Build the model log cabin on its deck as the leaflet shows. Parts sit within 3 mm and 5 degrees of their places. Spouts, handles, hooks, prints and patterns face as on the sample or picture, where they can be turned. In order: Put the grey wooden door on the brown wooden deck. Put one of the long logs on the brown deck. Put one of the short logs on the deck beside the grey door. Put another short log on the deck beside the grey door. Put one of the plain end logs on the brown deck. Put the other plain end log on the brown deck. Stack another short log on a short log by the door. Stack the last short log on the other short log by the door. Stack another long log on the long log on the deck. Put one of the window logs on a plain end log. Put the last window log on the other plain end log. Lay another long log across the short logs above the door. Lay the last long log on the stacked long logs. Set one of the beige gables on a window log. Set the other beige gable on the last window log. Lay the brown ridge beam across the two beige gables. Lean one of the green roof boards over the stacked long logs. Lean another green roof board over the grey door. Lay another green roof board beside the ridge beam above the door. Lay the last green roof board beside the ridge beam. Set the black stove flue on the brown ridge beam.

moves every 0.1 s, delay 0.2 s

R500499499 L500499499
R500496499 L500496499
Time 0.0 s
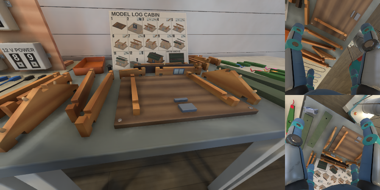C532 R587454295500600500401500516126t500427623i572500623m500572623r428500623e622414233 L497464313500600500599500483126t500573623i573500623m500427623r427500623e427423299 E510532

R500490499e505500504 L500490499e501500504
R499482498e508497507 L500482498e501496506
R500476498e507492507 L500476498e502490505
R500472498e505489507 L499472499e503487503
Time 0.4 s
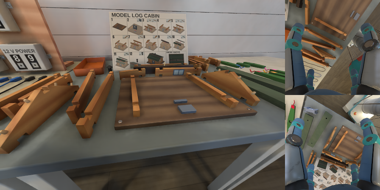C532 R587454295500600500401500516126t500427623i572500623m500572623r428500623e623417234 L497463313500600500599500483126t500573623i573500623m500427623r427500623e427426300 E510532

R500473499e503487506 L499473499e503485502
R500478500e502486504 L500478499e502485501
R500479500e502487504 L500479499e502485501
R500479499e502487504 L500480500e501486501
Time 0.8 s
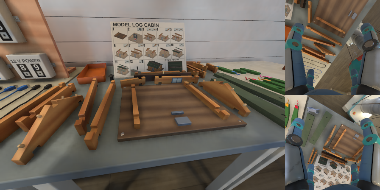C532 R588453295500600500401500516126t500427623i572500623m500572623r428500623e625421237 L497462313500600500599500483126t500573623i573500623m500427623r427500623e428429301 E510532

R500480499e503487503 L500480499e501486501
R500480499e503488504 L500480499e502486502
R500481500e503489505 L500481500e502486502
R500486500e504491505 L500486500e500489503
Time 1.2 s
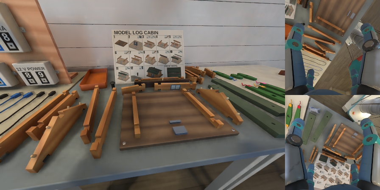C532 R588453296500600500401500516126t500427623i572500623m500572623r428500623e626425239 L497463313500600500599500483126t500573623i573500623m500427623r427500623e429432301 E510532

Re504499505 Le500497503
R500498499
hold
hold
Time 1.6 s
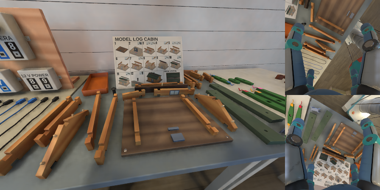C532 R588456296500600500401500516126t500427623i572500623m500572623r428500623e627428241 L497465313500600499599500484126t500573623i573500623m500427623r427500623e429435303 E510532

hold
hold
B496500492
B489500478
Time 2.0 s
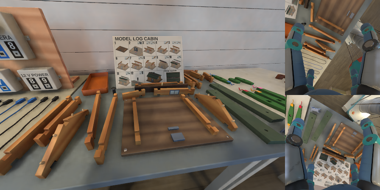C532 R588455296500600500401500516126t500427623i572500623m500572623r428500623e627428241 L497465313500600500599500484126t500573623i573500623m500427623r427500623e429435303 E510532

B481500460
R500497494 B474500447
L501497497 B469499435
R501498499 B468497427
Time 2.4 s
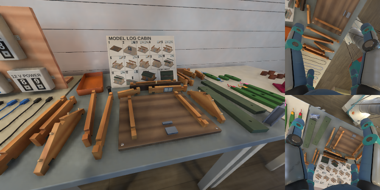C532 R588455296500600500401500516126t500427623i572500623m500572623r428500623e627428241 L497465313500600500599500483126t500573623i573500623m500427623r427500623e429435303 E510532

R501499500 B469496422
B472496420
B476494425
B484492439
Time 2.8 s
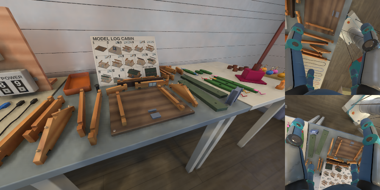C532 R588455295500600500401500516126t500427623i572500623m500572623r428500623e627428241 L498465313500600500599500484126t500573623i573500623m500427623r427500623e429435303 E510532

B494491455
B506490469
R500500503 B519490478
L499500502 B532489484
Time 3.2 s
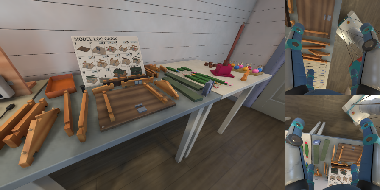C532 R588455295500600500401500516126t500427623i572500623m500572623r428500623e627428241 L498465313500600500599500484126t500573623i573500623m500427623r427500623e430435303 E510532

B543490486
R499500504 B552490478
R501499501 B559490471
L502499500 B563489469
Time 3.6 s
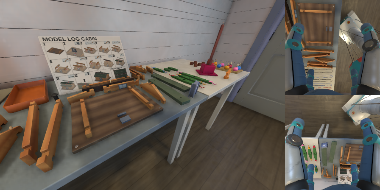C532 R588455296500600500401500516126t500427623i572500623m500572623r428500623e627428241 L497465314500600500599500484126t500573623i573500623m500427623r427500623e429435303 E510532

B563489469
B560488471
B554487478
B546487486
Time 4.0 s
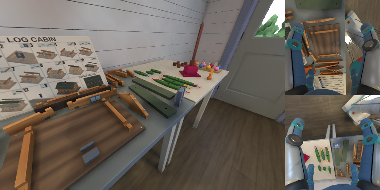C532 R588455296500600500401500516126t500427623i572500623m500572623r428500623e627428241 L497465313500600499599500484126t500573623i573500623m500427623r427500623e429435302 E510532

R499498498 L499498497 B534486496
B521485507
R498497495
B501484527
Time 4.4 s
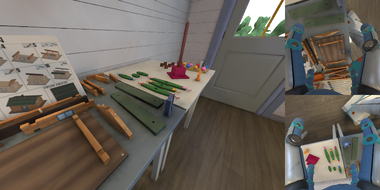C532 R588455296500600499401500516126t500427623i572500623m500572623r428500623e627428240 L497465313500600499599500484126t500573623i573500623m500427623r427500623e429435302 E510532

B499485523
L500499500 B499486524
B498487535
B498488542
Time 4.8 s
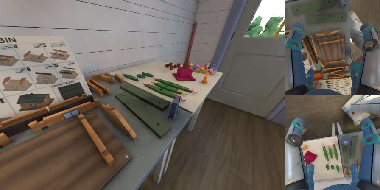C532 R588455296500600500401500516126t500427623i572500623m500572623r428500623e627428241 L497465313500600500599500483126t500573623i573500623m500427623r427500623e429435302 E510532

B498490546
R500499501 B499492554
B499493562
L498499500 B499495569
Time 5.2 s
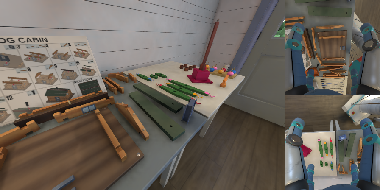C532 R587455296500600500401500516126t500427623i572500623m500572623r428500623e627428241 L497465313500600500599500484126t500573623i573500623m500427623r427500623e429435303 E510532

L498499500 B500497572
B500500574
B501502579
R499499500 B501504581
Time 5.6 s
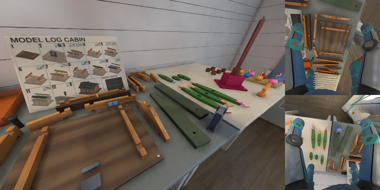C532 R587455296500600500401500516126t500427623i572500623m500572623r428500623e627428241 L497465313500600500599500484126t500573623i573500623m500427623r427500623e429435303 E510532

L499499500 B502507581
B502509579
B502512575
B502515570
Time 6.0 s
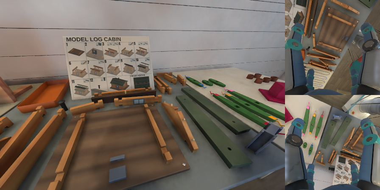C532 R587455296500600500401500516126t500427623i572500623m500572623r428500623e627428242 L497465313500600500599500484126t500573623i573500623m500427623r427500623e429435303 E510532

B501517565
B500519554
B498522548
B497524543
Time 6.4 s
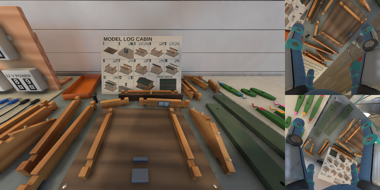C532 R587455296500600500401500516126t500427623i572500623m500572623r428500623e627428241 L497465313500600500599500484126t500573623i573500623m500427623r427500623e429435303 E510532

B497526539
B497527534
B496529524
R501499498 B496530519
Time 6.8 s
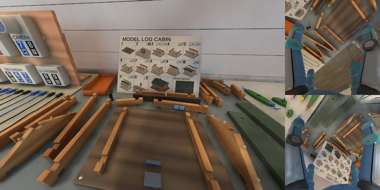C532 R587455296500600500401500516126t500427623i572500623m500572623r428500623e627428241 L497465313500600500599500484126t500573623i573500623m500427623r427500623e429435302 E510532

hold
hold
R500499500
L501499499
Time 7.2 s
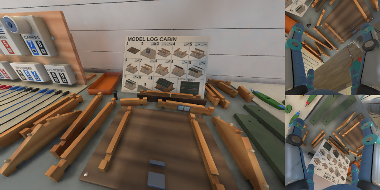C532 R587455296500600500401500516126t500427623i572500623m500572623r428500623e627428241 L497465313500600500599500484126t500573623i573500623m500427623r427500623e429435302 E510532

hold
hold
hold
hold
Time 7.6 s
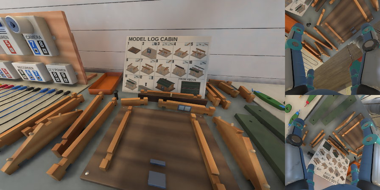C532 R587455296500600500401500516126t500427623i572500623m500572623r428500623e627428241 L497465313500600500599500484126t500573623i573500623m500427623r427500623e429435303 E510532

hold
hold
B500500500 E498502
E487515
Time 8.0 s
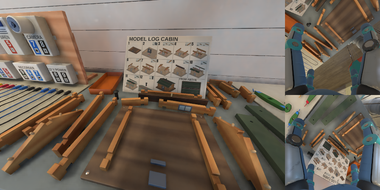C532 R587455296500600500401500516126t500427623i572500623m500572623r428500623e627428241 L497465313500600500599500484126t500573623i573500623m500427623r427500623e429435303 E510532

E470535
E459548
E464541
hold
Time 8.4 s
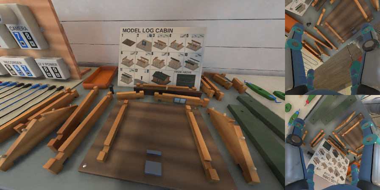C538 R580453305500600500400500507126t500427623i572500623m500572623r428500623e625426254 L489462313500600500600500493126t500573623i573500623m500427623r427500623e422432296 E504538

R500499499
hold
hold
hold
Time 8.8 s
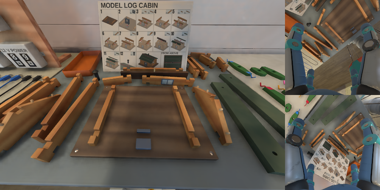C543 R575451311500600500400500499126t500427623i572500623m500572623r428500623e623424264 L482461313500600500600500500126t500573623i573500623m500427623r427500623e417431291 E500543

hold
R502501497500497500500t500502500i499500500m500499500r501500500 L497503499500501500500t500498500i498500500m500502500r502500500
R503505495500493500500t500510500i490500500m500490500r510500500 L494508498500503500500t500490500i490500500m500510500r510500500e491500498
R503510493499488501500t500512500i488500500m500488500r512500500 L491513498500504500500t500488500i488500500m500512500r512500500e486499496
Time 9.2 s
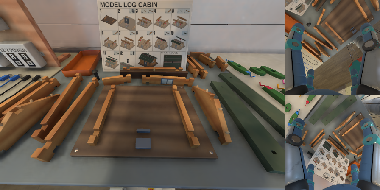C543 R575451311500600500400500497126t500428623i572500623m500572623r428500623e623424263 L482461313500600500600500500126t500572623i572500623m500428623r428500623e417431291 E500543

R504514491499485501500t500511500i489500500m500489500r511500500 L489516498500504500500t500489500i489500500m500511500r511500500e484497494
R505517491499483501500t500508499i490500499m500490499r510500499 L486520497500505500500t500492500i489500500m500511500r511500500e482499494
R506518490499482501500t500506500i489500500m500489500r511500500 L485523497500506500500t500494500i489500500m500511500r511500500e480506496
R505519490499482502500t500505500i489500500m500489500r511500500 L484526497500506500500t500495500i489500500m500511500r511500500
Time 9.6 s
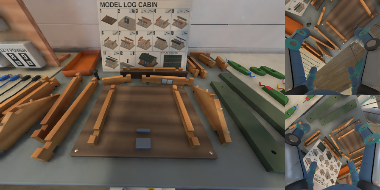C543 R577458308499600498403498476105t500441623i559500624m500559624r441500624e627428261 L477469312500600500600500493105t500559623i559500623m500441623r441500623e410430288 E500543

R505519490499482502500t500505500i488500500m500488500r512500500 L483528497500507500500t500495500i489500500m500511500r511500500
R506519490499482501500t500506500i489500500m500489500r511500500 L483528497500507500500t500494500i489500500m500511500r511500500
R505519490500482501500t500507500i489500500m500489500r511500500 L482528497500507500500t500493500i489500500m500511500r511500500
R504519491500481502500t500508500i488500500m500488500r512500500 L482527496500506500500t500492500i488500500m500512500r512500500
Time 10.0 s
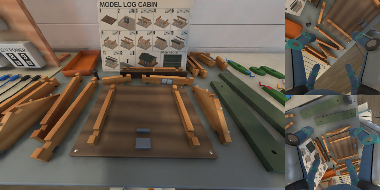C543 R579467304497600496413496451085t500448623i546500623m500546623r454500623e632432258 L470481311500600500599500483085t500553624i546500624m500454624r454500623e401436288 E500543

R505519491499481502500t500509500i495500500m500495500r505500500 L482527496500506500500t500491500i488500500m500512500r512500500
R506519490499482502500t500509500i495500500m500495500r505500500 L483527497500507500500t500491500i488500500m500512500r512500500
R506518490500482502500t500511500i497500500m500497500r503500500 L483528497500507500500t500489500i489500500m500511500r511500500
R505518490500482502500t500503499i491500498m500491498r509500498 L483528497500507500500t500488500i494500500m500506500r506500500
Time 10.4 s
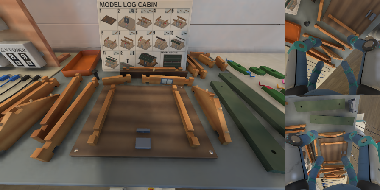C543 R581476300496600494430493429066t500458623i537500623m500537623r463500623e635436254 L462494310500600500596500473062t500542624i533500624m500467624r467500624e393444286 E500543

R505519490500482502500t500503500i498500500m500498500r502500500 L483527497500507500500t500487500i495500500m500505500r505500500
R506519490500482502500t500504499i495500499m500495499r505500499 L483527497500506500500t500497499i495500499m500505499r505500499
R506519490500482502500t500511498i489500497m500489497r511500497 L483528497501506500500t500494498i488500496m500512496r512500496
R506519490500482502500t500501500i499500500m500499500r501500500 L483528497501507500500t500498499i498500499m500502499r502500499
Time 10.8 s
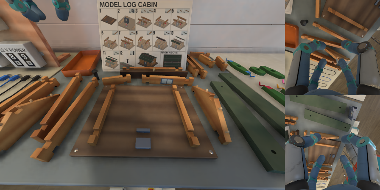C543 R584484296494600493453491412055t500463623i532500623m500532623r468500623e639439249 L455506309500600499593500464042t500529624i526500624m500474624r474500624e386450284 E500543

R505519491500482503500t500500501i504500501m500504501r496500501 L482527497500507500500t500491498i492500497m500508497r508500497
R505519491499482503500 L482527497500507500500t500499501i505500502m500495502r495500502
R505519490500482502500 L483528497500507501500t500498500i499500500m500501500r501500500
R506519490500482502500 L483528497500506501500t500501501i506500502m500494502r494500502
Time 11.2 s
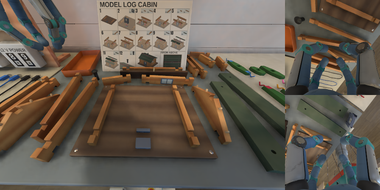C543 R586493292492599490479489403052t500466623i531500623m500531623r469500623e641442245 L447519308500600500589500454030t500524622i519500621m500481621r481500621e380457280 E500543

R506519490500482503500 L483527497500506500500
R505519490501482503500 L484525497500506500500
R505519491501482503500 L486523497500506500500
R506519491500482503500 L488520498500505500500
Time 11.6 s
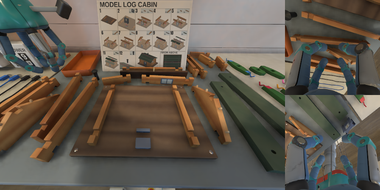C543 R588502287491599489507490401053t500466623i533500623m500533623r467500623e643444241 L440531308500600500584500446036t500525623i524500623m500476623r476500623e376463276 E500543

R506519490500482503500 L491517499500504500500
R505519490501482503500 L493513499
R506519491501482503500 L495510498500501500500
R506519490500482504500 L497505499501501500500
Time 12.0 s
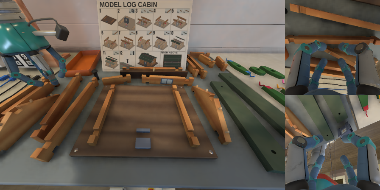C543 R591511283490599487534491406054t500466623i533500623m500533623r467500623e644445237 L436539307500600500581500441036t500525623i525500623m500475623r475500623e373466274 E500543

R506519490501482504500
R505519491501482504500
R505519491501482503500
R505519490501482503500
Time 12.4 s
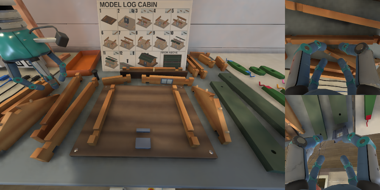C543 R593520279488598485558495419054t500466623i533500623m500533623r467500623e645446235 L435541307500600500580500440037t500525623i525500623m500475623r475500623e373467274 E500543

R506519490501482504500
R505518491501484504500
R504516493501486503500
R503515494501488502500
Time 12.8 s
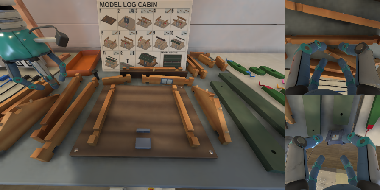C543 R595529275487598483578499437054t500466623i533500623m500533623r467500623e646448233 L435541307500600500580500440037t500525623i525500623m500475623r475500623e373467274 E500543

R502512495501492502500
R501506496501496501500
hold
R500499499500500500500
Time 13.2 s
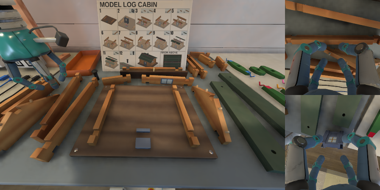C543 R596534273486598483585502447054t500466623i533500623m500533623r467500623e646449233 L435541307500600500580500440037t500525623i525500623m500475623r475500623e373467274 E500543

hold
hold
R500499500
L500498499
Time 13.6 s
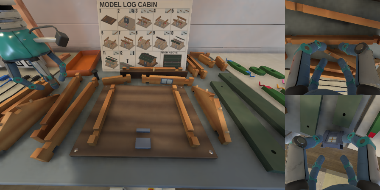C543 R596534273486598483585502448054t500466623i533500623m500533623r467500623e646449233 L435541307500600500580500440037t500525623i525500623m500475623r475500623e373467274 E500543

hold
L500498499
L500498499
hold
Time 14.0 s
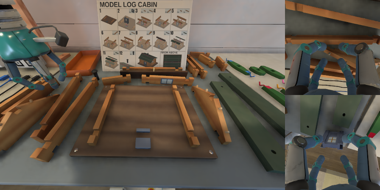C543 R596534273486598483585502447054t500466623i533500623m500533623r467500623e646449233 L435541307500600500580500440037t500525623i525500623m500475623r475500623e373467274 E500543

hold
R499503491
R498508483
R498511482
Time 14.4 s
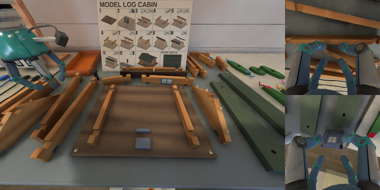C543 R596535272486598482585502448054t500466623i533500623m500533623r467500623e646449233 L435541307500600500580500440037t500525623i525500623m500475623r475500623e373467274 E500543

R498513487
R498517493
R499520497t500505500i496500500m500496500r504500500e500507512
R501518499i495500500m500495500r505500500
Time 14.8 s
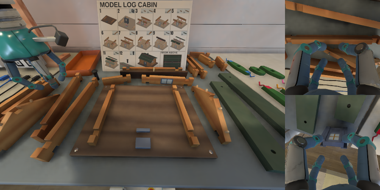C543 R595541266486598483585503448054t500466623i533500623m500533623r467500623e646450232 L435541307500600500580500440037t500525623i525500623m500475623r475500623e373467274 E500543

R501513500t500506500i495500500m500495500r505500500
R500507499t500506500i495500500m500495500r505500500
Rt500505500i495500500m500495500r505500500
R500499500t500506500i495500500m500495500r505500500
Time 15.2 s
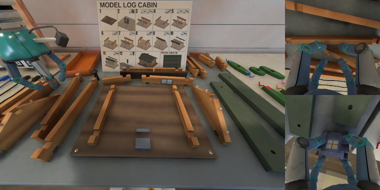C543 R595548266486597482585502448042t500473623i529500623m500529623r471500623e646453236 L435541307500600500580500440037t500525623i525500623m500475623r475500623e373467274 E500543

R500499500t500505500i495500500m500495500r505500500
Rt500505500i495500500m500495500r505500500
Rt500506500i499500500m500499500r506500500
Rt500505500r506500500
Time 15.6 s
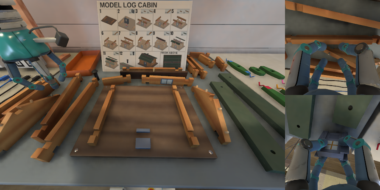C543 R595548266486598483585502448032t500479623i524500624m500524624r477500623e646453236 L435541307500600500580500440037t500525623i525500623m500475623r475500623e373467274 E500543

Rt500506500r506500500
Rt500501499r506500499
R500500500t500502499i497500499m500496499r503500499
Rt500508496i488500495m500487495r511500495
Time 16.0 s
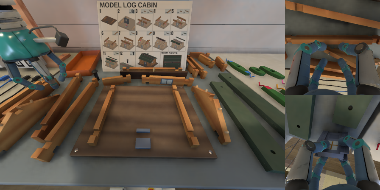C543 R595548266486598483585503448028t500483624i525500624m500525624r481500624e646453236 L435541307500600500580500440037t500525623i525500623m500475623r475500623e373467274 E500543

Rt500514493i480500491m500479491r518500490
Rt500517491i476500488m500476488r523500487
R500499499r521500487
Rt500510495i492500497m500491496r514500493
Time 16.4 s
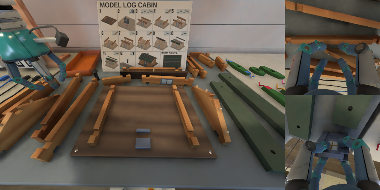C543 R595548266486598483585503448018t500486622i517500621m500517621r484500622e646453236 L435541307500600500580500440037t500525623i525500623m500475623r475500623e373467274 E500543

Rm500493497
Ri493499497r514499493
Ri493499497r514499493
R500499499i493499497m499493497r514499493
Ri493498497m499493497r514498493
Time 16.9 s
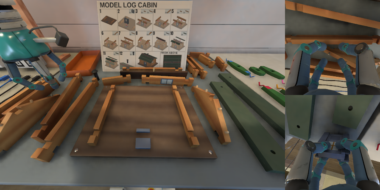C543 R595548266486598483585503448018t500485623i517500621m500517621r484500622e646453236 L435541307500600500580500440037t500525623i525500623m500475623r475500623e373467274 E500543

R500498499i493498497m499493497r514498493
Ri493498498m499493497r514498493
R500499499i493498498m498493497r514498493
Rt500511494i493497497m498493497r514497493
R499493501i493497497m498493497r514497493
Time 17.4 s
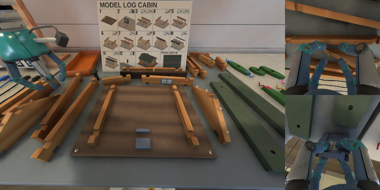C543 R595548266486598483585503448018t500485623i517500621m500517621r484500622e646453236 L435541307500600500580500440037t500525623i525500623m500475623r475500623e373467274 E500543

R497483503i493497496m498493497r514497492
R492474510i493497497m498493497r514497492
R485467518500501500500i493496497m498494497r515497492
R477468527501502500500i494496497m498494497r515496492
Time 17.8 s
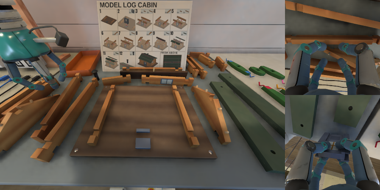C543 R594542268486598483585502447018t500485622i517500621m500517621r484500622e646451236 L435541307500600500580500440037t500525623i525500623m500475623r475500623e373467274 E500543

R470474534501502500500i494496497m497494497r515496492
R465479537501503501500i494496497m497494497r515496492
R463482536501503501500i494496498m497494498r515496493e483504546
R460482533501503500500i494496498m497494498r515496493e480503546
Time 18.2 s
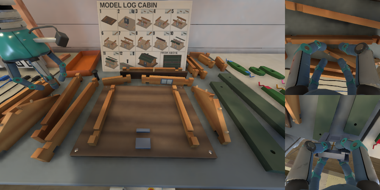C543 R581531282485598484583503445018t500485622i517500621m500517621r484500622e643453249 L435541307500600500580500440037t500525623i525500623m500475623r475500623e373467274 E500543

R458481530501503500500i494496498m497495498r515496492e476503545
R455483526501504501500i494495498m497495498r515496492
R453487522502504501500t499512494i494495498m497495498r515495492
R449492516502504501500t499512494i494495497m497495498r515495492
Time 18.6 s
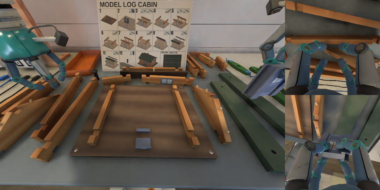C543 R563524296484598486580504441018t500485622i517500621m500517621r484500622e633454268 L435541307500600500580500440037t500525623i525500623m500475623r475500623e373467274 E500543

R447498509502505501500t499512494i495495497m497495498r515495492
R447504500502505501500t499512494i495495498m496495498r515495492
R448510492502504501500t499512494i495495498m496495498r515495492e462506530
R450514485501504501500t499512493i495495498m496496498r515495492
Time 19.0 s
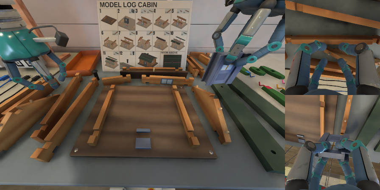C543 R540523300483598489576506435018t500485623i517500621m500517622r484500622e618457284 L435541307500600500580500440037t500525623i525500623m500475623r475500623e373467274 E500543

R452516479501504501500t499512493i495494498m496496498r515495492
R455516474502504501500t499512493i495494498m496496498r515495492
R458514469502504501500t499512494i495494498m496496499r515494492
R461512467501503501500t499512494i495494498m496496499r515494492
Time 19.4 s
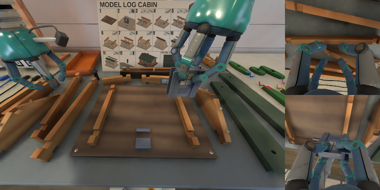C543 R519530292481598492572508431018t500486622i517500621m500517621r484500622e600461295 L435541307500600500580500440037t500525623i525500623m500475623r475500623e373467274 E500543

R466512468501503501500t499512493i496494498m496496498r515494492
R473512472t499512493i496494498m495496498r515494492
R481512479500502501500t499512493i496494498m495496498r515494492
R489509488t499512494i496494499m495496499r515494492
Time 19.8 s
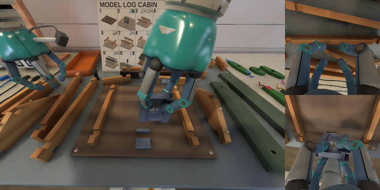C543 R504536279480598494570510429018t500486622i517500621m500517622r484500622e583466300 L435541307500600500580500440037t500525623i525500623m500475623r475500623e373467274 E500543

Rt499512494i496495499m495496499r515494492
R499500499t499512494i496495499m495496499r515494492
Rt499512493i496494498m495496498r515494492
Rt499512493i496494498m495496498r515494492
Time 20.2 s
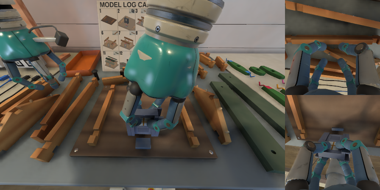C543 R501539276479598494568510428019t500485622i517500622m500517622r484500622e579469301 L435541307500600500580500440037t500525623i525500623m500475623r475500623e373467274 E500543

R500500500501500499500t499512493i496494498m495496498r515494492 L501502499
R500502500501499498500t499512493i496494498m494496498r515494492 L502509500
R500505499501499498500t499512493i496494498m494496498r515494492 L503515500
R500506499t499512493i496494498m494496498r515494492 L503518500
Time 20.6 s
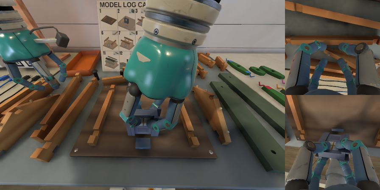C543 R501539276481598495569510428018t500486622i517500621m500517622r484500622e578469301 L436543307500600500580500440037t500525623i525500623m500475623r475500623e373468274 E500543

R500506499500500499500t499512494i496494499m494496499r515494492 L502518500500501500500
R500505499t499512494i496494499m494496499r515494492 L501518499
R500505500t499512494i496495499m494496499r515494492 L500515499t500496500i495500500m500505500r505500500
R500505500t499512493i496494498m494496498r515494492 L500512499
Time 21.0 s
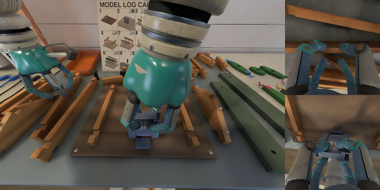C543 R501542276482598495569509429019t500485622i517500622m500517622r484500622e577471301 L437551307500600500580500440037t500525623i525500623m500475623r475500623e375473276 E500543

R500505499t499512494i496494498m494496498r515494492 L500507500t500496500i495500500m500505500r505500500
R500505499t499512494i496494498m494496498r515494492 L500503500t500496500i495500500m500505500r505500500
R500504499t499512493i496494498m494496498r515494492 L500500499t500496500i495500500m500505500r505500500
Rt499512493i496494498m494496498r515494492 Lt500496500i495500500m500505500r505500500
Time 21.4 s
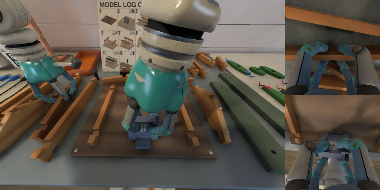C543 R501545276482598495569509429019t500485622i517500621m500517622r484500622e577473301 L437555307500600500580500440027t500521623i520500623m500480623r480500623e375476276 E500543

Rt499513493i495494498m494495498r516494492 L500499499t500496501i494500500m500506500r505500500
Rt499514492i493494497m494493497r518494490 Lt500498499i495500498m500505498r504500498
Rt499516491i490494496m494491496r520494488 Lt500492496i487500493m500513493r513500493
Rt499516490i489494495m494490495r521494487 Lt500487492i479500487m500521487r521500487
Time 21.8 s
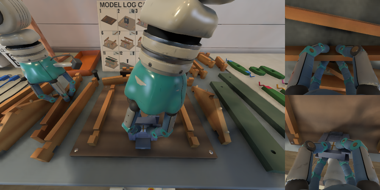C543 R501545276482598495569509429018t500486622i517500621m500517621r484500622e577473301 L437555307500600500580500440021t500518624i517500624m500483624r483500624e375476276 E500543

Rt499516490i490494495m494490495r521494487 Lt500485492i477500486m500522486r522500487
Rt499516491i491494496m494491496r521494488 Li478500487m500521487
Rt499516491i491493496m494491496r521494488 Lt500487493
Rt499508496i495497498m497495498r511497495
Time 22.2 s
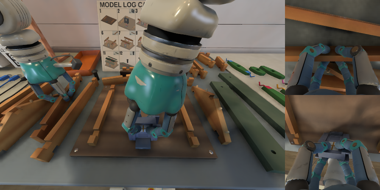C543 R501545276482598495569509429017t500486622i516500621m500517621r484500622e577473301 L437555307500600500580500440018t500516622i516500623m500485622r485500622e375476276 E500543

Rt500500499i499500500m500499500r501500500
R500499499500500500500t500499500i501500500m500501500r499500500
Rt500498500i503500500m500503500r497500500
Rt500497500i504500500m500504500r496500500
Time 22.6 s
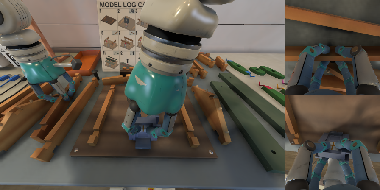C543 R501545276482598495569509429020t500484622i517500622m500518622r484500622e577473301 L437555307500600500580500440018t500516622i516500623m500485622r485500622e375476276 E500543

Rt500490500i509500500m500510500r490500500
Rt500482500i518500501m500518501r482500501 L501493499
Rt500479501i521500502m500521502r480500502 L502482499500499500500
Rt500481501i520500501m500519501r481500501 L505469500500497500500
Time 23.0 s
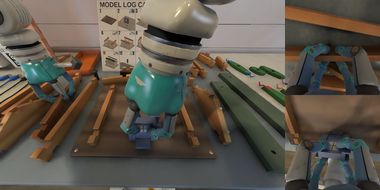C543 R501546276482598495569509429034t500478622i523500621m500525622r478500621e577473301 L437555307500600500580500440018t500516622i516500623m500485622r485500622e375475276 E500543

R501498499t500496501i505500501m500504501r494500501 L509458501500494500500
Rt500503500i497500500m500496500r501500500e498496500 L517460502500489500500
R500497499t500506500r505500500 L525472503500484500500
R501492500i495500500m500495500 L530485503500482500500
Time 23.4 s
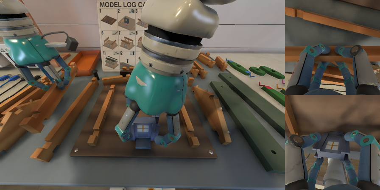C543 R501545276482598495569509429061t500464623i538500623m500538623r463500623e577473301 L441540308500600500585500448018t500516622i516500623m500485622r485500622e376469278 E500543

R503483501 L531493503500481500500e525501520
R510476504501497500500t500504500i496500500m500495500r505500500 L531495504501481501500e525502519
R520472511502492499500i496500500 L530497504501481500500r520500489e525503517
R529476518502487499500t500504500i496500500m500495500r505500500 L530497504501481500500
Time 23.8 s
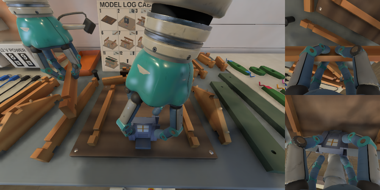C543 R503540277482598495571510430052t500468623i533500623m500533623r467500623e580468301 L454536309500600500596501473018t500516622i516500623m500485622r485500622e386469286 E500543

R535486522503484498500t500504500i496500500m500495500r505500500 L530498503500481500500
R538492524503483498500t500504500i496500500m500496500r504500500 L531498503500481500500
R538494525503482498500i496500500m500497500 L531499503501481500500
R538494525503482498500i497500499m500496499r504500499 L531499504501481500500
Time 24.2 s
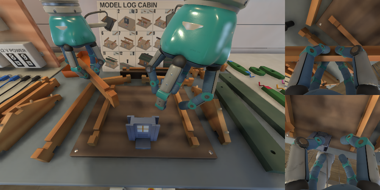C543 R517533286485599496584510447041t500473623i528500623m500527623r473500623e595460297 L467536311499600500600501502018t500516622i516500623m500485622r485500622e398471292 E500543

R538493525503482498500t500507498i489500497m500489496r511500496 L530500504501481500500
R537493525503481498500t500501499i498500499m500497499r503500499 L530501504501481499500
R537494525503481498500t500507498i491500497m500491497r509500497 L530502503501481499500
R538494525503482498500t500497501i504500502m500505502r495500502 L531504503501481500500
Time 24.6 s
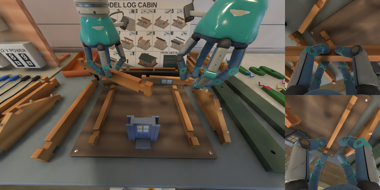C543 R534531298488599496596510473029t500478622i521500621m500520621r480500621e609457290 L481536313499600501595500530018t500516622i516500623m500485622r485500622e410473297 E500543

R538493525502482498500e520491484 L531507503500481500500
R538493525502481498500t500496502 L529509503500482500500
R537493525502481498500 L526510503501483500500
R537494524502481498500 L522511503501486500500
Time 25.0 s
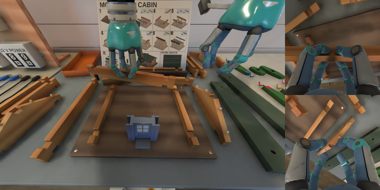C543 R551528309492600497600508500035t500476623i524500623m500523622r477500622e619454283 L494539315499600500583501556018t500516622i516500623m500485622r485500622e423476299 E500543

R537494524502482498500 L517513502501490500500
R537493525502482497500 L510510501501493499500
R537493525502481497500 L504504500
R536494524501482498500 L501500499
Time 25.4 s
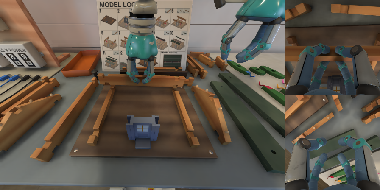C543 R567526321496600499596505527036t500475623i525500623m500525623r476500623e624453278 L502545316499600501572500569018t500516622i516500623m500485622r485500622e431480299 E500543

R533494522501484498500
R527497517501486498500
R520500513501489498500
R513501508501493499500
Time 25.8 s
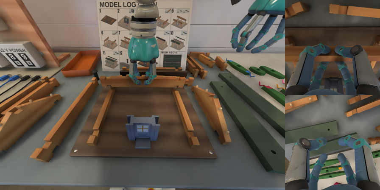C543 R582525330499600499587501549036t500475623i525500623m500525623r476500623e627454276 L502545316500600501572499570018t500516622i516500623m500485622r485500622e432480299 E500543

R505500503
R501499500
hold
L500498499500500501500
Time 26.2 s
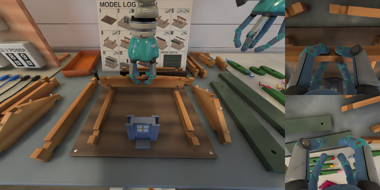C543 R585525333500600500584500555036t500475623i525500623m500525623r476500623e627455276 L502545316500600501572499569018t500516622i516500623m500485622r485500622e432480299 E500543

hold
hold
L501502498499500499500m501520488r519501489
L503505497498500498500
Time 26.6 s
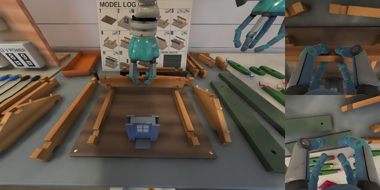C543 R585525333500600500584500555036t500475623i525500623m500525623r476500623e627455276 L502545316499600501572500569018t500516622i516500623m500485622r485500622e432480299 E500543

L503507498
L501506499
L500505499i478501487m501521488
L500505499i478501487m501521488
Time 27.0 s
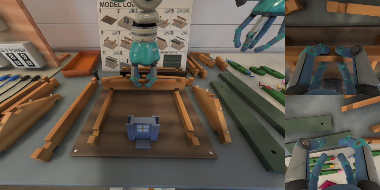C543 R585525333500600500584500555036t500475623i525500623m500525623r476500623e627455276 L503548315500600499572500569018t500516622i516500623m500485622r485500622e432482298 E500543

L500505499i478501487m501520488
L500505499i478501487m501520488
L500505499i478501487m501520488r519501490
L500505499i478501487m501520488r519501490
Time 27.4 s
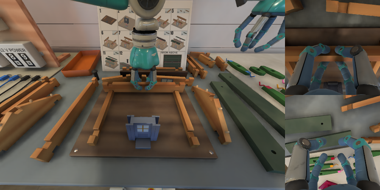C543 R585525333500600500584500555036t500475623i525500623m500525623r476500623e627455276 L503551315501600499572500569018t500516622i516500623m500485622r485500622e433484298 E500543

Li478501487m501520488r519501490
Lt500487492i478501487m501521488r519501489
Li478501487m501520488r519501489
Li478501487m501520488r519501489
Lt500490495i483501491m501516492r515501493
Lt500496499i494500498m500506498r505500498
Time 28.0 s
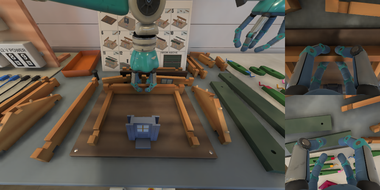C543 R585525333500600500584500555036t500475623i525500623m500525623r476500623e627455276 L503553315501600499572500569018t500516622i516500623m500485623r485500622e433485298 E500543

Lt500501500i501500500m500499500r499500500
Lt500502500i502500500m500498500r498500500
Lt500503500i503500500m500497500r497500500
L500499499t500504500i504500500m500496500r496500500
Lt500506500i507500500m500493500r493500500
Lt500506501
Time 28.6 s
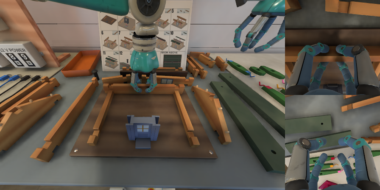C543 R585525333500600500584500555036t500475623i525500623m500525623r476500623e627455276 L503553315500600499572500569025t500520622i519500623m500481623r482500623e433485298 E500543

L500495500t500503501i504500500m500496500
L498487500i501500500
L494479500t500504500i505500500m500495500r495500500
L482475502500498500500t500505500i505500500m500494500r494500500
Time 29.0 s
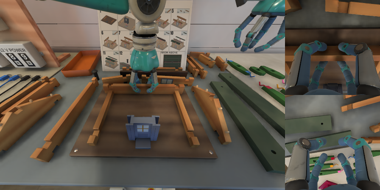C543 R585525333500600500584500555036t500475623i525500623m500525623r476500623e627455276 L503550315501600499572500569035t500525623i524500623m500476623r476500623e432483298 E500543

L469475505500497500500
L458479507500496500500
L452484508500496500500
L450487508500495500500
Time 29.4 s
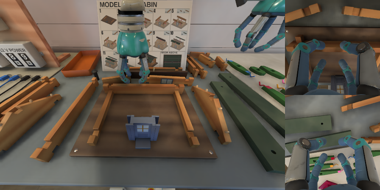C543 R585525333500600500584500555036t500475623i525500623m500525623r476500623e627455276 L491541318501600500569500572045t500529623i529500623m500471623r471500623e420478298 E500543

L450488507500495500500
L450488507500495501500
L450487508500496501500
L450487508500496500500
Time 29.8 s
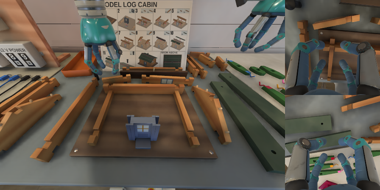C543 R585525333500600500584500555036t500475623i525500623m500525623r476500623e627455276 L469536321500600500564500577046t500530623i529500623m500470623r470500623e401473294 E500543

L450487508500495500500
L450487509500495500500
L450487508500495500500
L450487508500495501500
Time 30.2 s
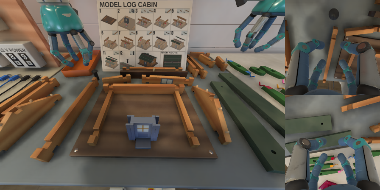C543 R585525333500600500584500555036t500475623i525500623m500525623r476500623e627455276 L447531326501600500558500581046t500530623i529500623m500470623r470500623e386469285 E500543

L451487508500496501500
L455488508500496500500
L460490506500496500500
L468494505500497500500
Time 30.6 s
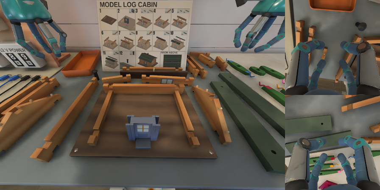C543 R585525333500600500584500555036t500475623i525500623m500525623r476500623e627455276 L426526330500600500553500585046t500530623i529500623m500470623r470500623e375465276 E500543

L477498503500498500500
L488500501
Le499496500
hold
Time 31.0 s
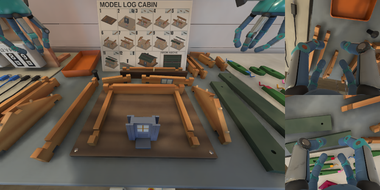C543 R585525333500600500584500555036t500475623i525500623m500525623r476500623e627455276 L415525331500600500550500587046t500530623i529500623m500470623r470500623e372464272 E500543

hold
L501499500
R502499498 L502499501 B500500502
R503499497500501500500 L503499501 B500500505
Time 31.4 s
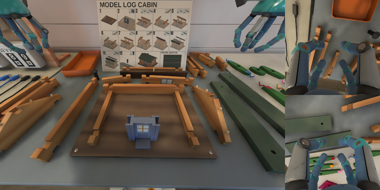C543 R585525333500600500584500555036t500475623i525500623m500525623r476500623e627455276 L415525332500600500550500587046t500530623i529500623m500470623r470500623e372463273 E500543

R504498497 L503498501500501500500 B500500510
R504498496500501500500 L503498502 B500500515
R505498495500501500500 L505498502500501500500 B500501518
R507499493500502500500 L508499505500502500500 B500501520
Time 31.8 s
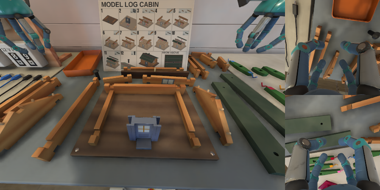C543 R587525332500600500584500553036t500475623i525500623m500525623r476500623e628455274 L416525332500600500551500586046t500530623i529500623m500470623r470500623e373463274 E500543

R510499491500503500500 L511499507500503500500 B500502521
R512499489500504500500 L512498508501504500500 B500503522
R513498487500504500500 L514498509501504500500 B500504522
R514498486500504500500e509494486 L515498510500504500500 B500505522
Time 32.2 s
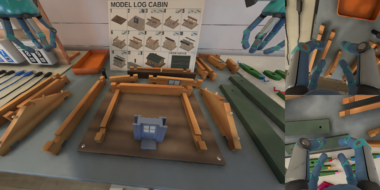C543 R591525328500600500587500550036t500475623i525500623m500525623r476500623e631454270 L421525336500600500554500584046t500530623i529500623m500470623r470500623e376464277 E500543

R514499486500504500500 L516499510500504500500 B500506520
R513499487500504500500 L515499509500504500500 B500507518
R512499487500503500500 L515498508500503500500 B500508517
R511498487500503500500 L513498507500503500500 B500508514
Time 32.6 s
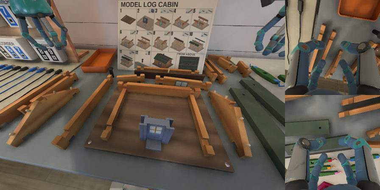C543 R597525323500600500590500545036t500475623i525500623m500525623r476500623e635452264 L427525340500600500559500580046t500530623i529500623m500470623r470500623e382465282 E500543

R509498489500503500500 L511498506501503500500 B500509511
R507499491500502500500 L509498505501503500500 B500510508
R505499492500502500500 L507498504
R505499493 L506499503500501500500
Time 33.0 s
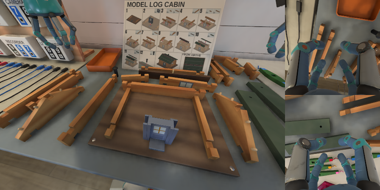C543 R601525319500600500591500541036t500475623i525500623m500525623r476500623e638451259 L432525343500600500563500578046t500530623i529500623m500470623r470500623e387466286 E500543

R504499495500501500500 L505499502500501500500
R503499496500501500500 L504499501
L502499500500501500500
R501498498 L501498500
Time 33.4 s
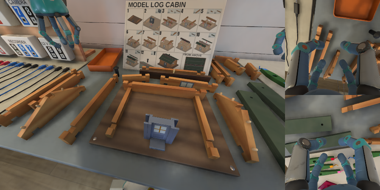C543 R602525317500600500592500539036t500475623i525500623m500525623r476500623e639451257 L435525345500600500564500577046t500530623i529500623m500470623r470500623e389466287 E500543

hold
hold
L500499499
hold
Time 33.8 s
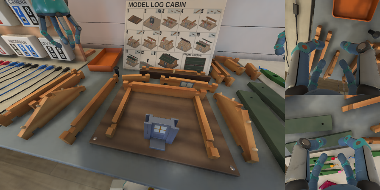C543 R603525316500600500592500539036t500475623i525500623m500525623r476500623e639451257 L435525345500600500564500576046t500530623i529500623m500470623r470500623e389466288 E500543

R501499500 B500500500
R507500507501500500500 L500498499
R514502514502500499500
R522507524503500499500
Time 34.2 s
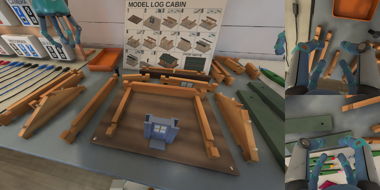C543 R604526318500600500592500539036t500475623i525500623m500525623r476500623e639451257 L435525345500600500564500577046t500530623i529500623m500470623r470500623e389466288 E500543

R527511531504500499500
R531513534505500498500
R533513536505500498500
R534514537505500498500
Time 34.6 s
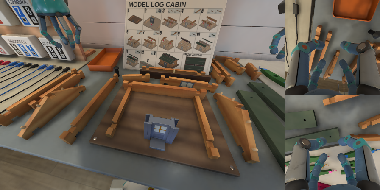C543 R615530330502600506592496539036t500475623i525500623m500525623r476500623e637455262 L435525345500600500564500576046t500530623i529500623m500470623r470500623e389466288 E500543

R534514537506500498500
R532513533505500498500
R528511529505500498500
R521510523504501498500
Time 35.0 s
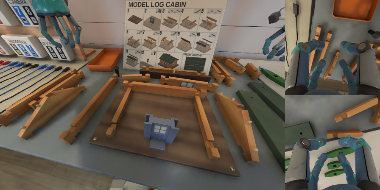C543 R630537346504599512592491539036t500475623i525500623m500525623r476500623e632462270 L435525345500600500564500576046t500530623i529500623m500470623r470500623e389466288 E500543

R514510516
R507505508501500499500
hold
hold
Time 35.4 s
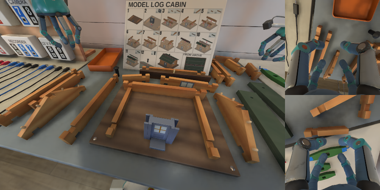C543 R636541354506599515592488538036t500475623i525500623m500525623r476500623e628468276 L435525345500600500564500576046t500530623i529500623m500470623r470500623e389466288 E500543

hold
hold
hold
R501498499
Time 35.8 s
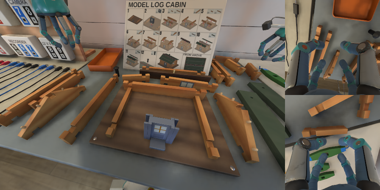C543 R637541354507599516592488538036t500475623i525500623m500525623r476500623e628468276 L435525345500600500564500576046t500530623i529500623m500470623r470500623e389466288 E500543

hold
R500498499
hold
hold
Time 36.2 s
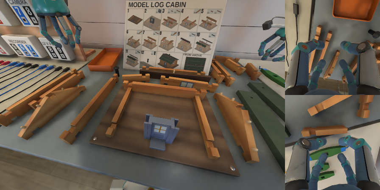C543 R637541354507599516592488538036t500475623i525500623m500525623r476500623e628468276 L435525345500600500564500576046t500530623i529500623m500470623r470500623e389466288 E500543

R496505504
R493512509501499500500
R492517509
R495518507500499500500
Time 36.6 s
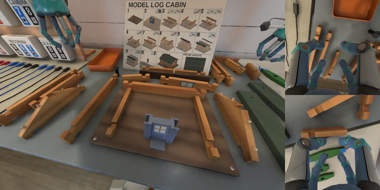C543 R635544356507598516591488538036t500475623i525500623m500525623r476500623e626470278 L435525345500600500564500576046t500530623i529500623m500470623r470500623e389466288 E500543

R497519503
R498519501t500504500i496500500m500497500r503500500
R500517499t500505500m500496500r504500500
R500512499t500505500i495500500
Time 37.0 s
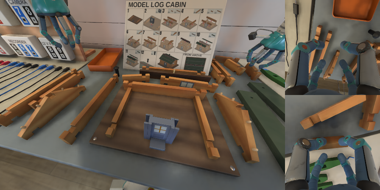C543 R634553358506598516591488539035t500476623i525500623m500524623r476500623e621476281 L435525345500600500564500576046t500530623i529500623m500470623r470500623e389466288 E500543

R500506499t500505500i495500500m500496500r504500500
Rt500505500i495500500m500496500r504500500
R500499500t500505500i495500500m500496500r504500500
Rt500505500i495500500m500496500r504500500
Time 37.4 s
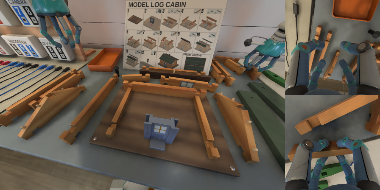C543 R634557358507598516591488539025t500482623i519500623m500520623r480500623e620479282 L435525345500600500564500576046t500530623i529500623m500470623r470500623e389466288 E500543

R500499499t500500499i495500500m500501500r499500500
Rt500506497i492500497m500492497r508500497
Rt500512493i484500491m500484491r516500491
Rt500517491i479500486m500477487r523500487
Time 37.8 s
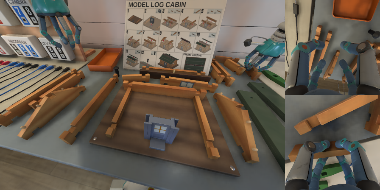C543 R634557358507598516591487539022t500484623i516500624m500519623r481500623e620479282 L435525345500600500564500576046t500530623i529500623m500470623r470500623e389466288 E500543

Rt500515492
Ri481500488
R499497499
R498488498500501500500m500480489
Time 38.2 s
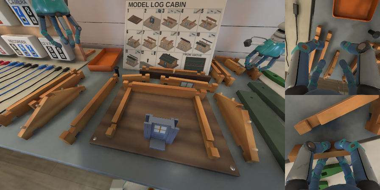C543 R634557358507598516591487539017t500486622i514500622m500517622r483500622e620479282 L435525345500600500564500576046t500530623i529500623m500470623r470500623e389466288 E500543

R495477496500502500500
R489465492500503500500
R481460488500505501500e515466489
R471464483499508501500e513468487
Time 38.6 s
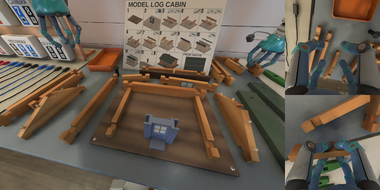C543 R631548357507598516592488537017t500486622i514500622m500517622r483500622e624472279 L435525345500600500564500576046t500530623i529500623m500470623r470500623e389466288 E500543

R462474477499511501500e511475487 Le500501500
R456484474499513501500
R454492472499513501500
R452494473499513501500
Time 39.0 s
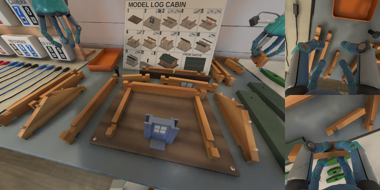C543 R616537348508599514597489522017t500486622i514500622m500517622r483500622e629460274 L435525345500600500564500576046t500530623i529500623m500470623r470500623e389466288 E500543

R452495473499514501500
R453495472499514500500
R452495472499514500500
R452495472500514501500m499480488
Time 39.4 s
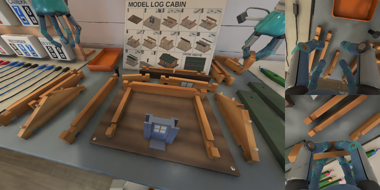C543 R595535336510599512599490503017t500486622i514500622m500517622r483500622e629457274 L435525345500600500564500576046t500530623i529500623m500470623r470500623e389466288 E500543

R452495473500514501500i481501488m499480488
R453495473499514501500i481501488m499480488e483495516
R453495473499514500500m499480489e480495518
R452495473500514500500m499480489
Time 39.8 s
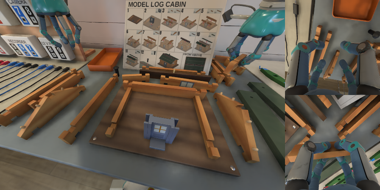C543 R574534324511599509598491483017t500486622i514500622m500517622r483500622e623455279 L435525345500600500564500576046t500530623i529500623m500470623r470500623e389466288 E500543

R452495473500514500500m498480489r521501489
R453495473500514500500m498480489r521501489
R453495472500513500500m498480489r521501489
R452495472500513500500i481501488m498480489r521501488
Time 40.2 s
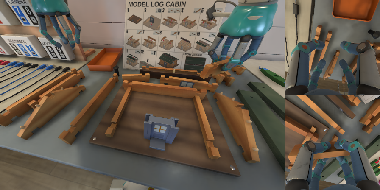C543 R553532313513599506592490463017t500486622i514500622m500517622r483500622e612455288 L435525345500600500564500576046t500530623i529500623m500470623r470500623e389466288 E500543

R452495473500514500500i481501488m498480489r521501488
R452495473500514500500i481501488m498480489r521501488
R452495473500514500500i481501488m498480489r521501488
R453495473500514500500i481501489m498480489r521501488e452499512
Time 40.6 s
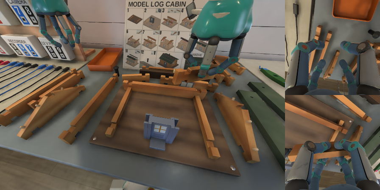C543 R532530301514599503583490445017t500486622i514500622m500517622r483500622e594456297 L435525345500600500564500576046t500530623i529500623m500470623r470500623e389466288 E500543

R453495472500514500500i481501489m498480489r521501488
R452495472501514500500i481501489m498480489r521501488
R453496473501513499500i481501489m498480489r521501488
R457499475500512499500i481501489m498480489r521501488
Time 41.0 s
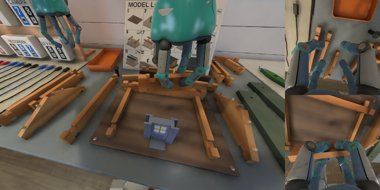C543 R512529289515599501570490429017t500486622i514500622m500517622r483500622e572457301 L435525345500600500564500576046t500530623i529500623m500470623r470500623e389466288 E500543

R462503478500511500500i481501489m498480489r521501488
R472508483500508500500i481501489m498480489r521501488
R483511489500505500500i481501489m498480489r521501488
R492508494i481501488m498480489r521501488
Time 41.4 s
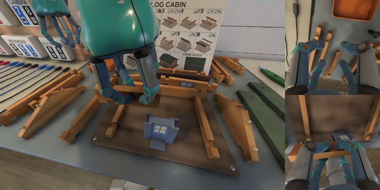C543 R495531280517599498558489419017t500486622i514500622m500517622r483500622e554459299 L435525345500600500564500576046t500530623i529500623m500470623r470500623e389466288 E500543

R498502498501501500500i481501488m498480489r521501488
Ri481501488m497480489r521501488
Rt499513493i481501489m497480489r521501488
Rt499513493i481501489m497480489r521501488
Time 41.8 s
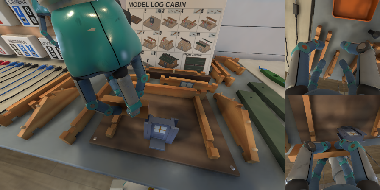C543 R493533278517599499556489418017t500486622i514500622m500517622r483500622e551461299 L435525345500600500564500576046t500530623i529500623m500470623r470500623e389466288 E500543

R500502500499500501500t499513493i481501489m497480489r521501488
R500505500t499513493i481501489m497480489r521501488
R500505500499500501500t499513493i481501489m497480489r521501488
R500505500t499513493i481501489m497480489r521501488
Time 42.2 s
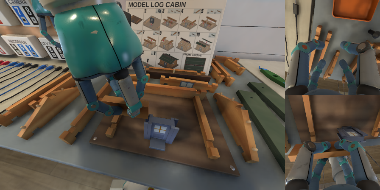C543 R493534278516599498556489418017t500486622i514500622m500517622r483500622e552462299 L435525345500600500564500576046t500530623i529500623m500470623r470500623e389466288 E500543

R500506500t499513493i481501489m497480489r521501488
R500506499t499513493i481501489m497480489r521501488
R500503499t499513493i481501489m497480489r521501488
Rt499513493i481501488m497480489r521501487
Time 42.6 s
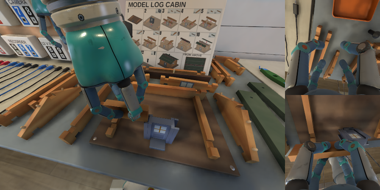C543 R493537279515599497556489418017t500486622i514500622m500517622r483500622e552464299 L435525345500600500564500576046t500530623i529500623m500470623r470500623e389466288 E500543

Rt499513493i481501488m497480489r521501487
Rt499513493i481502488m497480489r521501487
R500501499t499513493i481502489m497480489r521501488
R501512499t499513493i481502489m497480489r521501488
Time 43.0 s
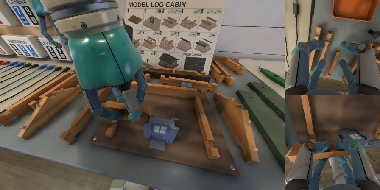C543 R493538279515599497556489418017t500486622i514500622m500517622r483500622e552464299 L435525345500600500564500576046t500530623i529500623m500470623r470500623e389466288 E500543

R502523499t499513493i481502489m497480489r521502488
R501524499t499513493i481502489m497480489r521502488
R501519499t499513493i481502488m497480489r521502487
R500513499t499513493i481502488m497480489r521502487
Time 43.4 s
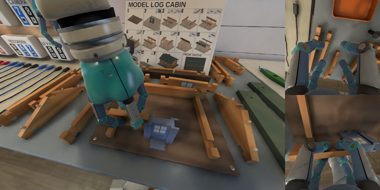C543 R494546279515599497556489418017t500486622i514500622m500517622r484500622e551469299 L435525345500600500564500576046t500530623i529500623m500470623r470500623e389466288 E500543

R500508499t499513493i481502489m497480489r521502487
R500506499t499513493i481502489m497480489r522502487
R500505499t499513493i481502489m497480489r521502487
R500505499t499513493i481502489m497480489r521502487
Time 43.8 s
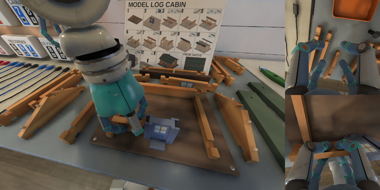C543 R494551278515599497556489418017t500486622i514500622m500517622r484500622e551472299 L435525345500600500564500576046t500530623i529500623m500470623r470500623e389466288 E500543

R500505499t499513493i481502489m497480489r521502487
R500505499t499513493i481502489m497480489r521502487
R500504499t499513493i481502489m497480489r521502487
R500502499t499513493i481502489m497480489r521502488
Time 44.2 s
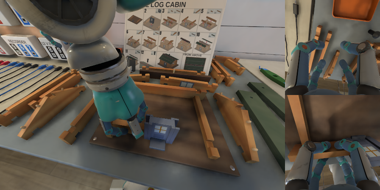C543 R494553278515599497556489418017t500486622i514500622m500517622r484500622e551474298 L435525345500600500564500576046t500530623i529500623m500470623r470500623e389466288 E500543

Rt499513493i481502489m497480489r521502488
Rt499513493i481502489m497480489r521502488
Rt499513493i481502489m496480489r521502488
Rt499510495i485501492m498484492r516501491
Rt500503499i495500498m499494498r506500498
R501500499t500499500i501500500m500501500r499500500
R501499499t500498500i502500500m500502500r498500500
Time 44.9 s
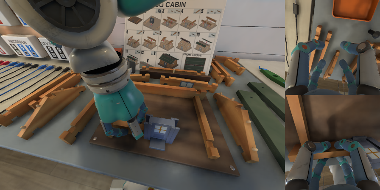C543 R494554278515599497556489418018t500485623i515500622m500517622r483500622e550474298 L435525345500600500564500576046t500530623i529500623m500470623r470500623e389466288 E500543

Rt500497500i503500500m500503500r497500500
Rt500496500i504500500m500504500r496500500
R500499499t500493500i507500500m500507500r493500500 L502498499t500496500i496500500m500504500r504500500
R500498499t500493500i507500500m500507501 L509499497m500505500
R499495499t500496500m500503501r497500501 L518501495t500496500r504500500
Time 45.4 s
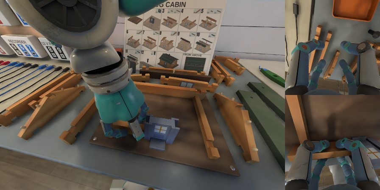C543 R494554278515599497556489418026t500481623i519500623m500521622r479500622e551474298 L435525345500600500564500577046t500530623i529500623m500470623r470500623e389466288 E500543

R499487500i502500501m500500501 L528504492t500496498i494500498m500506498r506500498
R499477500t500495500i505500500m500503500r496500500 L537506490t500499500i499500500m500501500r501500500
R502466502500498500500r496500500 L543508489
R508459505499496501500i504500500 L546510489r499500501
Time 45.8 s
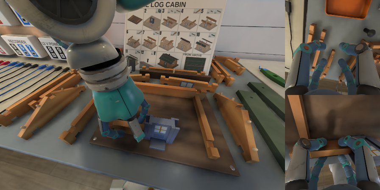C543 R494550279515599497556489418036t500476623i524500623m500525623r475500623e551471299 L444527343500600500564500577035t500524622i524500622m500476622r475500622e394468291 E500543

R520464513499491503500m500502500 L546510489
R533475521499487505500 L547510488
R540488525499484506500 L547510488
R542497526500483506500 L546509489
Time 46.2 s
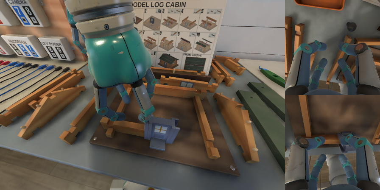C543 R500536283512599498564490424044t500471623i528500623m500528623r471500623e564462301 L464531338500600500564500577036t500525623i525500623m500475623r475500623e407471296 E500543

R542502527500483506500 L541508489
R542503527500483506500 L535508490
R542502526501482506500 L527508493
R542502526501482505500 L519508495
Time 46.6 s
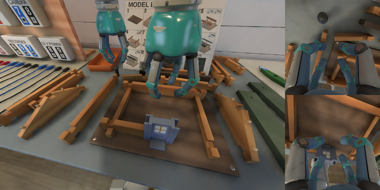C543 R517535295503600499582497442044t500471623i528500623m500528623r471500623e588461299 L483536333500600500564500577036t500525623i525500623m500475623r475500623e420474299 E500543

R542502527501483505500 L509504497
R542502527502483506500e541499480
R542502527502482506500e537498478 L500499499
R542502526503482505500e534501478
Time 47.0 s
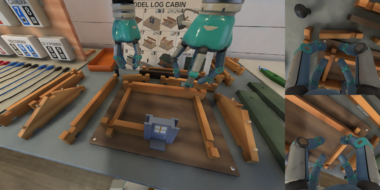C543 R536536307494600500594505465044t500471623i528500623m500528623r471500623e609461291 L490539332500600500564500577036t500525623i525500623m500475623r475500623e425476299 E500543

R542503526503483505500e529503479
R542502527503483506500e525503480
R542502527504482506500e521503482
R542502526504482505500
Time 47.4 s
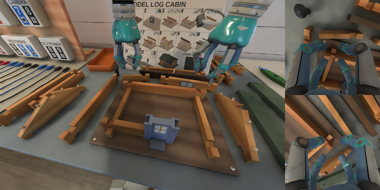C543 R554538319486599502598514490044t500471623i528500623m500528623r471500623e622462282 L490539332500600500564500577036t500525623i525500623m500475623r475500623e425476299 E500543

R541502526505483505500
R541502527505483506500
R542502527506483506500
R542502527506482505500
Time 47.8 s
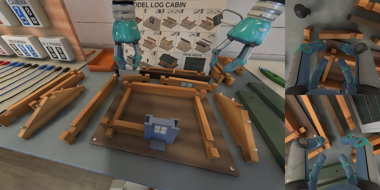C543 R572540331477597503596522516044t500471623i528500623m500528623r471500623e628465276 L490539332500600500564500577036t500525623i525500623m500475623r475500623e425476299 E500543

R541502526506482505500
R540502526507483505500
R538502524507485505500
R534502522506487504500
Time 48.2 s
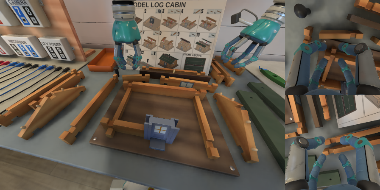C543 R590541344468595504586528542044t500471623i528500623m500528623r471500623e628471275 L490539331500600500564500577036t500525623i525500623m500475623r475500623e425476299 E500543

R525504517505489503500
R517505512504492502500
R509503506503496501500
R503500502 L500498499
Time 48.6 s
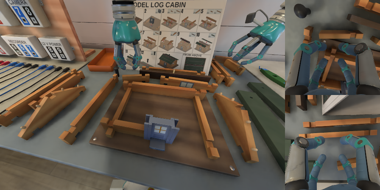C543 R603543352461592505576529559044t500471623i528500623m500528623r471500623e623477280 L490539331500600500564500577036t500525623i525500623m500475623r475500623e425476299 E500543

hold
R500498499500500499500
L500500500
L501507505
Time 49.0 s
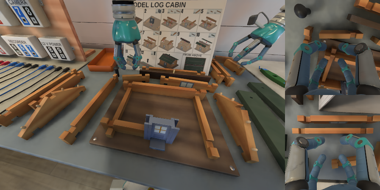C543 R605544354461592506574528561044t500471623i528500623m500528623r471500623e623477280 L490539331500600500564500577036t500525623i525500623m500475623r475500623e425476299 E500543

R500499499 L502515510
L502520510
L501522508
L500519504
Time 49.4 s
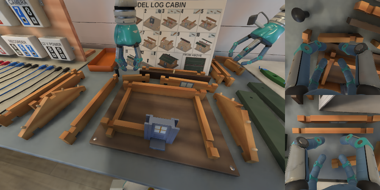C543 R605544354461592506574528561044t500471623i528500623m500528623r471500623e622477280 L490544335500600500564500577036t500525623i525500623m500475623r475500623e428479299 E500543

L500515501t500496500i496500500m500504500r504500500
L500511499t500495500i495500500
L500508499t500495500m500505500r505500500
Lt500495500i495500500m500505500r505500500
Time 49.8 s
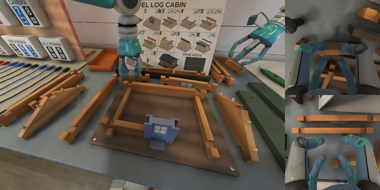C543 R605544354461592506574528561044t500471623i528500623m500528623r471500623e623477280 L491552336500600499564500577033t500523623i524500623m500476623r476500623e430483298 E500543

L500500499t500495500i495500500m500505500r505500500
L500499499t500495500i495500500m500505500r505500500
Lt500495500i495500500m500505500r505500500
L500499499t500497498i496500498m500504498r504500498
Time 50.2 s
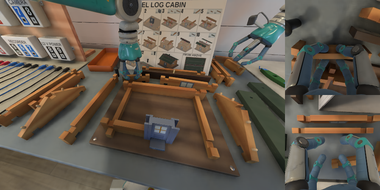C543 R605544354461592506574528561044t500471623i528500623m500528623r471500623e622477280 L491554336500600500564500577023t500518623i518500623m500481623r481500623e430484298 E500543

L500500499t500491495i487500493m500513493r513500493
Lt500486492i480500488m500521488r520500488
Lt500485491i478500487m500522487r522500487
Li480500488m500521488
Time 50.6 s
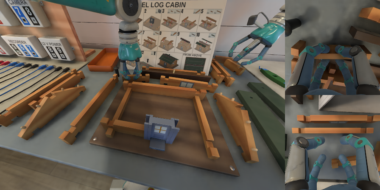C543 R605544354461592506574528561044t500471623i528500623m500528623r471500623e622477280 L491554336500600500564500577019t500516623i516500623m500484623r483500623e430484298 E500543

Lt500486492
L500496499
L501487498
L502477497
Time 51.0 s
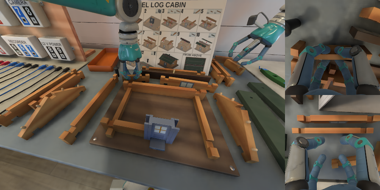C543 R605544354461592506574528561044t500471623i528500623m500528623r471500623e622477280 L491554336500600500564500577017t500515622i515500622m500484622r484500622e430484298 E500543

L506467490500501501500
L510461481500502501500
L516461472500503500500
L520466464500504500500
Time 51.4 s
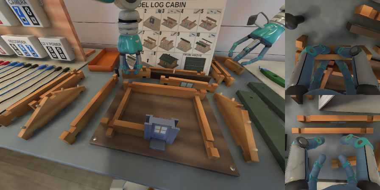C543 R605544354461592505574528561044t500471623i528500623m500528623r471500623e623477280 L493544333500600500565500576017t500515622i515500622m500484622r484500622e429477299 E500543

L523476458500505500500
L526486455500505500500
L527491453499505500500
L527492452499505500500
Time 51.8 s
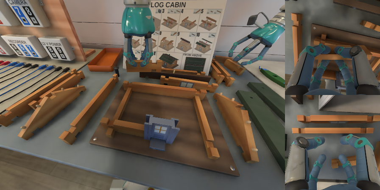C543 R605544354461592506574528561044t500471623i528500623m500528623r471500623e622477280 L501532317500600500570500571017t500515622i515500622m500484622r484500622e431472300 E500543

L527492452500505500500
L527492453500506500500
L527492453500506500500
L527494453500505500500
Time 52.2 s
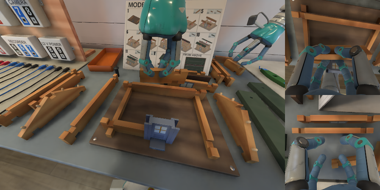C543 R605544354461592505574528561044t500471623i528500623m500528623r471500623e622477280 L513528297500600500575500566017t500515622i515500622m500484622r484500622e442471299 E500543

L525497456499504499500
L522502462499504499500
L516508472500503500500
L510511482500502500500
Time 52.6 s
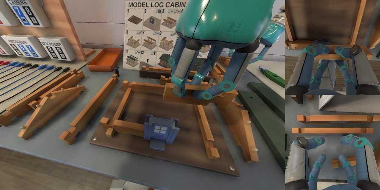C543 R605544354461592506574528561044t500471623i528500623m500528623r471500623e622477280 L524527278501600499580500560017t500515622i515500622m500484622r484500622e455471297 E500543

L504507491
L501502497
hold
hold
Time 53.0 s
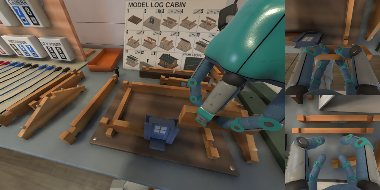C543 R605544354461592506574528561044t500471623i528500623m500528623r471500623e622477280 L528531271500600499581500558017t500515622i515500622m500484622r484500622e459473295 E500543

R488502501 L498501500
R477506503 L497503500500500499500
R476508504 L498504499
R482509503 L499504499
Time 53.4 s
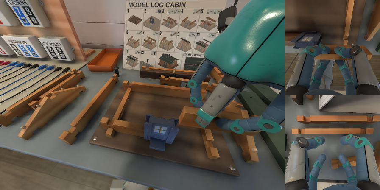C543 R601545354461592505574528561044t500471623i528500623m500528623r471500623e621478281 L528532271501600499582500558017t500515622i515500622m500484622r484500622e458473295 E500543

R490514501 L500506499
R497519499t500504500i496500500m500496500r504500500 L500506499
R500518500i495500500 L500503499
R500514500t500504500m500496500r505500500
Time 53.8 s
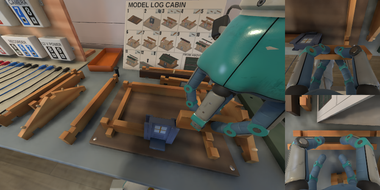C543 R595551355461592505574528561044t500471623i528500623m500528623r471500623e618482283 L527534271501600499581499558017t500515622i515500622m500484622r484500622e458475295 E500543

R500507499t500504500i495500500m500496500r505500500 L500499499
Rt500504500i495500500m500496500r505500500
Rt500504500i495500500m500496500r505500500
Rt500504500i495500500m500496500r505500500
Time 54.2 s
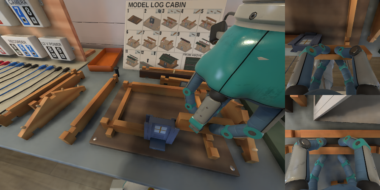C543 R595557355461592505574528561034t500476623i523500623m500524623r477500623e617484284 L527535271501600499581499558017t500515622i515500622m500484622r484500622e458475295 E500543

R500499499t500504500i495500500m500496500r505500500
Rt500504500i495500500m500496500r505500500
Rt500505500i500500499m500495500r499500500
R500499500t500502499i495500498m500497499r505500498
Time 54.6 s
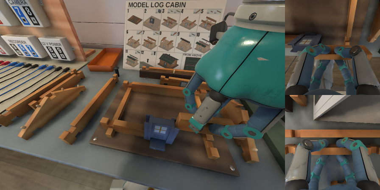C543 R595557355461592506574527561026t500481623i519500624m500520623r481500623e617484283 L527535271501600499582499558017t500515622i515500622m500484622r484500622e458475295 E500543

Rt500507496i487500493m500488494r513500493
Rt500512493i479500489m500481489r522500488
R500499499t500514492i478500487m500479487r522500487
Ri480500489r521500488
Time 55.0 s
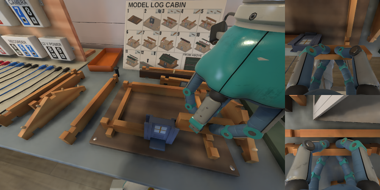C543 R595557356461592505574527561021t500483622i516500622m500517623r483500622e616484284 L527535271501600499582499558017t500515622i515500622m500484622r484500622e458475295 E500543

hold
Rt500512494i481500490
Rm500479488 L500501499
L499512500
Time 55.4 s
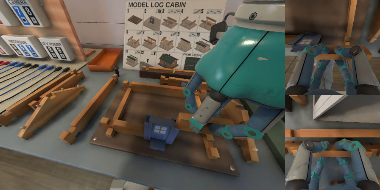C543 R595557355461592505574528561019t500485621i515500621m500517622r484500622e617485284 L527535271501600499582499558017t500515622i515500622m500484622r484500622e458475295 E500543

L498523500
L498524499
L499519499
L500513499
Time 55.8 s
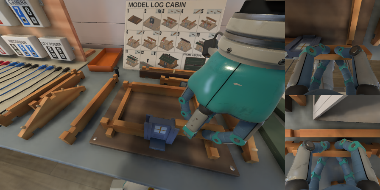C543 R595557355461592506574528561019t500485621i515500622m500517622r484500622e617484284 L527543271501600499582499558017t500515622i515500622m500484622r484500622e457480295 E500543

L500508499
L500506500
L500505500
L500505499t500487493m499521487r520500489
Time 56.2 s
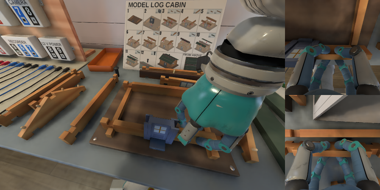C543 R595557355461592506574527561019t500485621i515500622m500517622r484500622e617484284 L527548271502600499582499558017t500515622i515500622m500484622r484500622e457482294 E500543

L500505499
L500505499
L500505499
Ri482501490m499479487r521501488
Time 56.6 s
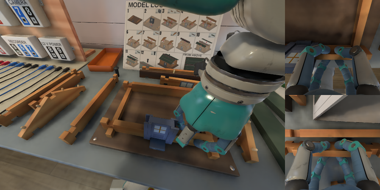C543 R595557355461592506574527561019t500485621i515500622m500517622r484500622e617484284 L527551271502600499581499558017t500515622i515500622m500484622r484500622e458484294 E500543

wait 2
Lt500493497i490500495m499511495r511500495
R500496499 L500500500t500501500i499500500m500501500r501500500
R499487498 Lt500502500i501500500m500499500r499500500
R499476496i482501491m499479487r521501488 Lt500503500i503500500m500497500r497500500
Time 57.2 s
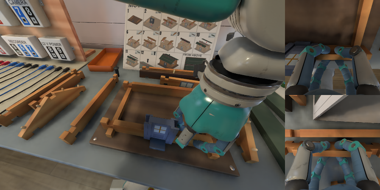C543 R595557355461592506574528561019t500485621i515500622m500517622r484500622e617484284 L527551271502600499581499558017t500515622i515500622m500484622r484500622e458484294 E500543

R496465491500500499500 L499500499t500503500i504500500m500497500r497500500
R493459483e522469487 L500499499t500506500i506500500m500494500r494500500
R486463470499500497500i482501491m499479487r521501488e526467478 L500497499t500506500i507500500m500494500r494500500
R480473458499500496500i482501490m499479487r521501488 L500495499i505500500
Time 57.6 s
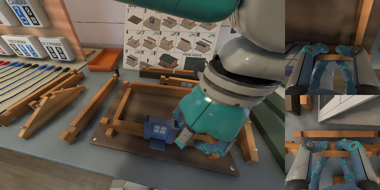C543 R594546353462592506575527561019t500485621i515500622m500517622r484500622e624475279 L527551271501600499581499558024t500519623i519500622m500481623r480500623e458484293 E500543

R476482453499500496500t500511494i482501490m499478487r521501488 L500487499t500504501i505500501m500496501r496500501
R474487452499500495500i482501491m499478487r521501488 L499476500
R472489452498500495500i482501491m499478487r521501488 L494465502500497500500
R470488452498500495500i482502491m499478487r521501488 L487460505500494501500t500501500m500499500r499500500
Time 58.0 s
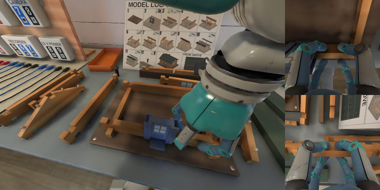C543 R585535336468594505576523560019t500485621i515500622m500517622r484500622e634464269 L527547271502600499582499558036t500525623i525500623m500475623r475500623e457481294 E500543

R469489454498500494500i482502490m499479487r521502488 L475468511500489501500
R468492455498500494500i482502490m499479487r521502488 L463481517501485502500
R465497457498501494500i482502490m499479487r521502488 L457491520501482502500
R463502458499501493500i482502491m499479487r521502488e487497517 L456497520500481502500
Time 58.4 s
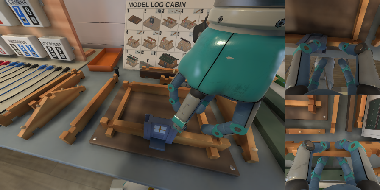C543 R572531316476597503578518560018t500485621i515500622m500516622r484500622e635459265 L519534275501600500574500568038t500526623i526500623m500474623r474500623e447474298 E500543

R460507461499500493500i482502491m499479487r521502488 L457500520500481502500
R459510466498500493500i482502491m499479487r521502488 L457501520501482502500
R461515473498501493500i482502491m498479487r521502488 L457502520501482502500
R465518480498501493500i482502491m498479487r521502488 L457502520501482502500
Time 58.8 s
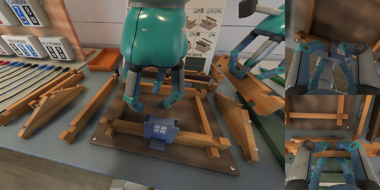C543 R556533298486599501580511559018t500485621i515500622m500516622r484500622e628460276 L500533285498600500552501585039t500526623i526500623m500474623r474500623e427473300 E500543

R474519487499501495500i482502490m498478486r521502487 L456502520502482502500
R484517493i482502490m498478486r521502487 L457502520502481502500
R493510496500500499500i482502490m498478486r521502487 L458503519502481502500
Ri482502491m498478487r521502488 L458502520502482502500
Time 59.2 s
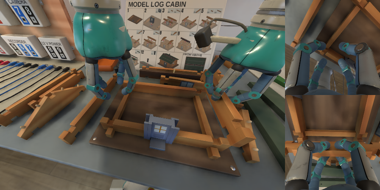C543 R543541290494600499581505558018t500485621i515500622m500516622r484500622e615468287 L481534294495600501527500596039t500526623i526500623m500474623r474500623e409472296 E500543

Ri482502491m498478487r521502488 L457502520502482502500
Ri482502491m498478487r521502488 L457502520502482502500
R500499500i482502490m498478486r521502487 L457502520502482502500
Ri482502490m498478486r521502487 L457502520502481501500
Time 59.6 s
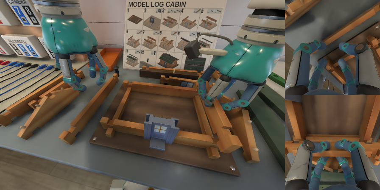C543 R542543290495600499581504558018t500485621i515500622m500516622r484500622e614469288 L462536303492600502499498600039t500526623i526500623m500474623r474500623e393471290 E500543

Ri482502490m498478486r521502487 L457502520503481501500
Ri482502490m498478486r521502487 L458502520503482502500
Ri482502490m498478486r521502487 L461502518503484502500
Ri482502490m498478486r521502487 L465502516503486501500
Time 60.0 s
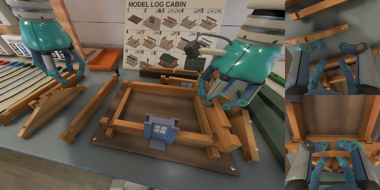C543 R542543290495600499581504558018t500485621i515500622m500516622r484500622e614469288 L443537312489599503471494595039t500526623i526500623m500474623r474500623e382470282 E500543

Ri482502490m498478486r521502487 L471505513502488501500
Ri482502490m498478486r521502487 L479506509501491501500
Ri482502490m498478486r521502487 L490504504
Ri482502491m498478486r521502488 L497500501501499500500
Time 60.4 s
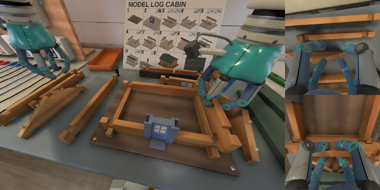C543 R542543290495600499581504558018t500485621i515500622m500516622r484500622e614469288 L429540319487599503452491587039t500526623i526500623m500474623r474500623e376470278 E500543

Ri482502491m498478486r521502488
Ri482502491m498478486r521502488
R500499499i482502491m498478486r521502488 L500500499
R500502499i482502491m498478486r521502488 L499505501
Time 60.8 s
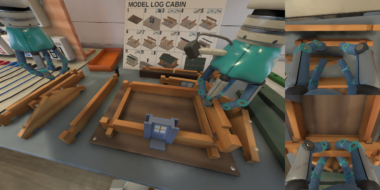C543 R542543290495600499581504558018t500485621i515500622m500516622r484500622e614469288 L427540320487599504450490586039t500526623i526500623m500474623r474500623e376470277 E500543

R500506498501501501500t500511495i482502491m498478486r521502488 L498512503
R500506498i482502491m498478486r521502488 L497516504
R500505499i482502491m498478486r521502488 L498517502
R500505499i482502490m498478486r521502487 L499518501
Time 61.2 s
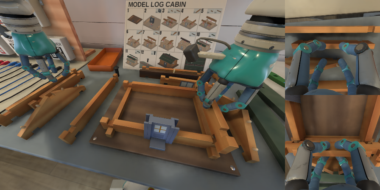C543 R542545290494600500582505558018t500484622i515500622m500516622r484500622e614470287 L426545321487599504450490586039t500526623i526500623m500474623r474500623e377473277 E500543

R500505499i482502490m498478486r521502487 L499519500t500496500i495500500m500504500r504500500
R500505500i482502491m498478486r521502487 L500517499t500495500m500505500r505500500e503506502
R500505500i482502491m498478486r521502487 L500512499t500495500i495500500m500505500r505500500
R500503499i482502491m498478486r521502487 L500506500t500495500i494500500m500505500r505500500
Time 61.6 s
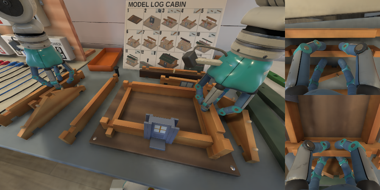C543 R542548290494600500582505558018t500484622i515500622m500516622r484500622e614472287 L426554322487599503450490586034t500523623i524500623m500476623r476500623e378476278 E500543

Ri482502490m498478486r521502487 Lt500495500i494500500m500505500r505500500
Ri482502490m498478486r521502487 Lt500495500i494500500m500505500r505500500
Ri482502491m498478486r521502488 Lt500495500i494500500m500505500r505500500
Ri482502491m498478486r521502488 L500499499t500499499i498500499m500501499r501500499
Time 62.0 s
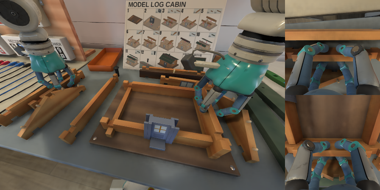C543 R542549290494600500582505558018t500484622i515500622m500516622r484500622e614473288 L426556322487599504450490586023t500518623i518500624m500481623r481500623e378477278 E500543

Ri482502491m498478486r521502488 Lt500494496i490500495m500510495r509500495
Ri482502491m498478486r521502488 Lt500488493i482500490m500518490r518500490
Ri482502491m498478486r521502488 Lt500484491i477500486m500523487r523500487
Ri482502491m498478486r521502488 Li479500487r521500488
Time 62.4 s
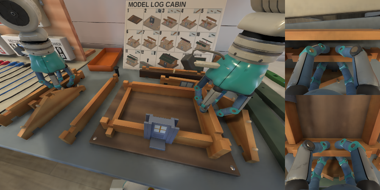C543 R542549290494600500582505558018t500484622i515500622m500516622r484500622e614473288 L426556322487599504450490586019t500516622i516500623m500483623r483500622e378477278 E500543

Ri482502491m498478486r521502488 Lt500487493i480500488
Ri482502491m498478486r521502488
Ri482502491m498478486r521502488
Rt500509495i486502493m498483490r516502491 L501497499
R500500499t500503498i495501498m499494497r506501497 L502489499
Rt500499500i501500500m500501500r499500500 L503478498
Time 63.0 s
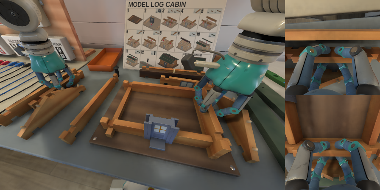C543 R542549290494600500582505558018t500484622i515500622m500516622r484500622e614473288 L426556322487599504450490586018t500515622i515500622m500484622r484500622e378477278 E500543

Rt500498500i502500500m500502500r498500500 L508467497
Rt500497500i503500500m500503500r497500500 L513460495
R500499499t500496500i504500500m500504500r496500500 L518456493499499499500
Rt500494500i507500500m500506500r494500500 L523457490
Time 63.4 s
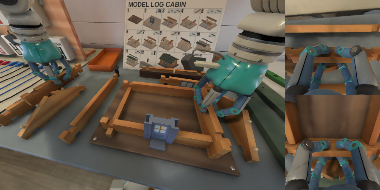C543 R542549290494600500582505558023t500482622i518500623m500519622r482500622e614473288 L430543321487599504451490586018t500515622i515500622m500484622r484500622e378471279 E500543

R500497499t500494501m500506501 L533470487499499498500
R501495500t500497501m500503501 L542486484499498498500
R502487501r498500501 L546498483499498498500
R506478503501500500500t500499501m500501501r498500501 L547504483500498498500
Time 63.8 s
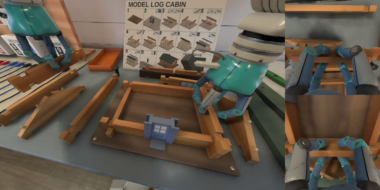C543 R542548290494600500581505558035t500476623i524500623m500524623r477500622e614472288 L443531315489599502448493585018t500515622i515500622m500484622r484500622e383467284 E500543

R516475512502499500500t500499500m500501500 L548507482500499497500e532510519
R526476522503498499500t500499500r499500500 L548507481499499497500e535510518
R535486530504498499500 L548507482499498497500e535510516
R539495535505498499500 L546507483
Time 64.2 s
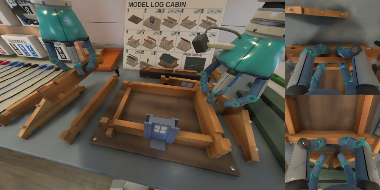C543 R549539295495600503581503559037t500475623i524500623m500525623r475500623e620465283 L464534308493600501446495584018t500515622i515500622m500484622r484500622e397472292 E500543

R541500536505497499500i501500500 L542509484500499498500
R541500536506497499500 L535511486500499498500i480499489m499522487r521499488
R541500536506498499500 L524513490499499498500
R541500536505498499500e509495488 L515513494
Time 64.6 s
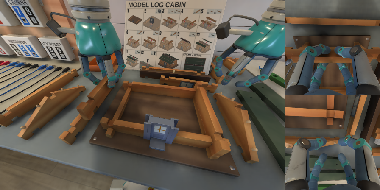C543 R566539312496599510578497562037t500475623i525500623m500525623r475500623e629462274 L482538301496600500445497583018t500515622i515500622m500484622r484500622e412477297 E500543

R540501537505497499500 L507508497
R540500537506497499500 L502502498
R541500536506497499500
R541500535505497498500
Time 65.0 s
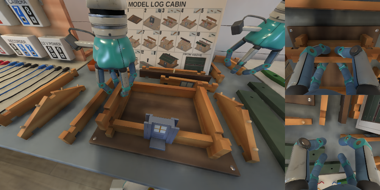C543 R584539328497598518576491564037t500475623i525500623m500525623r475500623e633460270 L487542299497600499444499583018t500515622i515500622m500484622r484500622e416480297 E500543

R540501535505498498500
R540501537506498499500 Lt500488494i480499489m499522487r521499488
R541500537506497499500 Li480499489m499522487r521499488
R540500535505497498500 Li480499489m499522487r521499488
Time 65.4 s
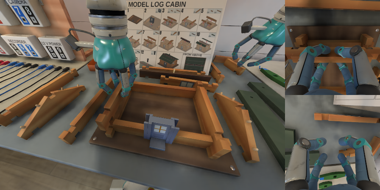C543 R602540345498597526573484566037t500475623i525500623m500525623r475500623e633463270 L487542299497600499444499583018t500515622i515500622m500484622r484500622e416480297 E500543

R537500533505498498500 Li480499489m499522487r521499489
R533501530505498499500 Li480499489m499522487r521499489
R526503524504498499500 Li480499489m499522487r521499488
R518504517 Li480499489m499522487r521499488
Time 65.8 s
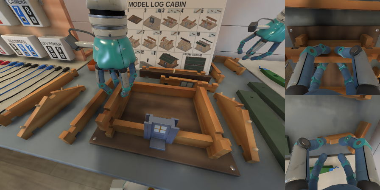C543 R618541360499595532570478567037t500475623i525500623m500525623r475500623e630468274 L487542299497600499444499583018t500515622i515500622m500484622r484500622e416480297 E500543

R509502508 Li480499489m499522487r521499488
Li480499489m498522487r521499488
R501498499501500499500 Li480499489m498522487r521499488
Li480499489m498522487r521499488
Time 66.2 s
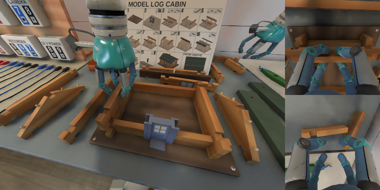C543 R623543365499594534570477568037t500475623i525500623m500525623r475500623e627471277 L487542299497600499444499583018t500515622i515500622m500484622r484500622e416480297 E500543

Li480499489m498522487r521499488
Li480499489m498522487r521499488
Li480499489m498522487r521499488
R496501503 L500501500501500500500i480499489m498522487r521499488
R490505509 L501506502501500499500i480499489m498522487r521499488
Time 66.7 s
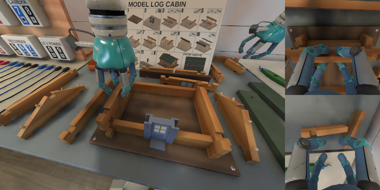C543 R623543365500594534569476568037t500475623i525500623m500525623r475500623e627471277 L487542299497600499444499583018t500515622i515500622m500484622r484500622e416480297 E500543

R487509511 L501508503501500499500i480499489m498522487r521499488
R488511510 L500507502i480499489m498522487r521499488
R493515506 L500505499i480498489m498522487r521499488
R497520502 L500504499i480498489m498522487r521498488
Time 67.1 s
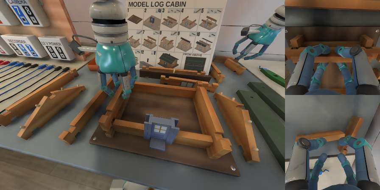C543 R619547369500594534569476568037t500475623i525500623m500525623r475500623e622474281 L487545300498600501444498583018t500515622i515500622m500484622r484500622e416482297 E500543

R499521500t500505500i496500500m500495500r505500500 L500505499i480498489m498522487r521498488
R500517500 L500505499i480498489m498522487r521498488
R500511499t500505500m500495500r505500500 L500504499i480498489m498522487r521498488
R500504499t500505500i496500500m500495500r505500500 Li480498489m498522486r521498487
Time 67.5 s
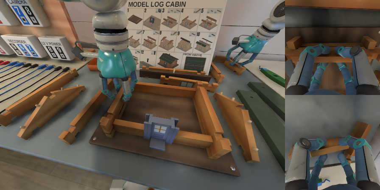C543 R618555370500594534569476568031t500478623i523500623m500523623r477500623e618480283 L487548300498600501444498583018t500515622i515500622m500484622r484500622e416483297 E500543

R500500499t500505500i496500500m500495500r505500500 Li480498489m498522487r521498488
Rt500505500i496500500m500495500r505500500 Li480498489m498522487r521498488
R500499499t500501500i496500500m500495500r503500500 Li480498489m498522487r521498488
Rt500499500i496500501m500499500r500500499 Li480498489m498522487r521498488
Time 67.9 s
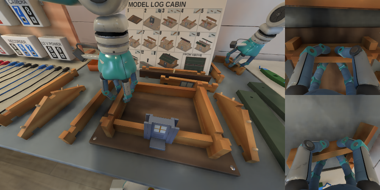C543 R618557370500594534569475568022t500483623i519500623m500518624r482500624e618481283 L487548300498600501444498583018t500515622i515500622m500484622r484500622e416483297 E500543

Rt500504498i496500498m500495497r506500497 Li480498489m498522487r521498488
Rt500511495i488500494m500486493r515500493 Li480498489m498522487r521498488
Rt500517492i480500488m500479488r522500488 Li480498489m498522487r521498488
Rt500517491i479500488m500478487r523500487 Li480498489m498522487r521498488
Li480498489m498522486r521498487
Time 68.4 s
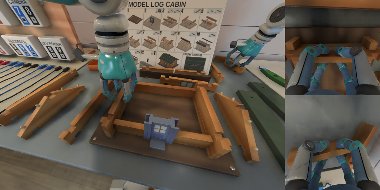C543 R618557370500594534569475568018t500484623i517500623m500516623r484500623e618481283 L487548300498600501444498583018t500515622i515500622m500484622r484500622e416483297 E500543

R498493498500500501500i481500489 Lt500494497i490499495m499512494r511499494
R496483496500501501500t500515492 Lt500499500i499500500m500501500r501500500
R489473492499504501500 Lt500502500i501500500m500498500r499500500
R480466485498508501500e513469493 Lt500503500i502500500m500497500r497500500
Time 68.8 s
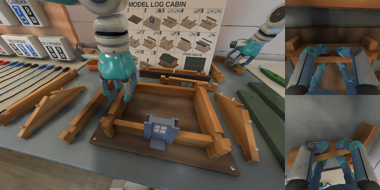C543 R617555369499594534570476568017t500485623i516500622m500515622r484500623e620479282 L487548300498600501444498583018t500515622i515500622m500484622r484500622e416483297 E500543

R471468478498512501500 L500500499t500504500i503500500m500497500r497500500
R463476472497515501500 L500499499t500506500i507500500m500495500r494500500
R457483469496517502500 Lt500506500i508500500m500494500r494500500
R455486468497518502500 L500497500i506500500m500496500r496500500
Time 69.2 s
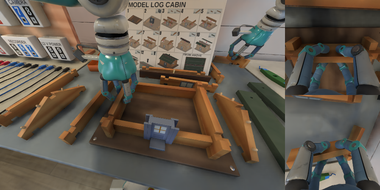C543 R607543362502595532579479558017t500485623i516500622m500515622r484500623e625467279 L487549300498600501444498583025t500519622i518500623m500480623r481500623e416484297 E500543

R456487468497519501500 L499491500i503500500
R456488467497519501500 L498481500t500500501
R455489467497519502500 L490474502t500501501m500499501r499500501
R454490468498519501500 L476471505500501500500
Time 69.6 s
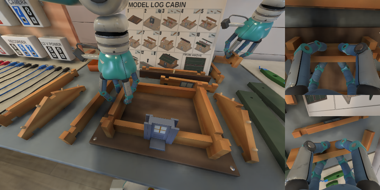C543 R588538348508596526592483536017t500485623i516500622m500515622r484500622e624461279 L487547300498600501444498583035t500524622i524500623m500476623r476500623e415482297 E500543

R454490468498519501500 L462474509i501500500m500499500
R454490467498519500500 L453479511499501499500
R455492467498519500500e475496518 L450483512499502499500
R455492468499518500500 L449485513500502499500
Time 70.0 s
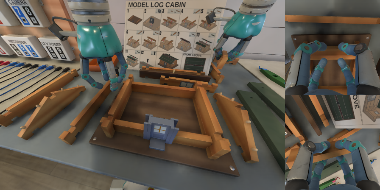C543 R569534334513597520598485509017t500485623i516500622m500515622r484500622e617459285 L474536304498600501445498583036t500525623i525500623m500475623r475500624e401474293 E500543

R455492468499518500500 L448485513
R455492467499519499500 L448485513500501500500
R455493467500519499500 L450486512500502500500
R455495467500519499500t500515491i481499489m499479488r521499488 L454487511499502499500
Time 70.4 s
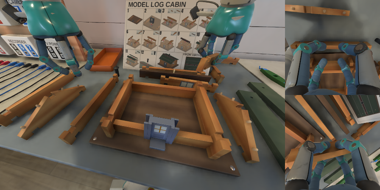C543 R549531320518597514597484483017t500485623i516500622m500515622r484500622e604458293 L452529310499600500447499585036t500525623i525500623m500475623r475500624e382468283 E500543

R455496467500519498500 L462489510
R455498467500519498500 L471495507500501500500e487491486
R455498468501519498500 L481499504
R455499468501519498500
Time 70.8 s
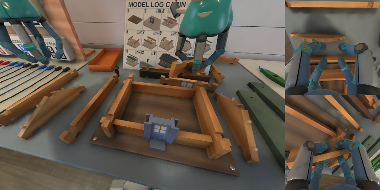C543 R530529306524597508588481456016t500485623i516500622m500515622r484500622e584460300 L434525315500600500449500586036t500525623i525500623m500475623r475500624e373464273 E500543

R455499467501519497500
R454498467501518497500
R456499469502517497500i481499489m499479488r521499488 L500498499
R460501471502516497500i481499489m499479488r521499488
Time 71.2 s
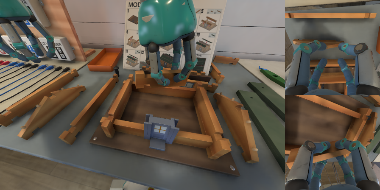C543 R510529291530595501571479433016t500485622i516500622m500515622r484500622e561463301 L430525316500600500449500586036t500525623i525500623m500475623r475500624e372463272 E500543

R469505476501514498500i481499489m499480488r521499488
R480510482501510498500i481499488m499480488r521499488
R490511490501506499500i481499488m499480488r521499488
R496505495i481499489m499479488r521499488
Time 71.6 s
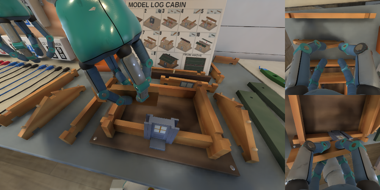C543 R495531280533594496554477419016t500485622i516500622m500515622r484500622e545466297 L430525316500600500449500586036t500525623i525500623m500475623r475500624e372463272 E500543

Ri481499489m499479488r521499488
Ri481499489m499480488r521499488
Ri481499489m499480488r521499488
R500499500i481499489m499480488r521498488
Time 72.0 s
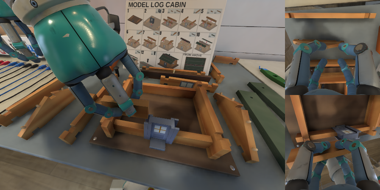C543 R493533278534594495551478417016t500485622i516500622m500515622r484500622e544467297 L430525316500600500449500586036t500525623i525500623m500475623r475500624e372463272 E500543

Ri481498489m499480488r521498488
R500502501i481498489m499480488r521498488
R500505501i481498489m499480488r521498488
R500506500i481498489m499480488r521498488
R500505499i481498489m499480488r521498488
R500505499i481498489m499480489r521498489
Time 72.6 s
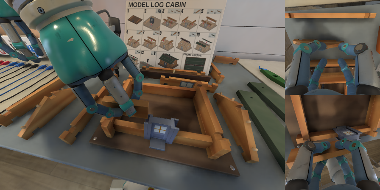C543 R493535279534594495551478417016t500485622i516500622m500515622r484500622e543468297 L430525316500600500449500586036t500525623i525500623m500475623r475500624e372463272 E500543

R500506499i481498489m499480489r521498489
Ri481498488m498480488r521498488
R500500500i481498489m498480488r521498488
Ri481498489m498480489r521498488
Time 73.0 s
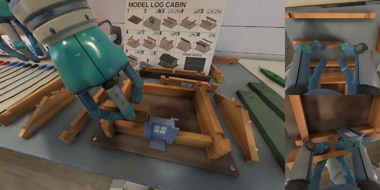C543 R493538278534594495551477417016t500485622i516500622m500515622r484500623e543469296 L430525316500600500449500586036t500525623i525500623m500475623r475500624e372463272 E500543

Ri481498489m498480489r521498488
R500499499i481498489m498480489r521498488
R501502499i481498489m498480489r521498488
R502506499i481498489m498480489r521498488
R502507499i481498489m498480489r521498488
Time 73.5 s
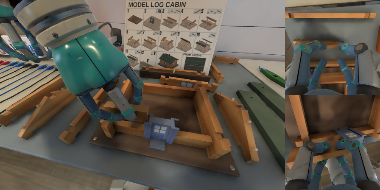C543 R493538279534594496551478417017t500485622i516500622m500515622r484500623e543470296 L430525316500600500449500586036t500525623i525500623m500475623r475500624e372463272 E500543

R501507499i481498489m498479488r521498488
R500506499i481498489m498479488r521498488
R500505499i481498489m498479488r521498488
R500505499i481498489m498480488r521498488
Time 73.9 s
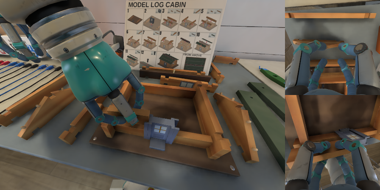C543 R494542279534594495551478417017t500485622i516500622m500515622r484500623e543472296 L430525316500600500449500586036t500525623i525500623m500475623r475500624e372463272 E500543

R500505500i481498489m498480489r521498488
R500505500i481498489m498480489r521498488
R500505499i481498489m498479488r521498488
Ri481498489m498479488r521498488
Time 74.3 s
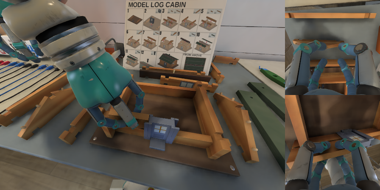C543 R493545279534594496551478417017t500485622i516500622m500515622r484500623e543473296 L430525316500600500449500586036t500525623i525500623m500475623r475500624e372463272 E500543

Ri481498489m498479488r521498488
Ri481498489m498479488r521498488 L500499500
Ri481498489m498479488r521498488
Rt500512494i485498492m498484492r516498492
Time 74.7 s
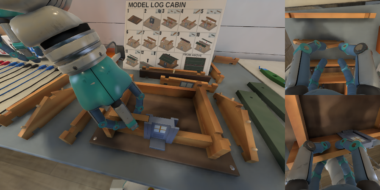C543 R493545279534594496551478417016t500485622i516500622m500515622r485500623e543473296 L430525316500600500449500586036t500525623i525500623m500475623r475500624e372463272 E500543

Rt500504499i495499498m499494498r506499498
R500500500t500499500i501500500m500501500r499500500
Rt500498500i502500500m500502500r498500500
R500500499t500497500i503500500m500503500r497500500
Rt500496500i504500500m500504500r496500500
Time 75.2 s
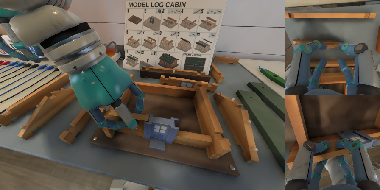C543 R493545279534594496551478417020t500483623i518500622m500517623r483500623e543473296 L430525316500600500449500586036t500525623i525500623m500475623r475500624e372463272 E500543

R500498499t500493500i507500501m500507500r493500500
Ri507500501
R499496499i503500500r496500500
R496487500t500499500
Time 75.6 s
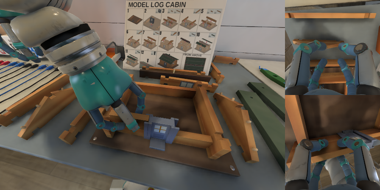C543 R493545279534594496551478417032t500477623i524500623m500522623r477500623e543473296 L430525316500600500449500586036t500525623i525500623m500475623r475500624e372463272 E500543

R495477502t500496500i503500500m500505500r496500500
R504470509501500500500t500496500i504500500r496500500
R517468516502500501500r496500500
R530475525504501502500t500498500
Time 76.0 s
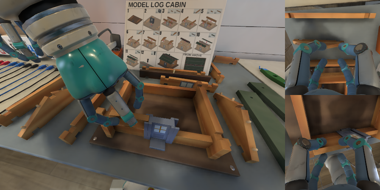C543 R493537281534594496551478417040t500473623i527500623m500527623r474500623e544468297 L430525316500600500449500586036t500525623i525500623m500475623r475500624e372463272 E500543

R539486530505501502500
R543492533505501502500
R544494533504501501500
R544494533505501501500
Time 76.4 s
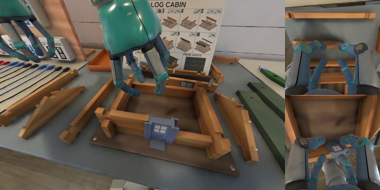C543 R508530293531595502551485415044t500471623i529500623m500528623r471500623e562461301 L430525316500600500449500586036t500525623i525500623m500475623r475500624e372463272 E500543

R543494533505500502500
R543493533505500502500
R544493532505501502500
R544494532505501502500
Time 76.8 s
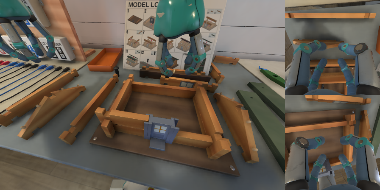C543 R527528309528596508550493414044t500471623i529500623m500528623r471500623e582458300 L430525316500600500449500586036t500525623i525500623m500475623r475500624e372463272 E500543

R543494533504501502500
R543493533504501502500
R543493533505501502500
R543494533505501502500
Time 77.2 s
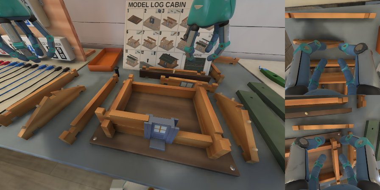C543 R546526323525596514549500413044t500471623i529500623m500528623r471500623e600456295 L430525316500600500449500586036t500525623i525500623m500475623r475500624e372463272 E500543

R543494533505500502500
R543493533505500503500
R543493532505501503500e521498486
R543493533505501502500e516496488
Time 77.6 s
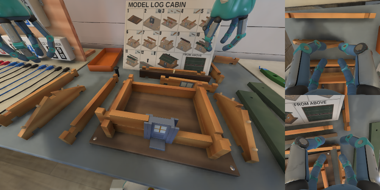C543 R565524339521596520548508413044t500471623i529500623m500528623r471500623e612455288 L430525316500600500449500586036t500525623i525500623m500475623r475500624e372463272 E500543

R543493533505501502500
R543493533505501503500
R543496532505501503500
R541506531505500502500
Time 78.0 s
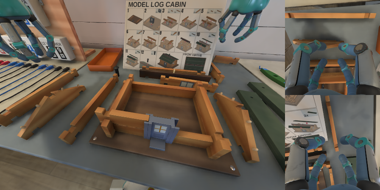C543 R584521354518595527547516413044t500471623i529500623m500528623r471500623e618455284 L430525316500600500449500586036t500525623i525500623m500475623r475500624e372463272 E500543

R537518529504500502500
R534530526504501502500
R530533523504501502500
R518521513
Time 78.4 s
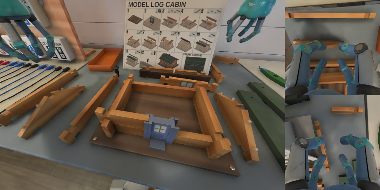C543 R601529367515593532545522414044t500471623i529500623m500528623r471500623e619462284 L430525316500600500449500586036t500525623i525500623m500475623r475500624e372463272 E500543

hold
R499498499
hold
hold
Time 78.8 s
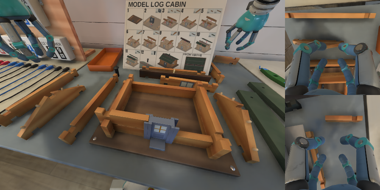C543 R605534371515593534545524414044t500471623i529500623m500528623r471500623e618466285 L430525316500600500449500586036t500525623i525500623m500475623r475500624e372463272 E500543

R502498498 L502499500 B500500501
R503498497 L502499501 B500500504
R503499497500501500500 L502498501500501500500 B500500508
R503499497 L502498501 B499500512
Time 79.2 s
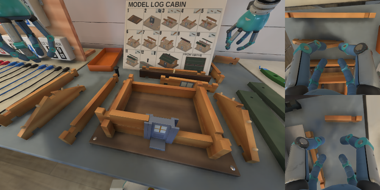C543 R606534370515593534545524414044t500471623i529500623m500528623r471500623e618466285 L431525316500600500449500586036t500525623i525500623m500475623r475500624e372463273 E500543

R505498496500501500500 L503498502 B499500515
R508497494500502500500 L505498503501501500500 B499501517
R512498492500503500500 L507499506500503500500 B499502519
R514499489500503500500 L509499507500503500500 B499502520
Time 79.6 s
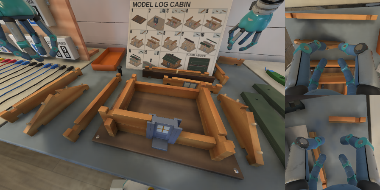C543 R608534369515593534543524413044t500471623i529500623m500528623r471500623e620465283 L432525318500600500451500587036t500525623i525500623m500475623r475500624e373464274 E500543

R516499487500503500500 L511498508500503500500 B499503521
R518498486500503500500 L513498509500504500500 B498504522
R519499485500504500500 L513499509500504500500 B498505523
R518499484501504500500 L513499508501504500500 B499506525
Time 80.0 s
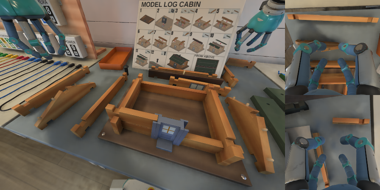C543 R615534364517593533539524411044t500471623i529500623m500528623r471500623e625464279 L437525321500600499455500589036t500525623i525500623m500475623r475500624e378465279 E500543

R518498484500504500500 L513499509501504500500 B499507525
R519498484500504500500 L514499510500504500500 B499508524
R520499482500504500500 L515498508500504500500 B499509524
R518499482500504500500 L514498507500504500500 B500510523
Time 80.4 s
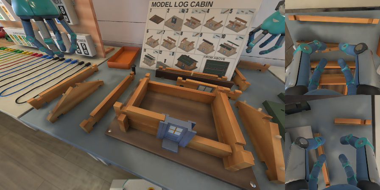C543 R623534357519593532533525409044t500471623i529500623m500528623r471500623e630463273 L443525326500600500461500592036t500525623i525500623m500475623r475500624e383466283 E500543

R517498483500504500500 L514499507500504500500 B500511523
R515498484500504500500 L513499507500504500500 B501511520
R515499484500503500500 L512498506500503500500 B502512519
R512499486500503500500 L511498505501503500500 B502513515
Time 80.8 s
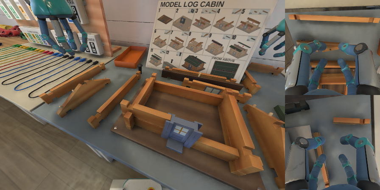C543 R631534350521593531528525407044t500471623i529500623m500528623r471500623e635461266 L449525329500600499467500594036t500525623i525500623m500475623r475500624e389467287 E500543

R512499486500503500500 L511499505501503500500 B502514511
R511498486500503500500 L510498503500503500500 B503514509
R508498489500502500500 L507498502500502500500 B503514505
R507499491500502500500 L506499503500502500500
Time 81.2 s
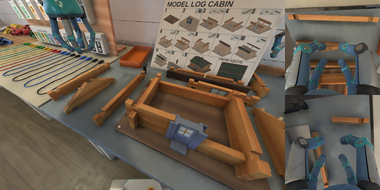C543 R636534344522593530524525406044t500471623i529500623m500528623r471500623e638460261 L453525332500600500471500596036t500525623i525500623m500475623r475500624e393467290 E500543

R506499491 L506498502
R505498494500501500500 L504499501
R502498497 L502499500
hold
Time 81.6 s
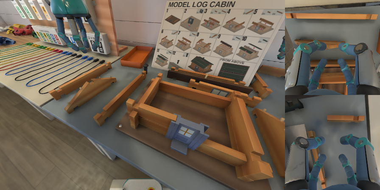C543 R639534341523593529522525406044t500471623i529500623m500528623r471500623e639459259 L456525333500600500472500596036t500525623i525500623m500475623r475500624e396467291 E500543

R500499499 L500498499
hold
hold
R500498499 L500499500500501500500
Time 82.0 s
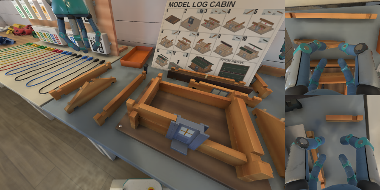C543 R639534341523593529521525405044t500471623i529500623m500528623r471500623e640459258 L456525333500600500472500596036t500525623i525500623m500475623r475500624e396467292 E500543

hold
R503501500 L500498498500499500500 B500500500
R508507503501500500500
R513512504502500500500
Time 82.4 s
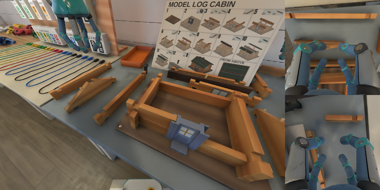C543 R640535341523593529521524405044t500471623i529500623m500528623r471500623e640459258 L456525333500600499473500596036t500525623i525500623m500475623r475500624e396467291 E500543

R518517507502501501500
R518520508
R515516505501500500500 L501499500
R510510503
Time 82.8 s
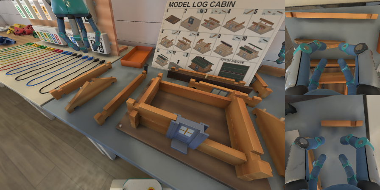C543 R646542344522592531521527406044t500471623i529500623m500528623r471500623e639464260 L456525333500600500472500596036t500525623i525500623m500475623r475500624e396467291 E500543

R504504501501500500500
hold
hold
hold
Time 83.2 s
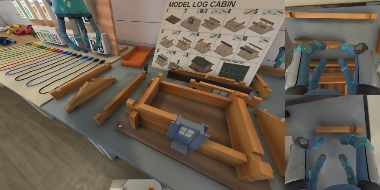C543 R649545345522592532521527406044t500471623i529500623m500528623r471500623e638466262 L456525333500600500472500596036t500525623i525500623m500475623r475500624e396467292 E500543

R507500510
R513502520
R513504520
R511506515
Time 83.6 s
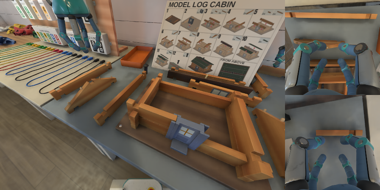C543 R652546349522592532521528406044t500471623i529500623m500528623r471500623e636468265 L456525333500600500472500596036t500525623i525500623m500475623r475500624e396467292 E500543

R507513508
R502521502t500504500i497500500m500496500r504500500
R500521499t500505500i496500500r505500500
R500516499m500496500
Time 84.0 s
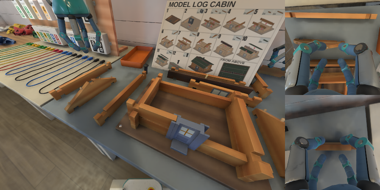C543 R655552354523592532521527406043t500472623i528500623m500528623r472500623e632475271 L456525333500600500472500596036t500525623i525500623m500475623r475500624e396467292 E500543

R500508499t500505500i496500500m500495500r505500500
R498502500t500505500i496500500r505500500 L499498499
Rt500505500i496500500m500495500r505500500
Rt500505500i496500500m500495500r505500500
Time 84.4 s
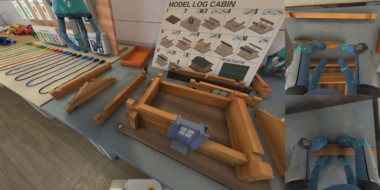C543 R655557354523592532521527406031t500478623i524500623m500523623r477500623e631478272 L456525333500600500472500596036t500525623i525500623m500475623r475500624e396467292 E500543

Rt500505500i496500500m500495500r505500500
Rt500501500i496500500m500495500r503500500
Rt500499500i496500500m500495500r500500499 L500499499
Ri495500500m500500499r499500499
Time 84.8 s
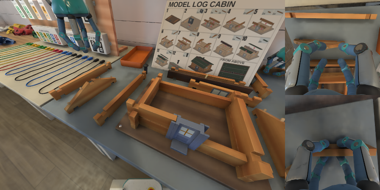C543 R655557354523592532521528406023t500482624i520500623m500519623r481500624e631478272 L456525333500600500472500596036t500525623i525500623m500475623r475500624e396467292 E500543

R500499500t500508497i493500497m500492496r510500496
Rt500514494i485500492m500484491r518500492
R500499499t500518491i479500487m500477487r524500487
Rt500515492
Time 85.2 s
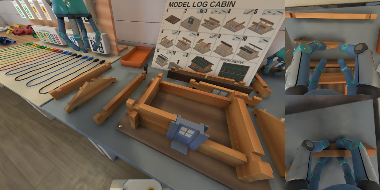C543 R655557354523592532521527406019t500484623i517500622m500517622r483500623e631478272 L456525333500600500472500596036t500525623i525500623m500475623r475500624e396467292 E500543

Ri482500489
Ri482500490r522500487
R500497499
R499488499
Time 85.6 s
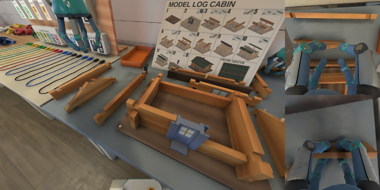C543 R655557354523592532521528406017t500485622i515500621m500516622r484500622e631478272 L456525333500600500472500596036t500525623i525500623m500475623r475500624e396467291 E500543

R497476500
R492463501499500501500
R488454502i483501491r522501487
R485448503499499501500
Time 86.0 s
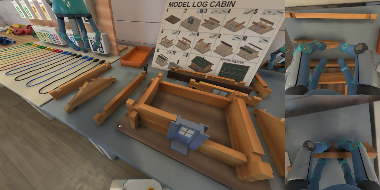C543 R653548354522592531521527406017t500485622i515500621m500516622r484500622e632472270 L456525333500600500472500596036t500525623i525500623m500475623r475500624e396467292 E500543

R484447502
R484446501499499501500
R484445500498499501500
R484445500
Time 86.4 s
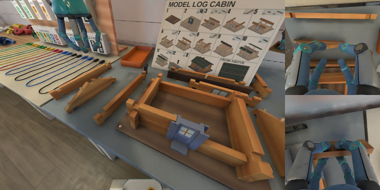C543 R646526356521593531521526406017t500485622i516500622m500515622r485500622e634461268 L456525333500600500472500596036t500525623i525500623m500475623r475500624e396467292 E500543

R484446500498500500500e495477500
R484446500498499501500i483501491r521501487e493477503
R483446499i483501491r521501487e493478503
R483447498499499501500i483501491m501480488r521501487
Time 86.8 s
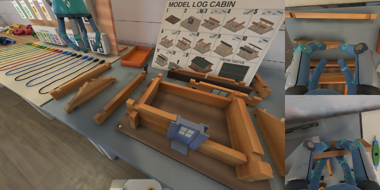C543 R639503356520594528522524405017t500485622i516500622m500515622r485500622e632451268 L456525333500600500472500596036t500525623i525500623m500475623r475500624e396467291 E500543

R480450497498499501500i483501491m501480488r521501487
R468464495497499501500i483501491m501480488r521501487
R457481491497499502500i483502491m501480488r521501487
R453501487496498502500i483502491m501480488r521502487
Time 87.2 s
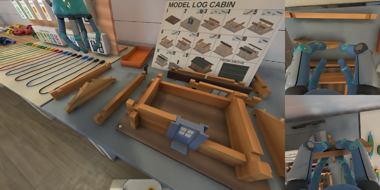C543 R629483355518595526523522405017t500485622i516500622m500515622r485500622e628444270 L456525333500600500472500596036t500525623i525500623m500475623r475500624e396468292 E500543

R454515483496498502500i483502491m501480488r521502487
R455523480496498502500i483502491m501480488r521502487
R457524477497498502500i483502491m501480488r522502487
R459524474497499502500i483502491m501480488r522502487
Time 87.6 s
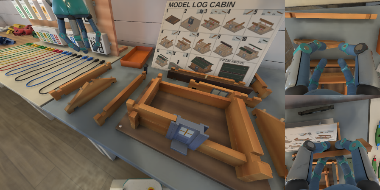C543 R609488348514597521525517405017t500485622i516500622m500515622r485500622e628444270 L456525333500600500472500596036t500525623i525500623m500475623r475500624e396467291 E500543

R460523472497499502500i483502491m501480488r522502487
R461522470497498502500i483502491m501480488r522502487e500501500
R462522468497498502500i483502491m501480488r522502487
R463521466497499503500i483502491m502480488r522502487
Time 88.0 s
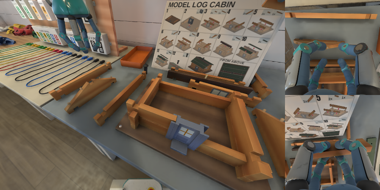C543 R591499336511598517527514405017t500485622i516500622m500515622r485500622e629446270 L456525333500600500472500596036t500525623i525500623m500475623r475500624e396467292 E500543

R464520465497499503500i484502492m502480488r522502487
R466520463497498502500i484502492m502480488r522502487
R466519462497498502500i483502491m502480488r522502487
R467519461497499502500i483502491m502480488r522502487
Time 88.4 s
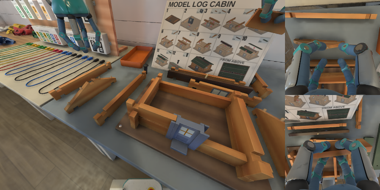C543 R575509321508599513529510405017t500485622i516500622m500515622r485500622e629447271 L456525333500600500472500596036t500525623i525500623m500475623r475500624e396467292 E500543

R468518460497499501500i483502492m502480488r522502487
R469518459497498501500i484502491m502480488r522502486e489506514
R471516461498499502500i484502492m502480488r522502487e490505513
R483509475i484502492m502480488r522502487
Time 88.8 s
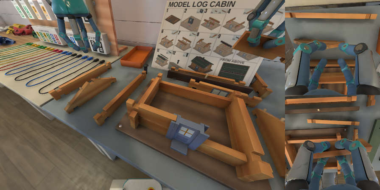C543 R561517304505599509531507405017t500485622i516500622m500515622r485500622e625450276 L456525333500600500472500596036t500525623i525500623m500475623r475500624e396467291 E500543

R495502491i484503492m502480488r522502486
Ri484503492m502480488r522502486
Ri484503492m502480488r522502487
Ri484503492m502480488r522502487
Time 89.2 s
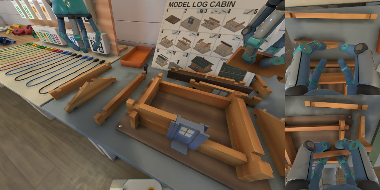C543 R556520297504600508530506405017t500485622i516500622m500515622r485500622e624451278 L456525333500600500472500596036t500525623i525500623m500475623r475500624e396467292 E500543

Ri484503492m502480488r522502486
R500499500i484503492m502480488r522503486
R499499500i484503492m503480488r522503486
Ri484503492m503480488r522503486
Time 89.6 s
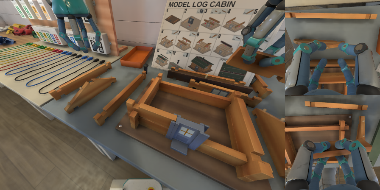C543 R556520297504600508530506405017t500485622i516500622m500515622r485500622e624451278 L456525333500600500472500596036t500525623i525500623m500475623r475500624e396467292 E500543

Ri484503492m503480488r522503486
Ri484503492m503480488r522503486
Ri484503492m503480488r522503486
R500499499500499500500i484503492m503480488r522503486 L499499499
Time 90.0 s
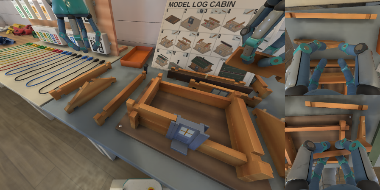C543 R556520298504600508530506405017t500485622i516500622m500515622r485500622e623451278 L456525333500600500472500596036t500525623i525500623m500475623r475500624e396467292 E500543

R499499500i484503492m503480488r522503486 L498499498 B500500498
Ri484503492m503480488r522503486 L498498498 B500500496
R498498500i484503492m503480488r522503486 L498498498 B500500493
R498498499500499500500i484503492m503480488r522503486 L498498497500499500500 B500500490
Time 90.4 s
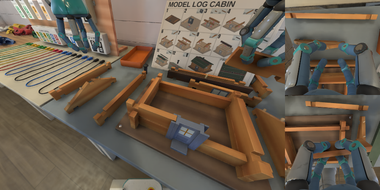C543 R556520298504600508531506405017t500485622i516500622m500515622r485500622e623451278 L455525333500600500472500596036t500525623i525500623m500475623r475500624e395467291 E500543

R497498500i485503492m503480488r522503486 L496498496 B501500488
R496498501500498500500i485503492m503480487r522503486 L494499496500499500500 B501499487
R494499503500498500500i484503492m503480488r522503486 L492499496500498500500 B500499485
R493499503500498500500i484503492m503480488r522503486 L491498494500497500500 B500498484
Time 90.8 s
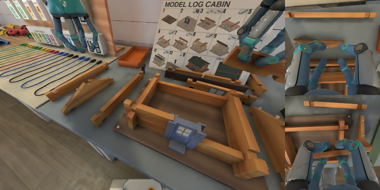C543 R555520298504600508533506406017t500485622i516500622m500515622r485500622e622451279 L454525332500600499471500596036t500525623i525500623m500475623r475500624e393467290 E500543

R493498503500497500500i485503493m503480488r522503487 L490498492500497500500 B501497483
R492498504500497500500t501514493i485503493m503480488r522503487 L488499492500497500500 B501497481
R490499505500496500500i485503492m503480488r522503486 L487500492500497500500 B501496480
R489498505500496500500t501514492i484503492m503480488r522503486 L486499491500496500500 B501495479
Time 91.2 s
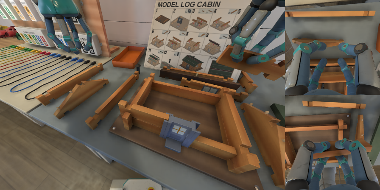C543 R551520300503600508537506407017t500485622i516500622m500515622r485500622e619452282 L449525329500600500467500594036t500525623i525500623m500475623r475500624e389467287 E500543

R489498505501496500500t501514492i484503492m503480488r522503486 L485498490500495500500 B501494479
R488499505501496500500t501514492i485503492m503480488r522503486 L484498489500495500500 B501493479
R487499505500495500500t501514492i485503492m503480488r522503486 L484499488500496500500 B500492478
R487499505500495500500t501514492i485503492m503480488r522503486 L483499488500496500500 B500491478
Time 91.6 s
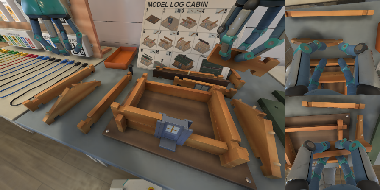C543 R546520303503600509542507410017t500485622i516500622m500515622r485500622e615453286 L443525325500600500460500592036t500525623i525500623m500475623r475500624e383466283 E500543

R487498504500495500500t501514492i485503492m503480488r522503486 L483498487500495500500 B500490476
R487498505500495500500t501514492i485503492m503480488r522503486 L484498487500495500500 B499489478
R485499505500495500500t501514492i485503492m504480488r522503486 L483499486500495500500 B499488479
R485498503500495500500t501514492i485503492m504480488r522503486 L483499485500495500500 B498487477
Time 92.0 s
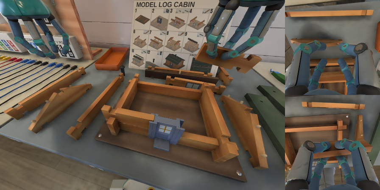C543 R541520305502600508549506413017t500485622i516500622m500515622r485500622e610453289 L435525320500600500454500589036t500525623i525500623m500475623r475500624e376465277 E500543

R487498504500495500500t501514492i485503492m504480488r522503486 L486499486500495500500 B498486478
R487499503500496500500t501514492i485503492m504480488r522503486 L486499486500495500500 B498485476
R488499503500496500500t501514493i485503493m504480488r522503487 L487498487500496500500 B498484478
R487499503500496500500t501514493i485503493m504480488r522503487 L485499487500496500500 B498483480
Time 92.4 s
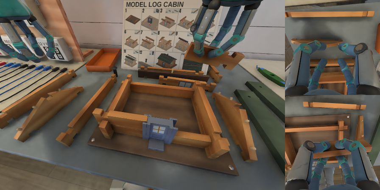C543 R534520307502600508555506417017t500485622i516500622m500515622r485500622e604454293 L429525314500600500447500585036t500525623i525500623m500475623r475500624e370464271 E500543

R487498501501495500500t501514492i485503493m504480488r522503486 L486498485500496500500 B498482480
R488498502501495500500t501514492i484503492m504480488r522503486e490497504 L488498486500496500500 B497481482
R488498502500496500500t501514492i485504492m504480488r522503486 L489499487500496500500 B497480483
R489498500500497500500t501514492i485504492m504480488r522503486 L490499487500496500500 B498480481
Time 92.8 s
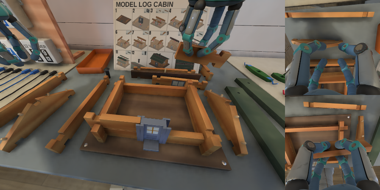C543 R529520309501600509561506421017t500485622i516500622m500515622r485500622e599454294 L423525309500600500442500582036t500525623i525500623m500475623r475500624e366461264 E500543

R492498501500497501500t501514492i485504492m504480488r522503486 L492498490500497500500 B498479484
R492499502500497501500t501514492i485504493m504480488r522503486 L492499491500497500500 B498478489
R490499500500497500500t501514492i485504493m504480488r522503486 L491498488500497500500 B498478489
R492498500500497499500t501514492i485504493m504480488r522503486 L492498489500497500500 B498477491
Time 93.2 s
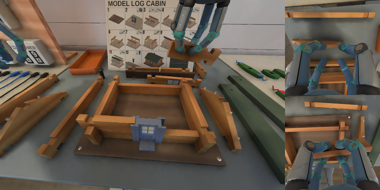C543 R525519310500600509565506424017t500485622i516500622m500515622r485500622e595454296 L419524304500600500438500579036t500525623i525500623m500475623r475500624e362460258 E500543

R495499500500498500500t501514492i485504492m504480488r522503486 L495499492500498500500 B498477493
R496499500t501513492i485504492m504480488r522503486 L496499495500498500500 B499476494
R497499500500499500500t501513492i485504492m504480488r522503486 L497498496
R497498500t501513492i485504493m504480488r522503486 L498499496500499500500
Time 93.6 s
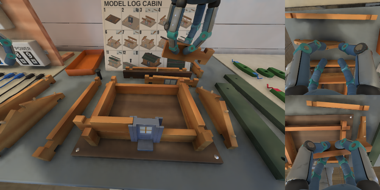C543 R522520310500600509567506426017t500485622i516500622m500515622r485500622e593454297 L416524301500600500435500576036t500525623i525500623m500475623r475500624e361458254 E500543

R496498500500499500500t501513493i486504493m504480488r522503486 L497499495500499500500
Rt501513493i486504493m504480488r521503486 L497499496500499500500
R498499500500499500500t501513493i485504493m504480488r521503486
Rt501513493i485504493m504480488r521503487
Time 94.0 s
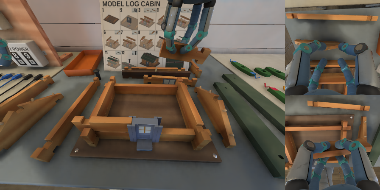C543 R521519311500600508568506427017t500485622i516500622m500515622r485500622e592454297 L415524300500600500434500575036t500525623i525500623m500475623r475500624e360458253 E500543

Rt501513493i486504493m504480488r521503487 L500498498
Rt501513493i486504493m504480488r521504487 L500498498
Rt501513493i485504493m504480488r521504487
R501499499t501513493i485504493m505480488r521504487 L500499500
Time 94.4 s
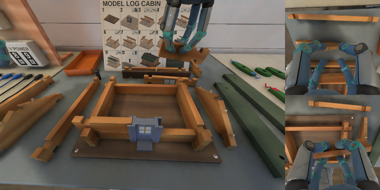C543 R520519311500600508568506427017t500485622i516500622m500515622r485500622e591454297 L415524299500600500434500575036t500525623i525500623m500475623r475500624e360458253 E500543

R500499499t501513493i485504493m505480488r521504487 L500499499 B500500500
R499496493t501513493i486504493m505480488r521504487 L496502499
R499492485t501513493i486504493m505480488r521504487 L490507500500501500500
R499497473499500500500t501513493i485504493m505480488r521504487 L484512500
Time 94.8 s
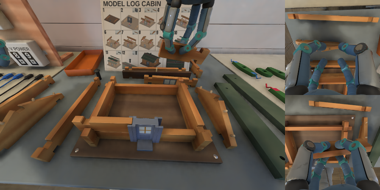C543 R520519310500600508568506427017t500485622i516500622m500515622r485500622e591454297 L414525299500600500434500575036t500525623i525500623m500475623r475500624e360458252 E500543

R498509463498500500500t501513493i485504493m505480488r521504487 L480518501500501500500
R497518456498500500500t501513493i485504493m505480488r521504487 L479521502500502500500
R497520452498500501500t501513493i486504493m505480488r521504487 L480521502
R497518453498500501500t501513493i486504493m505480488r521504487 L484518501501501500500
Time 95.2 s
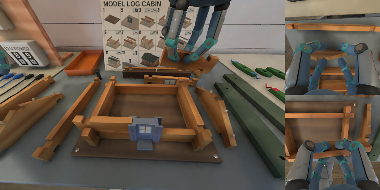C543 R519522295500600506568505427017t500485622i516500622m500515622r485500622e590455298 L406533300500600499436501577036t500525623i525500623m500475623r475500624e358459249 E500543

R497517458498500500500t501513493i485504493m505480488r521504487 L489514500
R498517468498500500500t501513493i485504493m505480488r521504487 L493508500
R498516479t501513493i485504493m505480488r521504487
R499510488t501513493i486504493m505480488r521504487
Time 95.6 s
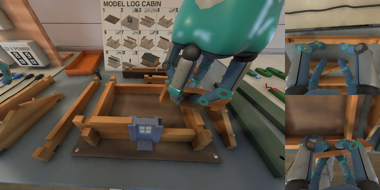C543 R518531277499600503568503427017t500485622i516500622m500515622r485500622e585462300 L401539301500600500436500577036t500525623i525500623m500475623r475500624e358461247 E500543

Rt501513493i486504493m505480488r521504487
Rt501513493i485504493m505480488r521504487
Rt501513493i485504493m505480488r521504487 L500499499
Rt501513493i485504493m505480488r521504487
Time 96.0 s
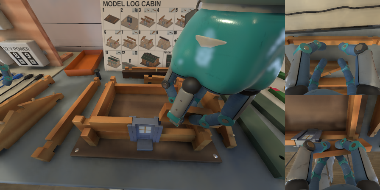C543 R518533274499600503568503427017t500485622i516500622m500515622r485500622e584464300 L401540301500600500436500577036t500525623i525500623m500475623r475500624e357461247 E500543

R499499500499499497500t501513493i486504493m505480488r521504487 L499504499
R498500499498500492500t501513493i486504493m505480488r521504487 L499511500
R498501499497500488500t501513493i485504493m505480488r521504487 L500517501
R498501499497500488500t501513493i485504493m505480488r521504487 L499520501
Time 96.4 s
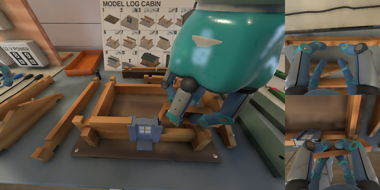C543 R518534274505600501569498427017t500485622i516500622m500515622r485500622e580464301 L401542301500600500436500577036t500525623i525500623m500475623r475500624e357462248 E500543

R499500500498500492500t501513493i485504493m505480488r521504487 L500520500
R500499499t501513493i486504493m505480488r521504487 L500518500t500498500i499500501m500501501r503500500
R501501499500500499500t501513493i486504493m506480488r521504487e497497500 L500515500t500495500i496500501m500504501r506500500
R500505499t501513493i485504493m506480488r521504487 L500511499t500495500i496500500m500505500
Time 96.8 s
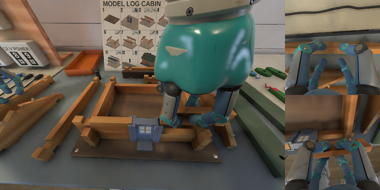C543 R518534274517599498568487428017t500485622i516500622m500515622r485500622e574463301 L401551301500600500436500577036t500525623i525500623m500475623r475500624e358467250 E500543

R499504499t501513493i485504493m506480488r521504487 L500507499t500495500i494500500m500506500r506500500
Rt501513493i485504493m506480488r521504487 Lt500495500i494500500m500506500r506500500
R501499500t501513493i485504493m506480488r520504487 Lt500495500i494500500m500506500r506500500
Rt501513493i485504493m506480488r520504487 Li494500500m500506500r507500500
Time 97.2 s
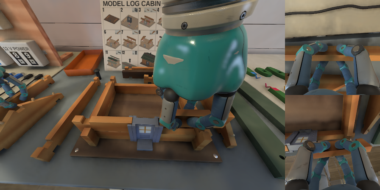C543 R518536274517599498568487428017t500485622i516500622m500515622r485500622e573463301 L401555301500600500436500577025t500519623i520500624m500480624r482500624e358469251 E500543

Rt501513493i485504493m506480488r520504487 L500499499t500500499i498500499m500507499r501500499
Rt501513493i486504493m506480488r520504487 Lt500494497i492500496m500508496r510500495
Rt501513493i486504493m506480488r520504487 Lt500488494i483500491m500516491r518500490
Rt501513493i485504492m506480488r520504487 Lt500482491i476500486m500522486r525500485
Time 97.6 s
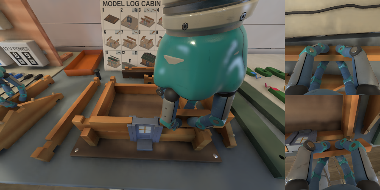C543 R518536274517599498568487428017t500485622i516500622m500515622r485500622e573463301 L401555301500600500436500577021t500518623i518500624m500484624r483500624e358469250 E500543

Rt501513493i485504492m506480488r520504487 L500499500
Rt501513493i486504493m506480488r520504487 Lr523500486
Rt501513493i486504493m506480488r520504487
R499502500t501513493i486504493m506480488r520504487
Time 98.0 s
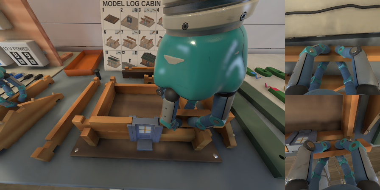C543 R518536274517599498568487428017t500485622i516500622m500515622r485500622e573463301 L401555301500600500436500577017t500516623i516500623m500485623r485500623e358469251 E500543

R498506500t501513493i486504493m506480488r520504488
R498507499t501513493i486504493m506480488r520504488
R499507499t501513493i486504493m506480488r520504488
R500506499t501513493i486504493m506480488r520504488
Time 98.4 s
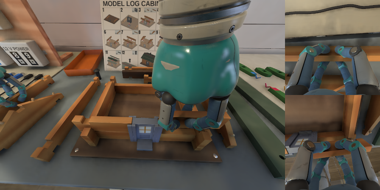C543 R517538274517599498568487428017t500485622i516500622m500515622r485500622e573465301 L401555301500600500436500577017t500516623i516500623m500485623r485500623e358469251 E500543

R500505499t501513493i486504493m506480488r520504488
R500505499t501513493i486504493m506480488r520504488
R500505500t501513493i486504493m506480488r520504488
R500505500t501513493i486504493m506480488r520504488
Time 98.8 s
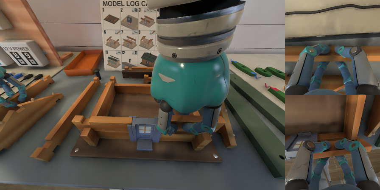C543 R517541274517599498568487428017t500485622i516500622m500515622r485500622e572467301 L401555301500600500436500577017t500516623i516500623m500485623r485500623e358469251 E500543

R500505499t501513493i485504493m506480488r520504488
R500503499t501513494i485504493m506480488r520504488
Rt501513493i486504493m506480488r520505488 Li478501487r523501486
Rt501513493i486504493m507480488r520505488 Li478501487r523501486
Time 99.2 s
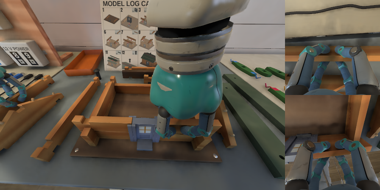C543 R517544274517599498568487428017t500485622i516500622m500515622r485500622e572468301 L401555301500600500436500577017t500516623i516500623m500485623r485500623e358469251 E500543

Rt501513493i485504492m507480488r520505488 Li478501487r523501486
Rt501511494i486503493m503482489r518502489 Li478501487r522501486
Rt501505497i494502497m503491496r508502496 Li478501487r522501486
Rt500499500i501500500m500501500r499500500 Li478501487r522501486
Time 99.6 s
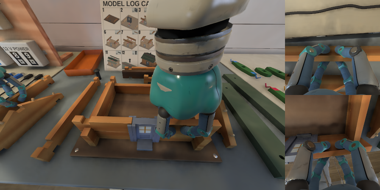C543 R517544274517599498568487428017t500485622i516500622m500515622r485500622e572468301 L401555301500600500436500577017t500516623i516500623m500485623r485500623e358469251 E500543

Rt500498500i502500500m500502500r498500500 Li478502487r522502486
Rt500497500i503500500m500503500r497500500 Li478502487r522502486
Rt500496500i504500500m500504500r496500500 L503492500500501500500i478502487r522502486
R500499500t500494500i506500500m500506500r494500500 L507482500500503500500i478502487r522502486
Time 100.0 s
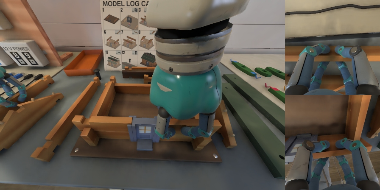C543 R517544274517599498568487428022t500482623i518500622m500517622r482500622e572468301 L401555301500600500436500577017t500516623i516500623m500485623r485500623e358469251 E500543

R500498500t500494501i506500501m500506501r493500501 L516474501500507500500i478502487r522502486
R500497499t500496501i504500501r496500501 L527469503500511500500i478502487r522502486e505490513
R500490500 L535466504500514500500i478502487r522502486
R499481501500499501500t500499500i501500500m500502500r499500500 L538464504500516500500i478502487r522502486
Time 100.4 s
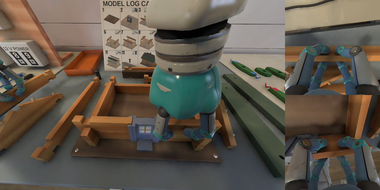C543 R517544274517599498568487428034t500476623i524500623m500523623r476500623e572468301 L408545302500600500444500583017t500516623i516500623m500485623r485500623e360466253 E500543

R504475508500495502500i501500500r499500500 L540467504500517500500i478502487r522502486
R512474517500490503500m500501500 L542470505500517500500t500484491i478502488r522502487
R519481525500486505500 L544478505500517500500i478502488r522502487
R523492528500484506500 L544488505500518500500i478502488r522502487
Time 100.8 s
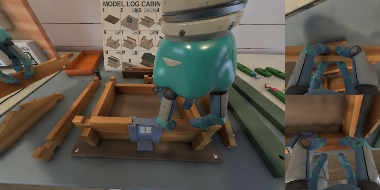C543 R519535279514599500573489433036t500475623i525500623m500525623r475500623e578462301 L425532305500600501467500594017t500516623i516500623m500485623r485500623e365465264 E500543

R524500530500483506500 L543495505500518500500i479502487r522502486
R523502530500482506500 L543497506500518500500i479502487r522502486
R524503530501482505500 L543498505500518500500i479502487r522502486e534505531
R524503531502483505500 L543498505500518500500i479503488r522503487e534504528
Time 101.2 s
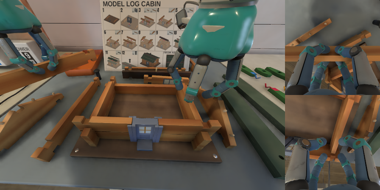C543 R529533292505600502588497454036t500475623i525500623m500525623r475500623e596461297 L444529307500600500493500600017t500516623i516500623m500485623r485500623e377468278 E500543

R523503530502483506500 L543497505500518500500i479503488r522503487e536504526
R523502530503482506500 L543498505501518500500i479503488r522503487e538502524
R524502530503482505500 L544499504501518500500i479503488r522503487e537502521
R524502530504482505500 L544498505500518500500i479503488r522503487
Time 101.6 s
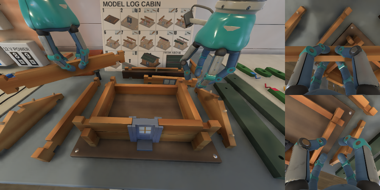C543 R539535305495600505597506478036t500475623i525500623m500525623r475500623e610461290 L463528309500600500521500598017t500516623i516500623m500485623r485500623e393469290 E500543

R523503530504482505500 L543498505500518500500i479503488r522503487
R523503530504483505500 L543498505500518499500i479503488r522503487
R523503530505483505500 L543500505501518500500i479503488r522503487
R523502530505482504500 L543503505501518500500i479503488r522503487
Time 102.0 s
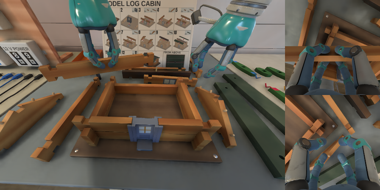C543 R549537319486599508599514504036t500475623i525500623m500525623r475500623e619462284 L482528312500600500547500588017t500516623i516500623m500485623r485500623e410470297 E500543

R523502530505482504500e507503494 L541508504500517500500i479503488r522503487
R523502530506483505500 L536512504500515500500i479503488r522503487
R523503530507483504500 L527515503501511500500i479503488r522503487
R523502530507483504500 L519516502501508499500i479503488r522503487
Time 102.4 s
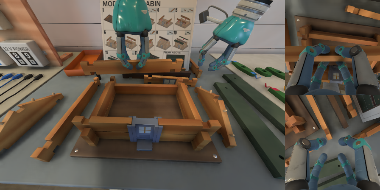C543 R559539333477597511593519530036t500475623i525500623m500525623r475500623e623464281 L500532314500600500568500574017t500516623i516500623m500485623r485500623e428473300 E500543

R523502530507483504500 L510511501i479503488r522503487
R523503530508483504500 L503504500500501500500i479503488r522503487
R521502528508484504500 Li479503488r522503487
R519502525507485503500 Li479503488r522503487
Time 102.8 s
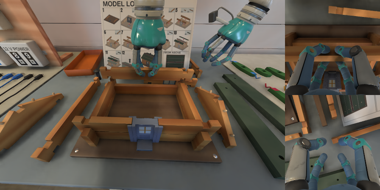C543 R569541347468594514582520554036t500475623i525500623m500525623r475500623e624470280 L505537315500600501573499569017t500516623i516500623m500485623r485500623e434476300 E500543

R515504521506488502500 Li479504488r522504487
R510505516505491501500 Li479504488r522504487
R505503509504495501500 Li479504488r522504487
Li479504488r522504487
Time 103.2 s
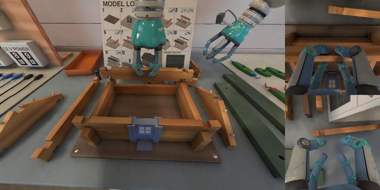C543 R576543356462591516570517570036t500475623i525500623m500525623r475500623e621475282 L505537315500600501573500569017t500516623i516500623m500485623r485500623e434476300 E500543

Li479504488r522504487
Li479504488r522504487
R501499499 Li479504488m500520488r522504487
L499501498500500499500i479504488r522504487
L499504497499500498500i479504488r522504487
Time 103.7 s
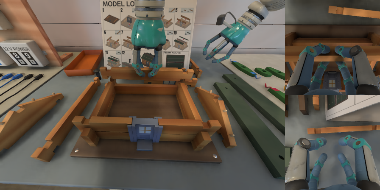C543 R576543357461591517568516571036t500475623i525500623m500525623r475500623e620476282 L505537315500600501573500569017t500516623i516500623m500485623r485500623e434476300 E500543

L499506497i479504488r522504487
L500505498i479504488r522504487
L500505498i479504488r522504487
L500505499i479504488r522504487
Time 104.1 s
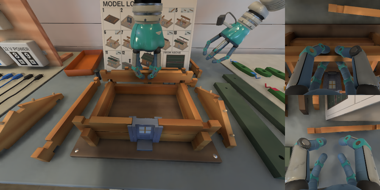C543 R576543357461591517569516571036t500475623i525500623m500525623r475500623e621476282 L505540314502600500573499569017t500516623i516500623m500485623r485500623e433477299 E500543

L500505499i479504488r522504487
L500505499i479504488r522504487
L500503499i479504488r522504487
Li479504488r522504487
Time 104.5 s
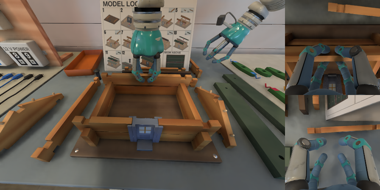C543 R576544357461591517569516571036t500475623i525500623m500525623r475500623e621476282 L505542314502600500573499569017t500516623i516500623m500485623r485500623e433479299 E500543

Li479504488r522504487
Li479504488r522504487
Lt500485492i481502489m500518490r520502489
Lt500493497i491502496m500509496r510502496
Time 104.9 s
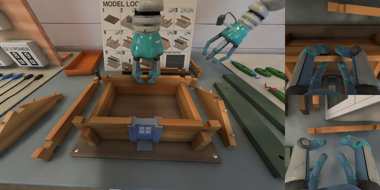C543 R576543357461591517569516571036t500475623i525500623m500525623r475500623e621476282 L505543314502600500573499569017t500516623i516500623m500485623r485500623e433479299 E500543

Lt500501500i501500500m500499500r499500500
Lt500502500i502500500m500498500r498500500
Lt500503500i503500500m500497500r497500500
Lt500503500i503500500m500497500r497500500
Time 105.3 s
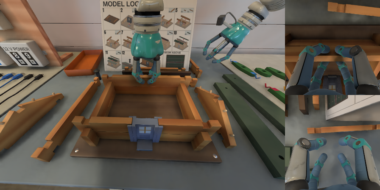C543 R576543357461591517569516571036t500475623i525500623m500525623r475500623e621476282 L505543314502600500573499569020t500517623i517500623m500484623r484500624e433479299 E500543

L500499499t500507500i506500500m500493500r492500500
L500498499t500507500i507500500m500493500r492500499
L500497499t500504500i504500500m500495500r495500500
L501489501r498500500
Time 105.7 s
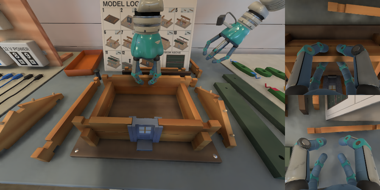C543 R576544357461591517569516571036t500475623i525500623m500525623r475500623e620476282 L505543314502600500573499569029t500522623i521500623m500479623r479500624e433479299 E500543

L502479502t500501500i502500500m500498500r498500500
L510474511503502500500m500498500
L520475522506504500500
L526487529507505500500
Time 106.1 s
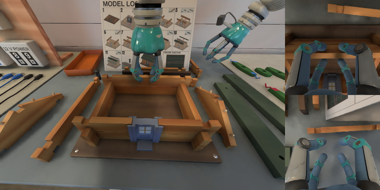C543 R576543357461591517569516571036t500475623i525500623m500525623r475500623e621476282 L505538315502600500573499568037t500525623i525500623m500475623r475500623e434475300 E500543

L527503531508505500500
L521512526507504500500
L515514518505503500500
L508510510
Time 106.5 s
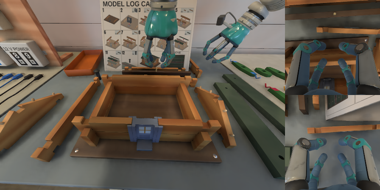C543 R576544357461591517569516571036t500475623i525500623m500525623r475500623e620476282 L516535328502599510578492563039t500526623i526500623m500474623r474500623e448474298 E500543

hold
L500499500501500500500
hold
L500499499
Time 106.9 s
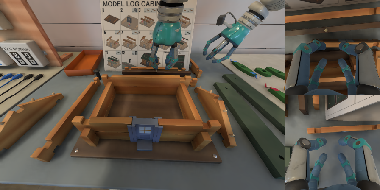C543 R576543357461591517569516571036t500475623i525500623m500525623r475500623e621476282 L519539332502599513579490561039t500526623i526500623m500474623r474500623e451475297 E500543

L500504499
L501511499
L501516500
L501519500
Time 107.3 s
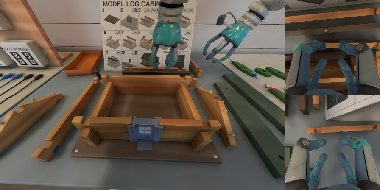C543 R576543357461591517569516571036t500475623i525500623m500525623r475500623e621476282 L519541332502599514579490561039t500526623i526500623m500474623r474500623e452477297 E500543

L501519499
L500517499t500498500i498500500m500502500r502500500
L500514500t500495500i495500500m500505500r505500500
L500511500t500495500
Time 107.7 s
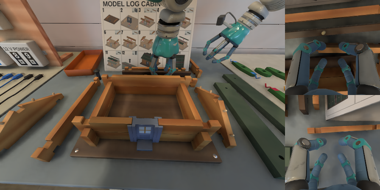C543 R576544357461591517569516571036t500475623i525500623m500525623r475500623e621476282 L520549332502599514579490561039t500526623i526500623m500474623r474500623e453481296 E500543

L500506499t500495500i495500500m500505500r505500500
L500502499t500495500i495500500m500505500r505500500
Lt500495500i495500500m500505500r505500500
Lt500495500i495500500m500505500r505500500
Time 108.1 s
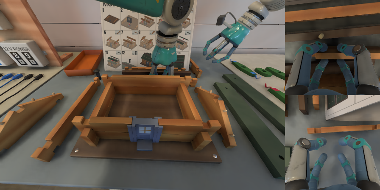C543 R576544357461591517569516571036t500475623i525500623m500525623r475500623e621476282 L520554332502599514579490561028t500521623i521500623m500479623r479500623e454484295 E500543

Lt500498500i495500500m500506500r505500500
Lt500498499i498500499m500503499r502500499
Lt500492496i490500495m500511495r511500495
L500500499t500486492i482500489m500519489r519500489
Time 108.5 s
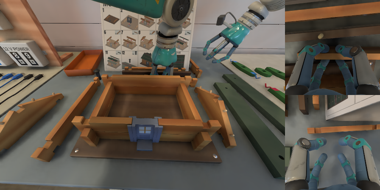C543 R576543357461591517569516571036t500475623i525500623m500525623r475500623e621476282 L520554332502599514579490561022t500517624i518500624m500482624r482500624e454484295 E500543

Lt500483491i477500487m500523486r523500486
L500499499t500485492i479500488r522500487
hold
hold
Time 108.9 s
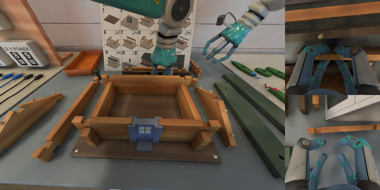C543 R576543357461591517569516571036t500475623i525500623m500525623r475500623e621476282 L520554332502599514579490561017t500515622i515500622m500484623r484500623e454484295 E500543

L499488499500501500500
L497476498500502501500
L495463496500505501500
L493455493499508501500
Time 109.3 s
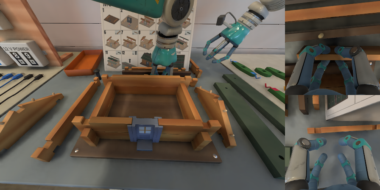C543 R576544357461591517569516571036t500475623i525500623m500525623r475500623e620476282 L519551332502599514579490560017t500515622i515500622m500484623r484500623e453481296 E500543

L489450492499510501500
L487450491499512501500
L484459489498515502500
L482472488498517502500
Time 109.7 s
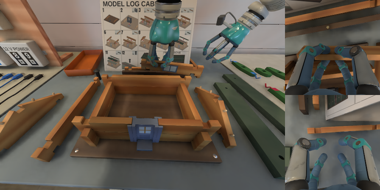C543 R576543357461591517569516571036t500475623i525500623m500525623r475500623e621476282 L516532329502599513586492550017t500515622i515500622m500484623r484500623e444469299 E500543

L481485487498518502500
L481494487498519502500
L481499487498519502500i481500490
L481500487499518501500
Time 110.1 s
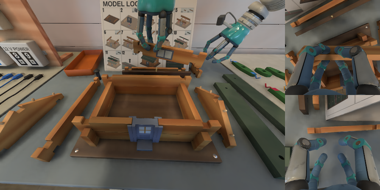C543 R576544357461591517569516571036t500475623i525500623m500525623r475500623e621476282 L508522324502599510597495526017t500515622i515500622m500484623r484500623e435465300 E500543

L481500487499518501500
L481499487498518502500
L481499487498518502500
L481500488498518501500
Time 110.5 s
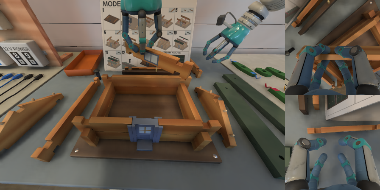C543 R576543357461591517569516571036t500475623i525500623m500525623r475500623e621476282 L499522319503600508600497498017t500515622i515500622m500484623r484500623e425465300 E500543

L481500488499518501500
L481499487499518501500
L481500487498518501500
L481502487498518500500
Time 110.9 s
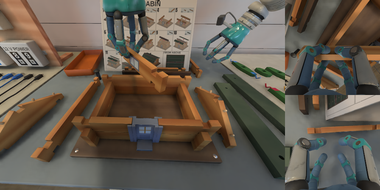C543 R576543357461591517569516571036t500475623i525500623m500525623r475500623e621476282 L491523314503600505596499471017t500515622i515500622m500484623r484500623e416465299 E500543

L481505487499518500500
L481508487499518500500
L482510488498517501500
L484511490498515501500
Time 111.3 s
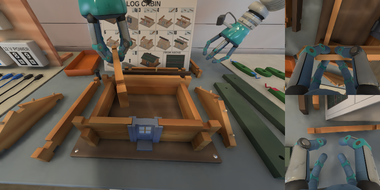C543 R576543357461591517569516571036t500475623i525500623m500525623r475500623e621476282 L483525309504600503584499446017t500515622i515500622m500484623r484500623e407466296 E500543

L488512492499512500500m499522487r522500487
L492512494500508500500m499522487
L496507496500504500500m499522487
Lm499522486
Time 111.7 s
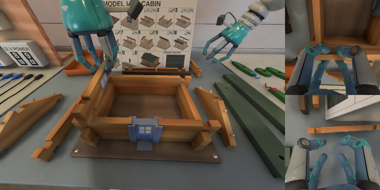C543 R576543357461591517569516571036t500475623i525500623m500525623r475500623e621476282 L477530305503600500571498429017t500515622i515500622m500484623r484500623e402469294 E500543

L500499499
hold
R498499500 L499499500m499522486
R487501503 L499503500499500499500m499522486
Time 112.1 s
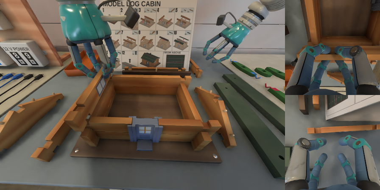C543 R576543357461591517569516571036t500475623i525500623m500525623r475500623e621476282 L476532304503600500569498428017t500515622i515500622m500484623r484500623e402469294 E500543

R476504507 L498507501m499522486
R475507507 L498507500m499522486
R481508505500501500500 L499505499m499522486r522500486
R490513502 L500504499m499522486
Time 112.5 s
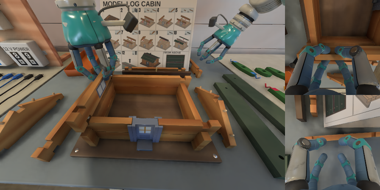C543 R568546360461591517569516571036t500475623i525500623m500525623r475500623e616478286 L475535305504600499569496428017t500515622i515500622m500484623r484500623e401471294 E500543

R496518500t500504500i496500500m500496500r503500500 L500504499m499522486
R499519499t500505500i495500500m500495500r504500500 L500505499t500487493m498522486
R501514499t500505500r504500500 L500505499m498522486
R500507499t500505500i495500500m500495500r504500500 Li482500490m498522486
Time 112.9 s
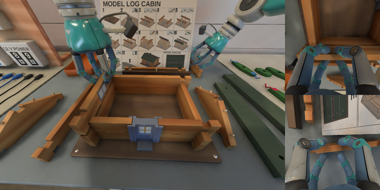C543 R565553360461591517569516570032t500478623i523500623m500523623r477500623e612482287 L475537305504600499569496428017t500515622i515500622m500484623r484500623e401473294 E500543

Rt500505500i499500500m500495500r504500500 L500501499m498522486
Rt500505500m500495500r499500500 Lm498522486
Rt500501500i501500500m500495500r499500500 Lm498522487r522500487
R500499500t500505497i490500496m500492496r508500497 Lm498522486
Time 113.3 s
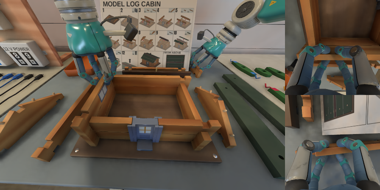C543 R565555361461591517569516570022t500483624i520500623m500518624r479500623e612484287 L475538305504600499569497428017t500515622i515500622m500484622r484500622e401473294 E500543

R500500500t500511494i482500492m500484491r517500493 Lm498522486
Rt500516491i476500487m500478486r523500488 Lm498522486
Ri480500489r520500489 Lm498522486
R500498499i482500490 Lm498522486
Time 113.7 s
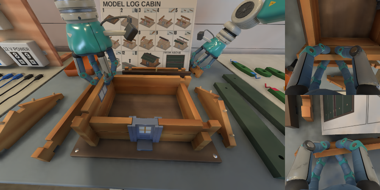C543 R566556361461591517569516570017t500485622i516500622m500516623r483500622e611484287 L475538305504600499569497428017t500515622i515500622m500484622r484500622e401473294 E500543

Ri483500491 Lm498522486
R500496499t500512493m500479487 Lt500490495i486500493m499517490r517500490
R500488500 Lt500496498i495500498m499506497r506500497
R500477500 L500500499t500501500i501500500m500499500r499500500
R500463500 Lt500502500i502500500m500498500r498500500
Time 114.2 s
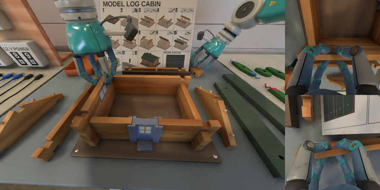C543 R565555360461591517569516570017t500486621i515500621m500516622r483500622e612483287 L475538305504600499569497428017t500515622i515500622m500484622r484500622e401473294 E500543

R499453499 Lt500503500i503500500m500497500r497500500
R500447499e508470498 Lt500504500i504500500m500496500r496500500
R500445499e506469498 L500499499t500507500i507500500m500494500r494500500
R499444499 L500497499
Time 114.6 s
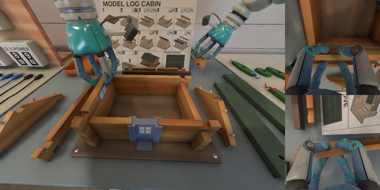C543 R565539361461591517569516570017t500486621i515500621m500516622r483500622e615472287 L475538305504600499569496428023t500518622i518500622m500481623r481500623e401473294 E500543

R499445499 L500495500
R499444499500499499500 L498489499i502500501
R499444499 L495482498t500502501i502500501m500497501r497500501
R499444499t500512494i484500492m499478487 L485479494500501498500i502500501
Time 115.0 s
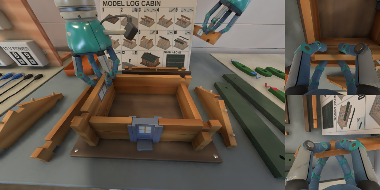C543 R565515361461591517569516570017t500486621i515500621m500516622r483500622e616460286 L475537305504600499569496428034t500524623i524500622m500476623r476500623e401472294 E500543

R499445500m499478487 L475482491500502497500m500498500r498500500
R495445502500501499500m499478487r520501489 L467496488500502496500t500501500
R489450503500501497500m499478487r520501489 L463511487500502496500
R474465498499501493500i484501492m499478487r520501489 L465518488500502496500
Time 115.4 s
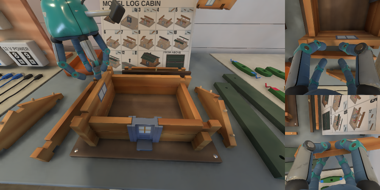C543 R565491362462591517569516571017t500486622i515500621m500516622r483500622e613450287 L467529303507600500568495427038t500526623i526500623m500474623r474500623e390468288 E500543

R462483489499502489500i484501492m498478487r520501489 L471518490500502497500
R463501475500502489500i484501492m498478487r520501489e492484499 L479516492500501498500
R472515464501502492500i484501492m498478487r520501489 L487512494500501499500
R482527460500501494500i484501492m498478487r520501489 L494506497
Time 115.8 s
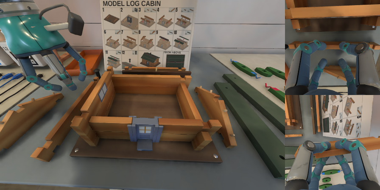C543 R553479359474595517572508569017t500486622i515500622m500516622r483500622e605442289 L454537298513599499565491425039t500526623i526500623m500474623r474500623e377471278 E500543

R486534462500501495500i484501492m498478487
R486536463500501496500i484501492m498478486r520501488
R487534460500501497500i484501492m498478486r520501488
R488532458500500497500i484501492m498478486r520501488
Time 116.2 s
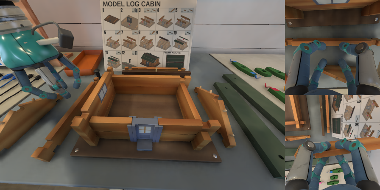C543 R545492343483597518574501567017t500486622i516500622m500516622r483500622e610443286 L451540297513599499565490424039t500526623i526500623m500474623r474500623e376472276 E500543

R488531457500500497500i484501492m498478486r520501488
R488530457499501497500i484501492m498478486r520501488
R489529456499501497500i484501492m498478486r520501488 L500499499
R490527455500501497500i484501492m498478486r520501488e493504505
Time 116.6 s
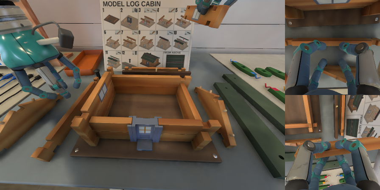C543 R539507324487598518574497567017t500486622i516500622m500516622r483500622e612446286 L451540297513599499565490424039t500526623i526500623m500474623r474500623e376472276 E500543

R490526454500501497500i484501492m498478486r520501488e491504507 L500499499500500499500
R490525454500500497500i484501492m498478486r520501488
R491525454500500497500i484501492m498478486r520501488
R492523457500501497500i484501492m498478486r520501488
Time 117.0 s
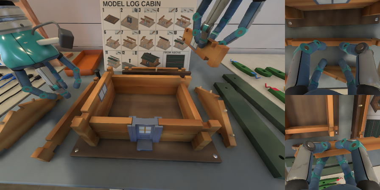C543 R535519305492598518575494566017t500486622i516500622m500516622r483500622e608449289 L451540297514599499565490424039t500526623i526500623m500474623r474500623e375472276 E500543

R492520462500501498500i484501493m498478486r520501488 L500498499
R494518472i485501493m497478486r520501488
R496515483500500499500t499512494i484501492m497478486r520501488
R499509492i484501492m497478486r520501488
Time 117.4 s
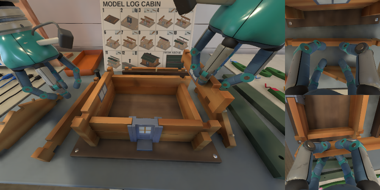C543 R531529287495598517575492566017t500486622i516500622m500516622r483500622e600455294 L451540297514599499565490424039t500526623i526500623m500474623r474500623e375472276 E500543

Ri484501492m497478486r520501488
Rt499512494i484501492m497478486r520501488 L500499499
Rt499512494i484501492m497478486r520501488
R500499499t499512494i484501492m497478486r520501488 L500500499
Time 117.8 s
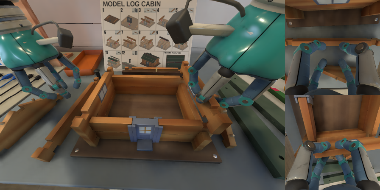C543 R531533284496598517575491566017t500486622i516500622m500516622r483500622e599458295 L451540297514599499565490424039t500526623i526500623m500474623r474500623e375472276 E500543

R499503499501500501500t499512494i484501492m497478486r520501488 L502505499
R499506498t499512494i485501492m497478485r520501488 L504511500
R500507498t499512494i485501492m497478485r520501488 L504515500
R500506499t499512494i485501492m497478485r520501487 L503517500
R500505500t499512494i485501493m497478486r521501488 L502518499
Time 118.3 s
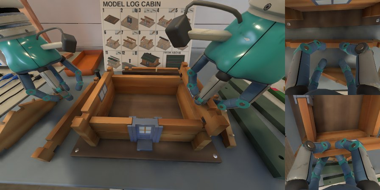C543 R531535284495598518575491566017t500486622i516500622m500516622r483500622e598460296 L452544297514599499565490425039t500526623i526500623m500474623r474500623e377476277 E500543

R500504500t499512494i485501493m497478486r521501488e499500502 L501519499t500496500i495500500m500504500r504500500
R500505499t499512494i485501493m497478486r520501488 L499517499t500495500
R500505499t499512494i485501493m497478486r520501488 L499513499t500495500i494500500m500504500r504500500
Rt499512494i485501493m497478486r520501488 Lt500495500i494500500m500505500r505500500
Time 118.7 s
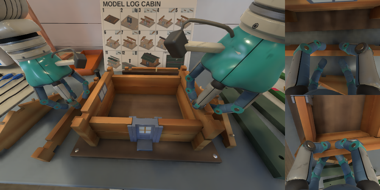C543 R531538284495598518575491566017t500486622i516500622m500516622r483500622e598461296 L453552297514599499565490425036t500525623i524500623m500475623r475500623e378481277 E500543

Rt499511494i485501493m497478486r520501488 L501501500t500495500i494500500
Rt499511494i485501492m497478485r520501487 Lt500495500i494500500m500505500r504500500
Rt499512494i485501493m497478486r520501488 Lt500495500i494500500m500505500r505500500
Rt499511494i485501492m497478485r520501487 L499499499t500495500i499500499m500505500
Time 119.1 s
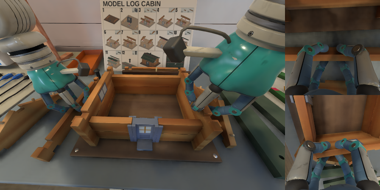C543 R531539284495598518575491566017t500485622i516500622m500515622r483500622e598461296 L453555298514599499565490425025t500519623i518500624m500480623r480500623e378482277 E500543

Rt499511494i485501492m497478485r520501487 Lt500497499i495500498m500504499r503500499
Rt499511494i485501492m497478485r520501487 Lt500492495i486500492m500512493r512500494
Ri485501493m497478486r520501488 L500500499t500486492i478500488m500520488r519500489
Rt499511494i485501493m497478486r520501488 Lt500485491i476500486m500522487r522500488
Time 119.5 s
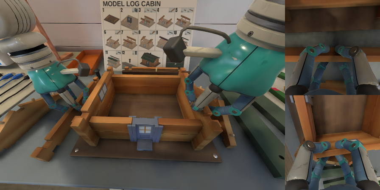C543 R531539284495598518575491566017t500485622i516500622m500515622r483500621e598461296 L453555298514599499565490425021t500516624i517500624m500482624r482500623e378482277 E500543

Rt499511494i485501493m497478486r521501488 Li478500487
Ri485501493m497478486r521501488
Ri485501493m497478486r521501488
Rt499509496i489501495m498483490r516501491 L500497500
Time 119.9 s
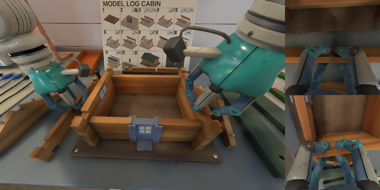C543 R531539284495598518575491566017t500485622i516500622m500515622r483500622e598461296 L453555297514599499565490425017t500514622i514500622m500483622r483500622e378482277 E500543

R500500500t500503499i496500499m499494497r506500498 L502488499500499501500
Rt500499500i501500500m500501500r499500500 L504477498500497501500
Rt500498500i502500500m500502500r498500500 L508466496500494500500
R500499500t500497500i503500500m500503500r497500500 L511458495499490501500
Rt500496500i504500500m500504500r496500500 L514452494498487501500e508476510
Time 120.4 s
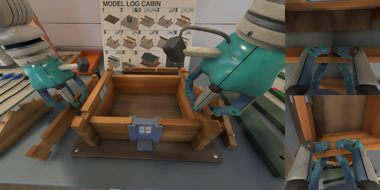C543 R531539284495598518575491566019t500484622i517500622m500517622r482500622e598461296 L454549297513599499567490427017t500514622i514500622m500483622r483500622e378478278 E500543

Rt500494500i506500500m500506500r494500500 L516450492498486501500e510473511
R500498499t500494501i505500501r494500501 L518455491499484502500
R500496498t500495501i505500501m500505501 L519464491499483502500
R502487499r498500501 L520476491498482501500
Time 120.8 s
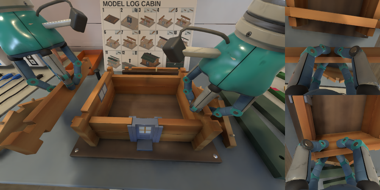C543 R531539284495598518575491566029t500479622i522500622m500521622r478500622e598461296 L460529294512599500580490441017t500514622i514500622m500483622r484500622e383467283 E500543

R503479503500499500500 L520486490498482501500
R508477516499497499500 L520493490499482501500
R514479531499494498500 L520496490499482502500
R518484541499492498500 L520497491499482502500
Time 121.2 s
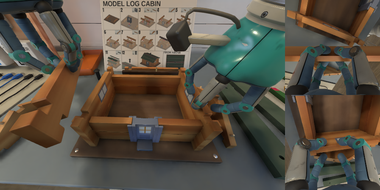C543 R532533285495598518574491567036t500475623i525500623m500525623r474500623e601455294 L469520290510600500593491465017t500514622i514500622m500483622r484500622e392464289 E500543

R521489546498491498500 L520497491499482501500t500488493i479499488r520499488
R523493547498490498500 L519498491499482501500
R525495546498488498500 L519498491500482501500
R529495544498486498500e512497491 L520498490500482501500
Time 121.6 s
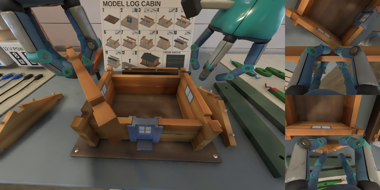C543 R540527304496599515565491575036t500475623i525500623m500525623r474500623e611451288 L477519286507600500599493492017t500514622i514500622m500483622r484500622e402464294 E500543

R532495542498485497500 L520498490500482501500
R534495536497484497500 L519499491500482501500
R538496529497483497500 L519500491500482501500
R539495518497482498500 L520502490500482501500i480499488r520499487
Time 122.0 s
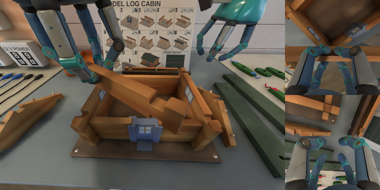C543 R553526323497599511548492587036t500475623i525500623m500525623r474500623e616451285 L486519283505600502598495519017t500514622i514500623m500483622r484500622e413464298 E500543

R540495506497481498500 L520503490500482501500i480499488r520499487
R540494492497481498500 L520506490500482501500i480499488r520499487e528500503
R539495481497482498500 L519508490500482501500i480499488r520499488
R535496473497484498500 L518509491500483501500i480499488r520499488
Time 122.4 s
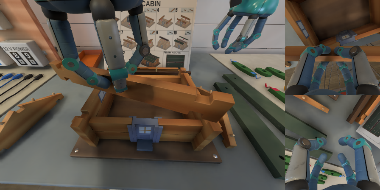C543 R570524330498600505523495597036t500475623i525500623m500525623r474500623e624451278 L494521279503600502590496544017t500514622i514500623m500483622r483500622e425465300 E500543

R530497470497487498500e521492472 L515511492500485501500i480499488m500521487r520499488
R522500474498490499500 L512512494501489501500i480498488r520499488
R514502480499493500500 L509512495501492500500i480498488r520498488
R507502489 L505508498i480498488r520498488
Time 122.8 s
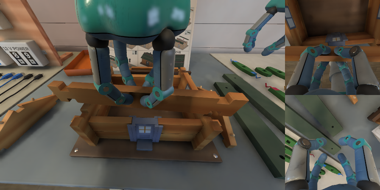C543 R585523319500600501501499600036t500475623i525500623m500525623r474500623e633449266 L501526275500600503576498564017t500514622i514500623m500483622r483500622e434467300 E500543

L501502499500498500500i480498488r521498488
Lt500488494i480498488r521498488
R500499499 Li480498488r521498488
L500498499500501500500i480498488r521498488
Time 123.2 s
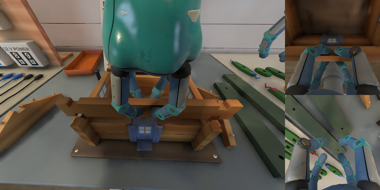C543 R587524315500600500497500600036t500475623i525500623m500525623r474500623e635449264 L503529275500600503572498569017t500514622i514500623m500483622r483500622e436469300 E500543

L499500499498501500500i480498488r521498488
L499502499497501501500i480498488r521498488
L500503499i480498488r521498488
L500504499i480498488r521498488
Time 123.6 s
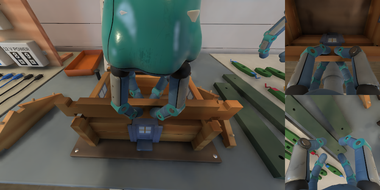C543 R587525315500600500497500600036t500475623i525500623m500525623r474500623e635449264 L503529274500600501573499568017t500514622i514500623m500483622r483500622e435470300 E500543

L500505499i480498488r521498487
L501505498i480498488m500522487r521498487
L501505499i480498488r521498488
L501505499i480498488r521498488
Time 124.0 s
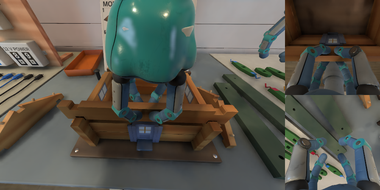C543 R587525315500600500497500600036t500475623i525500623m500525623r474500623e635449264 L503532274499600500573501568017t500514622i514500623m500483622r483500622e436471300 E500543

Li480498488r521498488
Li480498488r521498488
Li480498488r521498488
Li480498489r521498488
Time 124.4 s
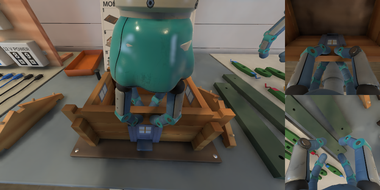C543 R587525315500600500497500600036t500475623i525500623m500525623r474500623e635449264 L503533274499600500573500568017t500514622i514500623m500483622r484500622e436472300 E500543

R498499500t500502500i498500500m500498500r503500500 Lt500491495i484498492m500517491r516498491
R490499505499499500500t500504498i494500498m500493498r506500498 L500500499t500497499i494499498m500506498r506499498
R481499511t500502500i498500500m500498500r502500500 Lt500501500i501500500m500499500r499500500
R469502517498500500500t500505499i493500498m500493498r506500498 Lt500502500i502500500m500498500r498500500
R461505521t500498501i501500501m500501501r498500501 L500500499t500503500i503500500m500497500r497500500
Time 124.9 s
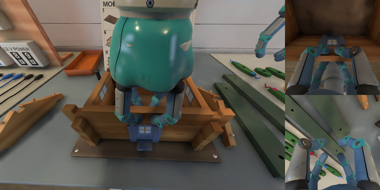C543 R583525317500600499496501600030t500478622i522500622m500521622r478500622e632450268 L503533274499600500573500568019t500515622i515500623m500483623r483500622e436472300 E500543

R455507523498500500500t500499501m500502501r499500501 L500499499t500504500i504500500m500496500r496500500
R455507524497501500500m500503501e461508537 Lt500507500i508500500m500493500r493500500
R463505520498507500500 L500498499t500507500i509500499r493500500
R473503514499513499500 L499496500i506500500m500497501r497500501
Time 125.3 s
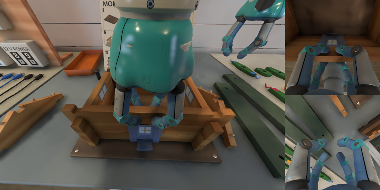C543 R565528327500600495497505600031t500477623i522500623m500522623r477500623e617454284 L503534274499600500573501568028t500520623i519500623m500478623r479500622e436472300 E500543

R484502507500517499500 L498487500
R492500503500518499500 L495478503500499500500t500506501i505500501m500496501r496500501
R495499502500519499500 L485475511500495500500m500496500
R496500502500519499500 L474477520500492500500
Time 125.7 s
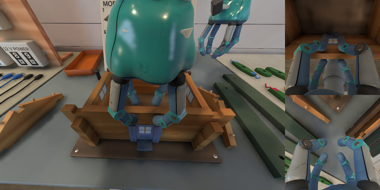C543 R556530331500600494520506598032t500477624i522500623m500523623r477500623e610455290 L502529275499600500573501568037t500525623i525500623m500475624r475500623e434469300 E500543

R495500502500519499500 L463485526500490500500i503500500
R495499502500519499500 L457494527500488500500
R495499502500518499500 L454498525500486500500i501500500m500499500
R495499502500518499500 L453499523500486500500
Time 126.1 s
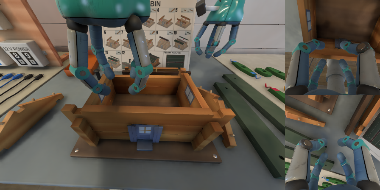C543 R554530333500600493548506588032t500477624i522500623m500523623r477500623e607455291 L488523286499600500562500578045t500530623i529500623m500471623r471500624e416465299 E500543

R495500501500519499500 L451499520500486500500
R495500501500519499500 L450499517500486500500
R495499502500518499500 L449499512501485500500
R495499502500518499500e492498504 L447499508501485500500
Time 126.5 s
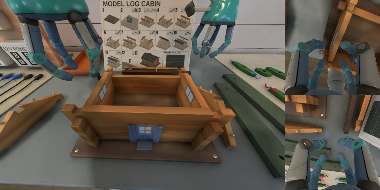C543 R552531334500600493570505571032t500477624i522500623m500523623r477500623e605456292 L466523295500600500544500590046t500530624i530500623m500470623r471500624e394464290 E500543

R495499502499519498500e492496503 L447499503500485500500
R494499502500519498500 L447499498500485500500
R494500502500518499500 L447498493500485500500
R495500502500518499500 L449499489500485500500
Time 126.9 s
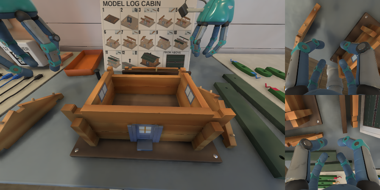C543 R550531335500600493587503548032t500477624i522500623m500523623r477500623e602454293 L443523297500600500522500598046t500530624i530500623m500470623r471500624e374461275 E500543

R496499501500519499500 L454499487500486500500
R495499502500519499500 L459499485500488500500
R495500502500518499500 L469501486500491500500
R495500502500518498500 L478504490500494500500
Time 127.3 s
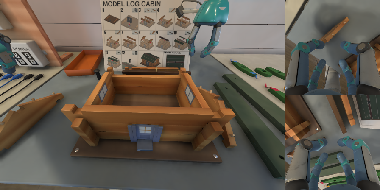C543 R548531336499600492598502522032t500477624i522500623m500523623r477500623e600455294 L423523292500600500501500600046t500530624i530500623m500470623r471500624e361456255 E500543

R495500502499519498500 L489503494500497500500
R495500502499519499500
R496499502500518499500
R495499502500518498500
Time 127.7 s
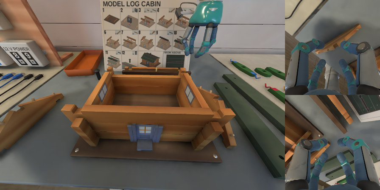C543 R546532337500600491600500494032t500477624i522500623m500523623r477500623e597455296 L417525290501600500495500600046t500530624i530500623m500470623r471500624e359455248 E500543

R495500502500519498500
R495500502500519498500
R495499502500518499500
R495499502500518499500
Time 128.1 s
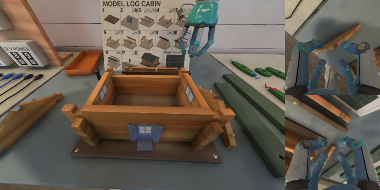C543 R544532339500600491594497466032t500477624i522500623m500523623r477500623e594455297 L417525290500600500496500600046t500530624i530500623m500470623r471500624e359455248 E500543

R495499502500519498500
R495500502500519498500e491496502
R495500502499518498500
R495499502499518499500
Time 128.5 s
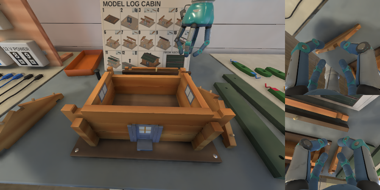C543 R541533340500600491581495441032t500477624i522500623m500523623r477500623e591454297 L417525290500600500496500600046t500530624i530500623m500470623r471500624e359455248 E500543

R495499502500519499500
R495500502500519498500
R494500502500518498500
R495499502500518498500
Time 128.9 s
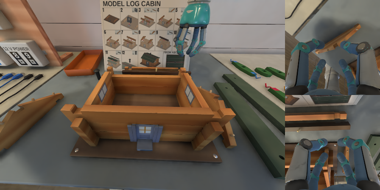C543 R539533341500600490561493421032t500477624i522500623m500523623r477500623e588454298 L417524290500600500496500600046t500530624i530500623m500470623r471500624e359455248 E500543

R495499502500519498500
R495500501500519498500
R495500502500518498500
R495499502499518498500
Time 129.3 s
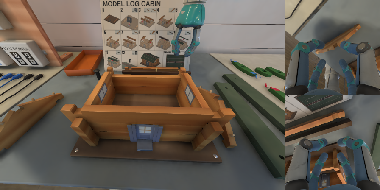C543 R537533342500600490536491407032t500477624i522500623m500523623r477500623e585454299 L417524290500600500496500600046t500530624i530500623m500470623r471500624e359455248 E500543

R495499502499518498500
R495500502500519498500
R495500501500519498500
R495499502500518499500
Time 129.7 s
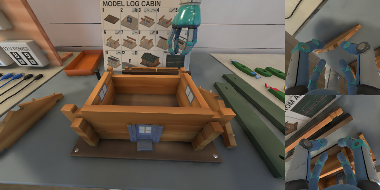C543 R535534343500599489509490401032t500477624i522500623m500523623r477500623e581454300 L417524290500600500496500600046t500530624i530500623m500470623r471500624e359455248 E500543

R495499502500518499500
R495500502500519498500
R495500502500519498500
R495499502499518498500
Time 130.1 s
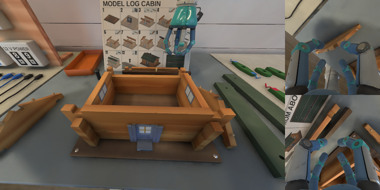C543 R532534345499599489480489403032t500477624i522500623m500523623r477500623e578455300 L417524290500600500496500600046t500530624i530500623m500470623r471500624e359455248 E500543

R495499502499518498500
R495500502500518498500
R495500502500519498500
R495499501500517498500
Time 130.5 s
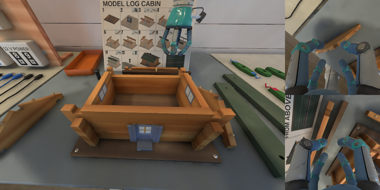C543 R530535346499599489454490412032t500477624i522500623m500523623r477500623e575455300 L417524290500600500496500600046t500530624i530500623m500470623r471500624e359455248 E500543

R497499501500510498500
R500499500500504499500
hold
hold
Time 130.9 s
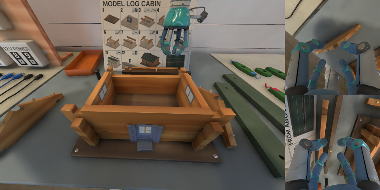C543 R529535347500599489439491421032t500477624i522500623m500523623r477500623e573456300 L417524290500600500496500600046t500530624i530500623m500470623r471500624e359455248 E500543

R498499500500507499500
R495499501500515498500
R494499502499518498500
R495499502499519498500
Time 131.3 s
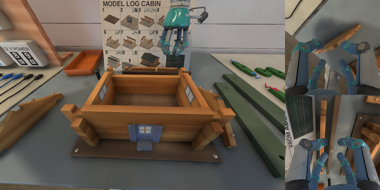C543 R528535347500599489431492428032t500477624i522500623m500523623r477500623e572456301 L417524290500600500496500600046t500530624i530500623m500470623r471500624e359455248 E500543

R495500502500519498500
R495500502500518498500
R495500502500518498500
R495499502500517498500
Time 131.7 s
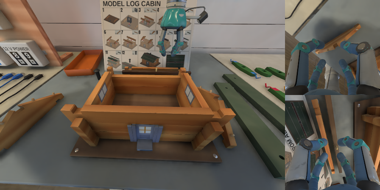C543 R526535348500599488413494450032t500477624i522500623m500523623r477500623e568457301 L417524290500600500496500600046t500530624i530500623m500470623r471500624e359455248 E500543

R497499501500511499500
hold
hold
R500498499
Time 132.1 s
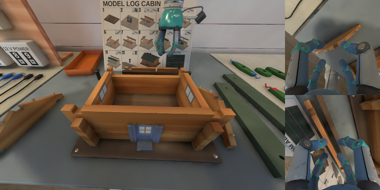C543 R525536349499599488406495466032t500477624i522500623m500523623r477500623e566457301 L417524290500600500496500600046t500530624i530500623m500470623r471500624e359455248 E500543

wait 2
L500499500
R502499499 B500500501
L500499500 B500500503
R502498499500501500500 L501498500 B500500505
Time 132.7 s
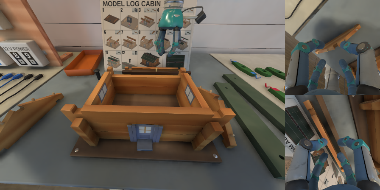C543 R525536349499599488406495465032t500477624i522500623m500523623r477500623e566457301 L417525290500600500496500600046t500530624i530500623m500470623r471500624e359455248 E500543

R501498499 L501498500 B500500507
R502498499 L501498500 B500500508
R503498498 L502499501500501500500 B500501509
R505499498500501500500 L503499503 B499501511
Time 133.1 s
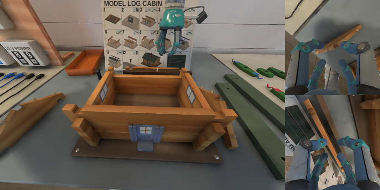C543 R525536349499599488406495466032t500477624i522500623m500523623r477500623e567457301 L417524290500600500496500600046t500530624i530500623m500470623r471500624e359455248 E500543

R506499498500502500500 L504499504500502500500 B499501512
R508498498500502499500 L504498504500502500500 B500502512
R510498498500502499500 L505499506500502500500 B500502513
R511499497500502500500 L506499507500502500500 B499503514
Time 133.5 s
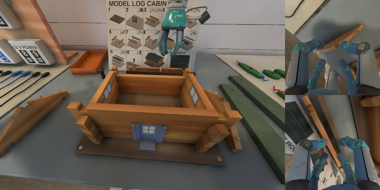C543 R528536348499599488405495468032t500477624i522500623m500523623r477500623e569456301 L419524292500600500498500600046t500530624i530500623m500470623r471500624e360456251 E500543

R511498496500503500500 L506499506500503500500 B499503515
R511498496500503500500 L506498507500503500500e504500510 B499504516
R511499497500503500500 L507499508500503500500 B499505518
R513499497500503500500 L508499508500503500500 B500505519
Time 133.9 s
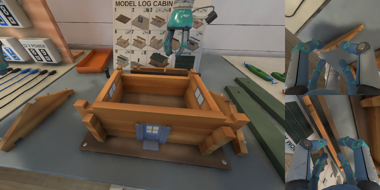C543 R533536347499599488404496472032t500477624i522500623m500523623r477500623e574454300 L421525296500600500502500600046t500530624i530500623m500470623r471500624e361457255 E500543

R514498496500503500500 L508499508501503500500 B500506520
R515498496500503500500e512491496 L509498510501503500500 B499507519
R516498494500504500500e513493497 L510498510500504500500 B499508521
R515498493500504500500e513494497 L510498509500504500500 B500509523
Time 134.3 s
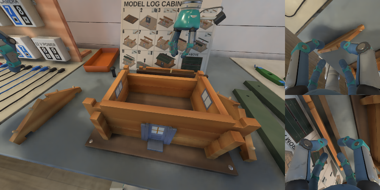C543 R539536346498599488403495477032t500477624i522500623m500523623r477500623e579452299 L425525300500600500507500600046t500530624i530500623m500470623r471500624e364459260 E500543

R515499495500503500500 L509499509500504500500 B500509524
R517499495500504500500 L511499510500504500500 B500510523
R519499493500505500500 L512499510500504500500 B500511525
R518498492501504500500 L512498510501504500500 B500512525
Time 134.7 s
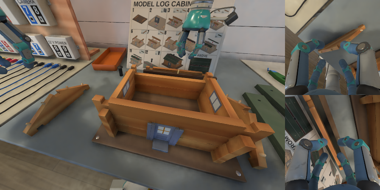C543 R546536344498599488402495483032t500477624i522500623m500523623r477500623e585449298 L429525304500600499513500599046t500530624i530500623m500470623r471500624e368461266 E500543

R518498491500504500500 L512499510501504500500 B501513526
R518498491500504500500 L513499510500505500500 B501514528
R518499492500505500500 L513499510500505500500 B501515526
R520499490500505500500 L515498510500505500500 B502516528
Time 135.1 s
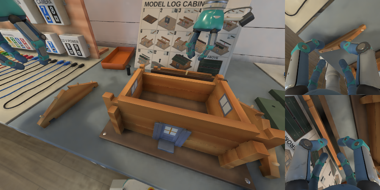C543 R554536341497599488401495489032t500477624i522500623m500523623r477500623e593447295 L435525309500600500519500598046t500530624i530500623m500470623r471500624e372462272 E500543

R519498489500504500500 L514498509500504500500 B503517529
R518499490500505500500 L514499510500505500500 B503518526
R521499489500506500500 L517499511500505500500 B503519524
R522498487500505500500 L518498510501505500500 B502520525
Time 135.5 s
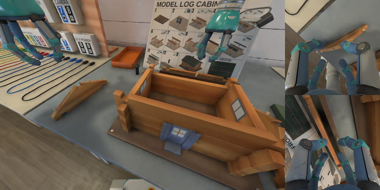C543 R562536337496599489400495496032t500477624i522500623m500523623r477500623e600444292 L441525314500600500526500596046t500530624i530500623m500470623r471500624e378464278 E500543

R520498487500505500500 L517498509501505500500 B502521524
R518499487500505500500 L516499508500505500500 B503522527
R516499489500504500500 L514499508500505500500 B503523526
R518499488500505500500 L516499509500505500500 B502524521
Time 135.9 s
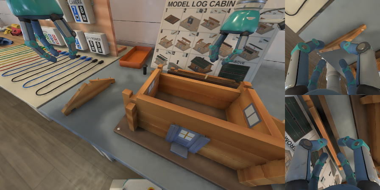C543 R571536332495599489400495504032t500477624i523500623m500523623r477500623e608442288 L449525318500600500534500594046t500530624i530500623m500470623r471500624e384465285 E500543

R521499485500506500500 L519498508500505500500 B502525523
R518498484500505500500 L517498505501505500500 B502525525
R514498488500504500500 L514499506500505500500 B502527522
R516499488500504500500 L516499507500505500500 B502527522
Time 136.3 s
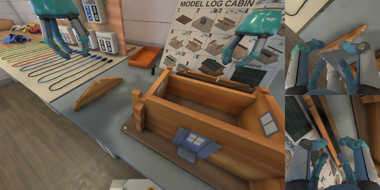C543 R579536326494599490401495512032t500477624i523500623m500523623r477500623e614440282 L456525322500600500541500591046t500530624i530500623m500470623r471500624e391466289 E500543

R516498486500504500500 L516498505501504500500 B502528521
R515498485500505500500 L515498505501504500500 B501529519
R514499485500505500500 L515498505500504500500 B501530519
R513499487500504500500 L514498503500504500500 B501531523
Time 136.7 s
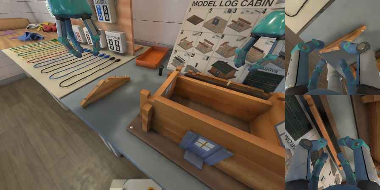C543 R585536320493599490402495519032t500477624i523500623m500523623r477500623e620439276 L463525325500600500547500588046t500530624i530500623m500470623r471500624e397467292 E500543

R510499490500503499500 L511499503500504500500 B502532519
R512499488500503499500 L513500504500504500500 B502532516
R513498486500504500500 L515499504500504500500 B501533511
R514499484500505501500 L516498503500504500500 B501534511
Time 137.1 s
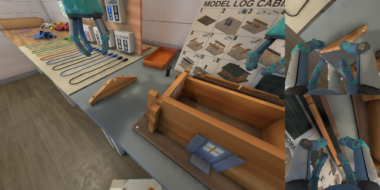C543 R591536315493599490403496524032t500477624i523500623m500523623r477500623e625438271 L468525327500600500552500585046t500530624i530500623m500470623r471500624e403467294 E500543

R511499486500503500500 L512497501501503500500 B501534517
R505499493500502500500 L506499502501502500500 B501535514
R507499492499502500500 L508499502500502500500 B500535511
R508498489500503500500 L510498500500503500500 B500536511
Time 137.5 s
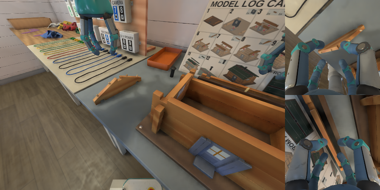C543 R595536310492599491404495529032t500477624i523500623m500523623r477500623e629437266 L474525328500600500556500583046t500530624i530500623m500470623r471500624e408467296 E500543

R507498490 L509498499 B501536513
R503498495500501500500 L504499501500501500500 B501537511
R505499494499502500500 L506500503500502500500 B501537503
R509499489500503500500 L511498501500503500500 B500538502
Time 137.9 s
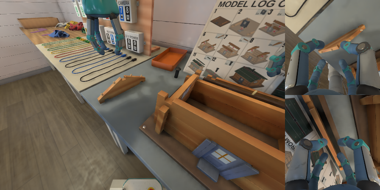C543 R598536307492599491405495532032t500477624i523500623m500523623r477500623e631437263 L477525329500600500559500581046t500530624i530500623m500470623r471500624e411467297 E500543

R507499490 L509497499 B500538502
R502498495 L503498499500501500500 B500538504
B501538504
R501499499
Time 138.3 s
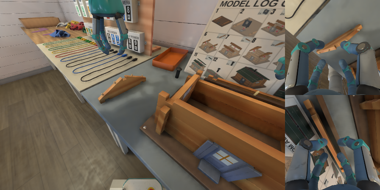C543 R600536304492599491406495534032t500477624i523500623m500523623r477500623e633437259 L480525329500600500561500579046t500530624i530500623m500470623r471500624e414468298 E500543

R501499498500501500500 L501499499
R504499494500502500500 L505498499501501499500
L505498499
L502498499500501500500
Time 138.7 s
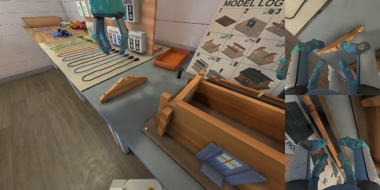C543 R601536303491599491407495536032t500477624i523500623m500523623r477500623e634437258 L481525329500600500562500579046t500530624i530500623m500470623r471500624e414468298 E500543

L499499500
R499499501
L499499499
R499498499 L499498498
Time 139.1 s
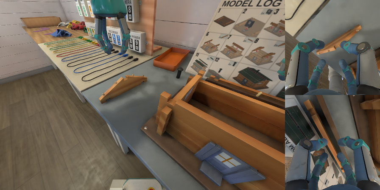C543 R601536303491599491407495536032t500477624i523500623m500523623r477500623e634437258 L481525330500600500562500578046t500530624i530500623m500470623r471500624e415468298 E500543

R499498500 L499498499500499500500
R500498500500498500500 L501499499t500498499i498500499m500502499r503500499 B500500500
R501496499501495500500 L503500496500496500500t500493498i490500497m500510497r510500497
R500494499501491501500e504505496 L503502493500491500500t500498499i498500499m500502499r502500499
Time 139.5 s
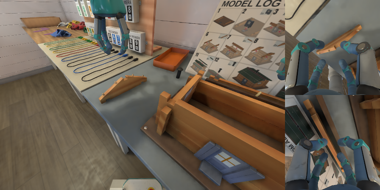C543 R601536303492599491406495535032t500477624i523500623m500523623r477500623e634437258 L481525329500600500562500579045t500529623i530500623m500471623r471500623e415468298 E500543

R500494500501487502500e506508495 L505504490500488500500t500493498i491500497m500509497r509500497
R501495500501484502500e506509495 L506506489500485500500t500500501i501500501m500499501r498500501
R500494501502482501500e504506496 L507507487500483500500t500497499i495500499m500505499r505500499
R499494500502481501500 L507508487500482500500t500502501i503500502m500497502r497500502
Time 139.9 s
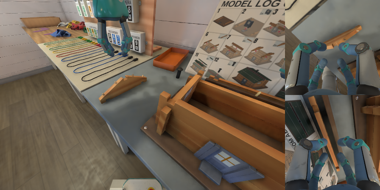C543 R601534304491599491402493517032t500477624i523500623m500523623r477500623e636440256 L483527326500600500547500588032t500523622i522500621m500478621r478500621e415469298 E500543

R499493500502481502500 L507508487501482500500t500497499i496500499m500504499r505500499
R500494500502481502500 L507508488501483500500t500502501i503500501m500497501r496500501
R500494501502481502500 L507508488500485500500i502500501m500498501r497500501
R499494501501481502500 L505509490500487500500t500502501
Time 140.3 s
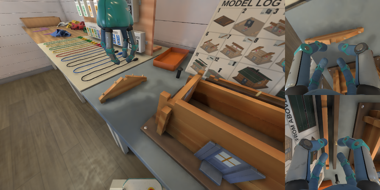C543 R601532304491599491401490488032t500477624i523500623m500523623r477500623e637441255 L486531321500600500522500598031t500523622i522500622m500478622r479500622e416471299 E500543

R499495500501482501500 L503508492500490500500m500498501
R499495500502482501500 L502506495500494500500
R500494500502481502500
R500494500502481502500 L501499499500499500500
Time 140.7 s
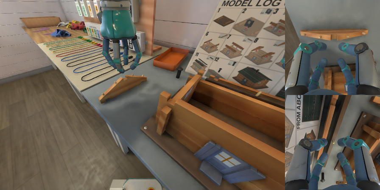C543 R601530305492599491409489461032t500477624i523500623m500523623r477500623e637441255 L488535318500600500507500600036t500525623i525500623m500475623r475500623e417474299 E500543

R499494501502481502500
R499494501502481502500
R500494500501482502500
R500494500501482501500e499498501
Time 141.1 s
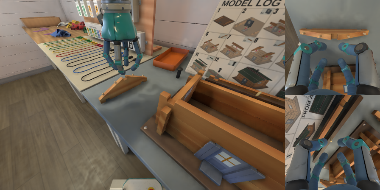C543 R600528306491599491424487436032t500477624i523500623m500523623r477500623e637441254 L488535317500600500506500600036t500525623i525500623m500475623r475500623e418474299 E500543

R500494500502481501500e499496500
R499494501502481502500
R499494500502482502500
R500494500502482502500
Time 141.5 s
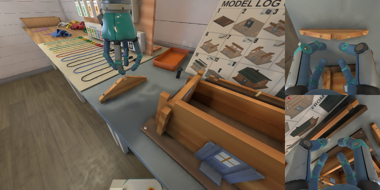C543 R600526306491599491445487417032t500477624i523500623m500523623r477500623e637440254 L488535318500600500506500600036t500525623i525500623m500475623r475500623e418474299 E500543

R500494500502481502500
R499494501502481502500
R499494500501481502500
R500495500501482501500
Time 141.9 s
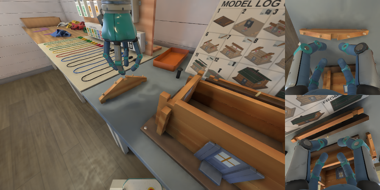C543 R600524307491599491471489405032t500477624i523500623m500523623r477500623e637441254 L488535318500600500506500600036t500525623i525500623m500475623r475500623e418474299 E500543

R500495501502482502500
R500495500502481502500
R500496500502481502500
R499498500502481502500
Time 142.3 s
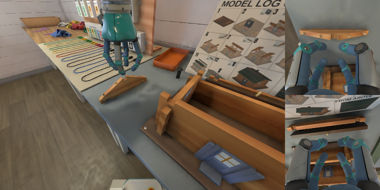C543 R600522307491599490499490400032t500477624i523500623m500523623r477500623e638441253 L488535317500600500506500600036t500525623i525500623m500475623r475500623e418474299 E500543

R499500500502482502500
R499501500502482501500e498498503
R499501501502481501500
R500502501502481502500 L500499499
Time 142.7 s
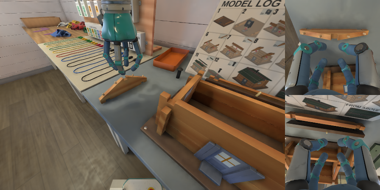C543 R600523307491599491527493404032t500477624i523500623m500523623r477500623e637441254 L488535318500600500506500600036t500525623i525500623m500475623r475500623e418474299 E500543

R500503500501481502500
R500502500502481502500
R499502500502482502500
R499502500502482502500
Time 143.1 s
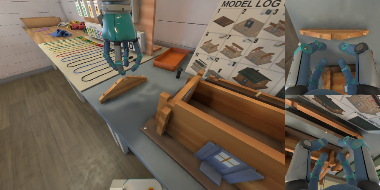C543 R599524308491599490554497416032t500477624i523500623m500523623r477500623e637442255 L488535317500600500506500600036t500525623i525500623m500475623r475500623e418474298 E500543

R500502501502481502500
R500502501502481502500
R499502501502482502500
R499502501502482502500
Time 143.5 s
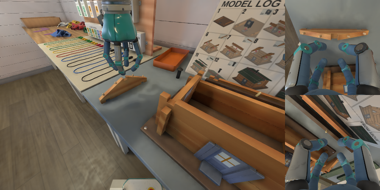C543 R599526309491599490575501434032t500477624i523500623m500523623r477500623e637443256 L488535317500600500506500600036t500525623i525500623m500475623r475500623e418474299 E500543

R500502500502481501500
R500502500502481501500e498499503
R499502500501481502500
R499501501501482502500
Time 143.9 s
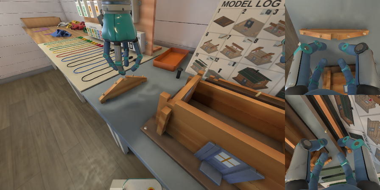C543 R599527309491599490591504458032t500477624i523500623m500523623r477500623e637444257 L488535317500600500506500600036t500525623i525500623m500475623r475500623e418474299 E500543

R500502500502482502500
R500502500502481502500
R500502500502481502500
R499502501502481502500
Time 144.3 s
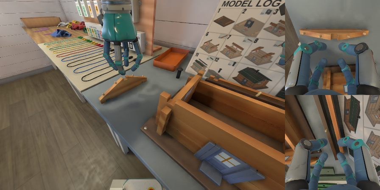C543 R599528310491599490599508485032t500477624i523500623m500523623r477500623e637445258 L488535317500600500506500600036t500525623i525500623m500475623r475500623e418474299 E500543

R499502501502482502500
R500502500502482502500
R500502500502481502500
R500502500502481501500
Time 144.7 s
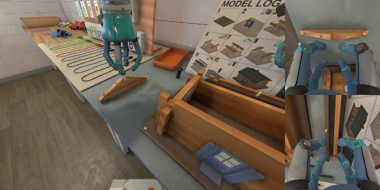C543 R599530310490599490599511513032t500477624i523500623m500523623r477500623e637446258 L488535317500600500506500600036t500525623i525500623m500475623r475500623e418474299 E500543

R499502501502481501500
R499502501501482502500e498500504
R500502500501482502500
R499502500502481502500
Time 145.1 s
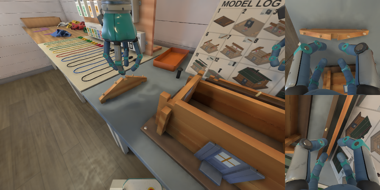C543 R598531311491599490590513541032t500477624i523500623m500523623r477500623e636447260 L488535317500600500506500600036t500525623i525500623m500475623r475500623e418474299 E500543

R499502500502481502500
R500502500502485502500
R500500500501493501500
hold
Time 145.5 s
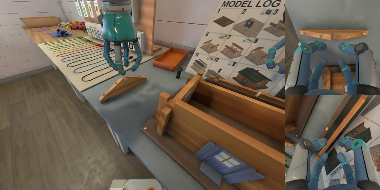C543 R598533311491599490576514563032t500477624i523500623m500523623r477500623e636448260 L488535317500600500506500600036t500525623i525500623m500475623r475500623e418474298 E500543

R499498500500500500500
hold
R500499499501496500500
R500501499501489501500
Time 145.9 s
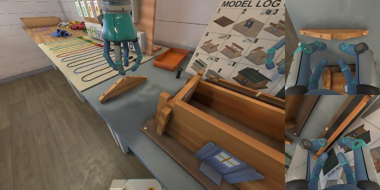C543 R598533311491599490575514564032t500477624i523500623m500523623r477500623e636448260 L488535317500600500506500600036t500525623i525500623m500475623r475500623e418474299 E500543

R500502500501484502500
R500503501502482502500
R500502501502481502500
R499502500502481502500
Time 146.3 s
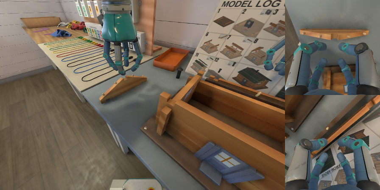C543 R598534312491599490560514579032t500477624i523500623m500523623r477500623e636449261 L488535317500600500506500600036t500525623i525500623m500475623r475500623e418474298 E500543

R499502500502481502500e498500503
R500502500502481502500
R500501501502482502500
R500502500502482501500
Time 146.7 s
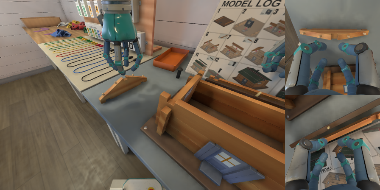C543 R598535312490599490534513593032t500477624i523500623m500523623r477500623e636449262 L488535317500600500506500600036t500525623i525500623m500475623r475500623e418474299 E500543

R499503500502482501500
R499503500501483502500
R499503500501486502500
R499504500501489501500
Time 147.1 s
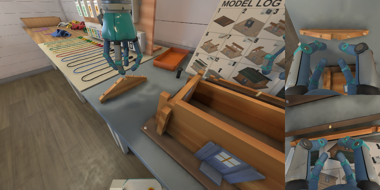C543 R598537313491599490508511599032t500477624i523500623m500523623r477500623e636451263 L488535317500600500506500600036t500525623i525500623m500475623r475500623e418474299 E500543

R500504499501493501500
R500501499501497500500
hold
R500498500500500500500
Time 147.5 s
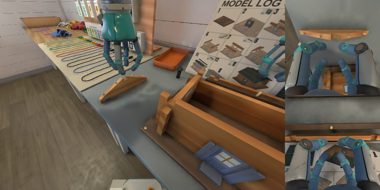C543 R597539313491599490496510599032t500477624i523500623m500523623r477500623e636452263 L488535317500600500506500600036t500525623i525500623m500475623r475500623e418474299 E500543

hold
R500499499
hold
hold
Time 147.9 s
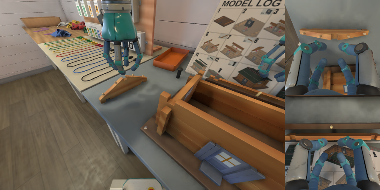C543 R597539313491599490496510599032t500477624i523500623m500523623r477500623e636452263 L488535317500600500506500600036t500525623i525500623m500475623r475500623e418474299 E500543

hold
R500499498
hold
hold
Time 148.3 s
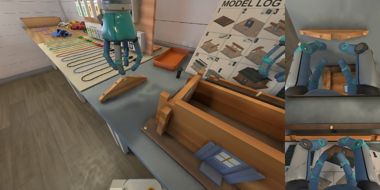C543 R597539312491599490496510599032t500477624i523500623m500523623r477500623e636452263 L488535317500600500506500600036t500525623i525500623m500475623r475500623e418474299 E500543

hold
R498507499
R497515499
R497520499
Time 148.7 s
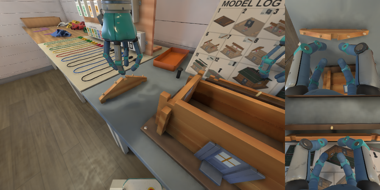C543 R597540312491599490496510599032t500477624i523500623m500523623r477500623e636452263 L488535317500600500506500600036t500525623i525500623m500475623r475500623e418474299 E500543

R497521499
R498519499e496507508
R499515499t500505500i496500500m500496500r504500500
R500511500t500506500i495500500m500495500r505500500
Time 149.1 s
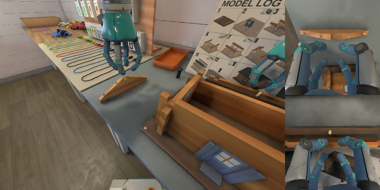C543 R596550312491599489496510599032t500477624i523500623m500523623r477500623e634457267 L488535317500600500506500600036t500525623i525500623m500475623r475500623e418474299 E500543

R500509499t500506500i495500500m500495500r505500500
R500504499t500506500i495500500m500494500r505500500
Rt500501500i495500500m500499500r501500500
R500499500t500504498i496500498m500496498r504500498
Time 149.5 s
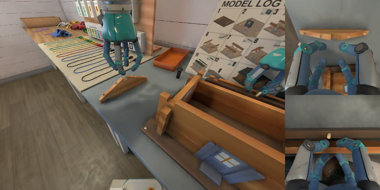C543 R596554312491599489496510599022t500483624i518500623m500518624r481500623e634459268 L488535317500600500506500600036t500525623i525500623m500475623r475500623e418474299 E500543

R500500500t500510495i488500494m500487494r513500494
R500500499t500515491i480500488m500479488r521500488
Rt500516491i478500487m500477487r523500487
Ri480500488
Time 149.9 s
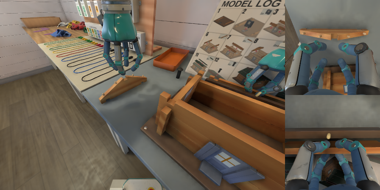C543 R596554312491599490496510599018t500485623i516500622m500517623r483500623e633459268 L488535317500600500506500600036t500525623i525500623m500475623r475500623e418474299 E500543

R500499499
Ri481500489
hold
R500498499
R499489499
R498478498
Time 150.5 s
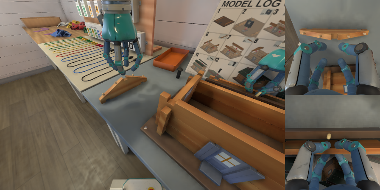C543 R596554312491599490496510599017t500486622i515500622m500516623r483500623e634459268 L488535317500600500506500600036t500525623i525500623m500475623r475500623e418474299 E500543

R495467496
R492460494501500499500
R486456491
R479457486501500499500e500479491
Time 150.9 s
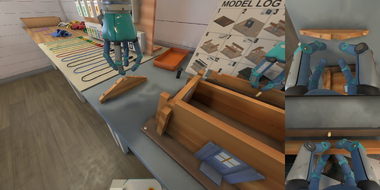C543 R594544311491599490496510599017t500486622i515500622m500516623r483500623e635453264 L488535317500600500506500600036t500525623i525500623m500475623r475500623e418474299 E500543

R471465481501500498500
R464473477502500497500
R460478475502500497500
R460481475502500497500m499478487
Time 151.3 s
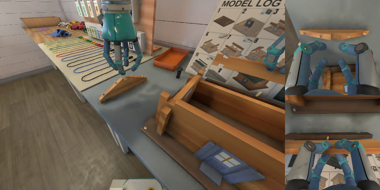C543 R584528305493599492496508600017t500486622i515500622m500516623r483500623e634445262 L488535317500600500506500600036t500525623i525500623m500475623r475500623e418474299 E500543

R463492477502500498500
R468503480502501498500m499478487e485497520
R477511486i482501490m499478487e484500520
R485512491501500499500i482501490m499478487r522501487e490504515
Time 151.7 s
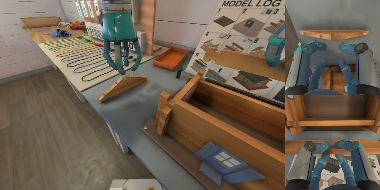C543 R567523295497600496497504600017t500486622i515500622m500516623r483500623e629442269 L488535317500600500506500600036t500525623i525500623m500475623r475500623e418474299 E500543

R493508495i482501490m499478487r522501487e495504508
Ri482501490m498478487r522501487
Ri482501490m498478487r522501487
Rt500514493i482501490m498478487r522501487
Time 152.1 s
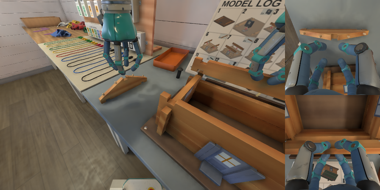C543 R562527292499600497497503600017t500486622i515500622m500516623r483500623e626443273 L488535317500600500506500600036t500525623i525500623m500475623r475500623e418474299 E500543

Ri482501490m498478487r522501487
Ri482501490m498478487r522501487
Ri482501490m498478486r522501487
R500499500i482501490m498478486r522501487
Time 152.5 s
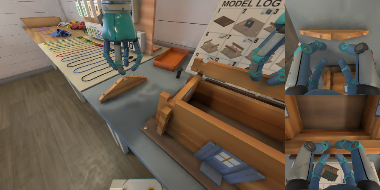C543 R562527292499600497497503600017t500486623i515500622m500516623r483500623e626443273 L488535317500600500506500600036t500525623i525500623m500475623r475500623e418474299 E500543

Ri482501490m498478486r522501487
Ri482501490m498478486r522501486
Ri482501490m498478486r522501486
Ri482501490m498478486r522501486
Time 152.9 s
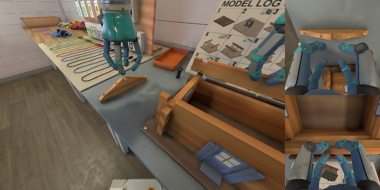C543 R562527292499600497497503600017t500486623i515500622m500516623r483500623e626444273 L488535317500600500506500600036t500525623i525500623m500475623r475500623e418474299 E500543

R501500499i482501490m498478486r522501486
R502504499499500501500i482501490m498478486r522501486
R502506499i482501490m498478486r522501486
R501506499i482501490m498478486r522501486
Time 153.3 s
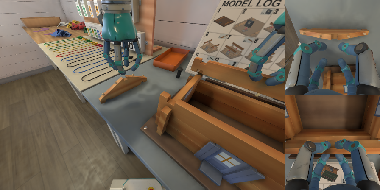C543 R562528292498600496497504600017t500486623i515500622m500516623r483500622e626444273 L488535317500600500506500600036t500525623i525500623m500475623r475500623e418474299 E500543

R499505499i482501490m497478486r522501486
R499505499t499514492i482501490m497478486r522501486
R500505499t499514492i482501490m497478486r522501486
R500505500t499514492i482501490m497478486r522501486
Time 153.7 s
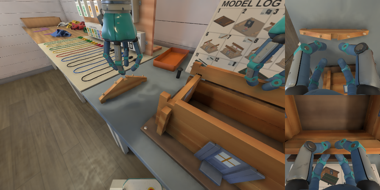C543 R562531292498600496497504600017t500486623i515500622m500516623r483500622e626446274 L488535317500600500506500600036t500525623i525500623m500475623r475500623e418474299 E500543

R500504499t499514492i482501490m497478486r522501487
R500501499t499514492i482501490m497478486r522501487
Rt499514492i482501490m497478487r522501487
Rt499514492i482501490m497478487r522501487
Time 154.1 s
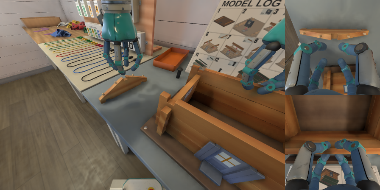C543 R562533292498600496497504600017t500486623i515500622m500516622r483500622e626447275 L488535317500600500506500600036t500525623i525500623m500475623r475500623e418474299 E500543

Ri482501491m497478487r522501487
Rt500507497i491501496m498488495r512501495 L499502502
Rt500501500i499500500m500499500r501500500 L496507508
Rt500499500i501500500m500501500r498500500 L495512510
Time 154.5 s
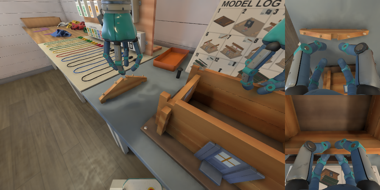C543 R562533292498600496497504600017t500486623i515500622m500516622r484500622e626447275 L488535318500600500506500600036t500525623i525500623m500475623r475500623e418474299 E500543

Rt500497500i503500500m500503500r497500500 L495515509
Rt500496499i504500499m500503499r497500499 L497517506500501500500
R500499500t500493500i506500500m500506500r494500500 L498520502
R500498500t500493500i507500500m500507500r493500500 L499520500t500496500i496500500m500505500r505500500
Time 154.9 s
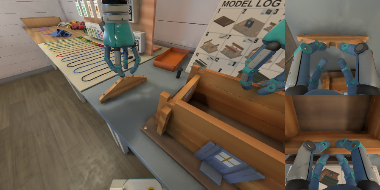C543 R562533292498600496497504600022t500483623i518500622m500518623r481500623e626447275 L486541322500600500506500600036t500525623i525500623m500475623r475500623e418478298 E500543

R500497499i506500501m500504500r496500500 L500516499
R501492499500501500500t500497500m500503500r498500500 L500510499t500496500i495500500m500505500r505500500
R502484499500504500500 L500504499t500496500i495500500m500505500r505500500
R505480500500508499500 L500500499t500496500i495500500m500505500r505500500
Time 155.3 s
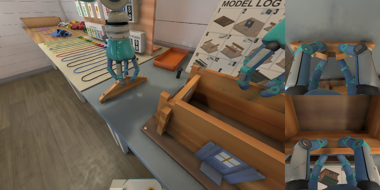C543 R563533292498600495497505600035t500476623i524500623m500524623r475500623e626446274 L486549322500600500507500600030t500522623i522500623m500479623r479500623e418482297 E500543

R508481500500512499500 L500499499t500496500i495500500m500505500r505500500
R509486499500515499500 Lt500496500i495500500m500505500r506500500
R510491499501517499500 Lt500497499i495500498m500505498r505500498
R510494500501518499500 Lt500492496i487500493m500513493r513500493
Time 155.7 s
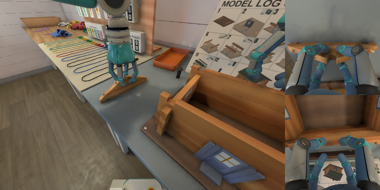C543 R565525292498600496511504599037t500475623i525500623m500525623r475500623e629443270 L486550322500600500507500600022t500518623i518500624m500482624r482500624e418482297 E500543

R511497500500518499500 L500500500t500486492i479500487m500521487r521500487
R511498500500518500500e504497491 Lt500485492i478500487m500522487r522500487
R511499500500518500500 Lr520500488
R510498500501518499500 L500498499t500487493i480500488
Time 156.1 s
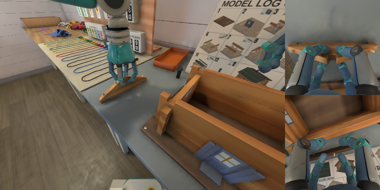C543 R570524292499600496537504593037t500475623i525500623m500525623r475500623e631442265 L486550322500600500507500600018t500516622i516500622m500485622r485500622e418482297 E500543

R511498499500518499500
R511498499500518499500
R511499499501518499500
R510499500501518499500
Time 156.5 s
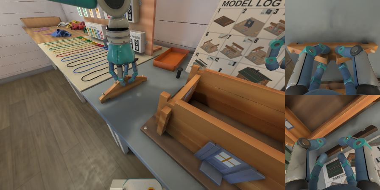C543 R574523293499600497561503579037t500475623i525500623m500525623r475500623e634442261 L486550322500600500507500600018t500516622i516500622m500485622r485500622e418482297 E500543

R510499500500518500500
R511498500500518500500
R511498499500518499500
R510498499501518499500
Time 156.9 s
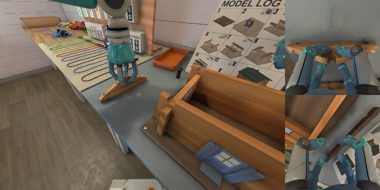C543 R579523293499600498580502559037t500475623i525500623m500525623r475500623e636442257 L486550322500600500507500600018t500516622i516500622m500485622r485500622e418482297 E500543

R510498500501518500500
R510498500501518500500
R511499500500518499500
R510499500500517499500e502498494
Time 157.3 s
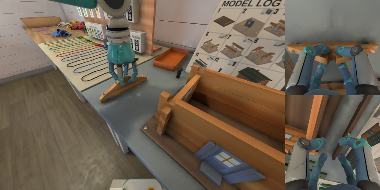C543 R584523293499600499594501535037t500475623i525500623m500525623r475500623e638443253 L486550322500600500507500600018t500516622i516500622m500485622r485500622e418482297 E500543

R509500499501515500500e502498493
R507500499501513500500
R506502499500510500500
R504502500500506500500
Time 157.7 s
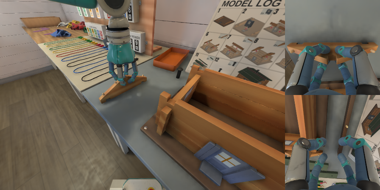C543 R588524293500600500599500511037t500475623i525500623m500525623r475500623e640442250 L486550322500600500507500600018t500516622i516500622m500485622r485500622e418482297 E500543

hold
hold
R500499499
hold
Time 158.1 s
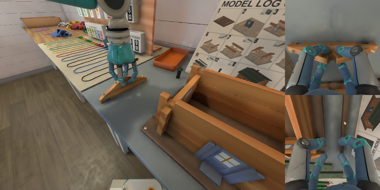C543 R589525294500600500600500504037t500475623i525500623m500525623r475500623e640443250 L486551322500600500507500600018t500516622i516500622m500485622r485500622e418482297 E500543

L502493498
L505483496
L513474491500499500500
L523469484500498501500
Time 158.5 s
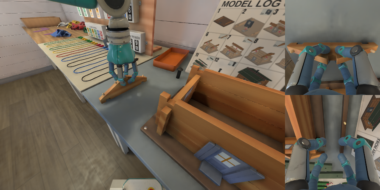C543 R589525294500600500600500504037t500475623i525500623m500525623r475500623e640443250 L487549322500600500507500600018t500516622i516500622m500485622r485500622e419481298 E500543

L531466480500498500500
L535464478500498500500
L535464477500497500500
L535463476500497500500
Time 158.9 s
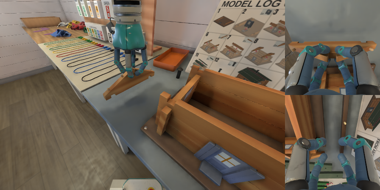C543 R589525294500600500600500504037t500475623i525500623m500525623r475500623e640443250 L497536315500600500504500600017t500516622i516500622m500485622r485500622e427474300 E500543

L536463476500497500500
L536463476
L536472476500498500500
L536487476500497501500
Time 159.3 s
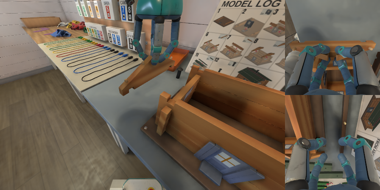C543 R589525294500600500600500504037t500475623i525500623m500525623r475500623e640443250 L513520305500600500500500600017t500516622i516500622m500485622r485500622e442466300 E500543

L531501480
L521510487501499500500
L510511493
L503506497
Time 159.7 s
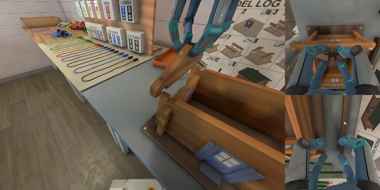C543 R589525294500600500600500504037t500475623i525500623m500525623r475500623e640443250 L526517296498600500497500600017t500516622i516500622m500485622r485500622e455464297 E500543

Lm501520488
L500501499
hold
L501501500498500499500
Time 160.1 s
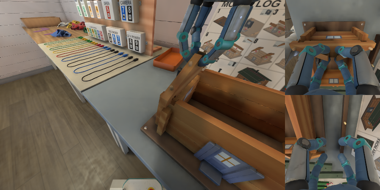C543 R589525294500600500600500504037t500475623i525500623m500525623r475500623e640443250 L528519295499600501497499600017t500516622i516500622m500485622r485500622e456465296 E500543

L503502502496500497500
L504504502496500497500m501520488
L502506501m501520488
L501509500m501520488
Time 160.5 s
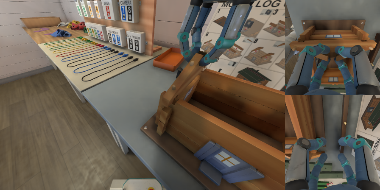C543 R589525294500600500600500504037t500475623i525500623m500525623r475500623e640443250 L529519295501600497497503600017t500515622i516500622m500485622r485500622e456466297 E500543

L500511500m501520488
L500513501
L499516502
L498516502
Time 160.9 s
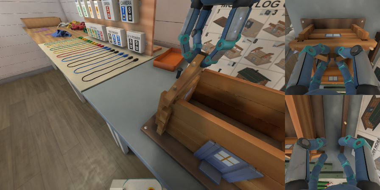C543 R589525294500600500600500504037t500475623i525500623m500525623r475500623e640443250 L530519295502600497497503600017t500515621i516500622m500484622r485500622e456467297 E500543

L498516502
hold
hold
L499503503498500501500
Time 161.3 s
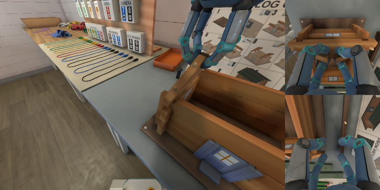C543 R589525294500600500600500504037t500475623i525500623m500525623r475500623e640443250 L530520295502600497497503600017t500515621i516500621m500484622r485500622e456467297 E500543

L500493504
L500492503498500500500
hold
hold
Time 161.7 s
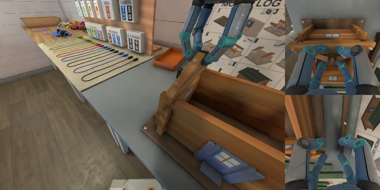C543 R589525293500600500600500504037t500475623i525500623m500525623r475500623e640443249 L530518296501600495497505600017t500516622i516500622m500485622r485500622e456466296 E500543

L500498500
L500499500500500499500
L499502499500500498500
L498506498500500496500
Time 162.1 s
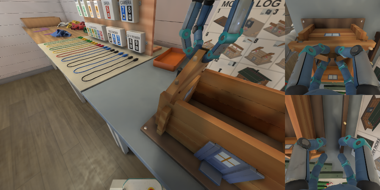C543 R589525294500600500600500504037t500475623i525500623m500525623r475500623e640443250 L530518296502600495497505600017t500516622i516500622m500485622r485500622e456466296 E500543

L499507499
L500506499
L500505499
L499505498
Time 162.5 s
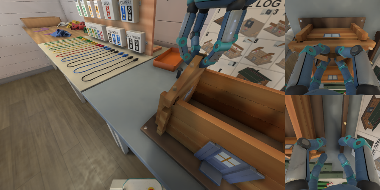C543 R589525294500600500600500504037t500475623i525500623m500525623r475500623e640443250 L530521296505600495497506600017t500516622i516500622m500485622r485500622e454468297 E500543

L499505499
L500505499
L500503499
hold
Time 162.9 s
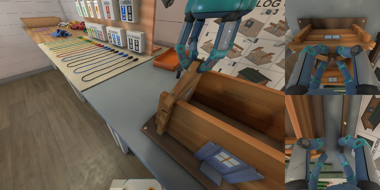C543 R589525294500600500600500504037t500475623i525500623m500525623r475500623e640443250 L530523296505600495497506600017t500515622i516500622m500485622r485500622e454470297 E500543

hold
Lt500493497i489501495m500510496r510501496
L500500500t500499500i499500500m500501500r501500500
Lt500502500i502500500m500499500r499500500
Lt500503500i503500500m500497500r497500500
L500500500t500504500i504500500m500497500r497500500
Lt500503500i504500500m500496500r496500500
L500498499t500503500
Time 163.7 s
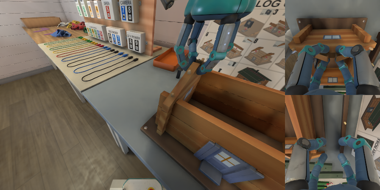C543 R589525294500600500600500504037t500475623i525500623m500525623r475500623e640443250 L530523296505600495497505600023t500518622i518500622m500482622r483500622e454470297 E500543

L500496499t500501500
L499487501t500501500m500498500r498500500
L495478504501502500500t500504500i505500500m500495500r494500500
L486475513501507500500t500508501i507500501m500492501r492500501
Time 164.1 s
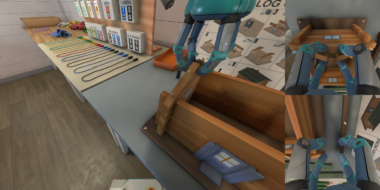C543 R589525294500600500600500504037t500475623i525500623m500525623r475500623e640443250 L530523296505600495497506600029t500521622i522500622m500479622r480500622e454469297 E500543

L477478523501511500500i507500501r492500501
L469491532501515501500
L465503536502518501500m500497500
L463509538502519501500
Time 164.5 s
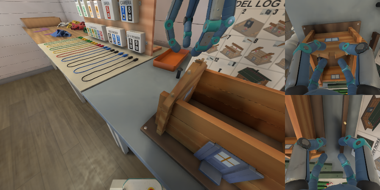C543 R589525294500600500600500504037t500475623i525500623m500525623r475500623e640443250 L522514304505600496509504599042t500528623i528500623m500472623r472500623e446464299 E500543

L463510538502519501500i501500500
L463511538502518501500
L463510537502518501500
L466509535502517501500
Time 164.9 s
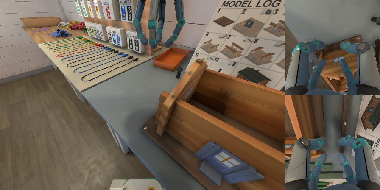C543 R589525294500600500600500504037t500475623i525500623m500525623r475500623e640443250 L506518320502600497537502593045t500529623i529500623m500470623r471500623e434466300 E500543

L470508531502516501500
L477509523501512501500
L484509516501508501500
L492504508
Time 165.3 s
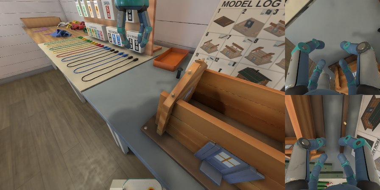C543 R589525294500600500600500504037t500475623i525500623m500525623r475500623e640443250 L492523335501600500558500582045t500529623i530500623m500470623r471500623e428468300 E500543

hold
L500499499500501500500
hold
L501499499500500500500
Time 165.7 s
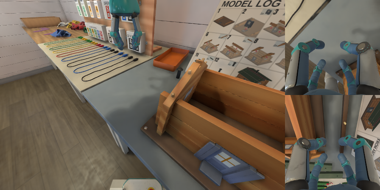C543 R589525294500600500600500504037t500475623i525500623m500525623r475500623e640443250 L489525339500600500562500579045t500529623i530500623m500470623r471500623e427469300 E500543

hold
R499499500 L500498499
L499498499 B500500498
L498498499 B500500497
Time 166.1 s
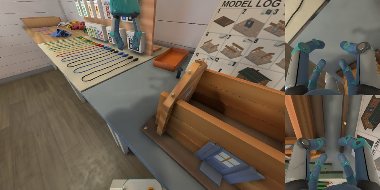C543 R589525294500600500600500504037t500475623i525500623m500525623r475500623e640443250 L489525339500600500562500578045t500529623i530500623m500470623r471500623e427469300 E500543

R499498500 L498498499500499500500 B500500494
R499498500 B500500492
R499498501 L498499498 B500500491
R498499502500499500500 L496499498500499500500 B500499490
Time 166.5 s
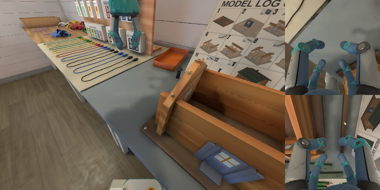C543 R589525294500600500600500504037t500475623i525500623m500525623r475500623e640443250 L489525338500600500562500579045t500529623i530500623m500470623r471500623e427469300 E500543

R497499503 L495499498 B500499489
R496499504500498500500 L494498498500499500500 B500499488
R495498505 L492498498500498500500 B500498488
R494498505501498500500 L491499498500497500500 B500498487
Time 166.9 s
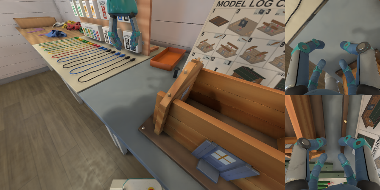C543 R588525295500600499600500505037t500475623i525500623m500525623r475500623e639443252 L487525338500600500561500579045t500529623i530500623m500470623r471500623e425469300 E500543

R494499506501497500500 L490499498 B500497486
R494499507500497500500 L490498498500498500500 B499496485
R493499507500497500500 L490498497500497500500 B499496484
R492498507500497500500 L489498497500497500500 B500495482
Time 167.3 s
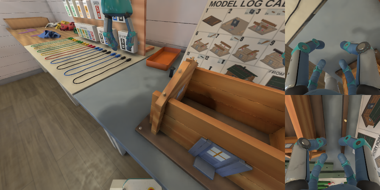C543 R585525298500600500600500509037t500475623i525500623m500525623r475500623e637443256 L483525338500600500558500581045t500529623i530500623m500470623r471500623e420469299 E500543

R493498508500498500500 L489499497500497500500 B500494481
R492499509500497500500 L487500497500497500500 B499494482
R490499509500496500500 L486499496500496500500 B499493481
R489498508500496500500 L485498495500496500500 B499492480
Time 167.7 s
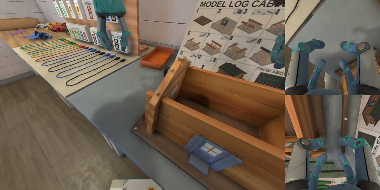C543 R582525302500600500599500513037t500475623i525500623m500525623r475500623e634443260 L478525337500600500554500584045t500529623i530500623m500470623r471500623e415469299 E500543

R490499509500496500500 L486498495500496500500 B499491480
R489499510500496500500 L484499496500496500500 B498490479
R488498509500496500500 L485498495500496500500 B498489478
R488498509500496500500e489498513 L485498493500496500500 B498488476
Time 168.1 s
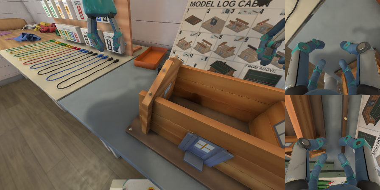C543 R577525306500600499598500519037t500475623i525500623m500525623r475500623e631443266 L472525335500600500549500587046t500529623i530500623m500470623r471500623e409469297 E500543

R489499510501496500500 L485499494500496500500 B498487476
R487499511501496500500 L482500494500496500500 B498486477
R485498510500495500500 L482498493500496500500 B498485476
R485498510500495500500 L482498492500495501500 B498484477
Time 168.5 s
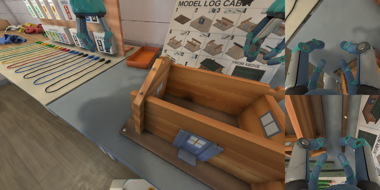C543 R572524311500600500597500525037t500475623i525500623m500525623r475500623e626443271 L465525333500600500544500590046t500529623i530500623m500470623r471500623e402468295 E500543

R485498510500495500500 L483499491500495500500 B497483476
R485499510500495500500 L482499491500495500500 B497482476
R485499508500496500500 L482498491500495500500 B497481473
R486499508500496500500 L485498491500496500500 B497480475
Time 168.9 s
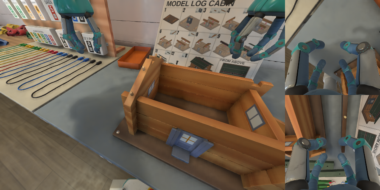C543 R565524316500600500595500532037t500475623i525500623m500525623r475500623e621444277 L457525330500600500537500593046t500529623i530500623m500470623r471500623e395468292 E500543

R484499509500495500500 L483499491500495500500 B497479476
R483498509501495500500 L482499490500495500500 B497478475
R484498508501495500500 L482498489500495500500 B497477477
R483498508500495500500 L483499488500495500500 B497475477
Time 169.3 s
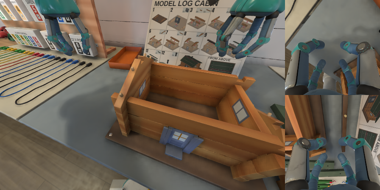C543 R559524320500600500592500539037t500475623i525500623m500525623r475500623e615445283 L449525327500600500530500595046t500529623i530500623m500470623r471500623e388467287 E500543

R483498508500495501500 L483499488500495500500 B497474477
R483499507500495501500 L484499489500495500500 B496473478
R484499506500495500500 L484498488500495500500 B496472478
R484498505500495499500e484499509 L485498488500496500500 B496472474
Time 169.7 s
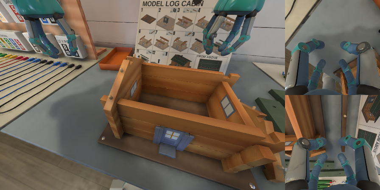C543 R551524324500600500589500546037t500475623i525500623m500525623r475500623e609446287 L442525322500600500523500597046t500529623i530500623m500470623r471500623e380466281 E500543

R487498505500496500500 L488498490500496500500 B496470477
R485499506500496500500 L486499489500495500500 B496469480
R483499505500495500500 L485499487500495500500 B496468479
R484498504501496500500 L486498487500496500500 B496467481
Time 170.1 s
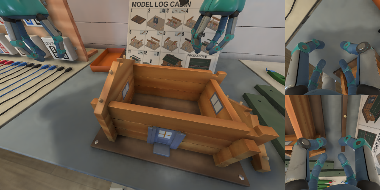C543 R545525327500600499586500551037t500475623i525500623m500525623r475500623e603447290 L436525318500600500516500599046t500529623i530500623m500470623r471500623e375465276 E500543

R485499504500496500500 L487499488500496500500 B495466481
R486498504500496500500 L488499488500496500500 B495465481
R486498502500496500500 L489498488500496500500 B495465478
R489498502501497501500 L492498490499497500500 B496464481
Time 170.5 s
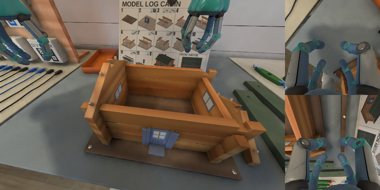C543 R538525329500600499582500557037t500475623i525500623m500525623r475500623e597448293 L430525312500600501509499600046t500529623i530500623m500470623r471500623e370464271 E500543

R487500503500497501500 L489499490499496500500 B496463485
R486499503500496500500 L488499488500496500500 B495462489
R485498501500495499500 L488499486501496500500 B495461489
R489497500 L492498489500497500500 B495461483
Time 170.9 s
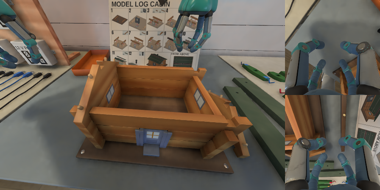C543 R532525331500600499579501561037t500475623i525500623m500525623r475500623e591449296 L425525308500600500504500600046t500529623i530500623m500470623r471500623e365462263 E500543

R495499501 L496498495 B496460483
R494499501500498501500 L496499495500499500500 B496460483
R493498500 L495499493500498500500 B497459489
R489498500500497500500 L492499490500497500500 B497458492
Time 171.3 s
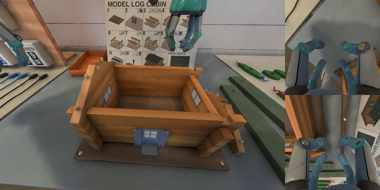C543 R528525331500600500577500564037t500475623i525500623m500525623r475500623e588449297 L422525305500600500500500600046t500529623i530500623m500470623r471500623e364461261 E500543

R490498501500497500500 L493498491500497500500 B497458494
R492499500500498500500 L494498492 B498458493
R495499500501499500500 L497499495500499500500 B498458492
R497500501500499500500 L498499497500499500500 B498457498
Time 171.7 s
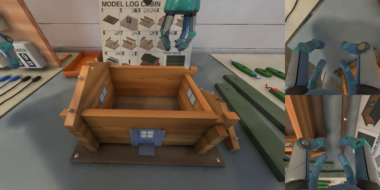C543 R524525332500600499574501568037t500475623i525500623m500525623r475500623e585450298 L419525301500600500496500600046t500529623i530500623m500470623r471500623e362460258 E500543

R494498499500498500500 L495499494500498500500 B498457499
L496498494
hold
hold
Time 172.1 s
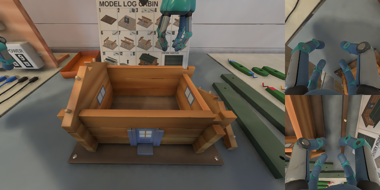C543 R522525332500600500572500569037t500475623i525500623m500525623r475500623e583451299 L417525299500600500494500600046t500529623i530500623m500470623r471500623e361459255 E500543

R500499500 L500499499
R499498498
R498498498 L499498497
R499499500
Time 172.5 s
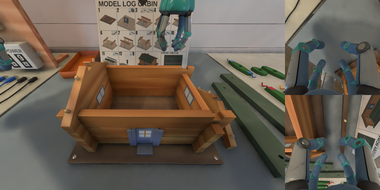C543 R522525333500600500572500569037t500475623i525500623m500525623r475500623e583451299 L417525299500600500494500600046t500529623i530500623m500470623r471500623e361459254 E500543

hold
L500499499
R500499499
R500499499 B500500500
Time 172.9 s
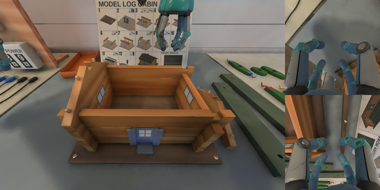C543 R521525333500600500572500569037t500475623i525500623m500525623r475500623e582451299 L417525299500600500494500600046t500529623i530500623m500470623r471500623e361459254 E500543

R505498494
R513496487
R520496477
R529497470
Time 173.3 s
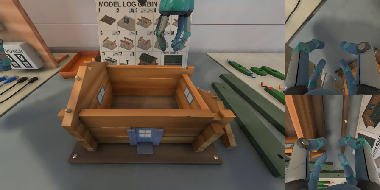C543 R523525331500600500572500569037t500475623i525500623m500525623r475500623e586450298 L417525299500600500494500600046t500529623i530500623m500470623r471500623e361459254 E500543

R534499465500499500500
R537499462
R538503461
R537510461500499499500
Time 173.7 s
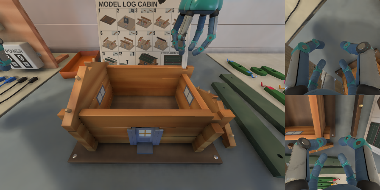C543 R536524318500600500571500570037t500475623i525500623m500525623r475500623e602446292 L417525299500600500494500600046t500529623i530500623m500470623r471500623e360459254 E500543

R534516464e530501481
R529519469e526504483
R523519476500500500500e520507487
R517517483
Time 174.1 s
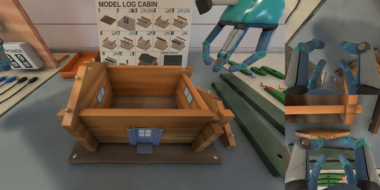C543 R551529302500600500571500571037t500475623i525500623m500525623r475500623e616446283 L417525299500600500494500600046t500529623i530500623m500470623r471500623e360459254 E500543

R509511490
R503505496
R501500499
hold
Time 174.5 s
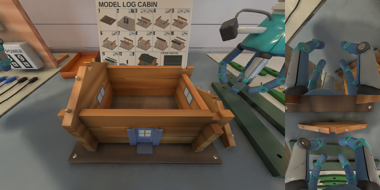C543 R557536296500600500571500571037t500475623i525500623m500525623r475500623e620449281 L417525299500600500494500600046t500529623i530500623m500470623r471500623e360459254 E500543

hold
R495502500
R488507501
R485511501
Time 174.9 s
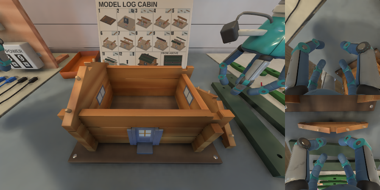C543 R557536296500600500571500571037t500475623i525500623m500525623r475500623e619450281 L417525299500600500494500600046t500529623i530500623m500470623r471500623e360459254 E500543

R486513501
R491517500
R497521500
R500520499t500504500i496500500m500496500r504500500
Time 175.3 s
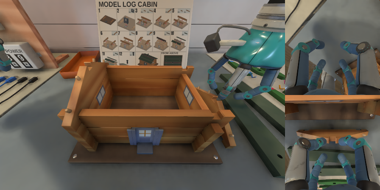C543 R551542296500600500571500571037t500475623i525500623m500525623r475500623e614454287 L417525299500600500494500600046t500529623i530500623m500470623r471500623e361459254 E500543

R500516499
R500510499t500504500i496500500m500496500
Rt500504500i495500500m500496500r504500500
R500500500t500504500m500496500r504500500
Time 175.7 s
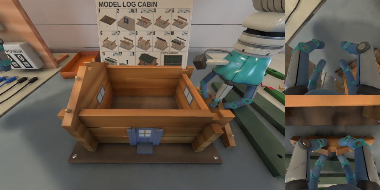C543 R551550296500600500571500571031t500478623i522500623m500522623r478500623e613460288 L417525299500600500494500600046t500529623i530500623m500470623r471500623e361459254 E500543

Rt500504500i495500500m500496500
Rt500504500i495500500m500496500r504500500
Rt500505500i495500500m500495500r502500500
R500499499t500501499i498500499m500498499
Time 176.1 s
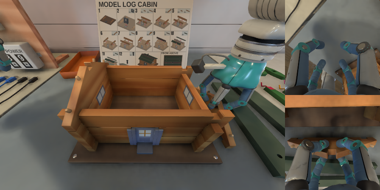C543 R551551296500600500571500571023t500482623i518500623m500519623r481500623e613460288 L417525299500600500494500600046t500529623i530500623m500470623r471500623e361459254 E500543

Rt500506497i490500495m500489495r511500495
Rt500512493i482500489m500481489r519500489
Rt500515492i479500487m500478487r522500487
hold
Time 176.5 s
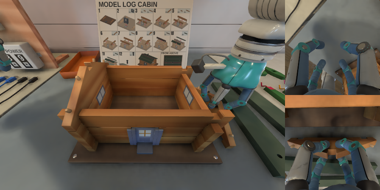C543 R551551296500600500571500571020t500484623i516500623m500517623r483500623e613460288 L417525299500600500494500600046t500529623i530500623m500470623r471500623e361459254 E500543

R500492499r519500489
R499482499e500488498
R495471499e499478498
R491461498
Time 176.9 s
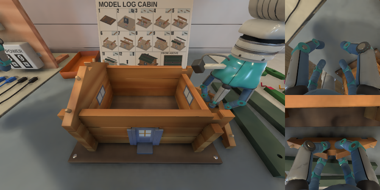C543 R551549296500600500571500571018t500485622i515500622m500516622r484500622e613458288 L417525299500600500494500600046t500529623i530500623m500470623r471500623e360459254 E500543

R489454498
R488451497
R486449497
R484450496500499500500
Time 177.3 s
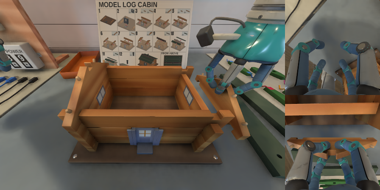C543 R547532296500600500571500571018t500485622i515500622m500516622r484500622e612446286 L417525299500600500494500600046t500529623i530500623m500470623r471500623e361459254 E500543

R478465495e482478502
R469487495e471491513
R470504497e469503517
R479512498e478506513
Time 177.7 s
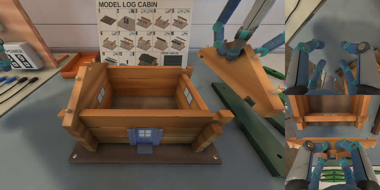C543 R538515294500600500570500571018t500485622i515500622m500516622r484500622e604438288 L417525299500600500494500600046t500529623i530500623m500470623r471500623e360459254 E500543

R490511498e487507508
hold
R499500499500500500500
L500499499
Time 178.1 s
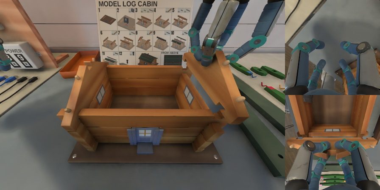C543 R531519294500600500570500571018t500485622i515500622m500516622r484500622e598440291 L417525299500600500494500600046t500529623i530500623m500470623r471500623e360459254 E500543

hold
R501502500
R500506501499500501500
R500508501
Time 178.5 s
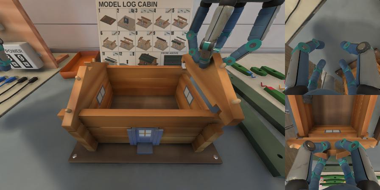C543 R530520294500600500570500571018t500485622i515500622m500516622r484500622e598440291 L417525299500600500494500600046t500529623i530500623m500470623r471500623e361459254 E500543

R500506501
R500505499
R500505498
R501505498
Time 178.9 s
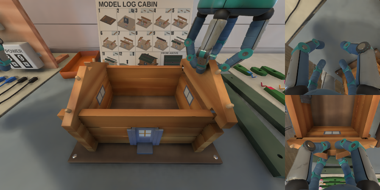C543 R530523294499600499570501571017t500485622i515500622m500516622r484500622e598443292 L417525299500600500494500600046t500529623i530500623m500470623r471500623e360459254 E500543

R501505499
R500503499
hold
hold
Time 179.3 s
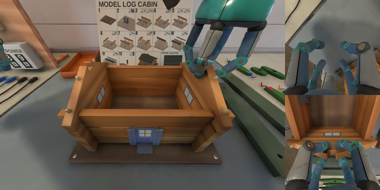C543 R531526294499600499570501571017t500485622i515500622m500516622r484500622e598444293 L417525299500600500494500600046t500529623i530500623m500470623r471500623e361459254 E500543

Rt500510495i486500493m500485493r514500493 L510496503500502500500t500497500i497500500m500503500r503500500
Rt500503498i496500498m500496498r504500498 L521494508501505500500t500495499i493500498m500506499r507500498
Rt500499500i501500500m500501500r499500500 L532493513502508500500t500497500i497500500m500503500r503500500
Rt500498500i502500500m500502500r498500500 L540494517502510500500t500495499i493500498m500506498r507500498
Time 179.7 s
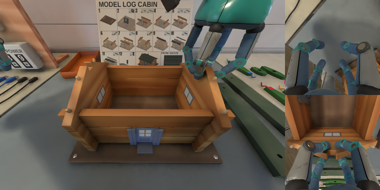C543 R531526294499600499570501571018t500485622i515500622m500516622r484500622e598444293 L420524300500600500496500600043t500528623i529500623m500471623r472500623e362460258 E500543

Rt500497500i503500500m500503500r497500500 L545494519502511500500t500501501i501500501m500500501r499500501
R501499500t500495500i505500500m500504500r496500500 L548493520502512501500t500501500
Rt500493500i506500500m500506500r494500500 L550493520502512501500i503500501m500498501r497500501
R500496499i506500501r495500501 L550493520502512500500t500501500e541502536
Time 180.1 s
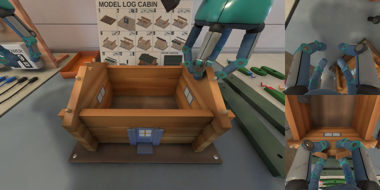C543 R531526294499600499570501571024t500482622i518500622m500519622r481500622e598444293 L438522308500600503511497599036t500525623i524500623m500475622r476500623e374465275 E500543

R500487499t500497501i504500501m500503501r497500501 L549493520502512500500
R503477500t500495501i506500501m500505501r495500501 L549493520503513500500
R516472502t500487501i513500501m500513501r487500501 L549494520503513501500
R530472505t500480500i521500500m500521500r479500500 L549496520503512501500
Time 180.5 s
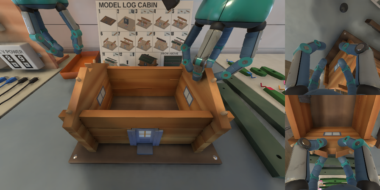C543 R531523294499600499570501571035t500476623i524500623m500524623r476500623e599442292 L459520317500600505530495595039t500526623i526500623m500474623r474500623e393466290 E500543

R542486508t500475500i526500500m500526500r474500500 L549503520503511501500
R548501510t500481500i521500500m500521500r479500500 L548510520503511501500
R550513511i513500499e537507473 L545517519502512501500
R549519511 L544522518502511501500
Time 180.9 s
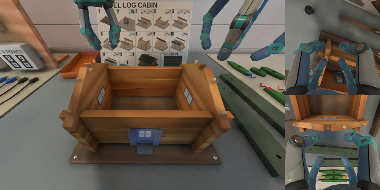C543 R545516297499600499570501571078t500454624i545500624m500545624r455500624e615440282 L481521326500600509546492588039t500526623i526500623m500474623r474500623e414468298 E500543

R547522510 L543524517502511501500
R548522510501500499500 L543523518503511500500
R548522510i501500500 L539522517503510500500
R548521511 L534520515502508501500
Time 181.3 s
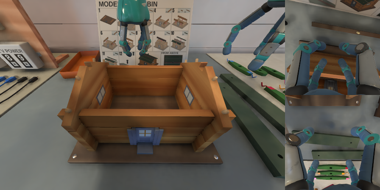C543 R566524302499600499570501571094t500446624i554500623m500554624r446500624e628445270 L500530334499599511561492579039t500526623i526500623m500474623r474500623e436473300 E500543

R548521510 L526517511502506501500
R547521510e512506483 L518513507502504500500
R543520510 L508506504
R538517509
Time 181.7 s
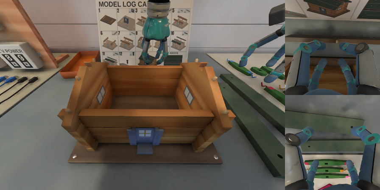C543 R587534307500600500570500571094t500446624i554500623m500554624r446500624e636449262 L514539340500599514570491571039t500526623i526500623m500474623r474500623e451477297 E500543

R529515506 L500499500500500500500
R520513504
R510507501
L499498499
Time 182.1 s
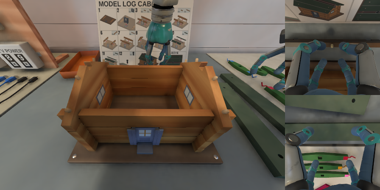C543 R602542311500600500570500571094t500446624i554500623m500554624r446500624e638452259 L515540341500599514570490570039t500526623i526500623m500474623r474500623e453477296 E500543

R500499499
hold
L500500499
L500506500
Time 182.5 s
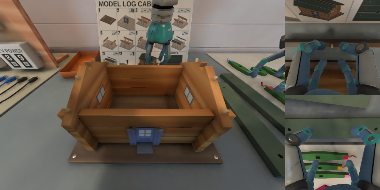C543 R604543311500600500570500571094t500446624i554500623m500554624r446500624e638452259 L515540341500599514570490570039t500526623i526500623m500474623r474500623e453477297 E500543

L500512501
L500516501
L500517501
L500518500
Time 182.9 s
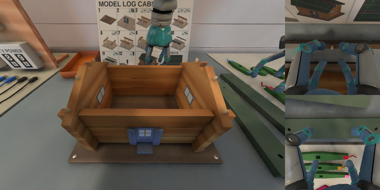C543 R604543311500600500570500571094t500446624i554500623m500554624r446500624e638452259 L515544341500599514570490570039t500526623i526500623m500474623r474500623e454480296 E500543

L500519499t500496500i495500500m500504500r505500500
L500517499t500495500m500505500
L500512499t500495500i495500500r505500500
L500506500t500495500i494500500m500505500r506500500
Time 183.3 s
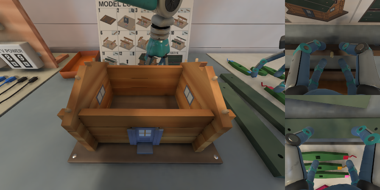C543 R604543311500600500570500571094t500446624i554500623m500554624r446500624e638452259 L515553341500599514570490570036t500525623i525500623m500475623r475500623e456484294 E500543

Lt500495500i494500500m500505500r505500500
L500499499t500495500i494500500m500505500r506500500
L500499499t500495500i494500500m500505500r506500500
Lt500500499i499500500m500505500r501500500
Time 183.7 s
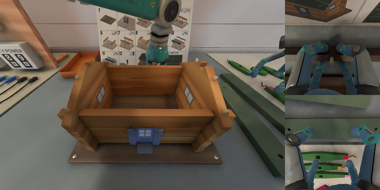C543 R604543311500600500570500571094t500446624i554500623m500554624r446500624e638452259 L515556341500599514570490570024t500519623i519500624m500481623r481500624e457485294 E500543

Lt500494497i491500495m500508496r509500495
L500500499t500489494i482500490m500516491r517500490
Lt500484491i476500485m500522486r524500485
Lt500485492i477500487r522500488
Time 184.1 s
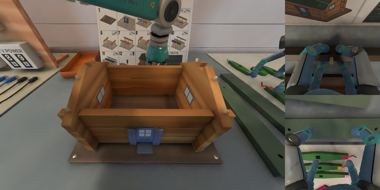C543 R604543311500600500570500571094t500446624i554500623m500554624r446500624e638452259 L515556341500599514570490570020t500517623i517500623m500483623r483500623e457485294 E500543

Li478500488r521500488
Li479500488
hold
L500497499
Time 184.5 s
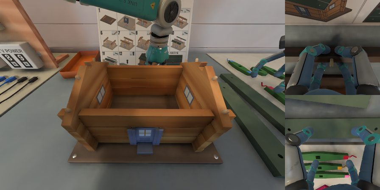C543 R604543311500600500570500571094t500446624i554500623m500554624r446500624e638452259 L515556341500599514570490570018t500515622i515500622m500484622r484500623e457485294 E500543

L499488497
L498476494
L497465487499500500500
L496458480
L495453477499500500500
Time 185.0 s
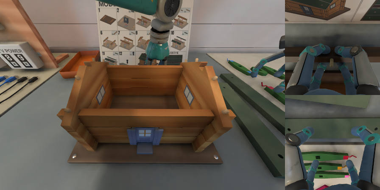C543 R604543311500600500570500571094t500446624i554500623m500554624r446500624e638452259 L515549339500599514570490570018t500515622i515500622m500484622r484500623e452481296 E500543

L495451475498500500500
L494450474
L494450473497500500500
L494453469497500501500
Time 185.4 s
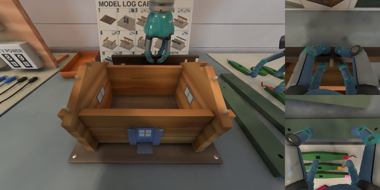C543 R604543311500600500570500571094t500446624i554500623m500554624r446500624e638452259 L512529330500599512570492570018t500515622i515500622m500484622r484500623e442469299 E500543

L493459464497500501500
L491469457497500500500
L489479453496500500500
L489494454496500501500
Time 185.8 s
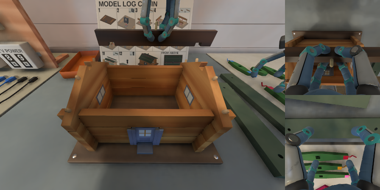C543 R604543311500600500570500571094t500446624i554500623m500554624r446500624e638452259 L509511316500600508571494571018t500515622i515500622m500484622r484500623e436460300 E500543

L491506459497500501500
L493514470
L495516481498500500500
L498510491
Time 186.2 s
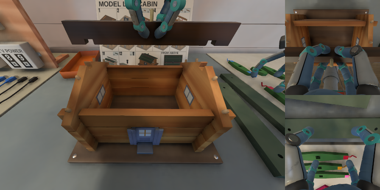C543 R604543311500600500570500571094t500446624i554500623m500554624r446500624e638452259 L505510297499600504571498571018t500515622i515500622m500484622r484500623e432461300 E500543

hold
hold
hold
R493508500 L499502497500501500500
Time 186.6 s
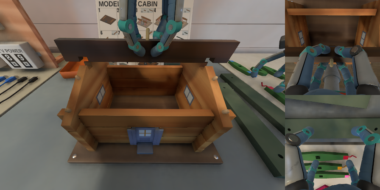C543 R604543311500600500570500571094t500446624i554500623m500554624r446500624e638452259 L504514294499600503571499571018t500515622i515500622m500484622r484500623e432463300 E500543

R487518500500499500500 L498506495500501499500
R486523500 L498507497
R489524500 L498505499
R495520499 L500505499
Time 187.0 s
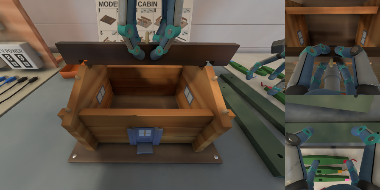C543 R601548311500600500570500572094t500446624i554500623m500554624r446500624e636455263 L503516293500600503571498570017t500515622i515500622m500484622r484500623e431465300 E500543

R499514499t500504499i495500500m500497499r503500499 L500505499
R499509500t500505499 L500505498
R500506500i495500501m500496500r504500500 L500504499t500487493r522500487
R500503499t500502500i495500500m500495500r505500500 L500502499
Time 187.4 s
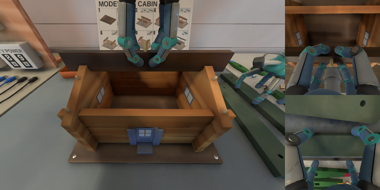C543 R598557311500600500569500572091t500448623i553500623m500553623r447500623e635459266 L503518293500600503571498570017t500515622i515500622m500484622r484500623e431467300 E500543

Rt500501500i495500500m500495500r505500500
Rt500501500m500495500r505500500
Rt500502500i495500500m500495500r505500500
R500499500t500503500i499500500m500495500r505500500
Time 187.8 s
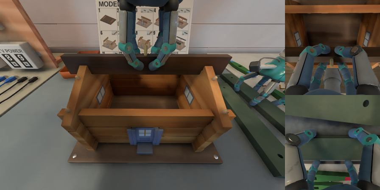C543 R599558311500600500569500572083t500451623i547500623m500548623r452500623e635460267 L503519293500600503571498570017t500515622i515500622m500484622r484500623e431467300 E500543

Rt500504500m500499500r505500500
R500499499t500501500i499500500m500499500r501500500
Rt500507500i488500499m500489499r510500499 Lt500487494i480500489m499522487
Rt500513499i479500497m500479497r519500497
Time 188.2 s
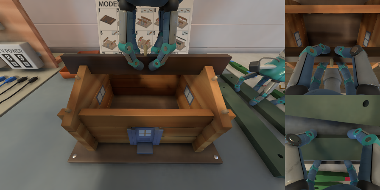C543 R599559311500600500569500572080t500453623i546500623m500546623r455500623e635460267 L503519293500600503571498570017t500515622i515500622m500484622r484500623e431467300 E500543

Rt500518497i473500494m500473494r526500494
hold
hold
R499488499 Lt500490495i484500492m500517490r517500491
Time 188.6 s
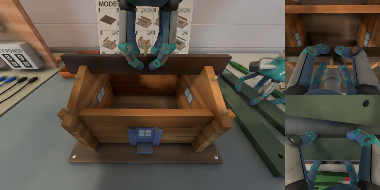C543 R599559311500600500569500572075t500455623i544500623m500544623r457500623e635460267 L503519293500600503571498570017t500515622i515500622m500484622r484500623e431467300 E500543

R496477500500502500500e501486496 Lt500497499i494500498m500506498r506500498
R488466501499506500500 Lt500501500i501500500m500499500r499500500
R479460501497510500500 Lt500502500i502500500m500498500r498500500
R471457502496513500500 Lt500503500i503500500m500497500r497500500
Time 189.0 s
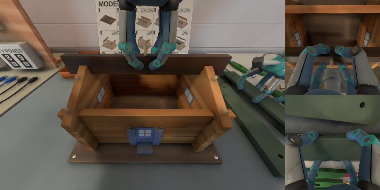C543 R597552311500600500571500570075t500455623i544500623m500543623r457500623e635456266 L503519293500600503571498570019t500516623i516500623m500484623r484500623e431467300 E500543

R467456502496515499500 L500499499t500504500i504500500m500496500r496500500
R465456502496516499500 Lt500506500i507500500m500494500r493500500
R465456502495516499500e483481515 L500495499t500506500m500494500
R466456502495516499500e480480516 L500486499t500503500i504500500m500496500r496500500
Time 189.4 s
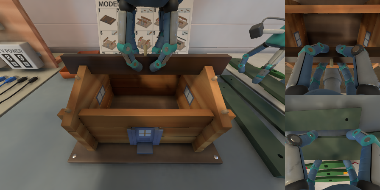C543 R585534312500600494584503554075t500455623i544500623m500543623r457500623e630449270 L503520293500600503571498570026t500520623i519500623m500480623r480500623e431467300 E500543

R466457503496516499500 L498477499t500504500i504500500m500496500r496500500
R465461502496516498500 L489469501500497500500
R464466502495516498500 L478467503500494500500
R462477503495517497500 L463478507500490499500
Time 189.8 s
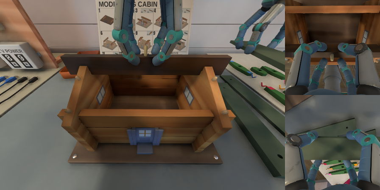C543 R569516314500599487595504532075t500455623i544500623m500543623r457500623e621441276 L502513293500600503571498570037t500525623i525500623m500475623r475500623e429462300 E500543

R461489503495518497500 L452493510499487499500
R461496503495518497500e467496521 L446502512499486500500
R462498503495517497500 L446504511499486500500
R462498503495517496500 L447506510499486500500
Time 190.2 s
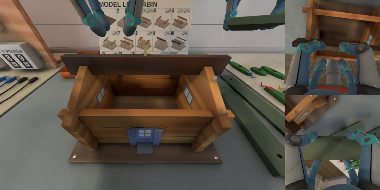C543 R553508315500598480600501506075t500455623i544500623m500543623r457500623e608438285 L485506297501600502559498581040t500527623i526500623m500474623r473500623e409460297 E500543

R462498503495517496500 L448509511500487500500
R462501503495517495500 L448511512500487500500
R462505502495517495500 L449513511499487500500
R462510502495517495500 L449513510499486500500
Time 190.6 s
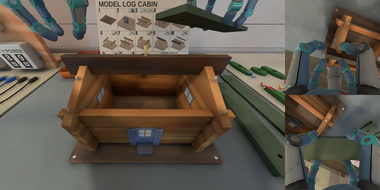C543 R536508316500596472598494480075t500455623i544500623m500543623r457500623e593439293 L462510302501600502541498591040t500527623i526500623m500474623r473500623e388463287 E500543

R463513503495517495500 L449513510500486501500
R463515503496517494500 L449513511500487501500
R463515503496516494500 L449514511500487500500
R465514502496515494500 L452513510500488500500
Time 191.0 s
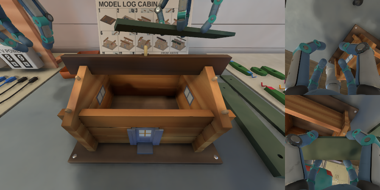C543 R520513318500593465588484456075t500455623i544500623m500543623r457500623e576444298 L440516307500600501521499598040t500527623i526500623m500474623r473500623e372464273 E500543

R469513501496514495500 L458511509500489500500
R476513499497511496500i475501494m501476494r524501494 L469510507500491500500
R483513498498507497500i475501494m501476494r524501494 L479509505500494500500
R491507498i475501494m501476494r523501494 L489505502
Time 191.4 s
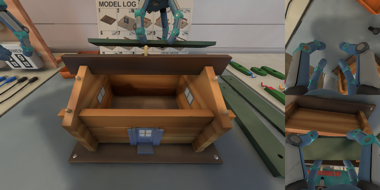C543 R505520319499591459575473440075t500455623i544500623m500543623r457500623e561452299 L420522312500600500503500600040t500527623i526500623m500474623r473500623e365464263 E500543

R498501498500501500500i476501495m501476495r523501495
R501499499i476501495m501476495r523501495 L500499499
R501499499500500500500i476501495m501476495r523501495
Ri475501495m501476495r523501495
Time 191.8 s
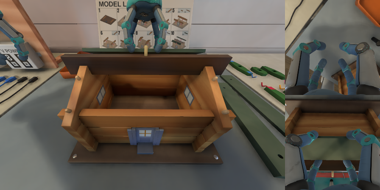C543 R502523318499591458572471436074t500455623i544500623m500543623r458500623e558454299 L416525313500600500500500600040t500527623i526500623m500474623r473500623e364465261 E500543

Ri475501495m502476495r523501495
R501502499i476501495m502476495r523501495e498499500
R501506499501500499500i476501495m502476495r523501495
R501506498i476501495m502476495r523501495
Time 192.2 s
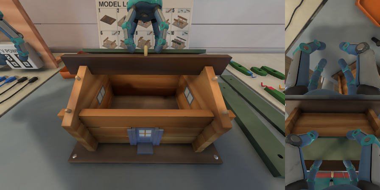C543 R502524318499591458572471437074t500455623i544500623m500543623r458500623e558454299 L416525313500600500500500600040t500527623i526500623m500474623r473500623e364464261 E500543

R501505497i475501495m502476495r523501495
R500504497i475501495m502476495r523501495
R500504497i476501495m502476495r523501495
R500504496i476501495m502476495r523501495
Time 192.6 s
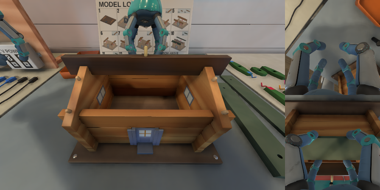C543 R502527317500591458571471436074t500455623i544500623m500543623r458500623e558454299 L416525313500600500500500600040t500527623i526500623m500474623r473500623e364465261 E500543

R500503496i476501495m502476495r523501495
R500501498i475501494m502476494r523501494
Ri475501494m502476494r523501494
Ri476501495m502476495r523501495
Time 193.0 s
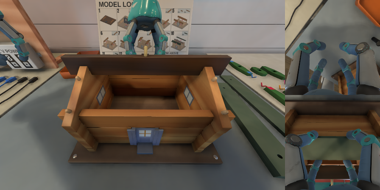C543 R502529316500591458571471436074t500455623i544500623m500543623r458500623e558455300 L416525313500600500500500600040t500527623i526500623m500474623r473500623e364465261 E500543

Ri476501495m502476495r523501495
Rt500512498i481501497m502482497r518501497
Rt500504500i493500500m501494500r506500500
Rt500499500i501500500m500501500r499500500
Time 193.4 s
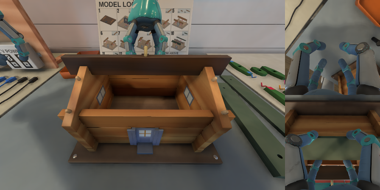C543 R502529316500591458571471436075t500455623i544500623m500543623r458500623e558455300 L416525313500600500500500600040t500527623i526500623m500474623r473500623e364465261 E500543

Rt500498500i502500500m500502500r498500500
Rt500497500i503500500m500503500r497500500
R500498499t500496500i504500500m500504500r496500500
R501496500t500496500i505500500m500505500r494500500
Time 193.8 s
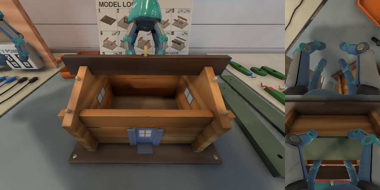C543 R502529316500591458571471436079t500453623i546500623m500546623r455500623e558455300 L416525313500600500500500600040t500527623i526500623m500474623r473500623e364465261 E500543

R503487501500499501500t500493500i508500500m500508500r491500500
R507479502501497502500t500495500i506500500m500506500r493500500
R516475498503492503500t500497500r496500500
R524475493504488504500i501500500
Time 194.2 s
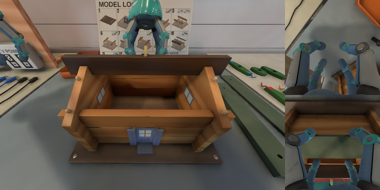C543 R503526317500591458572471437091t500447623i552500624m500552623r448500623e560452299 L416525313500600500500500600040t500527623i526500623m500474623r473500623e364465261 E500543

R529480490505486506500
R532486488505484506500
R533489488505483506500
R533490488505484506500
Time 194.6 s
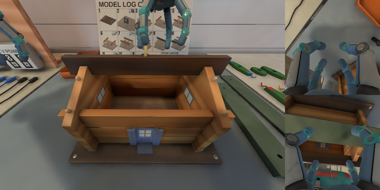C543 R514517315500593464584481450095t500446623i554500623m500554623r446500623e575443298 L416525313500600500500500600040t500527623i526500623m500474623r473500623e364465262 E500543

R532491488505484505500e536487488
R532492488505484504500e533488487
R532493488505483504500e533492486
R533494489505483504500e534493484
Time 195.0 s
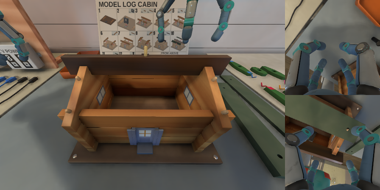C543 R528513310500596472595492472095t500446623i554500623m500554623r446500623e591438293 L416525313500600500500500600040t500527623i526500623m500474623r473500623e364465262 E500543

R533496489505483504500
R532497488505484504500 L500498499
R532498487504484503500
R532499488505483502500
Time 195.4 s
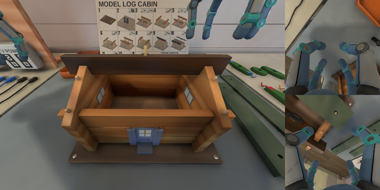C543 R542512305500598479600499496095t500446623i554500623m500554623r446500623e606436286 L416525313500600500500500600040t500527623i526500623m500474623r473500623e364465262 E500543

R532504489505483502500
R532512489505483502500
R533524489505483502500
R533534489505483502500
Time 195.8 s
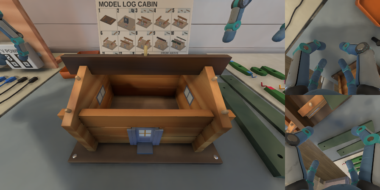C543 R556513301500599487598503522095t500446623i554500623m500554623r446500623e620438276 L416525313500600500500500600040t500527623i526500623m500474623r473500623e364465262 E500543

R532539488505483501500e521516483
R531539489505484501500e519515483
R529536490504485500500e516515485
R526532491504487500500
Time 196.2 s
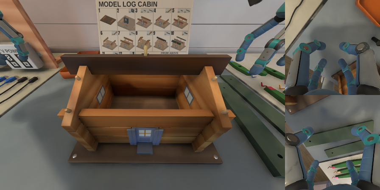C543 R570528296500600495588502547095t500446623i554500623m500554623r446500623e630445268 L416525313500600500500500600040t500527623i526500623m500474623r473500623e364464261 E500543

R518525493503490500500
R512518495502493500500
R506510498
hold
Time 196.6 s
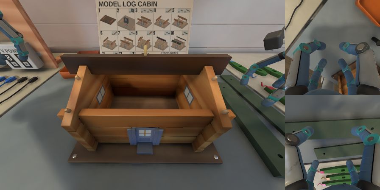C543 R580541293500600499579500562095t500446623i554500623m500554623r446500623e635450264 L416525313500600500500500600040t500527623i526500623m500474623r473500623e364464262 E500543

hold
R500498499
R499500499
R493508501
R487517502
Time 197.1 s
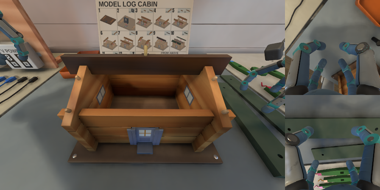C543 R581543292500600500578500563095t500446623i554500623m500554623r446500623e635450264 L416525313500600500500500600040t500527623i526500623m500474623r473500623e364464262 E500543

R486522502
R489523502
R495519500
R499514499t500505500i497500500m500496500r504500500
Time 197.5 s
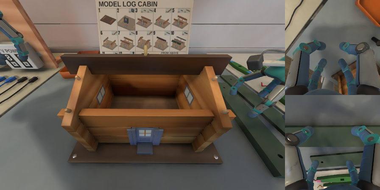C543 R576551293500600500578500563095t500446623i554500623m500554623r446500623e631457272 L416525313500600500500500600040t500527623i526500623m500474623r473500623e364464261 E500543

R500509500t500506500i496500500m500495500r505500500
R500506500
R500503499i496500500m500495500r505500500
Ri496500500m500495500r505500500
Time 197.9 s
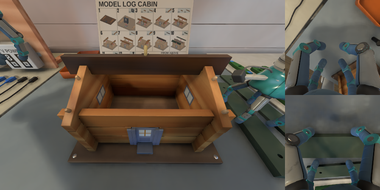C543 R575557294500600500578500563088t500450623i552500623m500551623r449500623e630460273 L416525313500600500500500600040t500527623i526500623m500474623r473500623e364464261 E500543

R500499499t500501500i496500500m500495500r505500500
Rt500502500i496500500m500495500r505500500
R500499500t500503500i496500500m500495500r505500500
Rt500504500i500500499m500495500r500500499
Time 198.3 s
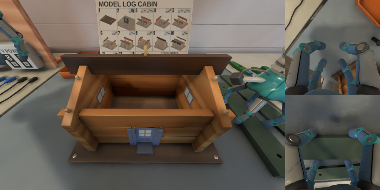C543 R575558293500600500578500563080t500452623i548500623m500545623r455500623e630460274 L416525313500600500500500600040t500527623i526500623m500474623r473500623e364464261 E500543

Rt500503500i495500500m500495500r505500500
R500500499t500509499i485500498m500486498r515500498
Rt500516498i475500496m500477495r525500495
Rt500517497i474500495m500475494r525500494
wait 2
R500488499e501490498
R499475500501501500500
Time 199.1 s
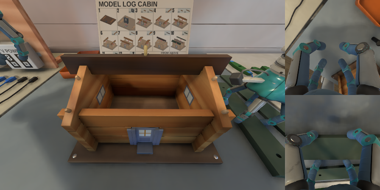C543 R575558293500600500578500563074t500455623i545500623m500542623r458500623e630461274 L416525313500600500500500600040t500527623i526500623m500474623r473500623e364464262 E500543

R495462501501502500500
R492453502501504500500
R487448504502507500500
R483447505503510500500e496473496
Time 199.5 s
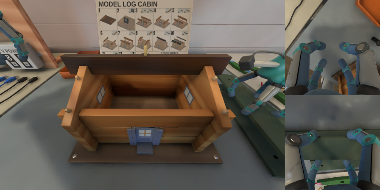C543 R573544294500600501580499560074t500455623i545500623m500542623r458500623e631452270 L416525313500600500500500600040t500527623i526500623m500474623r473500623e364464262 E500543

R479448505504512500500e491473500
R475450505504514501500e488475503
R473451504504515501500
R473452503505515501500
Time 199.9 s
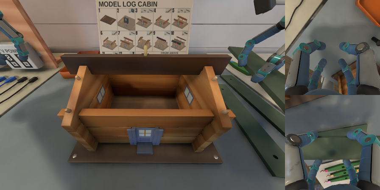C543 R565522297500600507589497545074t500455623i545500623m500542623r458500623e627440270 L416525313500600500500500600040t500527623i526500623m500474623r473500623e364464262 E500543

R471461501505516502500
R470472499505518503500
R469484497506518503500
R468493495506518503500e472487517
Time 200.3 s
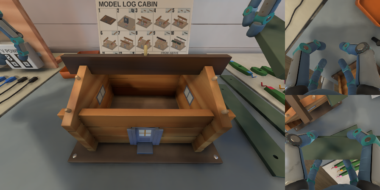C543 R552505298500599514598497521074t500455623i545500623m500542623r458500623e620432273 L416525313500600500500500600040t500527623i526500623m500474623r473500623e364464262 E500543

R468498492505518504500e469488517
R469499490505518504500
R469500487506518504500
R469500485506518505500
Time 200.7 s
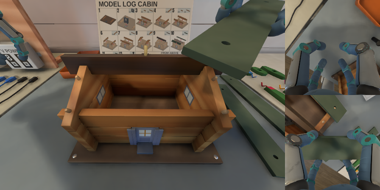C543 R538504295500598522600501494074t500455623i545500623m500542623r458500623e606427281 L416525313500600500500500600040t500527623i526500623m500474623r473500623e364464261 E500543

R468500483506517506500
R469501480506517506500
R469504478505518506500
R471506478505517506500e451494507
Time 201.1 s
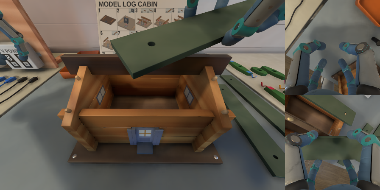C543 R525505288500595530595510469074t500455623i545500623m500542623r458500623e589424287 L416525313500600500500500600040t500527623i526500623m500474623r473500623e364464261 E500543

R482504485503510504500e468495502
R494500494e489498499
Re499501500
hold
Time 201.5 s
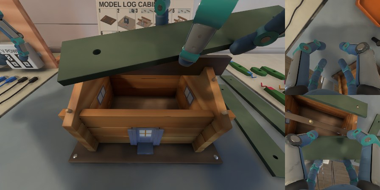C543 R516507282500594534588516456074t500455623i545500623m500542623r458500623e576422288 L416525313500600500500500600040t500527623i526500623m500474623r473500623e364465262 E500543

hold
hold
R501499501 L500499501 B499500500
R500499503500501500500 L500499503 B497500500
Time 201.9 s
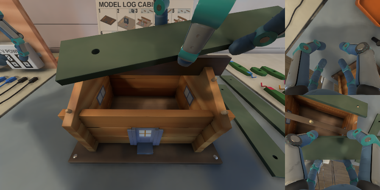C543 R516507282499594534588517456074t500455623i545500623m500542623r458500623e576422288 L416525313500600500500500600040t500527623i526500623m500474623r473500623e364465262 E500543

R500498505 L500498505 B494500500
R500498507 L500498507 B492500500
R500498509 L501498509 B490500500
R500499511 L500499512 B488500500
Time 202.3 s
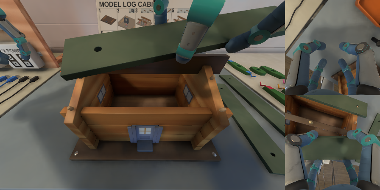C543 R517507285500594534588517455074t500455623i545500623m500542623r458500623e577423289 L416525315500600500500500600040t500527623i526500623m500474623r473500623e365465263 E500543

R500499512 L500499513 B486500500
R500498513 L500498513 B485500500
R500498514 L500498513 B485500500
R500499514 L500498514 B485500500
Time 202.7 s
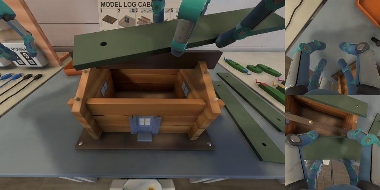C543 R516507291500594534588517455074t500455623i545500623m500542623r458500623e579424289 L416525321500600500500500600040t500527623i526500623m500474623r473500623e367466267 E500543

R500499514 L500499515 B485500500
R500498513 L500499514 B485500500
R500498512 L500498512 B486500500
R500498511 L500498511 B488500500
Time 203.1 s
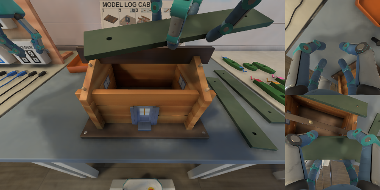C543 R516507297500594534588517455074t500455623i545500623m500542623r458500623e581426290 L416525328500600500500500600040t500527623i526500623m500474623r473500623e370468270 E500543

R500499510 L499499510 B490500500
R500499508 L500499508 B492500500
R500498505 L500498505 B494500500
R500498503 L500498503 B496500500
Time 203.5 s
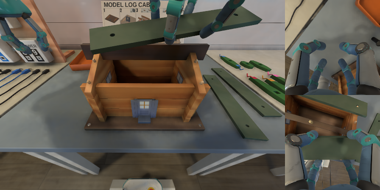C543 R516507302500594534588517455074t500455623i545500623m500542623r458500623e582427290 L416525332500600500500500600040t500527623i526500623m500474623r473500623e372468273 E500543

hold
hold
R499499499 L501499500
R495498494501503501500 L508500503
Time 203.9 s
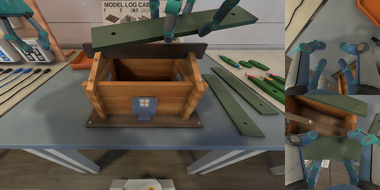C543 R516507303500594534588517455074t500455623i545500623m500542623r458500623e583427290 L416525333500600500500500600040t500527623i526500623m500474623r473500623e373468274 E500543

R489499488502506502500 L516501508
R483511482503509504500 L525505513
R479524478504511505500 L532509517
R478529477504512505500 L537512520
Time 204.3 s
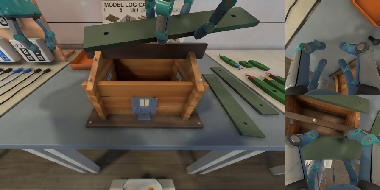C543 R512509299500593537583521448074t500455623i545500623m500542623r458500623e576428292 L422526337500600500500500600040t500527623i526500623m500474623r473500623e378470279 E500543

R479527479504511505500 L539512522
R484524485503508504500 L540512522
R490519492502505503500 L540512521
R495510497 L536511519
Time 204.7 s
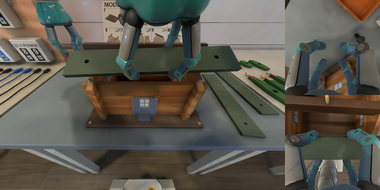C543 R503521290500591542573529438074t500455623i545500623m500542623r458500623e560435295 L439532346500600499500501600040t500527623i526500623m500474623r473500623e393475290 E500543

L531510516
R500499498 L523509512
L516508508501500500500
L508504504
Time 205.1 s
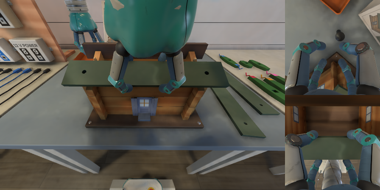C543 R502524289499591542571530436074t500455623i545500623m500542623r458500623e557438295 L453538353500600499500501600040t500527623i526500623m500474623r473500623e408478296 E500543

hold
R500498499
hold
R500499499500501500500
R500501499
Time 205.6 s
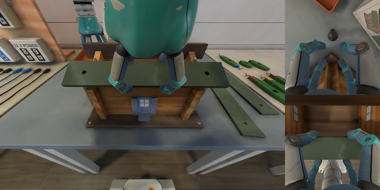C543 R502524289499591542571530437074t500455623i545500623m500542623r458500623e558438295 L455539355500600500500500600040t500527623i526500623m500474623r473500623e411479296 E500543

R499503499m501476495
R499503500500500499500m501476495
R500504501m501476495
R500504502m501476494
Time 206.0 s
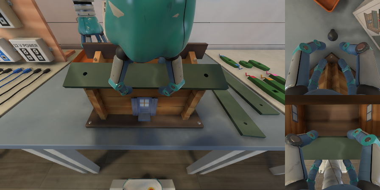C543 R502526290500591542571530436074t500455623i545500623m500542623r458500623e557439295 L455539355500600500500500600040t500527623i526500623m500474623r473500623e411479296 E500543

R500504502m501476494
R500504501m501476494
R500504501m501476494
Rm501476494
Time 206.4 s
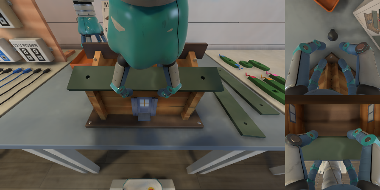C543 R502528291500591542571529436074t500455623i545500623m500542623r458500623e556441296 L455539355500600500500500600040t500527623i526500623m500474623r473500623e411479296 E500543

Rm501476494
Rm501477494
Rm502477494
Rt500512499i481500497m501482497r518500497
Rt500504500i494500500m500494500r506500500
Rt500499500i501500500m500501500r499500500
Rt500498500i502500500m500502500r498500500
Rt500497500i503500500m500503500r497500500
R500498499t500496500i504500500m500504500r496500500
R500496498t500496500i504500500m500506500r494500500
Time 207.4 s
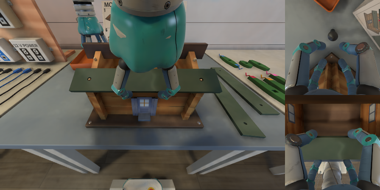C543 R502529291500591542571529436078t500453623i547500623m500545623r455500623e556441296 L455539355500600500500500600040t500527623i526500623m500474623r473500623e411479296 E500543

R502487497500499499500t500493500i507500500m500510500r491500500e503488497
R506479496499497499500t500496500i504500500m500507500r493500500e509482495
R514475499498493497500i503500500
R524475504496489495500
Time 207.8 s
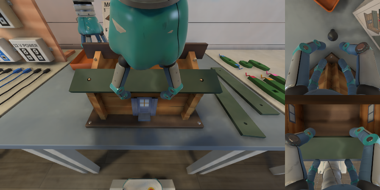C543 R503525290500591542572529437091t500447623i553500623m500552623r448500623e558437295 L455539355500600500500500600040t500527623i526500623m500474623r473500623e411478296 E500543

R529479508495486494500
R532486508495484494500
R533490508495484493500
R532491509495484493500e540492490
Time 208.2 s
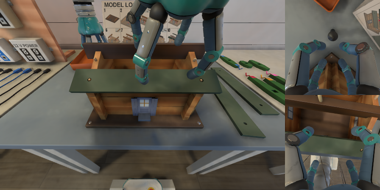C543 R513516293500593536584520449095t500446623i554500623m500554623r446500623e575430293 L455539355500600500500500600040t500527623i526500623m500474623r473500623e411479296 E500543

R532491509494483494500
R532493509494483495500
R533495509495483495500
R532497509495483495500
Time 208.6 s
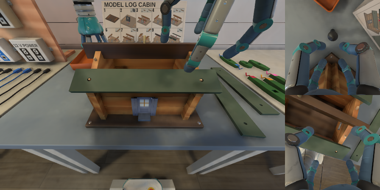C543 R527513297500596529595509470095t500446623i554500623m500554623r446500623e593428288 L455539355500600500500500600040t500527623i526500623m500474623r473500623e411479296 E500543

R532499509495483495500
R532502509495483496500e530505485
R532507509495483496500e527507486
R532513509495483497500e525510487
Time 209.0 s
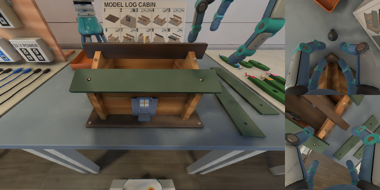C543 R541513301500598521600501495095t500446623i554500623m500554623r446500623e609430282 L455539355500600500500500600040t500527623i526500623m500474623r473500623e411478296 E500543

R532520509495483497500e523515490
R532524510495483497500
R532528510495482497500
R532529509495482498500
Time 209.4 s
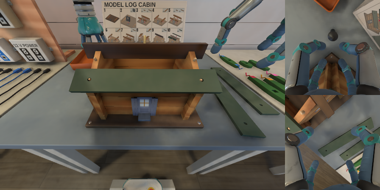C543 R555520305500599514598497520095t500446623i554500623m500554623r446500623e618437277 L455539355500600500500500600040t500527623i526500623m500474623r473500623e411479296 E500543

R532529509495482499500
R531528509495483499500
R529526508496484499500
R525524507496486499500 L500499499
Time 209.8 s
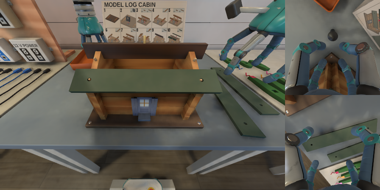C543 R569533309500600506589498545095t500446623i554500623m500554623r446500623e625445275 L455539355500600500500500600040t500527623i526500623m500474623r473500623e411479296 E500543

R519521506497489500500e501509502
R513516504498492500500
R507508502
hold
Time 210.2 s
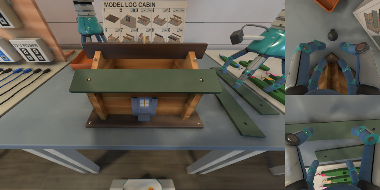C543 R579544313500600501579500561095t500446623i554500623m500554623r446500623e626449275 L455539354500600500500500600040t500527623i526500623m500474623r473500623e411479296 E500543

hold
hold
hold
R494508501
R488518502
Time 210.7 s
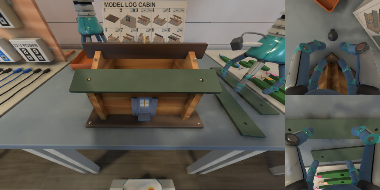C543 R580546313500600500578500563095t500446623i554500623m500554623r446500623e626450275 L455539354500600500500500600040t500527623i526500623m500474623r473500623e411479296 E500543

R487523502
R490524502
R494520500
R498513499t500506500i496500500m500496500r504500500
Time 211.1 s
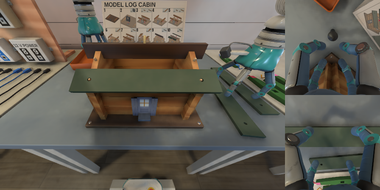C543 R576554314500600500578500563095t500446623i554500623m500554623r446500623e622456281 L455539354500600500500500600040t500527623i526500623m500474623r473500623e411479296 E500543

R500508499t500507500r505500500
R500505500i496500500m500495500
R500503500t500502500i495500500m500495500r505500500
Ri495500500m500495500r505500500
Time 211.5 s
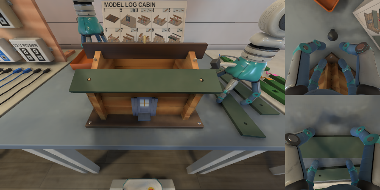C543 R575560314500600500578500563087t500451623i551500623m500551623r449500623e621459282 L455539354500600500500500600040t500527623i526500623m500474623r473500623e411479296 E500543

Rm500495500r505500500
Rt500501500i495500500m500495500r505500500
Rt500503500i495500500m500495500r505500500
R500500499t500504500i500500499m500495500r505500500
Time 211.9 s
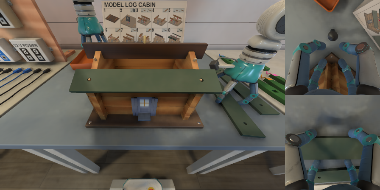C543 R575560314500600500578500563080t500453623i547500623m500546623r454500623e620459282 L455539354500600500500500600040t500527623i526500623m500474623r473500623e411479296 E500543

Rt500505500m500501500r501500500
Rt500503500i494500500m500494500r507500500
Rt500510499i483500498m500484498r516500498
Rt500516497i474500495m500474494r526500495
Rt500517497i475500495m500474494r526500495
R500500499
R500498499
R499489499
R498477499
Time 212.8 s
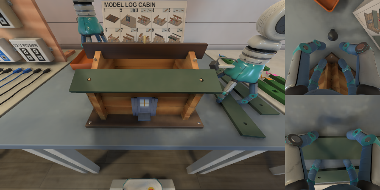C543 R575560314500600500578500563074t500456623i544500623m500543623r456500623e620459282 L455539354500600500500500600040t500527623i526500623m500474623r473500623e411479296 E500543

R496462498501502500500 L500498499
R493452497501504500500e504472490
R490448497502506500500e503470489
R487447496502508500500e502472489
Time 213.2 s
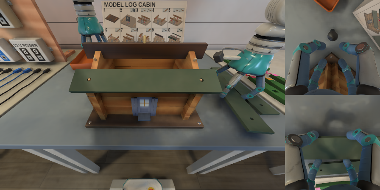C543 R574549314500600501579499561074t500456623i544500623m500543623r457500623e622451279 L455539354500600500500500600040t500527623i526500623m500474623r473500623e411479296 E500543

R481447495503511501500e499475491
R476449494504514501500e493475495
R472453493505516501500e489475498
R470456493505517501500
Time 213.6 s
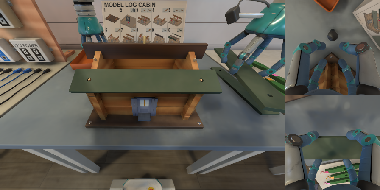C543 R567527312499600505587498549074t500456623i544500623m500543623r457500623e622439275 L455539355500600500500500600040t500527623i526500623m500474623r473500623e411479296 E500543

R470463492505517502500
R469471492505518502500
R469482493505518502500
R469490494506518503500
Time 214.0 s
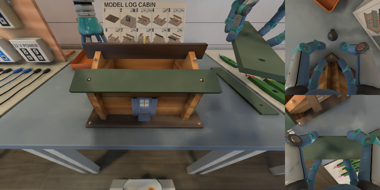C543 R554509310500599513597497525074t500456623i544500623m500543623r457500623e615430276 L455539355500600500500500600040t500527623i526500623m500474623r473500623e411479296 E500543

R469496493506518504500e474489511
R469498492505518504500
R469499493505518504500
R468499493506517505500
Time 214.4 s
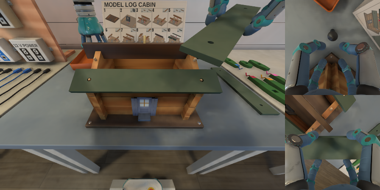C543 R540506307500598521600500498074t500456623i544500623m500543623r457500623e604425281 L455539354500600500500500600040t500527623i526500623m500474623r473500623e411479296 E500543

R469499493506517506500
R469499493506518506500
R469499493506518506500
R469499493506517506500e463494506
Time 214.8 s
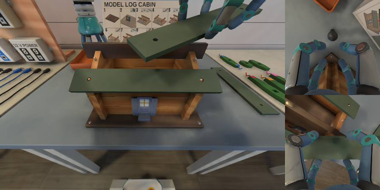C543 R527506305499596528596509473074t500456623i544500623m500543623r457500623e591423286 L455539355500600500500500600040t500527623i526500623m500474623r473500623e411479296 E500543

R469502493505517506500e462496505
R469506493505517507500i476501495r524501494
R471512494505516507500i476501495r524501494
R475518495505514506500i476501495r524501494
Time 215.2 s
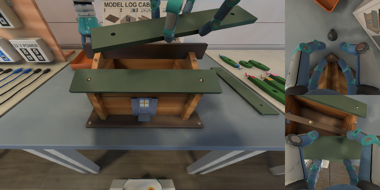C543 R513507302500593536585520450074t500456623i544500623m500543623r457500623e574422288 L455539355500600500500500600040t500527623i526500623m500474623r473500623e411479296 E500543

R481520497504510505500i476501495r524501494
R487518499502507504500i476501495r524501494
R494510500i476501495r524501494
Ri476501495r524501494
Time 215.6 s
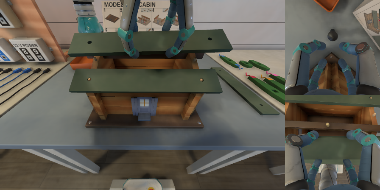C543 R503515301499591542572530437074t500456623i544500623m500543623r457500623e562427291 L455539355500600500500500600040t500527623i526500623m500474623r473500623e411479296 E500543

Ri476501495r524501494
R500498499i476501495r524501494
R500499500501500500500i476502495r524502494
R500501501503500499500i476502495r524502494
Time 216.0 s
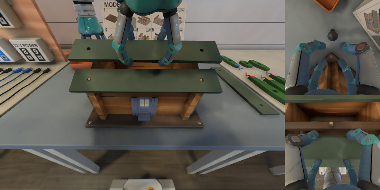C543 R502517301499591542571530436074t500456623i544500623m500543623r457500623e561428292 L455539355500600500500500600040t500527623i526500623m500474623r473500623e411479296 E500543

R500504502505500499500i476502495r524502494
R500504502505500499500i476502495r524502494
R500504501t500512498i482501497m500481497r518501497
R500502500501500500500t500504500i494500500m500494500r506500500
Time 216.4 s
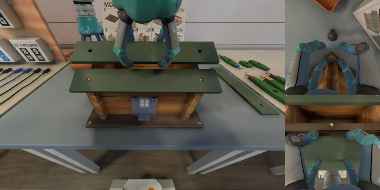C543 R502519302500588547571533438074t500456623i544500623m500543623r457500623e559429292 L455539355500600500500500600040t500527623i526500623m500474623r473500623e411479296 E500543

R500500500t500499500i501500500m500501500r499500500
Rt500498500i502500500m500502500r498500500
R500499499t500497500i503500500m500503500r497500500
Rt500496500i504500500m500503500r497500500
Rt500494500i506500500m500506500r494500500
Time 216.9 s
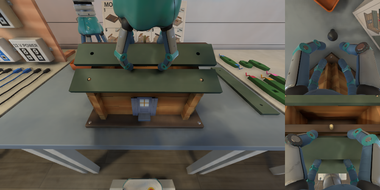C543 R502520303500588548571534438078t500454623i546500623m500546623r454500623e558429292 L455539355500600500500500600040t500527623i526500623m500474623r473500623e411479296 E500543

Rt500496500
Ri502500500m500503500r496500500
hold
hold
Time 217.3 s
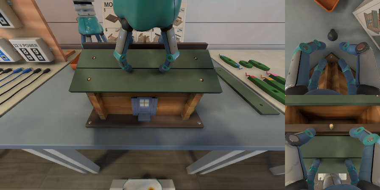C543 R502520303500588548571534438089t500449623i551500623m500551623r449500623e558429292 L455539355500600500500500600040t500527623i526500623m500474623r473500623e411479296 E500543

Rr499500500
R500498499501500500500
R500498498504500500500
R500497497505500500500
R500497499504500500500r501500500
R500497501
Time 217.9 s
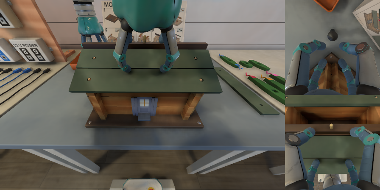C543 R502519302500586552571536440089t500449623i551500623m500551623r448500623e557429291 L455539355500600500500500600040t500527623i526500623m500474623r473500623e411479296 E500543

R500497501
R501495499t500497500i503500500m500503500r497500500e501495498
R505488497499502501500e507490496
R511480497498505503500e517486495
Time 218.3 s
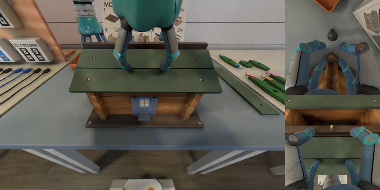C543 R502518303500585553571537440090t500448623i552500623m500551623r449500623e557428291 L455539355500600500500500600040t500527623i526500623m500474623r473500623e411479296 E500543

R521479501496509505500
R529482507495512507500
R534488510494514508500
R536493511494516508500
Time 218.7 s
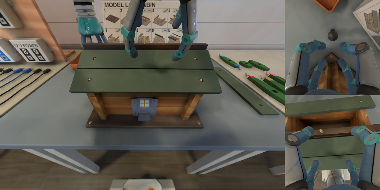C543 R511511304500588548560539430094t500446623i554500623m500554623r446500623e570423289 L455539355500600500500500600040t500527623i526500623m500474623r473500623e411479296 E500543

R537495511494516508500e544502493
R537496511494516507500e543502490
R537495511494517507500e541504489
R537496511494517507500e540505487
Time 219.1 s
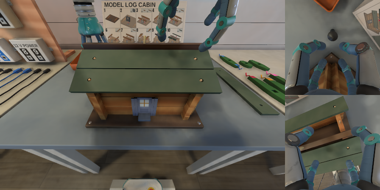C543 R526509309500592540537537415094t500446623i554500623m500554623r446500623e589424286 L455539354500600500500500600040t500527623i526500623m500474623r473500623e411479296 E500543

R536498511494517506500
R536500511493517506500
R537503512493517505500
R537508512494517505500
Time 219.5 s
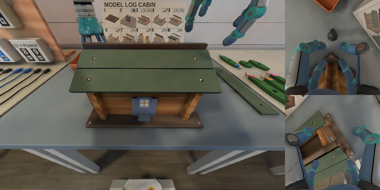C543 R542509314500595530510530405094t500446623i554500623m500554623r446500623e606427281 L455539354500600500500500600040t500527623i526500623m500474623r473500623e411479296 E500543

R536515511494517504500
R536521511494517504500e518514493
R536526512494517504500
R536527512494517503500
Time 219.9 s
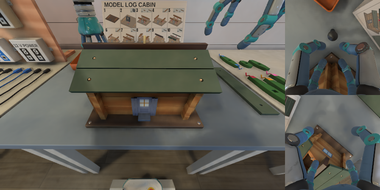C543 R558515319500598521483521404094t500446623i554500623m500554623r446500623e617433277 L455539355500600500500500600040t500527623i526500623m500474623r473500623e411479296 E500543

R536528512494518503500
R536528511494518503500
R536528511494518502500
R536528511494517501500
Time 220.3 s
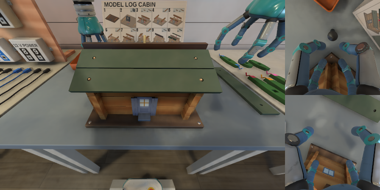C543 R574528325500599511457510410094t500446623i554500623m500554623r446500623e622441275 L455539355500600500500500600040t500527623i526500623m500474623r473500623e411479296 E500543

R534527511494516501500
R530524510495515501500e500514505
R523520507496512500500
R515516505498508500500
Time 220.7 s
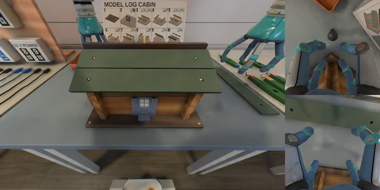C543 R589541329500600502436502423094t500446623i554500623m500554623r446500623e624448277 L455539354500600500500500600040t500527623i526500623m500474623r473500623e411479296 E500543

R508509502499504500500
hold
hold
hold
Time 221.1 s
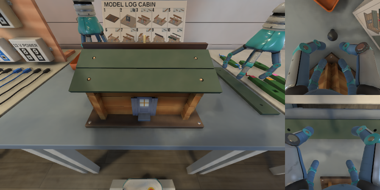C543 R594546331500600500430500428094t500446623i554500623m500554623r446500623e623451278 L455539354500600500500500600040t500527623i526500623m500474623r473500623e411479296 E500543

hold
hold
R506508499
R512518500
R513524500500501500500
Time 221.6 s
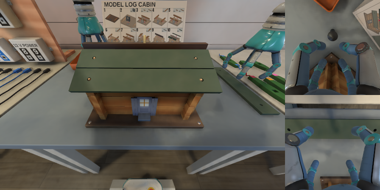C543 R594547331500600500430500428094t500446623i554500623m500554623r446500623e624452278 L455539355500600500500500600040t500527623i526500623m500474623r473500623e411479296 E500543

R510524500
R506519499
R502514499t500506500i495500500m500496500r504500500
R500509499t500507500r505500500
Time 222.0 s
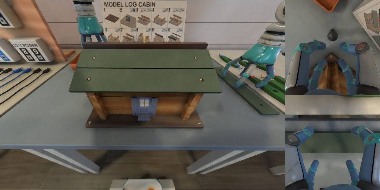C543 R599557331500600500430500429094t500446623i554500623m500554623r446500623e624458279 L455539354500600500500500600040t500527623i526500623m500474623r473500623e411479296 E500543

R500505500i495500500m500495500r505500500
R500502500t500502500i495500500m500495500r505500500
Ri495500500m500495500r505500500
Ri495500500m500495500r505500500
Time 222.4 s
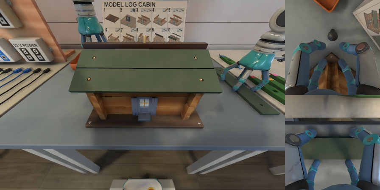C543 R599560331500600500430500429084t500452623i549500623m500549623r451500623e623460280 L455539354500600500500500600040t500527623i526500623m500474623r473500623e411479296 E500543

R500500499t500501500i495500500m500495500r505500500
Rt500503500i499500500m500495500r505500500
Rt500504500m500495500r501500500
Rt500505500m500501500
Rt500503500i493500500m500494500r507500500
Rt500510499i483500498m500484498r517500498
Rt500516497i474500495m500474495r526500495
Rt500517497i474500494m500474494r526500494
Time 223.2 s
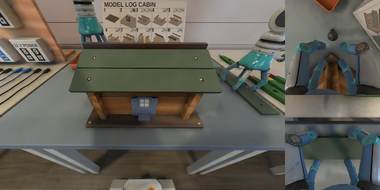C543 R599560331500600500430500429075t500456623i544500623m500544623r456500623e623460280 L455539355500600500500500600040t500527623i526500623m500474623r473500623e411479296 E500543

hold
R500499499
R497491498500498500500i476500495
R492480498499496500500
R483470499498492500500
R474465499497488500500
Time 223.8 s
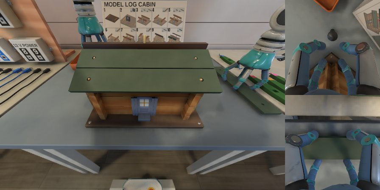C543 R597557331500600499432499427074t500456623i544500623m500544623r457500623e623458280 L455539354500600500500500600040t500527623i526500623m500474623r473500623e411479296 E500543

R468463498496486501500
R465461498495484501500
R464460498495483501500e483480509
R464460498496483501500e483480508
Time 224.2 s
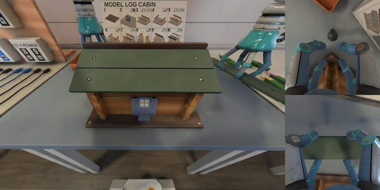C543 R584542330500600493448494415074t500456623i544500623m500544623r457500623e619451282 L455539354500600500500500600040t500527623i526500623m500474623r473500623e411479296 E500543

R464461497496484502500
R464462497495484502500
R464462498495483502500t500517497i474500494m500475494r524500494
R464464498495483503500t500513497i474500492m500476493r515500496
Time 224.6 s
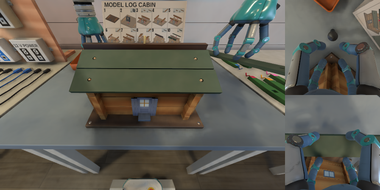C543 R569526330500599487471487405053t500468621i536500622m500534622r474500619e612444285 L455539355500600500500500600040t500527623i526500623m500474623r473500623e411479296 E500543

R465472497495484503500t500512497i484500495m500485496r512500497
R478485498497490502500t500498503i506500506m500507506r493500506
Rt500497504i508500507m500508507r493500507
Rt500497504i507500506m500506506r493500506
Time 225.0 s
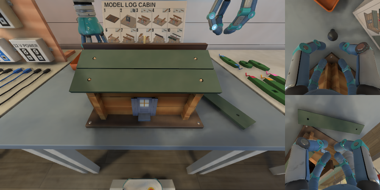C543 R555514329500598480493480402020t500480619i513500617m500513617r487500617e604441289 L455539354500600500500500600040t500527623i526500623m500474623r473500623e411479296 E500543

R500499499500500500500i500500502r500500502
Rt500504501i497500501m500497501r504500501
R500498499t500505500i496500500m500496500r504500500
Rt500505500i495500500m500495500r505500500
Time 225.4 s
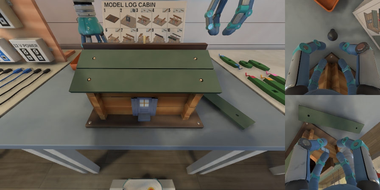C543 R555514329500598480494480402029t500477623i519500623m500520623r481500623e603441289 L455539354500600500500500600040t500527623i526500623m500474623r473500623e411479296 E500543

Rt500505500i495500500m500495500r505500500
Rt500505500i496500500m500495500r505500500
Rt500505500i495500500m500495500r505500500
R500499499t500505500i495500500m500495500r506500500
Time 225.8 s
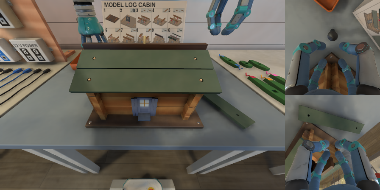C543 R555514329500598480493480402018t500484623i514500623m500515623r486500623e603441289 L455539354500600500500500600040t500527623i526500623m500474623r473500623e411479296 E500543

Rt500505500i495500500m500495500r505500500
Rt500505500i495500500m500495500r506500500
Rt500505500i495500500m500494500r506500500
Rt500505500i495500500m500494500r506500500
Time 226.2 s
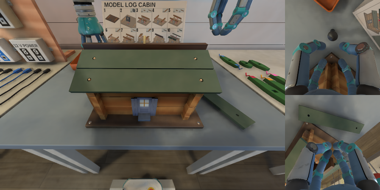C543 R555514329500598480493480402007t500490623i509500623m500510624r491500624e603441289 L455539354500600500500500600040t500527623i526500623m500474623r473500623e411479296 E500543

Rt500496500i505500500m500505499r494500499
R500499498501501500500t500487499i514500499m500514498r485500498
R500500497t500482499i522500499m500522498r477500498
R501500496501502500500t500475500i528500500m500528500r472500500
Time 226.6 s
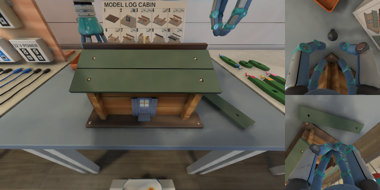C543 R555514329500598480493481402010t500488624i511500624m500511623r489500623e604441289 L455539354500600500500500600040t500527623i526500623m500474623r473500623e411479296 E500543

R501501495502503500500t500473500i530500500m500530500r470500500 L500498499
R500501495502503501500t500471500i529500500m500529500r471500500
R500501495502503501500
R501502494502503500500
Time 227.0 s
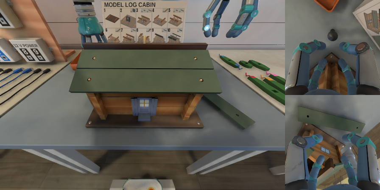C543 R555515327499598483489483402072t500457624i542500624m500543623r458500624e605441288 L455539354500600500500500600040t500527623i526500623m500474623r473500623e411479296 E500543

R501502493502503500500
R501503493503504501500
R501505492503505501500
R501507492503505501500
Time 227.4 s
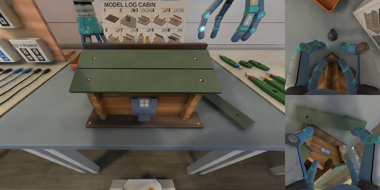C543 R555517325497599486485486402095t500446623i554500623m500554623r446500623e608440286 L455539354500600500500500600040t500527623i526500623m500474623r473500623e411479296 E500543

R501508492503505501500
R502510491503505501500
R502512491503505501500
R501514493502504501500
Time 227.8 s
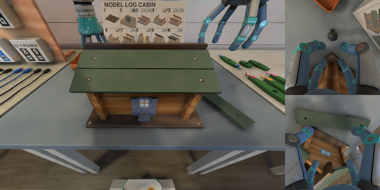C543 R556521322495599491477490403095t500446623i554500623m500554623r446500623e611441284 L455539354500600500500500600040t500527623i526500623m500474623r473500623e411479296 E500543

R501515494502503500500
R501516494502503500500
R500515494502503501500
R501515495502503501500
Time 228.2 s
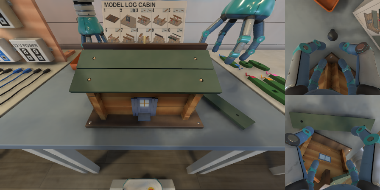C543 R556528319494600494472493404095t500446623i554500623m500554623r446500623e613443284 L455539354500600500500500600040t500527623i526500623m500474623r473500623e411479296 E500543

R501514495501503501500
R500513496501502501500
R500512496501502500500
R500511496502502500500
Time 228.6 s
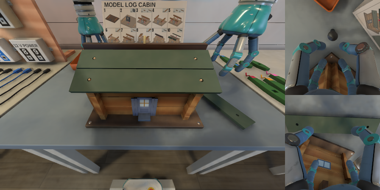C543 R556535317492600496468494405095t500446623i554500623m500554623r446500623e614446285 L455539354500600500500500600040t500527623i526500623m500474623r473500623e411479296 E500543

R500510496502502500500
R501509497501502501500
R501508497e498503502
R500507498501501500500
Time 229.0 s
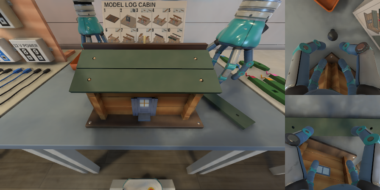C543 R556540316492600499465496406095t500446623i554500623m500554623r446500623e614448285 L455539354500600500500500600040t500527623i526500623m500474623r473500623e411479296 E500543

R499505498501501500500
R500505498
R501503498
R500501499
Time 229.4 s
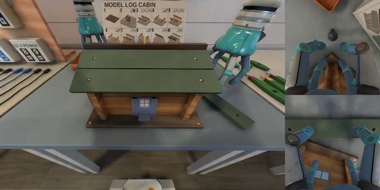C543 R556543316491600499464496407095t500446623i554500623m500554623r446500623e613449286 L455539354500600500500500600040t500527623i526500623m500474623r473500623e411479296 E500543

hold
hold
R501500499
R504508502
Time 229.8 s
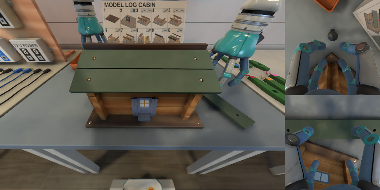C543 R556544316491600499464496407095t500446623i554500623m500554623r446500623e613449286 L455539354500600500500500600040t500527623i526500623m500474623r473500623e411479296 E500543

R508517505
R508523506500500499500
R506525504
R503520502
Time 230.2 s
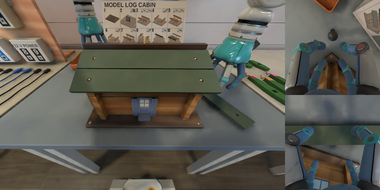C543 R559551317492600499464496407095t500446623i554500623m500554623r446500623e613454287 L455539354500600500500500600040t500527623i526500623m500474623r473500623e411479296 E500543

R501514500500500500500t500506500i497500500m500495500r504500500
R500508499i496500500r505500500
R499506499m500494500r505500500
Ri496500500m500495500r505500500
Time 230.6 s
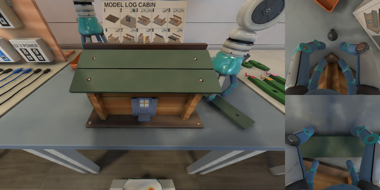C543 R560558318492600499464496407089t500449623i552500623m500551623r448500623e612459289 L455539354500600500500500600040t500527623i526500623m500474623r473500623e411479296 E500543

Ri496500500m500495500r505500500
R500499499t500501500i496500500m500495500r505500500
Rt500502500i495500500m500495500r505500500
Rt500503500i495500500m500495500r505500500
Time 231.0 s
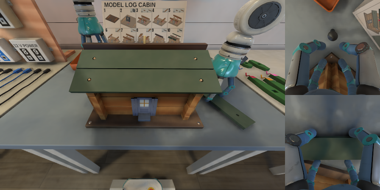C543 R560559318492600499465496407081t500451623i548500623m500546623r453500623e612459289 L455539354500600500500500600040t500527623i526500623m500474623r473500623e411479296 E500543

Rt500504500i501500500m500500501r501500500
Rt500503500i495500500m500494500r505500500
R500499499t500509499i485500498m500484498r515500498
Rt500515498i474500495m500474494r524500495
Rt500517497i474500494m500475493r525500494
Ri475500495m500476494
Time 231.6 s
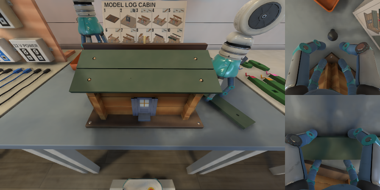C543 R560559318492600499464496407074t500454623i545500623m500542623r458500623e612459289 L455539354500600500500500600040t500527623i526500623m500474623r473500623e411479296 E500543

hold
R500497500
R503489500
R506477500
R510465499e512477488
R513456499e514472484
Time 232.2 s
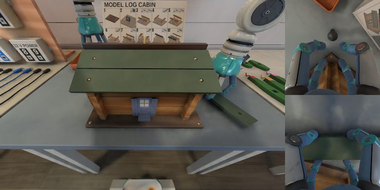C543 R561555318492600499464496407074t500455623i545500623m500542623r458500623e613457287 L455539354500600500500500600040t500527623i526500623m500474623r473500623e411479296 E500543

R514450499e515472481
R512448500499499500500e514476481
R501448501498495500500e506478487
R488449501497491500500e495479496
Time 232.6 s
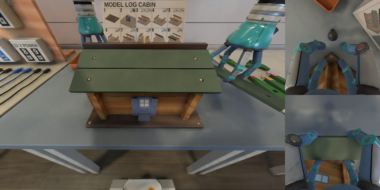C543 R566535319492600499465496407074t500455623i545500623m500542623r458500623e620445280 L455539354500600500500500600040t500527623i526500623m500474623r473500623e411479296 E500543

R477454502496487500500
R470460503496484500500
R466469504496483500500
R465477504495483500500
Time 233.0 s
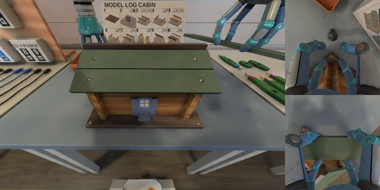C543 R558515320493599492482491402074t500455623i545500623m500542623r458500623e615438281 L455539354500600500500500600040t500527623i526500623m500474623r473500623e411479296 E500543

R464483503495483501500
R465488503495482502500
R465493503495482502500
R465497504495483502500
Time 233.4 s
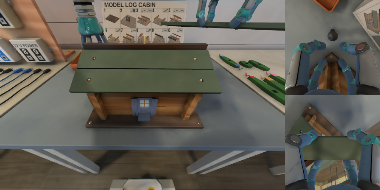C543 R543508322495599484509484402074t500455623i545500623m500542623r458500623e602437288 L455539354500600500500500600040t500527623i526500623m500474623r473500623e411479296 E500543

R465499504495483503500
R465500503494483504500
R466500503494483504500
R466500504495483504500
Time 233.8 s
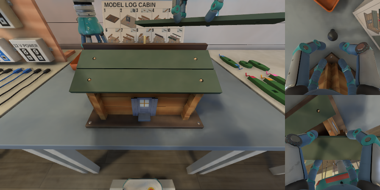C543 R527508323496596474535477409074t500455623i545500623m500542623r458500623e587442296 L455539354500600500500500600040t500527623i526500623m500474623r473500623e411479296 E500543

R465502504495484504500
R465505503495484504500
R468510503495485505500m501476494
R472515502495487505500m501476494
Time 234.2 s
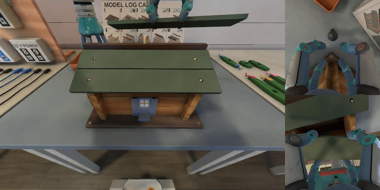C543 R512509325499594465558472423074t500455623i545500623m500542623r458500623e570449299 L455539354500600500500500600040t500527623i526500623m500474623r473500623e411479296 E500543

R479517500497490504500m501476494
R486516498498493502500m501476494
R493509498499497501500m502476494
Rm502476494
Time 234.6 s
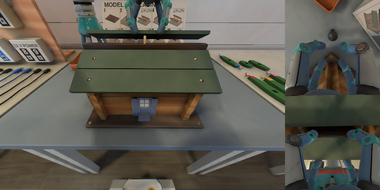C543 R502517325500591460571472435074t500455623i545500623m500542623r458500623e557457300 L455539354500600500500500600040t500527623i526500623m500474623r473500623e411479296 E500543

Rm502476494
Rm502476494
R500499499500500500500m502476494 L500499500
R501502501497500499500m502476494 L496504504
R501505501493500499500m502476494 L492509508
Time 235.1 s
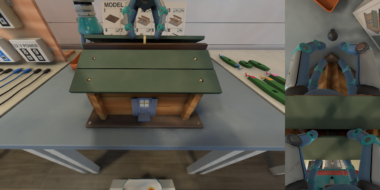C543 R502518325499591459571472435074t500455623i545500623m500542623r458500623e556458300 L455539354500600500500500600040t500527623i526500623m500474623r473500623e411479296 E500543

R500505500494500500500m502476494 L491512508
R500503498496500500500t500512498i481500497m501482496r518500496 L493514506
R501501497t500504500i494500500m501494500r506500500 L497518503
Rt500499500i501500500m500501500r499500500 L499522500t500497500i496500500m500504500r504500500
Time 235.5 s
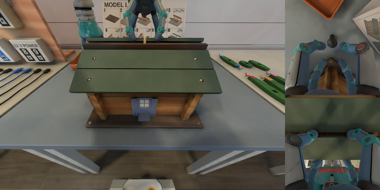C543 R502520325500588453571466438074t500455623i545500623m500542623r458500623e552462299 L452544358500600500500500600040t500527623i526500623m500474623r473500623e413481296 E500543

R500499499t500498500i502500500m500502500r498500500 L499520499t500489500i489500500m500511500r512500500
R500499500t500497500i503500500m500503500r497500500 L500515499i489500500m500511500
R500498500498500500500t500496500i504500500m500503500r496500500 L500508499t500490500i490500500m500510500r511500500
R500497500495500500500t500495500i505500500m500507500r492500500 Lt500496498i493500497m500507497r507500497
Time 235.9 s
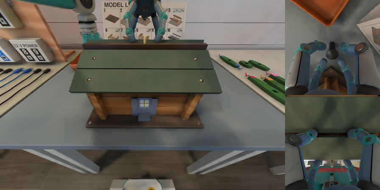C543 R502520325500588452571466438079t500452623i547500623m500545623r456500623e552463299 L451553358500600500500500600029t500521623i521500623m500479623r478500623e416486296 E500543

R500496499496500500500t500497500r494500500 Lt500498500i497500500m500503500r503500500
R500496497t500499500i501500500m500504500 Lt500497499i495500498m500505498r506500498
Rr499500500 Lt500492497i487500494m500512494r513500494
R501495499t500506500i496500500m500496500r504500500 Lt500486493i479500488m500520488r521500487
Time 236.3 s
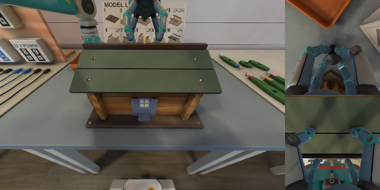C543 R502520325500585447571463440089t500448623i552500623m500551623r449500623e549464298 L451555358500600500500500600015t500515622i514500622m500486622r486500623e416486296 E500543

R505489502501500500500t500512500i488500500m500489500r511500500 L500499500t500487492i480500487m500519488r520500487
R511482504502500500500t500505500i494500500m500494500r506500500 Lt500488493i481500488m500518489
R525480502505500500500t500499500i498500500m500498500r502500500 Lr518500488
R538483498507500500500t500504500i495500500m500496500r505500500e554473505
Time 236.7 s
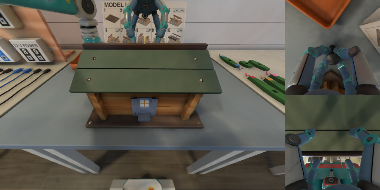C543 R504517326500586448571463440077t500455623i546500623m500546623r454500623e552461299 L451555358500600500500500600009t500512621i512500622m500489621r489500622e416486296 E500543

R548489496509500500500t500507499i491500499m500491499r509500499 Lr519500488
R552495494510500500500t500503500i497500500m500497500r503500500
R553498494510500500500t500503499i495500499m500495499r505500499
R554499494510500500500t500500501i501500500m500501500r499500500
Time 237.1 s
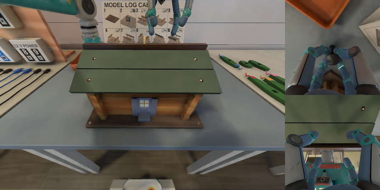C543 R521511326500591458571470436067t500460623i540500623m500540623r460500623e578451299 L451555358500600500500500600009t500512621i512500622m500489621r489500621e416486296 E500543

R553498494510500500500t500501500
R553498493510500500500
R553499494510499500500
R553499494510499500500
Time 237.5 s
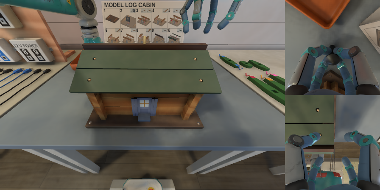C543 R544511324500596473571481432066t500460623i539500623m500539623r461500623e602446291 L451555358500600500500500600009t500512621i512500622m500489621r489500621e416486296 E500543

R553499494510500500500e542491467 L500499499
R552498494510500499500e538493466
R548498495509500499500e534499467
R543500495508500500500e528500469
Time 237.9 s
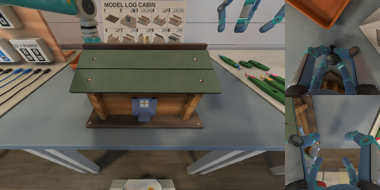C543 R568511322500599488571492430066t500460623i539500623m500540623r461500623e621442277 L451555358500600500500500600009t500512621i512500622m500489621r489500621e416486296 E500543

R533502496506500500500
R523503497504500500500
R512502499502500500500
R504500499
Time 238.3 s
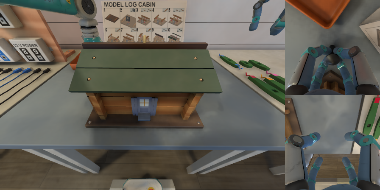C543 R584512321500600499571499430066t500460623i540500623m500540623r461500623e631443267 L451555358500600500500500600009t500512621i512500622m500489621r489500621e416486296 E500543

hold
hold
hold
L501488498
L503477496500499501500
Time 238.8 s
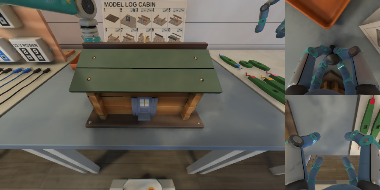C543 R586513321500600500571500430066t500460623i540500623m500540623r461500623e631443266 L451555358500600500500500600009t500512621i512500622m500489621r489500621e416486296 E500543

L508466492501497500500
L513460488500496500500
L515454486500496500500
L517452484500496500500
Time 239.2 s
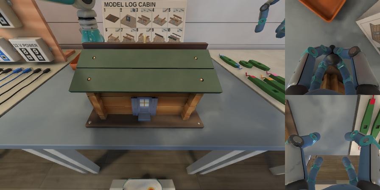C543 R586512321500600500571500430066t500460623i540500623m500540623r461500623e631443266 L454544356500600501497499600009t500512621i512500622m500489621r489500621e412480297 E500543

L517451484500495500500
L518451483500494500500
L521455480500494500500
L526460477500493500500
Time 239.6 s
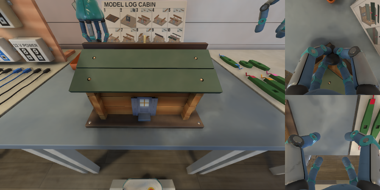C543 R586512321500600500571500430066t500460623i540500623m500540623r461500623e631443266 L461524350500600501490499599009t500512621i512500622m500489621r489500621e410470297 E500543

L531470472499491501500
L536479468500490501500
L538483466500489500500t500488493m500517490r518500489
L538483465500489500500
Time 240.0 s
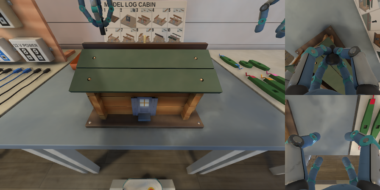C543 R586512321500600500571500430066t500460623i540500623m500540623r461500623e631443266 L473509339499600501478499598009t500512621i512500622m500489621r489500621e414463298 E500543

L538484465500489500500
Re500499500 L538486466500489500500e524484502
L536489469500489500500e525484501
L531493472501490500500e522489500
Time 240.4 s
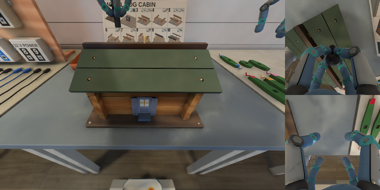C543 R586513321500600500571500430066t500460623i540500623m500540623r461500623e631443266 L489502325498600501463498593009t500512621i512500622m500489621r489500622e424458299 E500543

L524500478500493500500e517498500
L516505485500495500500
L509503492
hold
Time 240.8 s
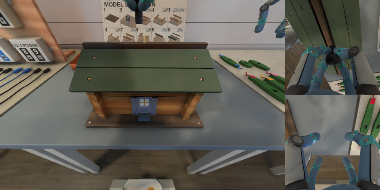C543 R586512321500600500571500430066t500460623i540500623m500540623r461500623e631443266 L502501314498600501451498587009t500512621i512500622m500489621r489500622e432456300 E500543

L500499499
hold
hold
L499502500
L499505500501500501500
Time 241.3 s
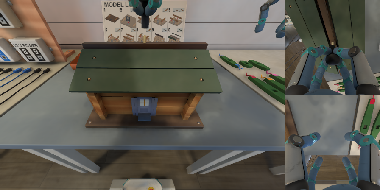C543 R586512321500600500571500430066t500460623i540500623m500540623r461500623e631443266 L503502313498600501450498587009t500512621i512500622m500489621r489500622e433456300 E500543

L499506500
L500505499
L500505499
L500505499
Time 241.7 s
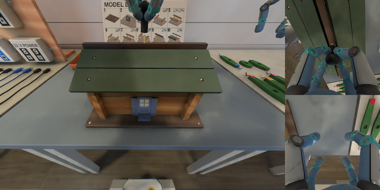C543 R586513321500600500571500430066t500460623i540500623m500540623r461500623e631443266 L503505313497600502450497586009t500512621i512500622m500489621r489500622e432457300 E500543

L500505499
L499505499
L499505499
L500504499
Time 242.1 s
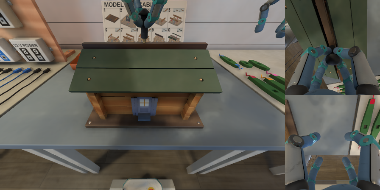C543 R586512321500600500571500430066t500460623i540500623m500540623r461500623e631443266 L503507313497600502450497587009t500512621i512500622m500489621r489500622e432459300 E500543

L500502499
hold
hold
L500499499t500490494i485500491m500513493r514500492
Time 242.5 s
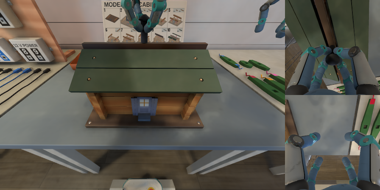C543 R586512321500600500571500430066t500460623i540500623m500540623r461500623e631443266 L503509313497600502450497587009t500512621i512500622m500489621r489500622e432460300 E500543

L500500500t500497498i495500498m500504498r505500498
Lt500501500i501500500m500499500r499500500
L500499499t500502500i502500500m500498500r498500500
Lt500503500i503500500m500497500r497500500
L500498499t500504500i504500500m500496500r496500500
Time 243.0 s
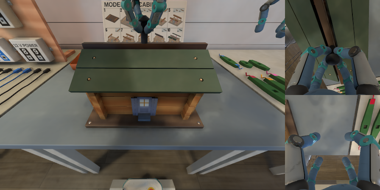C543 R586512321500600500571500430066t500460623i540500623m500540623r461500623e631443266 L503509313497600502450497586013t500514622i514500622m500487622r487500622e432460300 E500543

Lt500513501i513500501m500487501r486500501
Lt500516501i517500501m500483501r483500501
Lt500514501m500485501r485500501
L500498499
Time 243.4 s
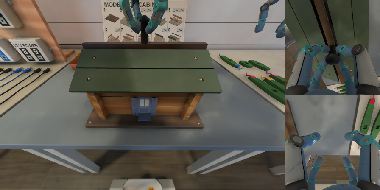C543 R586512321500600500571500430066t500460623i540500623m500540623r461500623e631443266 L503509313497600502450497587033t500524623i523500623m500477622r477500623e432460300 E500543

Lr495500500
L500495499i502500500m500498500
L500487499t500501500
L498478499t500504500i505500500m500495500r496500500
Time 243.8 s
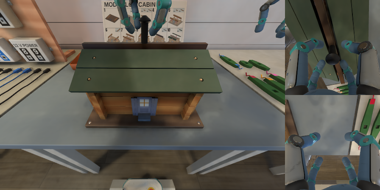C543 R586512321500600500571500430066t500460623i540500623m500540623r461500623e631443266 L503509313497600502450497587050t500532623i532500623m500468623r468500623e432459300 E500543

L488470498t500512500i513500500m500487500r488500500
L475467498i512500500
L463470499e465478494
L456475499t500504500m500496500e458479491
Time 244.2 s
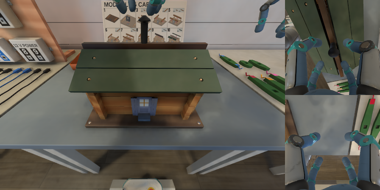C543 R586513321500600500571500430066t500460623i540500623m500540623r461500623e631443266 L497497313497600502450497587068t500541623i541500623m500460623r460500623e427453299 E500543

L456478498e460486490
L460481498t500501500e465493490
L468487499e472496491
L477493499e480498493
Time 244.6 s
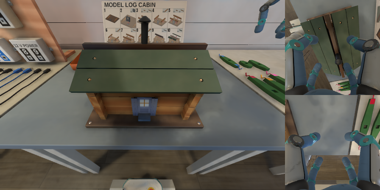C543 R586513321500600500571500430066t500460623i540500623m500540623r461500623e631443266 L479488313497600503450496587075t500545623i544500623m500456623r456500623e411447295 E500543

L488497499e489499496
hold
hold
hold
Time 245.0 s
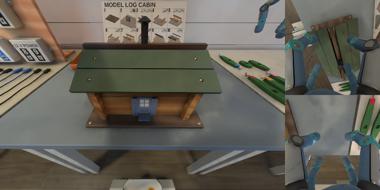C543 R586513321500600500571500430066t500460623i540500623m500540623r461500623e631443266 L473487313497600502450496587076t500545623i544500623m500456623r456500623e405446293 E500543

hold
hold
hold
hold
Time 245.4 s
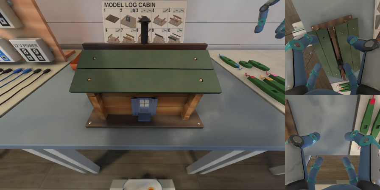C543 R586513321500600500571500430066t500460623i540500623m500540623r461500623e631443266 L473487313497600502450496587076t500545623i544500623m500456623r456500623e405446293 E500543

hold
hold
hold
hold
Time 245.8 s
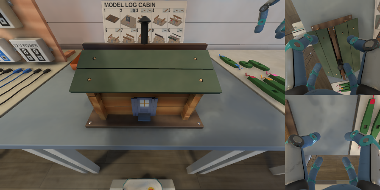C543 R586513321500600500571500430066t500460623i540500623m500540623r461500623e631443266 L473487313497600502450496587076t500545623i544500623m500456623r456500623e405446293 E500543

done
